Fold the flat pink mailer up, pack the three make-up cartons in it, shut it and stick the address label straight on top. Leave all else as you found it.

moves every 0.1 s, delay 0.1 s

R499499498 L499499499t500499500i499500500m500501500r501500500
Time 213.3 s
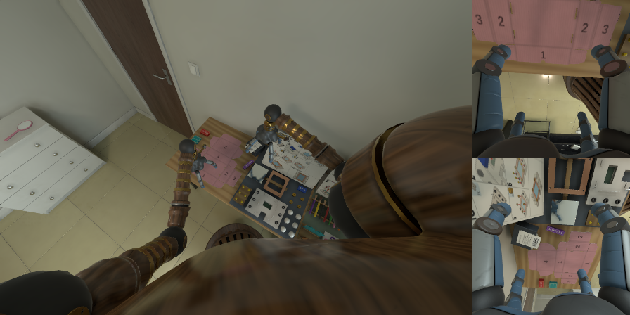C561 R547709387500600500404500471195t500390679i609500679m500609679r391500679e615644308 L442734356500600500596500529195t500610679i610500679m500390679r390500679e441672251 E483560

R493495493501504502500t500506500i494500500m500494500r506500500 L504487502499500497500t500494500i494500500m500506500r506500500
R483490485503511506500t500512500i489500500m500489500r511500500 L510468508497500493500t500488500i488500500m500512500r512500500
R476487479505515508500t500511500i489500500m500489500r511500500 L514456512495500491500t500489500i489500500m500512500r512500500
R474486477505516508500t500508500i489500500m500489500r511500500 L515453513494500490500t500492500i489500500m500511500r511500500
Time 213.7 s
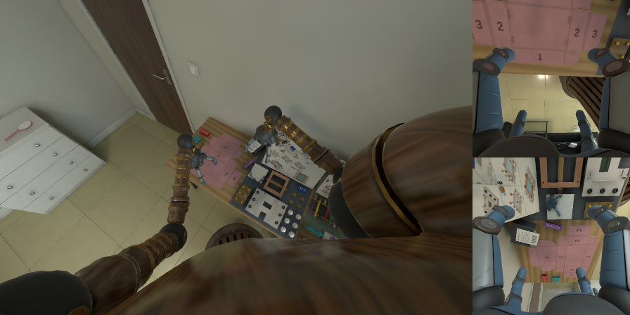C561 R542706383494600503402495482181t500400679i600500679m500600679r400500679e614647304 L446726358506600497596495529180t500600679i600500679m500400679r400500679e440671255 E483560

R479489482504512507500t500505500i489500500m500489500r511500500 L511462510495500492500t500495500i489500500m500511500r511500500
R488494490502507504500t500505500i489500500m500489500r511500500 L506478506497500495500t500495500i489500500m500511500r511500500
R493496494501504502500t500506500i489500500m500489500r511500500 L503488503498500497500t500494500i489500500m500511500r511500500
R495497495500503502500t500507500i489500500m500489500r511500500 L503490503499500497500t500492500i489500500m500511500r511500500e492496510
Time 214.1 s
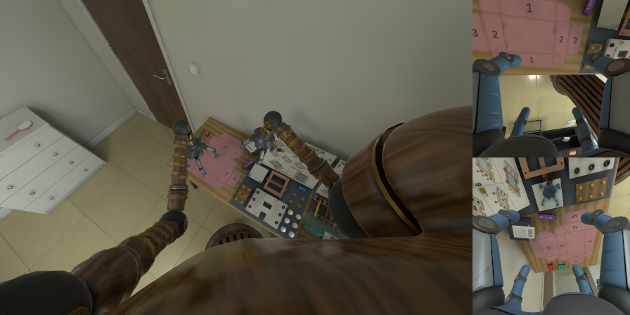C561 R534702377487599510401487497159t500408679i587500679m500587679r413500679e610655293 L451712362516598491595487530158t500592679i587500679m500414679r414500679e441667266 E483560

R495497494500502502500t500508500i489500500m500489500r511500500 L503489503499500497500t500492500i489500500m500511500r511500500e485496509
R494496494501502502500t500508500i489500500m500489500r511500500 L502489503t500491500i489500500m500512500r512500500e480495510
R494496494501503502500t500509500i489500500m500489500r511500500 L502489502499500498500t500491500i488500500m500512500r512500500e475494509
R494497494501504502500t500509500i488500500m500488500r512500500 L501491500499500497500t500491500i488500500m500512500r512500500e474493508
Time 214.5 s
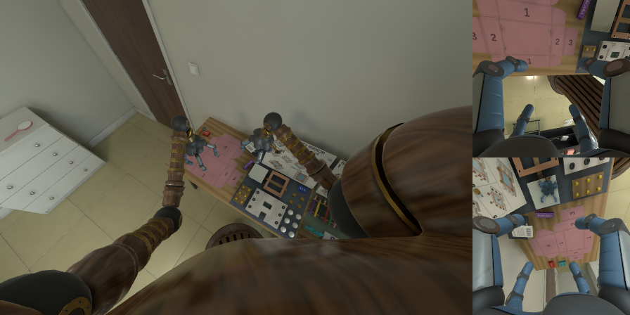C561 R532701375484598512401484501135t500418679i573500679m500573679r427500679e609657290 L452708364519598490594485530133t500581679i573500679m500428679r428500679e435665270 E483560

R494497494501503501500t500509500i488500500m500488500r512500500 L501491500499500497500t500491500i488500500m500512500r512500500e480493508
R494496494501503501500t500509500i488500500m500488500r512500500 L503490501499500497500t500491500i488500500m500512500r512500500e484493510
R490494490502507504500t500511500i487500500m500487500r513500500 L507480505498500495500t500489500i488500500m500512500r512500500e476488518
R483491485503510506500t500512500i487500500m500487500r513500500 L510470508496500493500t500488500i487500500m500513500r513500500e468481525
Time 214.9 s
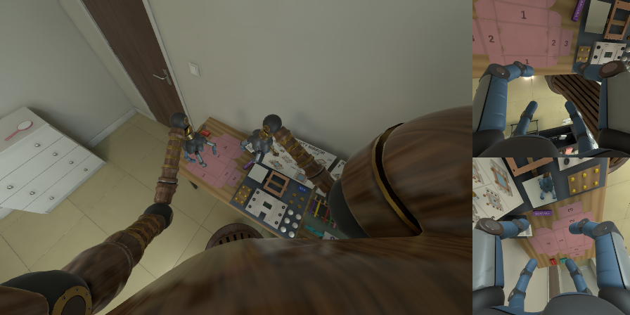C561 R529700373482597515402481507109t500430679i559500679m500559679r441500679e608658287 L454703365523597488594482530107t500569679i558500679m500442679r443500679e426663273 E483560

R479488482504512507500t500512500i487500500m500487500r513500500e500504486 L510462510496500491500t500488500i487500500m500513500r513500500e468476530
R476487480505514507500t500513500i487500500m500487500r513500500e512495492 L511457511495500490500t500487500i487500500m500513500r513500500e472473532
R475487478504516508500t500513499i487500499m500487499r513500499e516492495 L514454513495499489500t500487500i487500500m500513500r513500500e478471533
R475487478504516509500t500513499i486500499m500486499r514500499e515492498 L516453513494499488500t500487500i487500500m500513500r513500500e484471532
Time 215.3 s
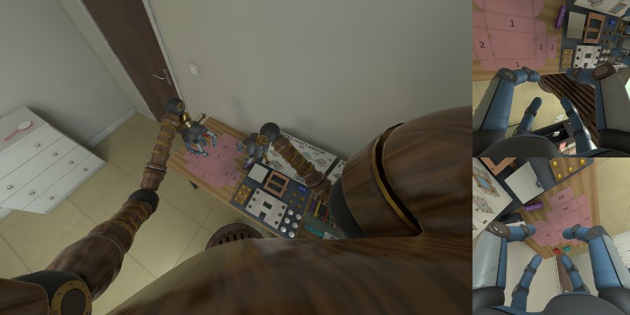C561 R520694366476594526408469525076t500447679i543500679m500543679r457500679e609660280 L460686370534592481591473531074t500552679i542500679m500458679r458500679e414654284 E483560

R475487478505515509500t500513500i493500500m500493500r507500500e513493501 L513460511495500490500t500487499i494500499m500506499r506500499e490476527
R475487477504515509500t500512500i495500500m500495500r505500500e510493503 L507478506t500487499i493500499m500506499r506500499
R474486477504515509500t500512500i496500500m500496500r504500500e506494506 Lt500491500i499500500m500501500r502500500
R473486477505515509500t500503499i493500498m500493498r507500498e502497509 L500498498t500497498i491500497m500509497r509500497
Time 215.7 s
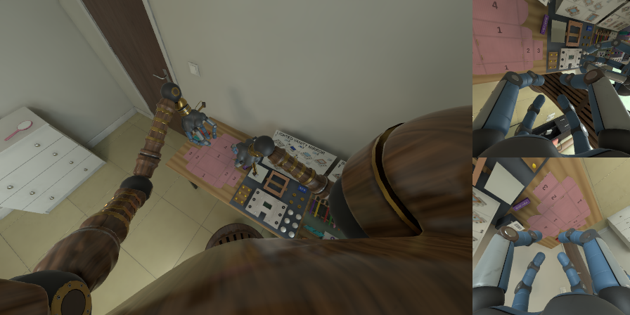C561 R508689357471588539422455544049t500463679i532500679m500532679r468500679e614657279 L465673374543587476588466534048t500535679i532500679m500468679r468500679e409645294 E483560

R473487477505515509500t500501500i499500500m500499500r501500500e498500512 Lt500499500i499500500m500501500r501500500
R473487478504515509500t500501500i499500500m500499500r501500500e492502514 L499499499500500499500t500499500i499500500m500501500r501500500
R474487478504516509500t500510497i489500495m500489495r511500495e486504516 Lt500491497i489500495m500511495r511500495
R474487478505516509500t500501500i501500500m500501500r499500500e480507515 Lt500500501i501500501m500499501r499500501
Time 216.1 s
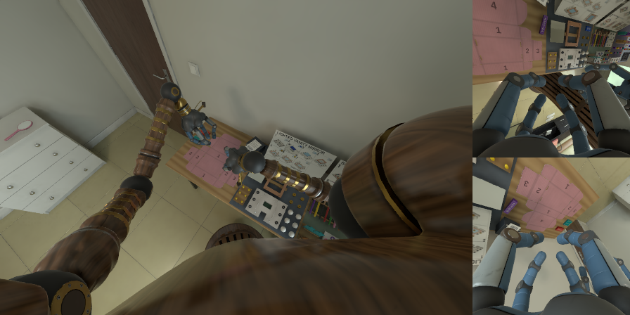C561 R496682349471580552441442556041t500467678i529500678m500529678r471500678e614656284 L465673374544587476587465534041t500532678i529500678m500471678r472500678e409645295 E483560

R473487478505516509500t500500501i500500501m500500501r500500501e473512509 Lt500502501i502500501m500499501r499500501
R473487478505516509500t500498502i506500503m500506503r494500503e467515507 Lt500495498i493500497m500507497r506500497
R473487477505515509500e462517505 Lt500500501i502500501m500498501r497500501
R473487477505515509500t500501500e457517503 Lt500496499i495500498m500505498r505500498
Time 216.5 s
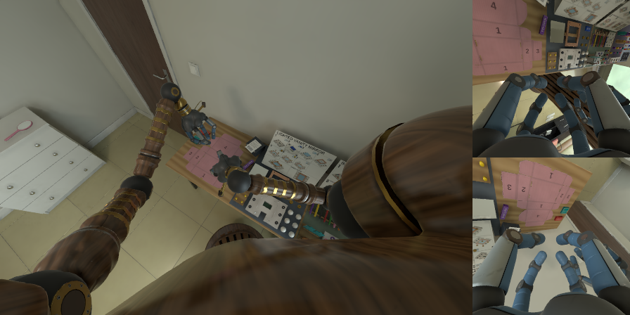C561 R485677340474572564465431563039t500470679i528500679m500528679r472500679e603660289 L465673374544586476587465534030t500528677i523500676m500478676r478500676e409644294 E483560

R478489482504513507500e461515497 Lt500502502i507500503m500492503r493500503
R488495490502507503500e478508495 Lm500494502
R497499496
hold
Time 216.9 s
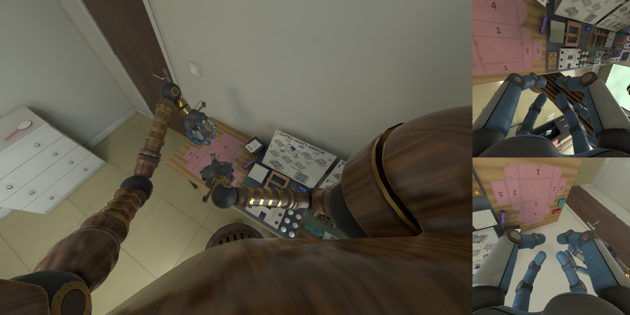C561 R478673334479567571481426564039t500470679i529500679m500529679r471500679e589666289 L465673374544586476587464534038t500529679i528500678m500472678r472500678e410645295 E483560

hold
hold
hold
R500499498 L499499497
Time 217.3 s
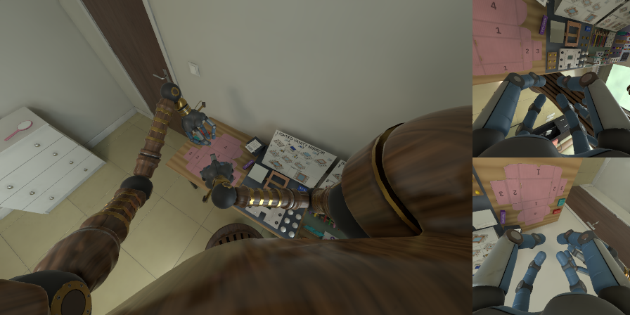C561 R478673334479567571480426564039t500470679i529500679m500529679r471500679e588666289 L465673374544586476587465534040t500530679i529500679m500471679r471500679e409644294 E483560

L500498497
R500499498
hold
hold
hold
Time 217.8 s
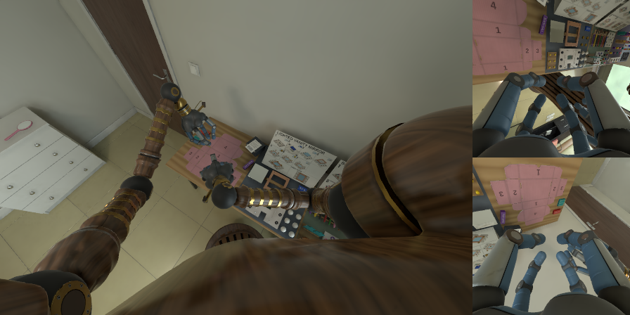C561 R478673334479567571480426564039t500470679i529500679m500529679r471500679e588666289 L465673374544586476587465534040t500530679i529500679m500471679r471500679e409645294 E483560

B501503498
B502508492
B504516485
B505523479
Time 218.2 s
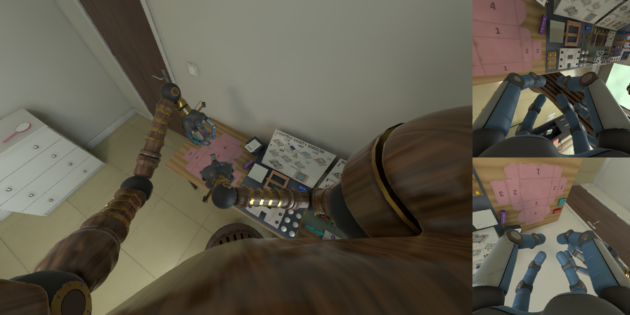C561 R477673334479567571480426564039t500470679i529500679m500529679r471500679e587666289 L465673374544587476587465534040t500530679i529500679m500471679r471500679e408645294 E483560

B507530474
B509536468
B511541463
L499500499 B512546458
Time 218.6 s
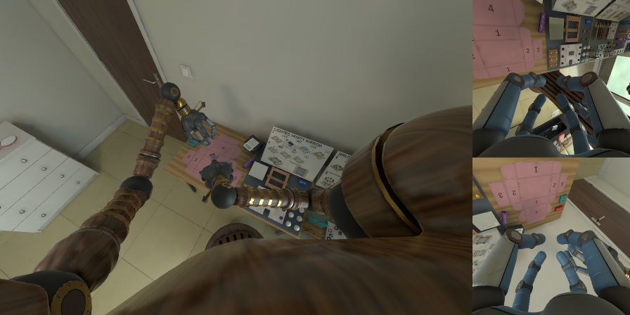C561 R477673334479567571480426564039t500470679i529500679m500529679r471500679e588667291 L465673374544586476587465534040t500530679i529500679m500471679r471500679e410645293 E483560

B514551454
B516555449
B517558446
B517560444
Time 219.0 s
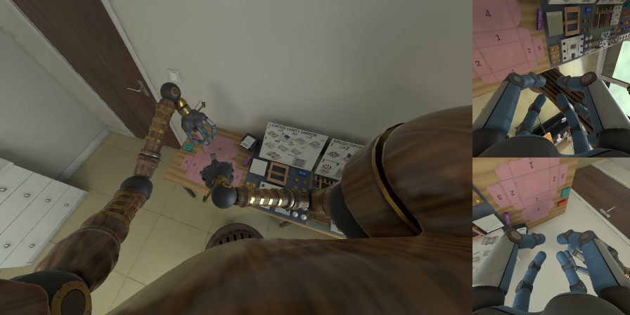C561 R478673334479567571480426564039t500470679i529500679m500529679r471500679e589666291 L465673374544587476587465534040t500530679i529500679m500471679r471500679e410645293 E483560

B517562443
B518564442
B518565441
B518564441
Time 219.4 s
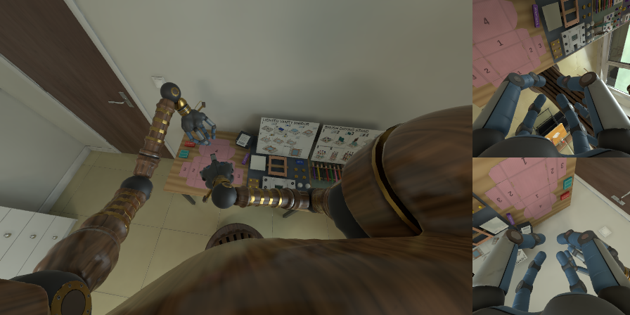C561 R478673334479567571480426564039t500470679i529500679m500529679r471500679e590666292 L465673374544587476587465534040t500530679i529500679m500471679r471500679e411645293 E483560

B518563442
B517561444
B516558446
B516555449
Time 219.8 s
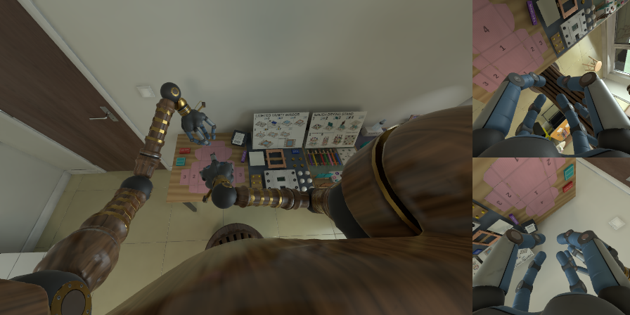C561 R478673334479567571480426564039t500470679i529500679m500529679r471500679e591666291 L465673374544586476587464534040t500530679i529500679m500471679r471500679e412645293 E483560

B514552453
B512547457
B511541462
B510536467
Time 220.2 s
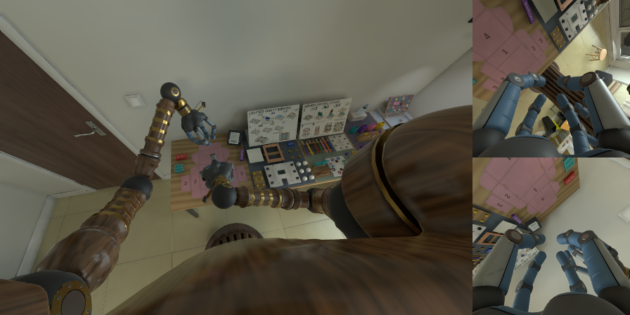C561 R478673334479567571480426564039t500470679i529500679m500529679r471500679e590666290 L465673374544586476587464534040t500530679i529500679m500471679r471500679e411645293 E483560

B508530473
B506523478
B504517485
B502510491
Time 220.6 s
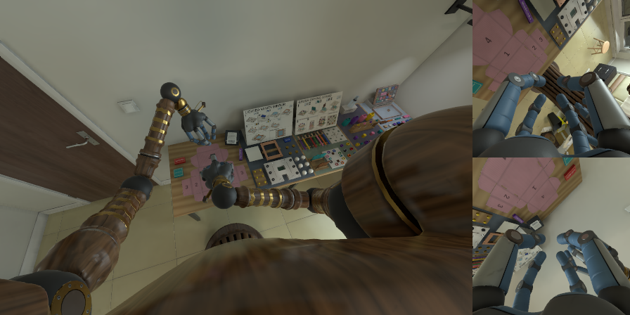C561 R478673334479567571480426564039t500470679i529500679m500529679r471500679e590666289 L466673374544586476587464534040t500530679i529500679m500471679r471500679e411645294 E483560

hold
hold
hold
hold
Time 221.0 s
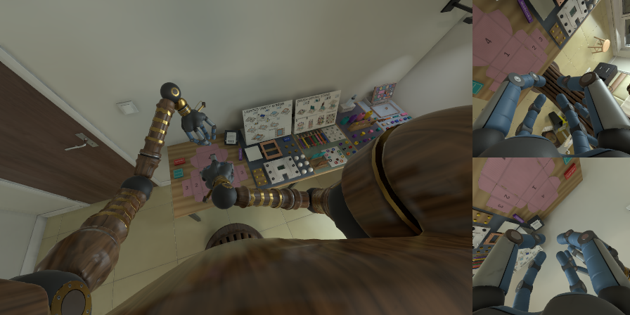C561 R478673334479567571480426564039t500470679i529500679m500529679r471500679e588666289 L465673374544586476587464534040t500530679i529500679m500471679r471500679e409645294 E483560

hold
hold
hold
hold
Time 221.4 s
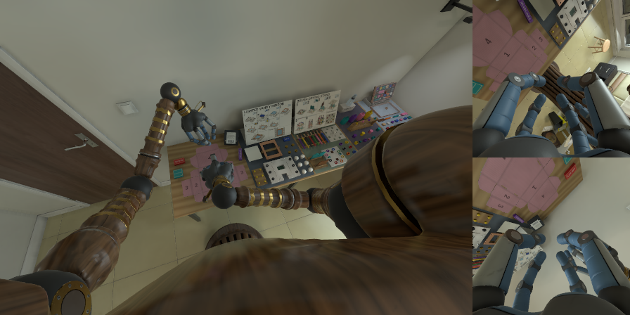C561 R478673334479567571480426564039t500470679i529500679m500529679r471500679e588666289 L465673374544586476587465534040t500530679i529500679m500471679r471500679e409645294 E483560

hold
hold
E512498
E535494
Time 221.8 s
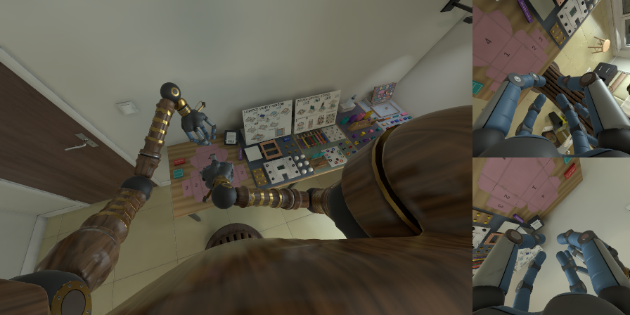C561 R478673334479567571480426564039t500470679i529500679m500529679r471500679e588666289 L465673374544586476587465533040t500530679i529500679m500471679r471500679e409645294 E483560

E558490
E566488
E552491
hold
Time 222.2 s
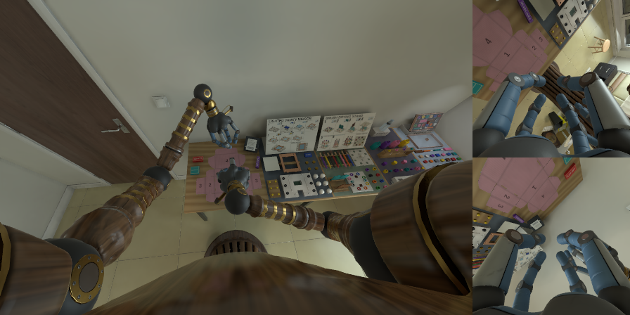C559 R502674336496567574496426567039t500470679i529500679m500529679r471500679e599667267 L499674378538586467593465513040t500530679i529500679m500471679r471500679e426645313 E496558

hold
hold
hold
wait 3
R500501499 L500500499
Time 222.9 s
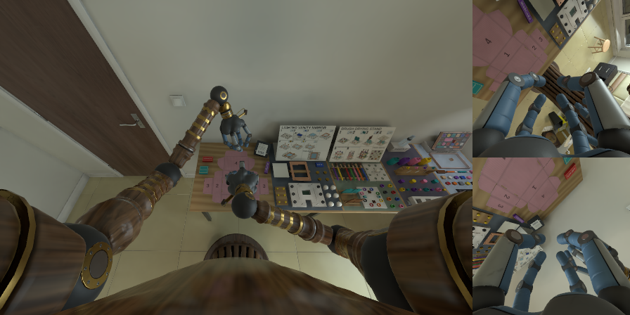C558 R509674336501567574500426567039t500470679i529500679m500529679r471500679e601667260 L509674377535586464593465506040t500530679i529500679m500471679r471500679e432646318 E500557

R500504499e499505500 L500503499e500502502
R500507499e499509500 L500507499e500507502
R499511499e498513500 L499511498e501511502
R499514499e499516499 L499514498e501514501
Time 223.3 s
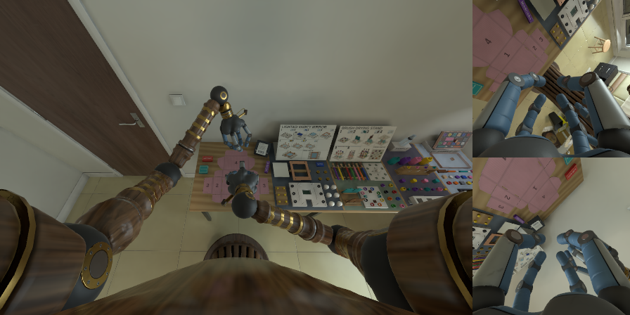C558 R509674336501567574500426567039t500470679i529500679m500529679r471500679e601667260 L509674378535586464593465506040t500530679i529500679m500471679r471500679e432645318 E500557

R500518498e499519499 L500518499e501517502
R500521498e500520500 L500521499e500519502
R500524499e501520501 L500524499e500520501
R500524499e501520500 L500523499e501520500
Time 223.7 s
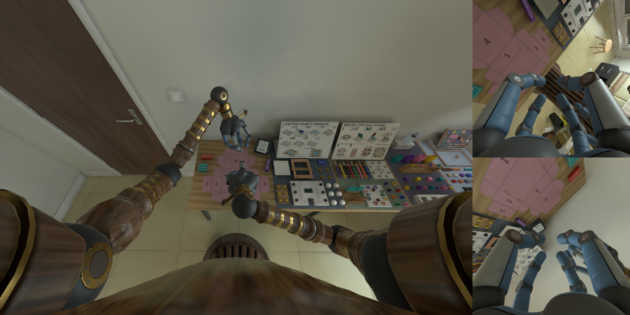C558 R509675336501567574500426567039t500470679i529500679m500529679r471500679e602666260 L509675377535586464593465506040t500530679i529500679m500471679r471500679e432645318 E500557

R500522499e500520500 L499521499e501520501
R500519499e499521500 L499519498e500519501
R499519498e498521500 L500519498e500519502
R499519498e499521500 L500519499e501519502
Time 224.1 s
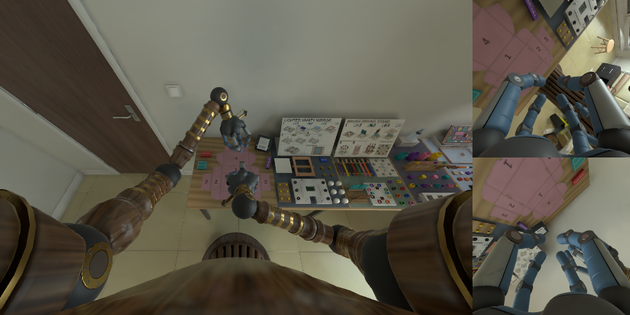C558 R509675336501567574500426567039t500470679i529500679m500529679r471500679e602666260 L509675377535586464593465506040t500530679i529500679m500471679r471500679e432645318 E500557

R500520499e499521500 L500520499e501519502
R500520499e499521499 L500520499e500519502
R500521499e500521500 L499521499e500519501
R499520499e499521500 L499519499e500519502
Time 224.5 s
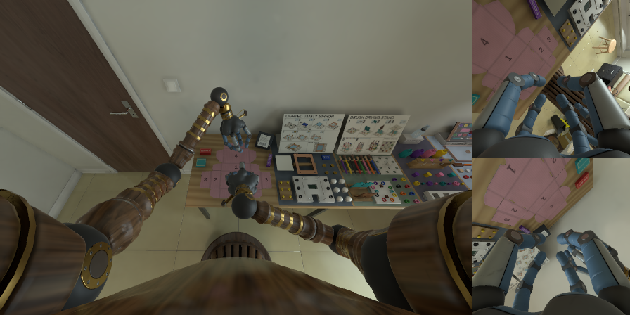C558 R509676336501567574500426567039t500470679i529500679m500529679r471500679e602666260 L509676378535586464593465506040t500530679i529500679m500471679r471500679e432645318 E500557

R499520499e499521500 L500520499e501519501
R500519499e499520500 L500519499e501519502
R500519499e499521499 L500518498e500519502
R500520499e499521499 L500519499e500519502
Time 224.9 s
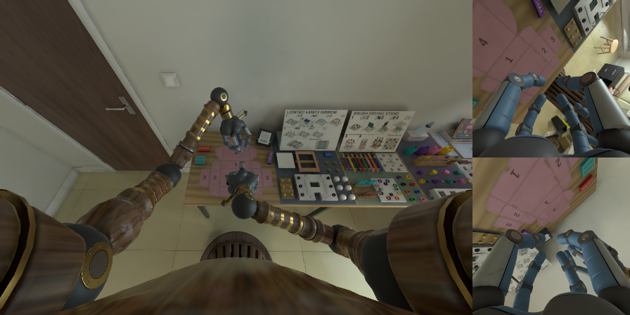C558 R509676336501567574500426567039t500470679i529500679m500529679r471500679e602666261 L509676378535586464593465506040t500530679i529500679m500471679r471500679e432645318 E500557

R500520498e499521500 L499520499e500519502
R500520499e500521500 L499520499e500520501
R499519499e499521500 L500519499e501519501
R500520499e499520500 L500520499e501519501
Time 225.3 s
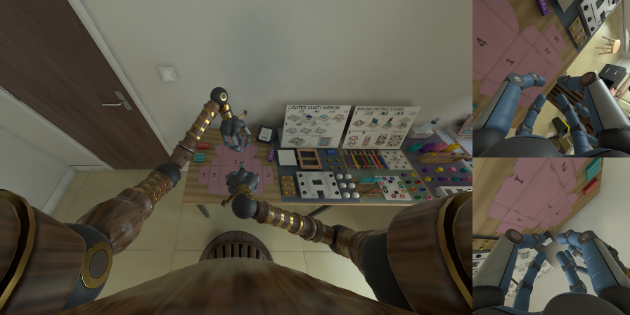C558 R509676336501567574500426567039t500470679i529500679m500529679r471500679e602666260 L509675378535586464593464506040t500530679i529500679m500471679r471500679e432645318 E500557

R500519499e499520500 L500519499e500519502
R500519499e499521500 L500519498e500519502
R499520499e499521499 L500519499e500519501
R499520499e499520499 L499520499e501519501
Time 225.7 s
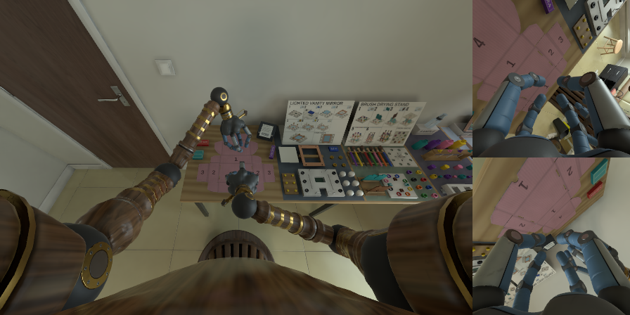C558 R509675336501567574500426567039t500470679i529500679m500529679r471500679e602666261 L509675378535586464593465506040t500530679i529500679m500471679r471500679e432645318 E500557

R500519499e499520500 L499519499e501518501
R500520498e500520500 L500519499e500519501
R500519498e499521500 L500518499e500519502
R500519499e499521500 L500519499e500519502
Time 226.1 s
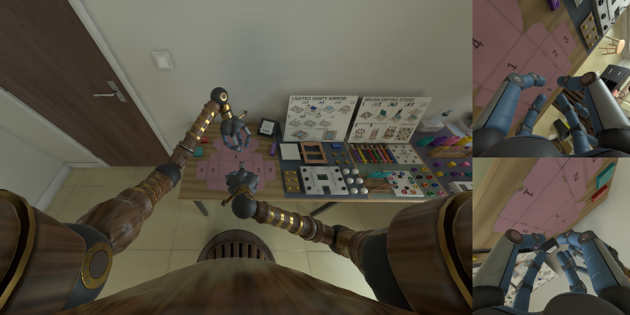C558 R509676336501567574500426567039t500470679i529500679m500529679r471500679e602666261 L509676378535586464593464506040t500530679i529500679m500471679r471500679e432645318 E500557

R500519500e499521500 L500520499e500519501
R500520499e499521500 L500520499e500519501
R499520499e499521499 L499519499e501519501
R499517499e498521499 L499517499e501518502
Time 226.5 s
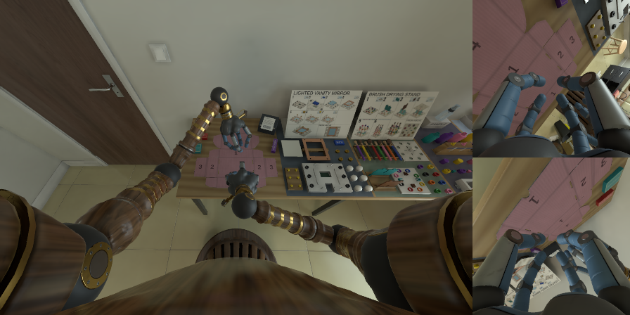C558 R509675336501567574500426567039t500470679i529500679m500529679r471500679e602666261 L509675378535586464593465506040t500530679i529500679m500471679r471500679e432645318 E500557

R500514499e497521499 L500514499e500517503
R500511499e497517500 L500510499e500513503
R500507499e498510500 L500506499e500508502
L500503499
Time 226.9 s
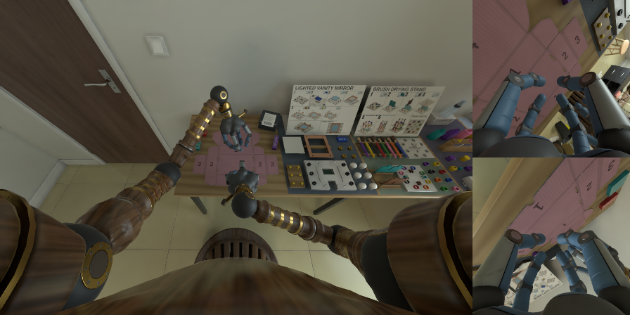C558 R509674336501567574500426567039t500470679i529500679m500529679r471500679e601667260 L509673378535587464593465506040t500530679i529500679m500471679r471500679e432645319 E500557

hold
hold
hold
R499517493501500500500 L499518493e489502497
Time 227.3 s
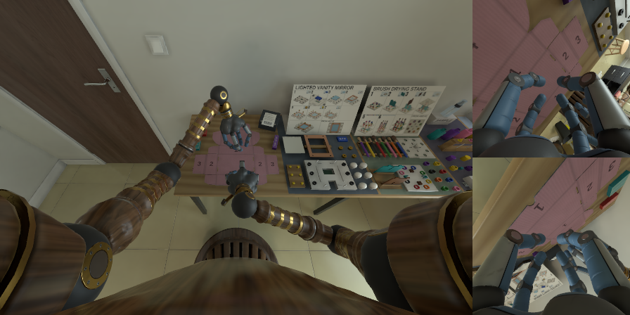C558 R509674336501567574500426567039t500470679i529500679m500529679r471500679e601667260 L509674378535586464593465506040t500530679i529500679m500471679r471500679e432645319 E500557

R498533487502500500500e520490510 L498535488e478503493
R498538485503500500500e521488518 L497541486e476503492
R498535486502500500500e515488520 L498539488e486506490
R499526493501500500500e509491517 L499528491e496507491
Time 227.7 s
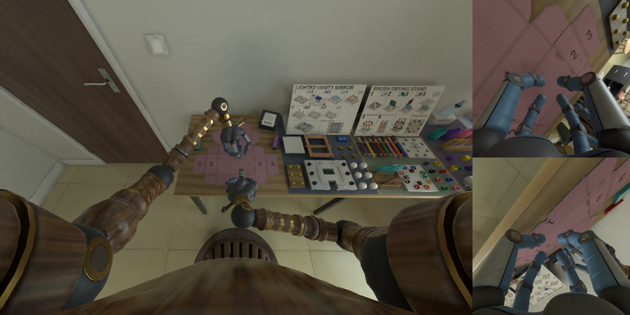C558 R509687331501564576500424564039t500470679i529500679m500529679r471500679e608664265 L508688373535587464593465506040t500530679i529500679m500471679r471500679e425646316 E500557

R499515498e504494512 L500516494
R500507500e502497506 L502514493
L504516491
R500501503t500497501 L504514491
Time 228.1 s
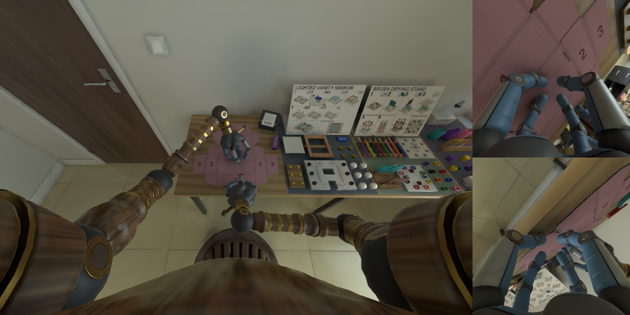C558 R508693330501564577500423564037t500473678i529500679m500529679r471500679e610661270 L509696371535587465593464506034t500530679i525503676m498476675r471500679e423649313 E500557

R500500507 Li508496505m502491505
R500500509t500496502 Li510494506m503488507
R500500508t500496502 L503510495i513494506m504486507
Rt500495502 Li514493507m504484508
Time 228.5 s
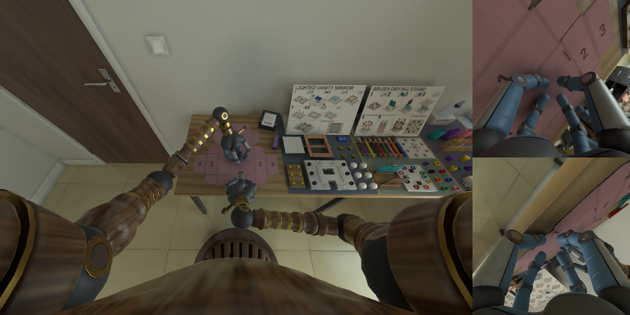C558 R508693333501565576500424565037t500472678i529500679m500529679r471500679e610661271 L509696371535587466593465506031t500530679i522504675m498479674r471500679e423650312 E500557

Rt500495502 Li516492507m505482508
R500500504 Li517491508m505480509
R500499503t500496503 Li519491508m505479509
R500498503t500496503 Li520490508m505477510
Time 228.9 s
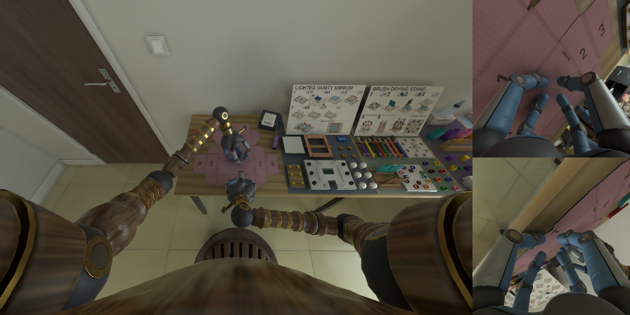C558 R508693334501565576500424565039t500470678i529500679m500529679r471500679e610661271 L509696371535587466593465506032t500530679i523503675m499478675r471500679e423650313 E500557

R500497503 Li521490509m505476510
R500496503502500500500 Li523489509m505474510
R500495503503500500500t500499500 Li524489509m505473510
R500493503504500500500t500501499 Li525489509m505472510
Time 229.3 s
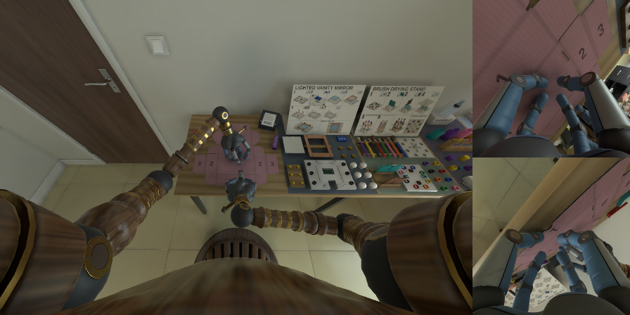C558 R508691334501564576500424564044t500466681i529500679m500529679r471500679e610661271 L509696371535587465593465506033t500530679i523502676m499477676r471500679e424650313 E500557

R500492503504500500500t500504498 Li527489509m505470511
R500490504t500507498 Li528489509m505469511
R501488506503500501500t500508497 Li529489509m505468511
R501487509t500510497 L501514496499500500500i530489509m505467511
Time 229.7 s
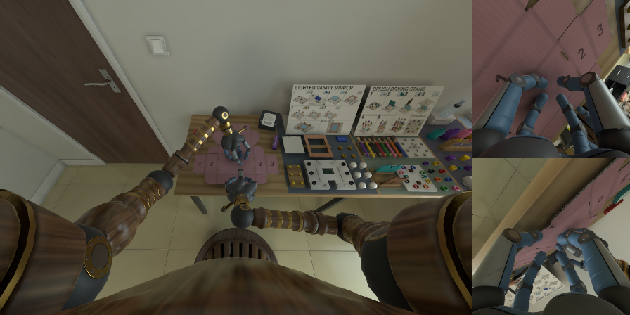C558 R508688335501562578500422562047t500463681i529500679m500529679r471500679e609661272 L509695371535587465593465505034t500530679i524501676m500476676r471500679e423650313 E500557

R500487512503501500500t500512496 Li531489509m505465511
R500488515t500513495 L501514497i532488509m505464511
R500490518t500513495 Li533488509m504463511
R501491520502500500500t500509497 Li533489510m503462511
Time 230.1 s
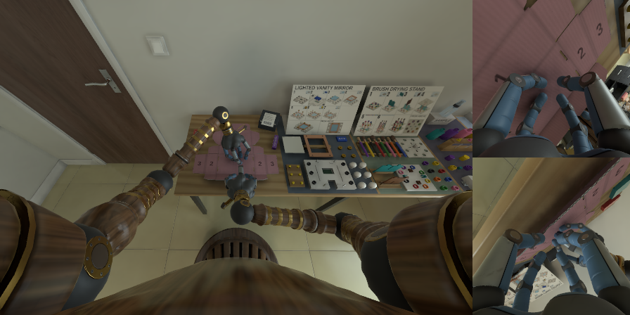C558 R508682338501562579500421562038t500472678i529500679m500529679r471500679e608662273 L509695372535587466593465505035t500530679i526500677m501476677r471500679e423650314 E500557

R500493517500500500500t500501500 Li534489510m503461511
R499497502498500500500t500495502 Li536489510m504460511
R499503488497500500500t500494503 Li537489510
R500509481495500500500 Li538489510m504459510
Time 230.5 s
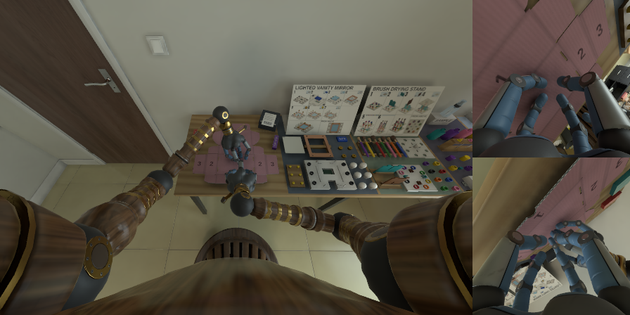C558 R508681341501563577500423563036t500473678i529500679m500529679r471500679e606663272 L509695371535587465593465505035t500530679i525500677m500475677r471500679e424650313 E500557

R500516480494500500500t500498501 Li539489509m504458510
R500524485495500500500e505500494 Li540489509m504457510
R500527491497500500500e506499495 Li541490509m504457510
R500517496e504499498 Lm503456510
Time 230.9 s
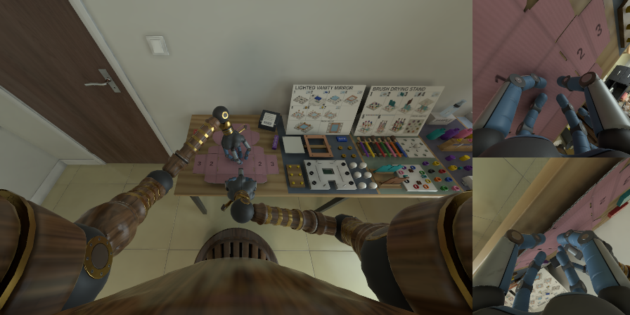C558 R508689334501569573501427569039t500471679i529500679m500529679r471500679e608662271 L509695371535587466593464505036t500530679i526499677m501474677r471500679e423650313 E500557

R500506499 Li542490509
Lm503455509
Li543491509m503454509
hold
Li544492509m502453509
R499500501
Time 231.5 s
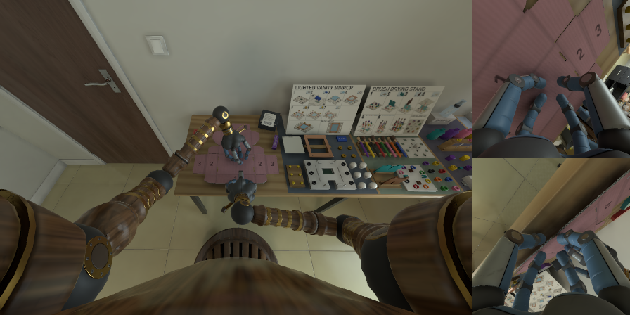C558 R508692333501569572501428569039t500470679i529500679m500529679r471500679e609662270 L509695371535587466593464505037t500530679i526498677m501473677r471500679e423650313 E500557

Li545493509
Li546493509m502453509
Li546494509
Li546494509m501453509
Li547494509
Re501499505 Li547495509
Re502495515 Li548495509m501453509
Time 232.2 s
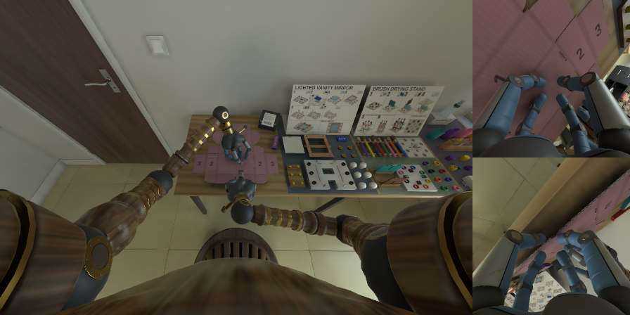C558 R508692334501569572501428569039t500470679i529500679m500529679r471500679e609662271 L509695371535587466593464505037t500530679i527498677m501473677r471500679e423650313 E500557

Re503491523 Lm501453509
Re503489526 Li548495509
Re502489526 Li549496509
Re502488526 Lm500453509
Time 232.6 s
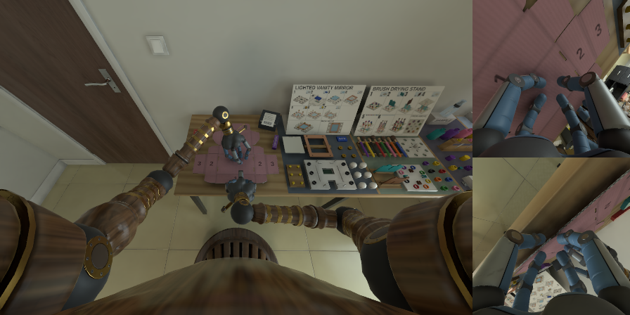C558 R508692334501569572501428569039t500470679i529500679m500529679r471500679e610659279 L509695371535587466593464505038t500530679i527499677m501472677r471500679e423650313 E500557

Re501487526
Re500487526 Li550496508
Re499487526
Re498486526
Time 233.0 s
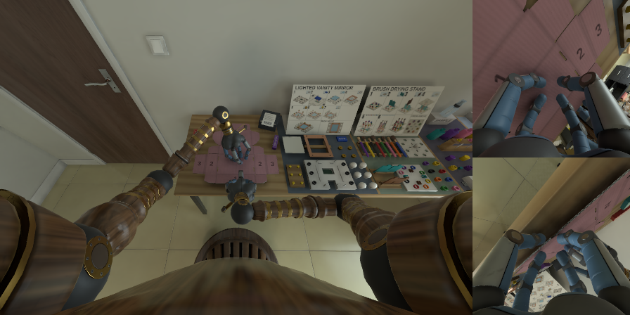C558 R508692334501569572501428569039t500470679i529500679m500529679r471500679e610653291 L509695371535587466593464505038t500530679i527499677m500472677r471500679e423650313 E500557

Re497485526 Li549496509
Re497484526
Re496484526 Li548496509m501454509
Re495483525
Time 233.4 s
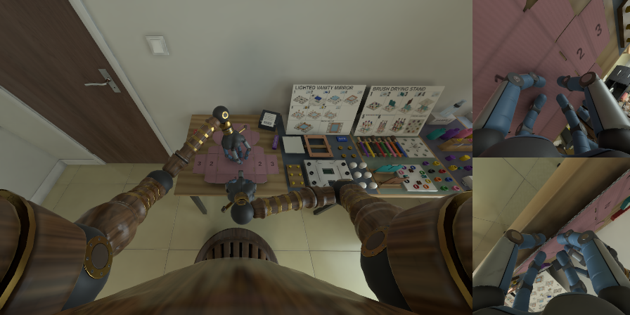C558 R508692334501569572501428569039t500470679i529500679m500529679r471500679e609647302 L509695371535587466593464505038t500530679i529500677m500472677r471500679e423650313 E500557

Re494483525 Li547496509
Re493483524
Re492482524
Re491481524
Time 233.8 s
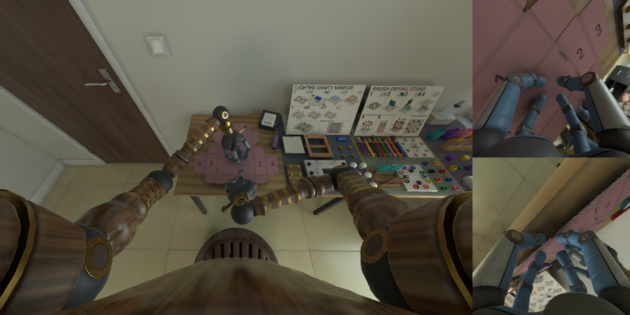C558 R508692333501569572501428569039t500470679i529500679m500529679r471500679e606639313 L509695371535587466593464505038t500530679i529500677m500472677r471500679e423650313 E500557

Re490481523 Li546496509
Re489481522 Lm502455509
Re489481521
Re488481521
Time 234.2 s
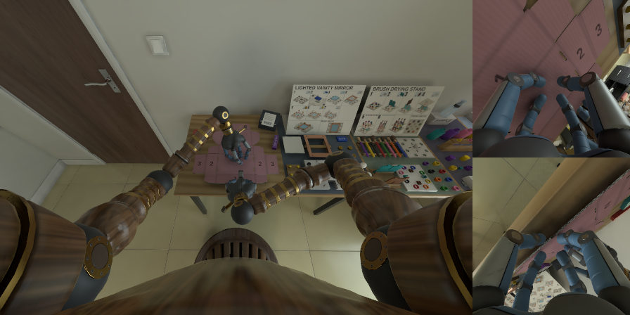C558 R508692333501569572501428569039t500470679i529500679m500529679r471500679e602631324 L509695371535587466593465505038t500530679i529500677m500472677r471500679e423650313 E500557

Re487481520 Li545496509
Re486480519
Re485479519
R499500503e487480517 Li544496509
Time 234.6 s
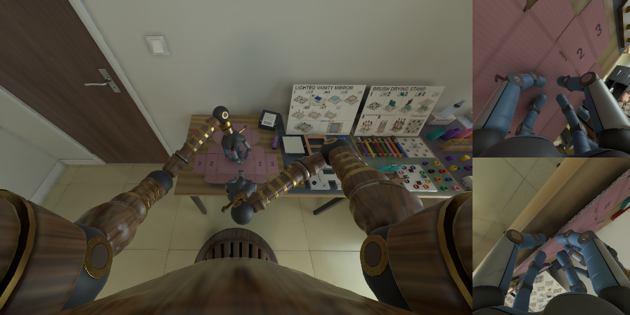C558 R508692333501569572501428569039t500470679i529500679m500529679r471500679e596622333 L509695371535587466593465505038t500530679i529500677m500472677r471500679e423650313 E500557

R499500512498500500500e498482511
R500500518e507486506 L500512497
R501499513 L500494499
R500499504499500500500 L500479504i542497509m502457509e495487514
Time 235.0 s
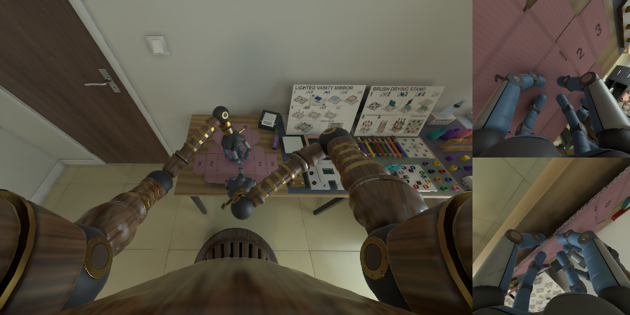C558 R508692338501570571501429570040t500470679i529500679m500529679r471500679e594614338 L509694371535587466593465505040t500530679i530500678m500470678r471500679e424650313 E500557

L499483518i529497505m503470505e493476525
Rt500501499 L497492531i504499501m502492501e501473529
L497496537i485500498m501516498e509473528
L498499536i471502495m499532495e512475525
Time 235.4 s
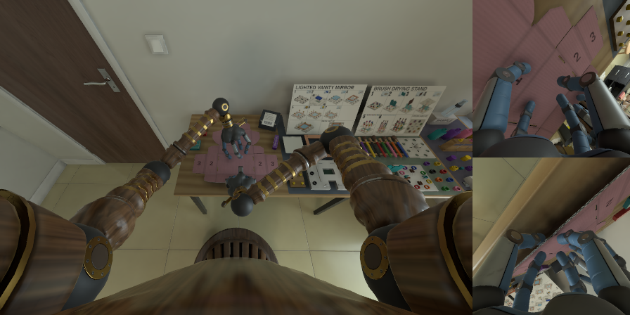C558 R508692338501571571501429571040t500470679i529500679m500529679r471500679e594613337 L509688377534587464594465506079t500530679i567497687m502431687r471500679e422642320 E500557

L499508531i471503493m499532493e514479521
L500516525i479502494m499522494
L500516512
L501513501i495500499
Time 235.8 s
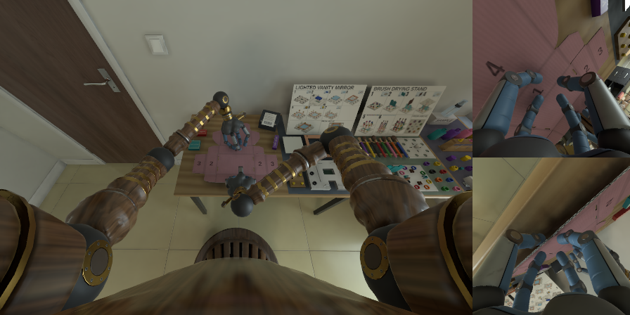C558 R508692338501571571501429571039t500470679i529500679m500529679r471500679e594614336 L508691392535586463593465506045t500530679i535500680m501465680r471500679e428633329 E500557

L502514495501500500500m499502499
R500497499 L503517494
R500484503499500500500 L504516494m501497502
R501470507498500500500e507480508 Li507496504m504494504
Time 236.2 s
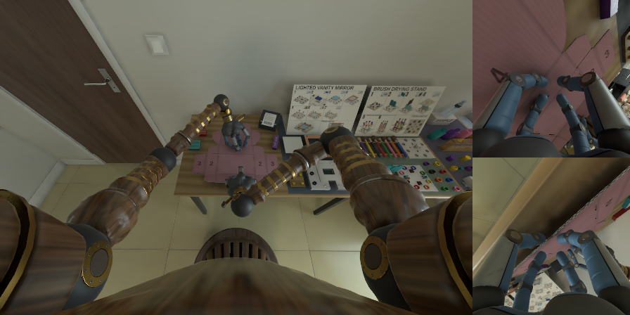C558 R508692338501571571501429571039t500470679i529500679m500529679r471500679e594614337 L509696393535587465593465506035t500530679i524503676m497476675r471500679e429634329 E500557

R501463511497500500500t500501500e507468513 Li510495505m505491506
R500461515495500500500e511467510 Li513494506m506488507
R500461520492500500500e520468505 Li514494507m507487507
R501462525490500500500e524469501 Li516493507m508485508
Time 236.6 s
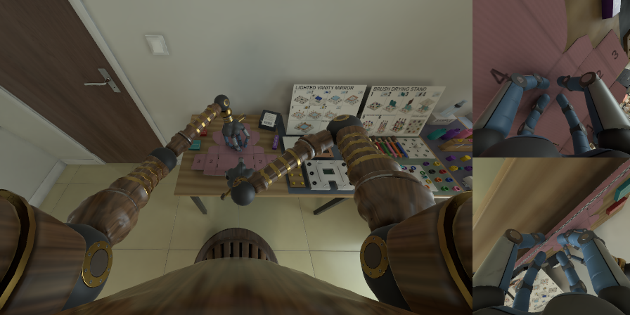C558 R508677343501574567501433574041t500469679i529500679m500529679r471500679e598602341 L509696393534587465594465505032t500530679i522503675m496478675r471500679e429634329 E500557

R501464531488500500500t500503499e525469499 L503511494i518492508m508483508
R500467535487500500500e523470499 Li519492508m509482508
R500471539487500500500t500503499e519475498 Li520492508m509481509
R501475542487501500500t500503499e514477499 Li522492508m510479509
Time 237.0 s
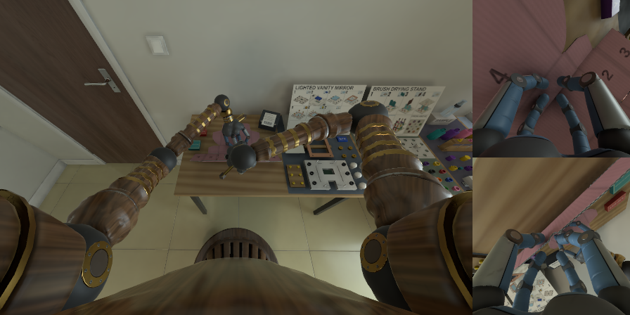C558 R508661355501585553500447585041t500469679i529500679m500529679r471500679e608589342 L509696393534587465594465505033t500530679i523502676m497477675r471500679e429634329 E500557

R501480543487501500500t500503499e509482500 Li523491508m510478509
R500487534490500501500t500503499e504489500 Li524491509m510477509
R500499503500500501500e502500499 Li525491509m510475509
R500511472509500500500e499510499 Li527491509m511474509
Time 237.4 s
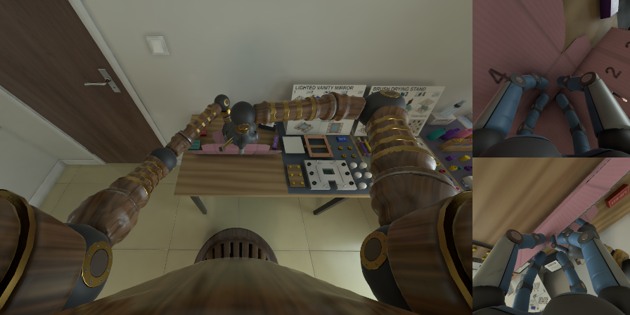C558 R509653371501593535501465593039t500470679i529500679m500529679r471500679e612581341 L509696393534587465594465505034t500530679i524501676m498476676r471500679e429634329 E500557

R500519459513500500500t500502499e494516500 Li528491509m511473509
R500524459514500500500t500501499e488520501 Li529491509m511472510
R499528461514500500500e482525502 Li530491509m511471510
R499531465513500500500e478530501 Li530491510m511470510
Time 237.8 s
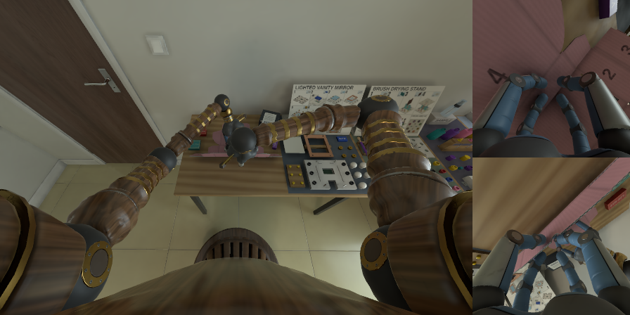C558 R509660357501586551501449586037t500472678i529500679m500529679r471500679e609587342 L509695393535587465594465505035t500530679i525500676m499475676r471500679e429634330 E500557

R499536469512500499500t500499500e475532501 Li531492510m511469510
R500534475510500499500t500498501e476528500 L501510497i533492510m511468510
R500520486506500500500 L501494499m510467510
L498480498i533493509
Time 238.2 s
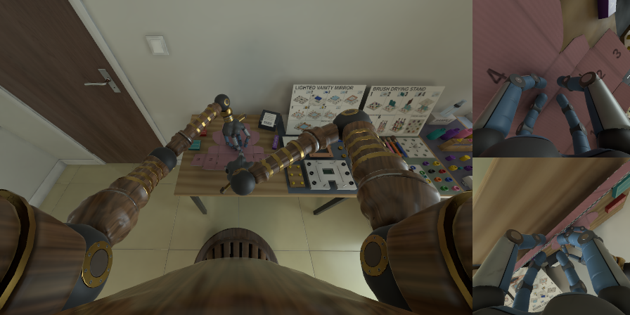C558 R508674344501575566501434575038t500471678i529500679m500529679r471500679e599600342 L510694393535587465593465505037t500530679i526498678m501474678r471500679e429634330 E500557

L488482487i526496505m506474505e484505493
L479490474i510498501m505490501e475514482
L475493468i481506495m493518495e475518477
R499503496 L475493468i474507493m490525493e473513479
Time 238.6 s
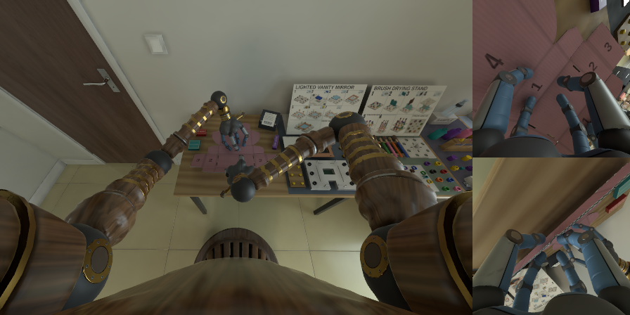C558 R508675342501574567501433574039t500470679i529500679m500529679r471500679e598601340 L505688386535587465594465506067t500530679i558492686m510443686r471500679e422637324 E500557

R500519491502500500500 L475494469i478506494m491522494e467505483
R500533488504500500500e493527491 L478497473i489503496m497511496e467499487
R500537488 L487507483e482500492
R501531491 L496515493e497502497
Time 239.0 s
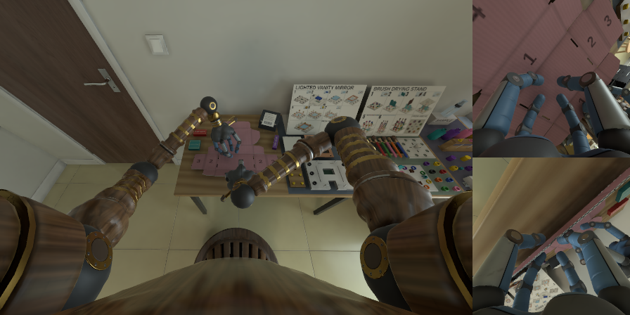C558 R508683340501572569501431572039t500470679i529500679m500529679r471500679e596607339 L495686374535587465593464506042t500530679i532499680m500468680r471500679e408641316 E500557

R501517495 L501519497i499500500
L501519498
R500500499 L502518496
L503516495
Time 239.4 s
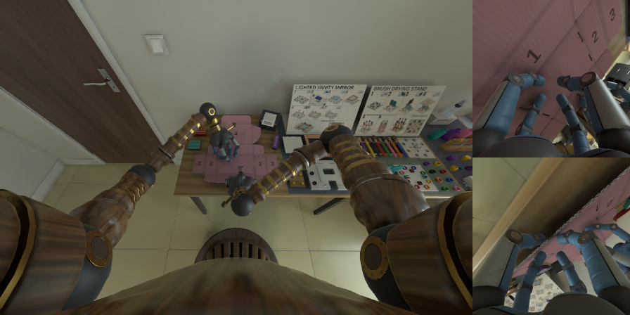C558 R508692337501572570501430572039t500470679i529500679m500529679r471500679e594613337 L494693372535586464593465506040t500530679i530500679m500470679r471500679e408643314 E500557

L503513495i503498502
L503511495i507496504m503493504
Li509495505m504490505
Rt500502499 Li511494506m505488506
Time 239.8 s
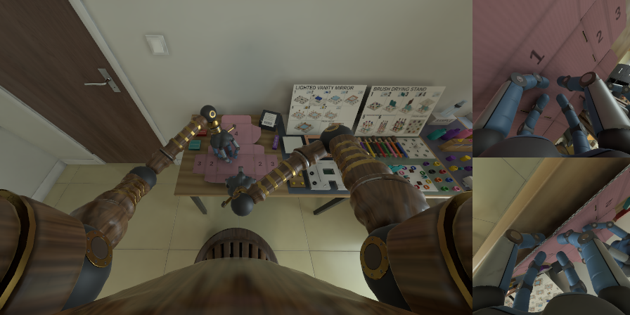C558 R508692338501572569501431572040t500469679i529500679m500529679r471500679e594613338 L494696373535587465593465505032t500530679i523504675m497478675r471500679e409644313 E500557

Li513493506m506487507
Li514492507m506485508
R501499499 Li516491507m507484508
Li517491508m508482508
Li518490508m508481508
R501499500 Li519490508m508479509
Rt500502499 Li521490508m509478509
Li522489508m509477509
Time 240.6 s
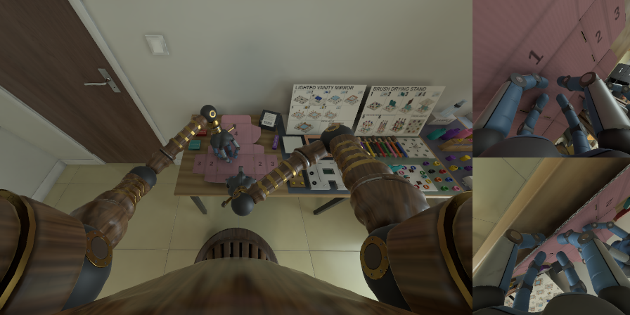C558 R509692338501572570501430572040t500470679i529500679m500529679r471500679e595613338 L494695373535587465593465505034t500530679i524502676m498476676r471500679e408644314 E500557

Li523489509m509476509
R500498499 Li524489509m509475509
R500496497 Li525489509m510474509
R500492499 Li526489509m510472509
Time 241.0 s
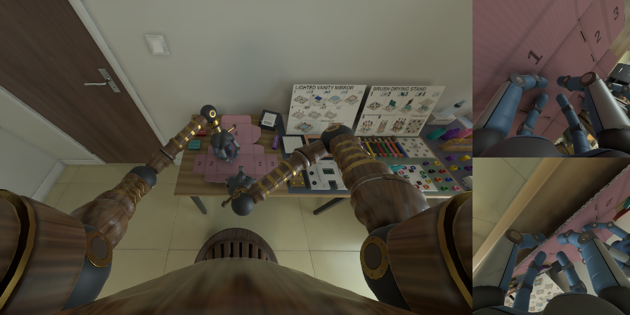C558 R509691338501572570501430572040t500470679i529500679m500529679r471500679e595612338 L494695373535587465593465505035t500530679i525501677m499476676r471500679e408644314 E500557

R500486505t500502499 Li527489509m510471509
R500482511t500503499 Li528489509m510471510
R500481516 Li529489509m510470510
R500483520e508482505 Li530489509m510469510
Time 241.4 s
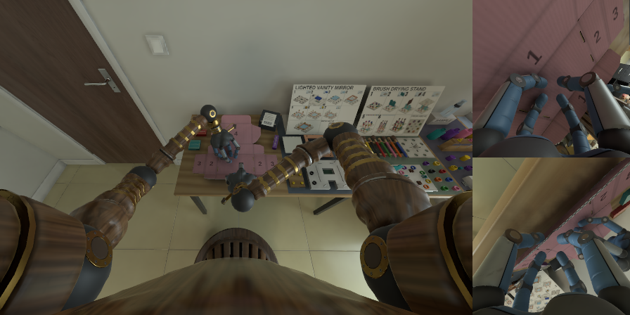C558 R509685341501572569501431572042t500467680i529500679m500529679r471500679e596610339 L494695373535587465593465505035t500530679i525500677m499475677r471500679e408644314 E500557

R500487523t500507498e507482505 Li531489509m510468510
R501492524501503503500e511490500 Li532489509m510467509
R503496524502508507500t500507497e515501494 Li533489509m510466509
R504500522503511511500t500507497e517508490
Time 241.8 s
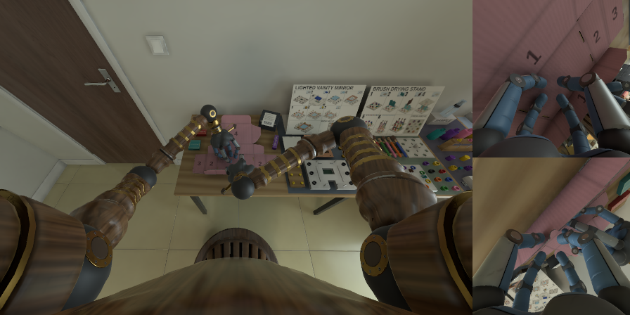C558 R509681350501572570506430572041t500469680i529500679m500529679r471500679e600604340 L494695373535587465593465505036t500530679i526500677m500474677r471500679e409644314 E500557

R505504519503512513500 Li534489509m510465510
R505509517503512513500 Li535490509m510464510
R505513513503513513500 Li536490509m510463510
R504514508504512512500t500502499 Li536490509
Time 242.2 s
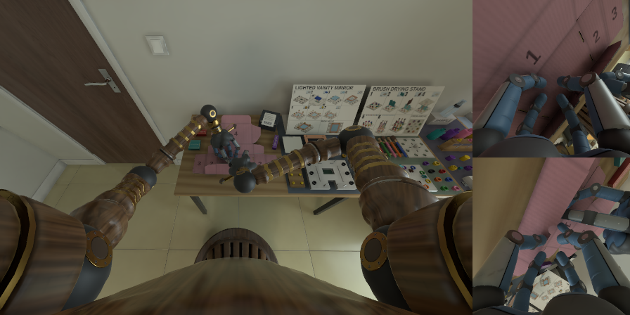C558 R511683358501570572531432566036t500474678i529500679m500529679r471501679e607610335 L494695373535587465593465505036t500530679i526499677m500474677r471500679e408644315 E500557

R503514503503510511500t500501500e507519485 Li537490509m509462509
R502508500t500498501r497496501 Li538490509m509461509
R501501499500499498500t500495503r496495502
R499496499498494493500t500493503r494494502 Li539491509m508461509
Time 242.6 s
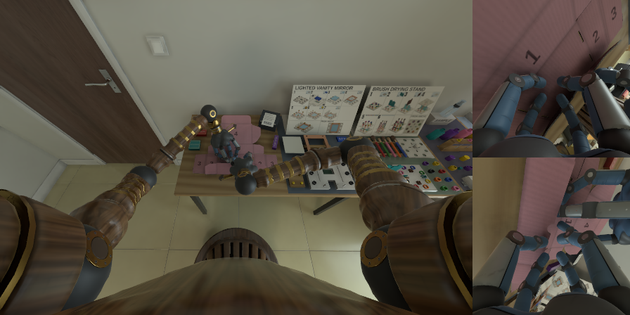C558 R512686359501567574546434560032t500477676i529500679m500529679r474506677e610617329 L494695373535587465593465505037t500530679i527499678m501473678r471500679e408644315 E500557

R498492498497493492500t500492504r494493503 Lm508460509
R497489492498492492500t500493503r495494502 Li540491509
R496488484498491491500t500495502r496496502e490485513 Li541492509m508459509
R497490479498492491500t500500499r497498501e488489512
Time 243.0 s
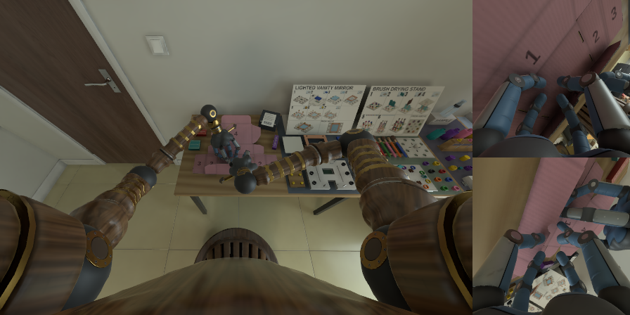C558 R511682356500570572531432566041t500469680i529500679m500529679r469498679e609612333 L494695373535587465593465505037t500530679i527499678m501473678r471500679e408644315 E500557

R497494477497493493500t500503499i499500500m500499500r499500501e488494508 Lm507458509
R507491479497492496500t500505499i498500500m500498500r503503499e507487503 Li542493509
R522483483498489501500t500507497i491500496m500491496r511503495e537470495
R535485491497487504500t500514493i479500490m500479490r523503489e560454485 Li543493509m507457509
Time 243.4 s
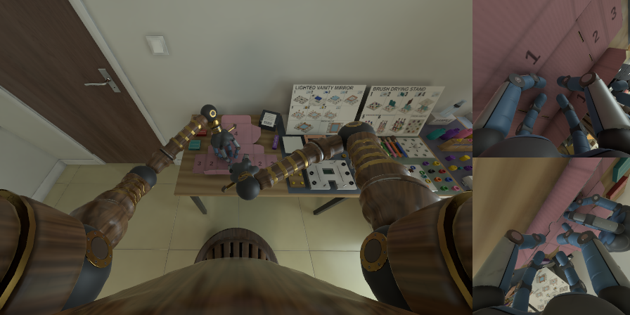C558 R513677347497572569516432572036t500472679i528500679m500528679r470498679e607607336 L495694373535587465593464505037t500530679i527499678m501473677r471500679e409644314 E500557

R541493502496487505500t500520489i471500483m500471483r530501483e569444475
R541503511496487505500t500496503i507500504m500507504r494501504e568442467 Lm506456509
R539510518496487505500t500496503i503501503m500503503r496501503e560444463 Li544494509
R538513521497486505500t500491506i513501508m500513508r487501508e549448462 Li544495509
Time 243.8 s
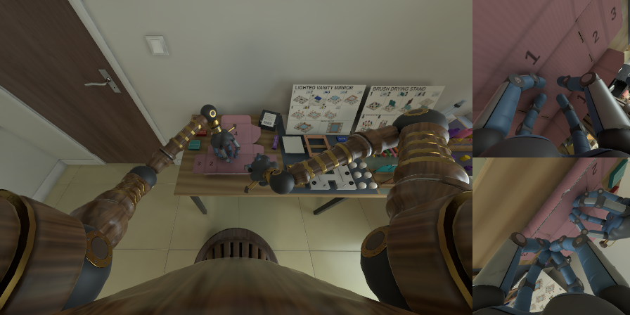C558 R529675348479574563506436577015t500481675i515500674m500516674r484500674e633585327 L494694373535587465593465505038t500530679i527498678m501473678r471500679e408644315 E500557

R537514523497486505500t500499501i501500501m500501501r499500501 Lm506456509
R537514523496486505500t500496502i507500503m500507503r494500503 Li545495509m505455509
R538514523496486505500r496500502 Li545496509
R529510517497490504500e513479481
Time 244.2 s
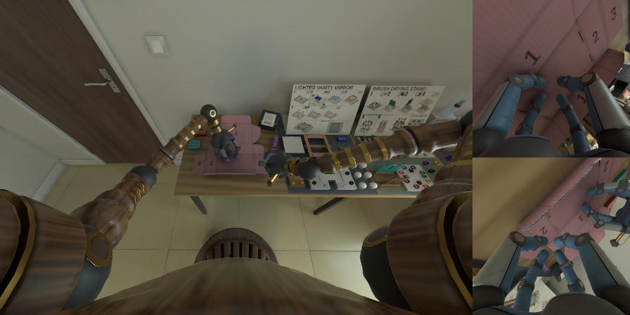C558 R545681358461575554494440580026t500476678i522500677m500522678r478500677e651566311 L494694373535587465593465505038t500530679i527498678m501473678r471500679e408644315 E500557

R513504507i502500501e504489494 Li546496509
Re501497499 Li546497509m505454509
Lm504454509
Li547497509
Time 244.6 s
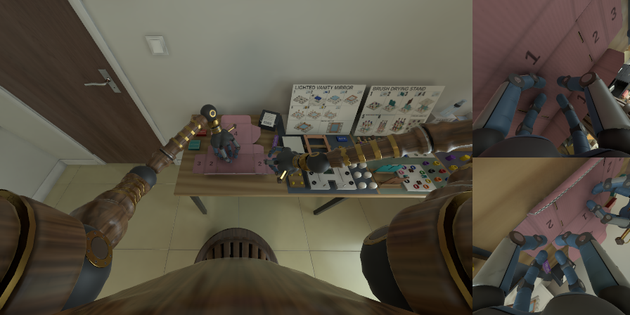C558 R550683360456575550491441580030t500475678i525500679m500525678r475500679e655560306 L494694373535587465593465505038t500530679i527498678m501472678r471500679e408644315 E500557

Li547498508
Lm504453508
R498501501
Li546498509
hold
Lm504454509
Li545499509
Lm503454509
Re505508493
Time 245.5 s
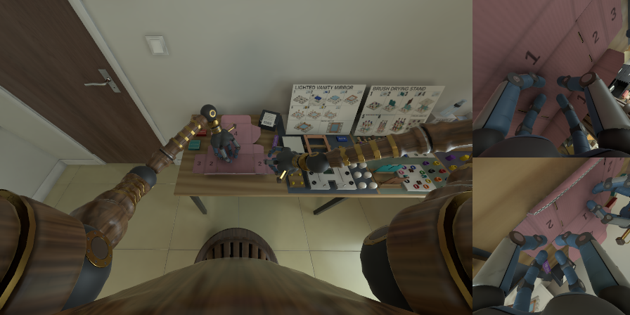C558 R550683361456575550491441580030t500475678i525500679m500525678r475500679e655561306 L494694373535587465593465505039t500530679i529499677m501472677r471500679e408644315 E500557

Re511515485 Li544499509
Re512519482
Re510521482
Re509521482 Li543499509m504455509
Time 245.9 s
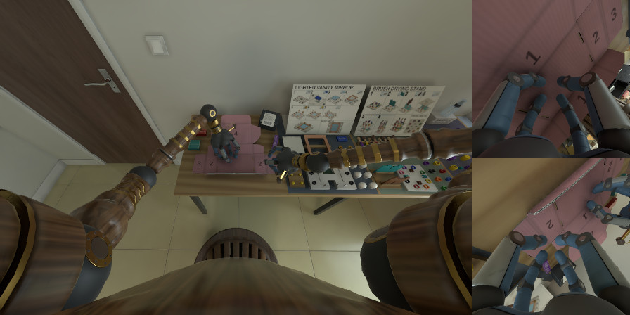C558 R550683361456575550491441580030t500475678i525500679m500525678r475500679e658566301 L494694373535587465593465505039t500530679i529500677m500471677r471500679e408644315 E500557

Re508521482
Re508522481
Re506524481 Li542499509
Re506524480
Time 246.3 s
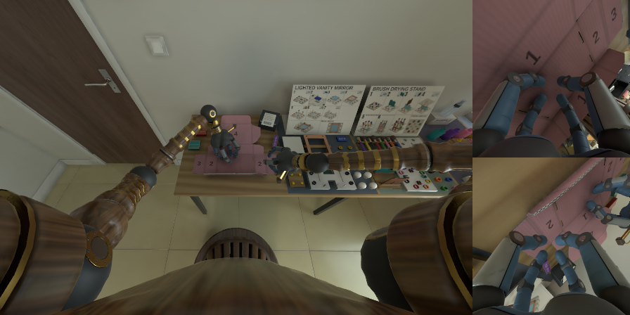C558 R550683361456575550491441580030t500475678i525500679m500525678r475500679e662575292 L494695373535587465593465505039t500530679i529500677m500472677r471500679e408644314 E500557

Re505524480
Re504524480 Li541499509
Re503526479
Re502528477 Lm504456509
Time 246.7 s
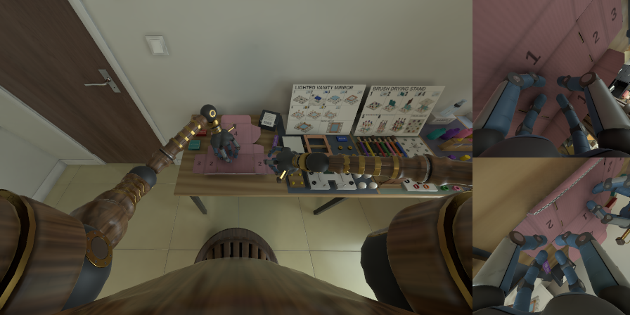C558 R550683361456575550491441580030t500475678i525500679m500525678r475500679e664586284 L494694373535587465593465505039t500530679i529500677m500472677r471500679e408644315 E500557

Re500529477 Li540499510
Re498530477 Lm505456509
Re496531477
Re495532476 Li539498509
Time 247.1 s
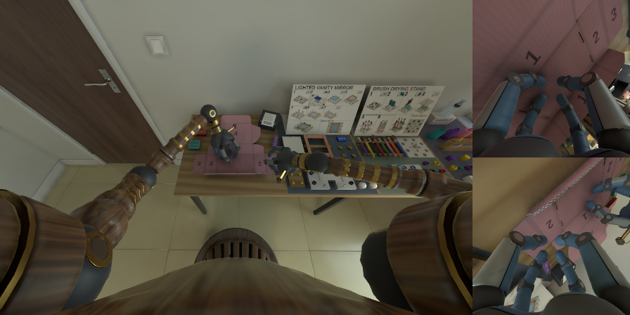C558 R550683361456575550491441580030t500475678i525500679m500525678r475500679e664598273 L494695373535587465593465505039t500530679i529500677m500471677r471500679e408644315 E500557

Re493532476
R498500500e490534476
Re487536475
Re485536475 Li538498510m505457509
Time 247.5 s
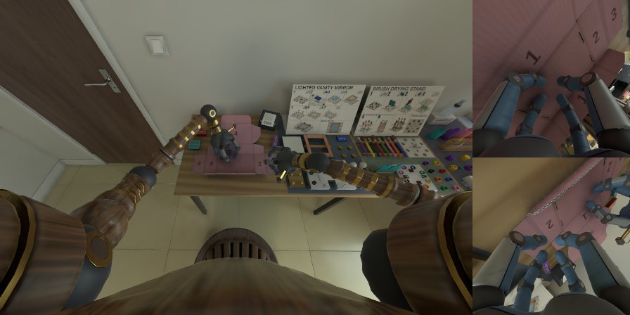C558 R550683361456575550491441580030t500475678i525500679m500525678r475500679e661612263 L494694373535587465593465505039t500530679i529500677m500471677r471500679e408644315 E500557

Re483535476
Re480535476
Re477536477
Re474535478
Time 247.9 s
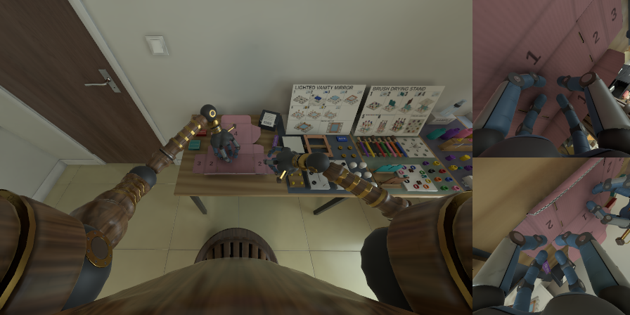C558 R550683361456575550491441580030t500475678i525500679m500525678r475500679e654628252 L494695373535587465593465505039t500530679i529500678m499471678r471500679e408644315 E500557

Re472535479 Lm506458509
Re469534481 Li538498509
Re467533482 L500515497
Re464531484
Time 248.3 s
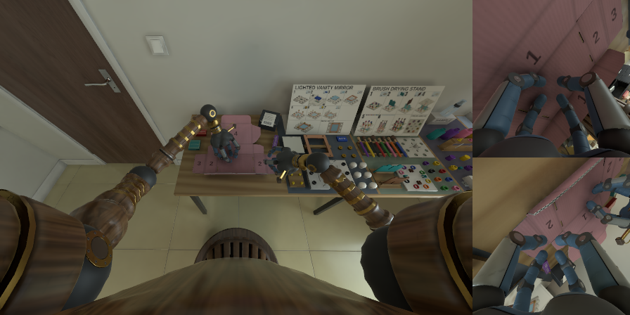C558 R550683361456574550491441580030t500475678i525500679m500525678r475500679e641643242 L494694374535587465593465505039t500530679i529500678m499471678r471500679e408644315 E500557

Re462530486 Lm507458509
Re462528488 Li538497509
Re474518493
Lm507459509
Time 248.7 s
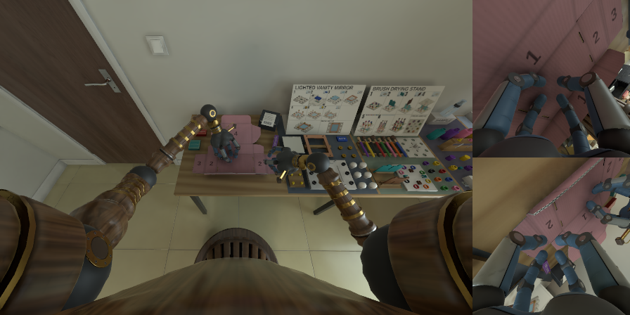C558 R550683361456574550491441580030t500475678i525500679m500525678r475500679e625656235 L494694374535587465593465505039t500530679i529500678m499471678r471500679e408644315 E500557

R499500500
Li537497509
hold
R499500500500499500500 Lm508459509
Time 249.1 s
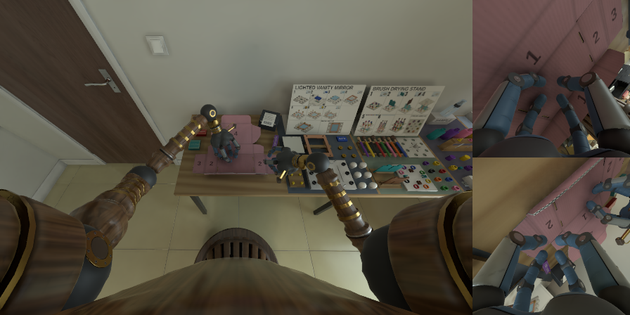C558 R550683361456575550491441580030t500475678i525500679m500525678r475500679e623658235 L494694374535587465593465505039t500530679i529500678m499471678r471500679e408644315 E500557

R499502501499494502500e512492508
R498506502497488504500e528481519 Lm508460509
R497507504496485505500e537473528
R497507505496484506500e531475529
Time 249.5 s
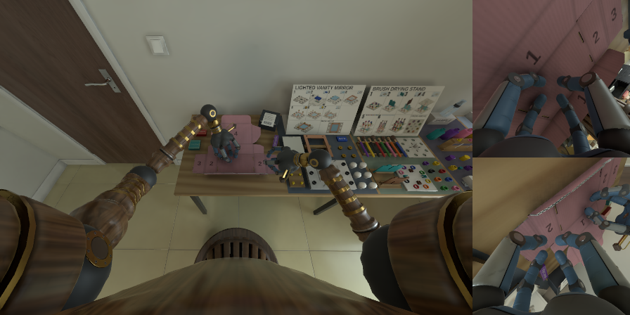C558 R549685361448574542483443580030t500475678i525500679m500525678r475500679e629654239 L494694374535587465593465505039t500530679i529500678m499471678r471500679e408644315 E500557

R497507504496484506500e519482527
R497507504497484506500
R497506504497484506500
R497506505496484506500
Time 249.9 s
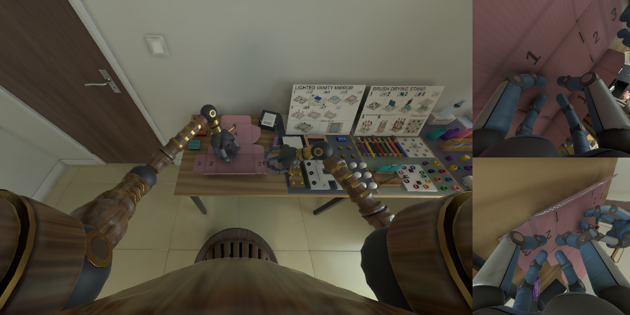C558 R547688362433571523469445578030t500475678i525500679m500525678r475500679e638646251 L494695373535587465593465505039t500530679i529500678m499471678r471500679e408644315 E500557

R496507505496484506500 Lm509461509
R496508504497485506500
R496509503498489504500
R496511501
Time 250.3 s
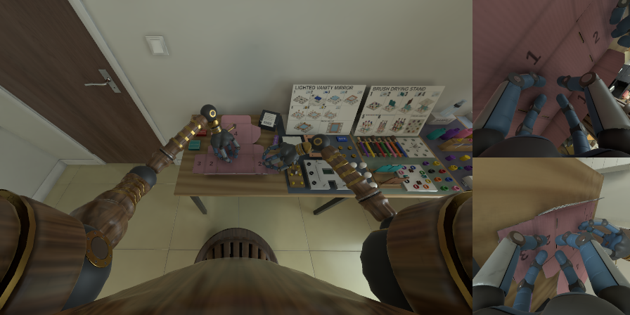C558 R546691363424565503456446572030t500475678i525500679m500525678r475500679e638643264 L494695373535587465593465505039t500530679i529500678m499471678r471500679e408644315 E500557

R495514500
R494516500 Li537496509
R495514500t500498502 L500502499
Rt500494504r495496502 L500483501t500501500i537497509m509460508r498500500e498494507
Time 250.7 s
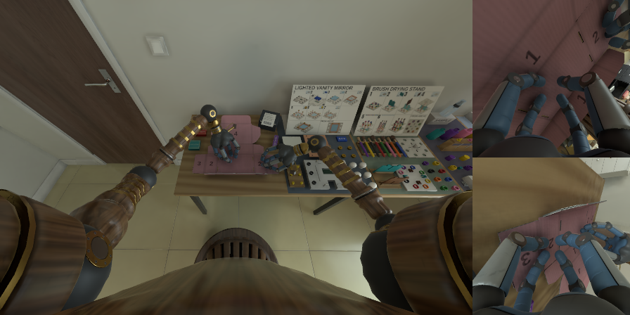C558 R545695364423564501455445571024t500481675i525500679m500525678r480504677e636645267 L494694374535587465593465505040t500530679i531499679m501470679r471500679e408644315 E500557

Rt500491505r493495503 L494473504503503497500t500505500i535498505m506461505r495500500e491492505
Rt500488506r491494504 L487471505508508494500i518499500m504478500r495500500e481491500
Rt500486507r489493505 L484470505511510492500i492501497m495517496e472485500
Rt500485507r487492505 L483471506512510492500i473502495m492531495e473486498
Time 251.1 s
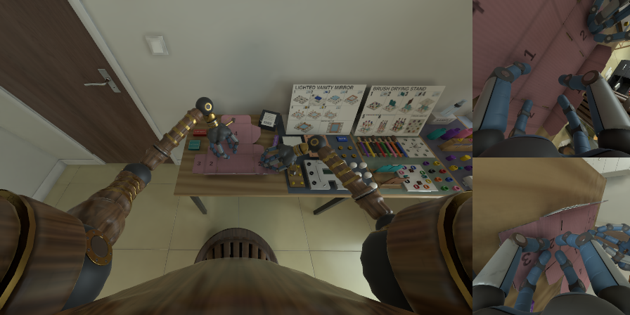C558 R545695363424565501455446571022t500483675i525500679m500525678r482504676e637644266 L491682375537588470591460495084t500534679i567497686m508431685r466500679e404640315 E500557

Rt500483508r486491505 L480475508511510492500i472502494m493529494e479492494
Rt500482508r485491506 L477480510511511492500i481502495m497516496e482496492
Rt500481509r484491506 L475485513511511492500m499507498e483498491
Rt500480509r482490506 L473490514511510492500e484499490
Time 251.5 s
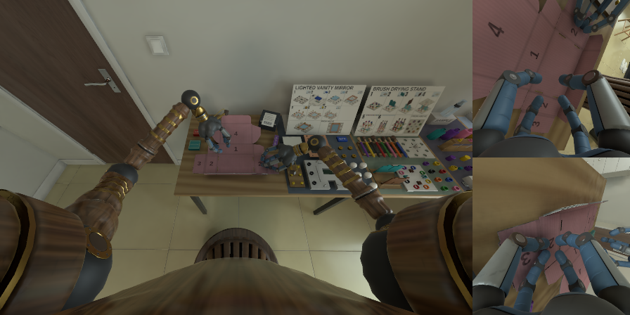C558 R545695364424565501454446571023t500482675i525500679m500525678r482502676e637644266 L482672379543588479583452472052t500535679i537500679m500463679r465500679e393637313 E500557

Rt500479509r481490506 L472494515512510492500e485499489
Rt500478509r481491506 L471496516512510492500
Rt500477509r480491507 L472498517512510493500
Rt500476509r479491507 L472498516512510493500
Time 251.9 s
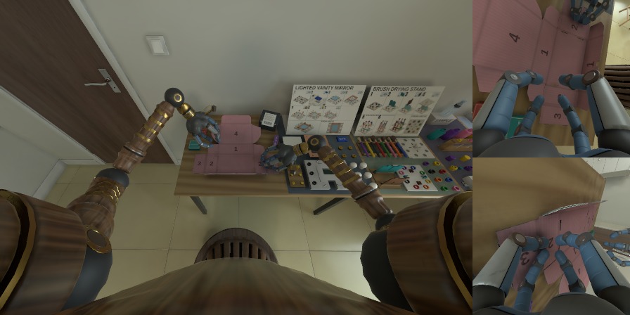C558 R545695364424565501455446571024t500481676i525500679m500525678r480501677e637644266 L470669387552585488571449451050t500535679i535500679m500465679r465500679e386637308 E500557

Rt500475509r478491507 L472498516512510492500
Rt500474509r477491507 L473499517512510492500
Rt500473509r476491507 L476503520512510493500
Rt500472510r475491508 L480508522512510493500e497496502
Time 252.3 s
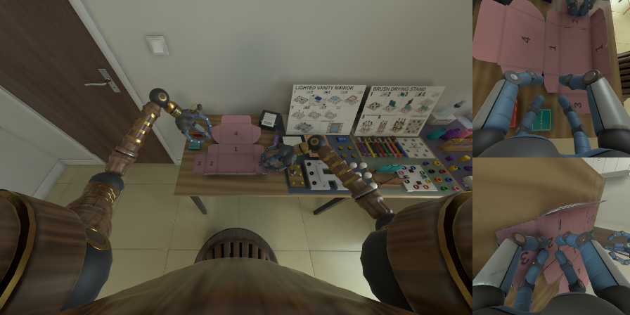C558 R545695364424565501455445570025t500480677i525500679m500525678r480500677e637644266 L459669395560580494556453432050t500535679i535500679m500465679r465500679e383637304 E500557

Rt500472510r474491508 L489515523512510493500e503499505
Rt500471509r473492508 L498520523512510493500e513506506
Rt500471509r472492508 L506524520512510493500
L510526516513510493500
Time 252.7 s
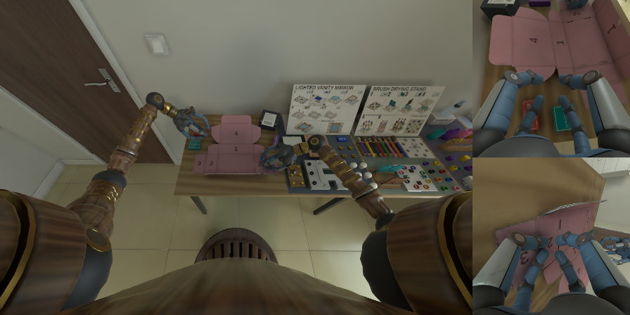C558 R545694364424565501455445570026t500479677i525500679m500525678r480499677e637644266 L455676405569573497538461416050t500535679i535500679m500465679r465500679e385637306 E500557

Rt500471510r470493509 L513526513513509493500
L516524511512509493500
Rr469493509 L512517506509507495500
Rr468494509 L505507502
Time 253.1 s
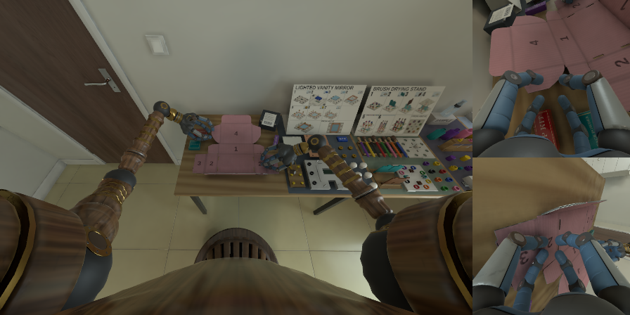C558 R545694364424565501455445570027t500478677i525500679m500525678r479499677e637644266 L461686411576565498521473406050t500535679i535500679m500465679r465500679e392640308 E500557

Rr467494509 L501500500
Rt500470509r466494509
Rr465494509
Rr465494509
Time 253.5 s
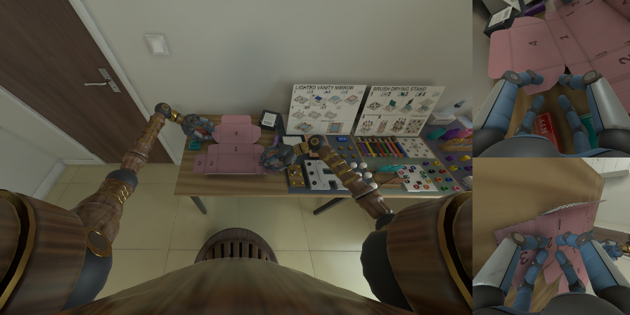C558 R545694364424565501455445570027t500478677i525500679m500525678r479499677e637644266 L462687411577564499520475405050t500535679i535500679m500465679r465500679e393640309 E500557

Rr464495510 L501500500
Rr463495510 L501500501
L501500501
Rr462496510
Rr461496510
Rr460496510
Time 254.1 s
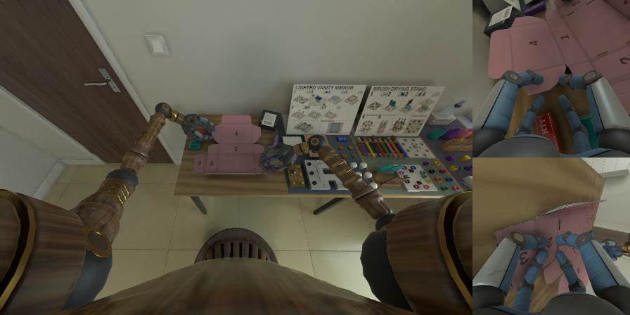C558 R545694364424565502455445571028t500477677i525500679m500525678r479499677e637644266 L462687411577564499520475405050t500535679i535500679m500465679r465500679e393640309 E500557

Rt500471509 L505500499
Rt500471509r459496510 L520502496
Rt500471510r458497511 L531503493501502499500t500497500i496500500m500503500r503500500e509505499
L524500491505504498500t500496499i494500498m500506498r505500498
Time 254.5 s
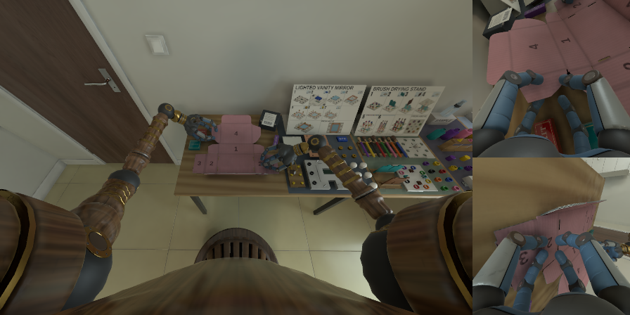C558 R545694364424565502455445571028t500477677i525500679m500525678r478499677e637644266 L468688410577564499519475405050t500535679i535500679m500465679r465500679e395641309 E500557

Rr457497510 L514495490507505496500t500490496i485500494m500516494r515500494
Rr458496510 L510493489508506495500t500486493i480500490m500522489r521500490
R498514498499500500500r458495510 L509493489508507495500t500490495i486500493m500515493r514500493
L508494488509507495500t500490494i485500491m500515491r515500491
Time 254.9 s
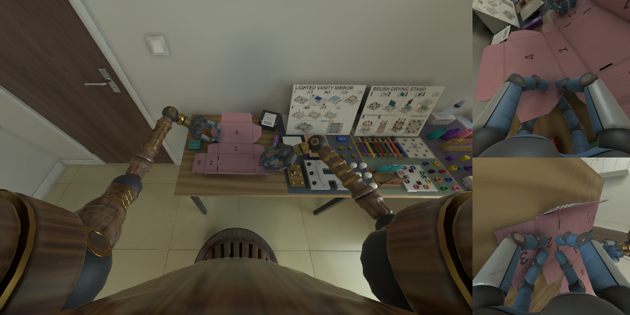C558 R545694364423564502455445571028t500477678i525500679m500525678r477501678e637645266 L474686406580560499510485402019t500521674i518500672m500483672r482500672e396645305 E500557

Rr458494509 L507496488510507495500t500492495i488499492m500512492r512500492
Rt500472508 L507497487510507495500t500491496i487499493m501514492r513501493
L508497486510508496500t500495499
Rt500473508r458493509 L509498485511508497500i490499496m502511495
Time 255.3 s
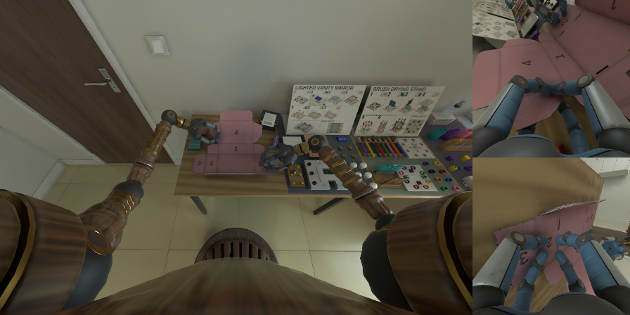C558 R545694364423564502456445571029t500476678i525500679m500525678r476501679e637645266 L476683401584554500499500400006t500513669i512501668m498488669r488499668e397649300 E500557

L511500485511508498500m502512494r512501494
Rr457493509 L512501484511508498500t500497498i491499495r511501494e502508490
Rt500474508 L513502483511508498500m502512493
Rt500475508 L512503481512509499500
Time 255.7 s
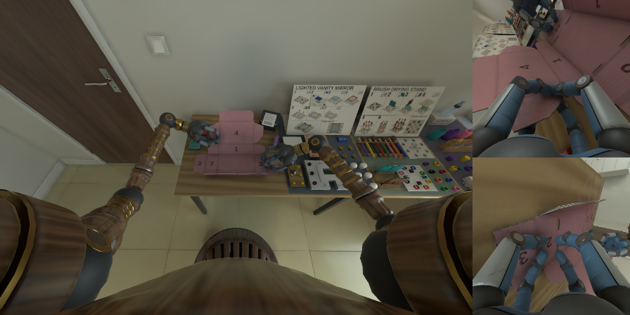C558 R545694364423564502456445571029t500476678i525500679m500525678r476501679e637644266 L477680397586550500489519402005t500512669i510500667m498487670r488498669e397652295 E500557

L511503480513510500500t500498499i493500497
L511504480514510501500
Rt500476508 L511505481514510501500
Rr456492509 L510506481513511500500
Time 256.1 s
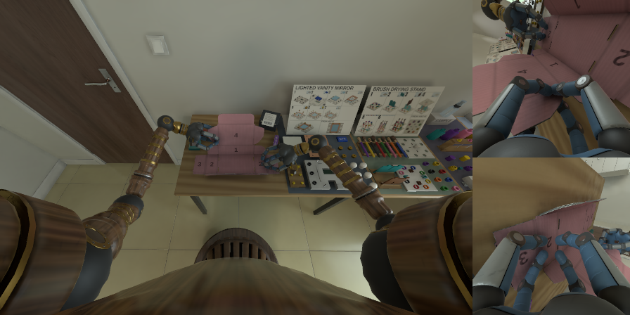C558 R545694364424564502455445571029t500476678i525500679m500525678r476501679e637644266 L477678390587550501478540411006t500512669i510500666m499486670r488497669e398656289 E500557

R497515498 L510507481513510500500
Rt500477508 L509507482513510501500i493499498e504507487
L508507483513510501500e503506488
L508508483513509501500e504507488
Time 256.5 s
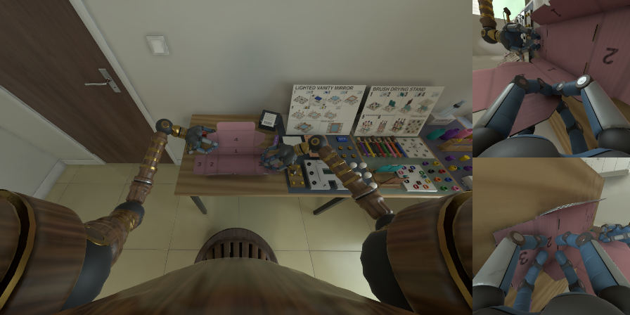C558 R545694364423564502455445570029t500476678i525500679m500525678r476501679e637645267 L477678384587550500466559426007t500513670i510502666m500486670r489496669e399659284 E500557

Rr456491508 L508509484513509501500
Rt500478508 L506508485513509501500i491498495
L503507484513509500500r509503495
Rr455490509 L503510480514510500500
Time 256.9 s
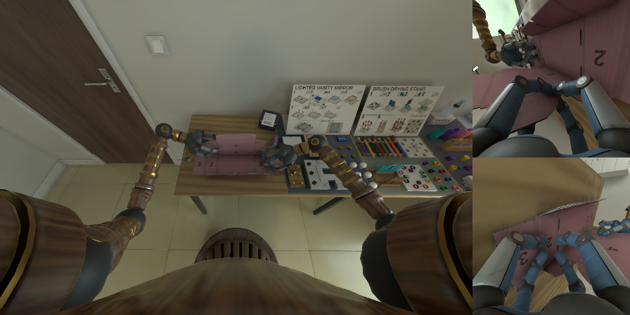C558 R545694364423564502455445570028t500477678i525500679m500525678r476501678e637645267 L477680377587550500458572445007t500514670i511503668m500487670r490497668e400662277 E500557

L502513477514510501500
Rt500478508r455489509 L502515479515510501500
L501515483515510500500i489496493
Rt500479508r456489509 L501514487512509500500i488496492r508504495
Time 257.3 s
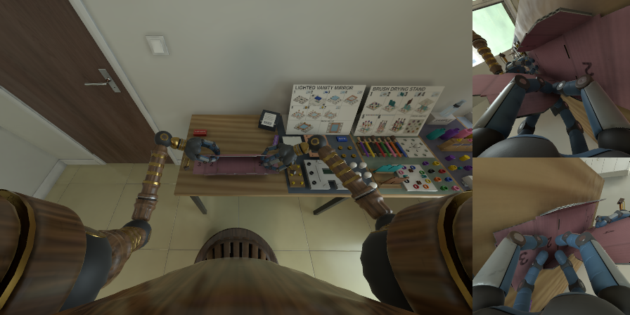C558 R545694364423564502455445570028t500477678i525500679m500525678r476501678e637645267 L477684369587550500453583470007t500514671i512504670m501487671r490497668e406667268 E500557

Rr456488509 L501512490509507501500
L501509494i487495491
L501506497500502501500i488496492r510505495e496499501
Rr456487509 Lt500499499i493497496m500509494r505505498
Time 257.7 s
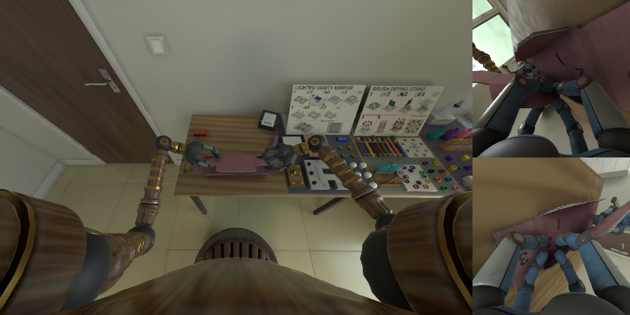C558 R545694364423564501455445570028t500476678i525500679m500525678r476502678e637645267 L476687366587549500451586484008t500513671i513503670m500486671r489495668e410670263 E500557

Rt500480508 Lt500503502i498497499m500504498r500505501
Rr457487509 Lt500506504i503497502m500499501r495505504
Rr457486509 L502505498t500509505i509497505m500494504r490506507
Lt500509504i511497505m500492504r488506508
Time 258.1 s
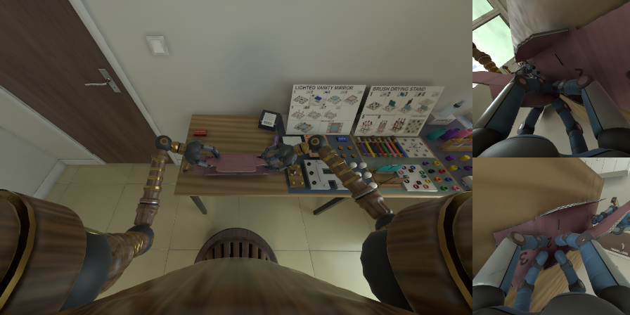C558 R545694364423564501455445570028t500477678i525500679m500525678r475502679e637645267 L476687366587549500451586484015t500518674i515503671m501484673r488494669e409669264 E500557

Lt500503502i505498503m499497502r491506507
Rr457485508 Lt500498500i499499500m499501500r492506506
Rt500481507 L503503500498500501500i496499499m500504499r494506506
L503500504494498501500t500497499i496499499m500504499r495506505
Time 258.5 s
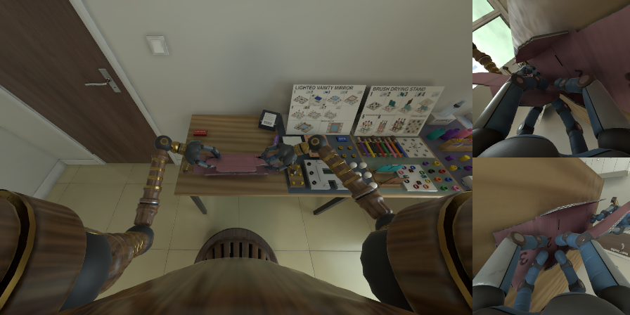C558 R545694364423564501455445570028t500477678i525500679m500525678r475501679e637644267 L476687365587550499451586484023t500522676i521501675m500480675r488494669e409669264 E500557

L503496507491496500500t500497498i495499498m500505498r496506504
Rr458484508 L503495509490495500500t500496499i495500498m500505498r497505504
L503495509490494501500t500496498i494500497m500505497r498504503
L503495511490494501500t500497499i493499497m499506497r499504503
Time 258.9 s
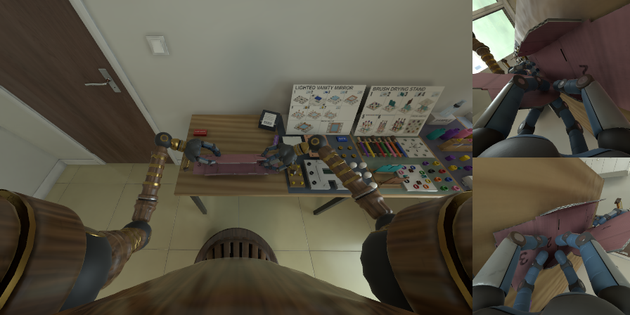C558 R545694364423564501455445570028t500477678i525500679m500525678r475501679e637645267 L477684368587549499452583471014t500518675i518501674m501484674r490496669e406668267 E500557

Rt500482507r458483508 L503495512490494501500t500497499i492498496m499507497r500503502
L503497509492495500500t500497499i492498496m499507497r500503502
L503500504496498500500t500499500i495498498m498504498r497503503
Rr459482508 Lt500501501i498498500m498500500r494502505
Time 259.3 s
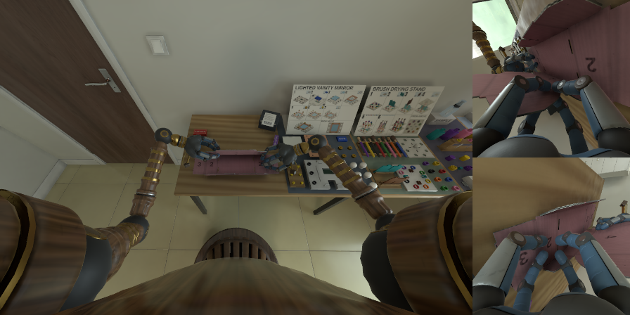C558 R545694364423564501455445570028t500476678i525500679m500525678r475501679e637644267 L477682372587550499454579458010t500516674i516502674m502486673r491498669e404665272 E500557

L503503500t500503502i501498501m498497502r492502506
R500500500500500500500 L500500500500500500500t500502501m498498501
Rt500483506 Lt500501501m499500501
Li499499500
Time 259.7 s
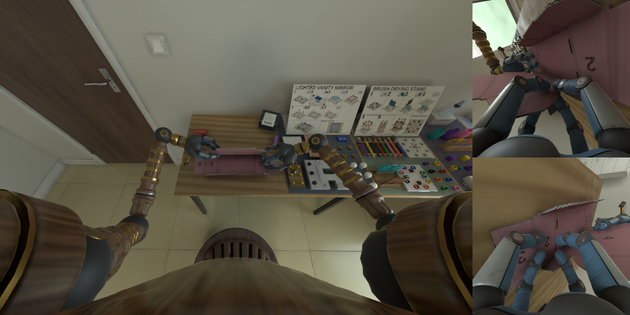C558 R545692364423564502455444570036t500469682i525500679m500525678r469496681e637644266 L477681372587550499454579458015t500518676i517501675m500484675r486498674e403665271 E500557

Rt500493502r467488506 Lm500501500r500501500
Rt500495502r468489506 Lt500499500r501501500
Rt500496501r470490505 L501500500498499500500t500507503i508500504m500489504r490501505
Rt500498500r471490505 L504499503493495500500t500507503m501488505r488501505
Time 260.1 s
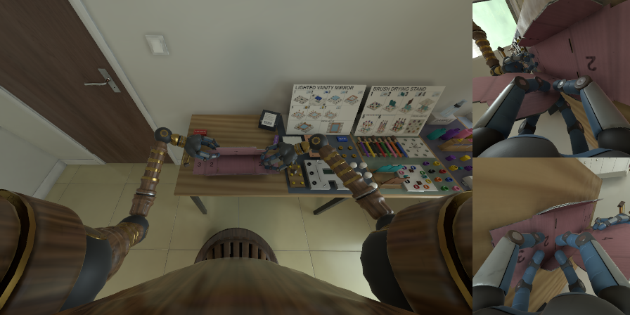C558 R544692364423564502455444570037t500468682i525500679m500525678r469496682e637644266 L477681372587550499454578458014t500518676i516500675m500484675r484499675e403665271 E500557

Rt500499500r473491505 L505498506490492500500m500491504r488501505
Rt500501500r474492505 L504497508491493500500m500498500r493502502
Rt500504498i498500499m500498499r496499501 L501497510492495500500m500501499
Rt500509496i493500497m500494497r510501496 L500498511491495500500r502500499
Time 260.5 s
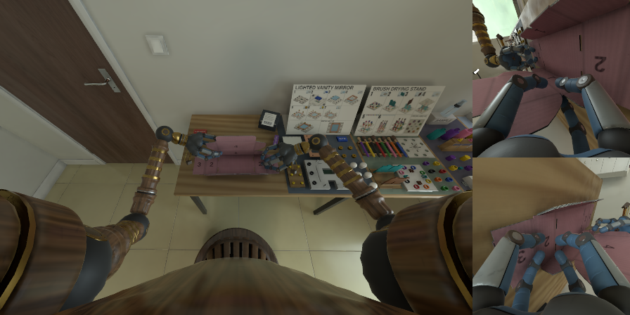C558 R545692364423564502455444570035t500470681i525500679m500525678r470498681e637644266 L478680375587550500459572444031t500525679i524500679m499474679r471501681e403665273 E500557

Rt500510495i489500495m500490495r515501493 L501498510491495500500m501502500r505499499
Rt500509496i490500495m500490495r515500493 L500499510490494500500r505499499
Rt500497502i506500503m500506503r497501502 L500499509489493500500
R500499498m500509505 L501499509489493500500r501500499
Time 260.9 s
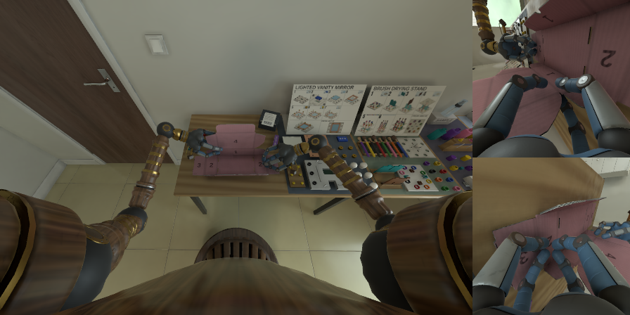C558 R545694363423564501455445570014t500481675i515500674m500515674r485500674e637645265 L478680379586550499464561430030t500525679i524500679m500475679r475500680e401662278 E500557

Rt500495503 L501501511489493500500
L501503514489493500500m500499500
L491504513491494500500e493492512
Rt500498501 L470503506495496500500e487493503
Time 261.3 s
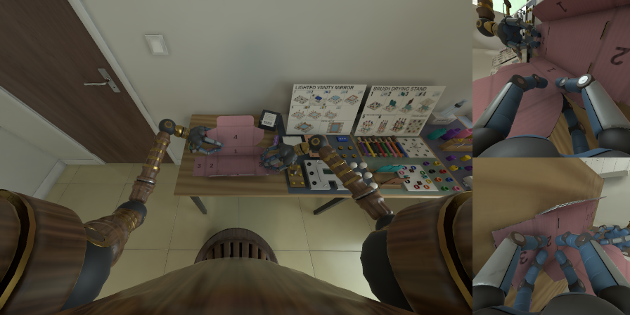C558 R545694363423564501455445570028t500477678i524500679m500524679r476500679e637645265 L479680385586551499471548417030t500525679i524500679m500475679r475500679e400660283 E500557

L453501500e484493497
Rt500497501r498499500 L447501499e483492497
L456501499e485493500
L477501499
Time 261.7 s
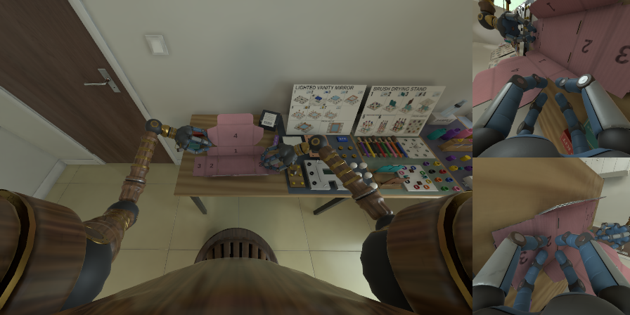C558 R545694363423564501455445570028t500476678i524500679m500524679r476500678e637645265 L459681386586550501474545415031t500525679i524500679m500475679r475500679e394657282 E500557

Rt500497502 L495500499500501500500
hold
Rt500496502r499500501
hold
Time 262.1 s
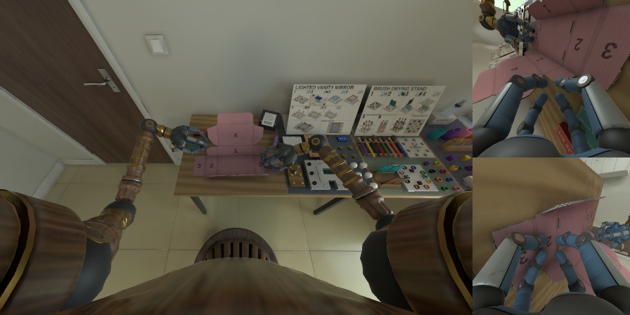C558 R545693363423564501455445570028t500477679i524500679m500524679r476500678e637644265 L456681386587550500474545415031t500525679i524500679m500475679r475500679e391656282 E500557

hold
Rr498500501
Rt500495502
L499499499
hold
Rr498499501
R500500499t500495502 L500500499500499500500t500501500i502500500m500499500r499500500
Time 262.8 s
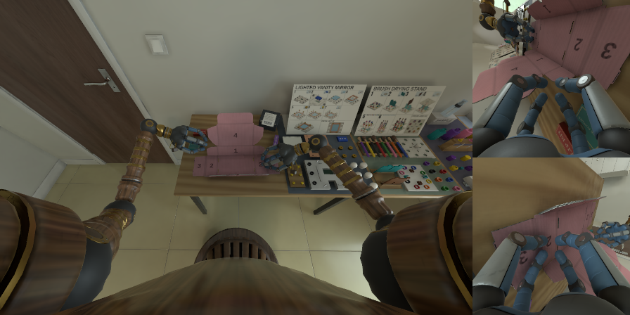C558 R545693363423564501455445570029t500476679i524500679m500524679r476500679e637644265 L456681386586550500473545415031t500525679i524500679m500475679r475500679e391656283 E500557

R501485499 L502502497501494501500t500505500i506500500m500495500r495500500
R502466499t500493502i502500500m500502500r497500501e511487506 L503504495502487502500
R485466498500500494500t500496500i506500500m500505500r495500500 L503505494503483502500m500497500
R463480496500500486500t500499498i505500500r496501499 L503505494503482503500
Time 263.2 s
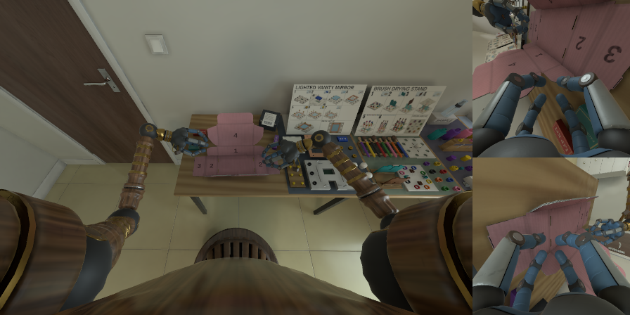C558 R545684363424565502454446571036t500470681i525500679m500525679r473500680e639642265 L456683386585552512484547413039t500529679i529500679m500471679r471500679e395660276 E500557

R450491496499501482500 L503506496502482503500
R448495498499501482500t500501499 L504506496502482502500
R453498499500500484500e473497551 L504505496502483502500
R458500499500500485500e461512539 L503504496502485502500
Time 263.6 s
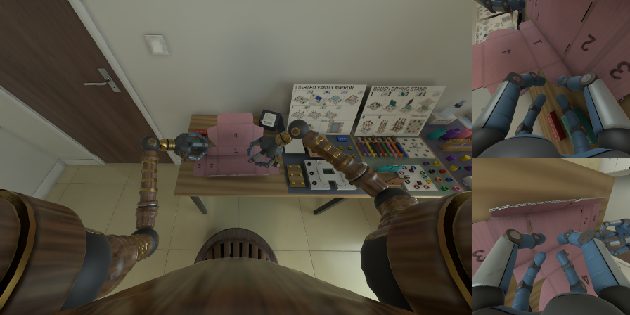C558 R524681362444583500442461571039t500470679i529500679m500529679r470500679e638634285 L458686385576554537507550413040t500530679i530500679m500470679r470500679e414671260 E500557

R463506499500501486500e455515534 L503503496502488502500
R468520499500501484500e460506534
R476530500500501485500e468500531
R487528500501501491500
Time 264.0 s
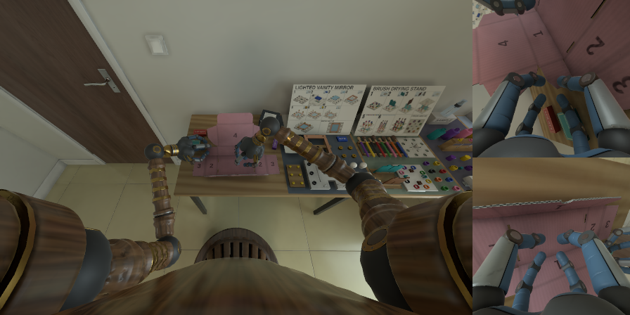C558 R509688363465594500435476572039t500470679i529500679m500529679r470500679e620638302 L458687385569554548518552416040t500530679i530500679m500470679r470500679e435675253 E500557

R497521499
R502516498 L501498498500500500500
R502513499 L506499498
R500512500t500496502r499497501 L521500499
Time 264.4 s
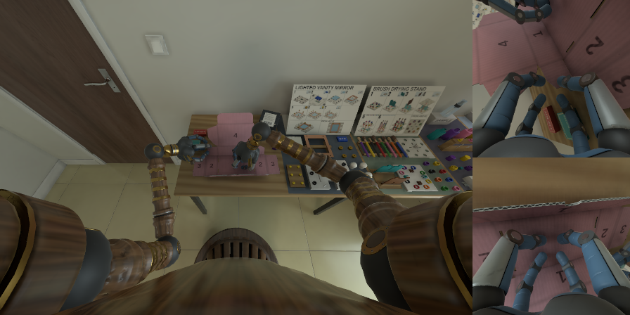C558 R508695363470595501435479573035t500474676i529500679m500529679r472503677e616639306 L458686385569554548518552416040t500530679i530500679m500470679r470500679e435675254 E500557

Rt500494504r498495503 L530499499499499499500
R499511501500499501500t500492505r496495503 L518496494496497497500
Rt500491505r495494504 L504492489493495495500
Rt500490506r494494504 L500491488491494494500
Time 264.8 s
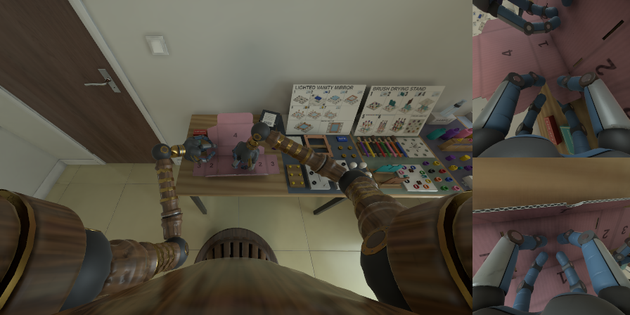C558 R508695363470596500434480573034t500476676i529500679m500529679r474503677e615639306 L466685383569554548522547415040t500530679i530500679m500470679r470500679e442676253 E500557

Rt500489506r493494504 L502492489491494493500
Rt500488506r492493504 L503492490491494493500e517499499
Rt500487506r491493504 L505492491491494493500
Rt500486507r490493505 L507493492491494493500r503501499
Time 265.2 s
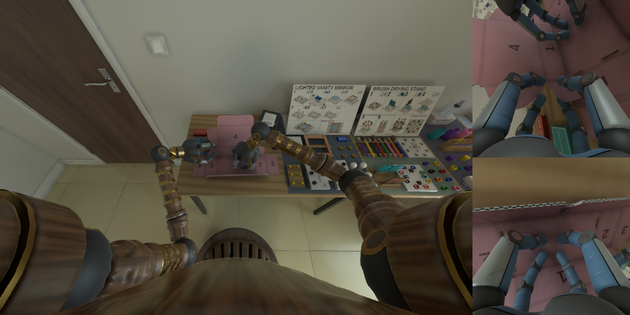C558 R508695363471596500434480572035t500475676i529500679m500529679r474502677e615639307 L468682378570553548535532412040t500530679i530500679m500470679r468499679e451675252 E500557

Rt500486507r489493505 L509494493491495493500
R500512500t500485507 L509495493491495494500
Rt500485507r488493505 L510495495491494494500r504501499
Rt500484507r487493505 L511496497491494493500
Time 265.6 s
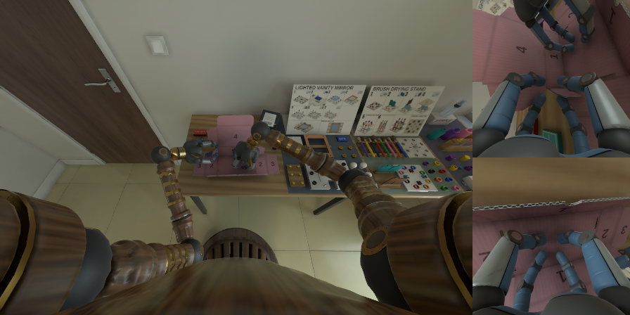C558 R508695363471596500434480572036t500474677i529500679m500529679r474501678e615639307 L472679375571553547546516412040t500530679i530500679m500470679r469499679e458675251 E500557

Rt500483507r486493505 L513497499491494493500r503502499
L513498500491494493500
Rt500482507r485494505 L513499501491495493500r502502499e509498502
Rr484494505 L513500503491495494500
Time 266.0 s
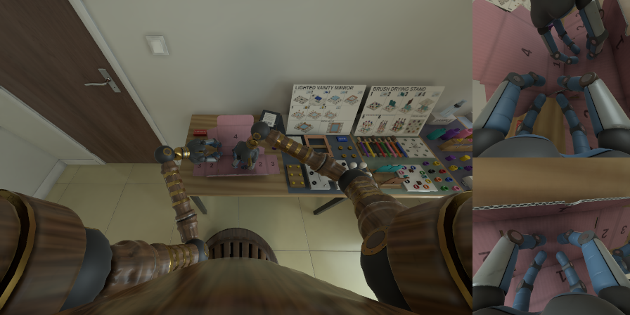C558 R508695363471596500434480572036t500473677i529500679m500529679r474500678e615639307 L477678375572552546555499416040t500530679i530500679m500470679r471500679e463674251 E500557

Rt500481507 L512502506491495494500
Rt500480508r483494506 L513503507492495494500r500501500
Rr483495506 L511502506493495494500e497501501
Rr483495506 L506500503496497497500r499500501e496501499
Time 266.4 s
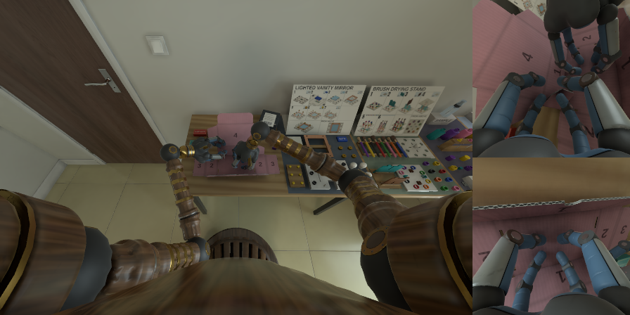C558 R508695363471596500434480572037t500473678i529500679m500529679r473499678e615639307 L483679378573551545560482422040t500530679i530500679m500470679r472501678e464674252 E500557

Rr482496505 Lr498500501e498501499
Rt500480507r482496506
Rr482497506 L500500500
L499500499501501500500r498499501
Rr482498506 L493499496505503503500
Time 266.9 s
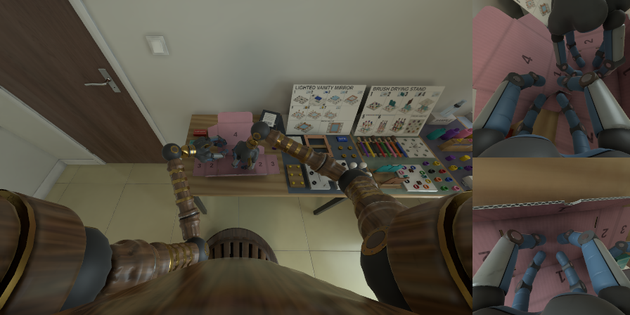C558 R508695363471596500434480572037t500472678i529500679m500529679r472498678e615639307 L484679378573551545561480423040t500530679i530500679m500470679r472501678e463674252 E500557

L488498494508504505500r498499501
Rr481498506 L488497492508505506500
Rr481499507 L488497493508506506500
L488499496509506506500
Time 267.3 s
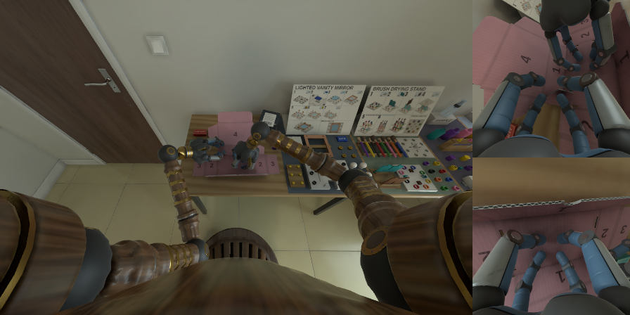C558 R508695363471596500434480572037t500473678i529500679m500529679r472498678e615639307 L479679376573552546557491419040t500530679i530500679m500470679r470500679e463674251 E500557

Rr480499507 L487501498509506507500
Rr480500507 L486501498509506507500r500500499
L482498497507506506500
Rt500479507r479500507 L472490494501505503500
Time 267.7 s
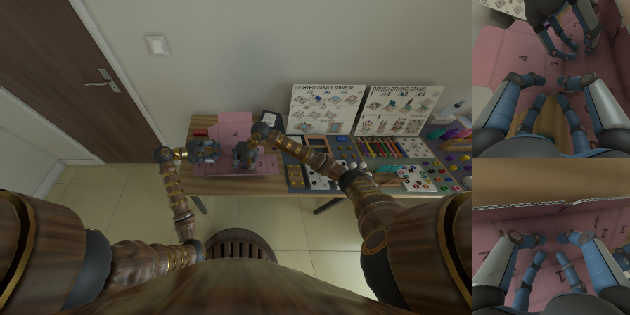C558 R508695363471596500434480572037t500473678i529500679m500529679r472498678e615639307 L474679375572552546550509414040t500530679i530500679m500470679r470500679e460674250 E500557

Rr479501507 L464484488496504501500
L471486472494504500500
Rr478501508 L485492459494504499500
Rr478502508 L496497462495504499500
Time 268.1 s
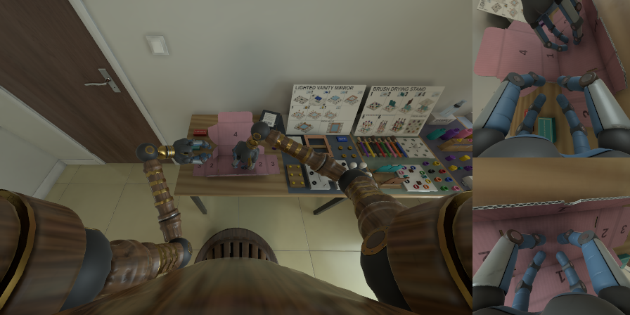C558 R508695363471596500434480572037t500472678i529500679m500529679r472498678e616639307 L461674367573556540543508410040t500530679i530500679m500470679r470500678e448676252 E500557

L500500470496503500500
Rr477503508 L500501473496503500500e509499492
L500503474496503500500e499501488
Rt500480506 L501505479496503500500e494502486
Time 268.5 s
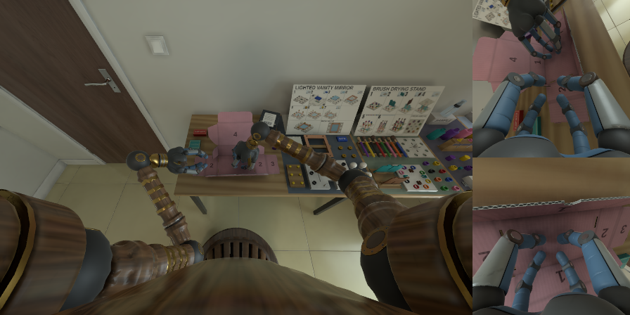C558 R508695363470596501434479572037t500472678i529500679m500529679r472498678e615639307 L459673353575557534540503408040t500530679i530500679m500470679r470500678e458675249 E500557

Rr476504508 L502507483e493501486
L502507485497502500500e493501486
Rr475505508 L503507485497502500500e494501487
L502507485497502500500e494500486
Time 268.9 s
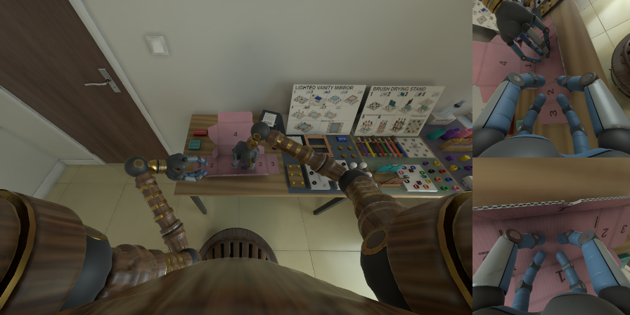C558 R508695364471596501434479572038t500472677i529500679m500529679r472498678e615639307 L460675344576558529537499407040t500530679i530500679m500470679r470500678e457675242 E500557

L506511486497502500500e497500486
Rr474506508 L518522491496503500500e504499487
Rt500481507 L525526498495504500500
L514512510
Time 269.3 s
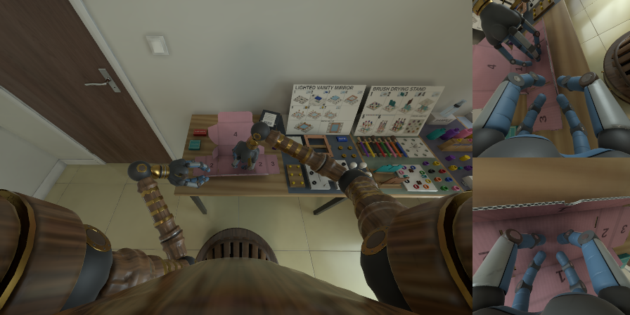C558 R508695364471596501434479572038t500472677i529500679m500529679r472499678e616639307 L464681339577560524534494406040t500530679i530500679m500470679r470500678e457675236 E500557

Rr473506508 L501497520499500500500
Rr473506509 L501490524
Rr472507509 L506489525500498499500
L514490523r502499500
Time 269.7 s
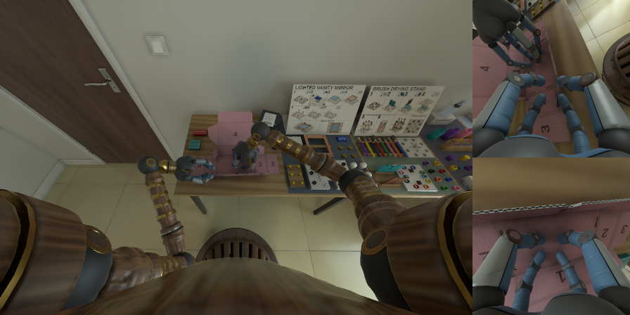C558 R508695364471596501434479572038t500472677i529500679m500529679r472499678e615639307 L468683346577560521532491406040t500530679i530500679m500470679r469501679e451676241 E500557

L520492518
Rt500481508r471507509 L525495512501498499500
Rr471508509 L527497506r504499499
Rr470508509 L529500499501498499500
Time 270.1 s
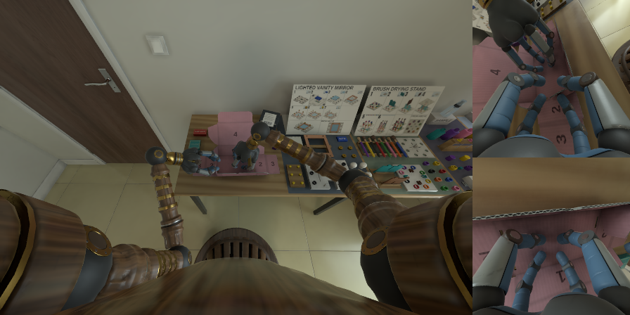C558 R508695363471596501434479573038t500472677i529500679m500529679r472499678e615639307 L476680354577559522534491406040t500530679i530500679m500470679r469500679e447676245 E500557

Rt500481507 L522502496
L499500499
L478498504500501500500
Rr470506508 L470499502
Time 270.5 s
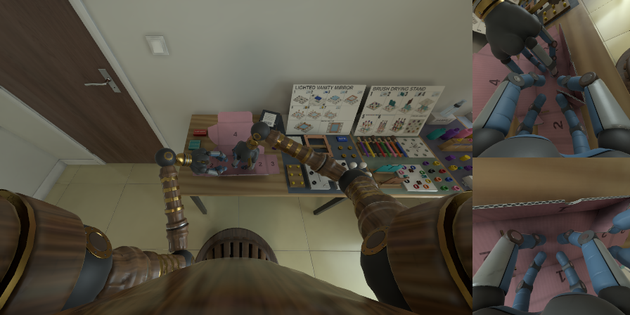C558 R508695364471596501434479572037t500472678i529500679m500529679r471501679e615639307 L483679354577559524536491407040t500530679i530500679m500470679r472499679e450676243 E500557

L472500499502502500500r499501500
L479498500508506498500
L486496502512509496500r498500500
L488495504514509495500
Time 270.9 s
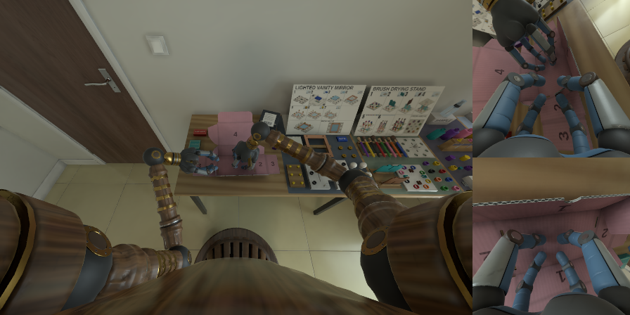C558 R508695363471596501434479572037t500472678i529500679m500529679r471501679e615639307 L472679354579557523531496405040t500530679i530500679m500470679r471500679e446676246 E500557

Rr469505508 L488495504514509495500
Rt500481506 L489495504514510494500
L489494504515510494500
L488494504515509495500
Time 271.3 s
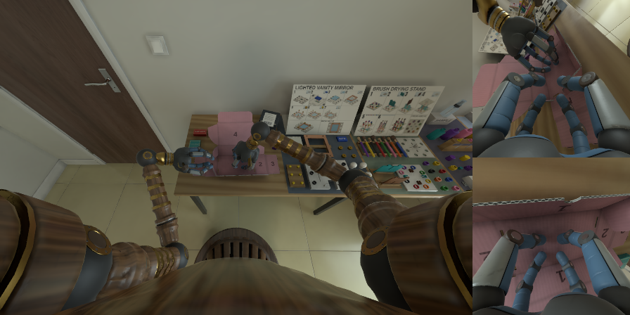C558 R508695363471596501434479572037t500472678i529500679m500529679r471501679e615639307 L467676356587545522517515403040t500530679i530500679m500470679r470500679e443676249 E500557

L489494504514509495500
Rr468505508 L490494505514509495500
L490494506514509495500
L490494506514509495500
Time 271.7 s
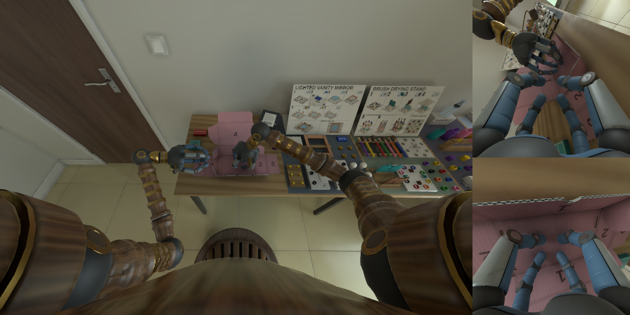C558 R508695364471596501434479572038t500472678i529500679m500529679r471500678e616639307 L462673358593533518505536407040t500530679i530500679m500470679r470500679e437676253 E500557

Rr468505509 L490493506515510495500
L491493506515510495500
Rr467505509 L492493507514509495500e479495515
L492492507514509494500
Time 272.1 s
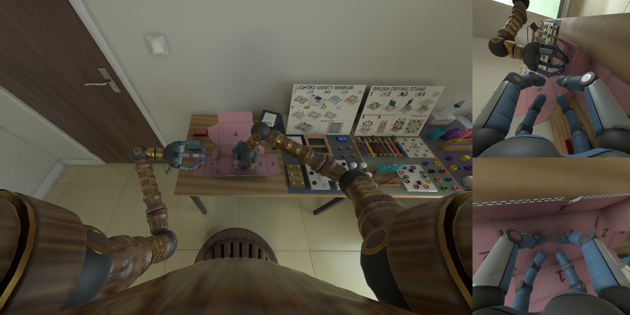C558 R508695363471596501434479572038t500472678i529500679m500529679r471500678e616639307 L458669360597522510496556418040t500530679i530500679m500470679r470500679e430674260 E500557

L492493506512508495500
L497497503507504498500
L500499500502501500500
hold
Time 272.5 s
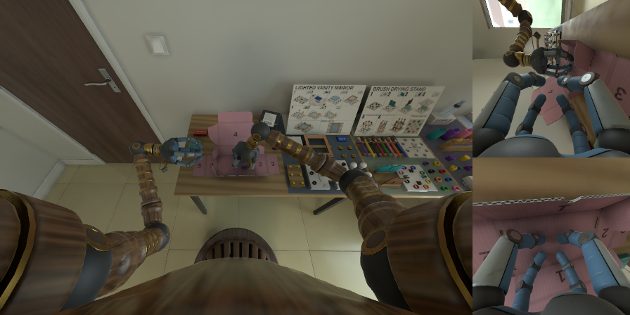C558 R508695363471596501434479572038t500472678i529500679m500529679r471500678e616639307 L455667362599514502491570429040t500530679i530500679m500470679r470500679e423672266 E500557

Rr466505509
hold
hold
L501500501
Rt500482507
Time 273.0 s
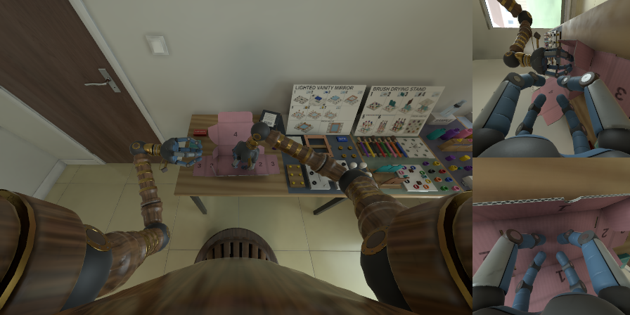C558 R508695363471596501434479572038t500472678i529500679m500529679r471500678e616639307 L455667362599514502491570429040t500530679i530500679m500470679r470500679e423672266 E500557

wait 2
Rt500483506 Lt500502501i502500501m500498501r498500501
Lt500522505i522500505m500478505r478500505
Rr465505509 L500500500t500559504i560500504m500440504r440500504
Lt500586488i579500494m500413490r419500494
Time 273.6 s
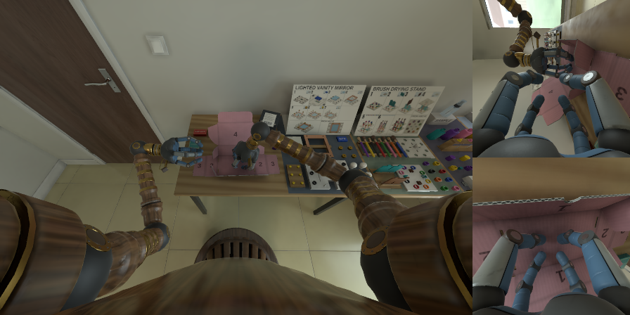C558 R508695363471596501434479572038t500472678i529500679m500529679r471500678e616639307 L455667363599514502491570429068t500545683i543500683m500457683r457500682e423672266 E500557

Lt500574478i575500483m500419479r426500483
Lt500545478i553500478m500448478r447500478
Lt500520487i529500484m500476486r471500484
Li513500491
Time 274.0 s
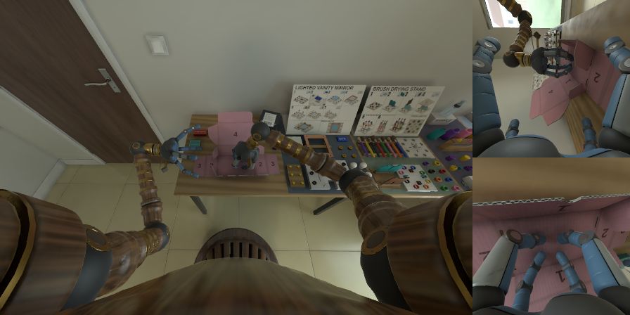C558 R508695363471596501434479572038t500472678i529500679m500529679r471500679e616639307 L455667363599514502491570429195t500627667i630500667m500367666r370500667e423672266 E500557

Lt500510492
hold
hold
Rr464505509 L516505500
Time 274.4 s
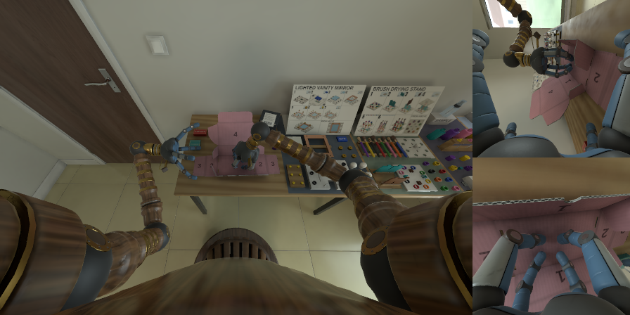C558 R508695363471596501434479572038t500472678i529500679m500529679r471500679e616639307 L455667363599514502491570429195t500637659i637500662m500363662r362500662e423672266 E500557

L531509501
L536510501
L536509501
L536507501
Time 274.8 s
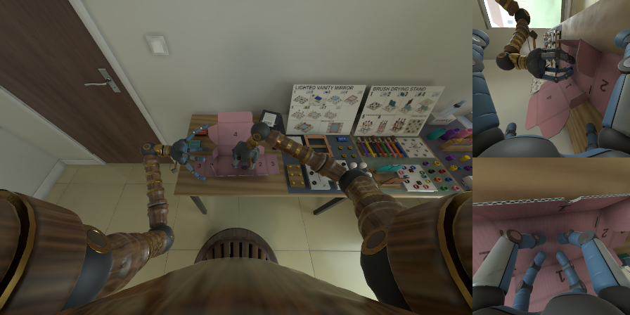C558 R508695363471596501434479572038t500472678i529500679m500529679r471500678e616639307 L467670363599514502491570429195t500637659i637500662m500362662r362500662e427673264 E500557

L536505501500499500500
L536504501
L533503500t500496503i497500501m500503501r503500501
L520500499i496500502m500503502r503500502
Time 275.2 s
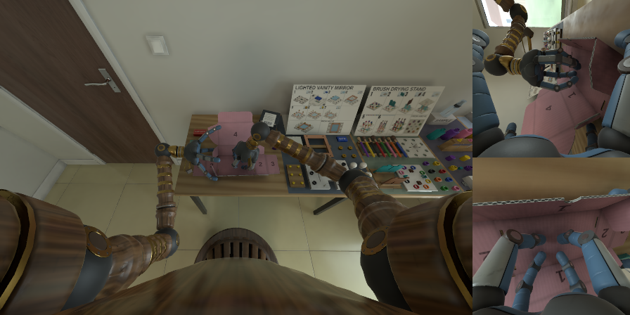C558 R508695363471596501434479572038t500472678i529500679m500529679r471500678e616639307 L483673364599514502491570429195t500637659i637500662m500363662r362500662e433674261 E500557

L506497499t500492505i490500506m500509506r511500507
Rr463505509 L499496499t500495503i493500505m500507505r509500506
L498496499501500499500t500498501i497500502m500503502r507500504
L498496498t500498502i498500501m500503501r505500503
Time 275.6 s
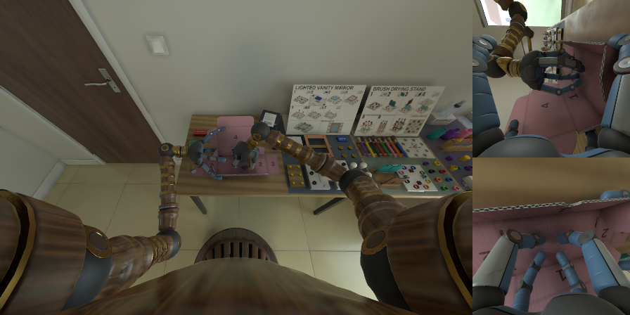C558 R508695363471596501434479572038t500472678i529500679m500529679r471500679e616639307 L486672363599514503492570429195t500630663i628500668m500370667r368500665e435675260 E500557

L498496498502501500500t500496503i496500501m500504501r505500502
L498496498t500493505i492500503m500508503r508500503
L497496498502500500500t500493505i492500503m500508503r509500504
Rr463504509 L497496497503500500500t500493504i492500503m500508503r509500504
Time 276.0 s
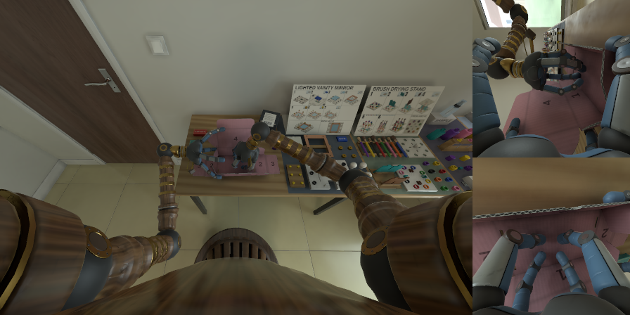C558 R508695363471596501434479572038t500472678i529500679m500529679r471500678e616639307 L485670362599514503492572431195t500626667i622500670m500377669r373500667e435675260 E500557

L497497497503500500500t500494504i493500503m500508503r509500504
L498498497503500500500t500494503i493500503m500507503r509500504
Rt500484506 L498499497503500500500t500494503i493500503m500507503r508501504
Rr462504509 L497501497504500500500t500493503i492500503m500507503r509501504
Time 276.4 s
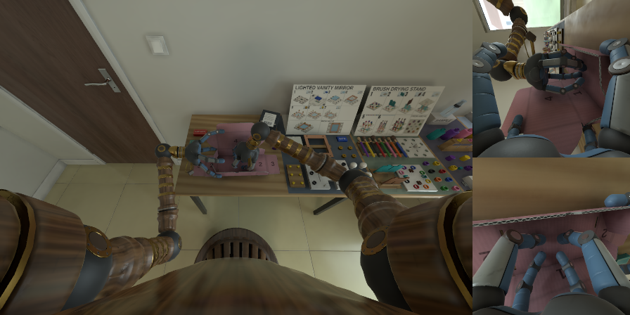C558 R508695363471596501434479572038t500472678i529500679m500529679r471500679e616639307 L484669361599514504492575435195t500620671i614500673m500386673r381500671e435675258 E500557

L497502497504500500500t500483509i483500508m500517508r519501509
L499503498t500484508i482500508m500518508r520501509
L500504499t500481508i479500508m500522508r524501510
L501504499t500484505i483500505m500517505r525502508
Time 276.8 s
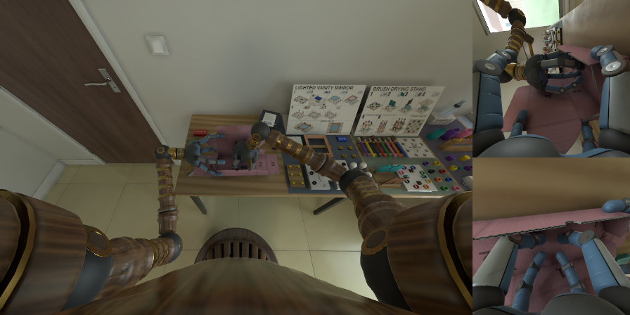C558 R508695363471596501434479572038t500472678i529500679m500529679r471500679e616639307 L483670360599514504492578438184t500607678i596500681m500403681r390499676e436675257 E500557

L502505500t500484504i486500503m500514503r527504508
L503505500t500487503m500507502r526507507
L504504500t500493502i504500500m500495500r518511506
L504503501t500498501i513500498m500487498r512513505
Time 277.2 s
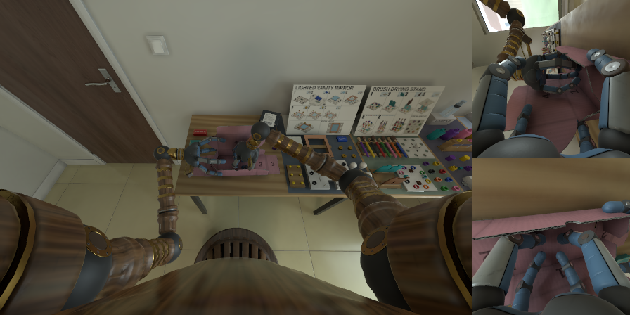C558 R508695364471596501434479572038t500472678i529500679m500529679r471500679e616639307 L482672360599515504491577436163t500601680i580500685m500419685r393491678e436675257 E500557

Lt500500501i516500497m500485497r508514504
L504503500502501499500t500500501i514500497m500486497r505513503
Rr461504508 L504503500t500499500i511500497m500489497r504511502
Lt500499500i508500498m500492498r504509502
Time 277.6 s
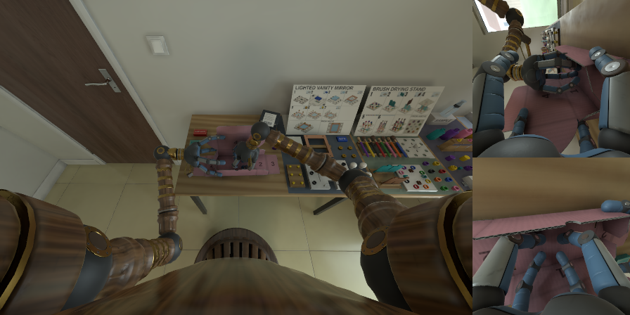C558 R508695364471596501434479572038t500472678i529500679m500529679r471500679e616639307 L482672361599515504491577437185t500606680i598500682m500401682r391493679e436675257 E500557

Lt500500499i506500498m500494498r504508501
Li504500499m500496499r503507502
Lt500501500i503500499r502506501
R501510499 Li503500499m500497499
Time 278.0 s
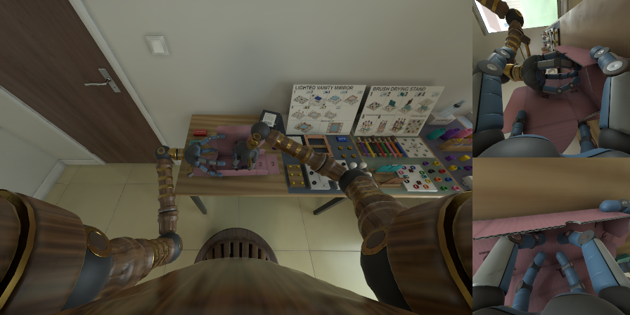C558 R508695364471596501434479572038t500472678i529500679m500529679r470500678e615639307 L483672361599515504491578438193t500607679i605500680m500395681r388496678e436675257 E500557

R503493499
R507476499499501503500r464503508 Lt500496501i496500501m499504501r507505502
R519476498499503508500t500495501r478500504e521500481 Lt500492502i490500503m499511503r510506504
R531483495498505514500t500506498r517497497e530508460 L501500498t500488503i487500503m499512503r516506505
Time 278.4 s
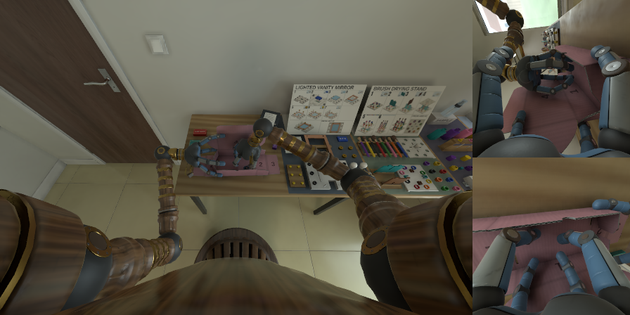C558 R510688362468595500435478573053t500457684i530500679m500529679r436504687e617638306 L483672360599515504491578438193t500608679i604500680m500396681r390496678e436675256 E500557

R537489494498506516500t500512496r531496494 L497500498t500492503i492500503m500507502r513507505
R538491496498506516500t500511496r530497493 L493501498t500494502i499500501m501500500r510507504
R537494499497506516500 L490501499t500498501i505500499m500495499r505507502
R536497503497506515500t500503499 L489501500t500498500i506500498m500493498
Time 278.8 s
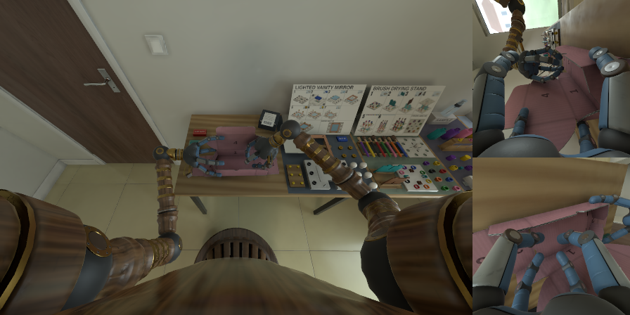C558 R525683361447585502449466579041t500468679i530500679m500529679r465500681e628643285 L481672360599514504491578438182t500606680i596500683m500404683r392495679e436675256 E500557

R534499507498505515500r503500499 L489502500t500499500i506500498m500493498r502506501
R532500512498505515500 L489502499t500499500i506500498m500494498
R523502522497506515500e495507489 L489501499t500499500m500495498r502506501
R512504529497506515500e489507503 L489500499t500499501i504500499m500496499
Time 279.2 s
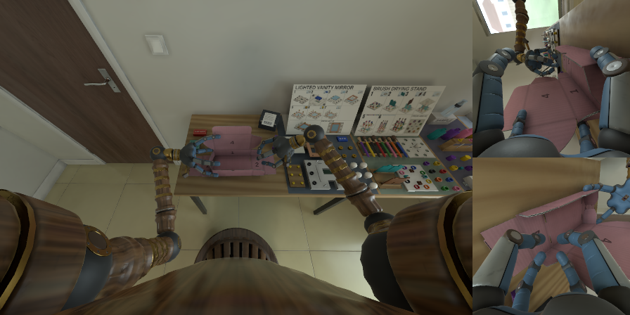C558 R540682366429570505465458584039t500470679i530500679m500529679r470500679e631649268 L476672360599514504491578438191t500607679i603500681m500397681r390495679e434675257 E500557

R500506532498506515500e484509510 Lt500500501r502505501
R489506530499507515500 L497501499i502500499m499497499
R478505519498507514500 Lt500496501i497500501m499503501r505504502
R472505506498507513500 Lt500492502i491500502m500510503r510506503
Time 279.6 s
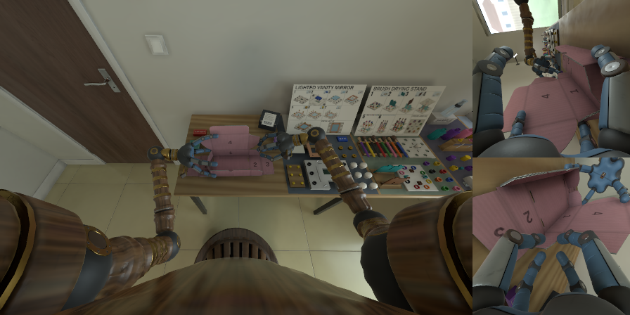C558 R538684379415551510484456588039t500470679i529500679m500529679r470500679e624653271 L474672359599514504491578438195t500609679i606500680m500394680r389496678e434675257 E500557

R479503496496509509500 Lt500487503i485500504m500514504r518506505
R492500490492511504500 Lt500487503i487500503m500512503r518506505
R498498488491512501500 Lt500491502i493500501m500506501r515507504
R498498488490512500500e494508478 Lt500495501i502500499m500498499r509509503
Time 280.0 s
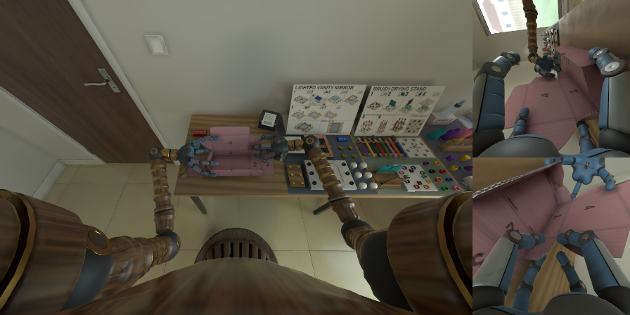C558 R532685378412543519502463593039t500470679i529500679m500529679r470501679e615660264 L474672359599514504491578438177t500604680i592500684m500408684r394494680e434675258 E500557

R496498489489512501500r501499499e493507479 Lt500498501i507500499m500493498r505510502
R494499488489512502500e489509478 Lt500499501i510500498m500490498r501509501
R492499488489513503500r502497499e487509477 Lt500499501i509500498m500491498r500507501
R492499489489513503500r502497499e489507479 Lt500498501i507500498m500492498r501507501
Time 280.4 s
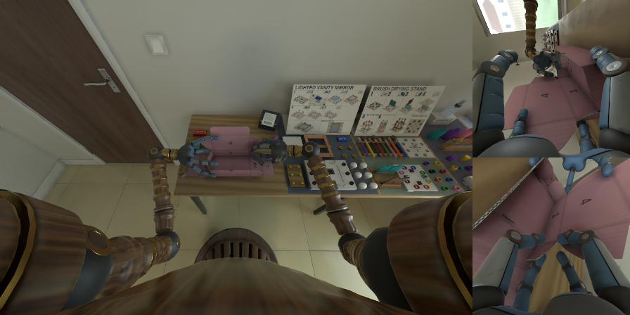C558 R530684374415544529521479595039t500470679i529500679m500529679r469502679e610665253 L474672359599514503491578438188t500608679i599500682m500401682r392495679e433675258 E500557

R492499491490512502500r502497499e499501484 Lt500498500i505500498r501506500
R491499493491512502500r502496499e510496489 Li504500499m500495499
R490499493491511503500r503496499e515493492 Lm500497499r501504501
R491500493491511504500e516493494 Lm500497499r501504501
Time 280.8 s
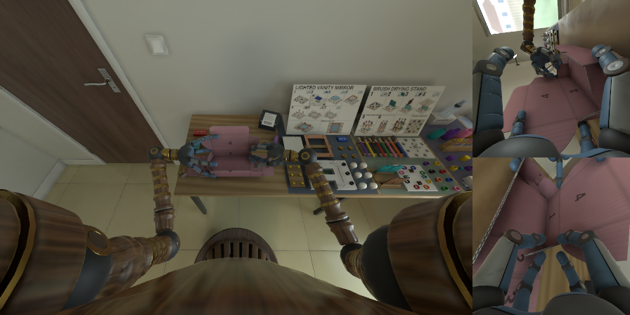C558 R527684371420546538540494591039t500470679i529500679m500529679r470500679e610665245 L474672360599514503491578438195t500610678i606500680m501394681r390496678e434675258 E500557

R491499495492510504500e514493497 Lt500496502i498500500m500502500r503504501
R491499497493509503500e513493500 Lt500493503i493500502m499508502r507504502
R491499498493509503500e511493502 Lt500489504i491500503r511505504
R491500498493509503500e509495502 Lt500488504i490500503m500508502r513505504
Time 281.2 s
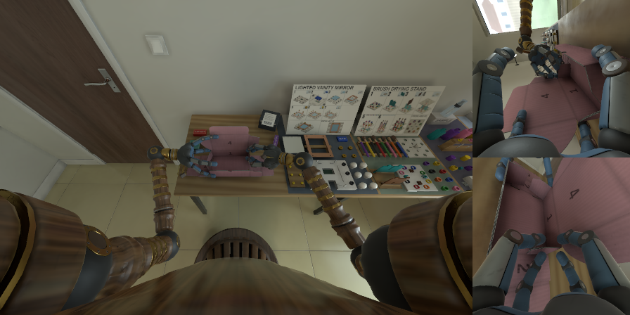C558 R523684370424548545554507584039t500470679i529500679m500529679r471501678e616662243 L474672360599515503491578438191t500610678i602500681m500399682r390497679e433675258 E500557

R489500498494509504500r501495500e506497502 Lt500490503r512506504
R489500498495508504500r501493500e505497504
R494499498499501502500e517489511 Lt500492502i500499500m499500500r510507503
R499499498504494499500r500491501e530479519 Lt500493502i503500499m500497499r508507503
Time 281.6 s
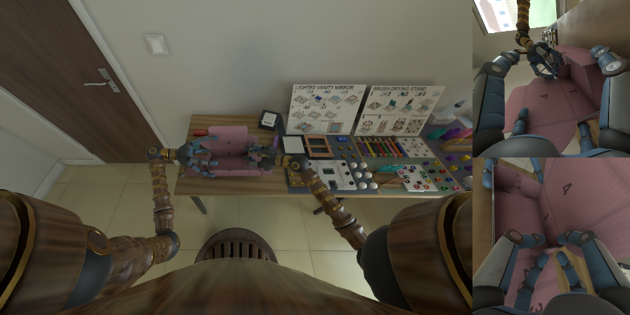C558 R521684370428549550564516575039t500470679i529500679m500529679r471508678e621660244 L473672360599516504490578438184t500608679i595500683m500404683r391496679e433675258 E500557

R504499499506491498500r500490501 Lt500495501i506500498m500494498r505507502
R506499499506490498500r500489501 Lt500496502i508500498m500493498r503506502
R508500498508489497500r500488501 Lt500497501i507500498m500493498r503506501
R511500497509488497500 Li506500498r503504501
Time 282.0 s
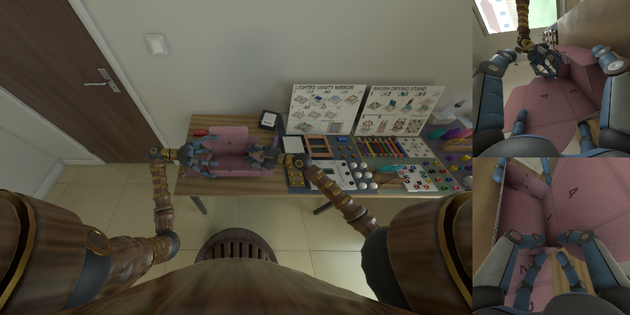C558 R523684370424548544554507584039t500470679i529500679m500529679r471499679e632651250 L474672360599515504490578438191t500610678i601500682m500399681r389497678e433675258 E500557

R513499498509488497500r499498500 Lt500497501m500496499r503504501
R513500498508488497500r500505500 Lt500498501i503500499m500496499r502504501
R507499498505492498500r500507500 Lt500497502i501500500m500499500r504504502
R503499500 Lt500494502i495500502m500505502r507504503
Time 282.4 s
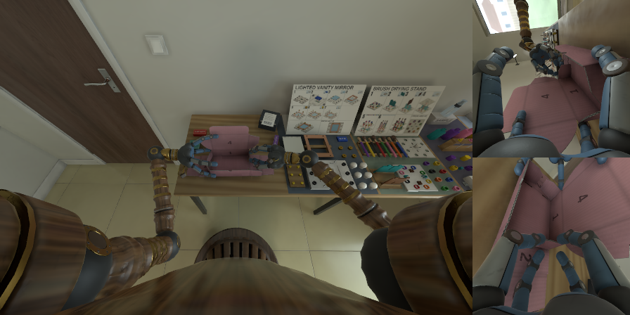C558 R528684368419546537538494592039t500470679i529500679m500529679r471496679e639645254 L474672360599514504491578438195t500610678i606500680m500395680r388497678e434675258 E500557

Lt500490503i490500503m500509503r513505505
Lt500487503i485500503m500513503r518505505
Lt500487503m500511502r518506505
Lt500491503i494500501m500505501r516507505
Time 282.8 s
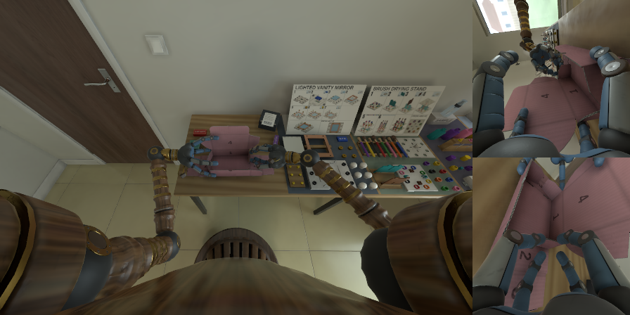C558 R529684369419546536537493592039t500470679i529500679m500529679r471500679e640644254 L474672360599514504491578438181t500606679i594500683m500405683r392494679e434675258 E500557

R499499498 Lt500494502i503500500m500497500r510510504
Lt500496501i508500498m500492498r506510502
R500499498 Lt500497501i509500498m500491498r505510502
Lt500498501i509500498m500492498r504508502
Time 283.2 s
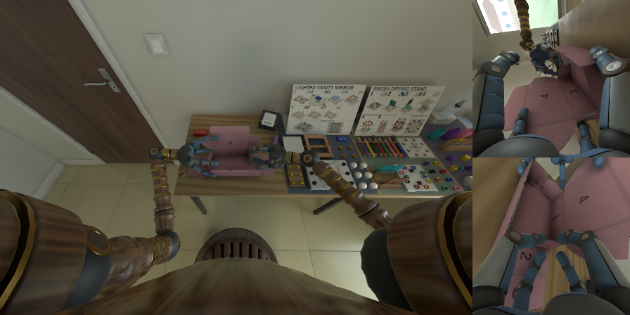C558 R529684368419546536537493592039t500470679i529500679m500529679r471500679e640644254 L474672360599514504491578438185t500607679i596500682m500403683r391495679e434675258 E500557

Lt500498501i507500499m500493498r503507502
Lt500498501i505500499m500495498
Li503500498m500496498r504505501
Lt500496501i500500499m499500500
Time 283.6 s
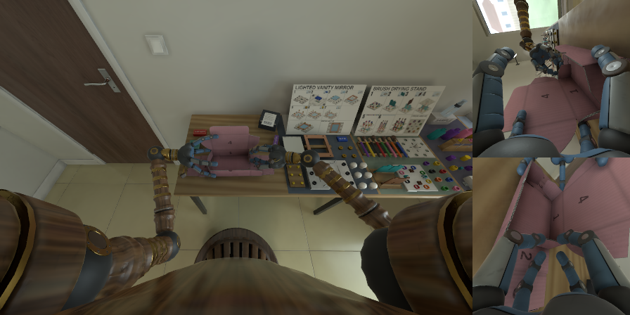C558 R529684368419546536537493592039t500470679i529500679m500529679r471500679e640644254 L474672360599514504491578438195t500610679i605500681m500395681r388497678e434675258 E500557

Lt500493502i495500502m500506502r508505503
R506497498498501501500 Lt500491503i491500503m500511504r510505504
R523493493492504503500 Lt500488503i490500503m500510502r515506505
R534491484488507505500e515487477 Lt500490503i492500502m500507501r516506505
R529494471486508506500e516486468 Lt500492502r515508504
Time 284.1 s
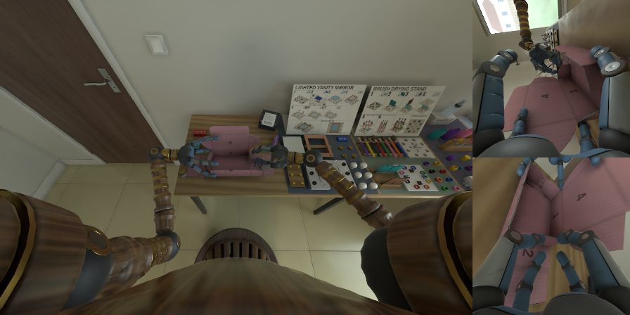C558 R534683367419547536540499592039t500470679i529500679m500529679r471500679e642643251 L474672359599514504491578438184t500607679i597500683m500404683r390496679e434675257 E500557

R517498460486507506500e522476471 Lt500494502i501500500m500497500r511509504
R505500455486507506500e532460482 Lt500496501i506500498m500493498r507509502
R493502460485507506500e533454501 Lt500497501i508500498m500492498r505508502
R475505475485506506500e520471522 Lt500498501i508500498m500492498r504507502
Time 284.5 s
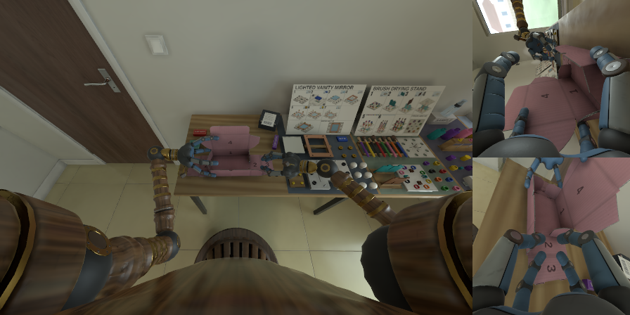C558 R542681351419547536550522584039t500470679i529500679m500529679r471500679e652631238 L474672360599514504491578438184t500607679i596500683m500404683r391495679e433675258 E500557

R468505494489505505500 Lt500498501i506500498m500493498r503506502
R481502511497504501500 Li505500498
R494499519504503498500 Lt500498501m500497499r503504501
R494498521508502496500 Lt500496501i499500500m500501500r505505502
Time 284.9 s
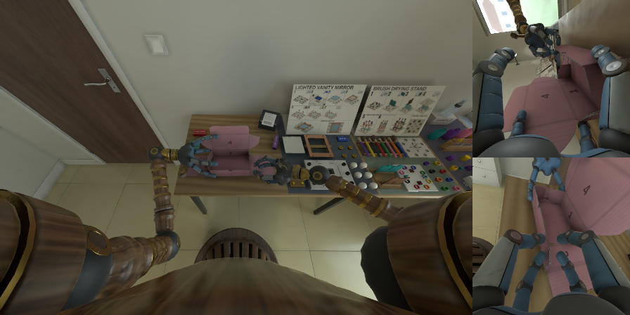C558 R533683347419547536555537575039t500470679i529500679m500529679r471500679e657624247 L474672360599514504491578438194t500609679i604500681m500396681r389496678e434675258 E500557

R489498520509502495500r500501499 Lt500493502i496500501m500504501r510506503
R483498516508503496500 Lt500490503i491500503m500509503r515506505
R481499511507503496500 Lt500490503i490500503m500509503r517506506
R481498506507503496500r501501499 Lm500507502r516506505
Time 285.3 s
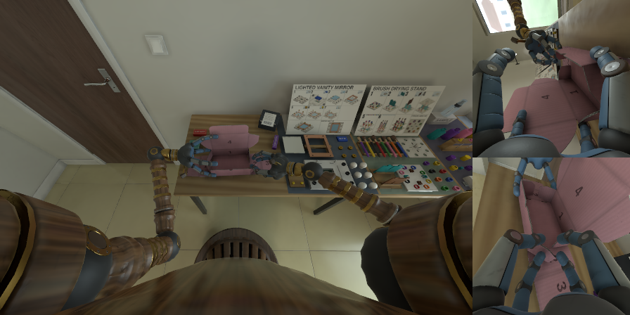C558 R528683356424547544559525576039t500470679i529500679m500529679r469500679e652631250 L474672360599514505492578438188t500607679i601500681m500399682r389496678e434675257 E500557

R481499503506502497500 Li495500501m500505501r518507506
R480499500505502497500r501498501 Lt500495501i498500500m500502500r518507506
Rr502496501 Lt500496501i501500500m500499500r516508506
R501499499499500502500r502495501 Lt500497501i505500499m500495499r513508505
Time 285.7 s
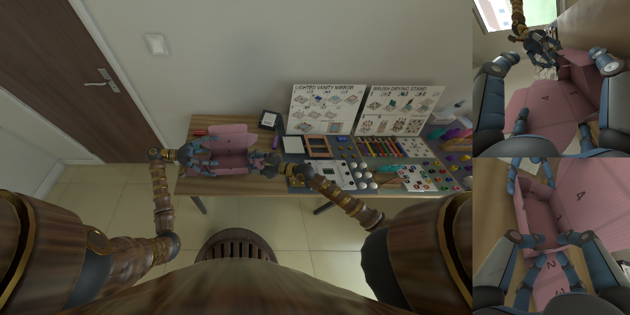C558 R522683359428548550563515576039t500470679i529500679m500529679r469505678e642642246 L473672360599515506492578439179t500605680i593500683m500406684r388495677e434675257 E500557

R514500500496498505500r503494501 Lt500498501i508500498m500492498r510507504
R522501502494498505500r502494500e532460524 Lt500498501i508500498m500492498r507507503
R525500504495496502500t500497500i503500500m500503500r498498500e534451532 Lt500498501i507500498m500493498r505506502
R524500503498490496500r497501500e531446540 Li505500498m500495498r505505502
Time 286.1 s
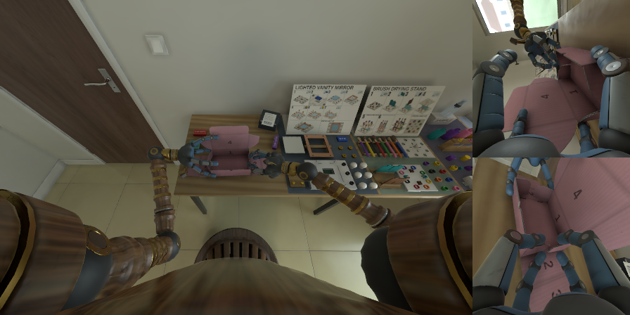C558 R527683359425547547561522576039t500470679i529500679m500529679r471499679e649634251 L474672360599514504491578438190t500609679i600500682m500399682r389496678e434675258 E500557

R521499502501486492500t500498500r497502500e524449541 Lt500497501i502500499m500498499r504505502
R520499502502485490500e515460533 Lt500495502i497500501m500504501r507505503
R520499502502484489500 Lt500493502i493500502m500508502r510506503
R519499502502484490500 Lt500490503i492500503r515506505
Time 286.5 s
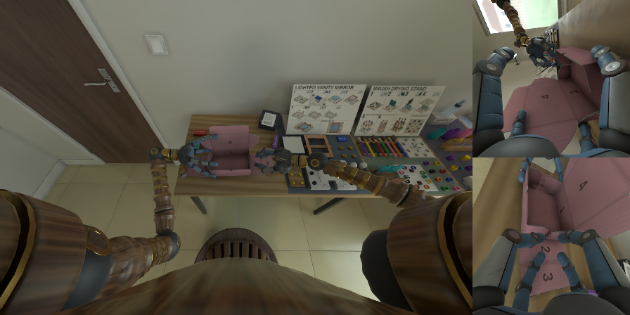C558 R537684360423555533549516586045t500468679i532500679m500532679r468500679e660613266 L474672360599514504491578438193t500609679i604500680m500396681r388497678e434675258 E500557

R519501502502484490500 Lt500488503i491500502m500507502r517506505
R519503502502484489500 Lt500491502r516507505
R518505503502485489500 Lt500493502i498500501m500502501r514508505
R516508505502485490500 Lt500495501i504500499m500497499r510509503
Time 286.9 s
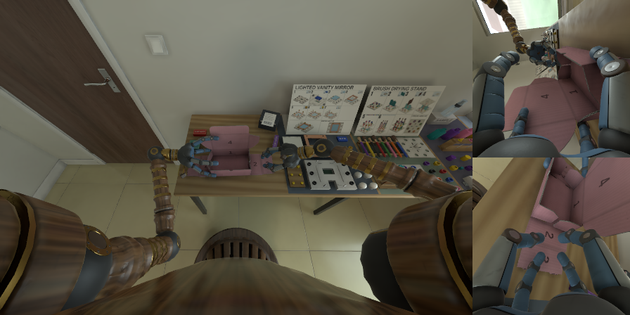C558 R546685360427567516528507596045t500468679i532500679m500532679r468500679e661605274 L474672359599514504491578438182t500607679i594500683m500405683r391495679e434675258 E500557

R514511505502485490500 Lt500496501i507500498m500493498r506509502
R513513505502485489500e492485532 Lt500496501i508500498m500492498r504508502
R510511504501487490500 Lt500497501i507500498m500492498r504506502
R505505502501493494500 Lt500497501i506500498m500494498r504505502
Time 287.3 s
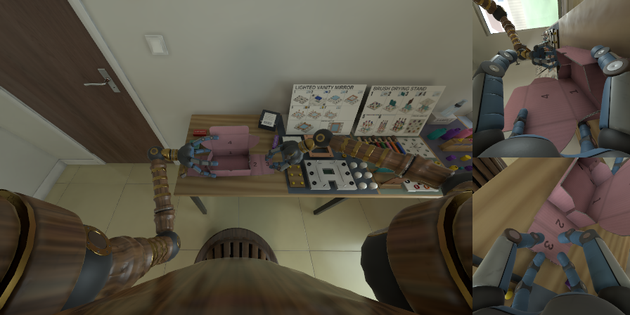C558 R553690362436577502505501600045t500468679i532500679m500532679r468500679e659599285 L474672359599514504491578438189t500609678i600500682m500400682r389497678e433675257 E500557

Lt500498501
R499499499500500500500 Li503500499m500497499r503504501
Lt500497501i501500500r505504502
Lt500495502i496500502m500504502r508504503
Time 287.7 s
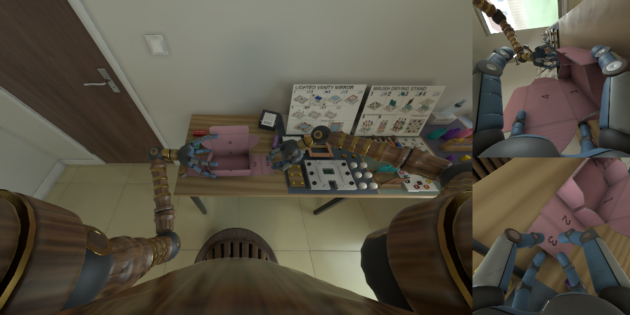C558 R555691363440580499499501600045t500468679i532500679m500532679r468500679e659597288 L474672359599514504491578438195t500609678i606500680m500395680r388497678e434675257 E500557

Lt500492502i490500503m500511503r511505504
Lt500488503i487500503m500512503r518505505
Lt500487504i488500503m500511503r519506506
R498502500 Lt500490503i494500501m499505501r516507505
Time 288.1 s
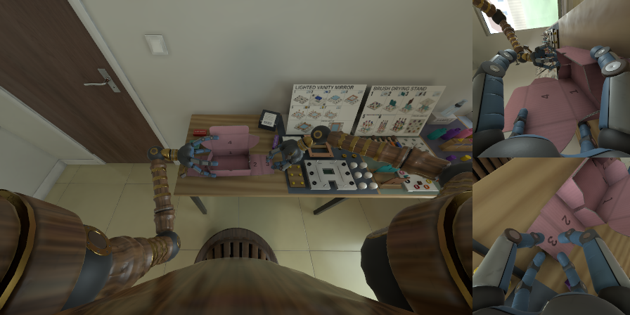C558 R555692363440580499499501600045t500468679i532500679m500532679r468500679e658597288 L474672359599514504491578438184t500607679i597500683m501403683r390496678e434675257 E500557

R497505502500499500500 Lt500493502i501500500m499499500r511509504
R493504502 Lt500495501i506500498m500494498r508510503
R489501500 Lt500496501i509500498m500491498r505509502
R491500498 Lt500497501i509500497m500491497r504508501
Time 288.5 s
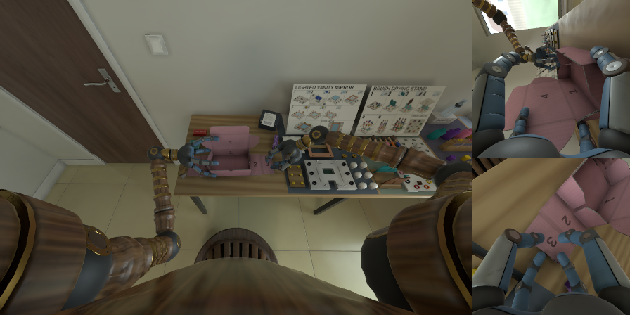C558 R554693364440580498498501600045t500468679i532500679m500532679r470500678e657599290 L474672359599514504491578438183t500608679i594500683m500406684r391495679e434675257 E500557

R494500498r498501501 Li507500498m500493498r504506502
R496499499 Lt500497501i506500498m500494498r504505502
R497497499 Lt500497501r503504502
R497496499r499500501 Lt500498501i503500499r504503502
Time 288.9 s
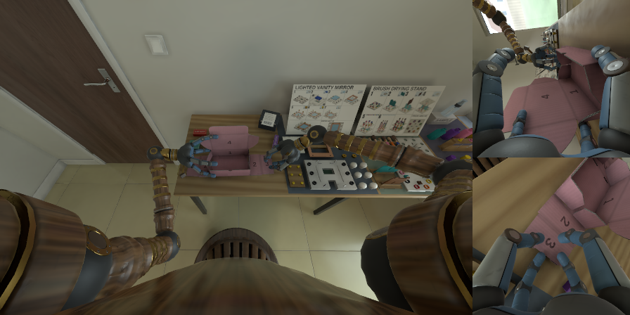C558 R552693364440580498498501600045t500468679i532500679m500532679r468500679e657598291 L474672359599515504491578438193t500609678i604500681m500396681r388497678e433675258 E500557

R497494499500500502500 Li501500500m500499500r505503502
R498491499500500503500 Lt500496502i498500501m500503501r507503503
R498490499500500503500r504500499 Lt500494502i493500502m500508502r509503503
R496489498500500503500r505500498 Lt500489503i489500503m500510502r516504505
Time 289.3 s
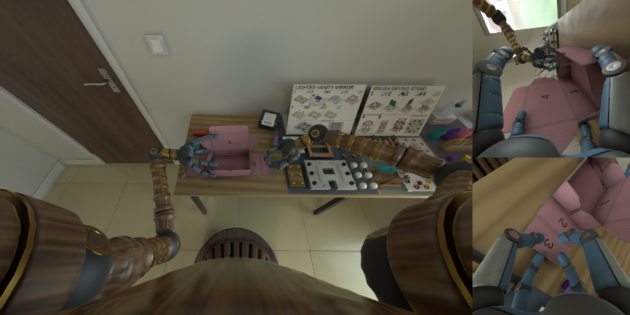C558 R552690364439579498498501600045t500468679i532500679m500532679r464500680e657598290 L474672359599515504491578438194t500609678i605500680m500395681r388497678e434675257 E500557

R495488498500500503500r506500498e501499499 Lt500488503i488500503m500510502r518504505
R493488499500500504500 Lt500490503i493500502m500505502r516505505
R492488499500500505500r507500498 Lt500493502i500500501m500499500r512507504
R490488498500500506500r508500497 Lt500496501i506500498m500494498r508508503
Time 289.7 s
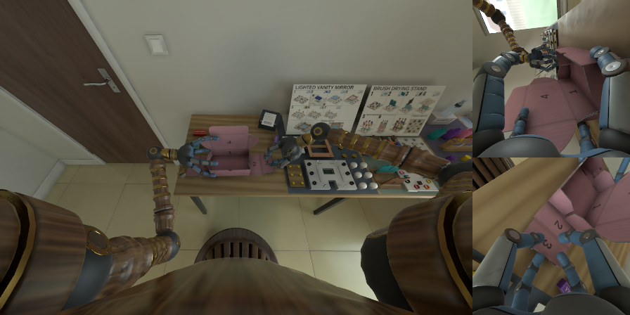C558 R551685364436576498498501600045t500468679i532500679m500532679r464500680e658598289 L473672359599515504491578438181t500607679i593500683m500406683r391495679e433675258 E500557

R489488498500500507500 Lt500497501i508500498m500492498r505508503
R487489498500500508500r508499498 Lt500497501i508500497m500492498r505507502
R485491498500500508500 L502500499t500497501i507500498m500493498r505505502
R485493498499500507500 Lt500498501r505504502
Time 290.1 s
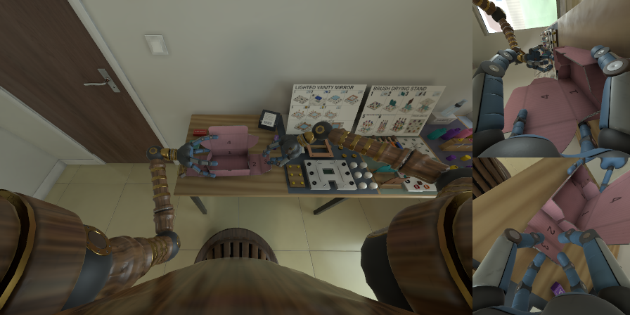C558 R547680364429571498498500600045t500468679i532500679m500532679r470501678e658601286 L473672360599515504491578438191t500609678i601500682m500398682r388497678e433675258 E500557

R485494498499500506500r500499501 Li504500499m500496499r504503502
R487496498500500504500r497499501e495507503 Li501500500m500499500
R489498498r496499501 Lt500494502i496500501m500505502r508504503
R498497499500500498500r497500501 Lt500490503i490500503m500509503r515504505
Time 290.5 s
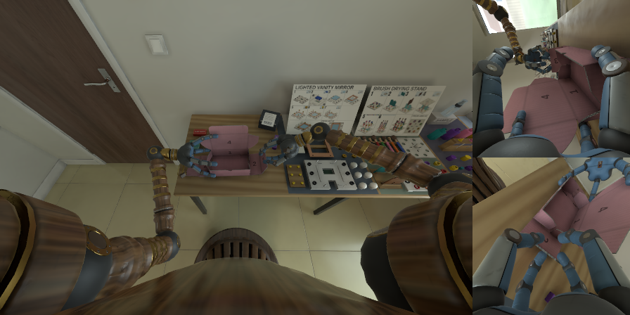C558 R541678364424565498498501600045t500468679i532500679m500532679r472500677e657606285 L474672360599515504491578438195t500609678i606500680m500394681r387497678e433675258 E500557

R509497500500500494500r497500501 Lt500488503i487500503m500512503r519504506
R521505500501500491500r498500501 Li490500503m500510502r518505506
R529516500501500489500e505481504 Lt500491503i495500501m500505501r516507505
R526527500500500490500e501490506 Lt500494502i501500500m500498500r512509504
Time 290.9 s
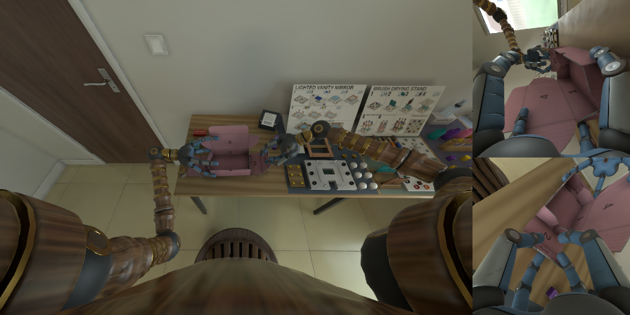C558 R545679364429571498498501600045t500468679i532500679m500532679r467499679e658600287 L474672359599514504491578438180t500606679i594500683m500406684r391494679e434675257 E500557

R516536500500500492500r500501500e495502509 Lt500496501i506500498m500493498r508510502
R507528500500500495500 Lt500496501i509500498m500491498r505510502
R502510499 Lt500497501i509500497m500492497r503508501
Rr501500500 Lt500497501i507500498m500493498r504506502
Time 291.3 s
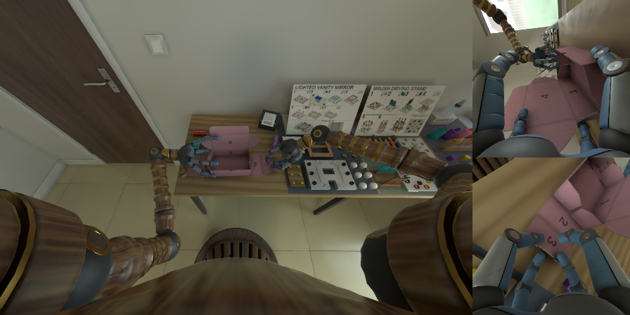C558 R554692364438578498498501600045t500468679i532500679m500532679r467500679e658599289 L474672359599514504491578438188t500609678i598500682m500401683r391496678e434675257 E500557

Lt500498501i505500498m500495498r504505502
Li504500499m500496499r504504502
R498500498
R496501497 Lt500495502i498500501m500503501r507504503
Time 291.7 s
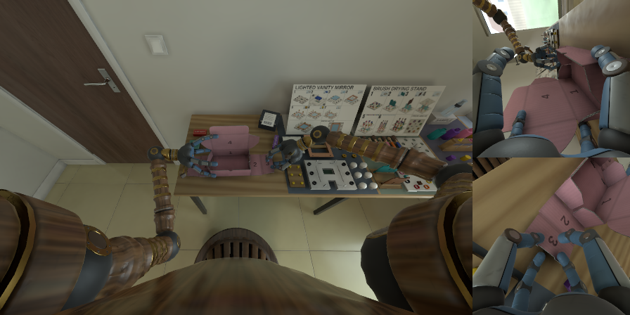C558 R554692364438579498498501600045t500468679i532500679m500532679r468500679e658599289 L474672359599514504491578438195t500609679i605500680m500395681r388497678e434675258 E500557

R489501494 Lt500493502i491500503m500510503r510505504
R481500491 Lt500488503i487500503m500512503r517505505
R477497489r499500500 Lt500488503i488500502m500511502r519505505
R476493488e497495509 Lt500491502i493500501m500505501r517506505
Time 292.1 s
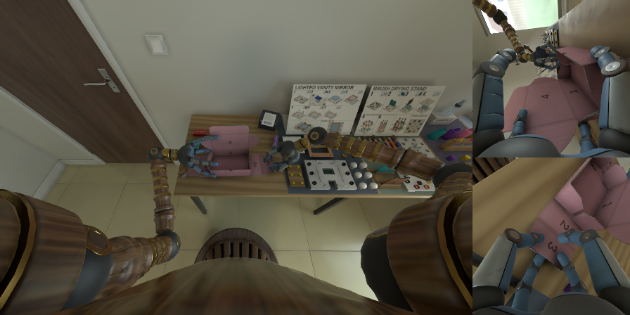C558 R550693362438579498498501600045t500468679i532500679m500532679r469500679e657599290 L474672359599514504491578438185t500607679i598500682m500402683r390496678e433675257 E500557

R482488491 Lt500493502i501500500m500499500r511509504
R490484496 Lt500496502i507500499m500493499r507510503
R492480499500500498500 Lt500497501i509500498m500491498r505509502
R489478499500500496500 Lt500497501i508500498m500492498r504508502
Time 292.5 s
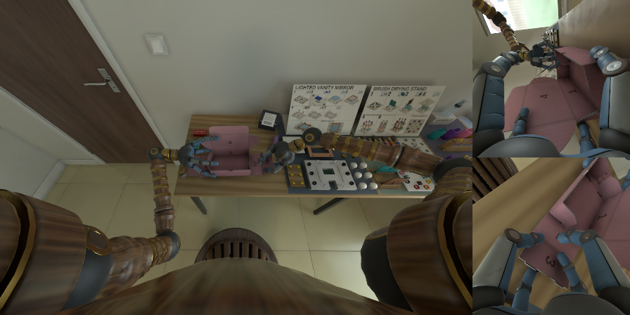C558 R542688358439579498498501600045t500468679i532500679m500532679r467500679e657596293 L474672359599514504491578438184t500608679i595500683m500404683r391495679e434675257 E500557

R484477499501500494500e493472525 Lt500497501i507500498m500493498r504507502
R480477499501500491500r502500499 Lt500498501r504506502
R478479499500500490500r503500499 Li504500499m500496499
R476482498500500490500r504500499 Li502500499m500498499
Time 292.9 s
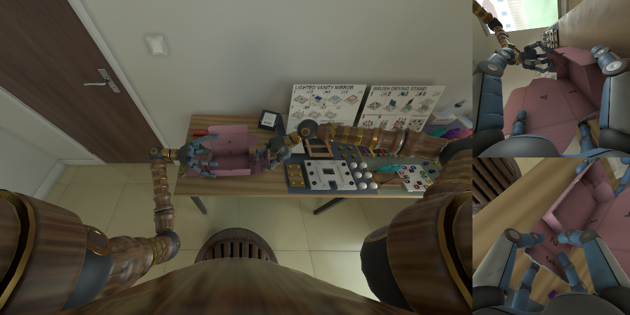C558 R536679358447585499499500600045t500468679i532500679m500532679r465500680e654584303 L474672359599514504491578438194t500609679i604500681m500395681r388496678e433675258 E500557

R476485498500500491500 Lt500495502i497500501m500503501r510505504
R476488498500500492500r505500498 Lt500490503i491500503m500509502r515506505
R478492499501500492500r506500498e474483530 Lt500488503i487500503m499513503r518506505
R480494499501500493500e474486527 Lt500488503i488500503m500512503r519507506
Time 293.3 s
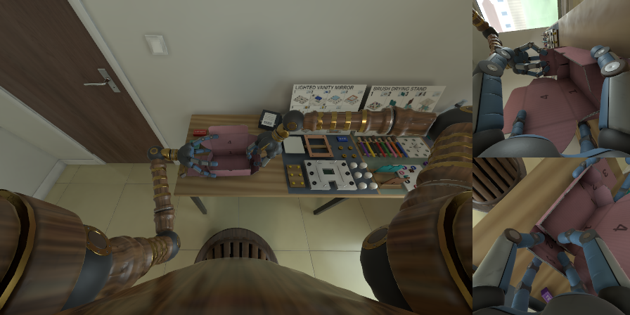C558 R527673358459591499499501600045t500468679i532500679m501532679r465500680e645574317 L474672359599514504491578438191t500608679i602500681m500398682r389496679e434675257 E500557

R499498499500500500500r507500498e498498502 Lt500490502m500506501r517508505
R524503499500500507500r508500497 Lt500493502i501500500m500499500r513509504
R541507500500500512500m498500500 Lt500495501i506500498m500494498r509510503
R546510500500499514500 Lt500497502i509500498m500491498r506509503
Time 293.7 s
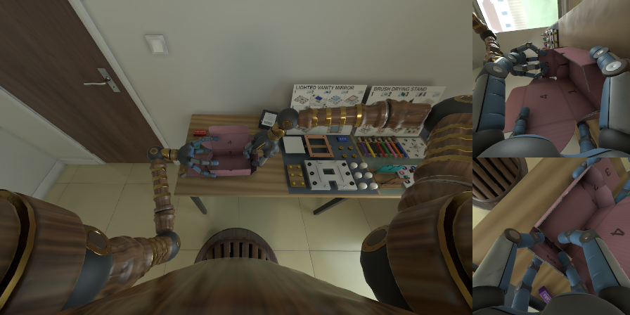C558 R528672358461592499499500600045t500468679i532500679m501532679r468500679e645572317 L474672359599514504491578438180t500607679i592500684m500408684r392494679e435675257 E500557

R544498503502495513500 Lt500497502i509500498m500491498r504508502
R539481507506490510500r497500501e525509458 Lt500496501i508500498m500493498r504506501
R535482506509487508500m501500500 Lt500496501i506500498m500494498r504505501
R533496503510486508500r496500502 Lt500497501
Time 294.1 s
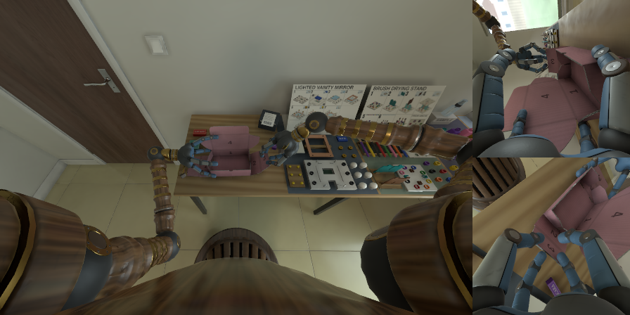C558 R545670360444583499491495599045t500468679i532500679m499532679r472500677e659580295 L474672359599514504491578438193t500610679i602500681m500397681r389497678e433675257 E500557

R528512501510486508500 Lt500497501i501500500m500499500r504504502
R522524500510487508500 Lt500494502i496500501m500504501r507505503
R513530499511487508500e495539481 Lt500489503i490500503m500509503r515505505
R506531499511487507500 Lt500487503i487500503m500513503r519505506
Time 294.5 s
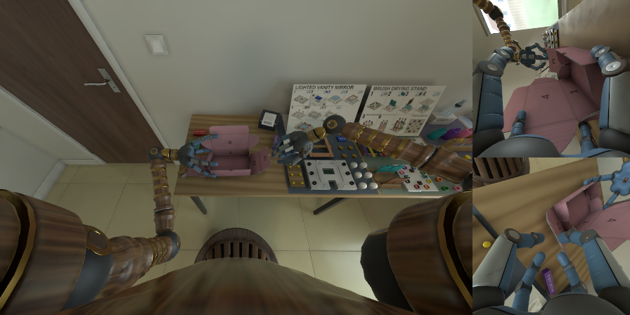C558 R558674361434575499472478593045t500468679i532500679m500532679r468500679e663594280 L474672360599514504491578438193t500609679i604500681m500396681r388497678e433675258 E500557

R500528499511488507500 Lt500490502m500509502
R495525499512489507500 Lt500492502i497500500m500503500r514508504
R492520499513489507500 Lt500495502i504500499m500496499r509509503
R490516499513489507500 Lt500496502i508500498m500492498r505510502
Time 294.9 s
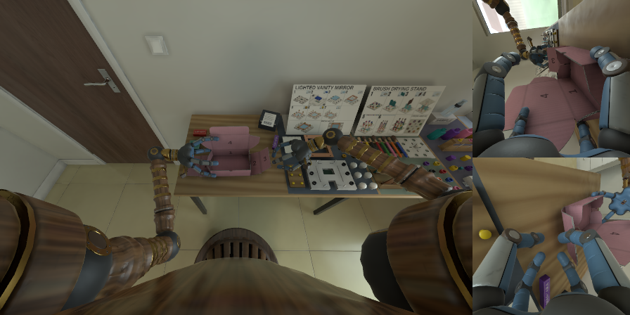C558 R559687361426567498459458581045t500468679i532500679m500532679r468500679e658612273 L474673359599514504491578438181t500607679i592500683m500407684r393494679e433675257 E500557

R492509499508493505500 Lt500496502i509500498m500491498r503508502
R496502499503498502500 Lt500496501i508500498m500492498r503507501
Lt500497501i506500498m500494498r504505502
Li504500499m500496499
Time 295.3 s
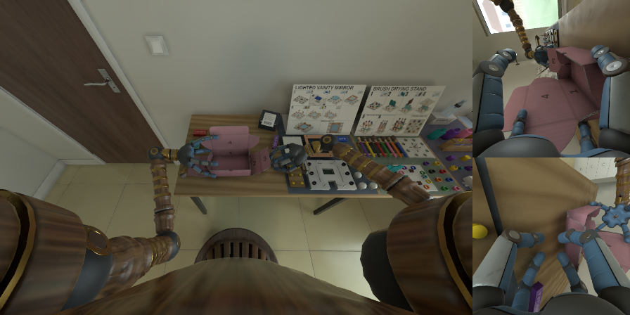C558 R556691361421561498455445570045t500468679i532500679m500532679r468500679e654621271 L474673359599514504491578438192t500609679i602500681m500398681r389497678e433675258 E500557

Lt500498501i503500499m500497499r503504502
R490501501500500501500e497502506 Lt500497501i500500501m499500500r506504502
R480502503500500503500e492509509 Lt500494502i495500502m500506502r509504503
R475498503500500507500e488517505 Lt500490503i489500503m500509503r516505505
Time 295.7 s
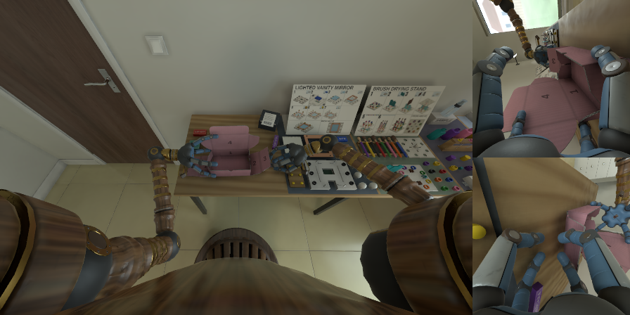C558 R555692361421561498456444570045t500468679i532500679m500532679r468500679e654621272 L474672360599514504491578438195t500609679i606500680m500395680r387497678e433675258 E500557

R475493500500500511500e485523498 Lt500488503i486500503m500512503r519505506
R475489498500501514500e483526494 Lt500487503i489500502m500511502r519506506
R477488499500501516500e481527493 Lt500490503i495500501m500506501r516508505
R478488499500500515500 Lt500493502i502500500m500498500r512510504
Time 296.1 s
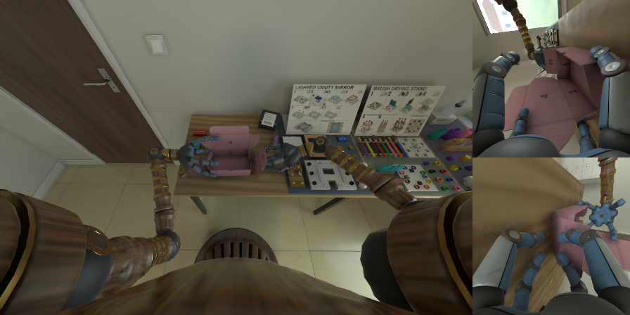C558 R544689362412548498465439571045t500468679i532500679m500532679r468500679e648630271 L474672359599514504491578438180t500606679i592500684m500407684r392494679e434675257 E500557

R478489498500500514500 Lt500496501i507500498m500492498r508510503
R478491499500500512500 Lt500497501i509500498m500491498r506510502
R478493499499500510500 Lt500497501i509500497m500491497r504508501
R479495498499500509500 Lt500497501i507500498m500493498r504506501
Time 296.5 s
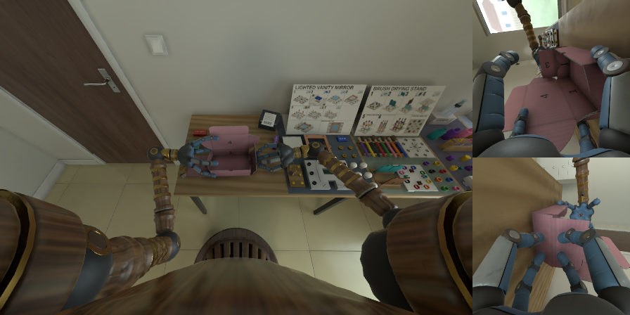C558 R534684362404528498479433571044t500468679i532500679m500532679r468500679e640640269 L474672360599514504491578438187t500609678i597500683m500402683r390496679e434675258 E500557

R481497498500500507500e486513501 Lt500497501i506500498m500494498r504505502
R486497498501500500500m500501501e498500505 Lm500496499r504504502
R491496499501500492500e511486510
R494495499500500487500 Lt500496501i498500500m500501500r508504503
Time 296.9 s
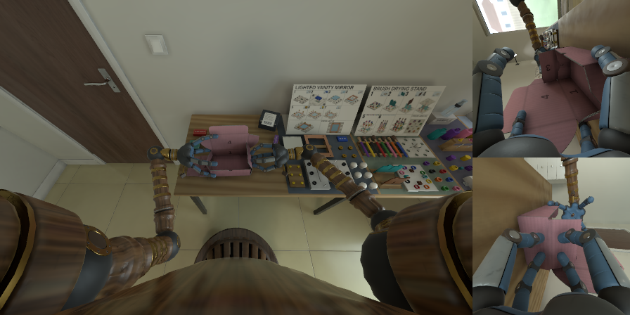C558 R527682362402521498484431571045t500468679i532500679m500532679r469500679e635645269 L474672360599514504491578438195t500609678i605500680m500395680r388497678e434675258 E500557

R495496498500500486500m500501500r499501500 Lt500492503i494500502m500506502r512504504
R495496498501500486500 Lt500491503i492500503m500508503r514504505
R495495499501500487500 Lt500492503m500507502r513505505
R495496499500500488500m501502501 Li495500501m500505501r514506504
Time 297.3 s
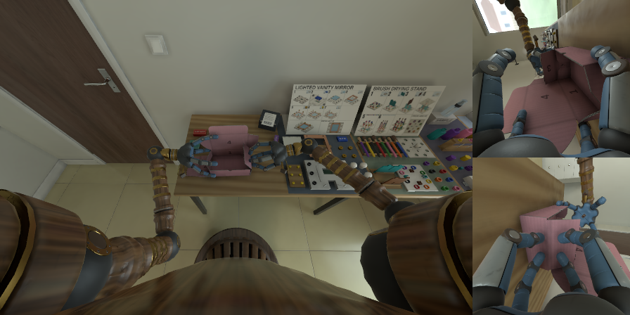C558 R525681362408539498471436571044t500468679i532500678m499531678r467499679e643634275 L474672360599515504491578438190t500608679i600500682m500399682r390497678e433675258 E500557

R495498499500500488500e511471524 Lt500491503i496500501m500504501r515506505
R495499499501499489500m501502501r500501500e509471525 Lt500492502
R496500498501499489500 Lt500493502i502500500m500499500r511507504
R495500498500500487500r500501500 Lt500495501i505500498m500495498r509507503
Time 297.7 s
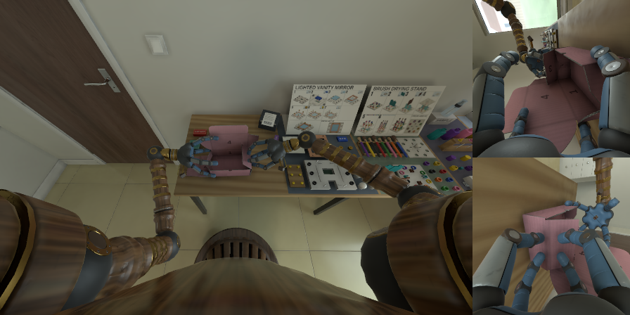C558 R524680362416555498460441571044t500468679i531500678m500531678r467500679e648622284 L474672360599515504491578438184t500608679i595500683m500404683r390497678e433675258 E500557

R494501498500500484500i501500501m501502501 Lt500496501i507500498m500493498r507506503
R494502498500500483500i501500501r501500500 Lt500497501i507500498m500493498r505505502
R495503499500500484500 Lt500497501r504504502
R496504499501499487500 L503499501500500499500t500499501i499500500m500501500r503502501
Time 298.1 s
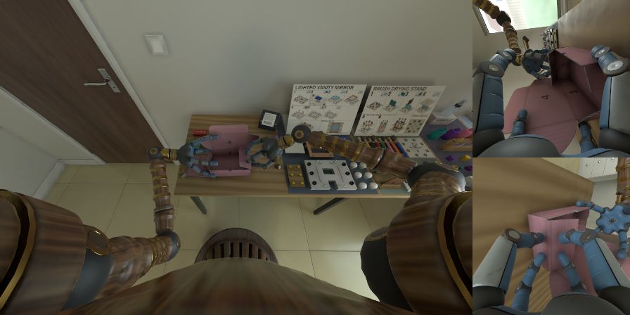C558 R523681361430571499449451571046t500468679i533501679m501534679r467501679e650607297 L474672360599515504491578438192t500609678i601500681m500398682r389497678e434675258 E500557

R497505499501499490500i500498500e491478525 L505498502499501499500t500500501i496500501m500504501r501500500
R498505499500500493500m498499500 L505498502499501499500t500501500i497500501m500502501r500500499
R499505499500500496500 Li500500501m500499500r499500499
Ri500498500 L501499499t500501500i502500500r498500499
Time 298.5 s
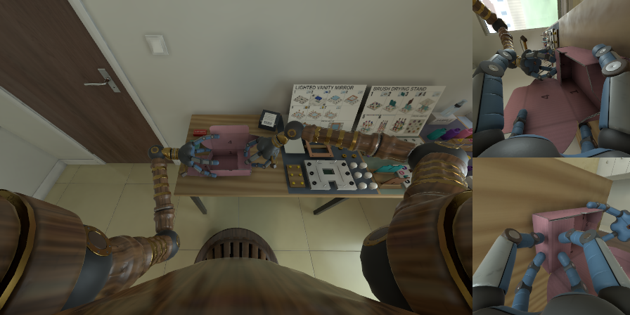C558 R522683361441580499442459570046t500468679i533501679m501533679r468500679e647598307 L475672360599515503491577437193t500612678i600500682m500399682r387497677e433674258 E500557

R500503499m498499500 Lt500503499i505500498m500495498r496501498
Lt500511494i514500493m500486493r489502493
Rr499500500 Lt500516490i520500489m500480489r483503488
Lt500514489i520500488m500476485r485502490
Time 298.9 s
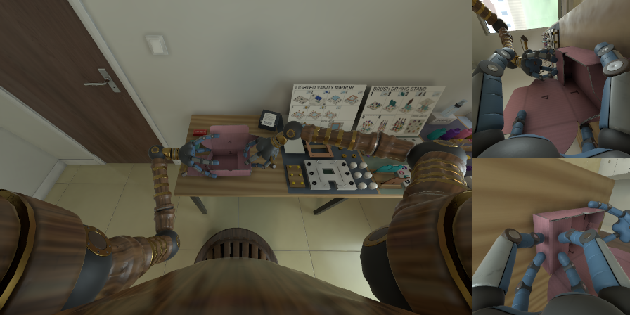C558 R522684362441581499442459570046t500468679i533501679m501533679r468500679e647598307 L475672360599514503491577437195t500617675i606500680m500394680r382498674e433675258 E500557

Rm497498500 Lt500506495i514500492m499478486r493501495
Li507500495m499490493r500501500
Ri500498500 L498499499t500498501i503500498m500500499r503500502
Rr501500500 Lm500503502r503500502
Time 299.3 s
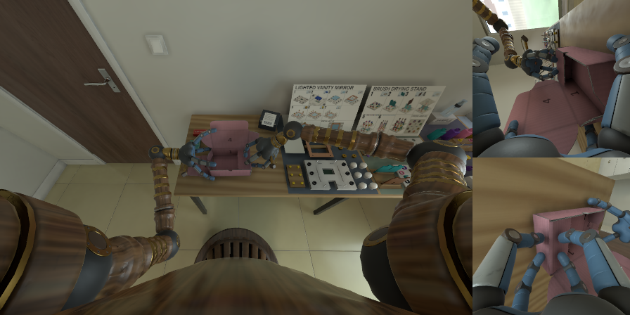C558 R522684361441581499442459570045t500468679i533500679m501533679r467500679e647598307 L475672360599514503491577437195t500630666i626500668m500369665r369500665e433675258 E500557

Li501500499
Ri499498500 L499499499
Rm497498499
R500502499
R500504499500500498500
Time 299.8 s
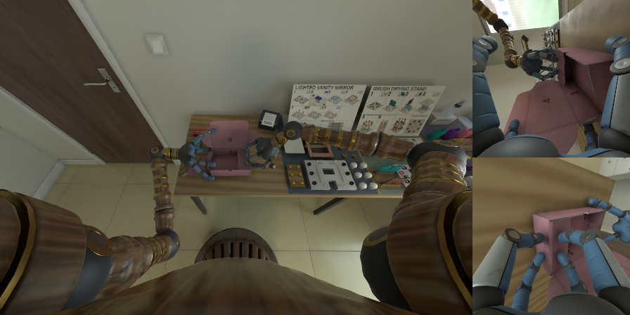C558 R522684361441581499442459570045t500468679i533500679m501533679r467500679e647598307 L475672360599514503491577437195t500628667i627500667m500372667r372500667e433675258 E500557

R500505499m497498499 L492498499499500500500
L472495500497500500500
L455493501496500500500
Rm497498500 L450492501496500500500
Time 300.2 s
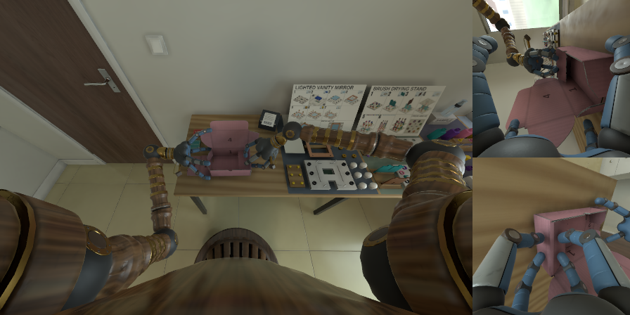C558 R522685362442581499441459570045t500468679i532500679m500532679r468500679e646598308 L467670361599514503491575435195t500628667i627500667m500372667r372500667e431674260 E500557

L457491500497500500500t500495504i496500504m500504504r505500504
L476492496498501500500t500494504i495500504m500505504r506500504
L492492494t500495504i495500504m500506504r506500504
L498492493t500496503i494500504m500507505r505500504
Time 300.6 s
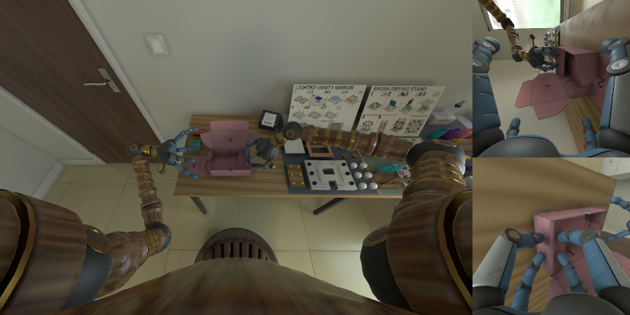C558 R522685361442582499441459570044t500468679i532499679m500532679r468499679e647598308 L452667360599514502491572431195t500623670i624500670m500376670r376500670e424672264 E500557

L498492493t500496503i495500504m500506504r505500504
L498493493t500496503i495500504m500506504r505500504
Ri500499500r501501500 L498493492t500496503i494500504m500507504r507500504
L499492492t500496502i493500504m500506503r507500504
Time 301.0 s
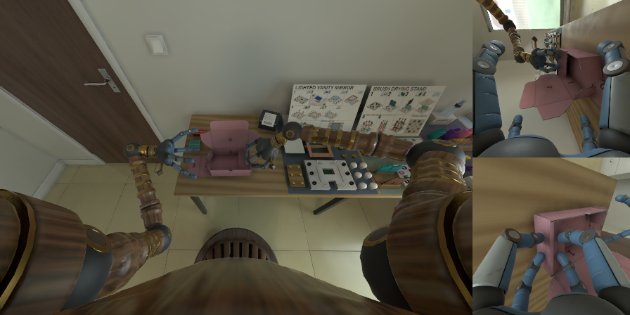C558 R522685362442581499441459570044t500468679i532499679m500532679r468499679e647598308 L451664357599515502491572431195t500618674i618500675m500383675r382500675e425673263 E500557

Rm497499500 L501492493500500500500t500496502i492500504m500506503r507500504
L504493495500500502500t500496502i493500502m500505502r506500502
Rr500502500 L506495496500500504500t500497502i493500501m500504502r507500501
L509496496500500504500t500497502m500504501
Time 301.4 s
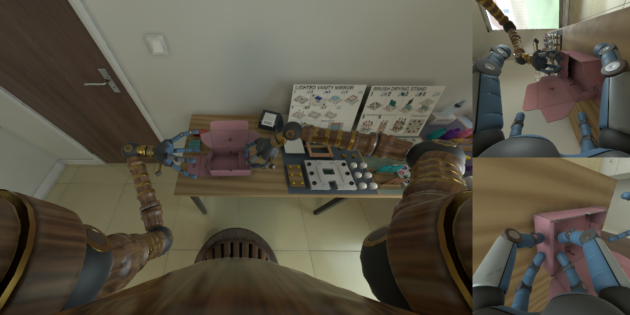C558 R522685362442582499441459570045t500468679i532499679m500532679r468500679e647598308 L452661355599517502489572431195t500613677i609500679m500390678r391500679e426673262 E500557

Ri500500499 L510497497500500504500t500495501i495500500m500506500r505500500
L510498499500500504500t500494501i495500500r505500500
L509499500500500504500t500495500i495500500m500504500r505500500
Ri500500501 L509500500500500504500t500495500i495500500m500505500r505500500
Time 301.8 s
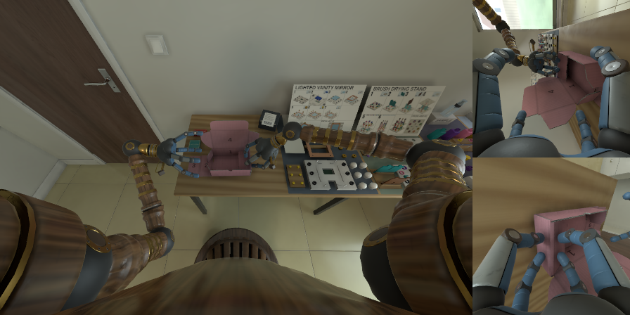C558 R522685362442582499441459570045t500468679i532499678m500532679r468500679e646598308 L457660354597523503485571431191t500607679i601500679m500397679r398500679e428674261 E500557

L510500500500500504500t500496500i495500500m500505500r504500500
L510500500499500504500t500496500i495500500m500505500r504500500
L510501500499500504500t500496500i496500500m500504500r504500500
Ri500501500 L509500500500500504500t500496500i495500500m500504500r504500500
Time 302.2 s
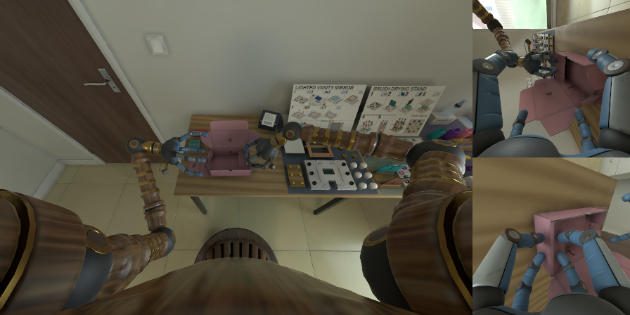C558 R522685361442582499441459570045t500468679i532500679m500532679r468500679e646598308 L461661355595530502480569430178t500601679i595500679m500403679r404500679e429674261 E500557

L509500500500500504500t500496500i495500500m500504500r504500500
Rm498499499 L509500500500500504500t500496500i495500500m500504500r504500500
L510501500500500504500t500496500i495500500m500505500r505500500
L510501500500500504500t500496500i495500500m500505500r505500500
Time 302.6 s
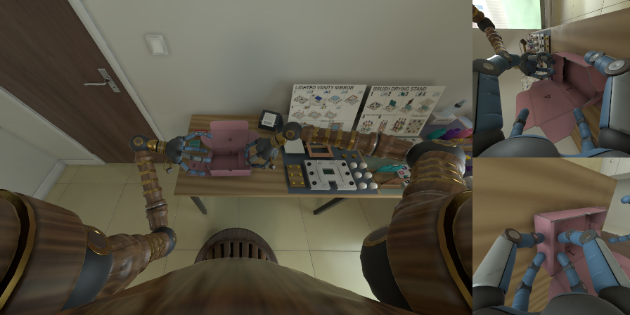C558 R522685361442582499441459570045t500468679i532500679m500532679r468500679e646598308 L465661355593536502476568430168t500595679i589500679m500408679r409500679e429674261 E500557

L510500501500500505500t500496500i495500500m500505500r505500500
Ri500499500 L509499501500500505500t500496500i495500500m500505500r505500500
L509500500500500504500t500496500i495500500m500505500r505500500
Ri500499499m497499500 L510501500500500504500t500496500i495500500m500505500r505500500e498500501
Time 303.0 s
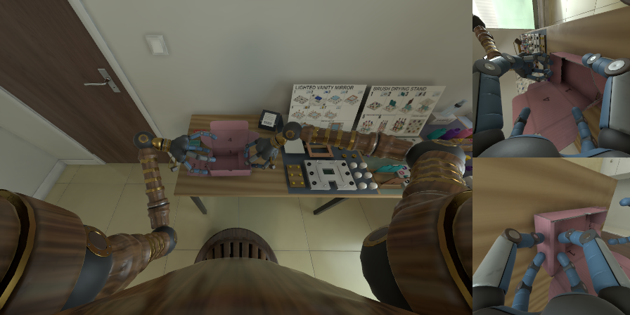C558 R522685361442582499441459570045t500468679i533501679m500533678r468500679e646598308 L470662356591542502471565430156t500590679i583500679m500414679r415500679e430674262 E500557

L510501500500500504500t500495500i495500500m500505500r505500500e497500501
L509500500500499504500t500495500i495500500m500505500r505500500
Rm497498500 L509500500500499504500t500495500i495500500m500505500r505500500
L510500500500500504500t500496500i495500500m500505500r505500500
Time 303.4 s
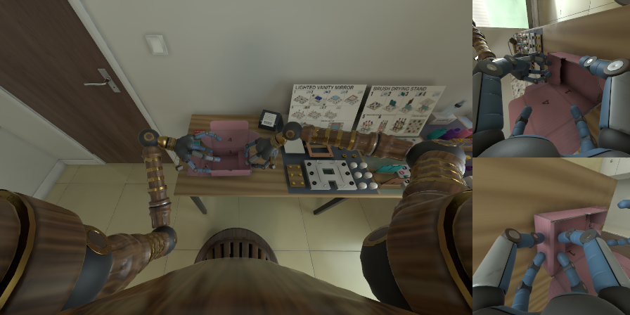C558 R522685361442582499441459570045t500468679i533500678m500533679r468500679e646598308 L474663356588548502467563430144t500584679i577500679m500420679r421500679e430674262 E500557

L509500500500500504500t500496500i495500500m500505500r505500500
L509501500500500504500t500496500i495500500m500505500r505500500
L509501500500500504500t500495500i495500500m500505500r505500500
L510501501500500504500t500496500i495500500m500505500r505500500
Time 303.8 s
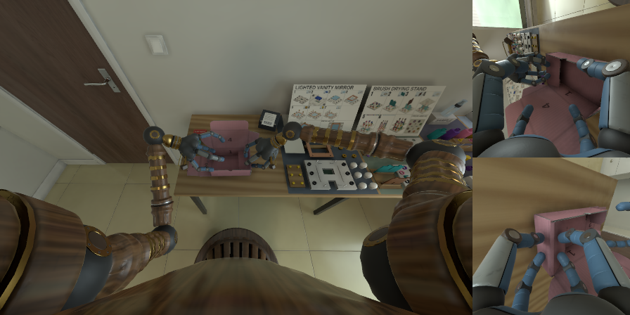C558 R522685361442582499441459570045t500468679i533500678m500533679r468500679e646598308 L479663356584554502463561430133t500579679i571500679m500426679r427500679e430674263 E500557

Rm497498500 L508501500500500504500t500496500i495500500m500505500r505500500
Rr500501499 Lt500495500i495500500m500505500r505500500
L500499499t500495500i495500500m500505500r505500500
Lt500495500i495500500m500505500r505500500
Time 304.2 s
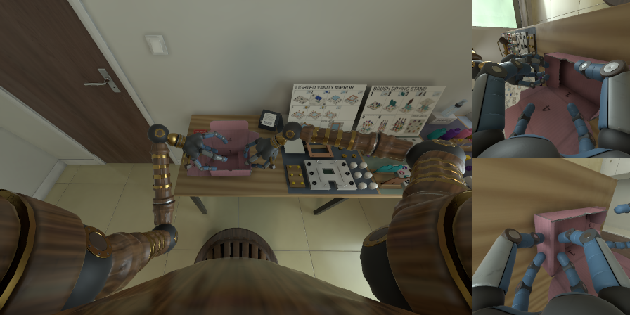C558 R522685361442582499441459570045t500468679i533500678m500532679r468501678e646598308 L481664357582558502460559430121t500573679i566500679m500432679r433500679e430673264 E500557

Lt500495500i495500500m500505500r505500500
Rr500500501 Lt500495500i495500500m500505500r505500500
Lt500495500i495500500m500505500r505500500
Lt500495500i495500500m500505500r505500500
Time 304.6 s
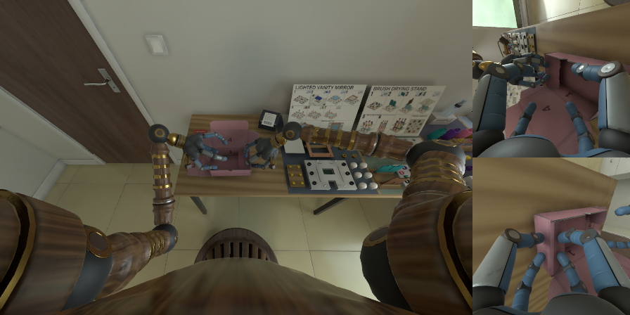C558 R522685361442581499441459570045t500468679i533500678m500532679r467500679e646598308 L481664357582557502460559430109t500566679i560500679m500437679r439500679e430673264 E500557

Lt500495500i495500500m500505500r505500500
Lt500495500i495500500m500505500r505500500
L502501500500500501500t500495500i495500500m500505500r505500500
L506501501499500503500t500495500i495500500m500505500r505500500
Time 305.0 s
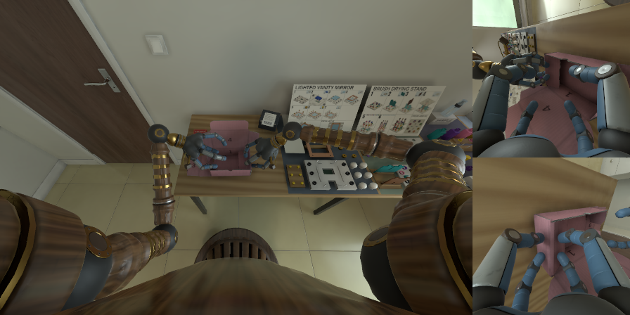C558 R522685361442582499441459570045t500468679i533500678m500532679r467500679e646598308 L481664357582558502460559430097t500560679i554500679m500443679r444500679e430673264 E500557

Rr501500500 L509502501499500504500t500495500i495500500m500505500r505500500
L510502501500500504500t500495500i495500500m500505500r505500500
L509502500500500504500t500495500i495500500m500505500r505500500
Rr501500499 L508502501500500504500t500495500i495500500m500505500r505500500
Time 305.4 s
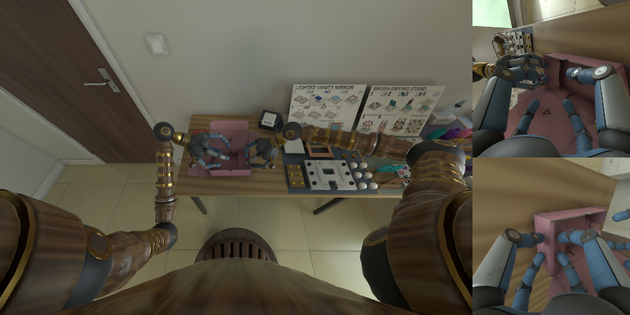C558 R522685361442582499441459570045t500468679i533500678m500532679r467500679e646598308 L485665357578562501457556429084t500553679i548500679m500449679r450500679e430673266 E500557

L509503501500500504500t500495500i495500500m500505500r505500500
L509503501500499504500t500495500i495500500m500505500r505500500
L509503501500499505500t500495500i495500500m500505500r505500500
L508503501500500505500t500495500i495500500m500505500r505500500
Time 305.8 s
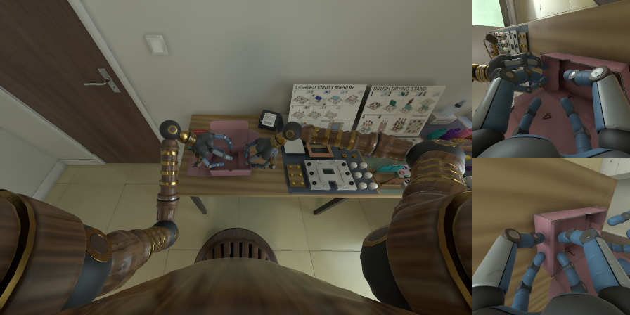C558 R522685361442582499441459570045t500468679i533500678m500532679r468500679e646598308 L489667358574567502454553429072t500547679i542500679m500455679r456500679e430673267 E500557

L508503501500500504500t500495500i495500500m500505500r505500500
L508504501500500504500t500495500i495500500m500505500r505500500
L508504501500500504500t500495500i495500500m500505500r505500500
L508504502500500504500t500495500i495500500m500505500r505500500
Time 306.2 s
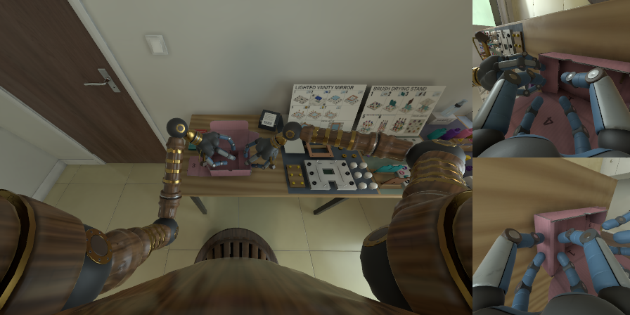C558 R522685361442582499441459570045t500468679i533500678m500532679r468500678e646598308 L493669359569572501450549429059t500540679i536500679m500461679r462500679e430672270 E500557

L508504502500500504500t500495500i495500500m500505500r505500500
L508504501500500504500t500495500i495500500m500505500r505500500
Rr500500501 L508505501500500504500t500495500i495500500m500505500r505500500
Rm498499499 L507505501500499504500t500495500i495500500m500505500r506500500
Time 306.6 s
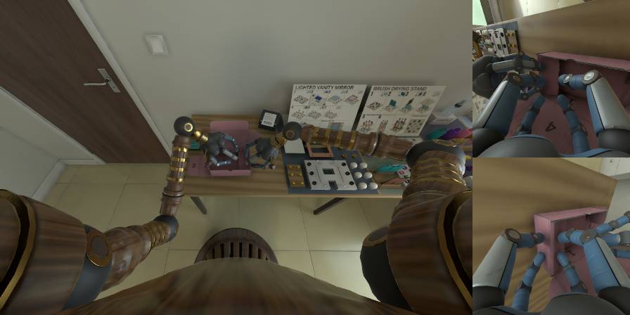C558 R522685361442581499441459570045t500468679i533500678m500532679r468500678e646598308 L497671360564577501447545429047t500534679i530500679m500467679r468500679e430671273 E500557

L507505501500499504500t500495500i494500500m500505500r506500500
L507505501500500504500t500495500i494500500m500506500r506500500
Ri500500501 L507505502500500503500t500495500i494500500m500506500r506500500
L506505502t500495500i494500500m500506500r506500500
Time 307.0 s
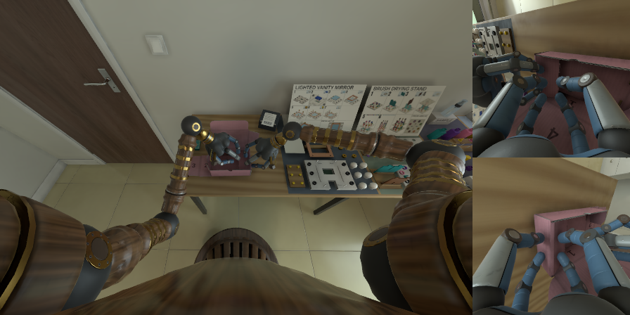C558 R522685361442582499441459570045t500468679i533500678m500533679r468500679e646598308 L500674361559581501444542428034t500527679i523500679m500473679r475500679e430670275 E500557

L506506501t500495500i494500500m500506500r506500500
Ri499500500m497498500r501501499 L506507500t500495500i494500500m500506500r506500500
L505508500t500495500i494500499m500506499r506500499
L504508500t500495500i493500499m500506499r507500499
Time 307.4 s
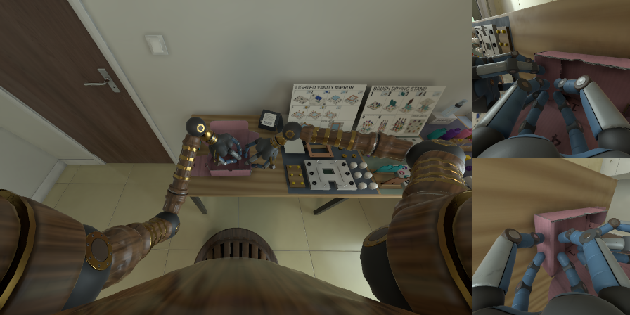C558 R522685361442582499441459570045t500468679i533500679m500533679r468500679e646598308 L504677362559581501444541428021t500521679i517500680m500480679r482500680e431670276 E500557

L503508500t500495500i494500500m500506500r506500500
L502509500t500495500i495500500m500505500r505500500
L502509499t500495500i494500500m500505500r506500500
L503508499t500494499i495500499m500506499r506500499
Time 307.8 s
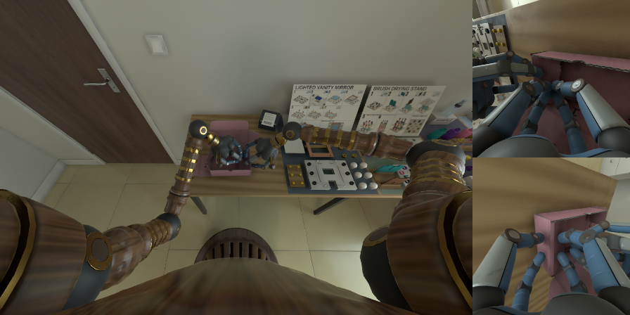C558 R522685361442582499441459570045t500468679i532500679m500532679r468500679e646598308 L505681362559581501444541428009t500515679i511500680m500486680r488500680e432671274 E500557

L502505499t500494499m500507499
Lt500493499m500508498
L499500499t500496498i494500497m500506497r506500497
Rm498497500 Lt500494496i491500495m500510494r510500495
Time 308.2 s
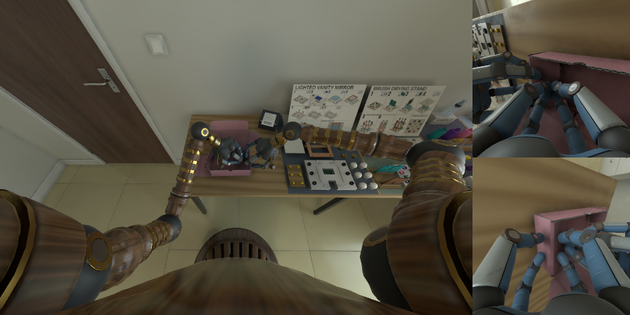C558 R522685361442582499441459570045t500468679i532500679m500532679r468500679e646598308 L506683362559581501444541428005t500512681i510500681m500487682r489500681e433671273 E500557

Rr500501500 Lt500493496
R499501500 L500503501500500499500m500510495
R499501502500500500500m498498499 L501508502500500497500
R500501502499500504500r500501500 L502512502500501495500t500494497r509501496
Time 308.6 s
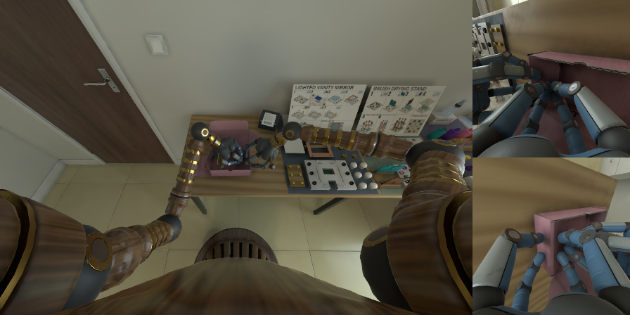C558 R522685362442581499441459570044t500468679i532500679m500531679r468499679e646598308 L506685363560580501445542428005t500512680i509500680m500487681r490500681e433671273 E500557

R501500501499500509500 L502513500501501494500t500493497i490500495m500511495r510500495
R502500500500500512500m501501500 L501509499501500495500t500484491i477500486m500524486r523500486
R502499499500500513500 L501504499t500476484i466500475m500535475r534500475
R503500499500500514500m502502500 L502505499500500498500t500474482i463500472m500538472r537500472
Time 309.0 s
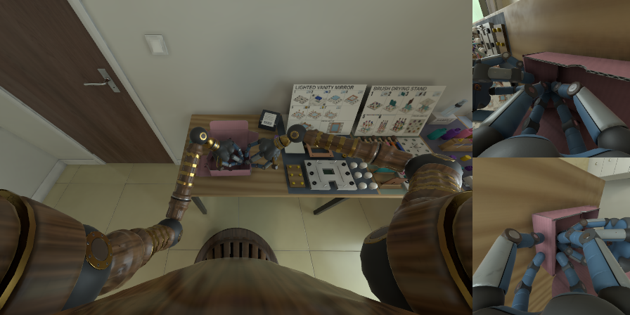C558 R522685362431573498448452570043t500468679i532500679m499531679r467499679e648605301 L507689363566575501447546429003t500511680i509500680m500488681r491500680e434673269 E500557

R502500499500500514500m501501500 L504510499500500495500t500475483
R502501500500500514500r501502500e495534472 L503510499
R502500500500500515500 L501505499500500498500
R502500499500500513500 L503504499500500498500t500479486i469501477m499532477r531500477
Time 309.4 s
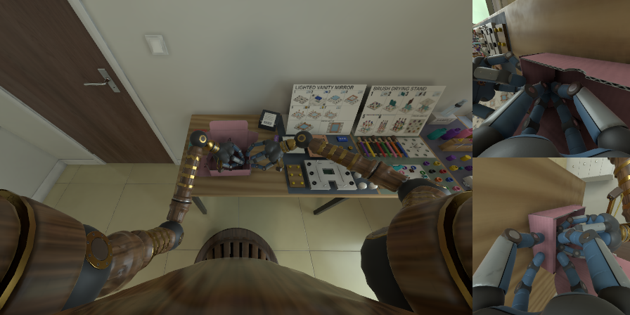C558 R524685362417556498459442570044t500468679i532500679m500532679r467499679e648620287 L509692363569572501450549429002t500510679i508499680m500489681r492499680e435673266 E500557

R501500499500500511500 L506507499500500497500t500486491i478502485m499523485r522501485
R501500499500500510500r502502499 L505506499500500497500t500492495i487501492m499514492r513501492
R501500499500500510500 L502502499t500496497i494500496m499507496r506501496
R500500499500500507500 L504501499t500496497i494500496m499506496r506501496
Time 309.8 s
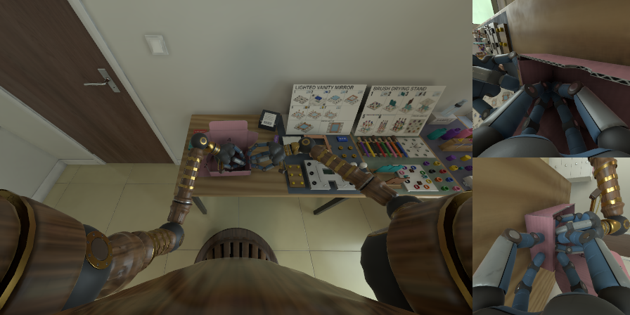C558 R525684362409541499470436571044t500468679i532500679m500532679r467501679e643633278 L511694363572569501452551428004t500512680i509500680m500489681r491500680e436673265 E500557

L508502499m500507496
Rr502501500 L510502499m500507496
Rr502501500 L511502499t500495497i494499497m500505497r507501496
L513503499m501505497
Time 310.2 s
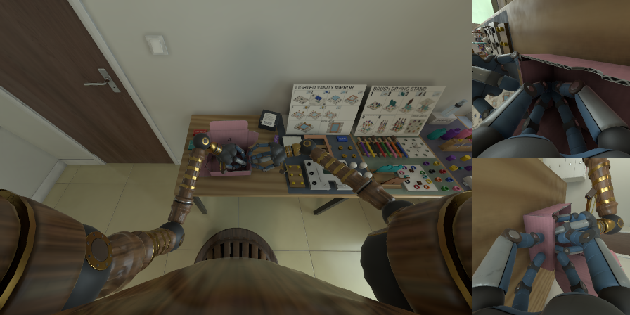C558 R525684363407537499473435571045t500467679i532500679m500532679r467500679e641636275 L514695364572569501452551429004t500514680i509501680m499490679r490502680e436673266 E500557

L513503499r507500496
L512502498t500493497i493499496m501506497r508500496
Rt500501500r502501500 L513501498t500484491i480499487m502519488r522499486
L512502498t500476485i469498477m502530479r533499476
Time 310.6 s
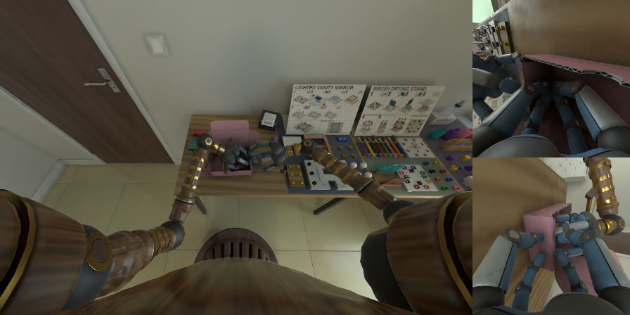C558 R526684363407538499473435571045t500467679i532500679m500532679r468500679e641636275 L517695364572570501452551428003t500514680i508502679m498491678r489503680e437673267 E500557

Lt500473482i466497474m503532476r537498472
R490501497500499499500e499497508 Li467498475r536497473
R489502497500499497500r502501500 Lt500473483
R489505497500499496500 Lm503532477r536497473
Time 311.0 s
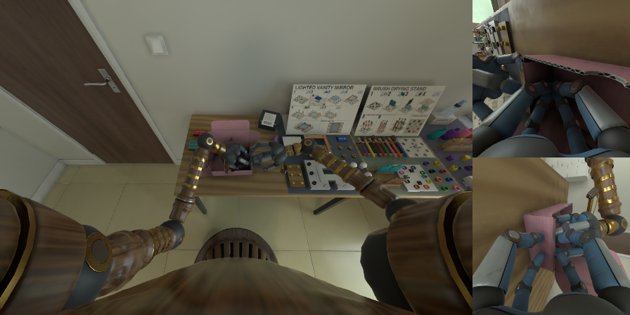C558 R527685363408540499471435571044t500468679i532500679m500532679r468501678e642634276 L518695364572570501452551428001t500513680i507502678m497493677r491504680e437673267 E500557

R490509497499499497500 Li467498475
R490512496r499499502 Lt500472483i466498475r537497473
R490513496500499500500r496498503
R490514496t500498501r494497504 L505502497
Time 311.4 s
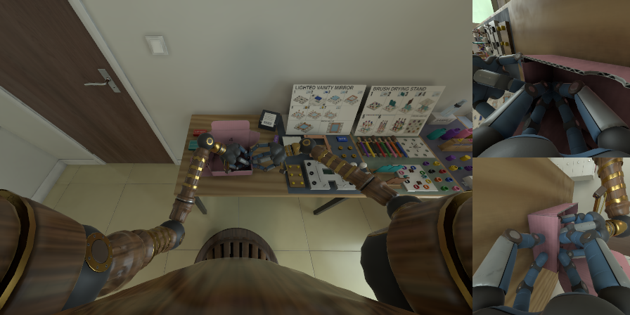C558 R527687364410544499469437571045t500470678i534502680m503534679r474503676e643632278 L518695364572570501452551428001t500513680i507502678m497493678r490503680e437673268 E500557

R490513496499499499500i496496499m495497500r492496505 L501502498
R490511496t500496502i494494498m494494499r491496505 L498503498
R490510497t500496502m493492498r490498505 L496503498m502534475
Rt500496502i491493497m493490497 L497502499
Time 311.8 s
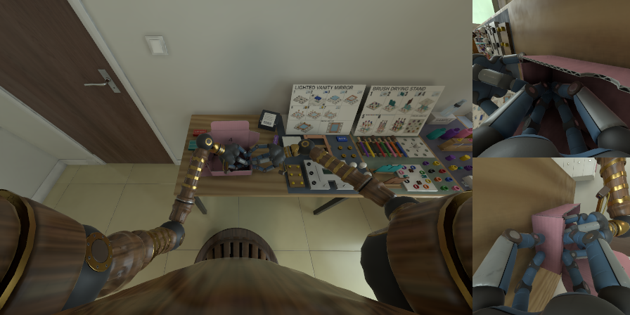C558 R526690363410544499469437571050t500469678i538506680m507539681r469497679e642634278 L516695364572569501452551429000t500511680i507500679m498491679r490502680e436673267 E500557

R493508498i490492496m492489497r495502502
Ri488491496m491488496r497503501
R496507498i487490496m490487496r498504501
Ri486490496m489486495r499505500
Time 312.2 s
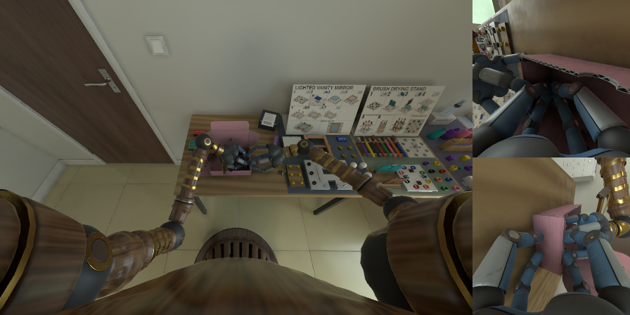C558 R525690363410544499468437571052t500466680i538507680m507538680r464496680e642634278 L516695364573569501452551429000t500511680i507500679m498491679r490502680e437673267 E500557

Rt500501500i485489495m489485495r501506500 Lm502535474
R497500498500500497500i484488495m488484495r502507500 L498500499
R498491498500500494500i483487495m487483494e510482512 L493498498
R499484499500500490500t500502499i484487494m486485494r504508499e516469519 L486493498500500503500
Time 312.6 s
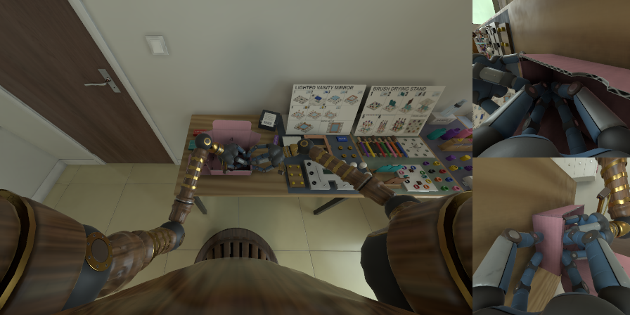C558 R525689363411546499467438571048t500466680i534502679m502533680r463497681e642633279 L515695364573569501452551429001t500511680i507500679m498491679r491501680e436673267 E500557

R500480499500500488500i488490495r506508498e516462523 L480487499500499504500
R503476499501500492500t500503498i493494496r507507497e514467516 L476474499t500481487i473500480m502528480r529499479e489497508
R505473499i498495498m495497497r506504497 L476459497500500500500t500500496i496500492m502503494r502498495e486496513
R502474498500500502500t500501500i507505503m505506502r502498499 L471457497500501498500t500514499i519500499m502484499r482498500
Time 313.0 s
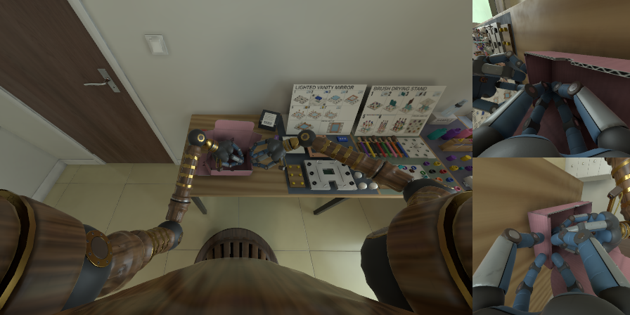C558 R526680362419558499458443571034t500468679i521491674m491522675r468505679e650618286 L507686363570571502451550428002t500512680i508501679m498491679r490502680e435673266 E500557

R495477498500500505500i510509504m509510504r500495500 L465463497500501497500t500518500i522499502m502481500r478498500
R493486500500500505500i509509504m509509504 L455474498499500497500t500515501i521499503m501480503r481499501
R496494500r499498500 L448486498499500497500t500508500m500488502
R483499499500499497500i503502501 L446493498500501497500
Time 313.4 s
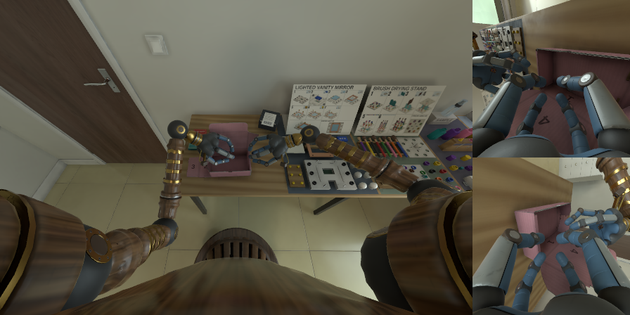C558 R525672362416554499462441571042t500468679i530499678m499530678r469501678e651617285 L490672362573569502453551428039t500530679i529500679m500471679r471500679e430672269 E500557

R462500499500500492500e489478542 L446495498500501497500
R453500499500500489500 L448497498t500501500
R456499499501500490500 L452499498499500498500
R459498498501500491500 L457501498500500498500e480496501
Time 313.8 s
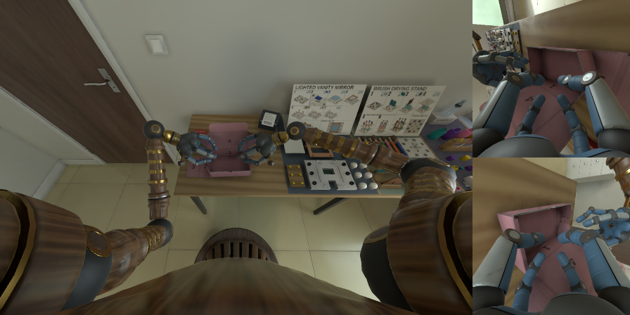C558 R510673362423563498454446571043t500468679i532500679m500531678r468501678e647609299 L468670362575566501455553428045t500532679i532500679m500468679r468500679e425672268 E500557

R460499498501500491500 L458504498500501498500e474495499
R460500498501500491500 L457508498e472494498
R456502498500500490500 L464519499500500498500e476496493
R452503498500501489500 L473534499500500497500e482498488
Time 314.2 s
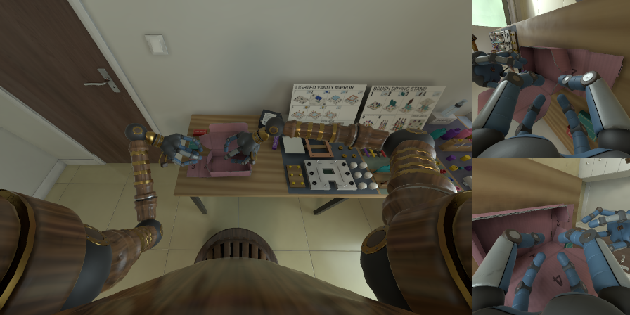C558 R493673362432573498447453570044t500468679i532500679m500531678r468501678e635599319 L449673361577564501456555429045t500532679i532500679m500468679r468500679e416670267 E500557

R450503498501501488500 L484537498e488499488
R450503498501500488500 L495528499e495500492
R464502498501500492500 L502521499e502501496
R485500498 L504519499
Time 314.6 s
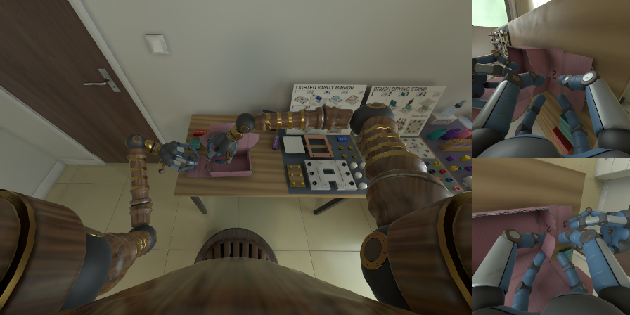C558 R471675362446584498439463570044t500468679i532500679m500532678r468501678e611591339 L445687361579561501458556429045t500532679i532500679m500468679r468500679e412670262 E500557

L504516499
L503513499
R502500499500500500500 L501510499
Lr497503501
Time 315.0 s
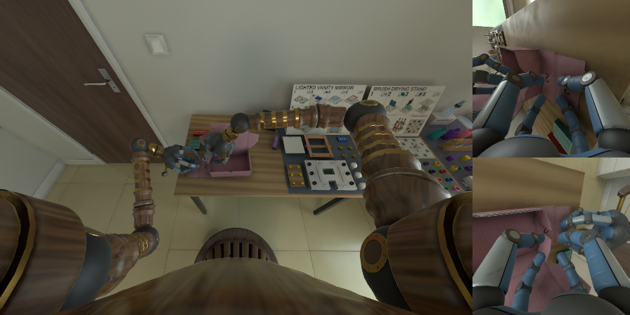C558 R469675362447585499439463570044t500468679i532500679m500532678r468501678e606590342 L444694361579562501457556429040t500528677i532500679m500468679r471496678e413671262 E500557

Lt500507503r495505501
Lt500509504r494506502
Lt500510504r493507502
Lt500511505r492507503
Lt500512505r491508503
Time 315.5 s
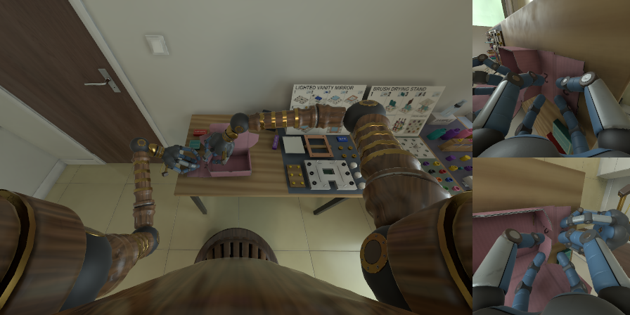C558 R470676362447585499439463570044t500468679i532500679m500532678r468501678e605590342 L444694362578562501457555429039t500526676i532500679m500468679r472495677e414671262 E500557

R501499500 Lt500514505r490509503
Lt500515506r489510504
Lt500516506r488511503
Lr488511504
Lt500517507r487512504
R497502499 Lt500518507r486512504
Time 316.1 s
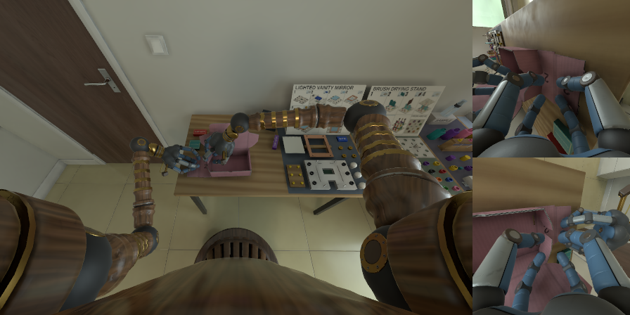C558 R470675362447585499439463570044t500468679i532500679m500532678r468501678e606590342 L444694362578562501456556429040t500528677i532500679m500468679r472497678e413671262 E500557

R485513496 Lt500519507
R477525493500499500500 Lt500519507r485512504
R482535494500498500500e479522501 Lt500520507
R495537498e491521496 Lr484512504
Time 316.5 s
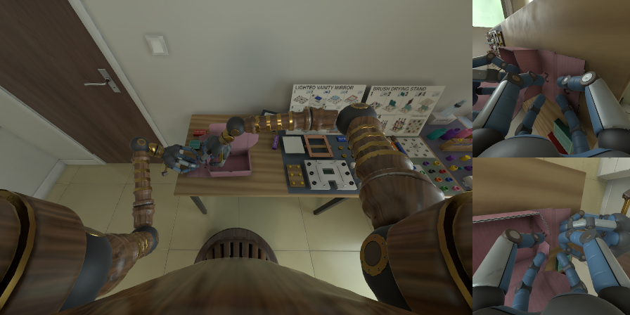C558 R464681361447585498439463570044t500468679i532500679m500532678r468501678e600595343 L444693362578562501456556429041t500529677i532500679m500468679r471498678e413671262 E500557

R510523500501500505500e512518489 Lt500521507r483512504
R519507500500500509500 Lt500522507
R523500501500500510500 Lr482513504
R522501500500500510500 Lt500523507r481512504
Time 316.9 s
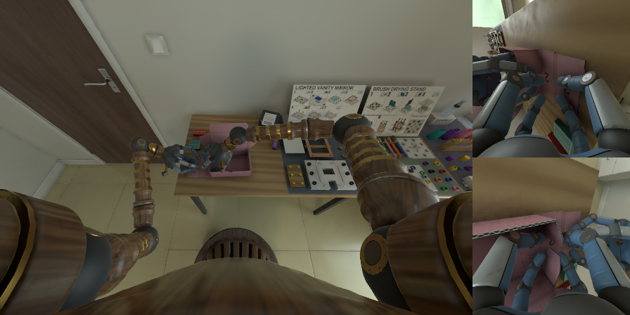C558 R467692361442581498440459569044t500468679i533500679m500532678r468501678e604603339 L445693362578562501456556429042t500529677i532500679m500468679r471499678e413671262 E500557

R522502500499500510500 Lt500523507r481512504
R520502500499500509500 Lt500523507r480512504
R512503501500500505500i499499500
R503505500m499500500e503503497 Lt500523507r479511504
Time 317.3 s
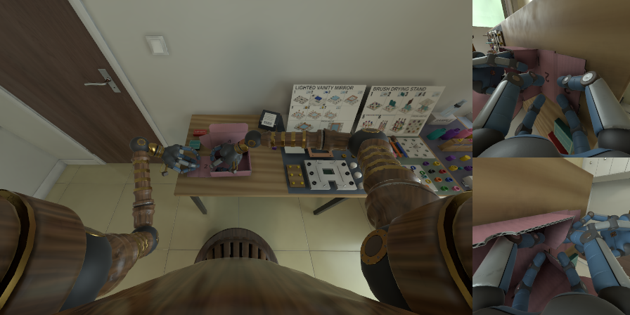C558 R475692361430572497447451569044t500468679i533501679m501532679r468501678e617610329 L444693362578562501457556430042t500530678i532500679m500468679r471500678e413671262 E500557

R500509499i498498500e497503501 Lt500523507r479511505
R500513499t500499500e496506500 L501505498t500524507
R500512500t500497501i497495499m497499500 L501491498r478511505
Rt500495502m496498500r498497502 L499480499497498499500r479510505
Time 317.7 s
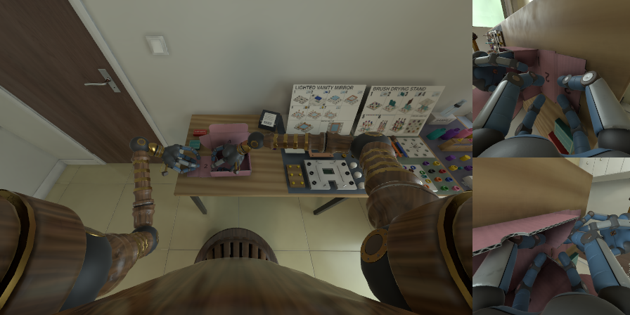C558 R476693361429570497448450570043t500471677i534504680m503534679r469503677e618611328 L445693362578562501456556430044t500532678i532500679m500468679r469501678e413671263 E500557

Rt500494503i496493499m495497500r497496502 L495484499493493501500t500512503r487507503
Rt500493503i496492499m494497500r496495503 L492492498490489504500t500492498i498500499m500502499r502496499
Rt500492504i495491499m493497500 L491497497488488505500t500479493i493500496m500507496r519490494
Ri495491499m492497499r495495503 L491498497488488504500t500483496i501500500m500499500r514490497e492497497
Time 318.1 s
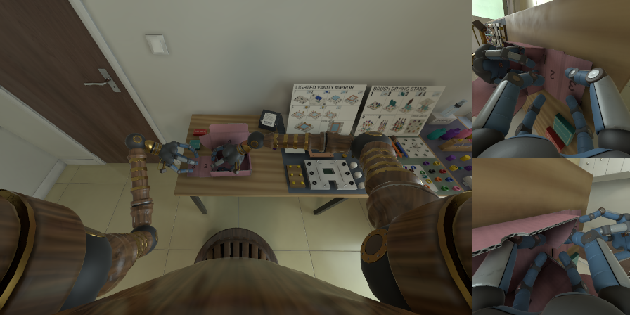C558 R476693361429571497448451570043t500471677i534504679m504534680r470502678e618610328 L443687361576565503462548421062t500550684i532500679m500468679r451510682e413670262 E500557

R500511499t500491504i495490499m492496499r495495503 L491498498488488504500t500491497i503500501m500497501r510494498e484495495
Ri495490498m491497499r494495503 L490499498488488505500i502500501m500498501r502498499e480494495
Rt500491504i494490497m491497498r494494502 L491501498488488505500i501500501m500499501r503499500e478494495
Rt500490504r493494502 L492503498488487505500e476493495
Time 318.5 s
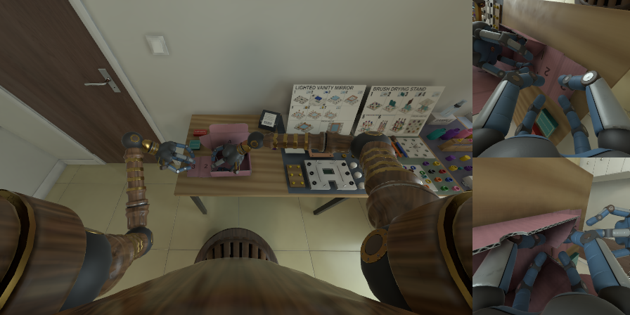C558 R476693361429571497448451570042t500471677i534502680m503533680r470501678e618610328 L438687361570571504476529407044t500532679i531500678m500469678r466500679e408669261 E500557

Ri494490497m490497498 L493505499488487505500i501500500e476491495
Rt500489505i494489498r493494503 L495507499488488505500r501500500e475490497
Rm490498499r492494503 L497509499488488505500e473489498
Rt500489505i494489498m489498499 L497508499490489504500e475488499
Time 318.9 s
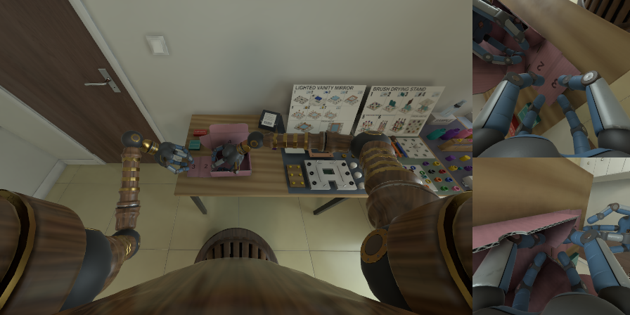C558 R476693361430571497448451569042t500470678i533502679m502532678r470501678e618610328 L435689360564577503494510401045t500532678i532500679m500468679r468500679e397666259 E500557

Rt500488505i494489498r492494503 L498504500494494502500e485492500
Ri494489498m489499499r492494503 Le495497501
Rt500488505r491494504 L501500500
Rt500487505i494488498m489499500
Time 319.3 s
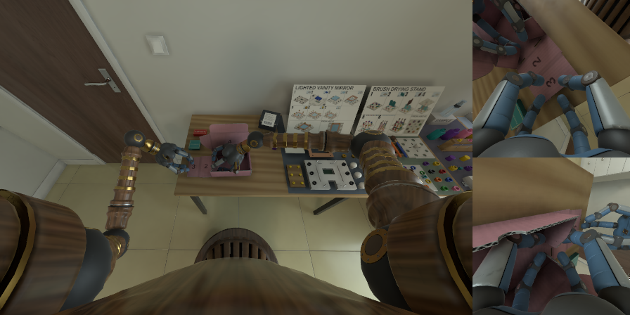C558 R476693361430571497447451569042t500469678i533501679m501531678r469500678e618610329 L434692360560580502504499400045t500532678i532500679m500468679r468500679e390662258 E500557

Rm489500500
Rt500487505i493488498
Rt500486505i493488497r490495503 L502499500
Rm488500499
Rm488500500 L502500500
Rt500486505r490495504
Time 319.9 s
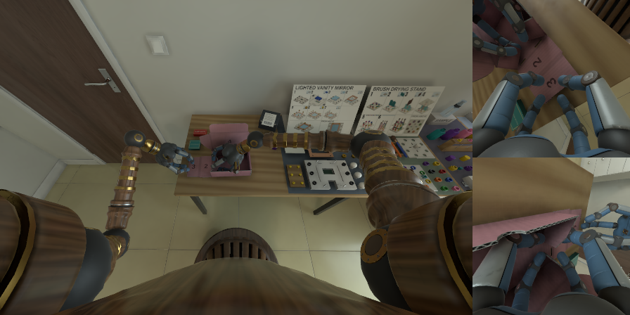C558 R476693362430571497447451569043t500469678i533500679m501531679r469500678e618609329 L435692360560580502503500400045t500532678i532500679m500468679r468500679e391662258 E500557

Rm489501500r490495504
Rr489495504
L501502500
Rr489496504 L502505500
Ri493488497 L506505500
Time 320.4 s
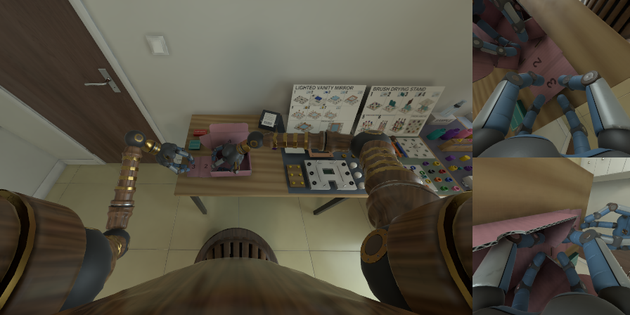C558 R476693362430571498447451569043t500469678i533500679m500532679r469499678e618609329 L435692360560580502503500400045t500532678i532500679m500468679r468500679e391662258 E500557

L510502500
L510500500
Rm489501499r488496504 Lr499500501
L505500500
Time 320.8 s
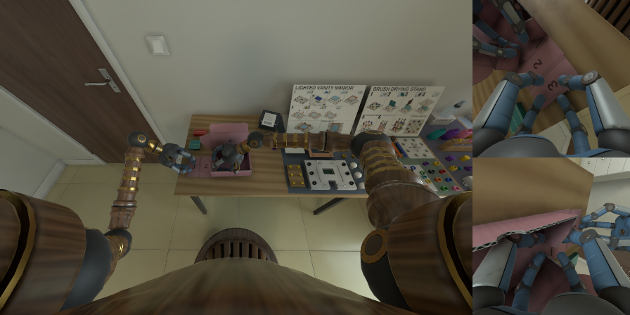C558 R476693362430571498447451569043t500469678i533500679m500532679r469499678e618609329 L437693361560580502504500400045t500532678i532500679m500468679r467500679e392663259 E500557

Ri492489496 L504499500
Rt500487505 L504497499r502500500
Rr488497505 L504495499500500497500
L503493500r505500498e496498501
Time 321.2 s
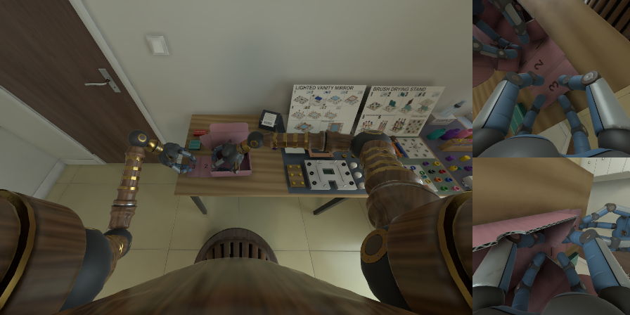C558 R476693362430571498447451569044t500469678i532500678m500532678r469499678e618609329 L438692361560580502503500400045t500532678i532500679m500468679r464500680e392663259 E500557

Rr487497505 L503491500500500497500r508500497e491495501
Rm489501500 L504490500500500496500r509500497e489495501
Ri493488497 L506490499500500496500r510500497e490495501
L508489499500500496500r512500496e494496501
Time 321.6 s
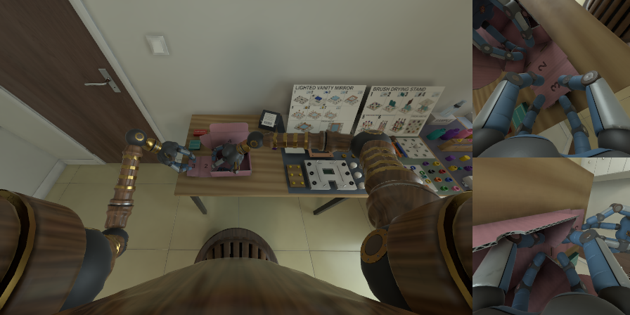C558 R477693362430571498448451569044t500469678i532500678m500532678r469500679e618609329 L438688361562578502504500400045t500532678i532500679m500468679r462500681e389661259 E500557

Rm489501500 L510488500501501495500r513500496
Rr486497505 L511488500501501493500r514500495
Rt500488505i493489498 L513490500500500492500r512500496
L514491500500500492500r508500498
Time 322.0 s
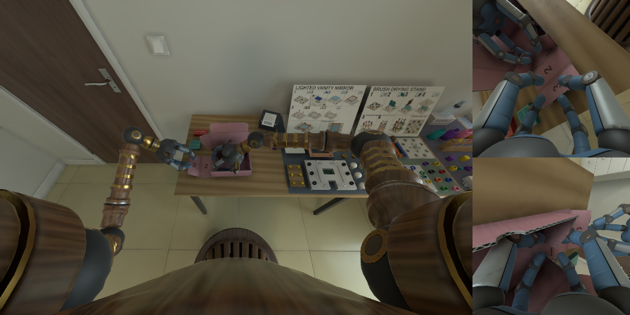C558 R477693362430572498448451569044t500469678i532500678m500532679r469499679e618609329 L440683361566575502503500400045t500532678i532500679m500468679r469500678e387660260 E500557

L514491500500500491500r502500500
Ri493488497m490501500r486497505 L513493500500500492500r495500502
L512494500500500494500r492500503
Rr485497505 L512495500
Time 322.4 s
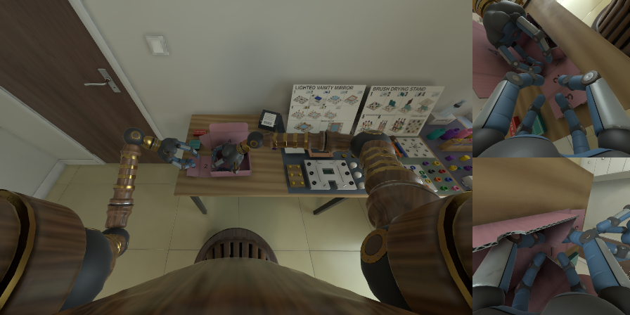C558 R476693362430571498448451569044t500469678i533500679m500533679r469500679e618609329 L446679361575567502504500400045t500532678i532500679m500468679r475500676e391662260 E500557

Rt500488504 L510497500
Rm490500500r485498505 L502498500500500502500
L492498500500500505500
L480504499500500509500e484491501
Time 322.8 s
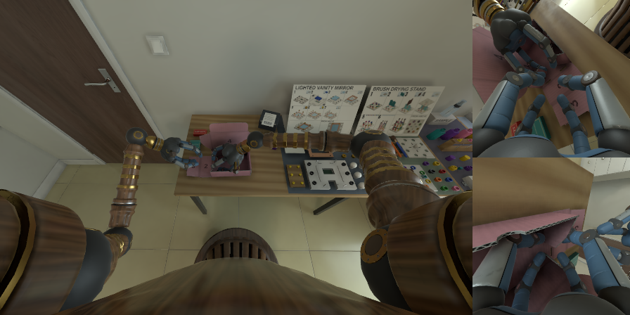C558 R476693362430571498448451569044t500469678i533500679m500533679r469500679e618609329 L449677361575566502504500400045t500532678i532500679m500468679r469500679e392663260 E500557

L471514498500500511500e482491498
Rm490500499r484498505 L473526498500500510500e489495496
Rt500489504 L482537499499500508500
Ri493489496 L490531500499500506500
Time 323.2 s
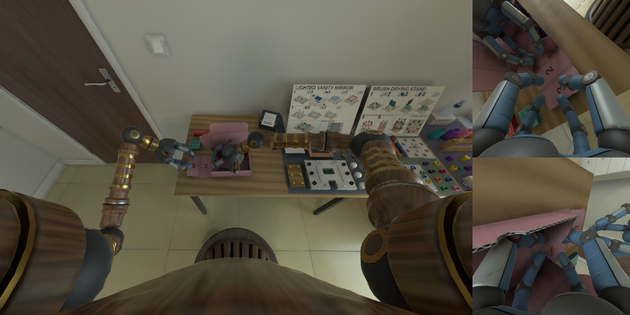C558 R476693362430571498448450569044t500469678i533500679m500533679r468500679e618609329 L439684361566576502503500400045t500532678i532500679m500468679r468500679e386660259 E500557

Rm490500499 L497513500500500503500
L500502499
hold
hold
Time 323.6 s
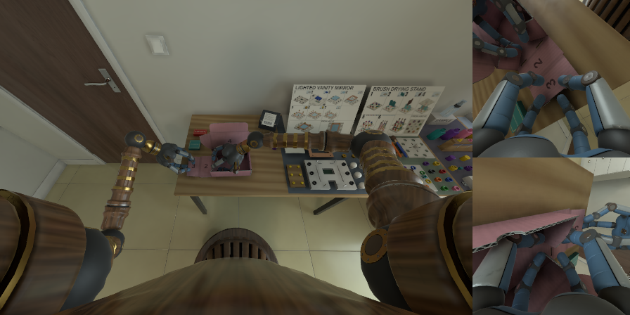C558 R476693362430571498448451569044t500469678i532500678m500532679r468500679e618609329 L436692360562579502503500400045t500532678i532500679m500468679r468500679e387660258 E500557

Ri493488498r483498505 L502500499
L504501498500499500500
Rm491500500 L510502496
L518501493500499500500
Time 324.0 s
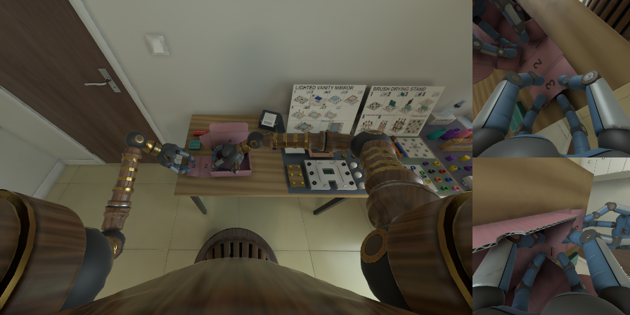C558 R476693362430571498448451570044t500469678i532500679m500532678r468500678e618609329 L436692360562579502504500400045t500532678i532500679m500468679r468500679e388661257 E500557

L523498492
L525494491
L520490492
Rt500490504m491499500r482499505 L512486497
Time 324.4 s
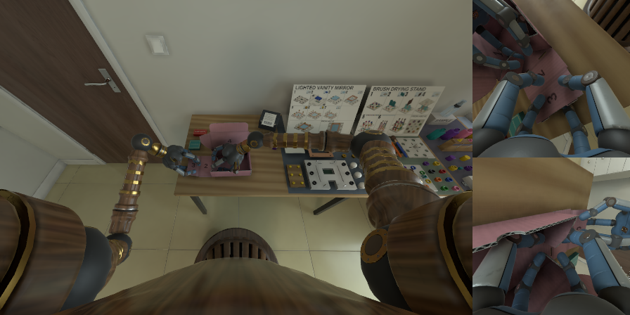C558 R476693362430571498448451570044t500469678i532500679m500533679r468500678e618609329 L445692357562579503505500400045t500532678i532500679m500468679r468500679e394664255 E500557

Rr482499506 L508482500500500501500e486492508
L510479500500500503500e474485512
L514478500500500506500e476484518
Ri493489497 L518478501499500508500e479483525
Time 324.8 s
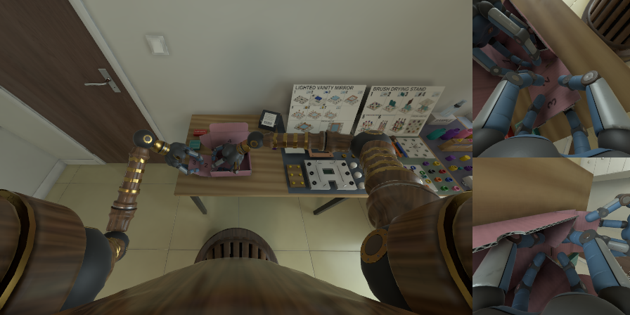C558 R476693362430571498448451570044t500469678i532500679m500533679r468500678e618609329 L450684356559581503505500400045t500532678i532500679m500468679r466500680e389661257 E500557

L521479501499500509500r503500499e476479531
L523481501500500509500e481479533
Rm491498499 L523485501500500509500r504500498
Rr481499506 L523489501500500508500e495484533
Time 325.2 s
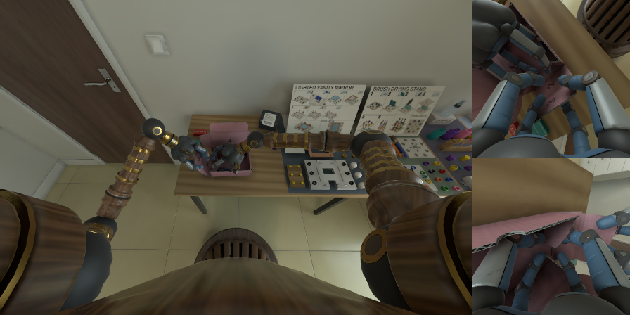C558 R476693362430571498448451570044t500469678i532500679m500533679r468500679e618609329 L458675356547588502505500400045t500532678i532500679m500468679r466500680e379653270 E500557

L523492501500501507500e491479534
Rm491498498 L521494501500501507500r504500499e494480533
L505498500500500501500e496492509
L480502499500499494500r505500498
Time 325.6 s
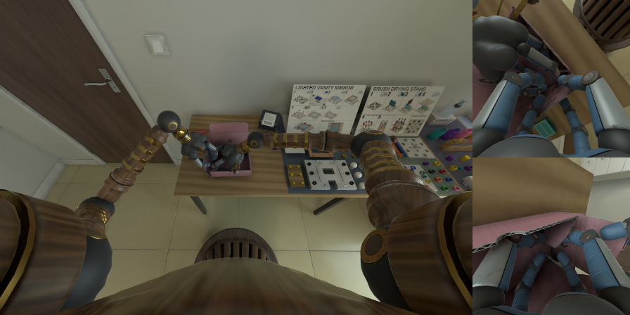C558 R476693362430571498448451570044t500469678i532500679m500532679r468500679e618609328 L467672357535594502505500400045t500532678i532500679m501468679r466500679e377644285 E500557

L462507497501499488500
Rm492499499 L454511497501500486500
L455501500503504488500r502499499
Rm492499500 L460484504506510491500r499500501
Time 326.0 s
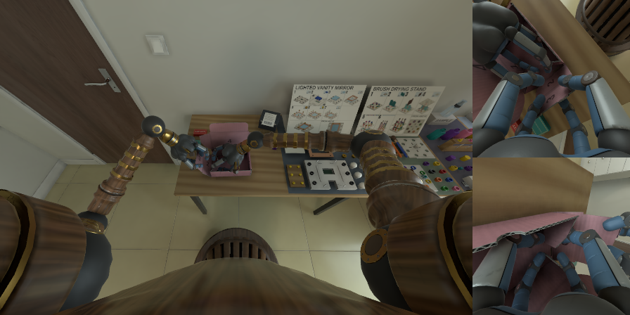C558 R476693362430571498448451570044t500469678i532500679m500532678r468500679e618609329 L454674356549587503505500400045t500532678i532500679m500468679r470500678e373649269 E500557

R501507499t500491504r480499506 L464482504509513493500r498500501e483487491
R500496500500498499500 L466493501510514493500
R492492500500498495500 L470508498510514493500
R481493498500499490500i496493498r487499504 L475521497511513493500
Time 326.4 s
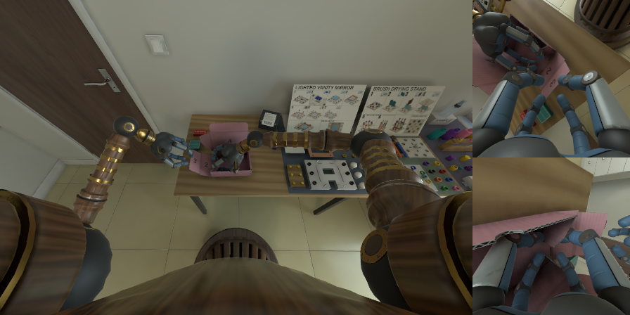C558 R476691361431572497446452569048t500463681i530496678m496531678r462500681e618608329 L438669357560580503488513402045t500532678i532500679m500468679r469500678e368646260 E500557

R479485497501499486500t500501500i500494499m497500500r493499502e462466533 L483529498511513493500
R487472498501499484500t500506498i502497500m503501500r499499500e467455531 L490533498512512494500
R505470499501500487500t500507497i504508502m507501500r512500496e486460518 L497532498512512494500
R525479499501500492500i505510502m508501500r515501495e507473504 L503528499512512494500
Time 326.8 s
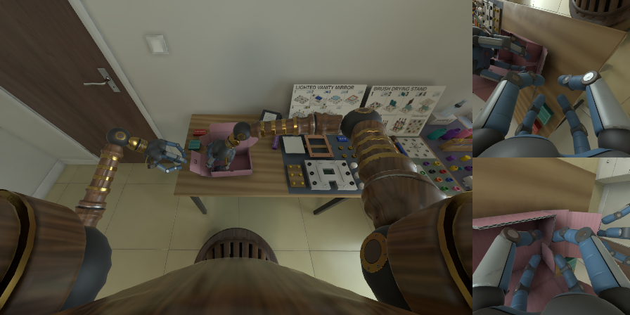C558 R470685361447585497437463568050t500462682i527487676m492531678r452499684e605593341 L430680356570572503472532410045t500532678i532500679m500468679r469500678e372650251 E500557

R538491500500500495500t500503499i504510502r512501496e521483495 L508522499513511494500
R541500501500500496500r507501498e524490491 L510517499514510494500
R539506501500500496500e521493491 L507511500510507496500
R536512501500500495500e517496492 L503505500504503499500
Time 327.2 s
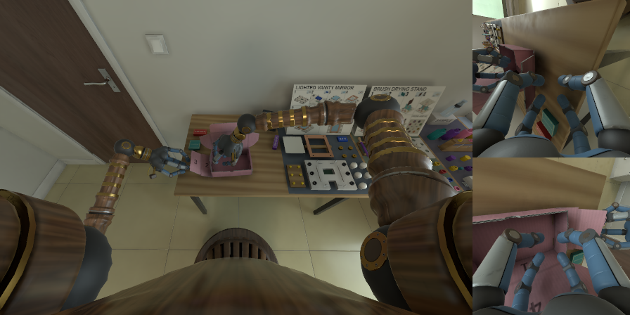C558 R484680361455589498434468568045t500468679i531499678m500532678r466500679e612584340 L432691356578563504462553424045t500532678i532500679m500468679r469500678e378655249 E500557

R527522501500499495500e508504495 L501501499501501500500
R515532500500499495500e496511500
R507530499e491513502
R502518499
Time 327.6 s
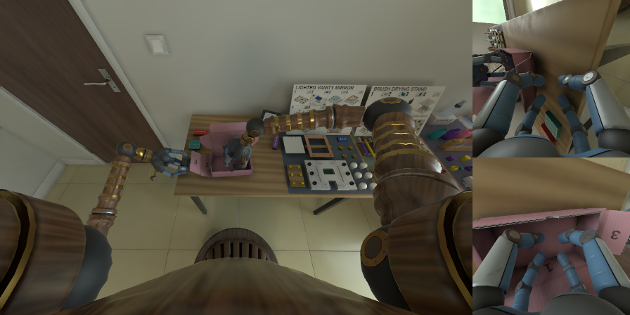C558 R496689362462592498431473568045t500468679i532500679m500532678r468500679e616585338 L433692356579561504460556427045t500532678i532500679m500468679r469500678e378656249 E500557

R501512500
R501512499
R501513499t500497501
Rt500494502r497497501
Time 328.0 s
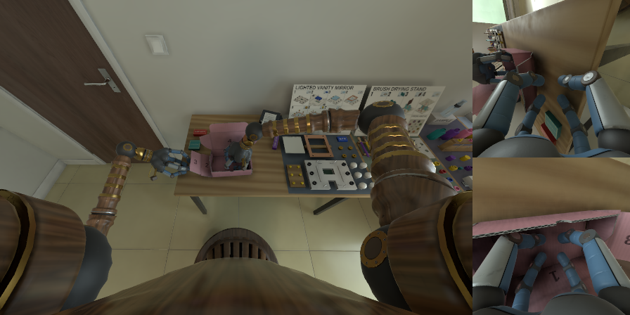C558 R497695362463593497431474568040t500472677i532500679m500532678r470502678e615588338 L433692357579562504460556427045t500532678i532500679m500468679r469500678e378656250 E500557

Rt500492503r495496502
R499510501t500491505r494495503
Rt500492505i499500500m500499500r495496503
R500510501501500501500t500497502i494500497m500494498r501497500 L509499501500499499500
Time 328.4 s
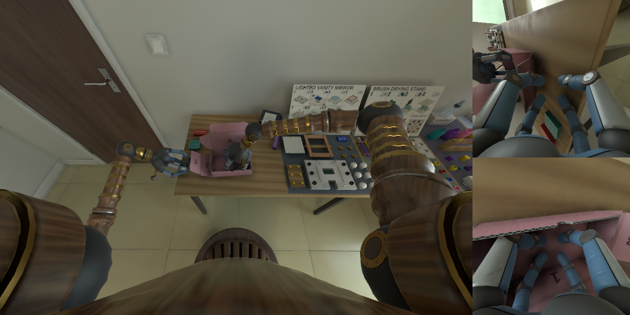C558 R497695362463593497431475568040t500473675i532500679m500532678r472503676e615588339 L433692357579561504460556427045t500532678i532500679m500468679r469500678e378656250 E500557

Rt500501500i488500495m500489495r507497497 L524498502500498497500
Rt500502500i489500495m500489495r508497497 L531496503500498493500
Rt500499502i494500498m500494498r504498499 L528493502501499490500
Ri499500500m500499500r500499501 L525490501501500487500
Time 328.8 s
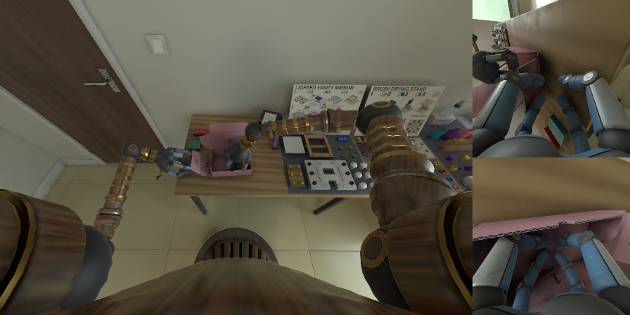C558 R497696362464593497431475568025t500478672i522500674m500523674r478501674e614589338 L441691358582557506465558426045t500532678i532500679m500468679r469500678e383659250 E500557

Rt500493505i504500502m500503502r496499503 L523488501501500485500e518509501
Rt500492505i506500502m500505502r494499503 L522489501502500485500e518509501
Rt500491506i506500503m500506503r493500504 L522489501502500485500e519510501
Ri505500502m500505502r492500504 L522491501501500487500
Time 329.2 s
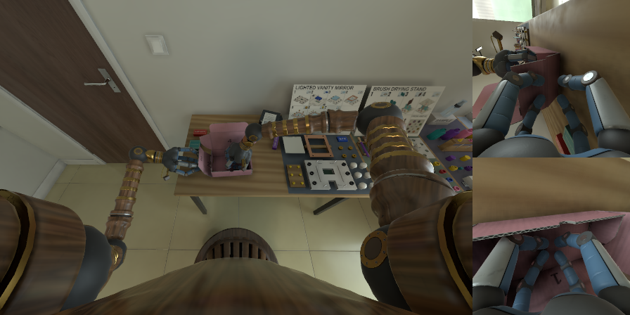C558 R497696362463593497431475568024t500479672i523500675m500524675r480500674e615589338 L452686358592538507478565428044t500532678i532500679m500469679r469500678e391664250 E500557

Rt500490506i504500502m500504502r491500504 L521493501501500490500m501499500
R499506499i503500501m500503501r491500504 L520495501500500491500
Ri503500501r491500504 L519497501500500492500m501498500
Rr491500504 L514497501500500499500m500498500
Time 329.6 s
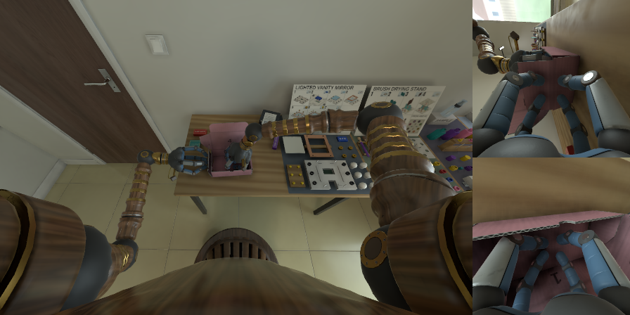C558 R497696362463593498431475568030t500479673i529500678m500529678r479500674e615589338 L461682359597522507490569428044t500532678i532500678m500469679r469500678e400667250 E500557

Rt500490505m500501500 L509497500500500507500
Rr490500504 L505496499500500512500
L504495499499500513500m500500501r499499501
Rt500490506m500501501 L504495500499500513500i501500501
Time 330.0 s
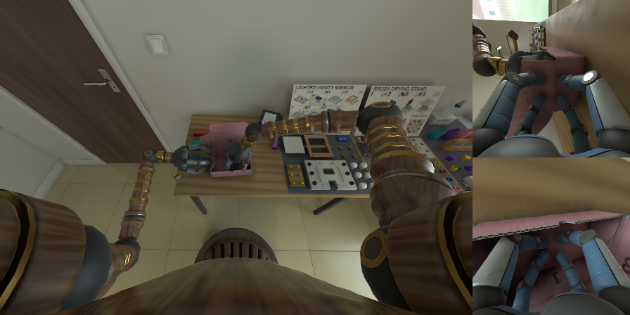C558 R497696362463593498431475568032t500479673i530500678m500530678r478500674e615589338 L465681360596529507485568428045t500532678i532500678m500467679r468501678e399667250 E500557

L505496500499500514500
L505497500499500513500e482490508
L505498499499500511500
L504499499499500510500
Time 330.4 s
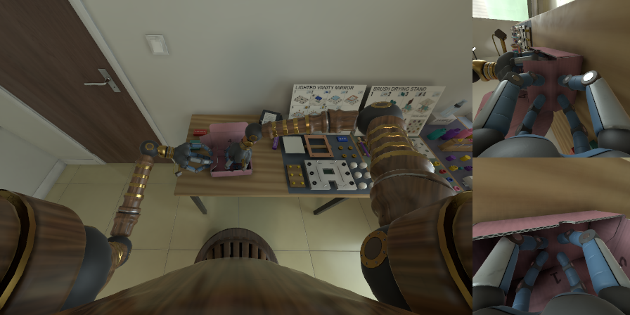C558 R497696362463593498431474568033t500479673i530500678m500531679r477500674e615589338 L466680360588547507472562427044t500532678i532500679m500469679r467500679e392664253 E500557

L505500499499500510500
L505501499499500513500
L506502500499500516500
L506503500499500516500m501499500
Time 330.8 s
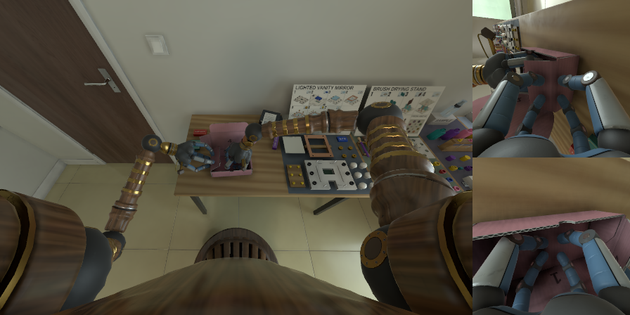C558 R497696362463593498431474568033t500479673i530500678m500531679r477500674e615589338 L467681360579561506462556426045t500532678i532500679m500468679r467500679e387660257 E500557

L505503500499500515500
L505504500499501513500
L504505499499500511500
L503505499499500507500m499500500r501500499
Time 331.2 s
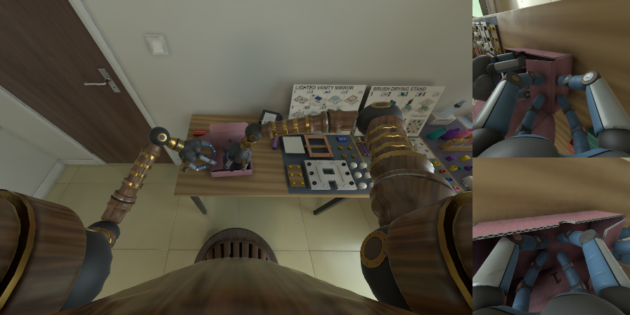C558 R497696362463593498431474568033t500479673i530500678m500531679r477501674e615589338 L468682360564577505451545425045t500532678i533499679m501467679r467500679e382656265 E500557

L501506499500500504500i499502500
L501506499500500502500
Ri499500501m500499500r492499505 L501505499
R499493499t500495503i491500497m500491496r500499501 L500504500500500501500
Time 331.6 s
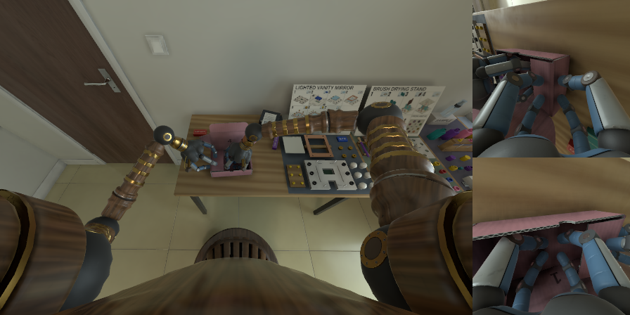C558 R497696362463593498431474568033t500479673i530500678m500531679r477501674e615589338 L469684360558581505448541425046t500532678i533499679m501467679r468500678e381655268 E500557

R499472499t500503500i479500491m500480491r511499496e504483502 Li500503500m499501500
R498466499500500502500t500515492i471500483m500471484r525500486
R496477499500500503500t500516491i476500485m500476486r523500486 L500500498500500501500r500500501
R495489498500500505500t500491506i514500509m500513509r487500509
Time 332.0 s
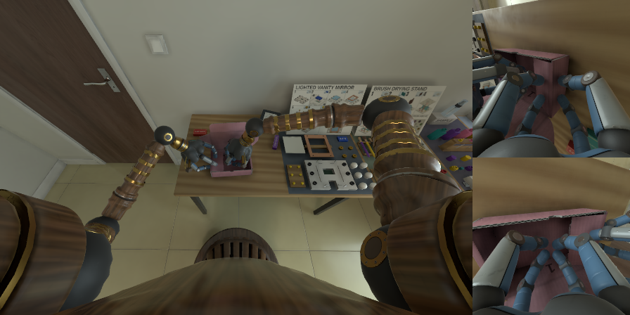C558 R496687362462593498431474568010t500482673i511500670m500512670r488500670e616583338 L469685359558582504448541425045t500532678i533500679m500467679r468500678e381655267 E500557

R494493499500499505500t500490508i513502511m500512510r487502510 L500501499i499502499
R494494499500499505500t500493507i510501509m500509508r490501509 Lm499501500r500499500
R494493499499500505500t500501502i500500503m500500503r500500503
R494494499499500505500t500505500i496500500m500496500r504500500 Lm499502500
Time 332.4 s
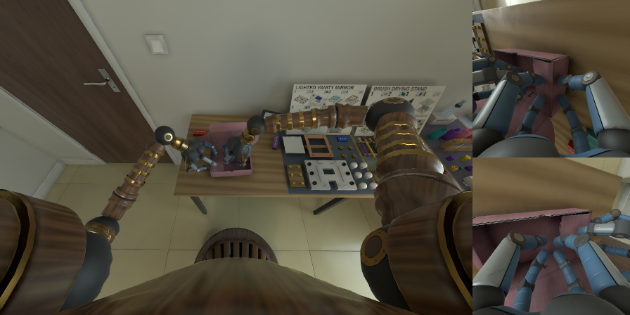C558 R493683362456590497433469567026t500476679i521500679m500521678r478500678e619585336 L469685359557582504448541425046t500532678i533500679m500467679r467501679e381655267 E500557

R496497499t500506500i494500500m500494500r506500500
R499499499t500505500i494500500m500494500r506500500 Lm499502499
Rt500505500i495500500m500495500r505500500 Li498501500
Rt500505500i494500500m500494500r506500500 L500499499500500500500r501499499
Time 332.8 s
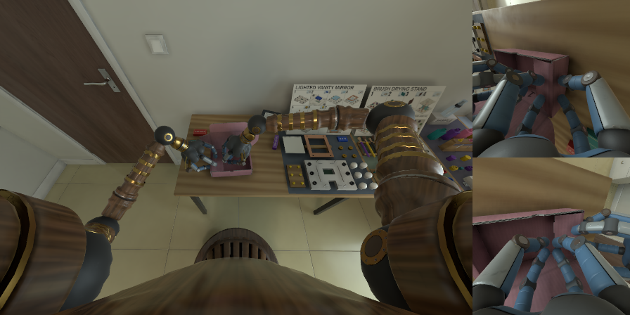C558 R491681362452588497434467568015t500482679i516500679m500516679r484500679e619586335 L469685359557582504448541425045t500532678i533501679m500467679r467500679e381655267 E500557

Rt500505500i494500500m500494500r506500500
Rt500505499i494500499m500494499r506500499
Rt500506500i494500499m500493499r507500499
Rt500506499m500494498 Li499500500
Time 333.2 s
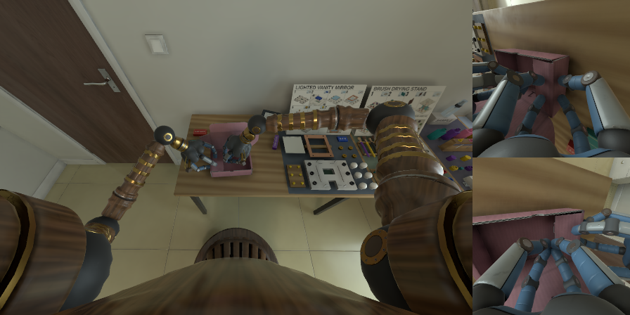C558 R491681362452588497434467568005t500487680i511500681m500512681r488500680e620586335 L469684359557582504448541425045t500532678i532501679m500468679r467500679e381655267 E500557

R500499499t500505498i493500497m500493497r507500497 Lr501498500
R498499500501499502500t500507496i490500494m500489494r511500494 L500502499
R496499500501499503500 L500503499
R494500500500499504500i490500495r510500495 Lr501499500
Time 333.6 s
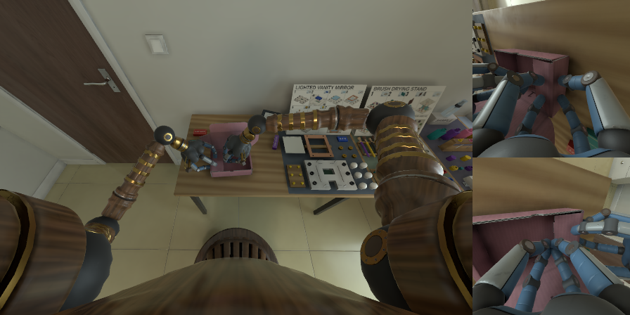C558 R491681362451587497434466567003t500488680i511500681m500511681r489500681e620587335 L469685359557582504448541425045t500532678i532500679m500468679r468500679e381655267 E500557

R492501499500499504500m501490495r509500495
R492502498500500504500t500506497i491500495
R492503498500500505500
R493504498500500505500i491499495m500490495
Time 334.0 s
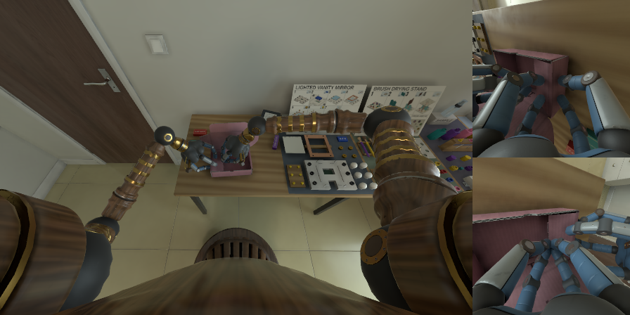C558 R487682362447584496435462566003t500488680i511500681m500511681r489500681e620591334 L469685359557582504448541425045t500532678i532500679m500467679r468499679e381655267 E500557

R494504498500499504500m500491495 Li498500499r501500500
R497503499
R499501500500500501500t500505496
R500499499r508500495
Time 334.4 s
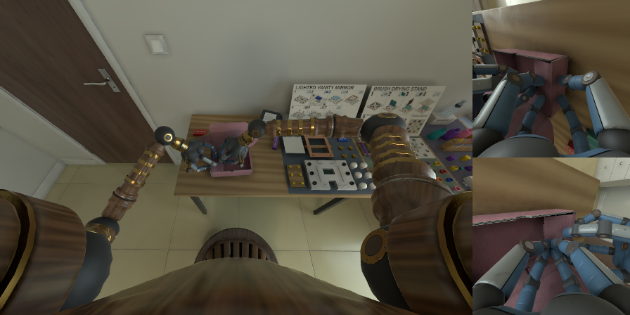C558 R485683362442581496437459566003t500488680i511500681m500511681r489500681e620595333 L469685359557582504448541425045t500532678i532500679m500468679r468500679e381655267 E500557

Ri492499495
Rr508500495 Li499501499m499502499
hold
R499503499500500502500r508500496
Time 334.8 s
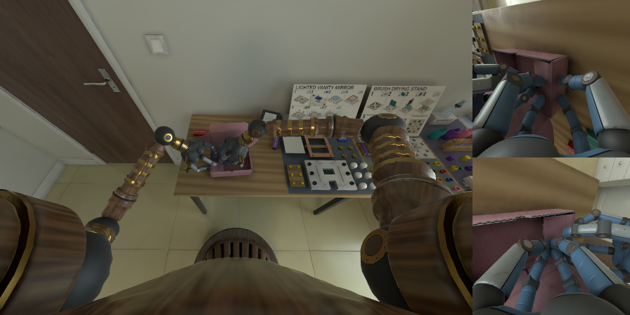C558 R485683362442581496437459566003t500488680i511499680m500511681r489499680e620595333 L469685359557582505448541425045t500532678i532500679m500468679r468500679e381655267 E500557

R497508500500501503500m501492495 L501501501500501500500m499502500
R497512500500501505500t500505497r508499496e500515494 L500501501501501496500
R497513499500500506500i492499496m501493496r507500496 L498500500501500491500i500500501m500500501r500499500
R498510498500500505500 L497500499501500488500i501499501m501499501
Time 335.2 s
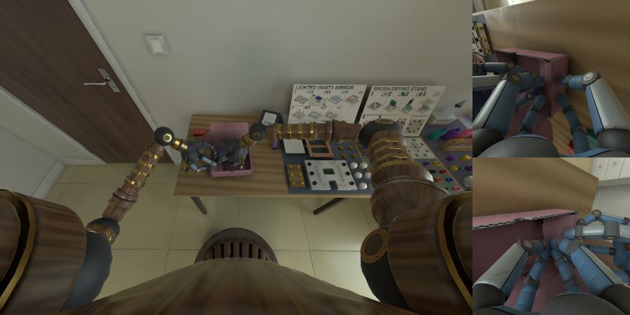C558 R483687362437578496440455567003t500487680i511499680m500511680r490499680e620599331 L469685360561579505449543426043t500532678i531501678m499469679r469500679e382655266 E500557

Ri493499496m500493496 L497499499501500486500m501499500r499500500
R499505499500500502500 L497500499501500486500
R496510499499500504500 L497500499501500486500
R496510499499500505500t500505497 L497501499501500486500
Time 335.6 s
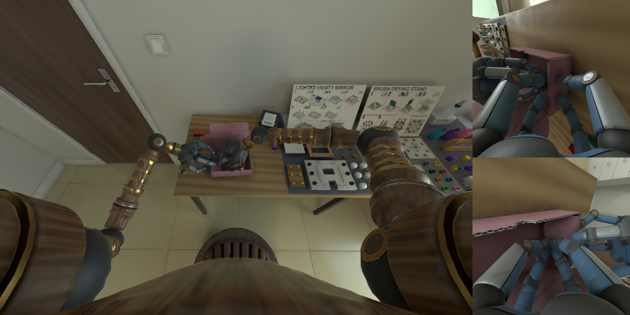C558 R482690362433574495443452567003t500487679i511499680m500511680r489499680e621605328 L467685360576565506459554426044t500532678i532500679m500468679r467500679e386660258 E500557

R498505499 L497501499501500486500
R497504499500500502500 L497500499501500487500
R494507498500500503500t500505497i493499496m500494496 L497500498501500489500
R494507498r506500496 L498500498501501490500r501498500
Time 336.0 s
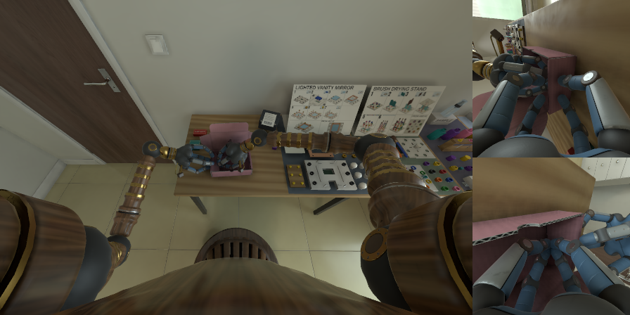C558 R480693362429571495445450567003t500487679i511499680m500510680r489499680e621610325 L466685360588548507472562427044t500532678i532500679m500468679r467501679e392664252 E500557

Rt500504497i494499496m499494496 L499500499501501491500
R496501499 L500500499501500493500r502498500
R492502498m500494497
R489503498
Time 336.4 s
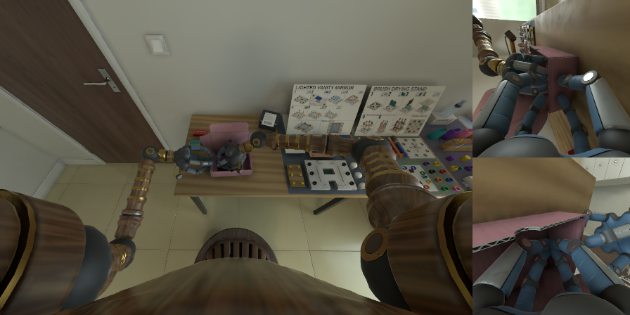C558 R479694362429570495446449567003t500486679i510498679m499509678r489498680e620613324 L465685360593537508480566428044t500532678i532500679m500468679r467501679e397666250 E500557

R487503498m501496498e489502506 Lt500500501
R485503497t500510495i488501494m501490494r514502492e488502507 L505500499
R484503497t500519489i476502485m501478485r526502483e487503507 Lr501497500
R483503497t500527483i467503476m502468476r537503473e486504506
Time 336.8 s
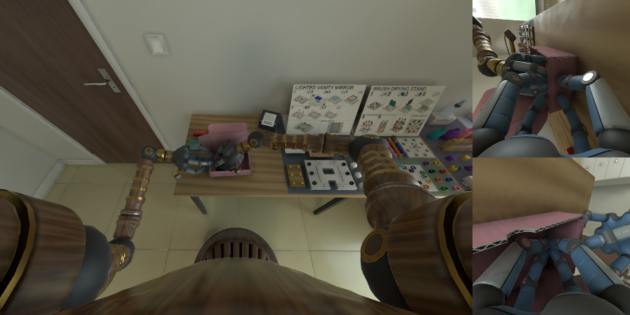C558 R476694362429570495446449567002t500486679i508496678m498507677r489497680e617613327 L463685360592538508479566428044t500532679i532500679m500468679r468501679e396666251 E500557

R483503497500500501500t500527484i467503477m502468477e486505506
R486503497r536503474 Lt500501501
Rt500526484i467502476m502467477
Rt500504500i499502501m502500502r503503500 L509500498500500501500
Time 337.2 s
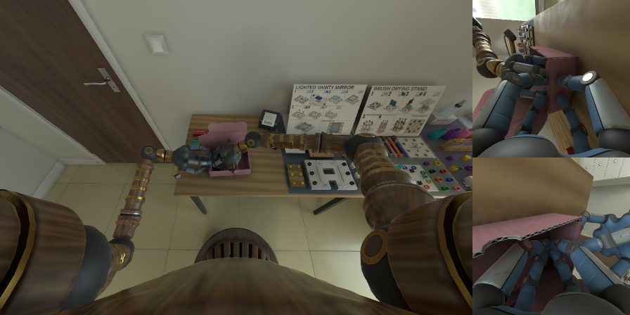C558 R473694361428570495446449567000t500488679i508498678m498507678r490497680e615613328 L464684360592538507479566428043t500531679i532500679m500468679r468500679e396666251 E500557

Rt500505500m502500501 L510501498499500503500t500502501
Rt500505498i498502499m502498499r506503497 L510505498499501503500
Rt500514492i483502490m502482490r522502488 L510509499500501503500e499498504
Rt500523486i471502480m502470480r533502478 L510512499e501500503
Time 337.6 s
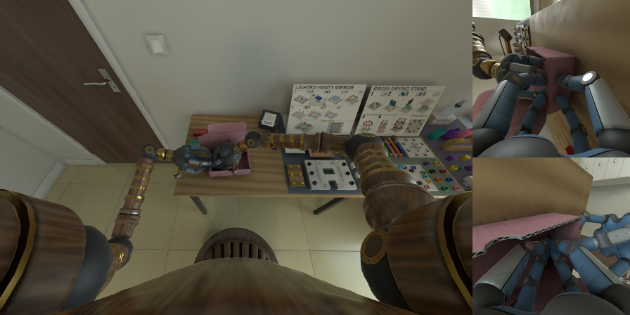C558 R472694362428570495446449567001t500488681i508498679m498509679r488498681e615613328 L463686360590543507475564427044t500531679i532500679m500468679r471498677e394665251 E500557

Rt500527482i465502474m502464474r539502471 L510513498t500502501m499500500r496501503
R495503498 L510514498499501500500t500502501i498503499m497501500r493503504
R498503498 L510513498499501501500i496505499m495503499r492503505
R501504499 L510511498t500503502i494506499m494506499r491503506
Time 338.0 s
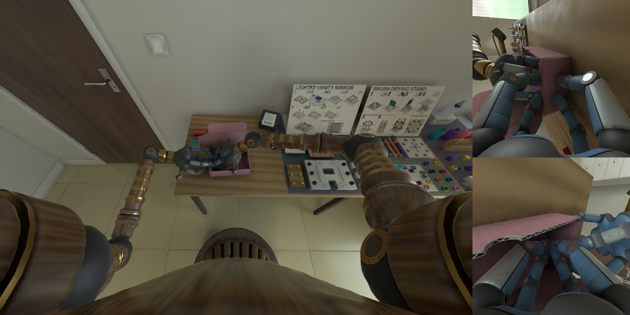C558 R473695362428570495446449567000t500488680i508498679m498507679r490498681e615613328 L464689361590544508475564428049t500531678i537494680m506462680r473497676e394665251 E500557

R504504499 L510510499499501501500t500504502i492507499m493508498r490503506
R504504499 L510510499i491508498m492510497r490503505
Rm501464473 Li489508497m492512496r493500503
Lt500501500i487509496m491514495
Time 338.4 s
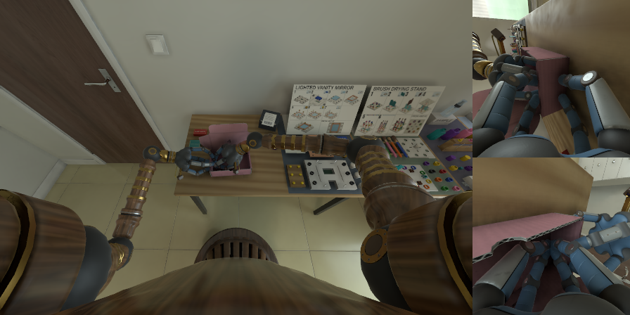C558 R474695362427569495446448567000t500489680i508499679m499508680r490498681e616614327 L465690361590544507475564428054t500534680i539492681m507460681r466503680e395665252 E500557

Li486510496m490515495r496497501
Li485511495m489516494r497496501
Lt500499500i484511495m488517494
R502502499 L505501499499501503500i483512494m488518493r498495501
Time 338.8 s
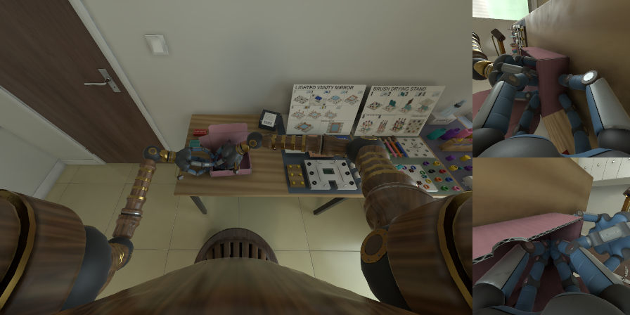C558 R474695362427568495446448567000t500489680i508499679m499508680r490498681e616614327 L465690361590544507475564428054t500534679i538493680m506461681r465503680e395665252 E500557

R508499499 L504492499499500506500i482513494m487519493r499494501
R514494500500500497500 L502485499499500509500t500498499i483514493m486519492r501493500
R519488501500500496500e511481503 L500482498499500511500t500496499i485512494r504492499
R527480501500500494500t500520486i471501478m501471478r531502477e516472504 L498477498500500508500i490508495r506492498
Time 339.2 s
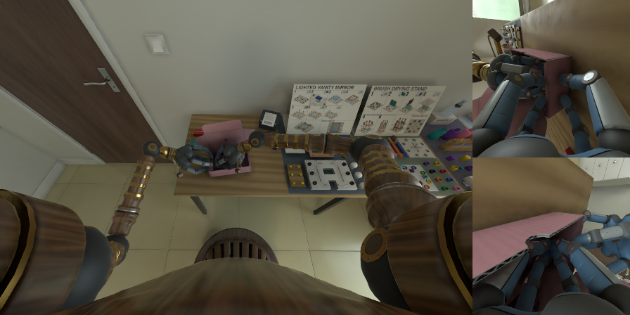C558 R478692361429570495445449567000t500489680i508499680m499508680r490498681e619613326 L465685360584554506467560427043t500535680i527504677m495473677r461502682e391663253 E500557

R534473500500500493500t500501494i498501495m501495492r507502491e521466502 L494473498500500503500t500496499i496505497m495506497r507495497
R538471499501500492500t500485499i519501500m501519500r482502499e523464499 L487473494t500499499i506495502m505494503r504501498
R540472499501500492500t500480501i526501501m501526501r474502502e523465496 L476475488t500501500i511491505m509489505r502504499
R541474498500500492500t500480502i524501502m501524502r479502501e523465494 L478482488i510491505m509489505r500504500
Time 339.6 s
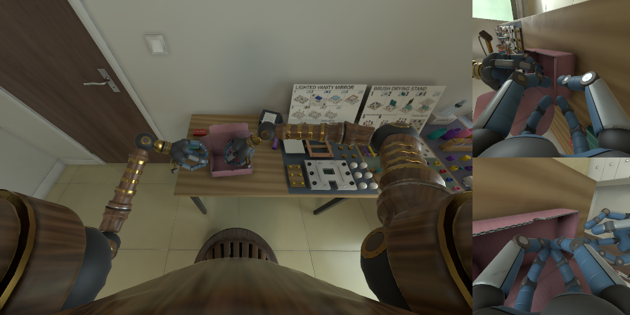C558 R493682362437577496441455566017t500480678i517500678m499516678r483499678e628598326 L460675358581558506464558427034t500531679i523507675m493477675r468497679e384659255 E500557

R541476497500500492500t500489500r487501500e522467492 L490492494500500500500i506495503
R531483498500499495500r495500499e515477493 Li503498501
R515493499
R503499499499500499500 Lm500499500
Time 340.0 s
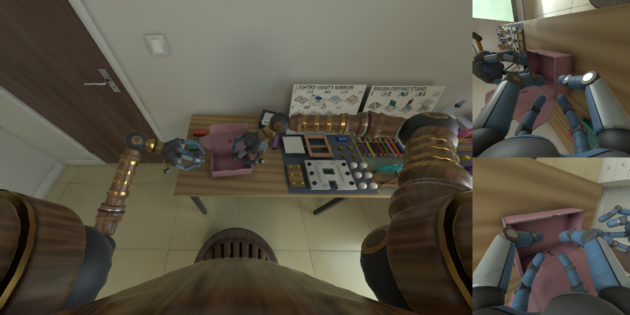C558 R508674361444583496437460566051t500465679i536500679m500535679r465500679e638585322 L456672356581558506464558427044t500532679i531500679m500469679r468500679e382658252 E500557

L500500499
hold
hold
hold
hold
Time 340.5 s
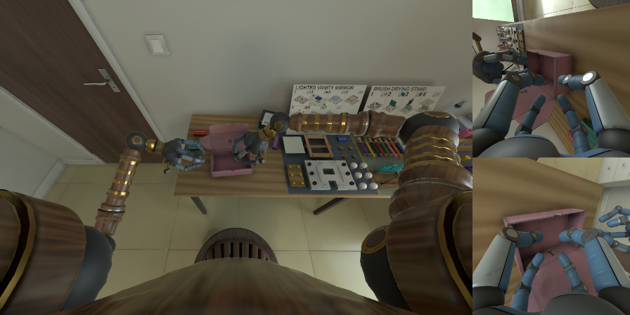C558 R508674361444583496437461567051t500465679i536500679m500536679r464500679e638584322 L456672356581558506464558427045t500532679i532500679m500468679r468500679e382658252 E500557

L500500498
hold
hold
R502498499501499500500 L497499499500500501500i501500500m500499500
R513492497503493497500t500497500i503500500m500503500r497500500 L479497497502500508500t500506500i506500500m500494500r494500500
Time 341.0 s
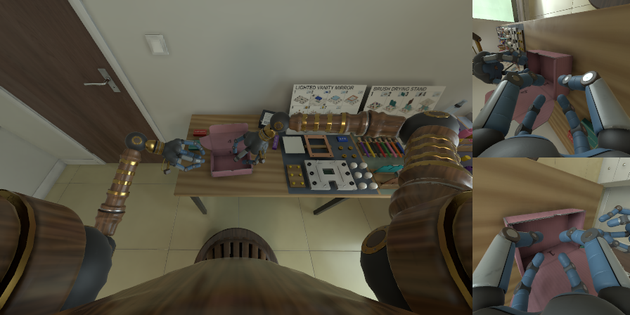C558 R508674361444583496436461567051t500465679i536500679m500536679r464500679e638584322 L456672356581558506464558427045t500532679i532500679m500468679r468500679e382658252 E500557

R524486496504487493500 L461496498503499515500t500511500i512500500m500488500r488500500
R530487498505485492500 L457496513503499518500t500515500i516500500m500484500r484500500
R532493500505485492500e505479499 L465497532503499518500t500517500i518500500m500482500r482500500e467469535
R533497502504485492500e504481499 L475499544503500518500t500514500i515500500m500485500r485500500e472467547
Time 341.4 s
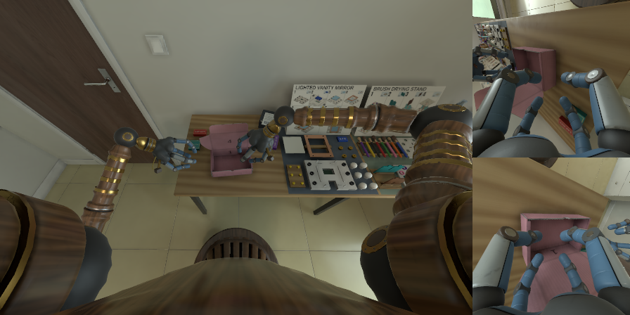C558 R518670360452588493424463553057t500462679i539500679m500538679r462500679e641577322 L442671358569572509455553428067t500543679i543500679m500457678r457500679e373651254 E500557

R534498504504484492500e503483499 L483499549504499518500e480467552
R534499503505484492500e503483498 L492498552504499519500e488468555
R534499502505485492500e503484498 L500498552505499519500e496468558
R533499504505485492500e501484499 L507497552505499519500e504469559
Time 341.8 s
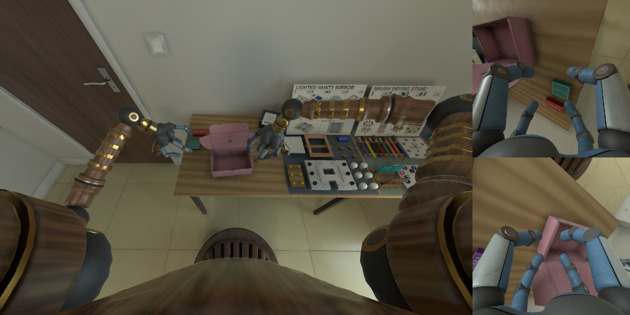C558 R533669361465593489410470530057t500462679i539500679m500539679r462500679e643568319 L432671379547587513442541430095t500557679i557500679m500443679r443500679e363636276 E500557

R532499507505485492500e499485501 L512498552505498519500e512469561
R530499513505485492500e496486504 L518499551505498518500e519470561
R528499517505485492500 L522499550505499518500e526471561
R524499522505485491500 L525499549505499519500e534471560
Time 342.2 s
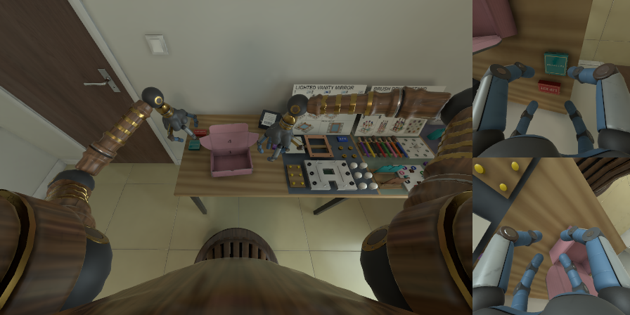C558 R547669365479597490402479506057t500462679i539500679m500539679r462500679e644562319 L436671403521596518433528431095t500557679i558500679m500443679r442500679e367622302 E500557

R520499525505485491500 L525499544505499518500e538474554
R517499527505485492500 L516499526504499511500e526484532
R515500528505485492500 L506499508
R512501528506485491500
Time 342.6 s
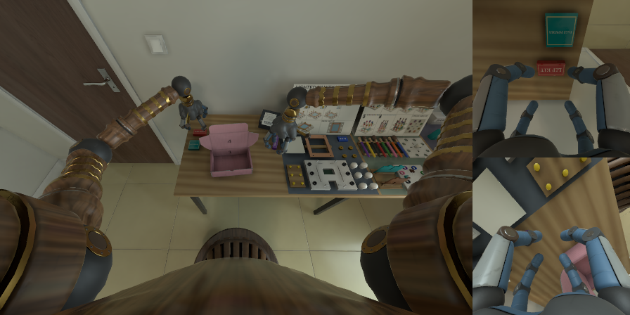C558 R557669376493600494402492481057t500462679i539500679m500539679r462500679e639557322 L444671420498597523428515432095t500557679i558500679m500442679r442500679e380611322 E500557

R509504529506485492500
R506510529506485492500e478504518
R502515526506486492500e477504518
R499510515504492495500
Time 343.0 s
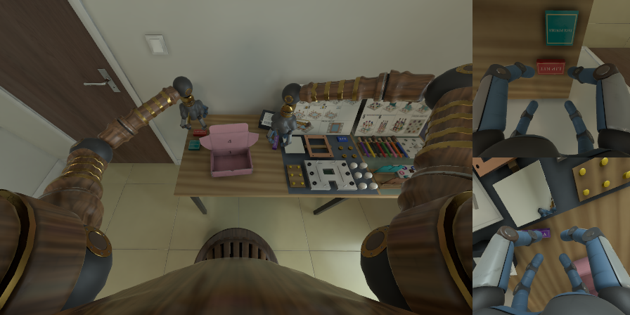C558 R563672390506600501409506459057t500462679i539500679m500539679r462500679e632556329 L444671421497597525429515432095t500557679i558500679m500442679r442500679e380612322 E500557

hold
R500499498501500500500
R500499498
hold
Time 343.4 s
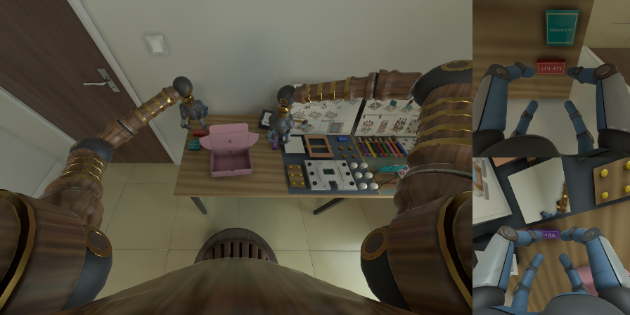C558 R563675394510599505413511452057t500462679i539500679m500539679r462500679e629557331 L444671420498597525429516432095t500557679i558500679m500442679r442500679e380612322 E500557

hold
L500500499
L500500499
R499499498 L499500499
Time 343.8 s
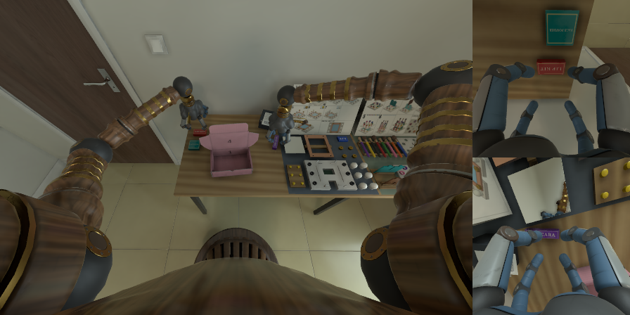C558 R563675394510599505413511452057t500462679i539500679m500539679r462500679e629557331 L444671421498597525429516432095t500557679i558500679m500442679r442500679e380612322 E500557

hold
hold
hold
R500513501500499500500 L499517501493500499500
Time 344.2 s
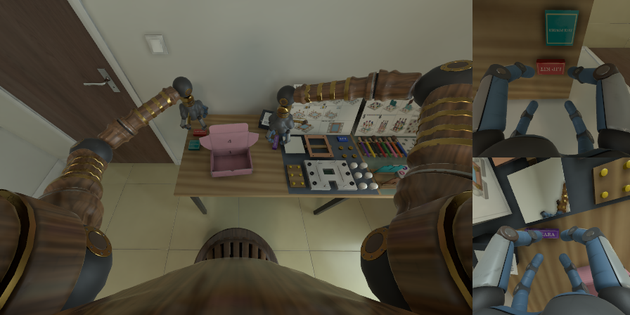C558 R563675394510599505413511452057t500462679i539500679m500539679r462500679e629557331 L444671421498597525429516432095t500557679i558500679m500442679r442500679e380612322 E500557

R500526503 L499534503486500499500
R501532504500499500500e491522507 L499541505484500499500
R501529504 L499538505486500499500
R501523501 L499528502492500499500e523500513
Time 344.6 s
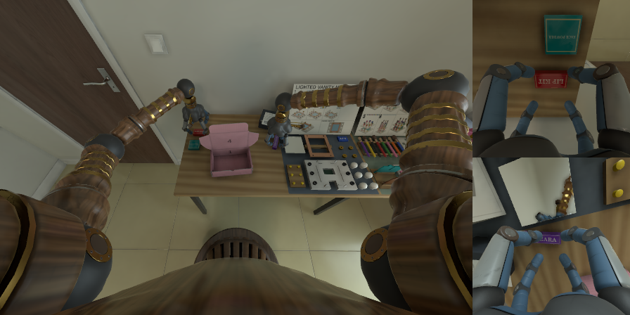C558 R563685395510599505413511451057t500462679i539500679m500539679r462500679e626562333 L443686422499600505429503430095t500557679i558500679m500442679r442500679e388612327 E500557

R501517499 L500518499
R500515498 L499514497
R500514498 L500515498
R500509499 L500509500
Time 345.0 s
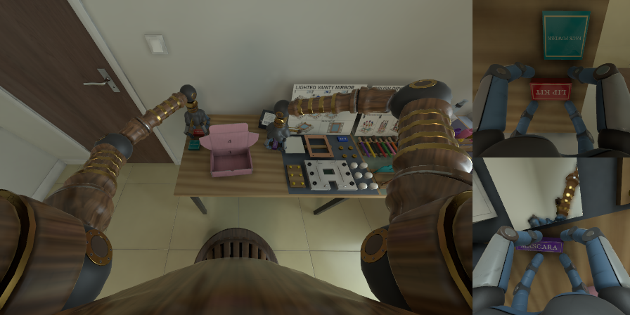C558 R563694395509599505413511451057t500462679i539500679m500539679r462500679e625569334 L443695422500600500429500430095t500557679i558500679m500442679r442500679e394614330 E500557

hold
L500500499
Rt500503500i496500499m499498500r503500499 Lt500496499i497500500m500502500r503500500
Rt500505500i494500499m500496500r506500499 Lt500494499i495500500m500504500r505500500
Rt500505500i494500500r505500500 Lt500495500m500504500
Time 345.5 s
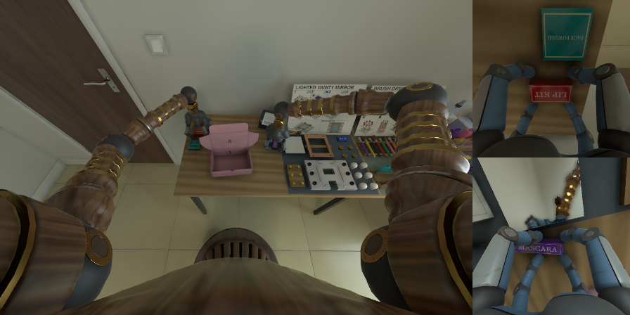C558 R563696396509599505413510451054t500463679i537500679m500537678r463500679e625571334 L443697422500600500429500430092t500555679i557500679m500443679r443500679e395615330 E500557

Rt500505500i495500500m500496500r504500500 Lt500496500i495500500m500504500r505500500
Rt500505500i495500500m500496500r504500500 Lt500496500i495500500m500504500r505500500
Rt500505500i495500500m500496501r505500500 Lt500496500m500504500r505500500
Rt500502500i495500500m500496500 Lt500496500i496500500m500504500r505500500
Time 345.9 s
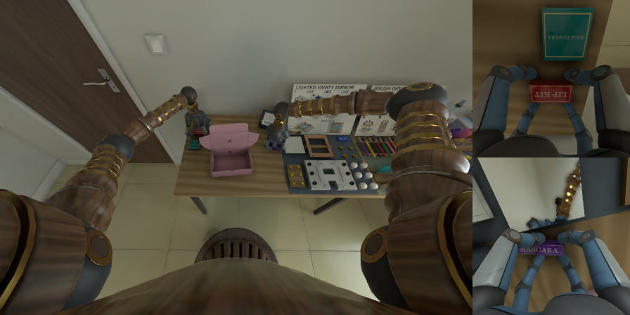C558 R563696396509599505413511451043t500470679i531500679m500532678r468500679e625571334 L443697422500600500429500430081t500549679i552500679m500448678r449500679e395615329 E500557

Ri498500499m500499499r502500499 Lt500496500i496500500m500504500r505500500
Rt500504498i494500497m500495497r506500497 Lt500496500i496500500m500504500r505500500
Rt500508496i490501495m500491496r510499495 Lt500496500i496500500m500504500r505500500
Rt500508496i489501495m500489496r511499495 Lt500496500i496500500m500504500r505500500
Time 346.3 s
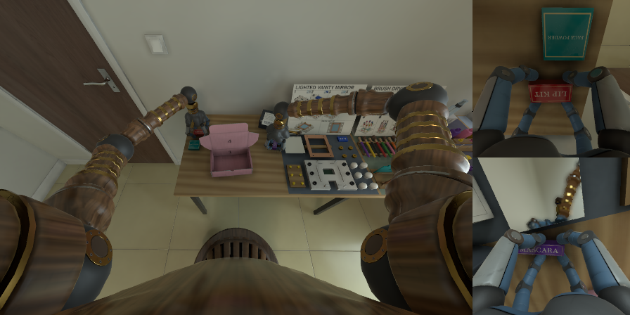C558 R563696396509599505413511451040t500471679i528499679m500531678r470501678e625571334 L443697422500600500429500430071t500544679i548500678m500453678r455500679e395615329 E500557

Lt500501500i496500500m500504500r499500500
Rm502492496 Li496500500m500504500r499500500
Rr510497496 Li496500500m500504500
Li501500500m501500500
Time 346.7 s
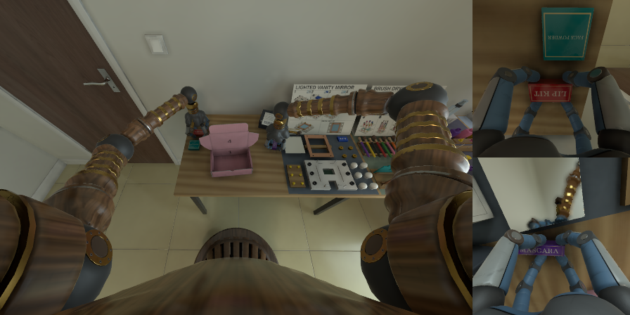C558 R563696395510599505413511451036t500472678i527499678m499529677r471501678e625571334 L443697422500600500429500430068t500545679i544500679m499457679r455500679e395615329 E500557

Lt500496499i496499499m501504499r505500499
Lt500493498i492499497m501509497r510500497
Ri492503496m503493497r510496495 Lt500491497i488499496m500512496r512500496
R500498499 L500499499t500493498
R500493499 L500493499i491499497m501510496r509502497
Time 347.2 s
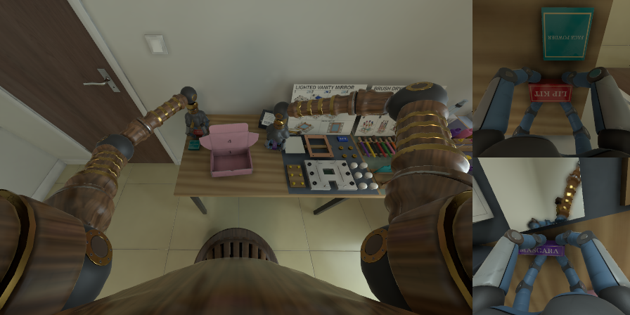C558 R563696395510599505413511451037t500472678i527499678m499529677r471501678e625571334 L443697422500600500429500430064t500542678i542501678m499459678r459498678e395615329 E500557

R499486498 L500486498m502509497
R498473494e503483499 L500472495i492498497m503509497r508503497
R496462490i492504496m504493497r509495496e504475498 L500461492e491485503
R495456488e505473496 L500456491e491481504
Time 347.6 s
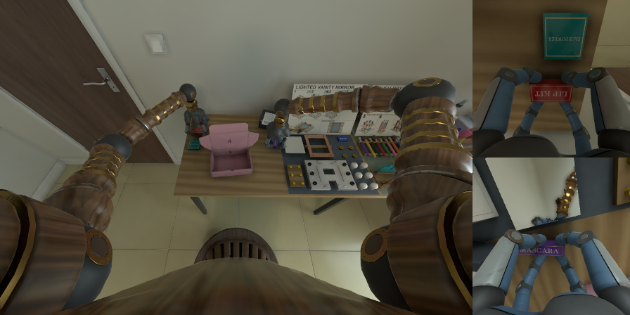C558 R563689394510599506414511451037t500472678i527499678m499529677r471501678e626566333 L443690421500600501429500430062t500542678i541502678m498460678r459498678e392613329 E500557

R496459488e504475496 L501458491e494483504
R498477492 L500475494499500500500
R499492498 Li492496498m504508498r508504498
Rm504493497r510494495
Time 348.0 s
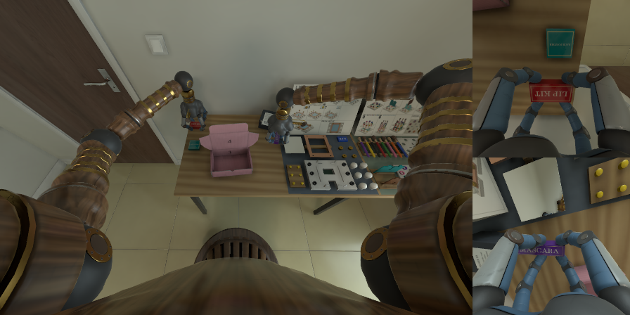C558 R561674391510599506414511451037t500472678i527499678m499529677r471501678e629556331 L444675419500600501429500430062t500542678i541502677m498460678r459498678e388608330 E500557

hold
hold
hold
R501498498 L500497498
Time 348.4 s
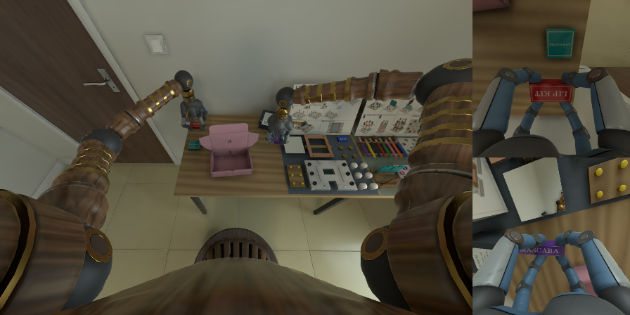C558 R561674390510599505413511451037t500472678i527499678m499529677r471501678e629556331 L444675418500600500429500430063t500542678i542501678m499460678r459498678e388608329 E500557

R501498498i492505496m505493497r510493495 Li491496497m504509497r508505497
L500498499
hold
hold
R497495483501507500500 Lm505509497r508505497
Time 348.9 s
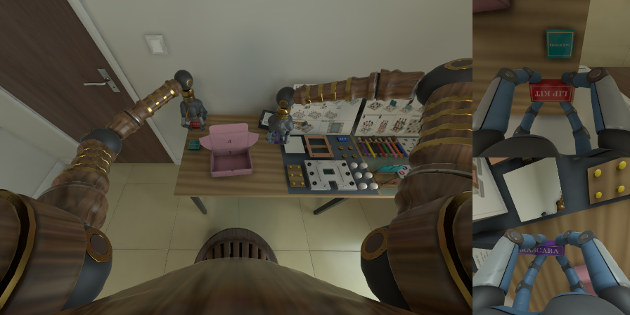C558 R561674390510599505413511451037t500472678i527499677m499529677r471501678e629555331 L444675418500600500429500430062t500542678i542501678m499460678r459499678e388608329 E500557

R493491467501514501500
R489493462501517501500e503495497
R484497463501517501500
R481499465501517501500
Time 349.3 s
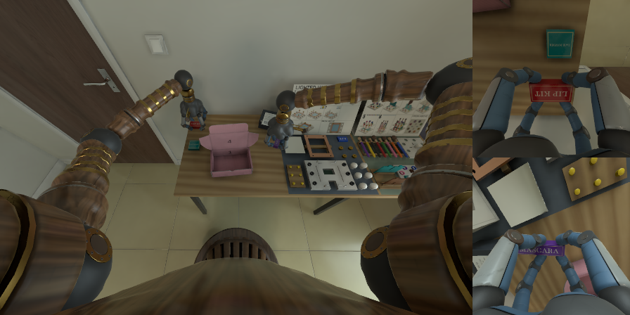C558 R558672379510599505406511467037t500472678i527499677m499529677r471501678e631553329 L444674418500600500429500430062t500542678i542501678m499460678r459499678e388608329 E500557

R478500468501517501500t499506497i492506496m506493497 Li491495497m506508497r507506498
R473500472501517501500e488508510
R468501478501517501500e482510514
R464501485501517501500e477513517
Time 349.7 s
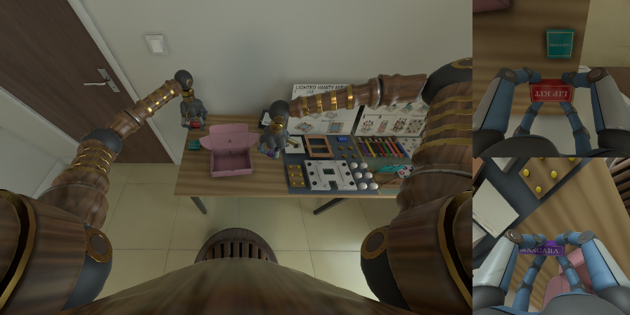C558 R548672365509599505401510493037t500472678i527499678m499529677r471501678e629555330 L444675418500600500429500430063t500542678i542501678m499460678r459499678e388608330 E500557

R462501492500518501500e472514519
R461501496500517501500e470514519
R461502497501517501500e469515518
R461501497502517502500e471514517
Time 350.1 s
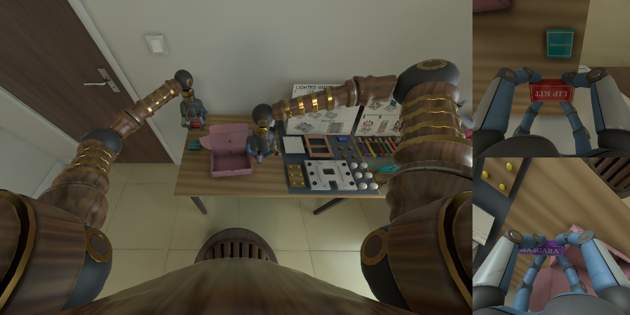C558 R532672361509600503402508520037t500472678i527499677m499529677r472501678e618560338 L444674418500600500429500430063t500542678i542501678m499460678r459499678e388608330 E500557

R461501497502517502500e468514515
R462501497501517501500 Lt500493497i490494496r507507497
R461500498501517502500
R461501497502517502500
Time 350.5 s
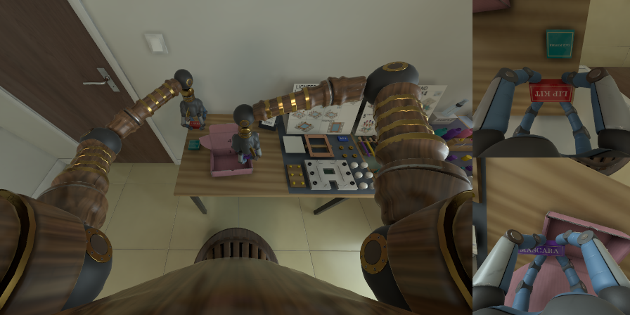C558 R514672360509600503411506546037t500472678i527499677m499529677r472501678e604564345 L444674418500600500429500430062t500542678i542501678m499460678r459499678e388607330 E500557

R464504498502515501500e466512510
R478516500501509501500e476513506
R494527502 L499499496500501500500
R501533503 L491498484500508500500i491494497m507509497r507507498
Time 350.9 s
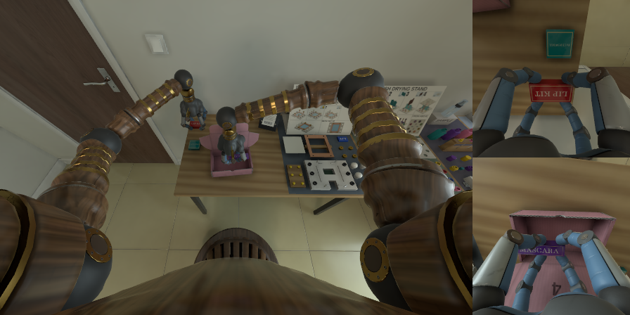C558 R500677360508600503423504564037t500472678i527499677m499529677r472501678e592571349 L444674418500600500429500430062t500542678i541501678m499460678r459499678e388608330 E500557

R502532503 L482496471500515500500
R501524501 L476495464500518501500
R500515499e496508500 L477495462499518501500e471500476
R501511499 L480496461499518500500e472499476
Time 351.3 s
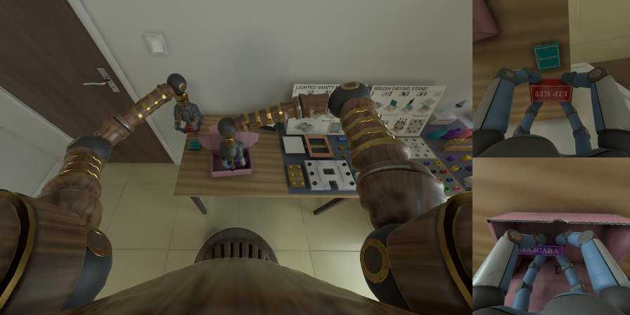C558 R499690362507600503423504564037t500472678i527499677m499529677r472501678e590580348 L436673408499600501417500445062t500542678i541501678m499460678r459499678e378610321 E500557

R501510500t499505498i494504498m504495498r507496497 L483497461499519500500e475500475
R501506499t500502499i498502499m502498499r502498499 L487497459499519501500e477500475
Rt500499500i501500500m500501500r499500500 L490497458498518501500
Rt500498500i501500500m500501500r499499500 L494497457498518501500
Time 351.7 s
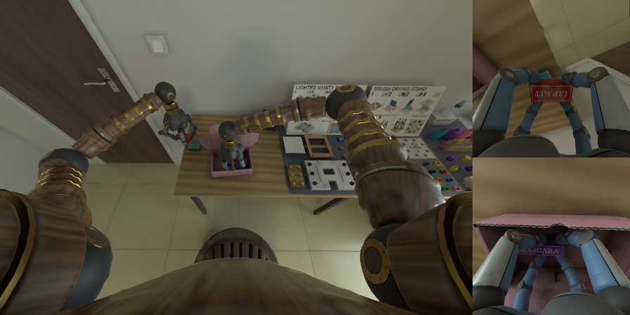C558 R500695362507600503423504564037t500472678i527499678m499529677r471501678e589582348 L429672391498600501405499470062t500542678i541501678m499460678r459499678e365610308 E500557

R501498499t500498500i502501500m501502500r498499500 L498497457499518501500
R501490499t500498500i503501500m501502500r498499500 L504498457499518501500
R501479499t500497500i504501500m501504500r497499500 L510499457498518500500e489498485
R501469497 L517499459498519500500
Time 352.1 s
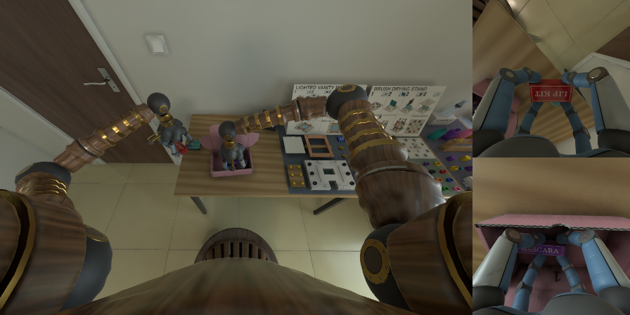C558 R500693362507600503423504564042t500469678i530499678m499531677r468501678e590581349 L427672373497600502400497497062t500542678i541501678m499460678r459499678e357611297 E500557

R501463495t500497500i503500500m500502500 L521498462499519501500
R502461494500501499500i503500501m500501501r498500501e505478501 L527499466499518501500
R504464495500501501500t500501501i499501501r501499501e507476500 L532500471498518501500
R514476495499501507500t500503501i497501501m501498501r503499501e532489491 L537500481499518501500
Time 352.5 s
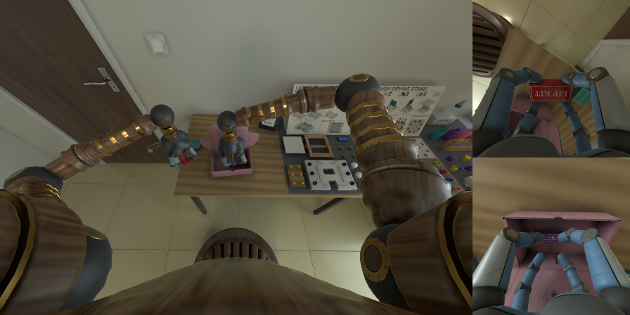C558 R500678361507600504423503564049t500466678i534499678m499534678r466501678e593572349 L436671356497600502403496526062t500542678i541501678m499460678r459499678e354610294 E500557

R527489496498501514500t500504501i495500500m501497501r505500500e560507478 L542500490499518500500
R533494498499502518500t500505500i495500500m500496501r506500500e570512469 L545500498499518500500
R533496498499502518500t500506500i495500500m500495500r506500500 L544501503499517500500
R532496499499502518500t500506500i495500500m500494500r505500500 L542501506499513500500
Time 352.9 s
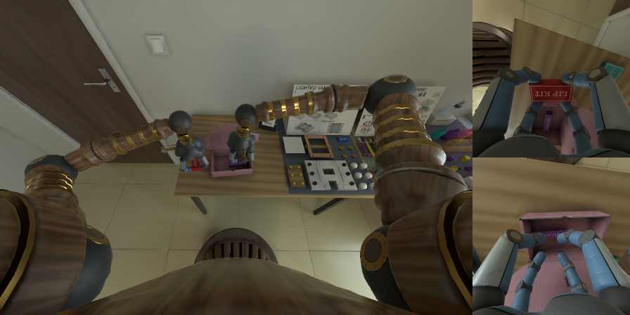C558 R509671359490599503425490566042t500470679i530500679m500532679r470500679e615571341 L453672351496600501415496552062t500542678i541501678m499460678r459499678e362609306 E500557

R531496501499502518500t500505500i495500500m500494500r506500500 L541501507500509500500
R531497503499502518500t500506500i494500500m500494500r506500500 L541502508
R531498504499501518500t500506500i494500500m500494500r506500500e546524449 L540503510
R531498504499501518500t500506500i494500500m500494500r506500500e539524449 L540504511
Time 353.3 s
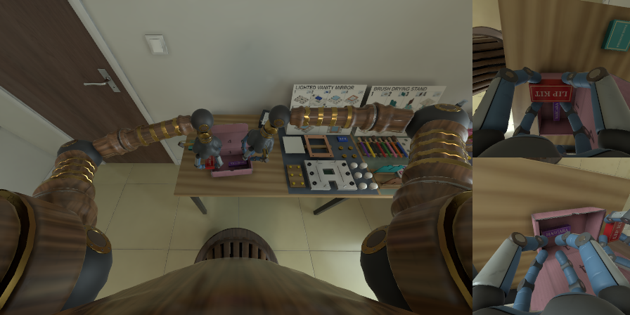C558 R521669360463593502432472568028t500478679i524500679m500525679r477500679e641580320 L471673354495600501423496564062t500542678i541501678m499460678r459499678e376610320 E500557

R528498504499502517500t500506500i494500500m500494500r506500500e531526451 L537504511
R517499502500502510500t500506499i494500499m500494499r506500499 L522502507
Rt500506499i494500499m500493499r507500499
R497499499500500500500t500505500i494500500m500494500r506500500 L497500499
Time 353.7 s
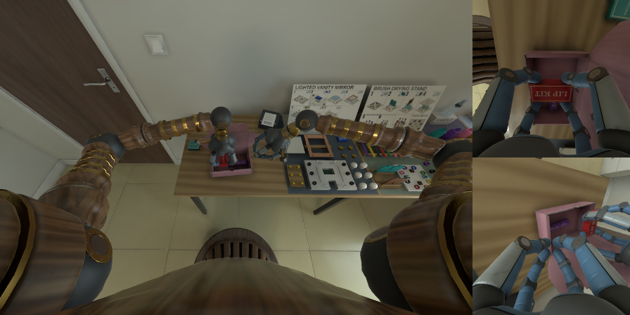C558 R531668362443582503442457570013t500486679i516500679m500518679r484500679e654590300 L486675359495600501423495564062t500542678i541501678m499460678r459499678e389611329 E500557

R497499499t500504500i495500500m500495500r505500500
Rt500505500i494500500m500494500r507500499
Rt500505499i493500499m500493499
Rt500504499i495500498r505499498
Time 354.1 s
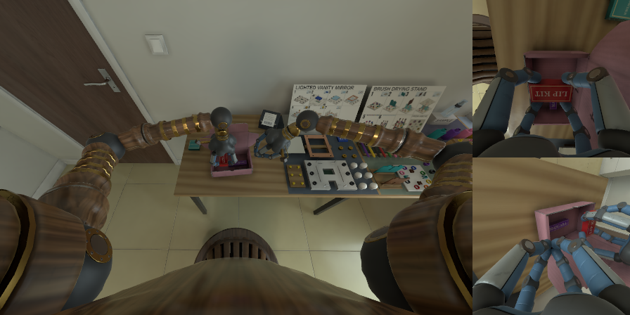C558 R532668362443582503442457570004t500489680i513500680m500513680r488501681e655590299 L486675359496600501423496563062t500542678i541501678m499460678r459499678e389612329 E500557

R499500499t500507496i491499495m500491495r510499495 L500500500
R499500499i490499495 Lt500494498i491493497m507509496
R499500499r510500495
Rt500507497m500492496
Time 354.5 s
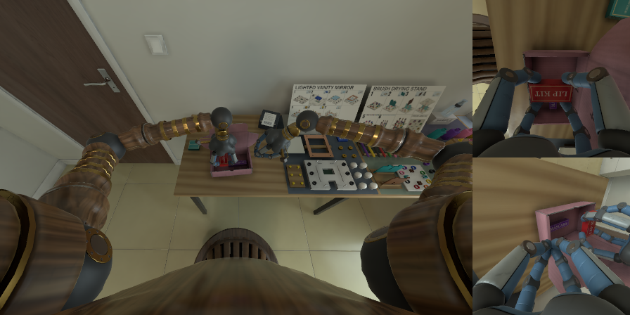C558 R532669362443582503442457570002t500490680i511500681m500512680r489500681e654590300 L486675359496600501423496564062t500542678i541501678m499460678r459499678e389612329 E500557

Ri491500495
Rt500506497i492500495
R506499500499500504500r509500495 L499507500
R519498502499501511500 L499521503
R528498504499502516500i492500496m500492496 L499530504
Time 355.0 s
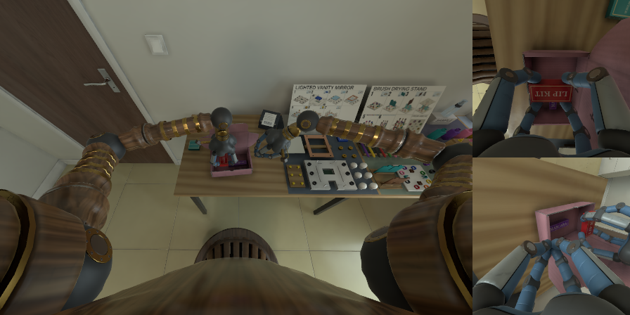C558 R533669362441581502443457570002t500491680i512501681m500512681r489501681e655591298 L486677359496600502423496564062t500542678i541501678m499460678r459499678e390612329 E500557

R531498505500502518500 L500532504
R530499504500501518500 L499528503
R529499504499501518500m501492496r508501496e496539464 L498519502
R521499503499501514500t500505497i492501496m501493496 L498513500e501502500
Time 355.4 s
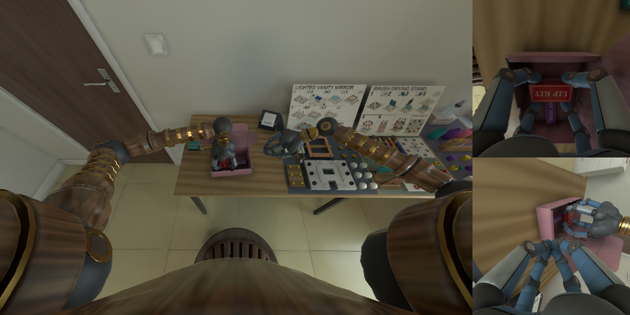C558 R545667364423563503458444571002t500491680i512501681m500512681r489501681e659608277 L486691362496600501423496564062t500542678i541501678m499460678r459499678e390618326 E500557

R508500501 L499514499
R500500501500500501500 L499513499t500496499i495496499m504504499r503503499
Rt500504497i493501496 Lt500499500i499499500m500499501r500500501
R499499499r507501496 Lt500501500i501499500m500498500r499500500
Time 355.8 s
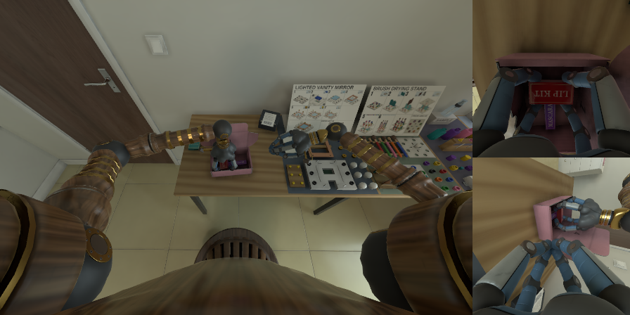C558 R551667366415553504466440572002t500491680i512501681m500512681r489501681e657616271 L486695362496600501423496564062t500542678i542501678m499461677r459500678e390619326 E500557

Rm500493496 Lt500506501i506502501m498493501r494498501
Lt500506501i506501501m499494501r493499501
Ri493500496r507501496 Li505500500m500494501r494500500
L499499499500501500500t500503500i504500500m501495501r496500500
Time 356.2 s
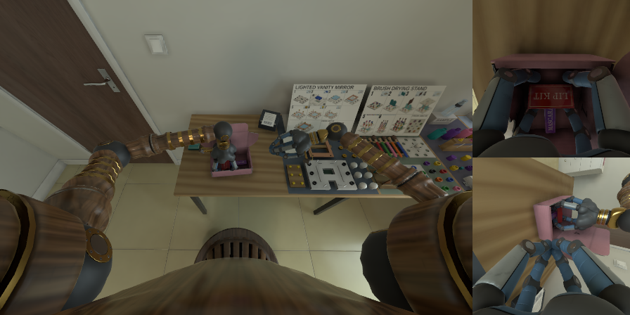C558 R551666365415553504466440572002t500490679i512501680m500512680r489501681e657616270 L486696362496600502423496563069t500546679i544501678m499457677r456500678e391619326 E500557

Rt500504497 Lm501495501
hold
hold
Ri494501496r506501496 L500494499m501497501
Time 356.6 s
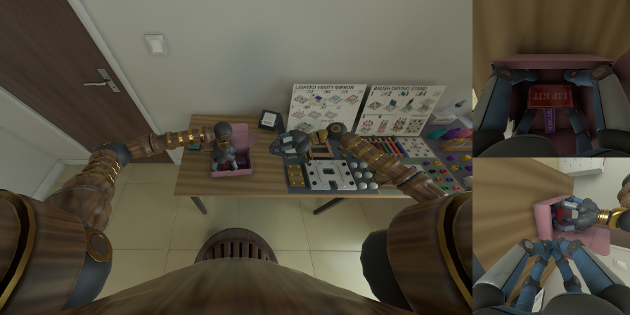C558 R551667365415553504466440572002t500490679i512501680m500512680r489501680e657616270 L486696362496600501423496564076t500548679i548501678m499453678r452500678e391619326 E500557

L500485499
L500474498m500499500
Rt500504498 L499465495m500501500
Ri494501497m501494496 L499460493m500501500
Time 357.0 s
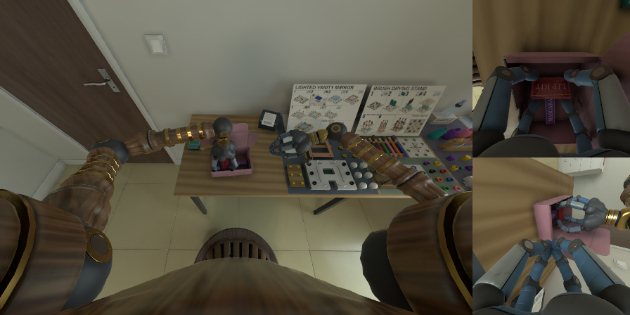C558 R551667365415553504466440572002t500490679i512501680m500512680r488501680e657616270 L486687361496600502423496564078t500548679i548501678m500451679r452500678e390617327 E500557

L499460493r499500500
L488467490501497500500t500504501i504499501m500496501r495500501
Rt500503498 L468480486502493499500
Ri494500497m500494497r506501497 L453490484502491498500t500503500m500497500e457498469
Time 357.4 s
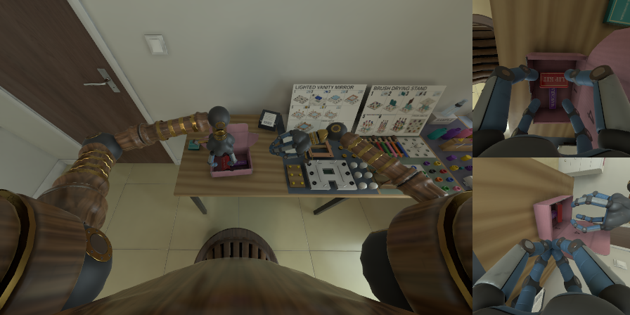C558 R551667365415553504466440572002t500490679i512501680m501512679r489501680e657616270 L482672357496600503421495562081t500551679i550500679m500450679r450500679e387611328 E500557

L448493485503490498500i502500500
L448495489503490499500
L448498493503491499500
L448500496503490499500
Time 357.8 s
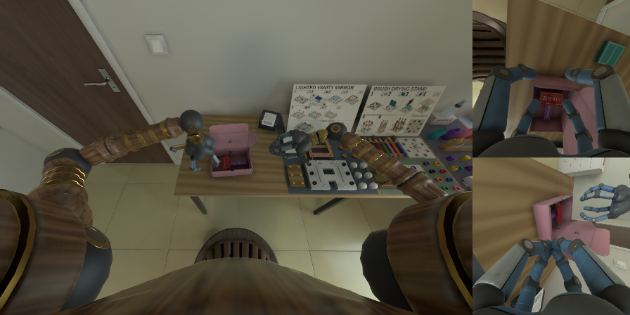C558 R551667365415553504466440572003t500490679i512501680m501512679r489501680e658616270 L460669353498600508413495549085t500552679i552500679m500448679r448500679e367611312 E500557

Rt500503498 L447500498503490499500
L448499503503490499500
L451499513503490499500
L457500524503490499500
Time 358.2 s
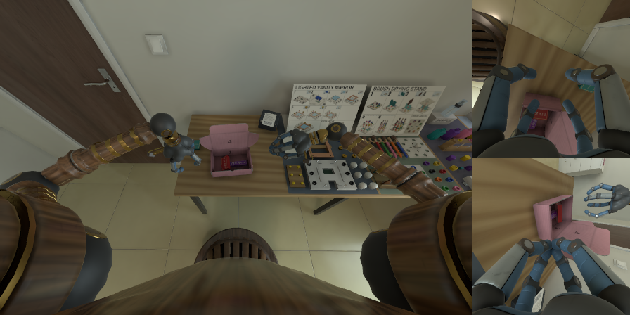C558 R551667366415553504466440572003t500490679i512501680m501512679r489501680e658616270 L437669354499599513406495534085t500552679i553500679m500448679r448500679e352611291 E500557

Rr505501497 L464500534503490499500
L476500541504490499500
Rm501495497 L490500546504490499500
L506501547504490499500
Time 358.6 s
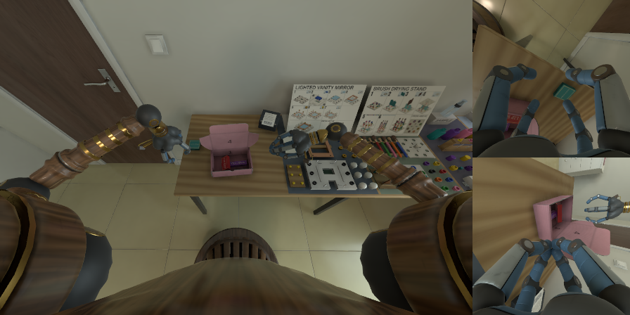C558 R551667366415553504466440572003t500490679i512501680m500512679r488501680e658616271 L424670370500599517402496519085t500552679i553500679m500448679r448500679e349610285 E500557

Ri495500497 L522502544505490499500e523503539
L532502540505490499500
Rt500497500i501500500m501500500r499501500 L536502538505491499500
Rt500500499i498500500m500498500r501501500 L529501529504493499500
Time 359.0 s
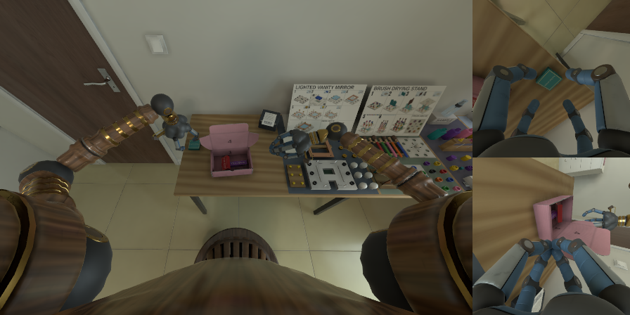C558 R551666365415553504466440572003t500490679i512501679m501513679r488501680e658615270 L433670390499598522400498504085t500552679i553500679m500448679r448500679e358611300 E500557

Rt500500499 L515500513
Rt500500499m501496499
Rt500499500 L501499498501500500500
L500500498
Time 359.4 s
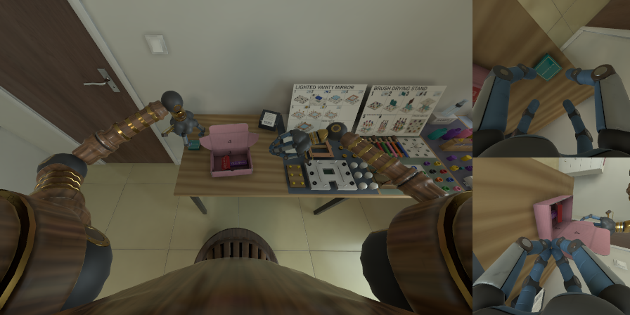C558 R551666365415553504466440572005t500488678i513500681m501513680r488502680e658615270 L438671396498597524400498499085t500552679i553500679m500448679r448500679e364612307 E500557

Rt500496500i499501498m501498498r500501498
Rt500499498i494501495m501493495r505501495
R499500501t500504496i489501492m501489492r510501493
Rt500507496i488501492m501488492r511502493 L500500499
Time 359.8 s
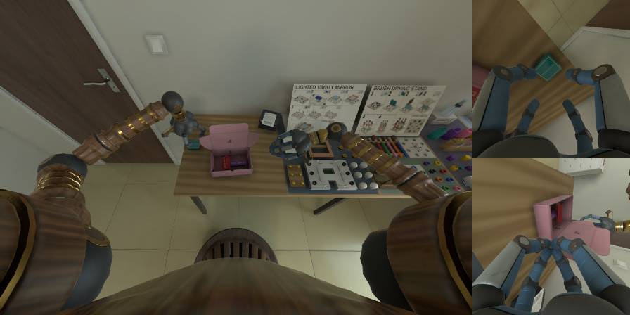C558 R551666365415553504466440572006t500486677i512500679m501511679r489501678e658615270 L438671395498597524400498499085t500552679i553500679m500448679r448500679e364612307 E500557

Rt500503499i493502496m500493496r506502497
Rt500499501i498502499m500498499r501502500
Ri498501499
Rm500497498r502501499
R500499499t500502499i495501497m500494496r504501497
Rt500505497i491501494m500490494r509501494
Rt500506497i490501494m500489494r509501494
Rt500501500i497501498m500496498r502501499
Rt500499501i499501499m499498499r501501500
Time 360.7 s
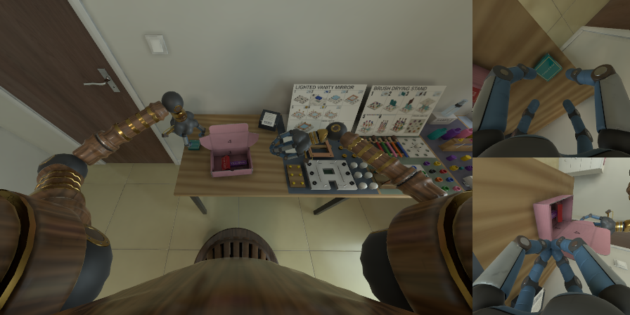C558 R551667366415553504466440572005t500487677i512500678m501512678r489501678e658616270 L439671396498597524400498499085t500552679i553500679m500448679r448500679e364613307 E500557

Ri498500499
hold
Rt500501499i496500498m500496497r503501498
Rt500504497i492501495m500491494r508501495
Rt500504498i493501496m499492496r507501496
Rt500499500i498501499m499498499r501501499
hold
Ri498500499
Rt500502499i496500498m500495497r503501498
Rt500505498i492501496m500491495r508501496
Rt500506497i490501494m500490494r509501495
Rt500500501i498501499m500498499r501501500
Rt500499501i499500499
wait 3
Rm499497499
Ri497501499
Rt500502499i496501498m499495497r503501498
Rt500505497i491501495m499491494r508501495
Rt500504498i493501496m499492496r506501496
Rt500499500i498501499m499498499r501501499
Rt500499500r500501500
Rm500498499
hold
Rt500503499i495501498m500495497r505501498
Rt500505497i491501495m500490494r509501495
Rt500506497i490501494
Rt500499500i499501499m500498499r501501499
Rt500499501i499500500r500501500
Rm499498499
hold
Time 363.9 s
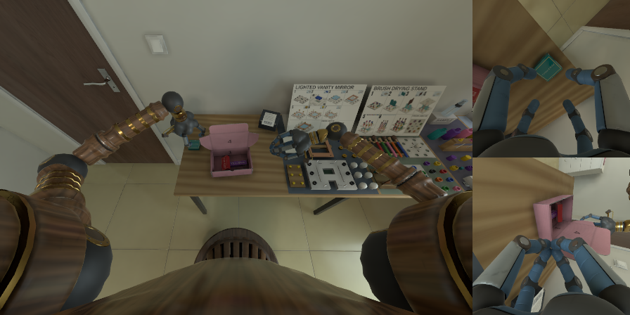C558 R551667366415553504466440572006t500486677i511499678m500512678r488501678e658616270 L439671396498597524400498499085t500552679i553500679m500448679r448500679e364613307 E500557

Rt500503499i495501497m499495497r504501498
Rt500505497i491501494m500490494r509501495
Rt500502499i496501498m500495498r504501498
Rt500499500i499500499m500498499r501501499
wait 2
R497499498t500501499i497501499 L499502500499500500500
R486499497500500497500t500498500i501501500m499501499r498501500 L499516502493500499500
R475499495500499495500t500488502i514501502m499513502r485501503 L498532505487501499500
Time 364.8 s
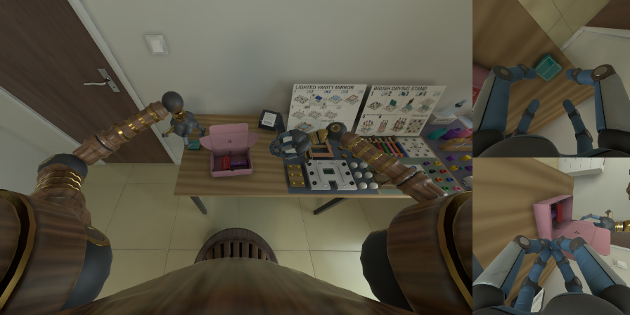C558 R551666366415553504466440572006t500486677i512499678m501512678r488501677e657616271 L438672396498597524400498499085t500552679i553500679m500448679r448500679e365613307 E500557

R470499495500499494500t500480502i526501502m499525502r473501503e498488523 L497540506485501499500
R469499495500499495500t500479501i526500501m500526501r474500501e497486525 L498538505486500499500
R469498494501498495500t500487500i517500500m500517500r484500500 L499529502492500499500
R470498493501498494500t500495500i507500500m500507500r494499500 L499519499
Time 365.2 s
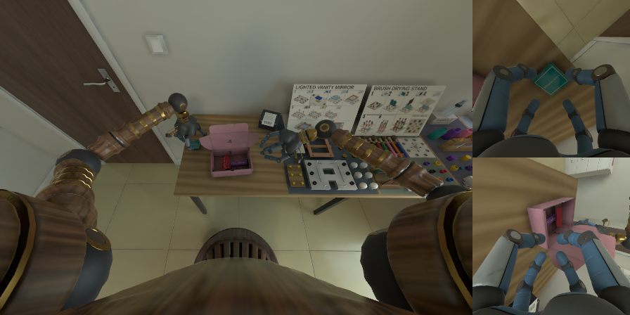C558 R539667364420559502460443572046t500467679i533500679m500533679r466501680e657611279 L438688397500600502400499500085t500552679i553500679m500448679r448500679e373615314 E500557

R469498493501499494500m500501500r499499500 L499515498
R469499494501499495500i499500500r501499500e490487531 L500514499t500497500i497500500m500503500r503500500
R470501496500498495500m500499500 L500509499500500500500t500495500i495500500m500505500r505500500
R470501498500498495500t500501500 Lt500495500i495500500m500505500r505500500
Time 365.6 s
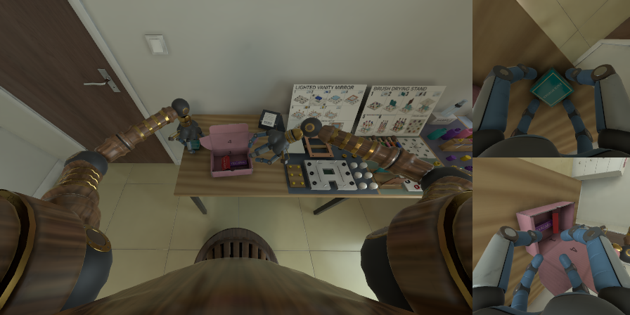C558 R525667362425566501453446570058t500461679i539500679m500539679r460501679e654605291 L438696398500600500400500501084t500552679i552500679m500448679r448500679e375619314 E500557

R469502499501499495500i499500500m500499500r501500500 Lt500495500i495500500m500505500r505500500
R470504499501499494500e480489534 Lt500495500i495500500m500505500r505500500
R470506499500499494500m500499500e477491534 Lt500495500i495500500m500505500r505500500
R471508500501499495500i499500500m500499500r501500499e475495531 Lt500495500i495500500m500505500r505500500
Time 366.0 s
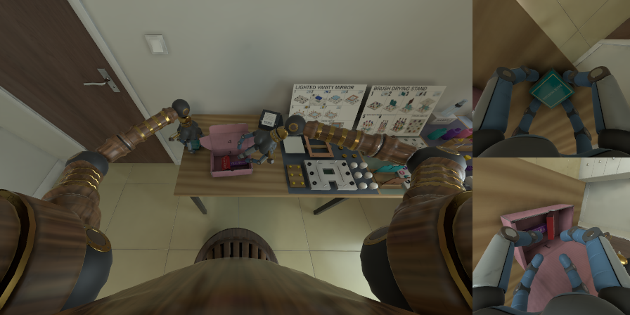C558 R512669361431572499447450569056t500462679i538500679m500538679r461500679e647600306 L438697397500600500400500501070t500545679i547500679m500455679r454500679e375619314 E500557

R474513500501499495500 Lt500495500i495500500m500505500r505500500
R477517500501499494500r501500500 Lt500501500i495500500m499500500r501500500
R479520499501498494500 Lt500501500i499500500
R481522500500498495500 Lt500495498i496500498m500506498r506500498
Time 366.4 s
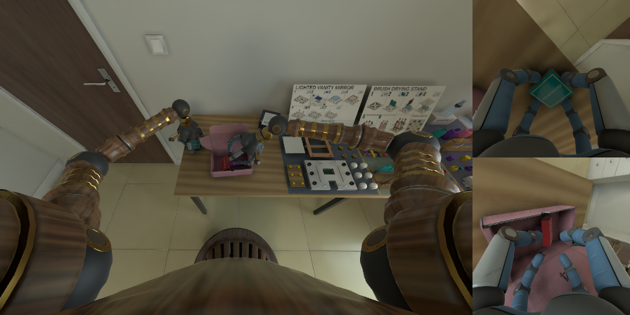C558 R500675362437578498442455567055t500462679i537500679m500538679r462500679e636599318 L438697397500600500400500501065t500542679i542500679m500457679r457500679e375619314 E500557

R484522500e479508514 Lt500491498i491500497m500511497r511501497
R488520500501500499500 Lt500490496i488500495m500514495r514501495
R491513499 Lt500491497i488500496
R493506498 L500499499r513500496
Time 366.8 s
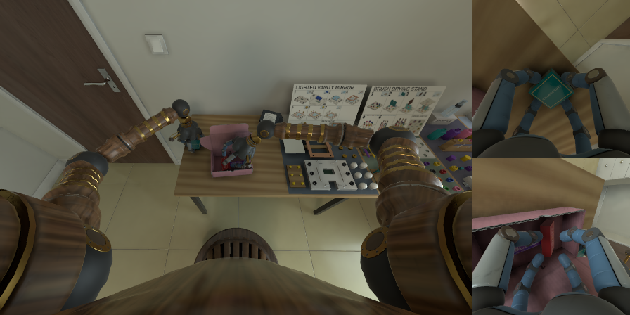C558 R493685362441581497438458566055t500462679i537500679m500538679r463500679e628602324 L438697397500600500400500501063t500541679i541500678m500458679r458500679e376619313 E500557

R494503498 L500494499
R494503499 L500486499
R494503499 L501472496e494487504
R495504498 L501461492e491483504
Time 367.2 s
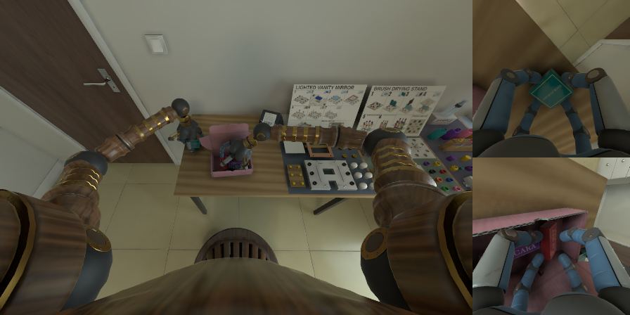C558 R490688362441581497438457566055t500462679i537500679m500538679r463500679e625604325 L438694397500600500400500501063t500540679i540500678m500458679r458500679e375618313 E500557

R497506498 L501456491e491483503
R498507499 L501459491e494485504
R500506499 L501475494
R502505499 L501492498
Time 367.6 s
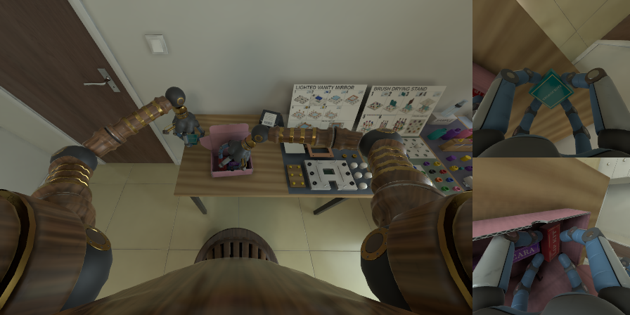C558 R488690362441581498438457566055t500462679i537500679m500538679r463500679e623606326 L438677394500600501400500501063t500540679i540500678m500458679r458500679e370611314 E500557

R507501500
R512493500
R516478500e514485497
R518464500500500501500t500503500i497500500m500498500r503500500e518479496
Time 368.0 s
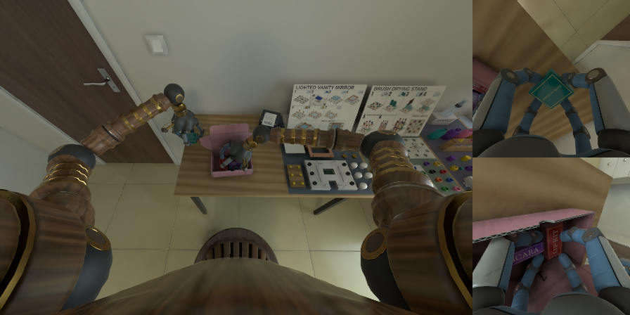C558 R491690362441581498438457566055t500462679i537500679m500538679r463500679e625606324 L438675394500600500400500501063t500540679i540500678m500458679r458500679e370610314 E500557

R529463498500501504500t500505500i495500500m500496500r505500500e530485482
R541470496499502508500t500505500i495500500m500496500r505500500e541497464
R549477496499503510500t500505500i495500500m500495500r506500500e544505452
R552483497499503511500t500505500i495500500m500495500r506500500e540510447
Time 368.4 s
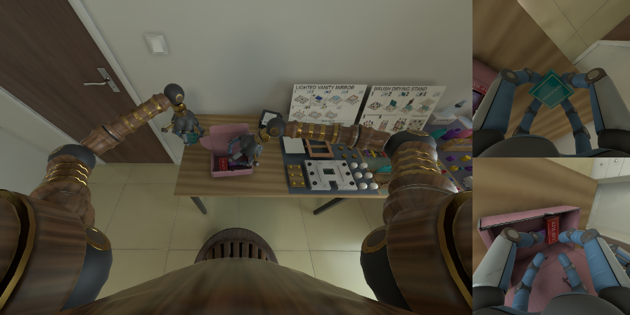C558 R504676361437577499442454567048t500467679i533500679m500535679r467500679e639599315 L438675394500600500400500501063t500540679i540500678m500458679r458500679e370610314 E500557

R552488498499502511500t500505500i495500500m500495500r506500500
R553491501499502510500t500505500i495500500m500495500r506500500
R553493504499503510500t500505500i495500500m500495500r506500500 L500499499
R553495507499503510500t500505500i495500500m500495500r506500500e511522454
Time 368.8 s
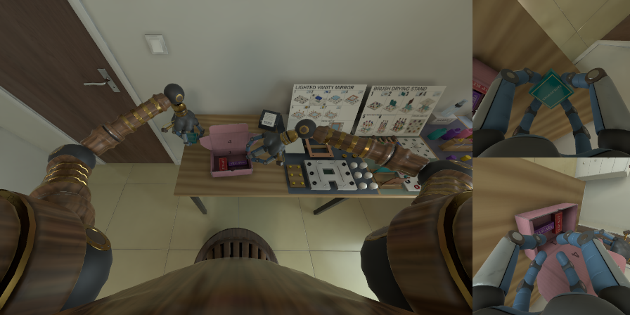C558 R526669361425567501453446570036t500473679i528500679m500529679r473500679e654605291 L438675394500600500400500501063t500540679i540500678m500458679r458500679e370610315 E500557

R553496509499502510500t500505500i494500500m500495500r506500500e506520462
R549496509499502510500t500505500i494500500m500495500r506500500e502518470
R529498505t500505500i494500500m500495500r507500500
Rt500505500i494500500m500495500r507500499
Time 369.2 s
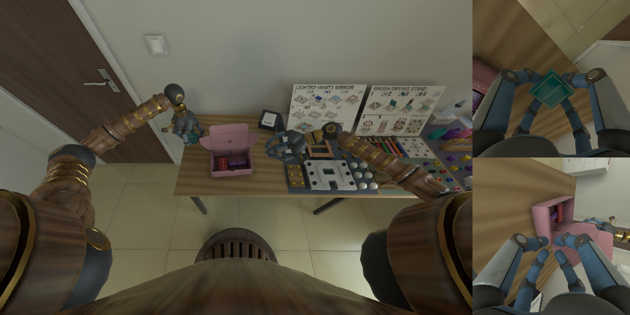C558 R549667365416554504465440572023t500480679i521500679m500523679r480500680e658613272 L438675394500600500400500501063t500540679i540500678m500458679r458500679e370610315 E500557

R499501500500500500500t500505500i494500500m500495500r507500499
R499500499t500505500i494500500m500494500r507500500
Rt500505500i493500500m500494500r506500500
Rt500506499i493500499m500494499r506500499
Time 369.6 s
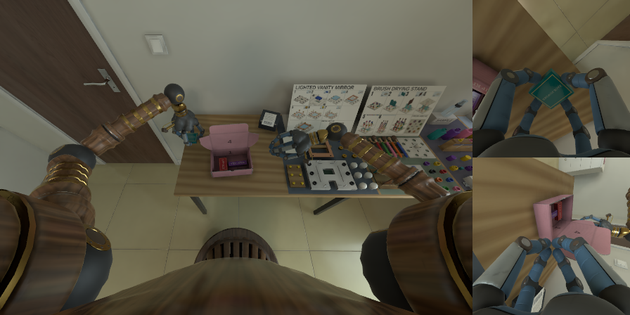C558 R551667365415553504466440572011t500486679i514500680m500517679r488500680e658614270 L438675394500600500400500501063t500540679i540500678m500458679r458500679e370610315 E500557

Rt500506499i493500499m500493499
Rt500506499m500493499 L499499499
R499499499m500492499 L499498499
Rt500506497i492499496m500493496r507499496
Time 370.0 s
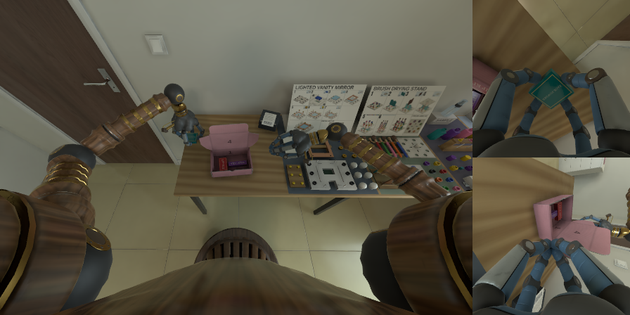C558 R551667365415553504466440572005t500489681i511501681m500514681r490501681e658614270 L438675394500600500400500501063t500540679i540500678m500458679r458500679e370610315 E500557

Rt500507496i490499495m500491495r509499495
Rt500507496
Rr509499496
Ri491500495 L490498492500497500500
L474495478500491500500
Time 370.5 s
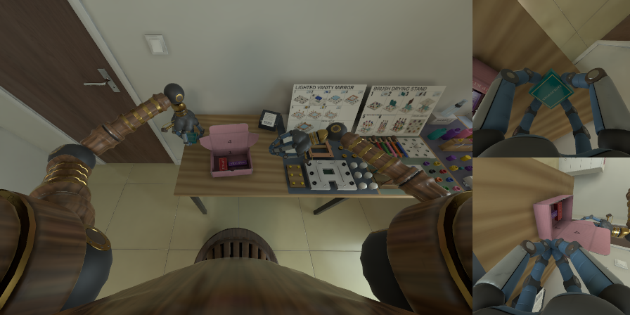C558 R551667365415553504466440573004t500489681i510501681m500513681r490501681e658614270 L438675394500600500400500501063t500540679i540500678m500458679r458500679e370610315 E500557

Rr508500495 L467493465501486500500
L472494455501485499500i489499496m499513496r513499495e475511459
Rt500506496m500492495 L487496451500485500500e480509464
Ri492500495 L504497450499485500500e484499476
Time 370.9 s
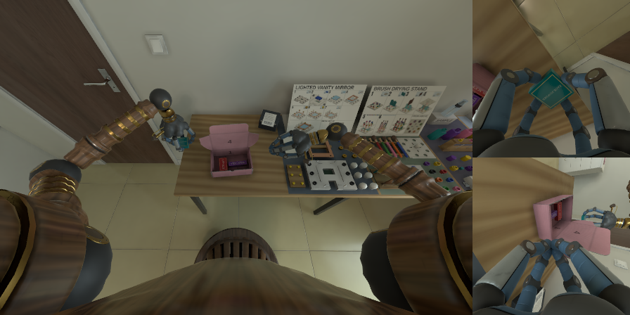C558 R551667365415553504466440572004t500489681i510501681m500513681r490501680e659614270 L427672380500600502402501482063t500540679i540500678m500458679r458499679e360614300 E500557

Rm501492495 L518498452499485500500e489496485
Rr507500496 L526499455499485500500e492492494
Ri492501496 L534500461499486500500e501498505
Rt500505497 L541500469499486500500e510499518
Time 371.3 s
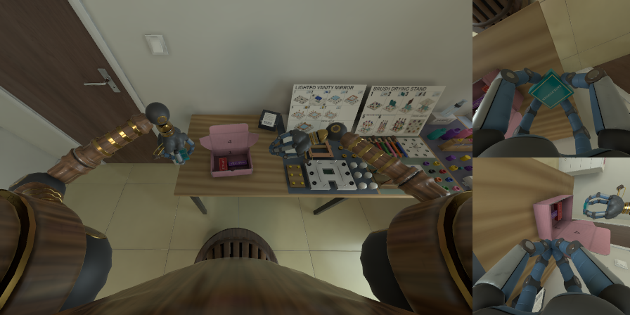C558 R551667366415553504466440573004t500489680i511501680m501513680r490501680e658614271 L432672360500600503408501460063t500540679i540500678m500458679r458499679e353613291 E500557

Rr507501496 L548501482499485499500e518497532
Rm500492496 L551501495499485499500e527500540
Rm501492496 L553501503499486499500e532495546
L552500507500486499500e536497544
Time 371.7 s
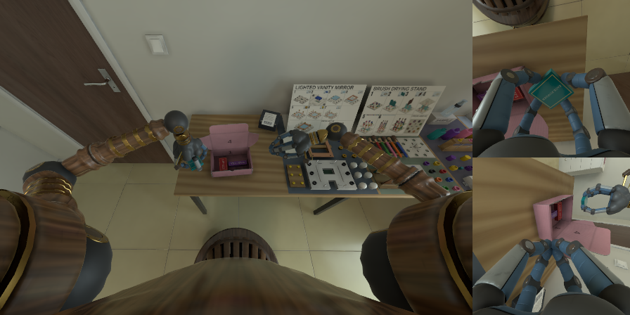C558 R551667366415553504466440573004t500489680i511501681m501513680r490502680e658614271 L452672352499600502420501440063t500540679i540500678m500458679r458499679e361613303 E500557

Ri493500496r506500496 L551500509500487499500e540506538
R499499498m501493496 L551501510500489499500e544511533
Rt500504497 L551502511501492499500e545509531
L550503512e544505529
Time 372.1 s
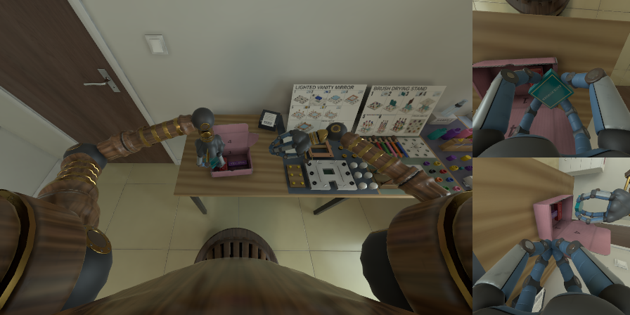C558 R551667365415553504466440573004t500489680i511501680m501513680r490502680e658614270 L475673355499600501434500425063t500540679i540499678m500458679r458499679e378614320 E500557

L537508510
Ri493500496 L516516507
Rm500493496 L501522505
L496524505
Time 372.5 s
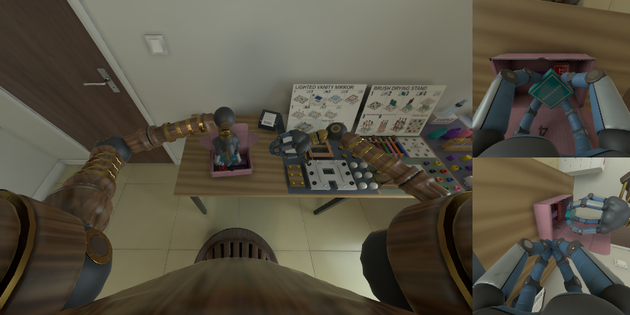C558 R550667365415553504466440573005t500489679i510501680m501513680r490501679e658614270 L491677360499600501436500423063t500540679i540499678m500458679r458499679e392616328 E500557

L497521504
Rm501494496r506500497 L499516501
L500512499
Ri494500496 L500511499e501501500
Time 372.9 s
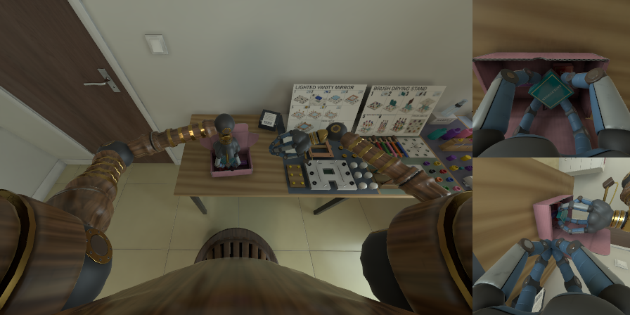C558 R551667365415553504466440572005t500489679i510501680m501513680r490501679e658614270 L491686362500600502436501423063t500540679i540499678m500458679r458499679e393620326 E500557

Rr505500497 L499509499t500496499i495499499m499507498r507500498e501500500
Rt500504498 Lt500501500i499500500m500501500r501500500
L499500499500500500500i501500500m500499500r499500500
Rm500494497 L499499499t500501500i501500500m500499500r499500500
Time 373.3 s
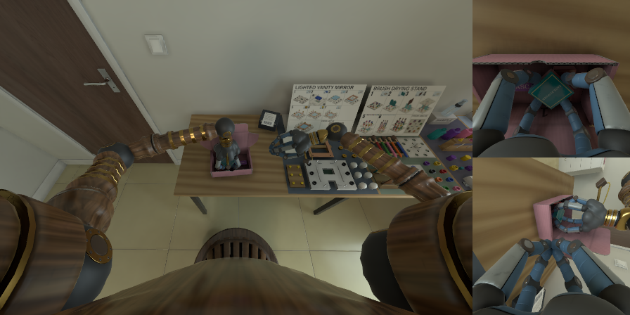C558 R551667365415553504466440573005t500489679i511501680m501514679r490502679e658614270 L491690362500600502436501423064t500541679i541499679m500457679r457499679e393621325 E500557

Ri494500497 Lt500502500i502500500m500498500r498500500
Rr505501497 Lt500503500i503500500m500498500r498500500
Lt500506500i505500500m500495500r495500500
Lm500497500r497501500
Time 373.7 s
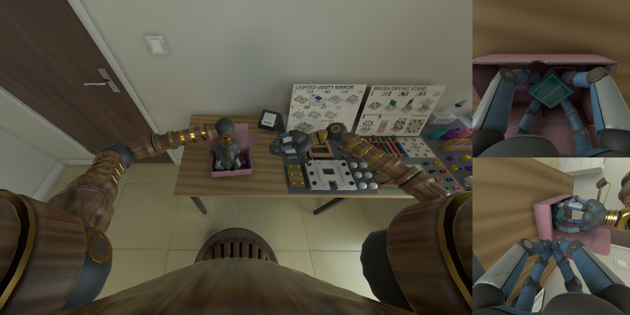C558 R551667365415553504466440573005t500489679i511501680m501514679r490502679e658614270 L491690362499600502436501423069t500544679i543499679m500455679r455499679e393621325 E500557

Rt500503498
hold
Li501501500
Rm501494497
Ri494501497 L499494499
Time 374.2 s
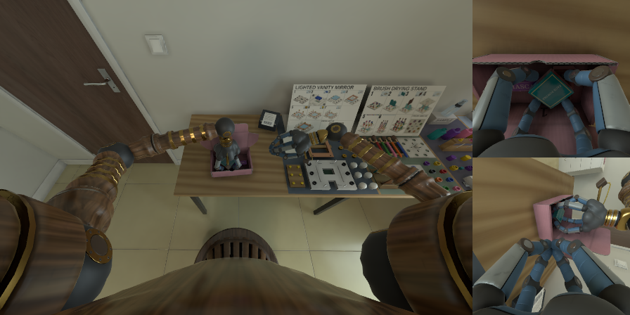C558 R551667365415553504466440573005t500489679i511501680m501514679r490502679e658614270 L491690362499600502436501423077t500548679i548500679m500452679r452500679e393621325 E500557

Rt500500499i499501499m501498499r499500500 L499485499
L499477498
L500473495
Rt500501500r501500500 L500472493
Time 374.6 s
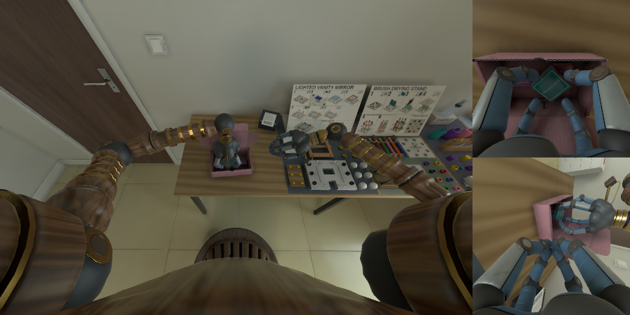C558 R551667365415553504466440573007t500488679i512501680m501514680r489502679e658614270 L491683361500600502436501423077t500548679i548500679m500452679r452500679e393619326 E500557

Rt500501500 L500472492
Rr502501500 L500478494e500490506
Ri502501499m501502499 L500490497
hold
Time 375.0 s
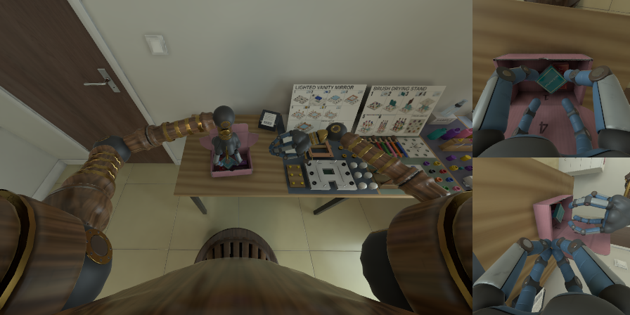C558 R551667365415553504466440572007t500488679i512501680m501514680r489502680e658614270 L491673359500600502436502423077t500548679i548500679m500452679r452500679e392616329 E500557

Rt500502499m500502499 L499500499
Ri503501500m500503500
Ri503500500
Rt500501500m499502500 B499499501
Rt500499498i497499498m499497498r503499497 B492495510
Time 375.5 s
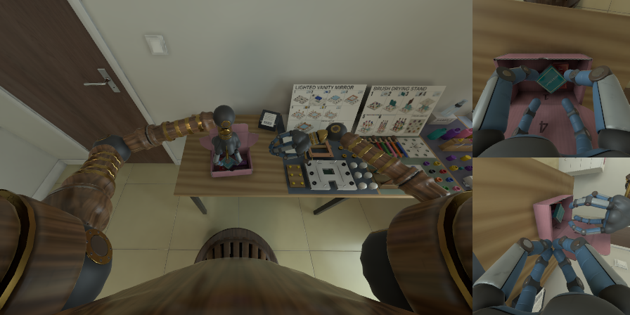C558 R551667365415553504466440573010t500489679i515502679m502518679r489503680e658614270 L491673359499600502436501423077t500548679i548500679m500452679r452500679e392615329 E500557

Rt500502497i491499496m499492496r508499495 B481487525
Rt500505496i488499494m499489494r511499492 L499498497 B474482534
Rt500503498i494499497m499494497r506500496 B475483531
Rt500499500i500499500m499499500r501500499 B485490518
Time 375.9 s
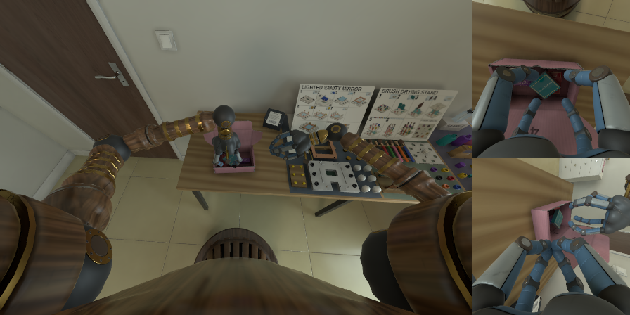C558 R551667364415553504466440573006t500489677i511501677m501515677r492502678e659614269 L491673358499600502436501423077t500548679i548500679m500452679r452500679e393615328 E500557

hold
Rm500499500
Rt500501500
hold
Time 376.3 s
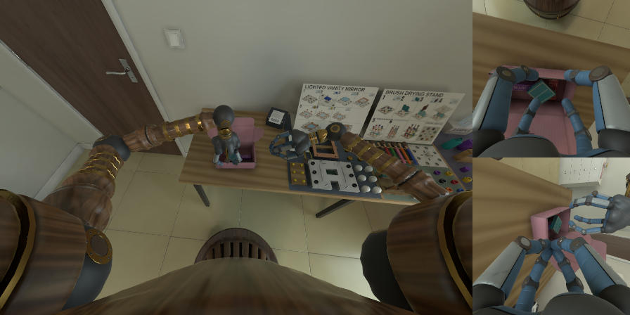C558 R550667366415553504466440573009t500487677i512500677m501515677r491502678e657614272 L491673360499600502436501423077t500548679i548500679m500452679r452500679e392615329 E500557

Ri498500500m499498499r503501499
hold
Rt500502499
Ri498499499
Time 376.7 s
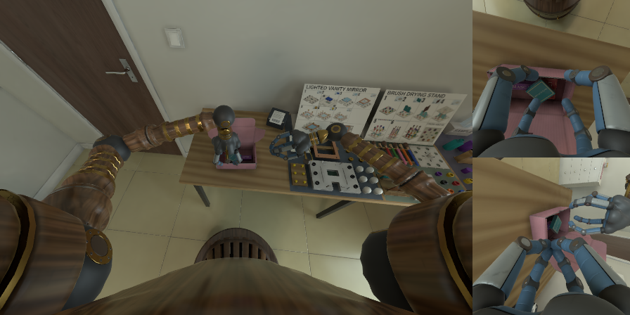C558 R551667365415553504466440572009t500487678i512500678m501515678r491502678e658614270 L491673359499600502436501423077t500548679i548500679m500452679r452500679e392615329 E500557

hold
hold
hold
hold
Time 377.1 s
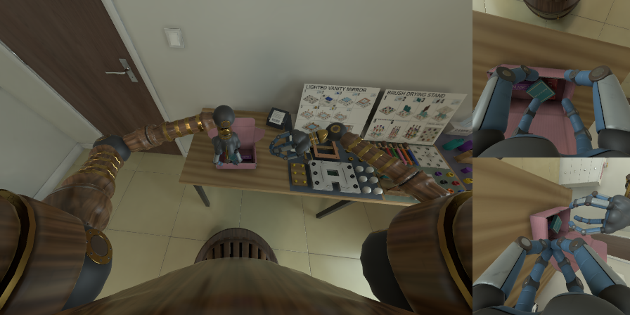C558 R551667365415553504466440573008t500487678i512500678m501515678r491502678e658614270 L491673359499600502436501423077t500548679i548500679m500452679r452500679e392615329 E500557

hold
hold
hold
hold
Rt500503500
hold
Rt500502499r503500498
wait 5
Rt500502499
hold
Lt500499500i499500500m500502500r502500500
R505498511500501500500 L504499500501499497500t500494500i495500500m500506500r506500500
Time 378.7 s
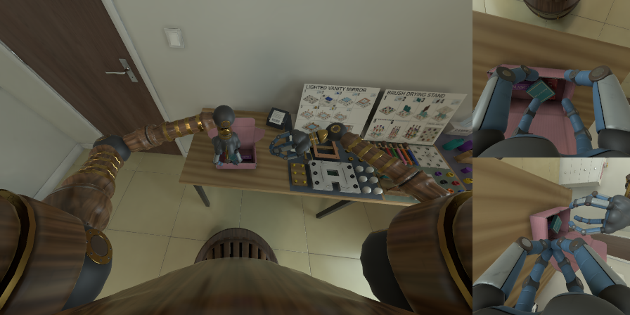C558 R551667365415553504466440573008t500488678i512500678m501516678r491502678e658614270 L491673359499600502436501423077t500548679i548500679m500452679r452500679e392615329 E500557

R513497531500502500500 L510498501502498492500
R515497544500503500500t500503499e490497531 L514498502502498488500t500494500i495500500m500506500r506500500
R511497548500503500500e488495535 L514498502503497487500t500495500i495500500m500506500r506500500
R502497548500503499500e485496538 L514498502503497488500t500495500i495500500m500506500r506500500
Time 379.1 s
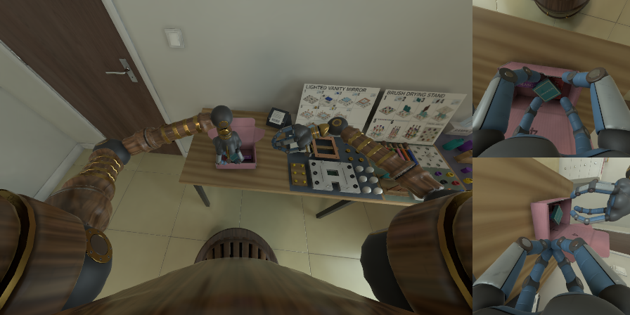C558 R556666377415553506468440574008t500488678i512500678m501516678r491502678e656614278 L496672360510599504438509422065t500542679i543500679m500458679r458500679e391619326 E500557

R492497547501504499500e482497539 L515498501503497488500t500495500i495500500m500507500r506500500
R477498536501504500500e482499533 L515498501503497487500t500495500i495500500m500507500r506500500
R461498519501504500500e484502525 L515498501503497487500t500495500i495500500m500507500r506500500
R464498507e490501515 L514498502503497488500t500495500i495500500m500507499r506500499
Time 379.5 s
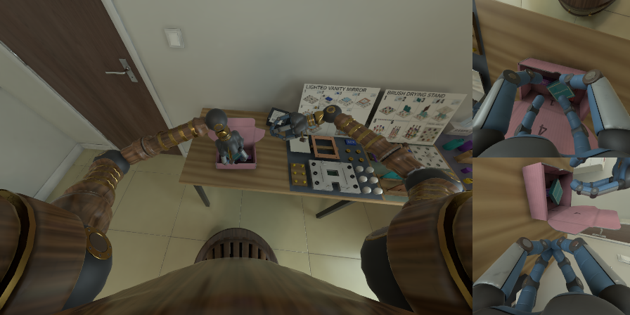C558 R553666397416553510471440575007t500488678i512500678m501516678r491502678e649612293 L503672361528596509445523420050t500535679i537500679m500466680r465500679e388626318 E500557

R482498501501502500500 L515498501503497488500t500495500i494500500m500507499r507500499
L515499501503497487500t500495500i494500500m500506500r506500500
R499499498 L516500501502498487500t500495500i494500500m500505500r505500500
L515501501503497488500t500495500i494500500m500505500r505500500
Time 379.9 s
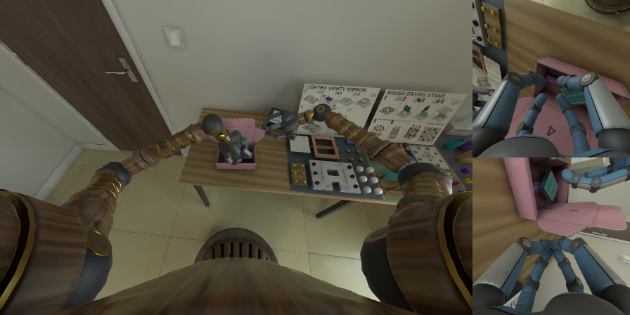C558 R544665399416553512473440575007t500488678i512501678m501516678r491502678e647612297 L511671362544589514454536418036t500529679i531500679m500474679r473500679e388635310 E500557

L515503500503497488500t500494500i494500500m500506500r506500500
L515504499503497487500t500494500i494500500m500506500r505500500
L514505499503497487500t500494500i494500500m500506500r506500500
L514506498503497488500t500494500i494500500m500506500r506500500e504519474
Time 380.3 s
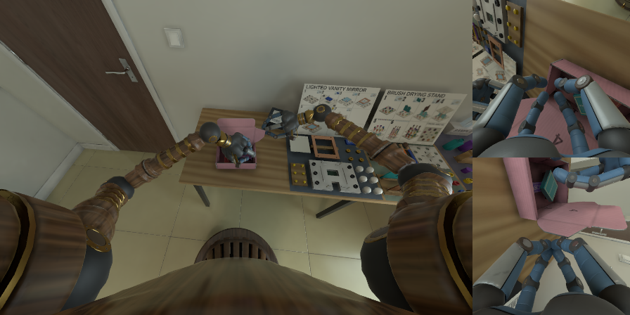C558 R544665399416553513474440575007t500488678i512501678m501516678r491502678e647613296 L519672363559578519465546418022t500522679i524500679m500480679r479500679e390645300 E500557

L514507498503497488500t500494499i494500499m500506499r506500499
L514507498502497488500t500494499i493500499m500507499r506500499
L514507497502497488500t500495500i494500500m500506500r506500500
L510509498502498491500t500496500i495500500m500505500r505500500
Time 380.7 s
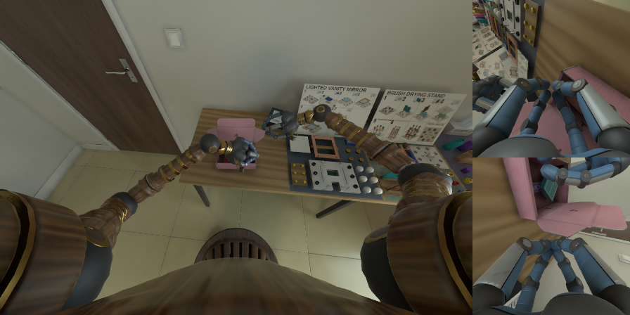C558 R544666399416553513474440575007t500488678i512501678m501516678r491502678e647613297 L526675363572565525478554419007t500514678i517500679m500487679r486500679e392654288 E500557

L504511499t500495500i494500499m500506499r506500499
L500514499501500499500t500494500i493500499r507500499
L499517499i493500499
R496499491 L500516498t500496498i493500497m499508496r505501498
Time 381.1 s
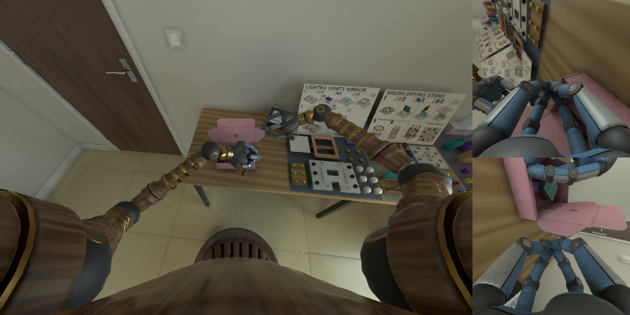C558 R544666399416553513474440575007t500488678i512501678m501516678r491502678e647613297 L529679363576559527485558420002t500510680i513500681m501489681r490499680e394658281 E500557

R491500480t500503499r504499498 L500514501499500501500t500490494i481501489m498521488r516504490
R489501473 Lt500485490i470502481m497533479r526506483
R487501471e510499485 L499512502t500479485i462502471m497542469r535507473
R485499472 L499511502i462502472r535507474
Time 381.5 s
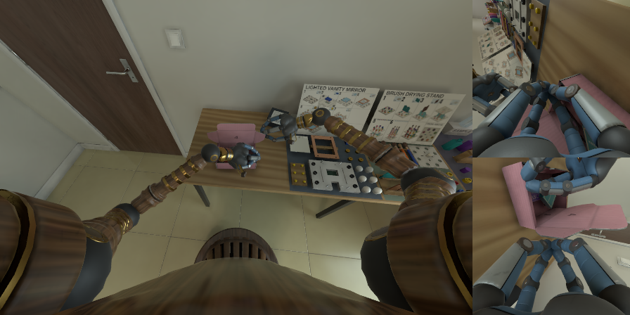C558 R541666393416553513474440575007t500489678i511501678m501516678r491502678e649614293 L530681363577557527485558420000t500504677i512498681m504487682r492493679e394658281 E500557

R481499475 Lm496541470
R479499480t500507496i493499495m499491495r510499494
R478499486t500514491i481499487m499479487r522498485
R478500490t500519487i471498479m499470479r532498476
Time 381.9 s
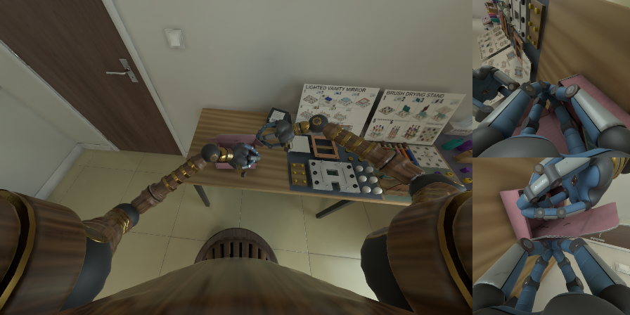C558 R534665383416553513474440575005t500491677i511502677m501516677r491503678e651613289 L529681363577558527485558420000t500503676i512498681m504487682r492492679e394658281 E500557

R479500492499499500500i473497480r531497477e496498510
R494501496m499471480e499498504 Lt500481487
R513501497e503501493
R531501499r531496478e507502484 Lr533508475
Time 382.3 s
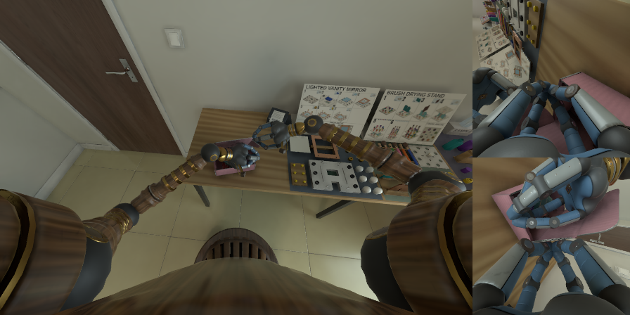C558 R529665381416553512473440575002t500493676i509503676m501514677r492504677e651613290 L529681363576558528485558420000t500503677i512498681m505487682r493492678e394658280 E500557

R541499501e509501481
R532499501e506500487
R514500501r531497477
hold
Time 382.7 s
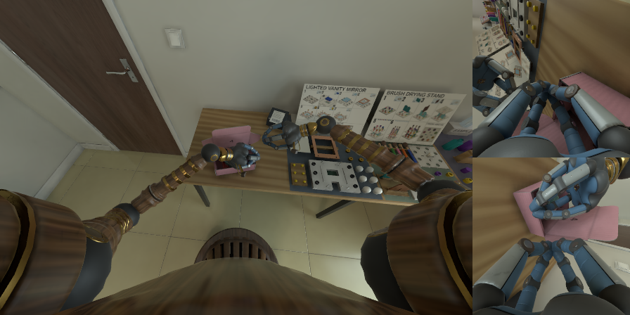C558 R543665381416553513473440575002t500492677i509502676m501514677r493503678e654613283 L529681363576558528485558420000t500503677i512498681m505487682r493492678e394658281 E500557

hold
hold
hold
hold
Rt500515490i478498485m499477485r526497482
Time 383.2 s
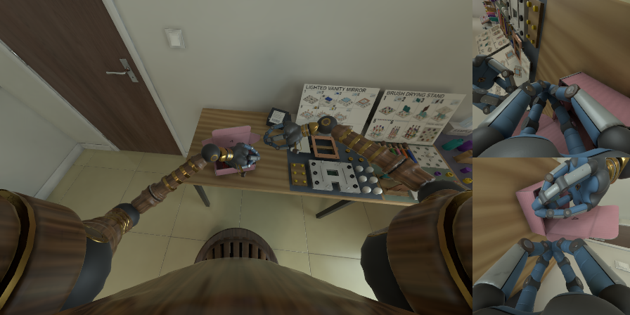C558 R544666381416553512473440575002t500492677i509502676m501514677r493503678e655613283 L529682363576558528485558420000t500503677i512498681m505487682r493492678e394658281 E500557

Rt500509494i487499491m499485491r518498488
Rt500503498i495499497m500494496r509498495
Rt500498500i502500501m500501500r502499499
hold
hold
Rr503500498
hold
Rm499498499
hold
hold
Ri499500499r503499498
Rm499497499
hold
Ri499499500
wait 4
Ri498500499m499497499
hold
Ri498499499
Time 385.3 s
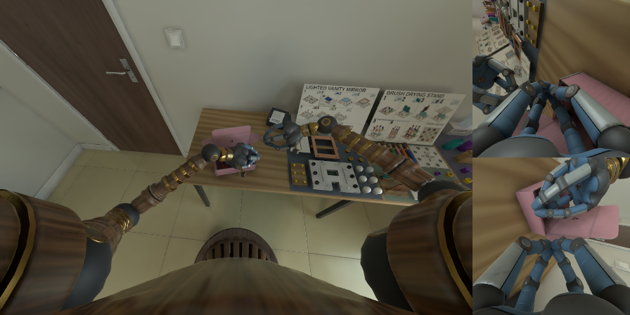C558 R544666381416553512473440575008t500488678i512500677m501515678r491502678e655613283 L529682363576558528485558420000t500503677i512498681m505487682r493492678e394658281 E500557

Rt500502499r504500498
hold
hold
hold
Rr504499498
hold
hold
Rm499498499
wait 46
R509501507500495500500 L502486499
R519502514500490500500 L501468499499499500500t500481487i463502473m496540471r533507476
R522502517500488500500 L493470495499493500500t500494493i477501482m496525481r519504485
R519501514500489500500 L484484489499488500500t500516500i508501497m496496494r491504497
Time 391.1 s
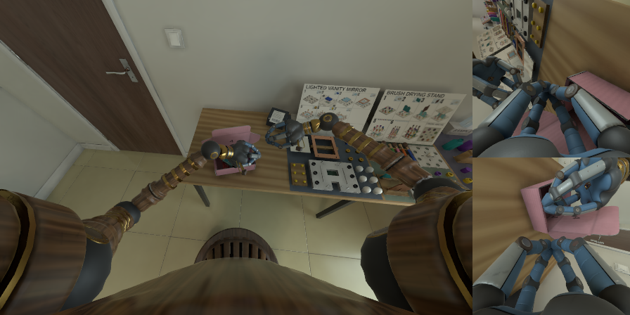C558 R548666384415553506468440573008t500488678i512500677m501515678r491502678e652613286 L529675363576559528485557419000t500504678i512499681m504488682r492494679e395658282 E500557

R511500510e492495520 L479489486500485500500t500533503i523500500m496476500r474504501
R503500508 L479491487500484501500t500530503i527499500m496472501r470504502
R501500507500501499500 L480491488499484501500t500519501m499477502
R501501508500502499500 L480492489499484501500t500507499r488502500
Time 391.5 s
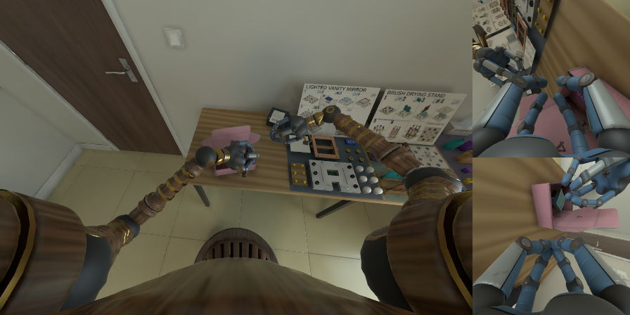C558 R554666389415553498461440570008t500488678i512500677m501515678r491502678e649612293 L521669359568559543502557418043t500533680i530500679m500471679r472498679e396663269 E500557

R501501508 L479493489499484501500
R500501508500502500500 L479494488499484501500
R499501507 L479495487499484501500
R499501507501502500500 L479497486499484501500
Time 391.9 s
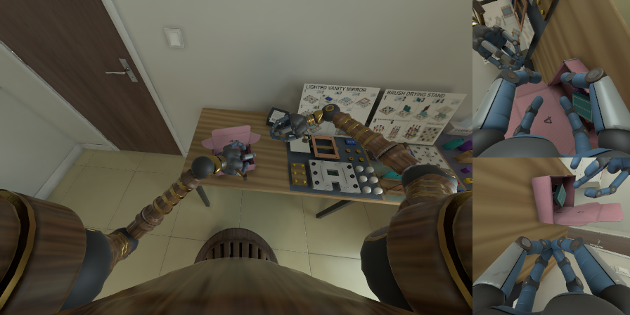C558 R555667393415553500463440571008t500488678i512500677m501515678r491502678e648612295 L512666355556560557522556420060t500540679i540500679m500461679r460500679e396665258 E500557

R500501507501502500500 L480500486499484501500e495498491
R500500507500502500500 L480503486499484501500e491495498
R498500508500502500500 L480505485499484501500e490494502
R496501508500502499500 L481506485499484501500e492495505
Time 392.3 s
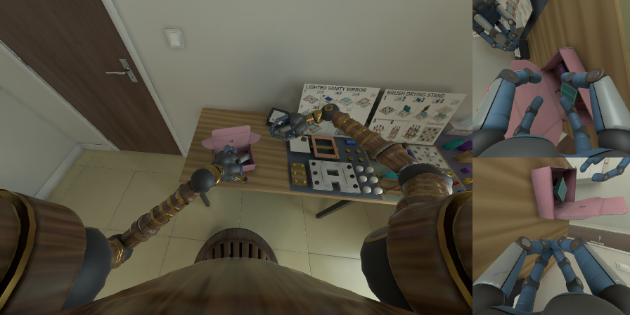C558 R555668396415553502465440572008t500488678i512500677m501515678r491502678e646613297 L503666350540562568540555427060t500540679i540500679m500460679r460500679e393664253 E500557

R495501506500502499500 L482509486499484501500e495496507
R494500504500502500500 L484512488499484501500e498498508
R492500502501502500500 L487516491499484501500e503500510
R491500501501502500500 L490520495499484501500e509502511
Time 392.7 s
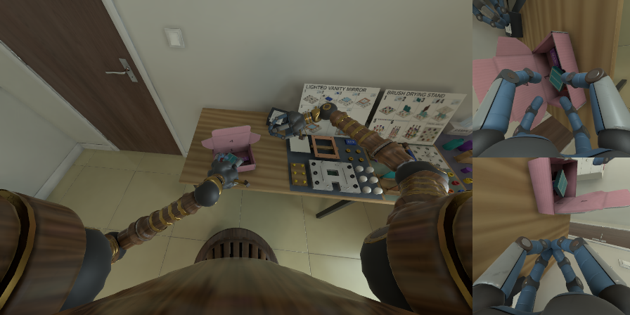C558 R553668400415553504466440573008t500488678i512500677m501515678r491502678e645613299 L495669344522563575557554438060t500540679i540500679m500460679r460500679e389662255 E500557

R491500500500502500500 L493523498499484501500e514505512
R491500499500502500500 L495522500499485501500e516506513
R491500499500502500500 L497519505499491501500e509501515
R491500498 L499514510e500496517
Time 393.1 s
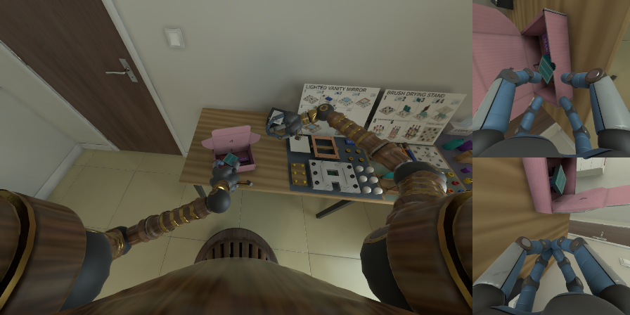C558 R550669400415553507468440573008t500488678i512500677m501515678r491502678e645613299 L491679344503564577569554453060t500540679i540500679m500460679r460500679e393663261 E500557

R490500498500502500500 L499507514e500497512
R490500498 L499502515e504501505
R491500498500502500500 L501500516e507503502
R491500498 L501500516
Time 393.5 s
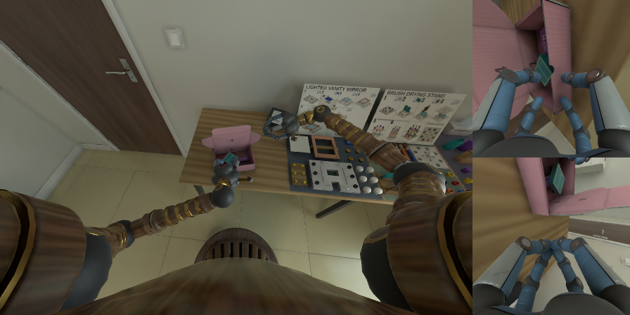C558 R546669400416553509470440575008t500488678i512500677m501515678r491502678e645614299 L491683350500564577570555454060t500540679i540500679m500460679r459501679e394663265 E500557

R491500498501502500500 L500499516r501499500
R490499498 L501498515
R491499498500501500500e499498503 L503491506
R491500498500502500500 L506483497
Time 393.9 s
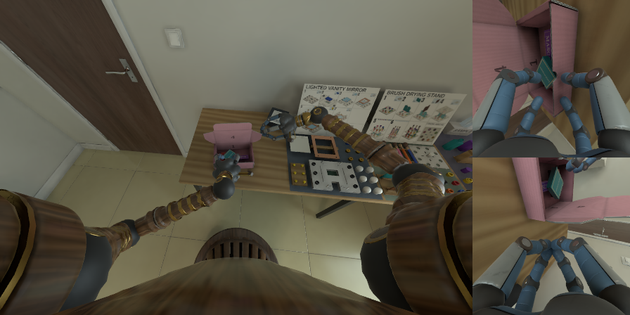C558 R542670400416553511472440575008t500488678i512500677m501515678r491502678e644615298 L492683357500565576570554454060t500540679i540500679m500460679r459500679e398664266 E500557

R494500498 L512475500
L515472506
L510482505
hold
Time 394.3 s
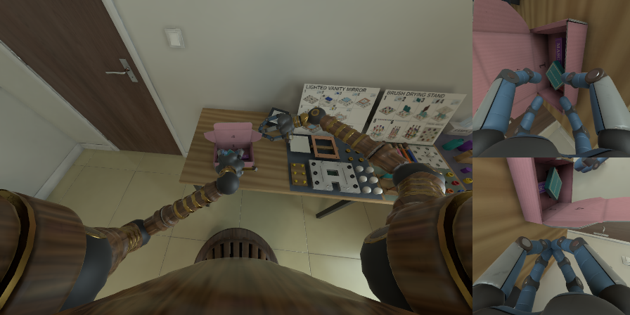C558 R540670400416553513474440575008t500488678i512500677m501515678r491502678e645614298 L497673358501565576570554453060t500540679i540500679m500460679r460500679e408668267 E500557

L498499500
hold
hold
hold
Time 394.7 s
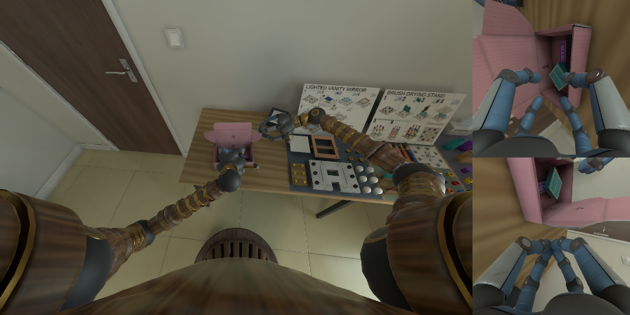C558 R540670399416553513474440575008t500488678i512500677m501515678r491502678e645614298 L497672359501564577570554454060t500540679i540500679m500460679r460500679e410669267 E500557

hold
hold
hold
Rt500503499
hold
hold
hold
Rt500502499
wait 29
Rr504500498
hold
hold
hold
hold
hold
hold
R496498499500499500500 L497503507500498500500
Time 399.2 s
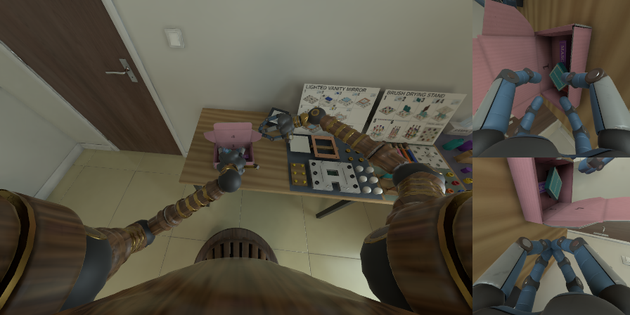C558 R540670400416553513474440575007t500488678i512500677m501515678r491502678e644614298 L497672359501564577570555454060t500540679i540500679m500460679r460500679e409668267 E500557

R493498499 L495508514500496500500
R491499500500499500500 L496510510
R491499500500499500500 L498510503
R491499499500498499500 L499512499
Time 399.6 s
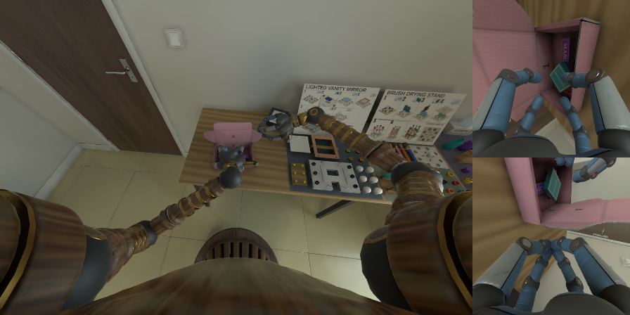C558 R537670400416553512473440575007t500488678i512500677m501515678r491502678e643615300 L496675363498564576572554456060t500540679i540500679m500460679r460500679e411669266 E500557

R493499496 L499512499
R498502481e507501490 L498510500r497503501
R503506465e515504475 L498509500t500505502r495505502
R501507463500502501500e515506471 Lt500508503r493506503
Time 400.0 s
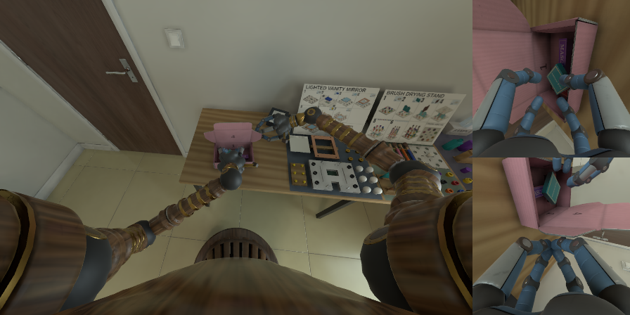C558 R535671396416553510471440575007t500488678i512501677m501515678r491502678e644615299 L496678363498564577572554457055t500535676i540500679m500460679r465495677e410669266 E500557

R495509469500504501500 Lt500509504r492507503
R490510476500505500500 Lt500511504
R487508481500507499500t500505497i493499496m499492496r509499495 Lt500512505r491508504
R485504486499510499500t500513492i482498489m499481488r522499486 Lt500513505r490509504
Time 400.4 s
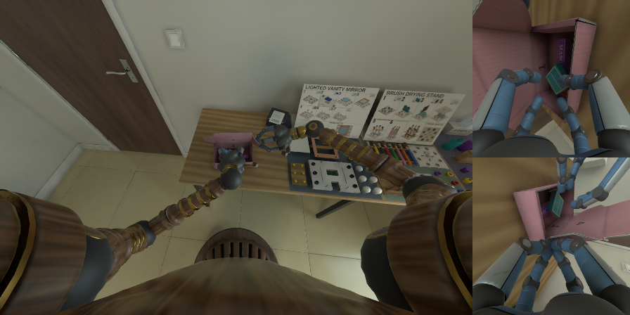C558 R534675384416553515476440576007t500489678i511502677m501515678r491502678e649617288 L496678363498565576572554456054t500534676i540500679m500460679r465494677e410669267 E500557

R484500489500513500500t500521486i473498480m499470479r532499476e510486497 Lt500514505r489510504
R486498493500512500500i473499480 Lt500515505r488511504
R488496496500510500500t500520487m499472480r531498477 Lt500516505r487512504
R491496499500506500500t500520487i474499481 Lt500516505r486513504
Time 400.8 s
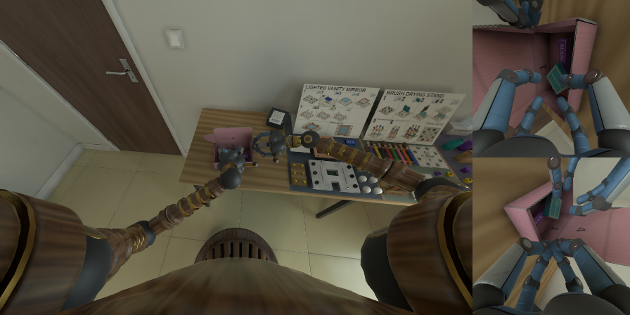C558 R528675379420553529489440579003t500490677i508501676m501513677r493502677e653612286 L496677364498565576572554456055t500535677i540500679m500460679r464495678e410669267 E500557

R496497500500503500500 Lt500517505r485513504
R505497503t500517489i478499484m500476483r527499480 Lt500517505r484514504
R514495509500499500500t500511493i486499490m500484490r519499487 Lt500518505
R520494520500494499500t500505496i494500496m500493495r510499493e493520493 Lt500518505r483515504
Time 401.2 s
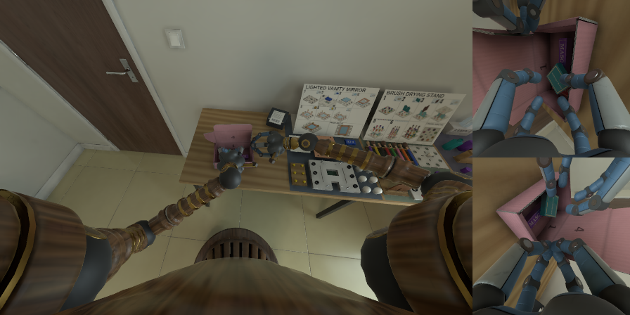C558 R528674380422553534495440580003t500490677i509501676m501513677r493502678e655608287 L496677364499565576572554456057t500537678i540500679m500460679r464497678e410669267 E500557

R521493527500489500500t500499500i502500501m500501500r501500499e486527500 Lt500519505r482515504
R513494518500492501500i502500501m500501500e489516504 Lr481515504
Lt500519505r480515504
Rt500501499
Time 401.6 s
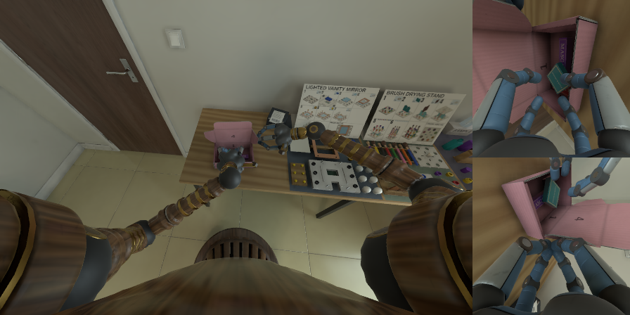C558 R536672388419553525486440579008t500488678i511501677m501516677r491502678e651616286 L496677364499565576572554455058t500538678i540500679m500460679r464499678e410669267 E500557

Rm500498499 Lt500519505r479515504
Lt500519505r478515504
Lt500519505
Lt500520504r477514504
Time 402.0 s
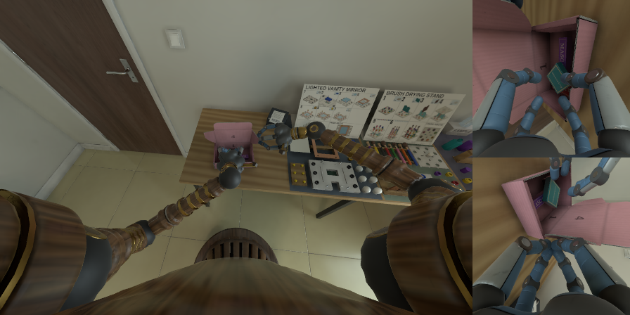C558 R536672388419553526486440579009t500488678i512501677m502516678r491502678e651616286 L496677364499565576571554455059t500539679i540500679m500460679r463500678e410669267 E500557

Rm499498499 Lr476514504
hold
Rm499497499 Lr475514504
Rt500502499i499499499r503499498 Lt500519505r474513504
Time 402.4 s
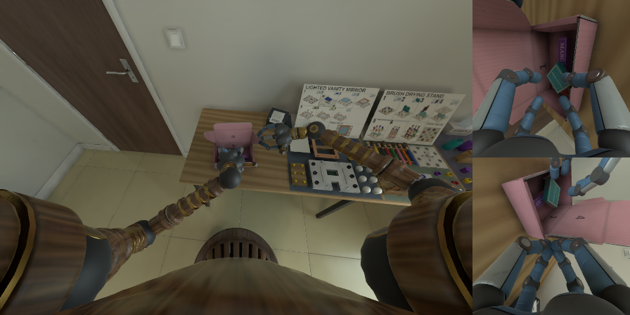C558 R536672388419553526486440579009t500488678i512501677m501516678r491502678e651616286 L496677364498565576571554455060t500540678i540500679m500460679r463501678e410669267 E500557

hold
Ri499499500 Lr473513504
hold
Lt500518504r472513504
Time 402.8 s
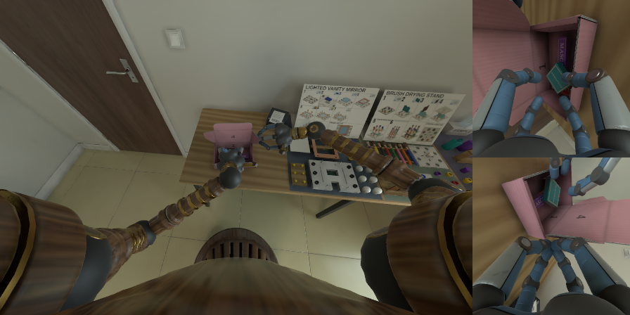C558 R536672388419553526486440579008t500488678i512501677m501516678r491502678e651616286 L496677364498565576571554455061t500541679i540500679m500460679r463501678e410669267 E500557

Lt500517504
Ri498499499r504499499 Lr472512505
Rm499497499 Lt500516504r471512505
hold
Lt500515504r470512505
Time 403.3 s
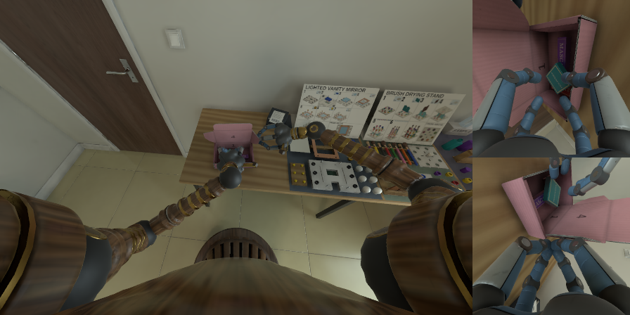C558 R536672388419553526486440579008t500487678i511500677m501515678r491502679e651616286 L496677363498565576571554455061t500541679i540500679m500460679r462501678e411669267 E500557

hold
Lr469511506
Rt500503499 Lt500514504
hold
L500512502502500499500r468511506
Lt500513504
hold
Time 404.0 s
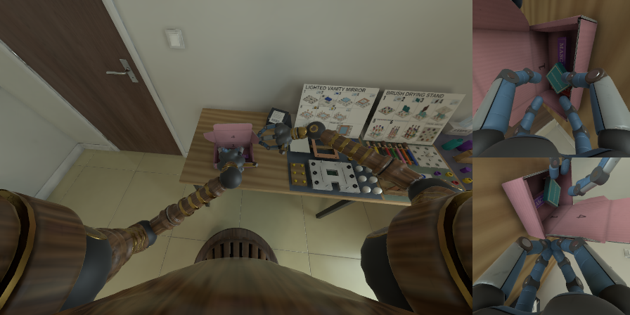C558 R536672388419553526486440579008t500487678i511500677m501515678r491502679e651616286 L496677364497565576571554456061t500541679i540500679m500460679r462501678e411669267 E500557

Lr467511505
Lt500512503
Lr466511505
R499500500
hold
Lt500512503r465511505
Lt500511503
hold
Lt500511502r464511505
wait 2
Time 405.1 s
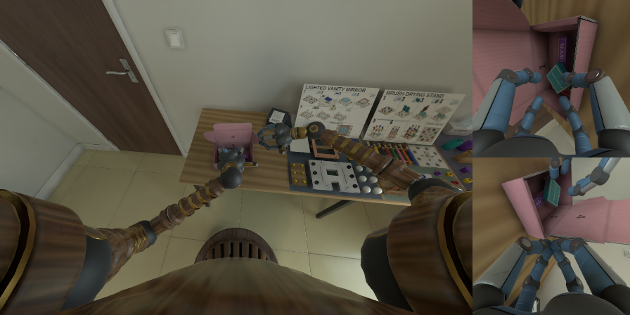C558 R536672388419553526486440579008t500488678i511500677m501515678r491502679e651616286 L496677364497565576571554456060t500540679i540500679m500460679r462500679e411669267 E500557

Lr463511505
Lt500510503
hold
Lr462511505
hold
Lr461511505
hold
hold
Lt500509503r460511504
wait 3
Lr459511504
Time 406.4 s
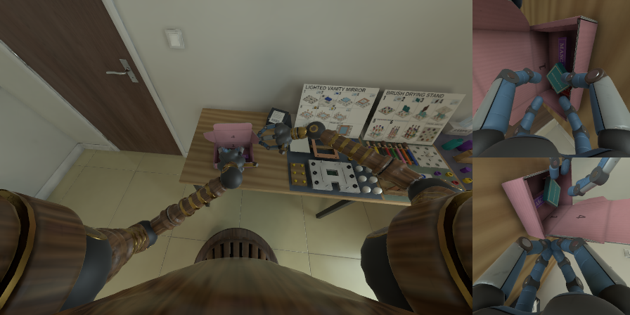C558 R536672388419553526486440579008t500488678i511500677m501515678r491502679e651616286 L496677364497565576571555456060t500540679i540500679m500460679r462500679e411669267 E500557

hold
Lr459512504
Lr458512504
hold
hold
hold
Lr458512504
Lr457512504
Lt500509502
hold
Lt500508502
Rt500502499 Lr456512504
hold
Lr456513504
Lt500508503
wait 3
Lr455513504
hold
hold
R514497490 L497492500
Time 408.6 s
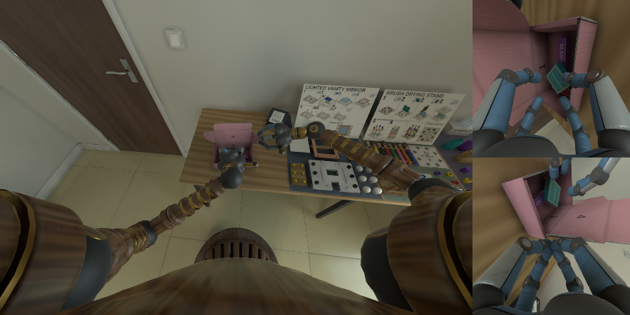C558 R536672388419553526486440579008t500487678i511500677m501515678r491502679e651616287 L496677364497565576571555456060t500540679i540500679m500460679r461500679e411669267 E500557

R527496480500502499500i499499500m499498499r503500498 L494476499501501499500t500500501i497500500m500504499r479507505
R521496476499505497500t500495500i506499501m499504500r495500500e519484475 L489479499500507500500t500491498i495500500m500506499r507497499
R506497476498506495500t500488499i519500502m499516501r480500501e518472491 L484489497497514501500t500489498i495500500m500506500r522491496
R499498479497507494500t500477501i527500501m499522501r471500501 L480496498495518501500t500492499i495500500m500505500r519494496
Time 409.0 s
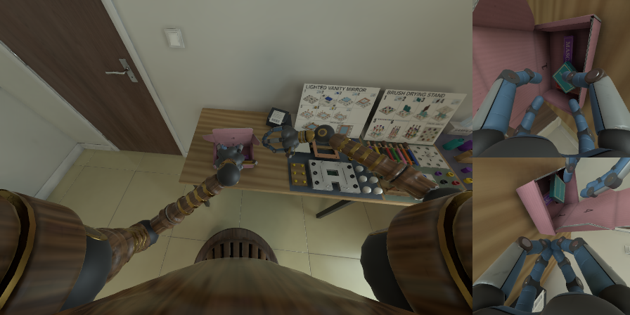C558 R543671381421555529488441580010t500486678i512500677m501516678r490502678e656612276 L494670362500566575569555452058t500541680i538500679m500463679r441506683e409669267 E500557

R498499480496507494500t500477501i523500501m499520501r473499501 L480498499495518502500t500494499i495500500m500505500r512498497
R497500480496507494500r484499500 L481498499494518502500t500494500i495500500m500505500
R494500480497507494500t500494500 L482498498494518502500t500495500i495500500m500505500r507500499
R490500481497507494500m500502500 L482498499494518503500t500495500i495500500m500505500r505500500
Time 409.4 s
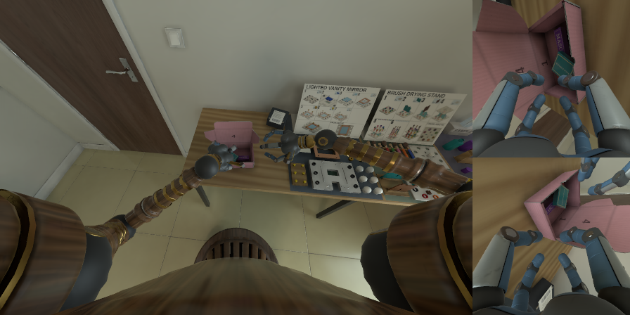C558 R544670372430563534492446584058t500461679i538500679m500538679r462501679e663597277 L487669362517572567551552431042t500531679i532500679m500469679r462500679e391660270 E500557

R487500482496507494500r500499500 L481498499493518503500t500495500i495500500m500505500r505500500
R485500485496508494500t500501500 L481499500493518502500t500495500i495500500m500505500r505500500
R484501487497508493500 L482500500494517502500t500495500i494500500m500506500r505500500
R483501488497507493500 L482500500494517503500t500495500i494500500m500506500r505500500
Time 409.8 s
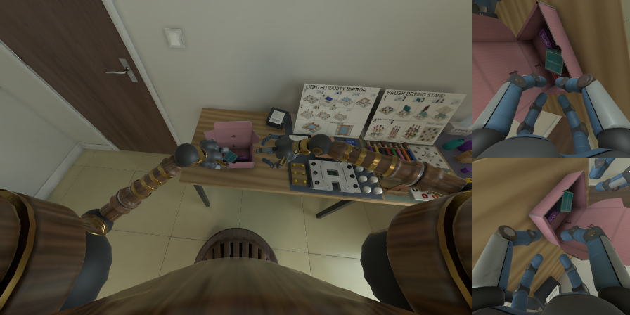C558 R539671365440571538497451587061t500460679i540500679m500540679r460500679e662602276 L480669361530579553528546416030t500525679i526500679m500475679r468500679e375648273 E500557

R483500488497508494500 L482499501494518503500t500495500i494500500m500506500r505500500
R482501492499511497500e482533503 L482499501493518502500t500495500i494500500m500506500r505500500
R480501495502514500500e476544496 L481499501494517502500t500495500i494500500m500506500r505500500
R478500497503516501500e471550493 L473499507498514498500t500495500i494500500m500506500r506500500
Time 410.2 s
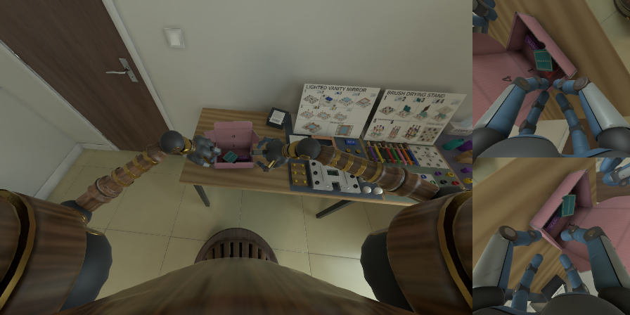C558 R532671361451576543506454589060t500460679i540500679m500540679r460500679e656615277 L472669361538585536502538408017t500518679i519500679m500482680r474500679e363635277 E500557

R478500497503517501500e466550494 L463500513502510493500t500494500i493500499m500507499r506500500
R478499497504516501500e463547495 L458501516504509491500t500494500i493500499m500507499r506500500
R478500497504516501500e461545496 L459501517504509491500t500494499i494500499m500507499r506500499
R478501498503516501500 L463501521503508492500t500494499i493500499r506500499
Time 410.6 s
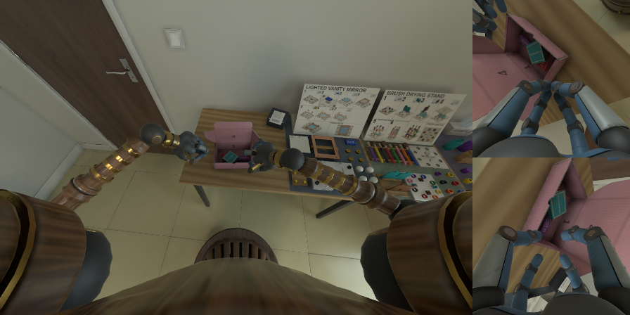C558 R523671361462573557528450582060t500460679i540500679m500540679r460500679e642636274 L458669366550581529488540409003t500512680i513500680m500489680r480500679e354628269 E500557

R479501499503516502500 L467501526504508492500r506500500
R479501498503516502500 L476501532504508492500r505500500
R478501497504516501500 L485500537504508492500r506500499
R478500498504516501500 L494500541504509492500r508500499
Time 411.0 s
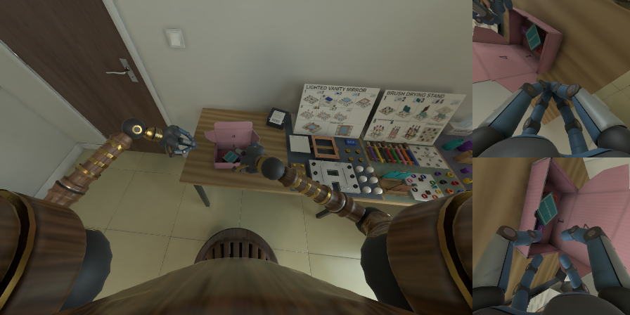C558 R515671361475569568548448571060t500460679i540500679m500540679r460500679e623653273 L444669378564573526482546413000t500510681i512500682m499490681r485500680e352626267 E500557

R479500498503516501500 L501501541504508492500
R479501498503516501500 L512501537504508492500t500495498i492500496m501507497r506499497
R480501497503515501500 L522500530504508492500t500494497i490500495m500508496r507499495e522506535
R488501497502509500500 L533501517504508492500e522508527
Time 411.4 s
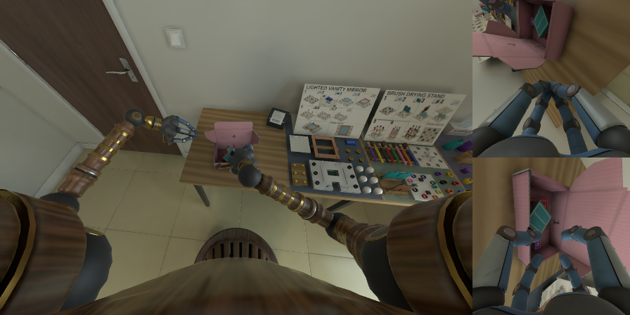C558 R506671361492566575565447554060t500460679i540500679m500540679r460500679e600665271 L445669396576562519477553419001t500510681i512499682m499490681r487501682e360629282 E500557

R496500498 L538501506505507493500i491500495e521512518
R500500499501500500500 L527500500503504496500t500494496i491500495m500508495r508499496
hold
R501500499
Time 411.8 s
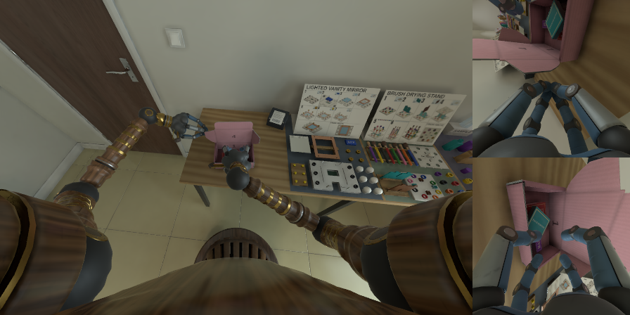C558 R503671360498565576570446547060t500460679i540500679m500540679r460500679e591669269 L458669400584553513474560424000t500509680i512499681m499490681r487500680e368632291 E500557

Lr508500496
Lt500495497
Li491499495
R502499499 L502499499
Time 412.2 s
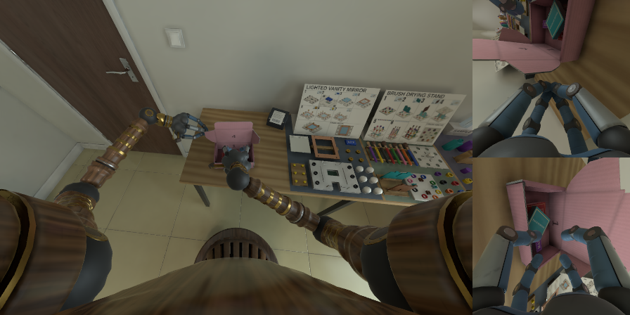C558 R503671360498564577569446547060t500460679i540500679m500540679r460500679e592669269 L458669400584553514475560424000t500509680i511499681m499490680r487501680e368632291 E500557

R502499499 L503499499m500508496
Li492499496
R501500499 Lt500495497m499507496r507500496
hold
hold
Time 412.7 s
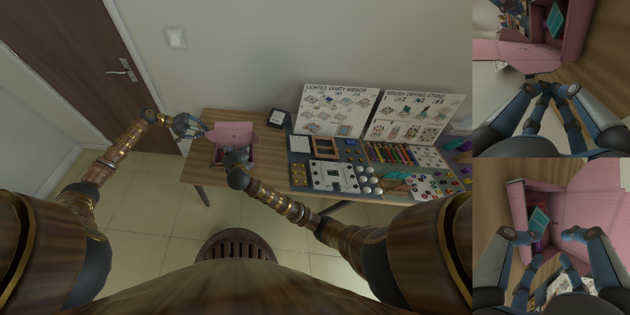C558 R503671360498564577569446547060t500460679i540500679m500540679r460500679e592668269 L459669400584553514475560424000t500509680i511499681m498490680r487501680e368632291 E500557

R501504503500501500500 L503499500
R501509507500502500500 L505499500t500496497i493498496
R501511506 L507500501
R501511502 L507500501500501500500
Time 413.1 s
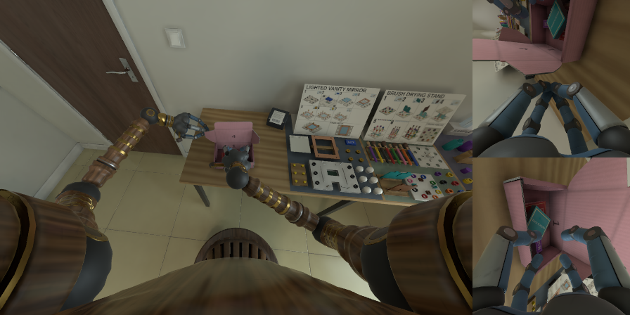C558 R503674363499564576570446546060t500460679i540500679m500540679r460500679e591669269 L460669401584553514475560424000t500510679i511499681m498490680r487501680e369632292 E500557

R501512500 L506500500i493499496r507500496
R501512499 L505499499m499506496
R501510499t500498501r497497501 L504500490
Rt500494502r494495502 L503501481r506500496
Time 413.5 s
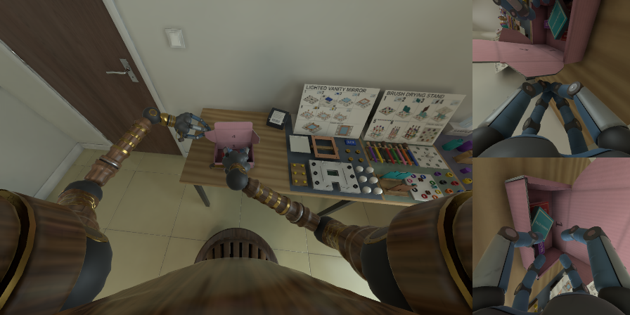C558 R503678363499564577571446546055t500466677i540500679m500540679r465505677e593668269 L462670401584553513474560424000t500510679i512499680m498490680r487501680e370633293 E500557

Rt500492503 L502501478m498506496e494506482
Rt500490503r492493503 L503503475e494506481
Rt500489503r491493503 L503507470500499500500r507501497e495512472
R502508501t500488504r490492504 L505510466500497500500m499506497e497516464
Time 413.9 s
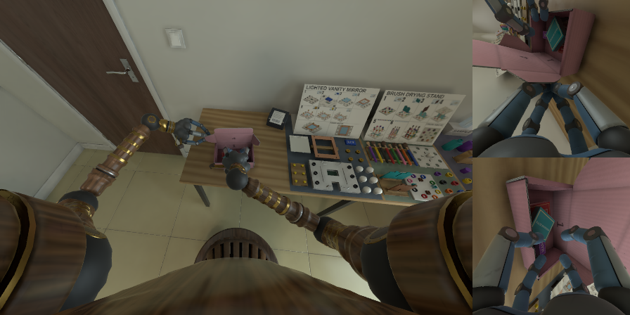C558 R503678363499565576571446546055t500466677i540500679m500540679r465505677e593669269 L463671391584553514475560424000t500510679i511498680m498490679r486501679e368636285 E500557

Rt500487504r489491504 L509510470500494500500t500493496i489500493m500511494r511500494e500515465
Rt500486505r488490504 L513507478500492500500t500485491i477501485m500523486r523500486
Rt500485505r487489504 L517505485499490500500t500478486i466503476m502534476r534500477
Rt500485505r486488504 L518502490499489501500t500477485i465503475m502536474r535500475
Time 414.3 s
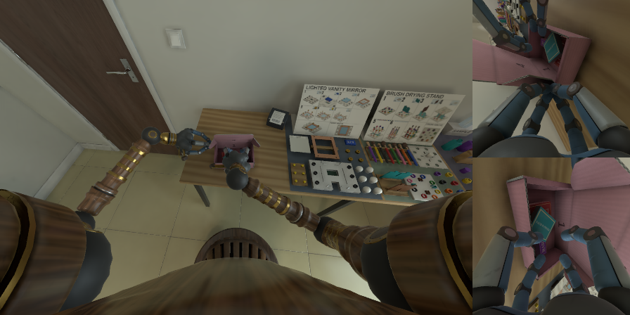C558 R503678363499565576571446546056t500464677i540500679m500540679r465504677e593669270 L466675380582552523484560422000t500507678i509496679m496491679r487501679e367643270 E500557

Rt500484505 L516498494500489500500t500477485i465503475m503535474r535499475
Rt500484505r485487504 L513496497500490500500
Rt500483505r484487505 L510497499500494500500i465503474
Rt500483505r483487505 L505498501500498500500t500477484
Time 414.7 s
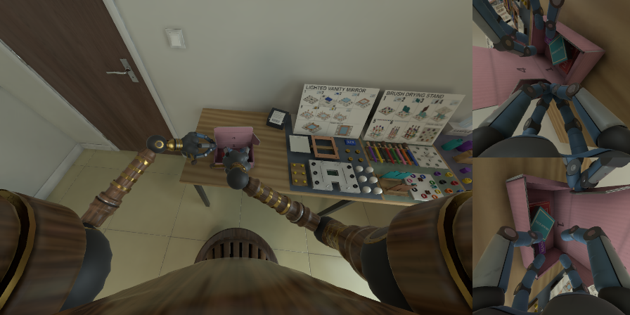C558 R503677363499565576570447547057t500463678i540500679m500540679r464502677e593669270 L472674378577553536496560420000t500507678i509496679m496492679r487502679e370647262 E500557

Rt500482505r482487505 L494497505500499500500t500476484
Rr481487504 L484496509500501500500t500479486i468504477m503532477r532499478
Rt500482505r480487504 L478495518500506501500t500485491i476504485m502524485r524499485
Rt500482505r480487504 L478494525500510501500t500492495i486504492m502515492r515500492
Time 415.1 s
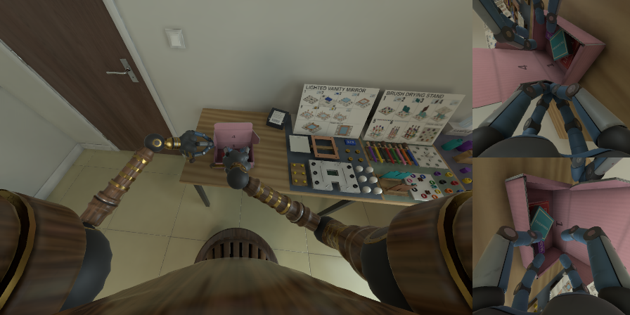C558 R503677364499565576570446547058t500462678i540500679m500540679r464501678e593668270 L467673381577553535496560420000t500507678i509497679m496492679r487502679e369647262 E500557

Rt500481505r479487504 L487495518500508500500t500498498i494504497m502506497r506500497
Rr478486504 L496497506
Rr477486504 Li494504496m503506496r506500496
Rt500480505 L501499499m502506496
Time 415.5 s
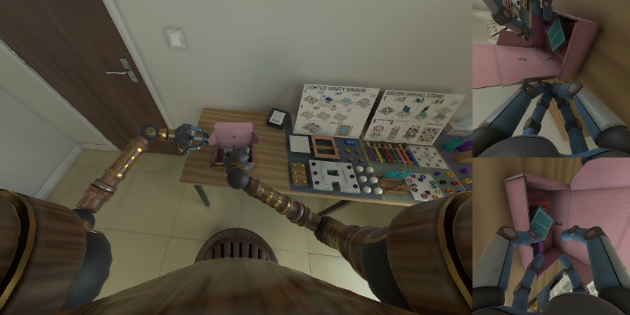C558 R504677363499565576570446547059t500461678i540500679m500540679r464501678e593668270 L462672387580553528488560421000t500510679i511498680m497491680r486503680e367642271 E500557

Rr476487504
Rt500481504r475487504 Lm502505497
R499508501 L500500500t500496498i494503497r506500497
R500492499r474488504 L498498499497504498500t500505500i503503499m502496500r498500499e497494508
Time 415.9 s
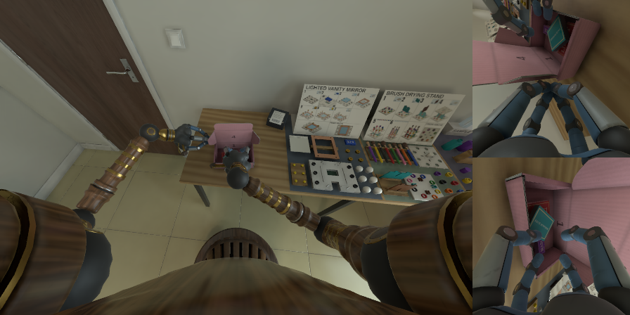C558 R504677363499565576570446547061t500459679i540500679m500540679r463499678e593668270 L462672387580553528488560421000t500510679i511498680m497491679r486503680e367642272 E500557

R503477498501499500500 L495496498493507495500t500518501i521503501m501479501r483500500
R512479498500493499500t500501500i498500500m500499500r491500502 L494494497492508495500t500532501i527502500m501470500r471500501
R519489495498487498500t500520495i490500497m500490497r522509495 L496494496493509495500t500522499i526500499m501473500r477499500
R523495495497484498500t500529490i479500491m500479491r539510488 L496494497493509495500t500513498i515500499
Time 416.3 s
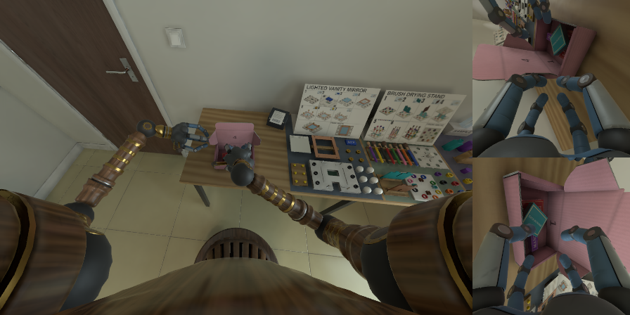C558 R507670362495566575565446553073t500446682i539500679m500539679r444491682e594668270 L461670385585550515484553417045t500534680i531501680m498470679r466503680e367639275 E500557

R522498496496484498500t500509498i503500501m500502501r507507498 L495495497492508495500r497499499
R521499496495484498500t500499501i506500503m500506503r499503501 L495495497492508495500t500502500i502500500m501498500
R521499496494483498500t500493503i512500505m500513505r491501504 L494496497492508495500r500499500
R521499497494483497500 L494497497492509495500t500499500i499500500
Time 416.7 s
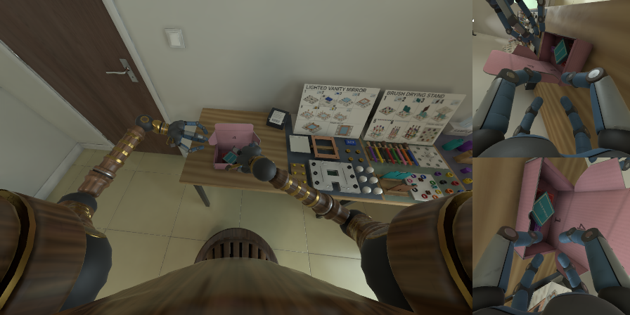C558 R515669360480571567548448570054t500462678i536500678m500535678r462500678e615658273 L458668384590543498477544413062t500541678i541501679m499459679r459502679e367636283 E500557

R521499498495483497500e542469506 L495497499493509495500t500499500m500501500r501499500
R522499499495484498500i502500500e541466505 L498500501493508495500i499499500
R522499498495484498500e538465504 L500503503492508495500
R522499499495484498500 L503505504492509495500t500499500i499499500r501499500
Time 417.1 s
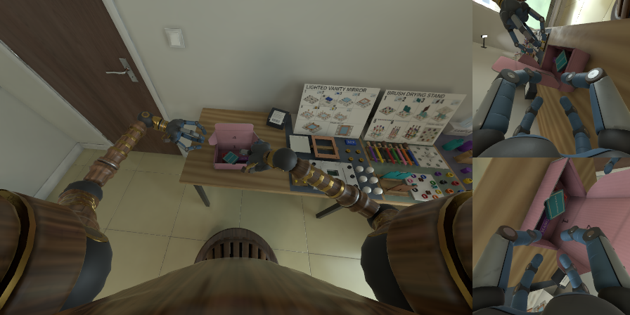C558 R523669359468577555527452583061t500460679i540500679m500540679r460500679e633645274 L456667384592535482469536412061t500540678i540500679m500460679r460501679e370633293 E500557

R521500499495483498500 L504506504493508495500i499500500
R521500499495483498500 L505506504493508495500
R521500499495483498500 L505506504493508495500
R521499499495484498500 L504503502496505497500
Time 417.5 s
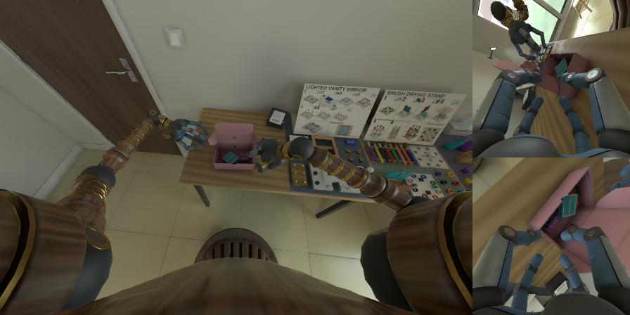C558 R532670358459582540503458590061t500460679i540500679m500540679r460500679e648628275 L457669385591524466460529413059t500539678i539500679m500460679r461500679e378630306 E500557

R521499500495484498500t500501500i499500500m500498500r501500500
R522496502495486504500m500499500r500501500 L499499498
R523494504494489510500
R525494506494490513500e512485487
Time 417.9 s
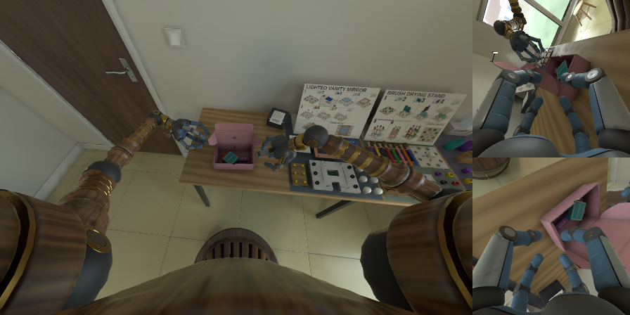C558 R541669358449583523484464592059t500461679i540500679m500539679r461500679e657613276 L457670385590522463458528413059t500539678i539500679m500460679r461500679e382629310 E500557

R524494509494490514500e506493491
R522495513493491514500r500499500
R518497516493491513500
R512499519494490513500
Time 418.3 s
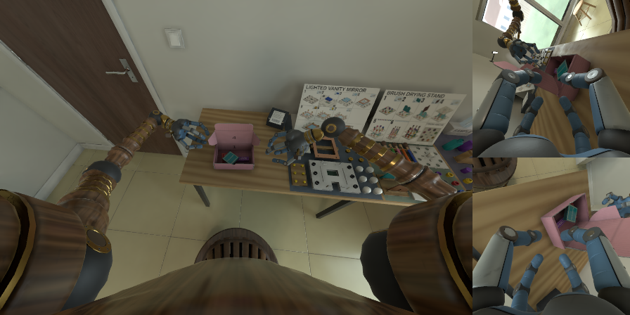C558 R551666362431572507477469592059t500461679i539500679m500539679r461500679e660611271 L457670386590522463458527413059t500539678i539500679m500460679r461500679e382629311 E500557

R505501523495490513500
R500503524494490513500
R497504524494491513500e474514539
R494505524494491513500e472511541
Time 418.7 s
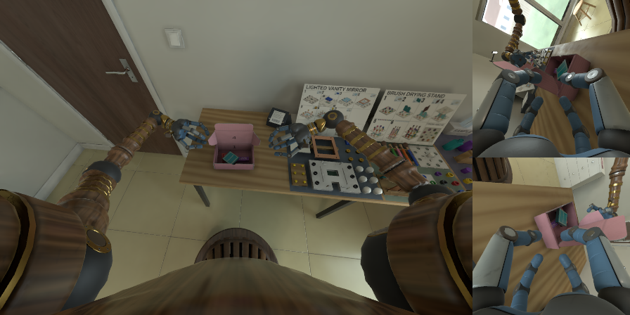C558 R553666372418556489469472591059t500461679i539500679m500539679r461500679e652618281 L457670385590522463458527413059t500539678i539500679m500460679r461500679e382629310 E500557

R492505523494491513500e468510543
R488506521495491513500e463509543 Le501496504
R484507518495491512500
R481507514494491512500
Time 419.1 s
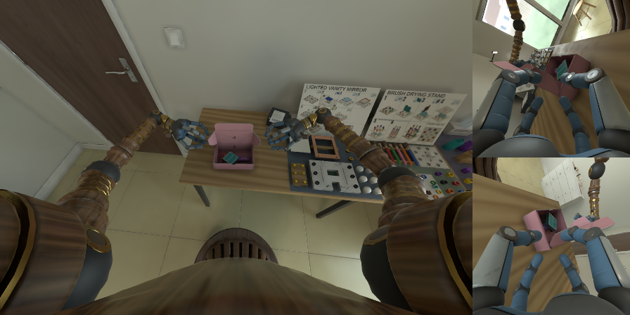C558 R549668382411536472462473588059t500461679i539500679m500539679r461500679e639623299 L457670385590522463458527413059t500539678i539500679m500460679r461500679e381629310 E500557

R480506511494491511500
R486504505497495507500
hold
R501499498
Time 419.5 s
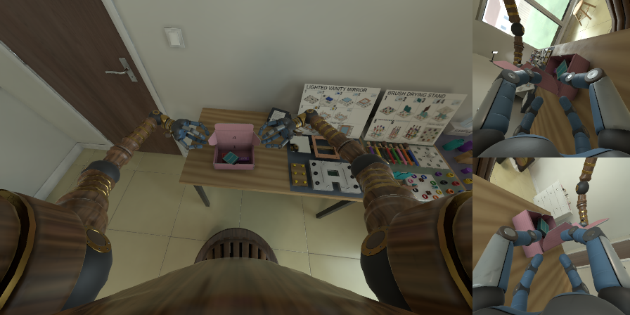C558 R543670385410521461457473586059t500461679i539500679m500539679r461500679e623625313 L457670385590522463458527413059t500539678i539500679m500460679r461500679e381628310 E500557

hold
hold
hold
R499500499
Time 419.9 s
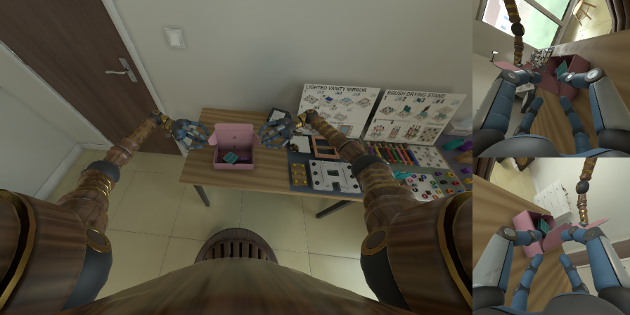C558 R543670386410522462457473586059t500461679i539500679m500539679r461500679e623625313 L457670385590522463458527413059t500539678i539500679m500460679r461500679e381629310 E500557

L499499499
R499499498
hold
hold
hold
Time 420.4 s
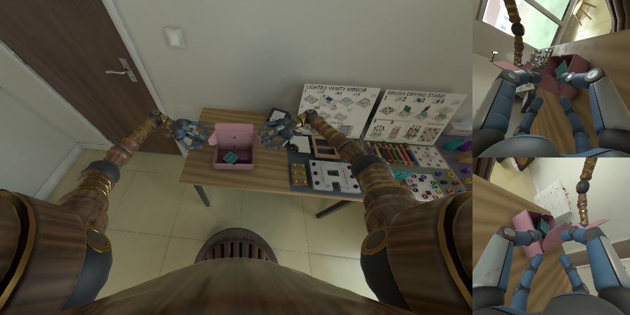C558 R542670386410522462457473586059t500461679i539500679m500539679r461500679e623625313 L457670385590522463458527413059t500539678i539500679m500460679r461500679e381629310 E500557

R512496485501500499500t500495500i505500500m500506500r495500500
R522492470503500498500e530502470
R520491463506501495500t500496500e537501461
R512493462508502492500i502500500e535500458
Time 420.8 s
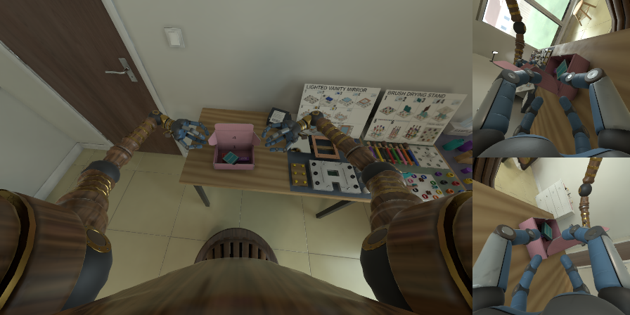C558 R548668377411526463456471585068t500456679i543500679m500544679r457500679e630626305 L457670385590522463458527413059t500539678i539500679m500460679r461500679e381628310 E500557

R503495461510503490500e532499457
R493496459511503489500e528498458
R481497462512502488500
R469498470512502488500
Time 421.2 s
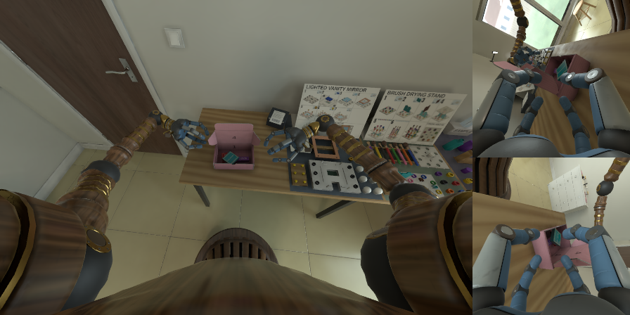C558 R547667361415545473455465582070t500455679i544500679m500545679r456500679e645626285 L457670385590522463458527413059t500539678i539500679m500460679r461500679e381629310 E500557

R461498479512502489500
R458499485512503489500e503491507
R456500489512503489500e501488516
R456502492512503488500
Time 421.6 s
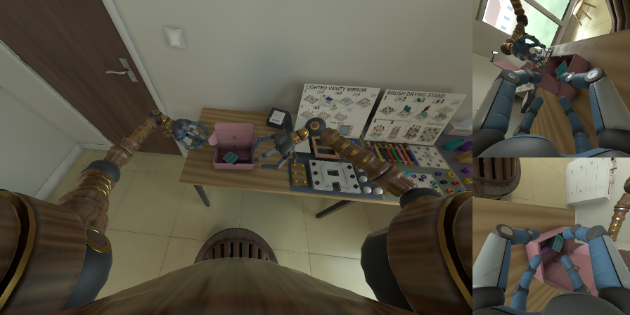C558 R530668353424564486451459577070t500455679i545500679m500545679r456500679e649623281 L457670386590522463458527413059t500539678i539500679m500460679r461500679e381628311 E500557

R455503494511503489500
R455504496510503491500
R455506497508502494500
R456507499504501497500
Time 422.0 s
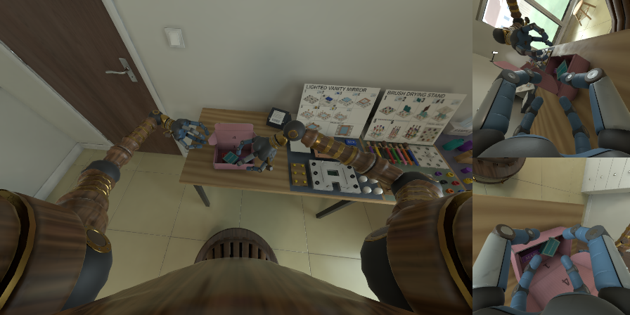C558 R511670352435576500448455572070t500455679i545500679m500545679r456500679e645620293 L457670385590522463458527414059t500539678i539500679m500460679r461500679e381628311 E500557

R466514499e476510521
R483526499e485512506
R495529499e492514496
R499523499e495511495
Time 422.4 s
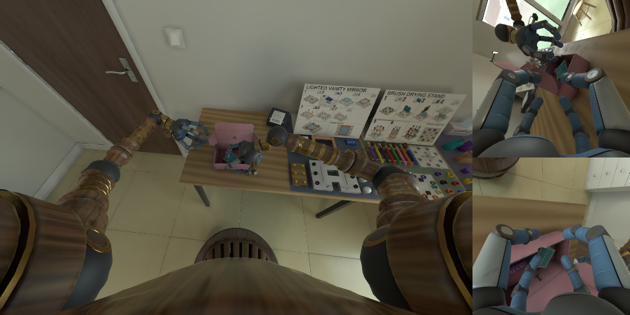C558 R499679352436577501447455572070t500455679i545500679m500545679r456500679e636624301 L457670385590522463458527413059t500539678i539500679m500460679r461500679e382628310 E500557

R501515499
R500510500
R499505502 L500500499
R499501504
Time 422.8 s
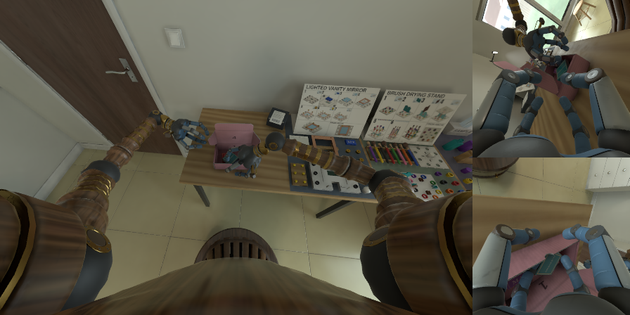C558 R498685352436576501447454572070t500455679i545500679m500545679r456500679e634628299 L457670385590522463458527413059t500539678i539500679m500460679r461500679e381628311 E500557

R498500505
R497499505
R497499505
R498500506
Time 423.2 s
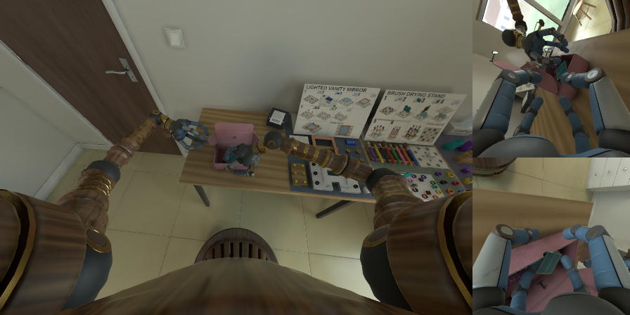C558 R497685355436577501447455572070t500455679i545500679m500545679r456499679e633628301 L457670385590522463458527413059t500539678i539500679m500460679r461500679e381629311 E500557

R498500506
R498499505
R498499503
hold
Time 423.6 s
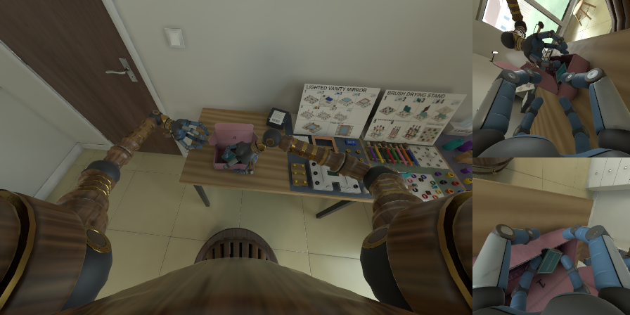C558 R496686357436577501447455572070t500455679i545500679m500545679r456499679e631628303 L457670385590522463458527413059t500539678i539500679m500460679r461500679e381628310 E500557

R502497497
R505493494
R508479491
R510461489e514483501
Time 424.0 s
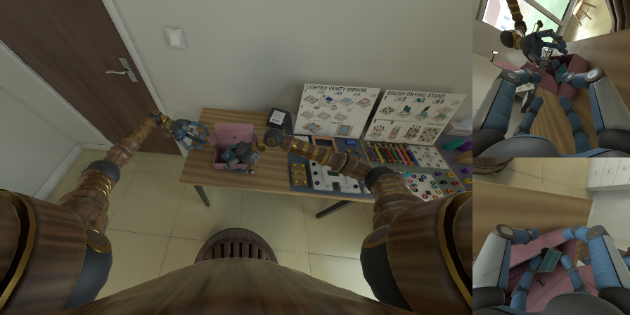C558 R497683356436577502447455572070t500455679i545500679m500545679r456500679e632627302 L457670385590522463458527413059t500539678i539500679m500460679r461500679e381629310 E500557

R509464491e512483503
R504483496
hold
hold
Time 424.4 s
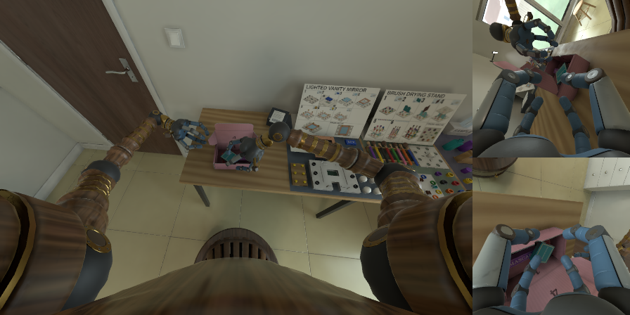C558 R500672354436577502447454572070t500455679i545500679m500545679r456500679e637622302 L457670385590522463458527413059t500539678i539500679m500460679r461500679e381629311 E500557

R503499499t500501500i499500500m500499500
R518495501t500505500i495500500m500494500r505500500
R535491503499500501500
R544489504496499504500t500503499i496500499m500496499r503500499
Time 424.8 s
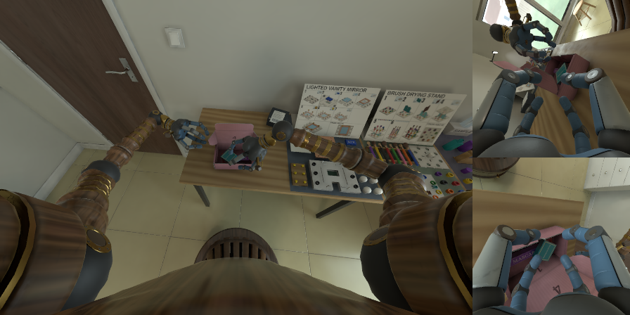C558 R505671354436577501447455572064t500459679i542500679m500542679r458500679e639621300 L457670385590522463458527413059t500539678i539500679m500460679r461500679e382628310 E500557

R544490505492499507500t500509497i487500495m500487495r512500496
R543492505489498510500t500501500i499500500m500499500r501500500
R544494505488498511500t500498501e509506478
R544497505488498511500e505507482
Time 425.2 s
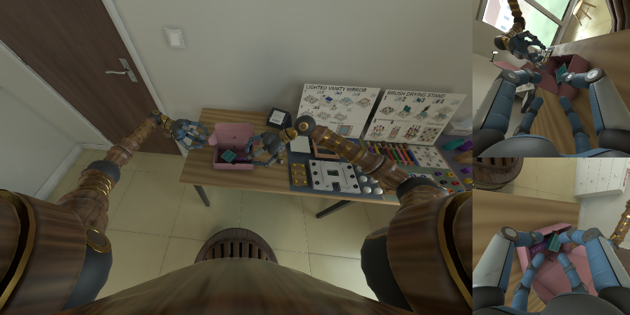C558 R524667356427568491451458577052t500463678i535500677m500535678r464500677e647620288 L457670385590522463458527413059t500539678i539500679m500460679r461500679e381628311 E500557

R544499505488497511500e500509487
R543500506487497512500e497509494
R540501511487498512500e493507504 L500499499499500500500
R531503523488498511500
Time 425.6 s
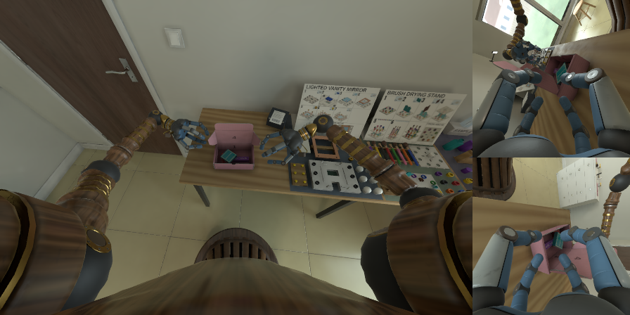C558 R544665359417551478456464582058t500461679i539500679m500538679r461500678e649623281 L457670386590522463458527413059t500539678i539500679m500460679r461500679e381628311 E500557

R520504534488497511500 L500499499498501500500
R506506538488497510500
R495507539489498510500e464500552 L500499499498501500500
R482508534491499509500 L500499499498502500500
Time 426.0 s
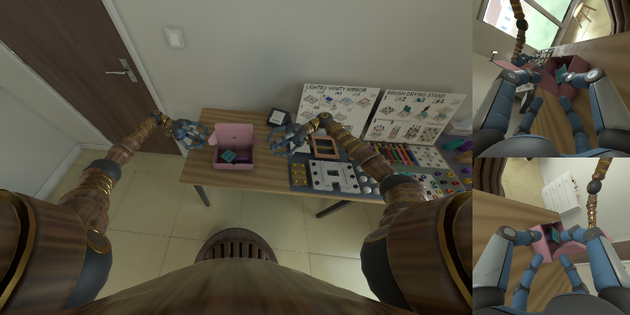C558 R551667373411531467458472587058t500461679i539500679m500539679r461500678e640626293 L457670385590521462457525413059t500539678i539500679m500460679r461500679e382628311 E500557

R471509527492499507500 L501499499498502500500
R476507515
R489503504498500501500
hold
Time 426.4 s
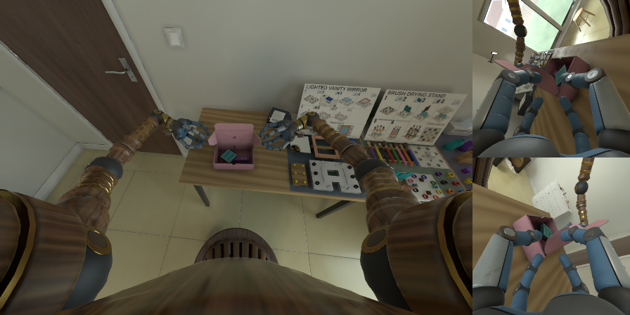C558 R543669383409520463459477588058t500461679i539500679m500539679r461500678e626627309 L457670385589520459456523413059t500539678i539500679m500460679r461500679e384627313 E500557

hold
hold
R499500500
R493500500 L506499499499500500500
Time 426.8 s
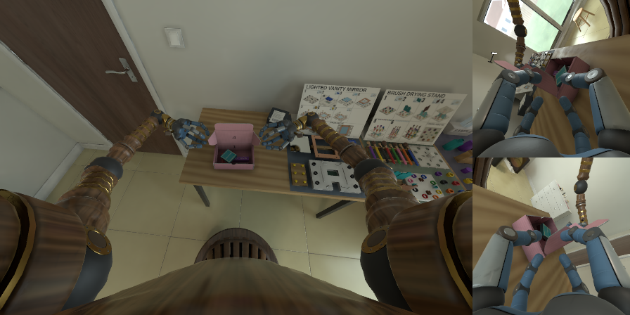C558 R542670383409519463459477588058t500461679i539500679m500539679r461500678e625627310 L457670385589520459456523413059t500539678i539500679m500460679r461500679e383627313 E500557

R480500499499500500500 L521500498
R470501499e487501509 L532501497499500500500
R470502499 L531502498
R478503499 L522503499
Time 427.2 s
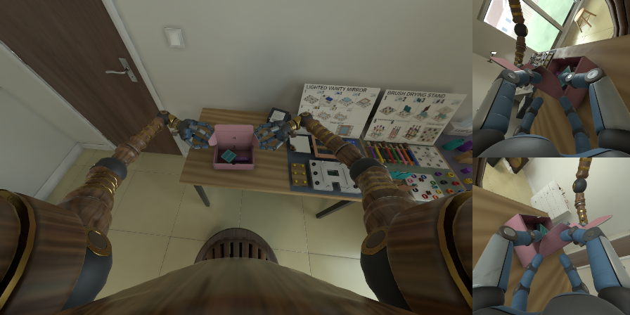C558 R533670383409519463459478589058t500461679i539500679m500539679r461500678e622628311 L467671385589519459455521413059t500539678i539500679m500460679r461500679e386629314 E500557

R488507499 L512507499e509501506
R495509498502501499500i502503501 L506509497502500500500i501497501e505501503
R498508495509501499500 L502507495509500500500e496503495
R498505493516500499500i501504501 L502504493515499500500i501496501r497500501e490505487
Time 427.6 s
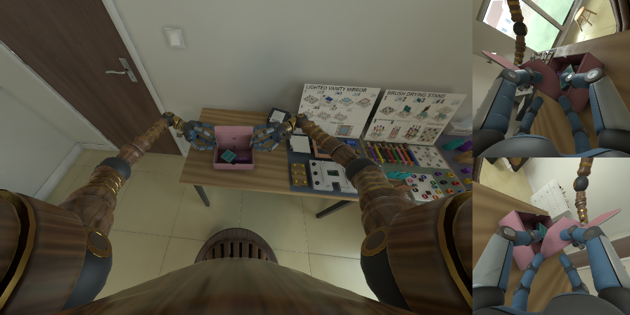C558 R529673383409520464459476588058t500461679i539498679m500539679r465500677e619629312 L471673385589520459455524414059t500539678i539502678m500460679r465499677e389630315 E500557

R498502492518500499500r494500503 L502502492518499500500r494501502
R499502492517500499500i501503501r492501503 L501502492518500500500i502497501r493500502
R499503492517500500500r491501503e511505486 L501503492517500500500r492500502
R499504493518500500500i502501501r490501503 L501504493517500500500r492500503
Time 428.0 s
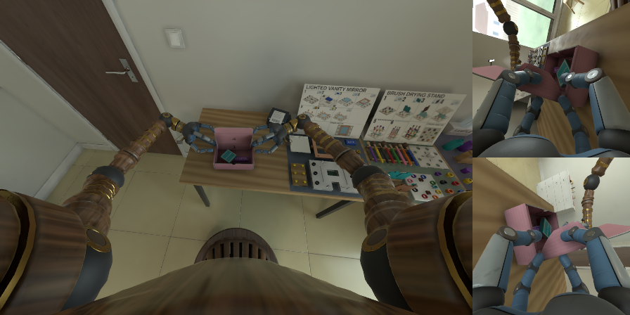C558 R529675381409530470459454579058t500461679i539501679m499539679r466499677e624632306 L471675383589529466456546423059t500539678i539499679m500460679r465500677e383633308 E500557

R499504493518500499500r489501504 L501504493518500500500r490500503e492507484
R498504493517500499500r488501504 L501504494518500500500i502500501r489500504
R498504493517500500500m502500499r487500504 L500504494517500500500m501501500r487500504
R498505494518500500500i502500500m503499499r486500504 L501505494517500500500r486500505
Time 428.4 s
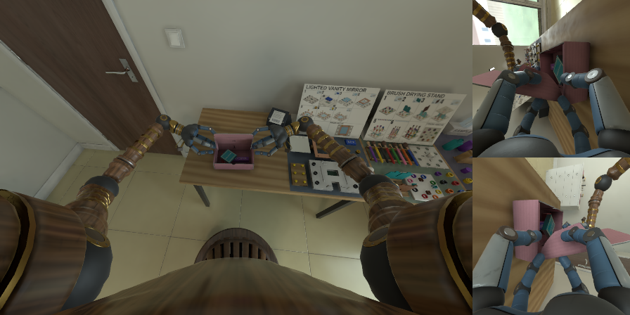C558 R529676379409537479459435564060t500461679i539501679m498540679r466500677e629634298 L471676381590537475456565438060t500539678i539499679m499460679r466500677e379637299 E500557

R498506494518500500500m504499499r485500504e504509483 L501506494517500500500i502500501r486501505
R498506494517499500500i502499500m504498500r484500505 L501506494517500499500i502501501r485501505
R498507494517499499500r483500506 L502506495518500499500m502502499r484502505e499511481
R498507495517500499500m503497500r483499505 L502507495518500500500m503502499r484502505
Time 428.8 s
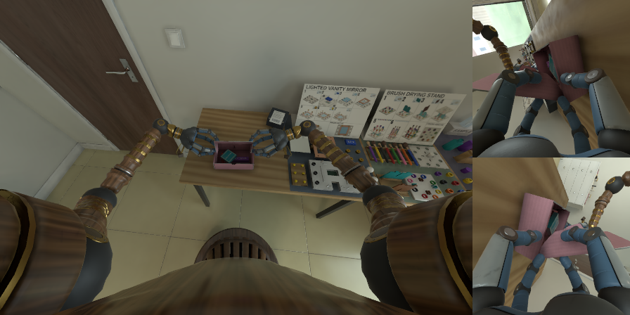C558 R529678378410542490458421544061t500461679i539500678m499541679r464502677e632638289 L471678379590541486457580457060t500539678i539500679m499460679r464498678e378642290 E500557

R498507495517500500500r483497505 L501508495517500500500r484503505
R497508496517499500500i501500501m503496499r483496505 L501508496517501500500r484504504
R497508496518499500500m504496499 L502508497517501500500m503502499r483504504
R500505497513500500500r483496505e498507486 L502509497516500500500m503503499r483505504
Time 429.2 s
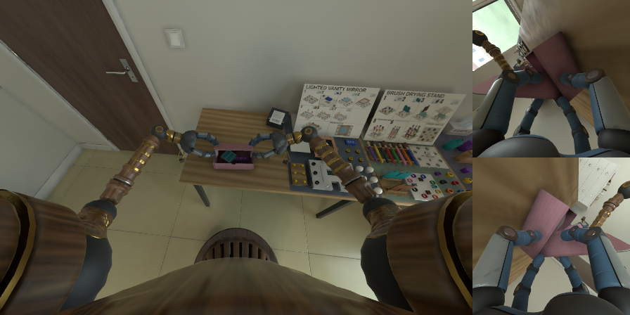C558 R529680377410543502458412522060t500461679i540500679m499541679r462502678e631644280 L471680378590543498457588481060t500539678i540500679m499460679r462498678e378648281 E500557

R507496498502500499500r483495505e505496499 L502511497515500500500r486506504
R515487500494499499500m502496498e510488509 L502511498511500500500i500499500
R519483501490499500500m499500499r496494500e511485512 L502508498505500501500r493509502
R519481502488500500500i499501500m498502500r508500497e511484513 Li500503500m503505500r495509502
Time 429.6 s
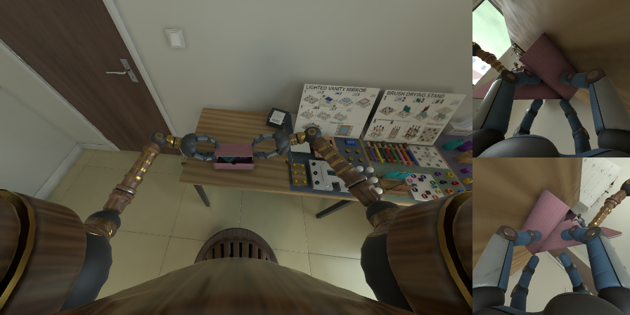C558 R533677377410544502458412520056t500461679i541500679m503537678r446498683e633644277 L471683378591541506459591498062t500539678i540496679m499458679r454495681e381653273 E500557

R518481501488500500500m498502501r513502496e510484513 Li500505500m504506499r497510501
R515478495491501499500t500504500i494500499m498497501r513503497e513485503 Li500506500r498511501
R510469481498505495500r509502498e522486482 Lm504506499r499512500
R503462468504508492500t500504500i494500500m500495500r507501499e527486467 Li499507500m504507499r500513500
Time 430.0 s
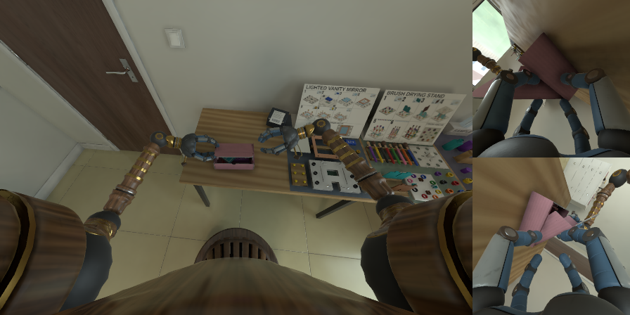C558 R540668375411545498457417534055t500463679i537500679m500537679r459499679e639637280 L471683378591541507459591499061t500539678i541496679m500458679r454495681e381654272 E500557

R495460465506509491500t500504500i495500500m500495500r506500500 Li498508500m504507498r501513499
R485463467505509491500t500504500i495500500m500495500r505500500 Li498508500m504507498r503514499
R473469471505509490500t500504500i495500500m500495500r505500500 Li498508500r504514498
R463475474505508490500t500504500i495500500m500495500r505500500 Li498509500m504506498r505515498
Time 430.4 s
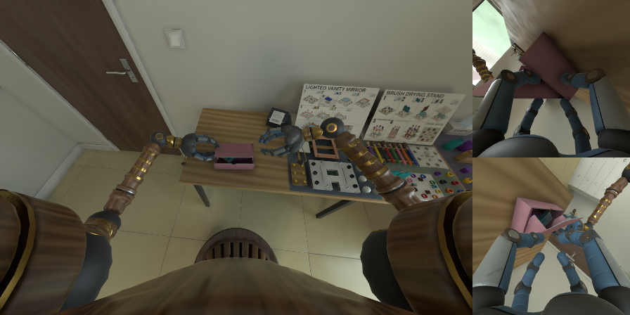C558 R536652361420558514449421534044t500468679i531500679m500531679r466500679e649630267 L471682378591541507459591499059t500539678i541497679m500460679r455497681e381654273 E500557

R457479476505508491500t500504500i495500500m500495500r505500500 Lr506515498
R454483478505509491500t500504500i495500500m500495500r505500500 Lr507515498
R452490482505509491500t500504500i495500500m500494500r505500500 Li496510499r507516497
R452496486505509491500t500504500i495500500m500494500r505500500 Lr508516497
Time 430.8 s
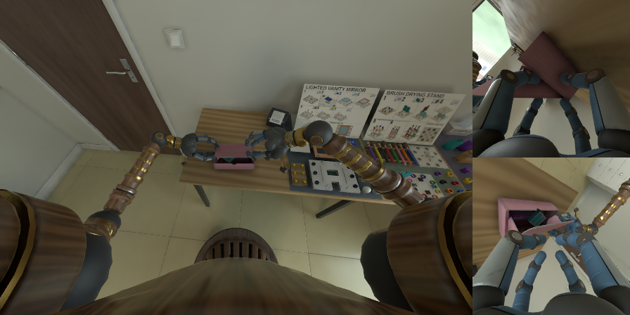C558 R518644352432567529442427535033t500473679i525500679m500525679r472500679e650626275 L471682378591541506459591499059t500539678i541498679m501461679r456497680e381654273 E500557

R454501489505509491500t500504500i494500500m500494500r506500500 Li495511499r509516497
R456503491505508492500t500505501i494500500m500494500r506500500e447527542 Lm502506498r509517497
R460503492505508493500t500505500i494500499m500494499r506500499e444527536 L500508499r510517496
R464503492505507493500t500505500i494500500m500494500r506500500e448517536 Li494512498r510517496
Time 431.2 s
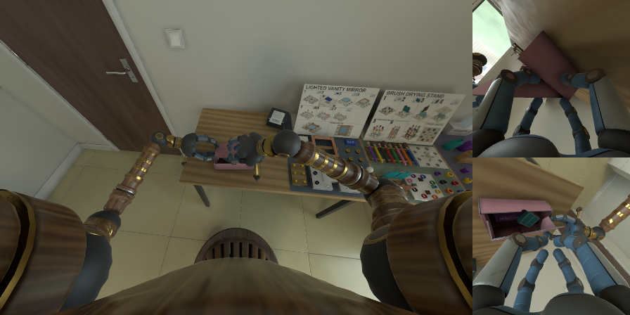C558 R498645347446573542438432538020t500479679i519500679m500518680r479500679e632635295 L472682378591541506459591499059t500539678i542498679m501461679r457498680e382653273 E500557

R467505493504507493500t500506500i495500500m500494500r505500500e450509536 Li493512498m501505498r511517496
R477506495504508491500t500505500i495500500m500494500r505500500e453505532 Lr511518496
R487505496506509490500t500506499i494500499m500493499r506500499e458501527 Li493513498m500505498
R495503497504507493500t500506499i494500499m500493499r506500499e474499517 Li492513497r512518495
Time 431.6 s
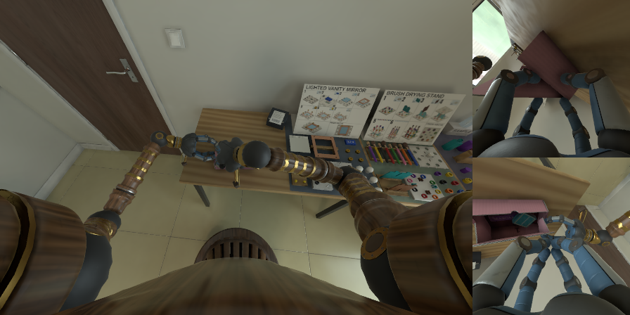C558 R487647345460575552434437541007t500486679i513500680m500512680r485500679e610639310 L472682378591541507459591499058t500539678i542498679m501461679r458498680e382654273 E500557

Rt500505500i494500499r506500500e491499506
Rt500505500i494500499r506500500 Li491514497m500504498r512519495
Rt500506499r508500499 Lr512519494
Rt500506497i491500496m500491496r508500496 Lr513519494
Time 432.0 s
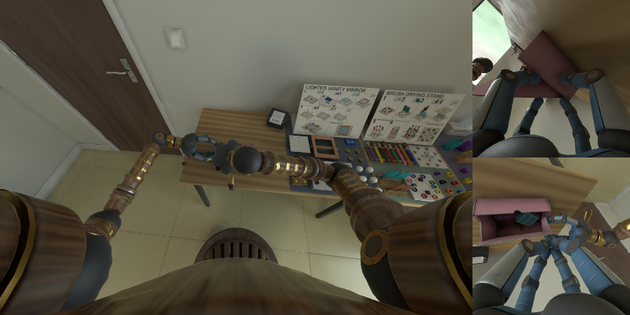C558 R486647345466576556433439542003t500489681i512500681m500511681r487500681e603639315 L472682378591541507459591499058t500539678i541499679m501462678r459499679e382654273 E500557

Rt500507497i489500495m500490495r509500495 Li491514497m500503499
Ri490500495 Lm500502499
Rt500507497i490500495r509500495 Li490514497
Rt500506496i491500495m500491495r508500495 Lr513519495
Rm500492495 Lm500501500
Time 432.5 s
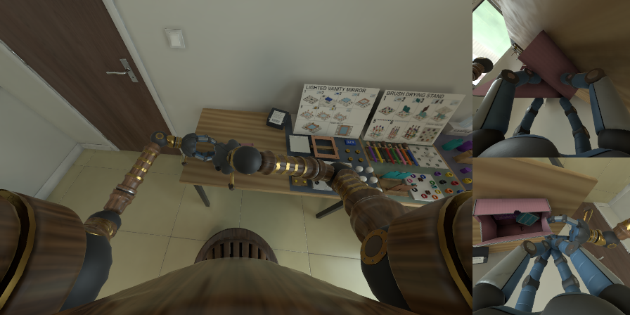C558 R486647345466576556433439542001t500490681i511500681m499511681r488500681e603639315 L472682378591541507459591499058t500539678i540499679m500462678r459499679e382654273 E500557

R500500500501500500500m500491495 Lr514519494
R497502499503504496500r509500496
R494504497505508492500 Li491515497
R493505497505509491500m499491495
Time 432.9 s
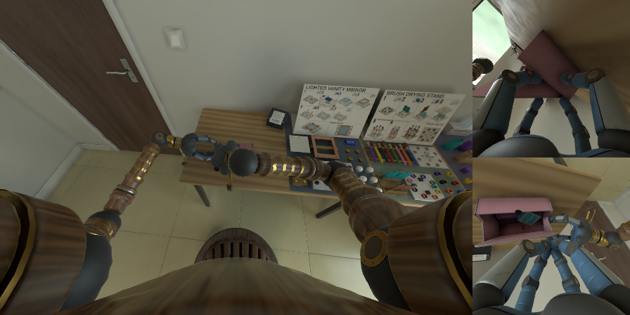C558 R485648345471575559432440543001t500490680i511500681m499511681r488500681e600639316 L472682378591541507459591499058t500539678i539499679m500462678r460499679e382654273 E500557

R495504497504507492500t500505497e470496516 Lm500501501
R496503497503506494500i492501495m499492495r508499495e477478528 Li492515496
R496502497503506494500e480456543 Lr514520493
R496503498503504495500e480441546
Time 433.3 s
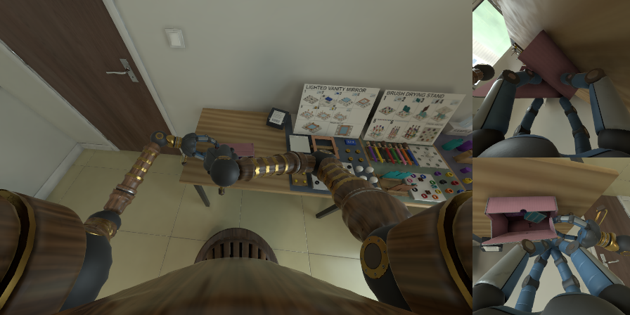C558 R484650344486574566431445547002t500489680i511501681m499511681r488500681e588635326 L472682378591541507459591499058t500539678i539499679m500461679r460499679e382654273 E500557

R496503498502503496500i492500496e481438542
R498501499501503496500e478436536 Li493515497m501501499
R500500499501504496500m499492496e476445527 Lm501500499
R500501499501504496500e477459518 Lr514520493
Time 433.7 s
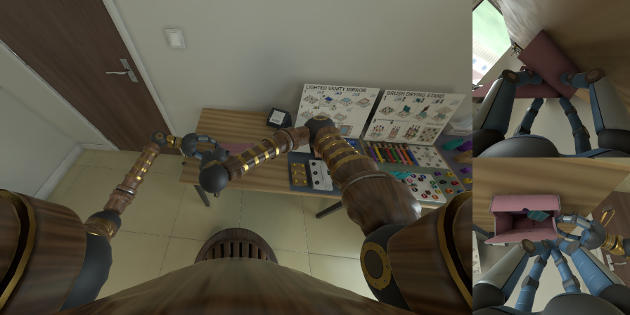C558 R482651344495572570430447549002t500489680i511501681m499511680r488500680e578608344 L472682378591541507459591499058t500539678i538500678m500461679r460500679e382654272 E500557

R499502499501504496500t500504497i493501496m498493496e477470512
Rr507499496e483479507
R500500499500501499500e493490503 Li494515497
Rm499493496r507499496
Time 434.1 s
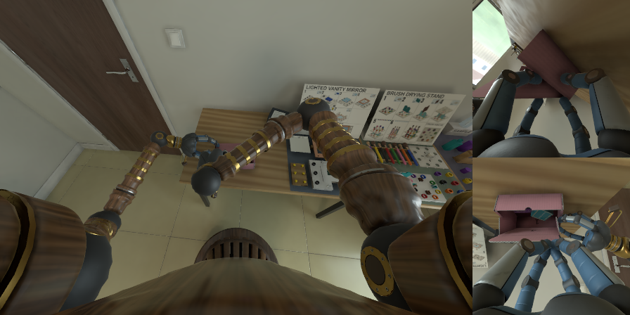C558 R482651344501570571430450551002t500489679i511501680m499511680r488499680e568594350 L472682378591541507459591499059t500539678i538500678m500461679r460500679e382654273 E500557

R500499500 Li494516498
Rr507499496 Li495516498
hold
Rr507498496
hold
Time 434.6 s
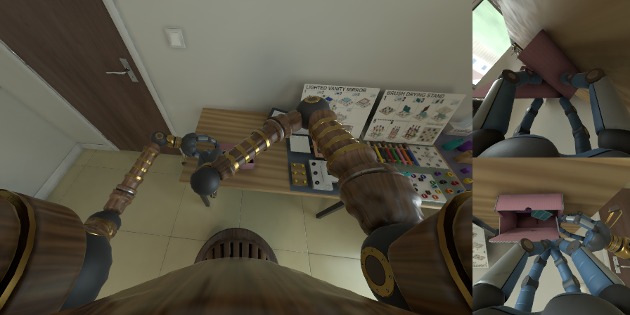C558 R482651344501571571430450551002t500489679i511501680m499511680r488499680e567592350 L472682378591541507459591499059t500539678i539500678m500461679r461500679e382654273 E500557

R502500500i494501496
Rt500504497r507499496 Li495516498m501501500
Rm499494496 Lr514520494
R500499499 Li496516498
R501501500r506499497
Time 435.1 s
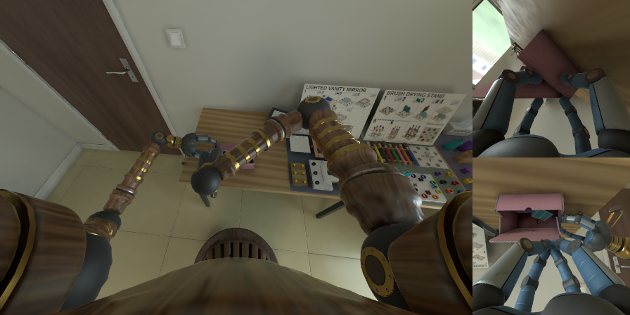C558 R482651344501571571430450551002t500489679i511501680m498511680r488499680e568592350 L472682378591541507459591499059t500539678i539500679m500461679r461500679e382654273 E500557

R503509505500498500500t500504498e505489502 L500509498m501500500
R504517508500496500500e506477505
R503523502e494476505
R502525493501499500500e486489503
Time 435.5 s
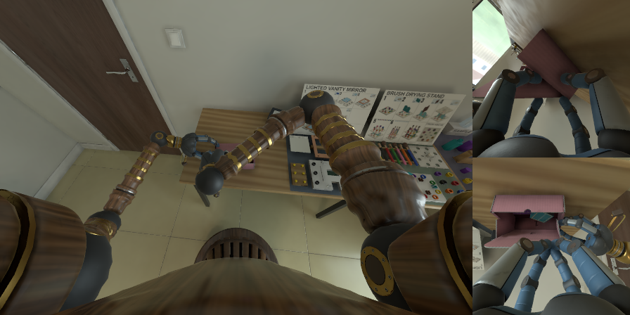C558 R483656346499570571429450549003t500488679i511501680m499511679r489498679e569588351 L472682378591541507459591499059t500539678i539500679m500461679r461500679e382654273 E500557

R501524494502500500500t500504498r504500498e488504499
R501523496502500500500r504501498e492512497 Lm499500500r513519493
R501526495503500500500t500503498e491518496 L500510498499501502500
R501530495504500501500i495501497m500495497r504501498e489520495
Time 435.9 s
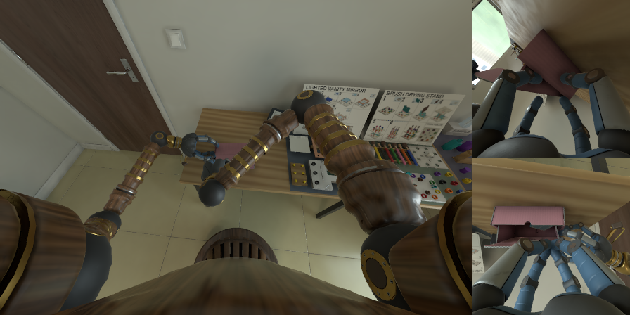C558 R483666342499567574428448546003t500488679i511500680m498511679r489498679e562588352 L472682379591541507459591499059t500539678i539500678m500461679r461501679e382654273 E500557

R501530496505500501500e488518495 Li497515499r512518494
R501528499506500500500r503502498e487518494
R501524501505500500500t500503498e489514495 Lr511518495
R501520504504500500500 Li498515499
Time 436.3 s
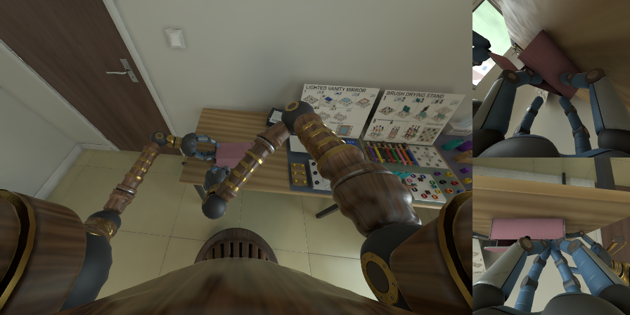C558 R483678340499561579428444542003t500488679i511501679m498511679r488498679e556596350 L472682379591541507459591499059t500539678i538500679m500461679r462500678e382653273 E500557

R501519507504500500500i495500497 Lr510518495
R501517508504500500500 Li498515499
R501504506504500500500t500502498
R501491503504500500500 Lr509518496
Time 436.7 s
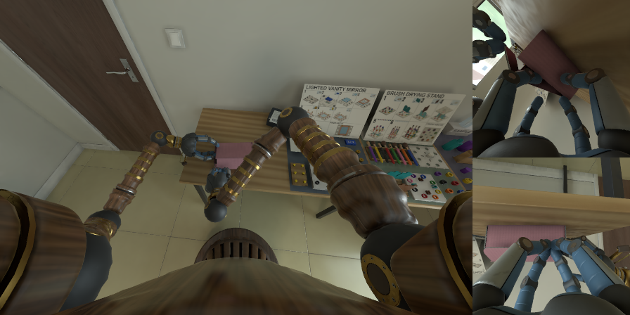C558 R483685343499556583428441538003t500488678i511500679m498511679r488499679e553600348 L472682378591541506459591499059t500539678i539500679m500461679r463501678e382653273 E500557

R500485505504500500500
R500485508r503501498e500489503 Li499515499r508518496
R500487510502501501500t500497500i502501500m501500500r499501501e501488504
R501490512502501501500t500499501i503501500m501499500
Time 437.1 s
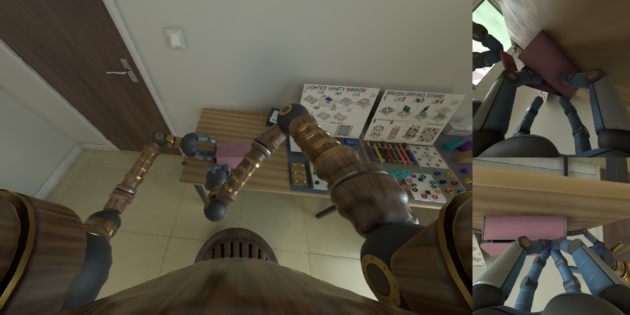C558 R483679345499552586428440535004t500487678i511500679m498511679r488498678e552598349 L472682378591541507459591499059t500539678i538500679m500461679r463501678e382654273 E500557

R501493514502500500500t500495501m501498500r501502501 Lr507517496
R501494515r502502500
R501497513499500500500m500498500r503502500 Li499515499r506517497
R501499512496500500500t500500499i499501499m499500499r500502499 Lr505517498
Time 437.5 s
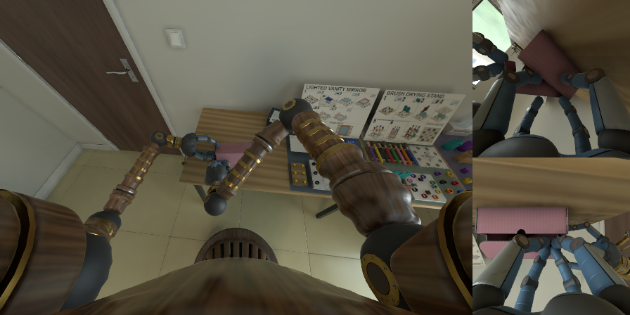C558 R483676351498550586429439534009t500481679i515500680m500509679r489498679e554594350 L472682379591541507459591499059t500539678i539500679m500461679r463500678e382654273 E500557

R501499511494500500500t500510495i486500492m499488492r512502492 Li500515499
R501499509494500500500t500519489i474500483m499476483r523502483 Lr504517498
R502500506t500522486i466501475m499469476r530503477
Rt500519488m498471478e502496501 Lr503517499
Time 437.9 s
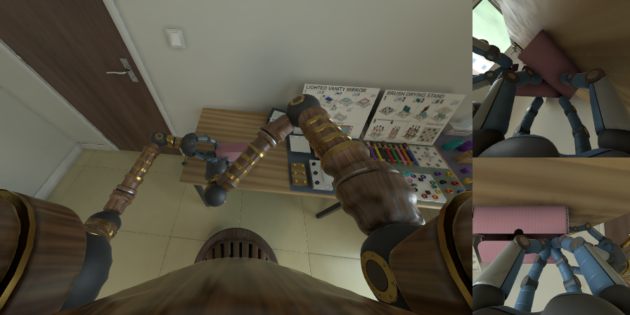C558 R483676354498557582429442539000t500487676i514499679m502507677r492498677e559591351 L472682378591541507459591499059t500539678i539500679m500461679r463500678e382654272 E500557

Rt500517489i469502478m498472479r528502480
Ri470503478m498471478r529502479 Lr502517499
Rt500518488 Lr501517500
Rt500517488m499472478r528501479
Rt500511493i479502486m499479486r520501486 Lr500517500
Rt500505497i487502492m500488493r511500493
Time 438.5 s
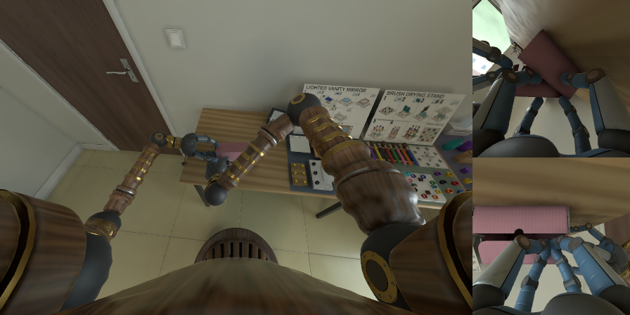C558 R483676354498557582429442539000t500487676i511497677m502507676r492498676e560590351 L472682378591541508459591499059t500539678i539500679m500461679r463500678e382654272 E500557

Rt500499500i496502497m500497498r502500498 Lr499517500
Rt500497501i499502499m500501500r499500500 Li500515499r498517500
Rt500498500
Rm501500500 Lr497517501
hold
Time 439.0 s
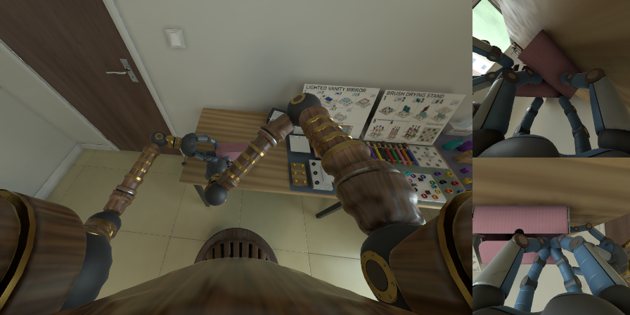C558 R483676354498557582429442539006t500483677i514497678m502508677r490497677e560590351 L472682378591541508459591499059t500539678i539500679m500461679r463500678e382654272 E500557

Lr496517501
Rt500501500 Li501515499
hold
Lr495517501
hold
Ri498501499 Lr494517502
hold
Rt500501500 Lr493517502
hold
Lr492517502
Rt500502499
Li502515500r491517503
hold
R501500503r500500499 L500508497497504508500r490516503
R501500506499499500500 L498506496495506514500e480477525
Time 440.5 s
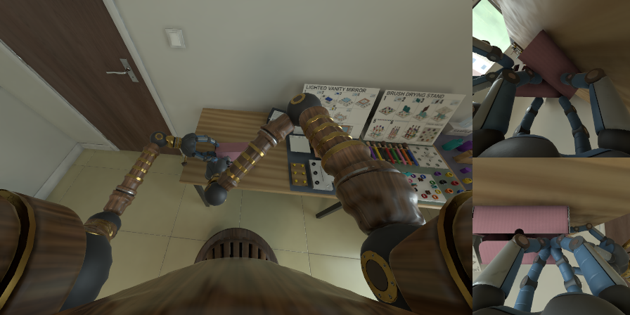C558 R483676355498557582429442539005t500484677i514497678m502508677r490497677e560590351 L472682378591541507459591499059t500539678i538500679m500461679r462500678e382654272 E500557

R501500506 L498506496495509516500i503515500r491517502
R501499503498499500500i497501498 L498506497497512516500
R501500501498500500500 L498507497500512516500i504515500
R501501501498500500500r500500501 L499508497503510515500m504502500r495518501
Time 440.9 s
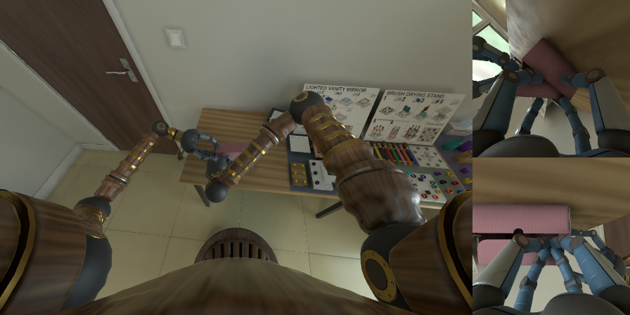C558 R483676356497559581428443539004t500484677i514496678m503508677r490497676e561588351 L470681377581559495441581503062t500539678i539509679m497458679r458498680e375644282 E500557

R501503500498500500500m499501500 L501508496506508514500i500493500m505504499r496520500
R501504499498500500500 L501510495509506512500i498490500m506505499r497521500
R501506498497500500500 L501512495512504509500i498489500m507506499r498521500e494497495
R500506497496501500500 L501513496513502507500i499493500m508506499r500521500e496502488
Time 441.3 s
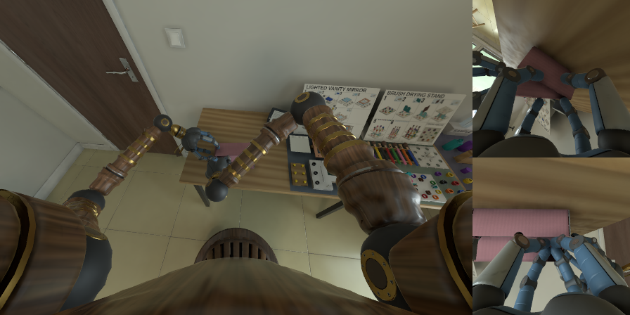C558 R483678355498562579428445541005t500484677i514496678m503508676r491496676e562589351 L469682377571571498431570520062t500539678i540506679m495458679r457499680e371638287 E500557

R500504499 L500512497508501505500e499503492
Rr499501500 Lm509506499r501520499
R501500502 Lm510506499
Lm511506499r502519499
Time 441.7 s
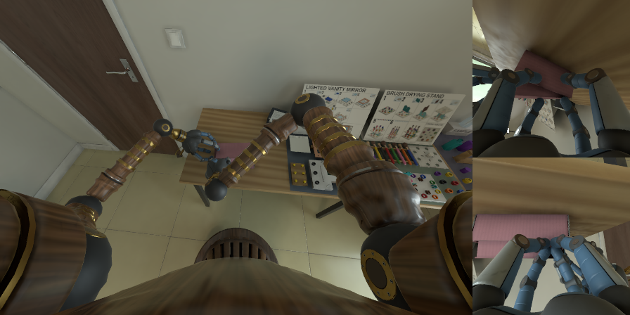C558 R483680354498564577428446543005t500483678i514496678m503508676r491496676e563590351 L469683377569572506430565529061t500539678i540500679m496459679r457500680e370640282 E500557

Lm512506498r502519498
Rt500501500 Lm512507498r503519498
Lm513507498
Rt500501499 Lr504519498
Rt500501499 Lm514507497
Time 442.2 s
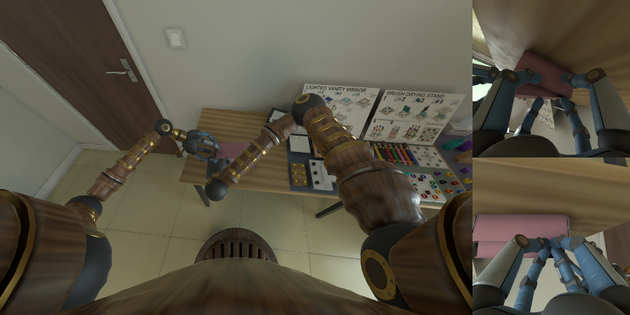C558 R483680354498564577428446544005t500483678i514496678m503508676r491496676e563590351 L470683377569572506430565529060t500539678i540500679m497459679r458500679e370640282 E500557

Ri498501499 Lm513507497
Lm512507497r505519498
hold
Lm510507498r506519498
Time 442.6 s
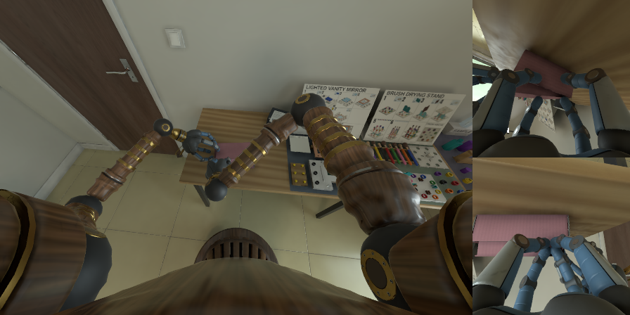C558 R483680354498564577428446544005t500483678i514496678m503508676r491496676e563590351 L470683377569572506430565529059t500539678i540500679m501460679r458500679e370640282 E500557

Lr506519497
Lm509507498r507519497
hold
Rr498502501 Lm508507498
Lr508519497
Lm507507498
Lr509519496
hold
Lm506507498
Lr510519495
hold
Lm505507498r511519495
hold
R501497498
R503493489e499498501 Lm504507498r512518495
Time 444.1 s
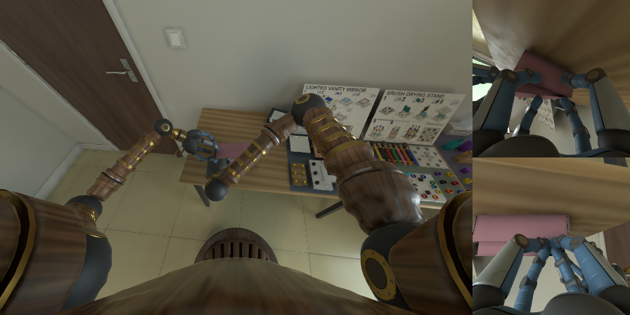C558 R483680354498564577428446544005t500483678i514496678m503508676r490496676e563590351 L470683377569572506430565529059t500539678i540500679m502461679r458500679e370640282 E500557

R510489484t500500499i499501499m500501500r498501501e504495502 L499510496500499503500
R524484489t500494500i506501500m500509501r491501501e520489503 L499513495507499503500m502506499r512518495
R536481496500500500500t500488501i515501501m501519502r481501502e533482503 L500515495513499504500m501505499r513518495
R541481499t500486502i518501502m500522502r479501502e539479502 L500515496514499504500m500504499
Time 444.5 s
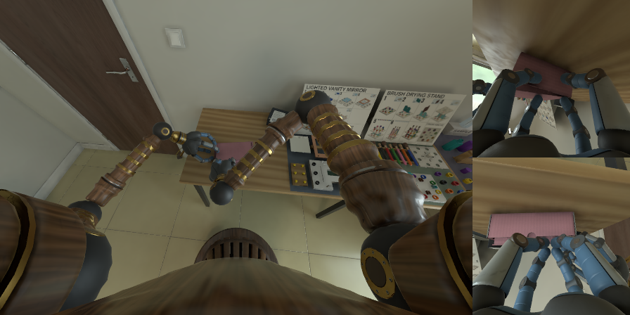C558 R491674349498564577428446543015t500480677i517497677m502514677r484498677e566588351 L470684377569571515429561535057t500539678i540500679m504463679r459500679e370642278 E500557

R541482499i513501501r486501501e537478500 L499515498514499503500m499503499r514518495
R540482499i506501501m499507501e538478498 L498515499514499503500m499502499
R539482500t500499500i502501500m499502500r499500500e539477496 L498513500511499503500m498502499
R539482500t500501500i500501500m499500500e537475494 Lm500503499r515515494
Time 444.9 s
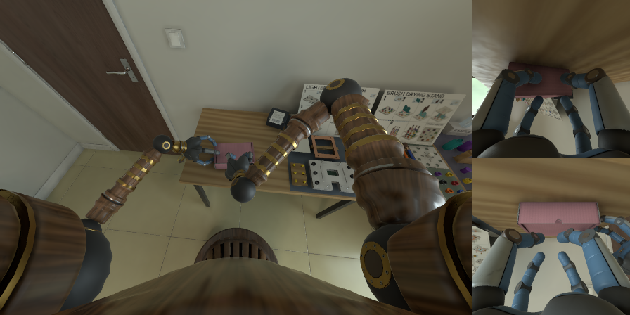C558 R508666349497564577428446543045t500468679i532498679m502532679r467499678e583578352 L470686377568566533428550549058t500539678i540500679m500461678r459503679e371648265 E500557

R533485500i500501500r501500500e530476494 Lr513513494
R518492500m499499500e516488496 Lr501499500
Lm505508499r491486504
Ri499501500r501501500 Lm506509499r490484504
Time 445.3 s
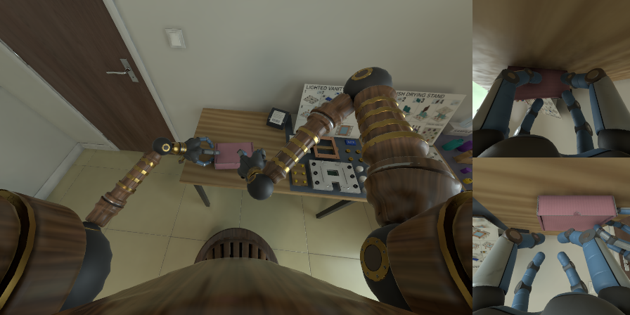C558 R519661349498564576428446543043t500469679i532499679m501532679r468499678e596569349 L469687377568565534428549549062t500539678i540500679m495457679r470515675e371649262 E500557

Rm499499500 Lr492489503
Lm508511498r493495502
R505499502501502502500 L502501499m509513498r493494503
R514499508502507508500 L501489499m510514498r492494503
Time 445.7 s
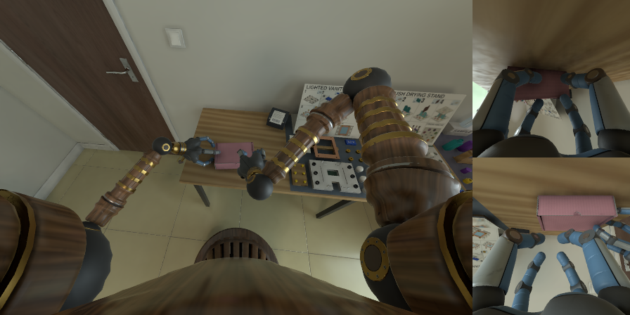C558 R520661349498564577428446543042t500469679i531500679m500531679r469500678e596569349 L469687377567566534428549548064t500539678i540500679m495456680r465506677e372649262 E500557

R522499512503511512500 L497477500m511514497r492493503
R525498513504513513500e533508486 L491470499m505505498r498496501
R524498514505513513500e529507486 L488472498499499501500t500497500i495500500m497504500r506499499
R521498516505513513500 L493483497492495499500t500496500m495503501r507501499
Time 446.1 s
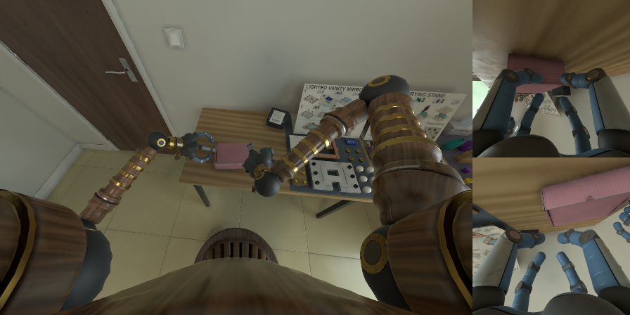C558 R528660354501560580447433551042t500469679i531500679m500531679r469500678e608572344 L466677377566567534426548548051t500539678i540500679m505469677r459499680e368646263 E500557

R520498518504513513500 L499492498487491497500t500496500i495500500r507501499
R519499519504512512500 L502496499486490496500t500496501i495500500m498504501r506501500
R517500521505512512500e524510485 L502496498486491496500t500496500i495500500m499504500r505500500
R515499522505513513500e519511486 L501495498485491496500t500495500i495500500m500505500r505500500
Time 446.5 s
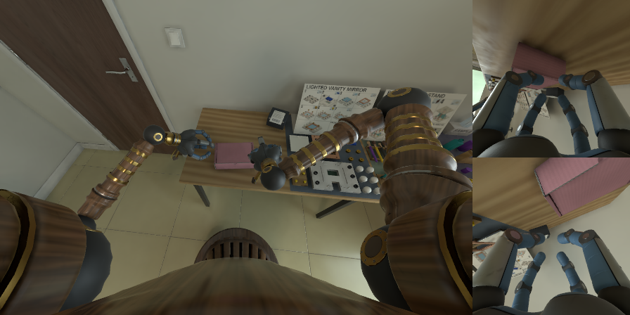C558 R537659363506556583472421555042t500469679i531500679m500531679r469500678e621576337 L465673376565570529424558528041t500534679i533500679m500473679r467500679e368644266 E500557

R513499522504513513500e518512486 L501494498485490497500t500495500i495500500m500505500r506500500
R512500524504512513500e515514486 L501495498486490497500t500495500i495500500m500505500r505500500
R511500525505512513500e513516487 L502495498486491497500t500495500i494500500m500505500r506500500
R510499524505512513500e510517488 L501495499486491496500t500495500i494500500m500506500r506500500
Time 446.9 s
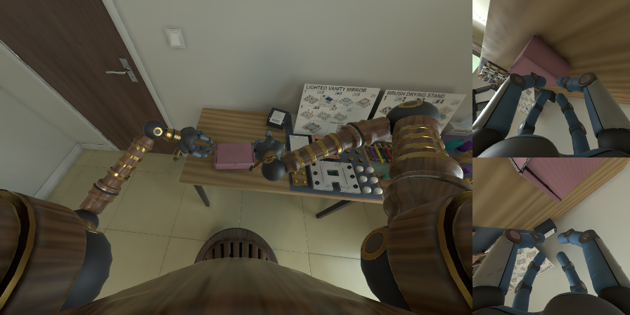C558 R543659374512552585499415552042t500469679i531500679m500531679r469500678e629582330 L465672375565573523425566502029t500527679i527500679m500478679r473500679e368643271 E500557

R510499525504513512500e509518489 L501495498486490496500t500495500i494500500m500506500r506500500
R509500525504513512500e506520490 L501495498485490497500t500495500i494500499m500506499r506500499
R508500525505512513500e503519491 L501495498485491497500t500495500i494500499m500506499r506500499
R508500525505512513500e502518492 L501495498486491496500t500495500i494500500m500506500r506500500
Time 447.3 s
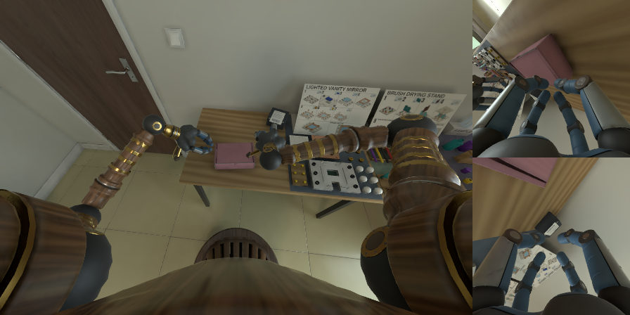C558 R548659386519550585526414544042t500469679i531500679m500531679r469500678e632590325 L466670375565574516430567476016t500521679i520500679m500485679r480500679e369643275 E500557

R508501525504512513500e500520492 L501495498486490496500t500495500m500505500r505500500
R508501525504512513500e498521493 L501495498486490497500t500495500i495500500m500505500r505500500
R508501525505512512500e496521494 L501495498486491497500t500495500i494500500m500505500r506500500
R508503525505512512500e494521495 L500496498485491496500t500495500i494500500r506500500
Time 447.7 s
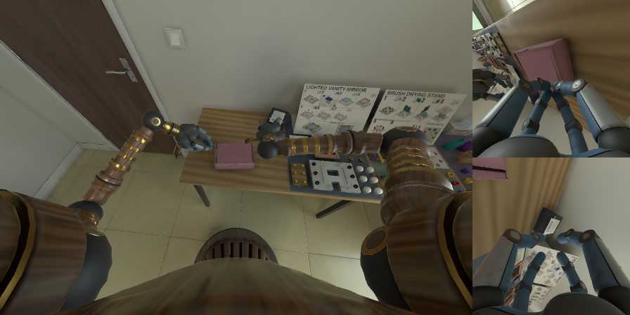C558 R552660398526549583550419532042t500469679i531500679m500531679r469500678e633599322 L466667374567573510439562451004t500514679i515500680m500490680r486500680e370642278 E500557

R508505524504513513500e494521495 L500495498485490496500t500495500i493499499r507500499
R508508523504513513500e492522495 L501495497486490496500t500494499i492499498r507500498
R508511521505512512500e490523495 L501496498489492497500t500497498i493500496m500506496r507500496
R508515519505512512500e489524495 L501498499494496499500t500495497i490500495m500509495r511500495
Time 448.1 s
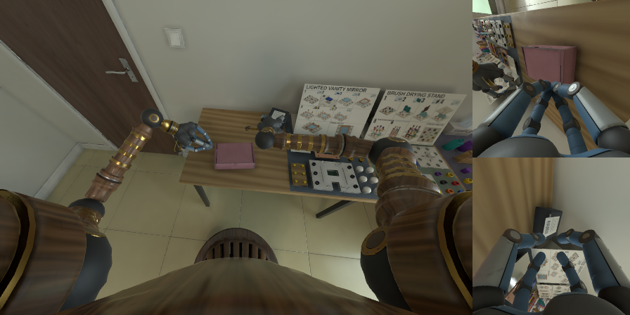C558 R556663409533550580570430514042t500469679i531500679m500531679r469500678e630608319 L466666373571571504451552430001t500511680i513500682m500490681r488500681e371642280 E500557

R507515515504510511500e490521495 Lt500495497i490500495
R503508506502505506500
hold
R500499498
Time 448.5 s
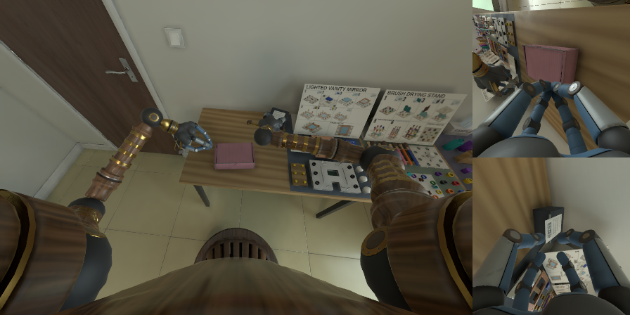C558 R558668414537551578579439502042t500469679i531500679m500531679r469500678e626616317 L466665373571571503453550427001t500511680i512500681m500491681r488500681e371642280 E500557

Li491500495r509500495
Lm500508495
R500500500 Lr509501495
R503508505503500499500 Li491501495
R506519512507500497500 Li492501495m501507496
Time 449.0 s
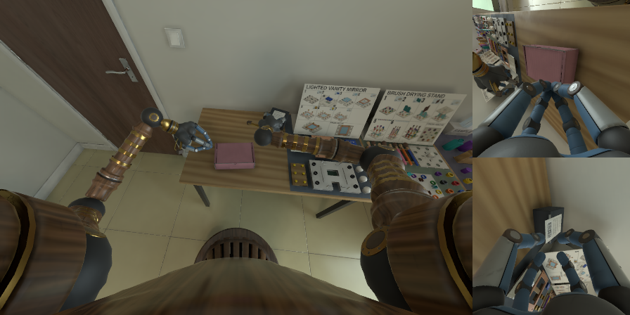C558 R558668414536550578579439503042t500469679i531500679m500531679r469500678e626616317 L466665373571571503453550427001t500511680i512500681m500491680r488500681e371642280 E500557

R507525515508499496500e492508501 Lr508501495
R508525515508499496500e491507502
R510519518507499497500e492506502 L500499499t500496497
R510512521506499498500e493504503
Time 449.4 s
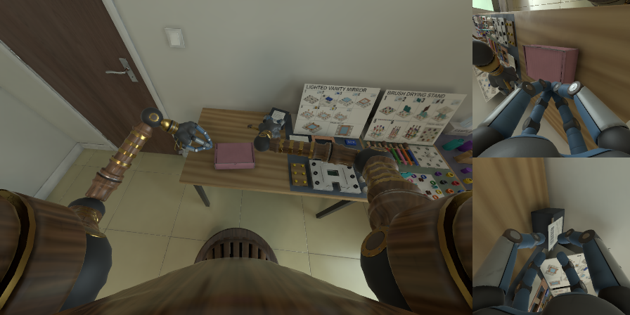C558 R561678421539540583576435496042t500469679i531500679m500531679r469500678e623620317 L466665373571571503453550427000t500511680i512501680m500491680r488501681e371642280 E500557

R510506519e494501504 Li492501496
R508503515e496499504 Lm500506496
R505501509e497498503
Lr507500496
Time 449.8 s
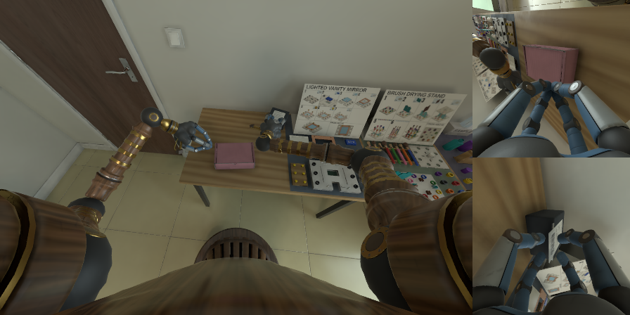C558 R565681430539534585574433493042t500469679i531500679m500531679r469500678e621621318 L466665373571571503453550427001t500512679i512501680m500491680r488501681e371642280 E500557

Li493501496
Rt500502500i499500500m500498500r501500500
Rt500507500i493500500m500493500r506500500 Lr507501496
Rt500512500i488500500m500488500r511500500 Lt500496498
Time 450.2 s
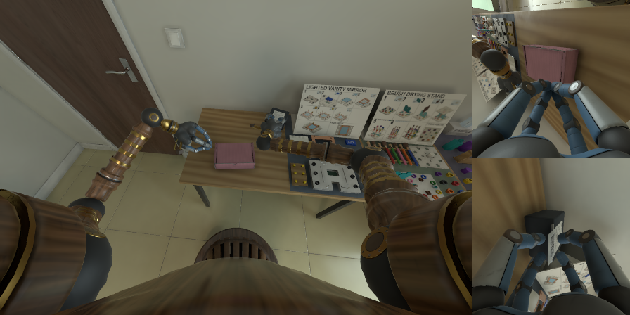C558 R565682430539534586574433493040t500470679i530500679m500530679r469500678e621621318 L466666373571571503453550427001t500511679i512501680m500491679r488501680e371642280 E500557

Rt500512500i488500500m500488500r511500500 Lm501505497
Rt500512500i487500500m500487500r512500500
Rt500506500i494500500m500494500r510500500
Rt500504500i494500499m500495499r506500500 Li493502496m500505497
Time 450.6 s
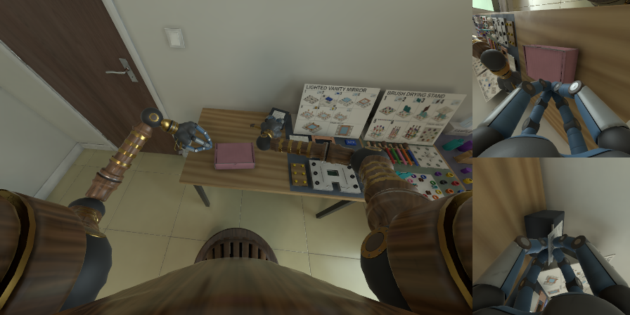C558 R565682430539535586574433493011t500485679i516500680m500516680r482500679e621621318 L466666373571571503453550427001t500511679i512501680m500491679r488501680e371642280 E500557

Rt500502499i496500498m500496498r502500498
Rt500506496i491500495m500490495r506500495
Rt500509495i487500493m500486493r511500493
Rt500510494i488499493m500487492 Lt500497497i494501496r506500496
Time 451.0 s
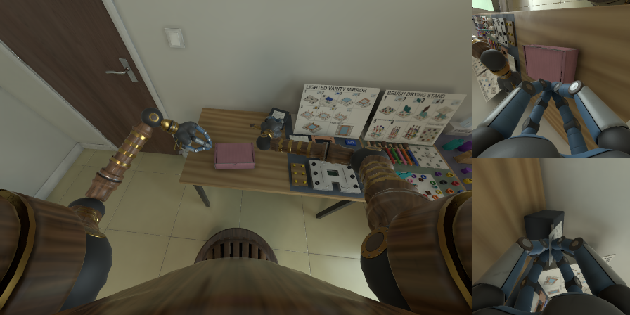C558 R566682431539534586574433493005t500487679i513500678m500512679r487500677e621621318 L466666373571571503453550427001t500512679i512502680m500491679r488501680e371642280 E500557

R499495495t500511494i485499491m499484491r512500494
R497490491r511500494
R493481482t500510494m499486492
R491472476t500509495i487500492m500487492r510500494e506494500 Lt500503500i502501500m501498500r499500500
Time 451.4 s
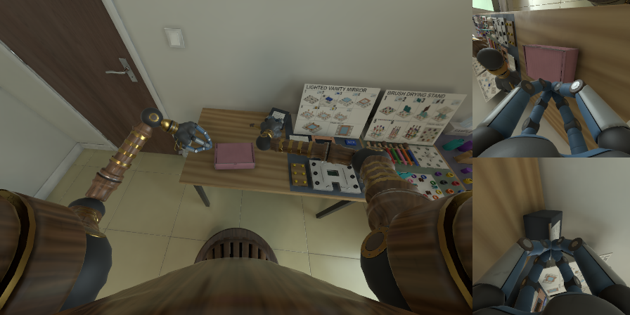C558 R564679428539535586574434493002t500489678i511500677m500511678r489500677e622620318 L466666373571571503453550427001t500512678i513502679m500491679r488501680e371642280 E500557

R487470470t500508495i488500493m500488493r509500495e505493501 Lt500499500i498501500m501499500r502500500
R484470465r508500495e503497500 Lt500499500
R483471462i489500493m500489493e501499500 Lm500501500
R484472463e498505498 Lt500498500i496501499r503500499
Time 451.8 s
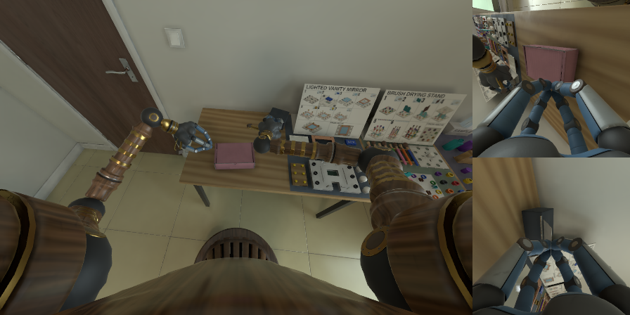C558 R558666414538535586575434494002t500489678i511500677m500511678r489500677e626618317 L466665373571571503453550427004t500513679i513502680m501489679r487501681e371642280 E500557

R489480475i488500493e497509496 Lm500502499
R496492490t500509495i487500493m499487493r509501495 Lt500497499m501499499r503501498
Ri488500493m499488493r508501496 Lt500496499i496501498
Rt500507496i491500495m499491495r505501498 Lm501498500
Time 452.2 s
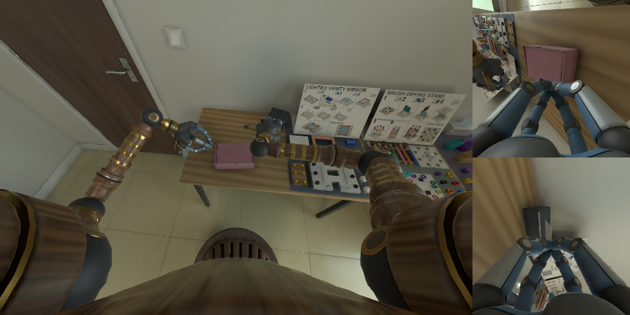C558 R554659406538535586575434494002t500489678i511500677m500511678r489500676e626620315 L466665373571571503453550427004t500513679i513502681m501489679r488501680e371642281 E500557

R500500498t500506496m500492495r504501498 Lm500498500r503501499
R498499492501494500500 Lt500499498i496501497m501501499r503501498
R496499486500487500500i492500496 Lt500498497i494501495m501504497r505501496
R496499482500483500500t500508496i490500494m500489494r505501497e528481487
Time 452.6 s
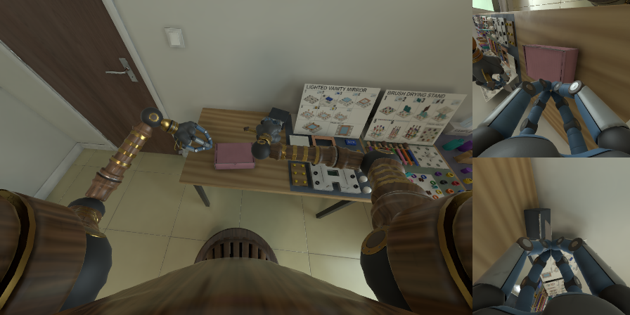C558 R553659404533534588575433498002t500489678i511500677m500511678r488500677e628619314 L466665373571571503453550427005t500512679i512502680m502487679r488501680e371642280 E500557

R495499481500482500500t500510495i487500493m500487492r508501496e529477487 Li495501497
R494500482500482500500t500511494i486500491m500485491r510501495e528476486
R494500482499482500500t500510494r509500495
R495500482499482500500t500509494i488500492m500486492r507500496e527482479
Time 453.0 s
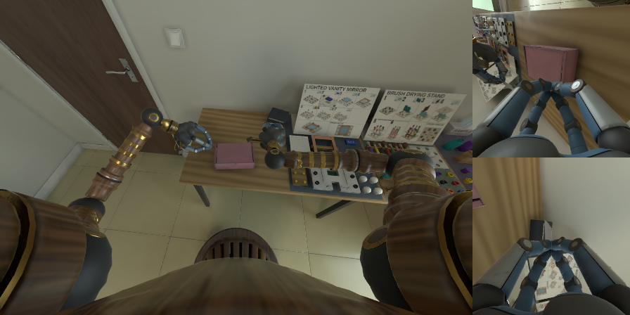C558 R549659397509534594572433518002t500490678i511500677m500511678r488500677e640610308 L466666373571571503453550427004t500512678i512502679m502489677r489501679e371642280 E500557

R495500482499482500500t500508495i489500494m500487493r506500497e527490471
R494499481500482500500m500488493
R494499482500482500500t500509495i489500493m500487492 Lt500498499
R494500483499482500500e521479480
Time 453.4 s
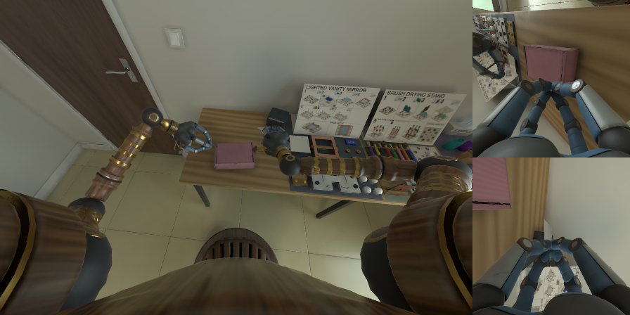C558 R546659389484535592565433536002t500489678i511500678m500511678r488500677e651604298 L466665373571571503453550427004t500512678i512502679m502489677r489501679e371642281 E500557

R493500483499481500500e520486474
R493499483500481500500t500508495i489500494r505501498e517485477
R492500484500482500500 Li496500497
R489501486499482500500r505501497
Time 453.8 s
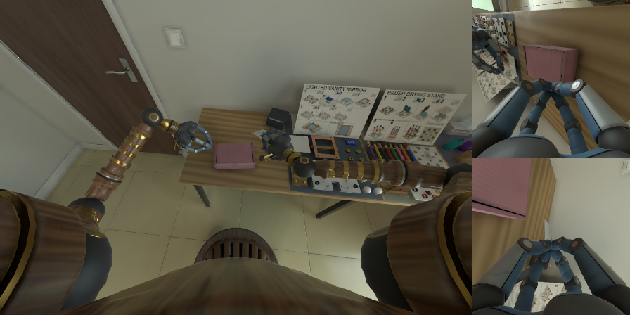C558 R542659381460535585552433553002t500489678i511500677m500511678r488500677e659597288 L466665373571571503453550427004t500512678i512502679m502489677r489501679e371642281 E500557

R487501488499481500500
R486502491500481500500 Lt500499499
R485502493500482500500e501492503 Lr503501498
R483502496499482500500
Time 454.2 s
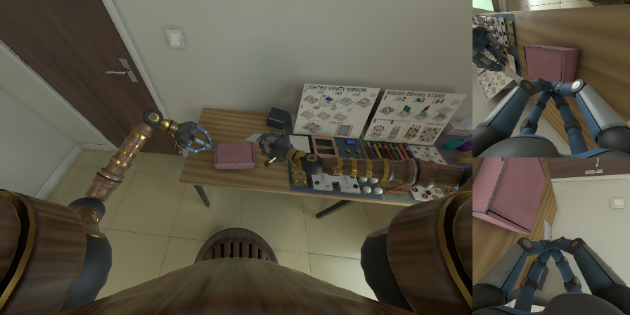C558 R535660376439536571536433565002t500489678i511500677m500511678r488500677e662591285 L466665373571571503453550427004t500512678i513502679m502489677r489501679e371642281 E500557

R482503498499482500500t499509494i489500493m500486491r506501497
R482503500500482500500 Lt500498499
R483503500500482500500
R482502500500482500500 Lr504501498
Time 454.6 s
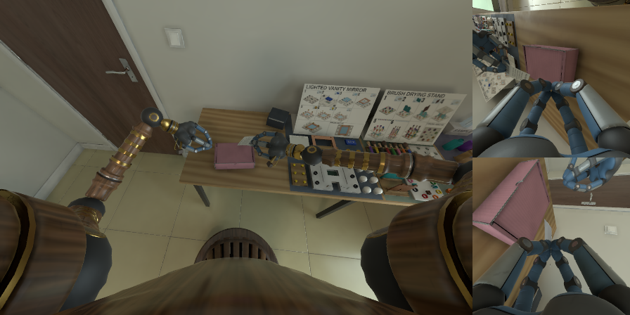C558 R527662375422536551517433573002t500489677i511500677m500510678r488500677e661591287 L466665373571571503453550427004t500513678i513502679m502489677r488501678e371642281 E500557

R482502500500482500500t499509495m499487492
R482503501500482499500t499509495i490500494r505501498
R482503501500483499500t499509495
R481503500499483500500t499509495e481517521
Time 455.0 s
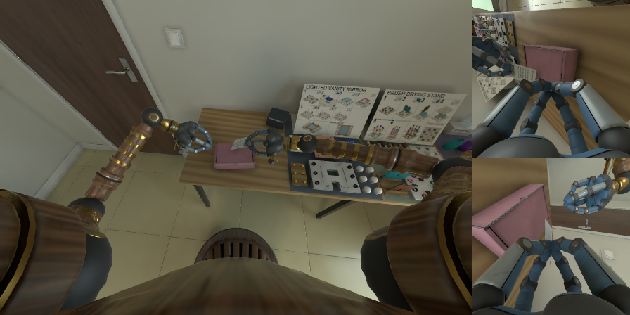C558 R518664375412537528496434575002t500489678i511500677m500511678r488500677e656597293 L466665373571571503453550427004t500513678i513502679m502489677r488501678e371642281 E500557

R481503500499482500500
R481503500500482500500t499508495i491500495m499488493r504501498
R482502501500483500500t499508495
R487501500500489500500t499508495
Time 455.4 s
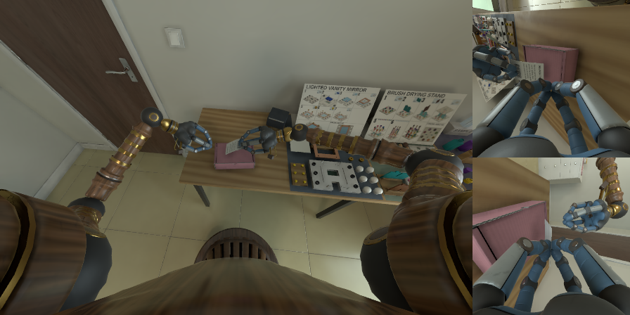C558 R510665374407537503476434571002t500489678i511500677m500511678r488500677e648603303 L466665373571571503453550427004t500513678i513502679m502489677r488501678e371641281 E500557

R495500499t499507496
hold
hold
hold
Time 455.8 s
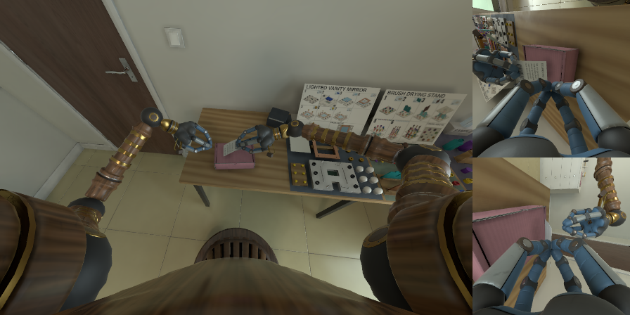C558 R508665374407537497471434570002t500489678i511500677m500511678r488500677e644604308 L466665373571571503453550427004t500513678i513502679m502489677r488501678e371642280 E500557

hold
Rt499507496i492500496
Rt499507496
Rt499507496 Lt500499499
Rt499507496
hold
Li496500498
hold
hold
Lt500498499
hold
Rt499506496m499489493
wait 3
Rt499508496i491500495m499487493
Rt499508496m499487492r505501498
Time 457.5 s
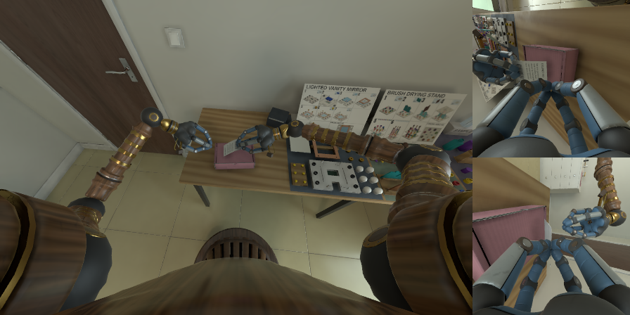C558 R508665374407537497471434570002t500489678i511500678m500511678r488500677e644604308 L466665373571571503453550427004t500513678i513502679m502489677r488501678e371642280 E500557

Rt499508495
hold
Rt499507496m499488493r504501498
Rt499507496i492500495
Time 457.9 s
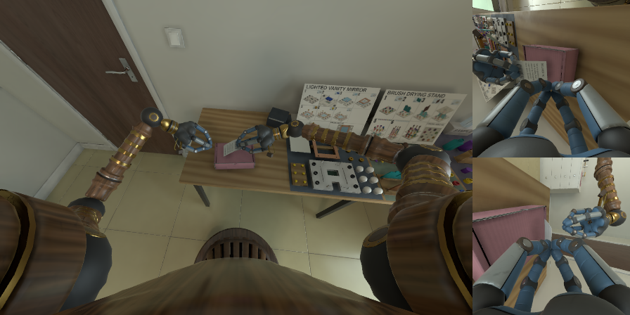C558 R508665374407537497471434570002t500489678i511500678m500511678r488500677e644604308 L466665373571571503453550427004t500513678i513502679m502489677r488501678e371642280 E500557

R499501499t499507496 L506501499
R497507499t499507496 L524507499
R496513499t499507496 L540513500e517506514
R498513499 L542517501e518507514
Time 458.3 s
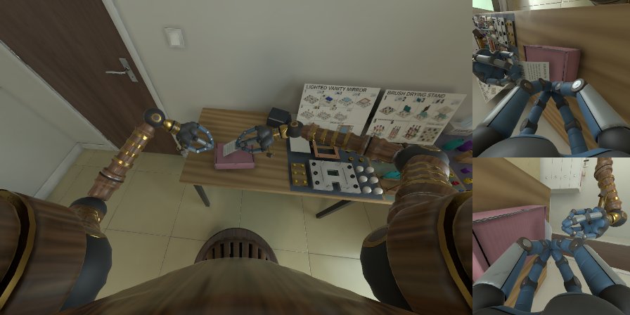C558 R507667374407537497471434570002t500489678i511500677m500511678r488500677e643605308 L471667373571571503453550427004t500513678i513502679m502489677r488501678e373643282 E500557

R500511499 L536519500e518509511
R502510499 L526519499e515509506
R503509499 L516517500e511507503
R503508498 L507514499e507505500
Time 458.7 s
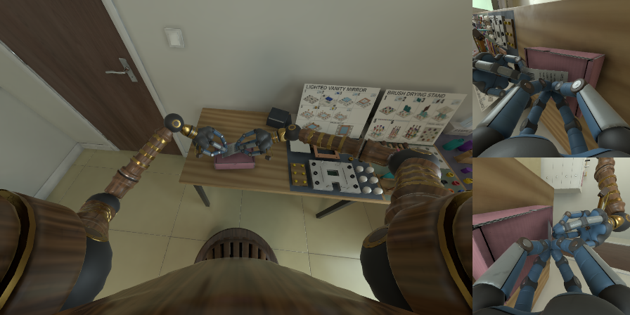C558 R507673374407537497471434570002t500489678i511500677m500511678r488500677e641609307 L486675373571571502453550427004t500513678i513502679m502489677r488501678e380646286 E500557

R502507499t500506497i493500496r507500496 L502511499500500499500
Ri491500495m499489493 L499510499
Rt500504498i494500497m499493496r504500497 L499510499t500493497i487500493m500510495r512501494
R500500500t500501499i499500499m500498499r501500499 L500509500t500486492i475500484m499523486r523502485
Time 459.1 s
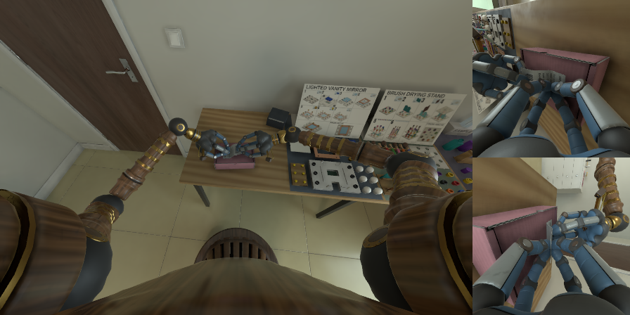C558 R508676374407537497471434570002t500488678i511500677m500511678r488499677e641611307 L488680373572570503453550427003t500511676i513501679m502488678r490499678e382649285 E500557

Rt500499500i501501500m500501500r499500501 L500507501500500501500t500481488i466500476m498532478r530503478
R500500500t500499500i501501500m499502500r498500501 Lm498531477r530504478
Rt500498500i502501500m499502500r497500501 Lt500482488i466500476
Rt500497500i502500500m500502500r496500501 Lt500482489
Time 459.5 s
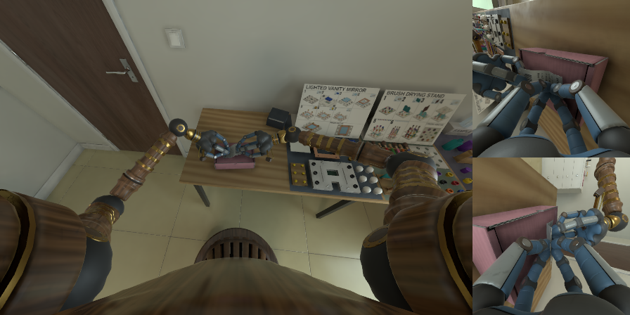C558 R508676375407537497471434570006t500487678i513500678m500513678r488499677e641611307 L488681374571570503453551427000t500508675i511500678m503489677r492497677e382649286 E500557

Rt500494500i505500500m500506500r494501501 Lm497531478
Rt500493500
Rt500492502i504500501r493502503 Lt500482488i466500475r530504478
Rt500492503m500502501r492503504 Lt500481488i465500475m497532477r531503478
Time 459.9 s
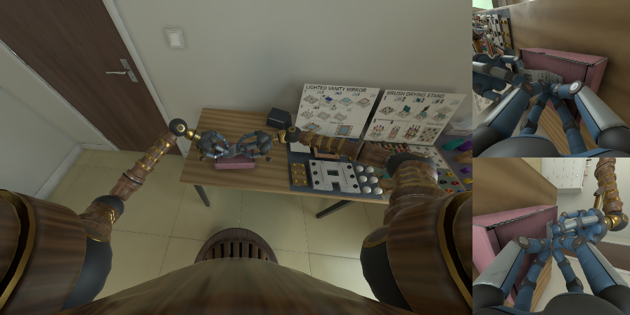C558 R508676375407537497471434570013t500485676i517500678m500517678r487498676e641611307 L488681374571570503453550427000t500507676i511500679m503489678r492497677e382649286 E500557

Rt500492503i502500501r491503504
Rt500492503r490504504
Rt500492503r490505504 Lr531504477
R503499499t500493504r489506505
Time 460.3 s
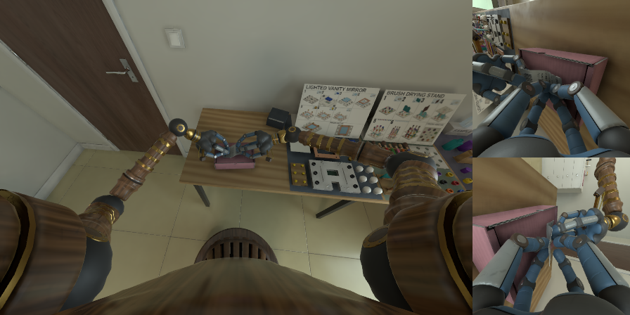C558 R508676375407537497471434570018t500481677i519500679m500519679r485497677e641611307 L488681374571570503453550427000t500506676i511499679m503488678r492496677e382649286 E500557

R507498499t500492503r490506504
R510498499t500499500i496500498m500495498r500504500
R511498499t500507497i492500496m500492496r511499495 Lt500505503i499501500m497500501r498504502
R507498500t500510496i490500495m500491495r514498494 Lt500501503i495501499m497505500r502505501
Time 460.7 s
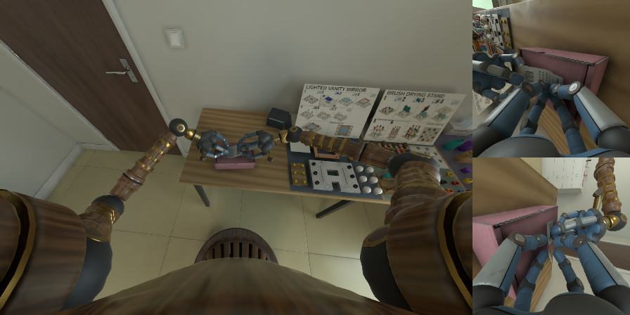C558 R511675374407537497471434570023t500475680i519500678m500518679r477502680e642610306 L488681374571570503453551428000t500506676i511499679m503488678r492495677e382649285 E500557

Rt500509496i490500495m500491495r512499494 Li494501499
Rt500498502i507500503m500507503r494500503 Lt500500502m497509498r503505500
Rt500495503r490500504 Lt500494496i481502489m497520489r515506491
Rr489500505 Lt500486491i468502479m497532479r527506482
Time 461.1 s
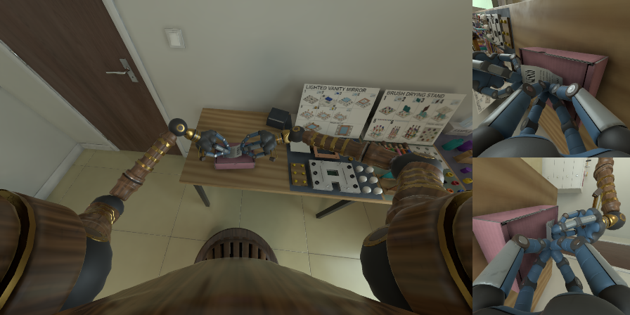C558 R513675375407537497471434570008t500485676i512500675m499512675r488500675e643610305 L488681374571570503453551428001t500505678i513498682m503485682r491494680e382649286 E500557

R501499500r496500502 Lt500480485i460502470m497540470r536506473
R514497500 Lt500480486i461502471r535506474
R532494501t500501500r503500499e512496487
R519489500500500495500t500505500i496500500m500496500r507500499e511479500
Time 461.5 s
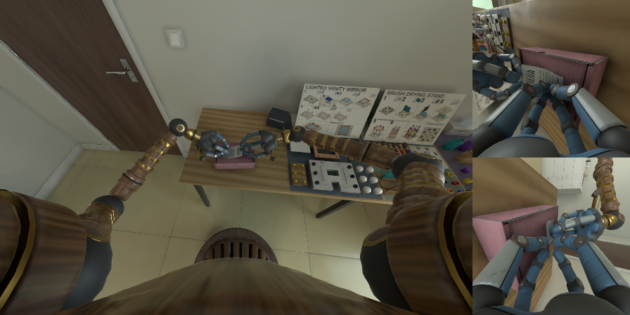C558 R515675375407537497471434570019t500480679i519500678m500519678r479500680e644609304 L488681374571570503453551428000t500504677i511498681m504487681r493494679e383649285 E500557

R488484499500500487500e500456527
R465487498501499483500t500505500i496500500m500496500r505500500e486442547
R459496498501499482500t500505500i496500500m500496500r505500500e471437556
R463508498501500482500t500505500i496500500m500496500r505500500
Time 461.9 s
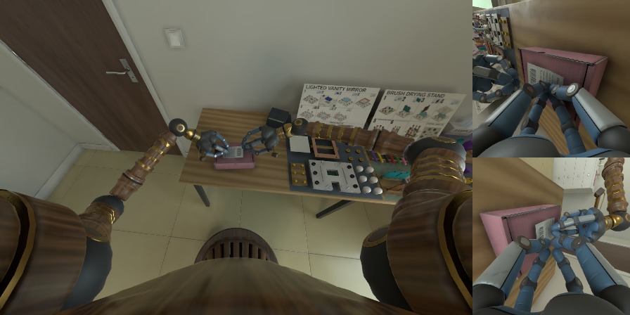C558 R513670375414551497461439569011t500485679i516500678m500516679r485500679e644592313 L488681374571570503453551428000t500504676i511498681m504487681r493494679e382649286 E500557

R471517498501500483500t500505500i495500500m500495500r506500500
R482518498501500488500t500506500i495500500m500495500r507500499
R492515499i494500499m500494499
R500511500i493500499m500493499
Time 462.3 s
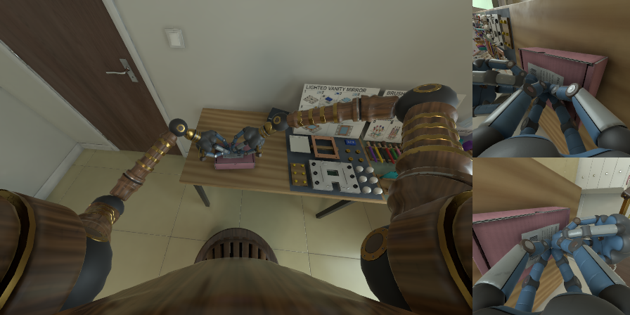C558 R501677374429570497448449569004t500489680i513500680m500513680r488501681e627570333 L489681374571570503453551428000t500504676i511498681m504487681r493494679e383649285 E500557

R503508499t500507496i492499496m500492496r510499495
R509507500t500510494i486499492m499485491r516498491
R518506501t500515491i477498486m499476485r524497486
R526505501t500524483i463498473m499461472r537496472
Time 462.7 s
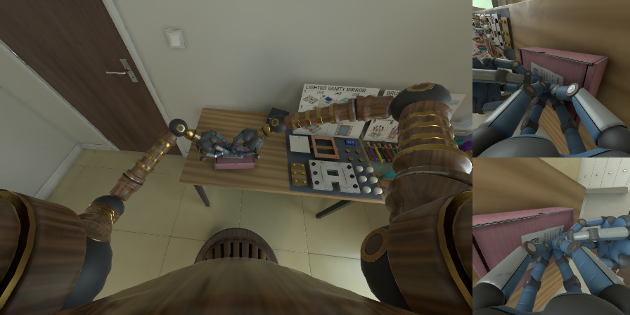C558 R502680374429570498448449568000t500493679i512502680m501513681r490504680e627571334 L488681374571570503453551428000t500504676i511498681m504487681r493494679e383649286 E500557

R527504501e518506486
R527503501e517507486
R526503501e516507486
R520504500e511506490
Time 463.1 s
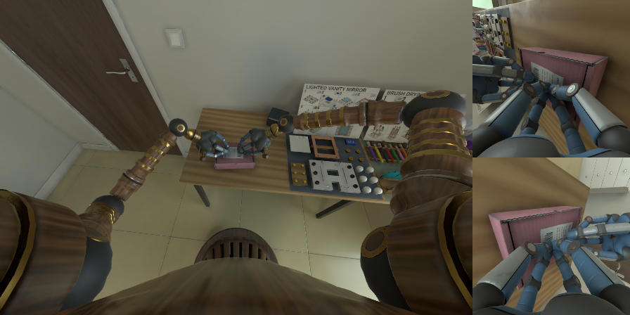C558 R512680375429570498448449568000t500494679i511502680m501512681r491504680e634573328 L488681374571570503453551428000t500504676i511498681m504487681r493494679e383649286 E500557

R511505500e505505495
R506505499e500505499 L501500500
Rr536496473e500502500 L501493500
L510488500
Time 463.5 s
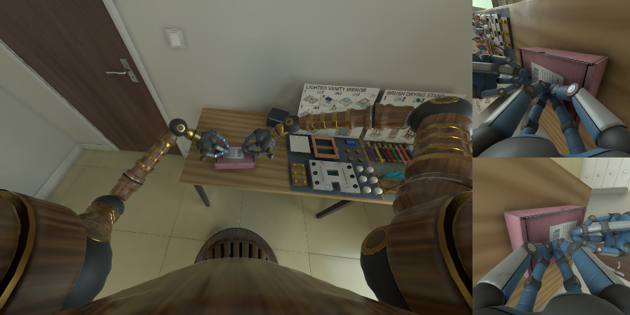C558 R517681375429570498448449568000t500495678i511502680m502512681r492504680e638575325 L488681374571570503453551428000t500505677i511499681m504487681r492494679e383649286 E500557

L522486500m497538472
L530493500
L532502500e514499514
L524506500
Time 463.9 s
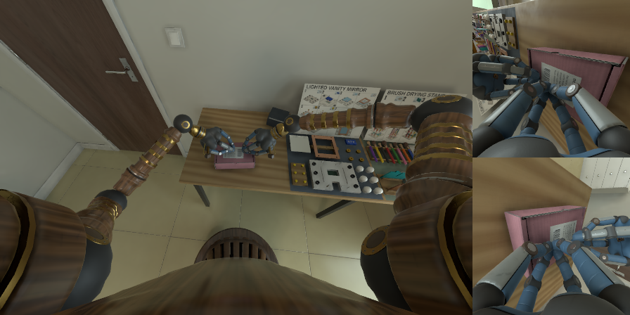C558 R517680374429570498448449568000t500495678i511502680m502512681r492504680e638573324 L497676374571571502453550427000t500505677i511499681m504488681r492495679e385647291 E500557

L511508500
L503508499t500481486i463501472m497537473r533505475
L500506499t500487491i471500481m497529481r525504483
L493504499t500493495i480500488m498520488r516504490
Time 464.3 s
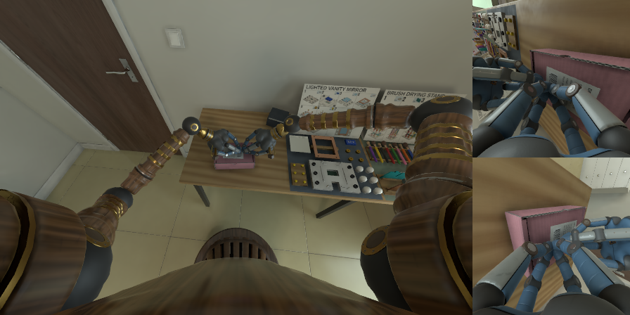C558 R517680374429570498448449568000t500495678i511502680m502512681r492504680e638574324 L503680374571571502453550427000t500505677i511499681m504488681r492495679e389649293 E500557

L486502499t500499499i490499494m498510494r507503496
L481502499t500495496i484500490m498516490r513504492
L480502498t500486491i471500481m498529481r526504483
L480502498t500480486i462500472m497538472r535504474
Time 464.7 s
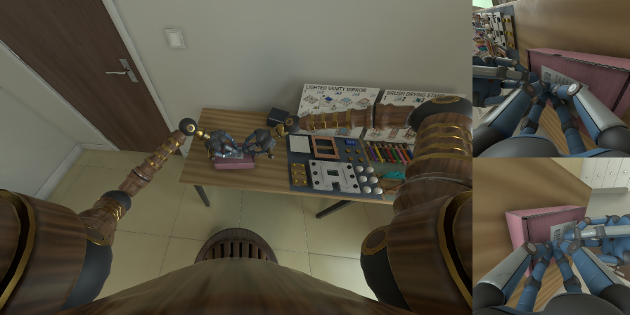C558 R517680375429570498448449568000t500495678i511502680m502512681r492504680e638574325 L498681374571570503453551428000t500506677i512499681m504487681r491495679e387649290 E500557

L481502499i462500472e490496495
L481501499t500480487r534505475
L480500499
R504494500e502496499 L485491499t500480487i462501472m496538473
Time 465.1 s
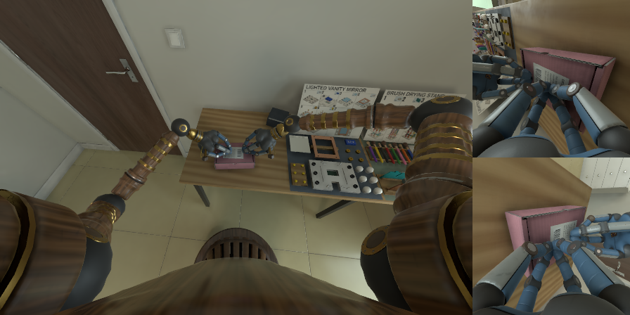C558 R517680375429570498448449568000t500495678i511502680m502512681r492504680e638574324 L490681374571570503453551427000t500505676i511499681m504488680r493494679e383649286 E500557

R505480500m498462472e504485498 L491477499i463501474m496537473r534504475
R512466497500500498500t500515489i474498481m499472480r527497480e509472493 L489468496500500501500t500488491i470501479m496529479r525504481e495491506
R524459492500500497500t500493497i500498493m499501495r500497493 L480468491500500502500t500512501i498501492m496502493r498504494e484484502
R530459489500500497500t500470501i526499499m499522500r474497499 L474470489500500503500t500528502i522500499m496476499r470504502
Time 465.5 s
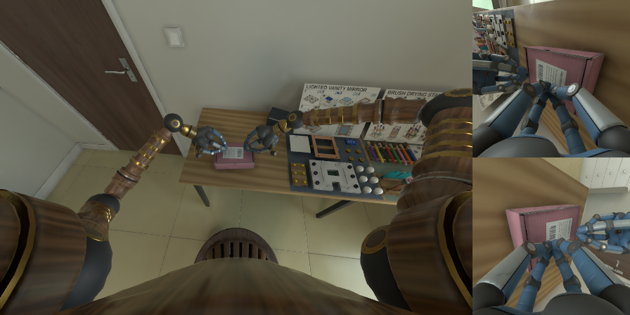C558 R520672374430571498447450569000t500493679i511501680m501511680r491503680e640566322 L484672373571571503453550427000t500506677i511500681m504488681r492495679e379646285 E500557

R530459489500500496500t500471501i526500501m499528500r469498500 L472470490500501503500t500532503i528499500m497470500r467504501
R530459491500500496500t500481500i527500502m499527501r471500502 L473471492500501502500t500519500i528499502m499473502r472502502
R531461492500499497500t500489500i515500501r485500501 L473471492499500502500t500512500
R522473493499499498500 L474471491499500503500
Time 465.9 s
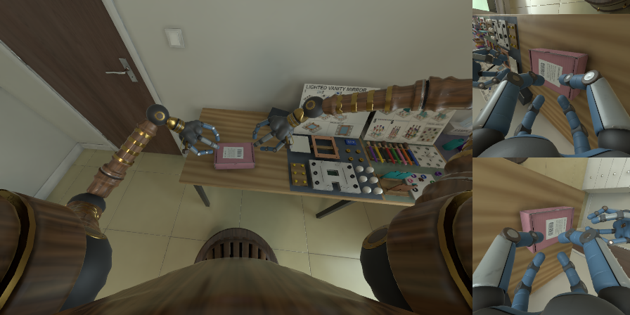C558 R534654370435576499445453569052t500464679i535500679m500535679r463500678e647546313 L472659369568574503451548428054t500536679i536500679m500463679r463500679e370639284 E500557

R509489496 L474471490499501503500
L482480493500501502500
R499500500 L492493498e494492502
hold
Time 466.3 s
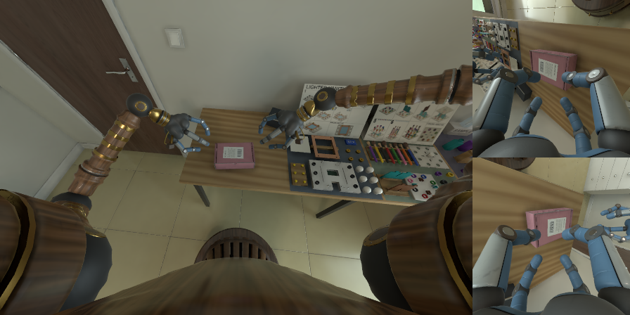C558 R540647369436577498443455569065t500458679i543500679m500542678r458500679e650540308 L461648366564576503449546427065t500542679i543500679m500458679r457500679e363633283 E500557

hold
hold
hold
L500499499
hold
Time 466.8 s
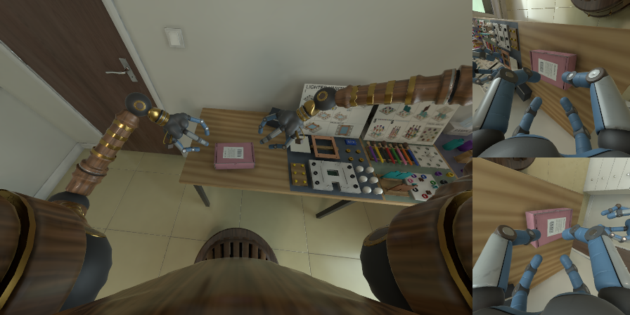C558 R539647368436577498443455569065t500458679i543500679m500542678r458500679e650541308 L461648366564576503449546428065t500543679i543500679m500458679r457500679e363632283 E500557

R499499499
hold
hold
hold
hold
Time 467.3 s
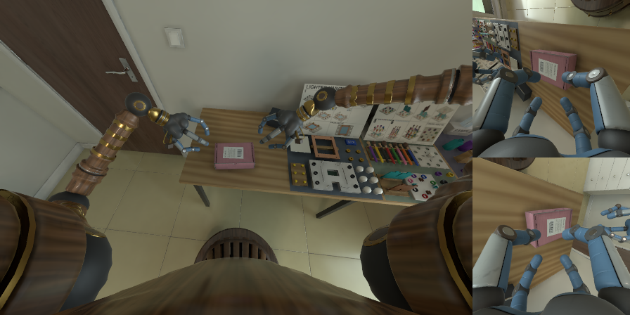C558 R539647368436577498443455569065t500458679i543500679m500542678r458500679e650540308 L461648366564576503449546428065t500543679i543500679m500458679r457500679e363632283 E500557

hold
hold
hold
hold
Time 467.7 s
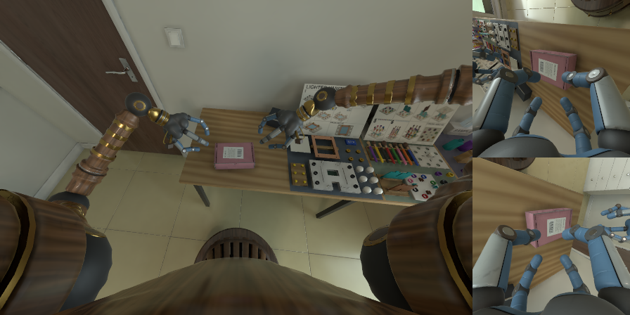C558 R539647368436577498443455569065t500458679i543500679m500542678r458500679e650540308 L461648366564576503449546428065t500543679i543500679m500458679r457500679e363632283 E500557

hold
hold
hold
hold
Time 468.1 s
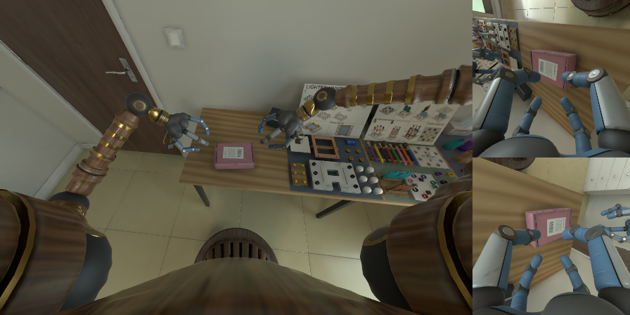C558 R539647368436577498443455569065t500458679i543500679m500542678r458500679e650540308 L461648366564576503449546428065t500543679i543500679m500458679r457500679e363632283 E500557

done
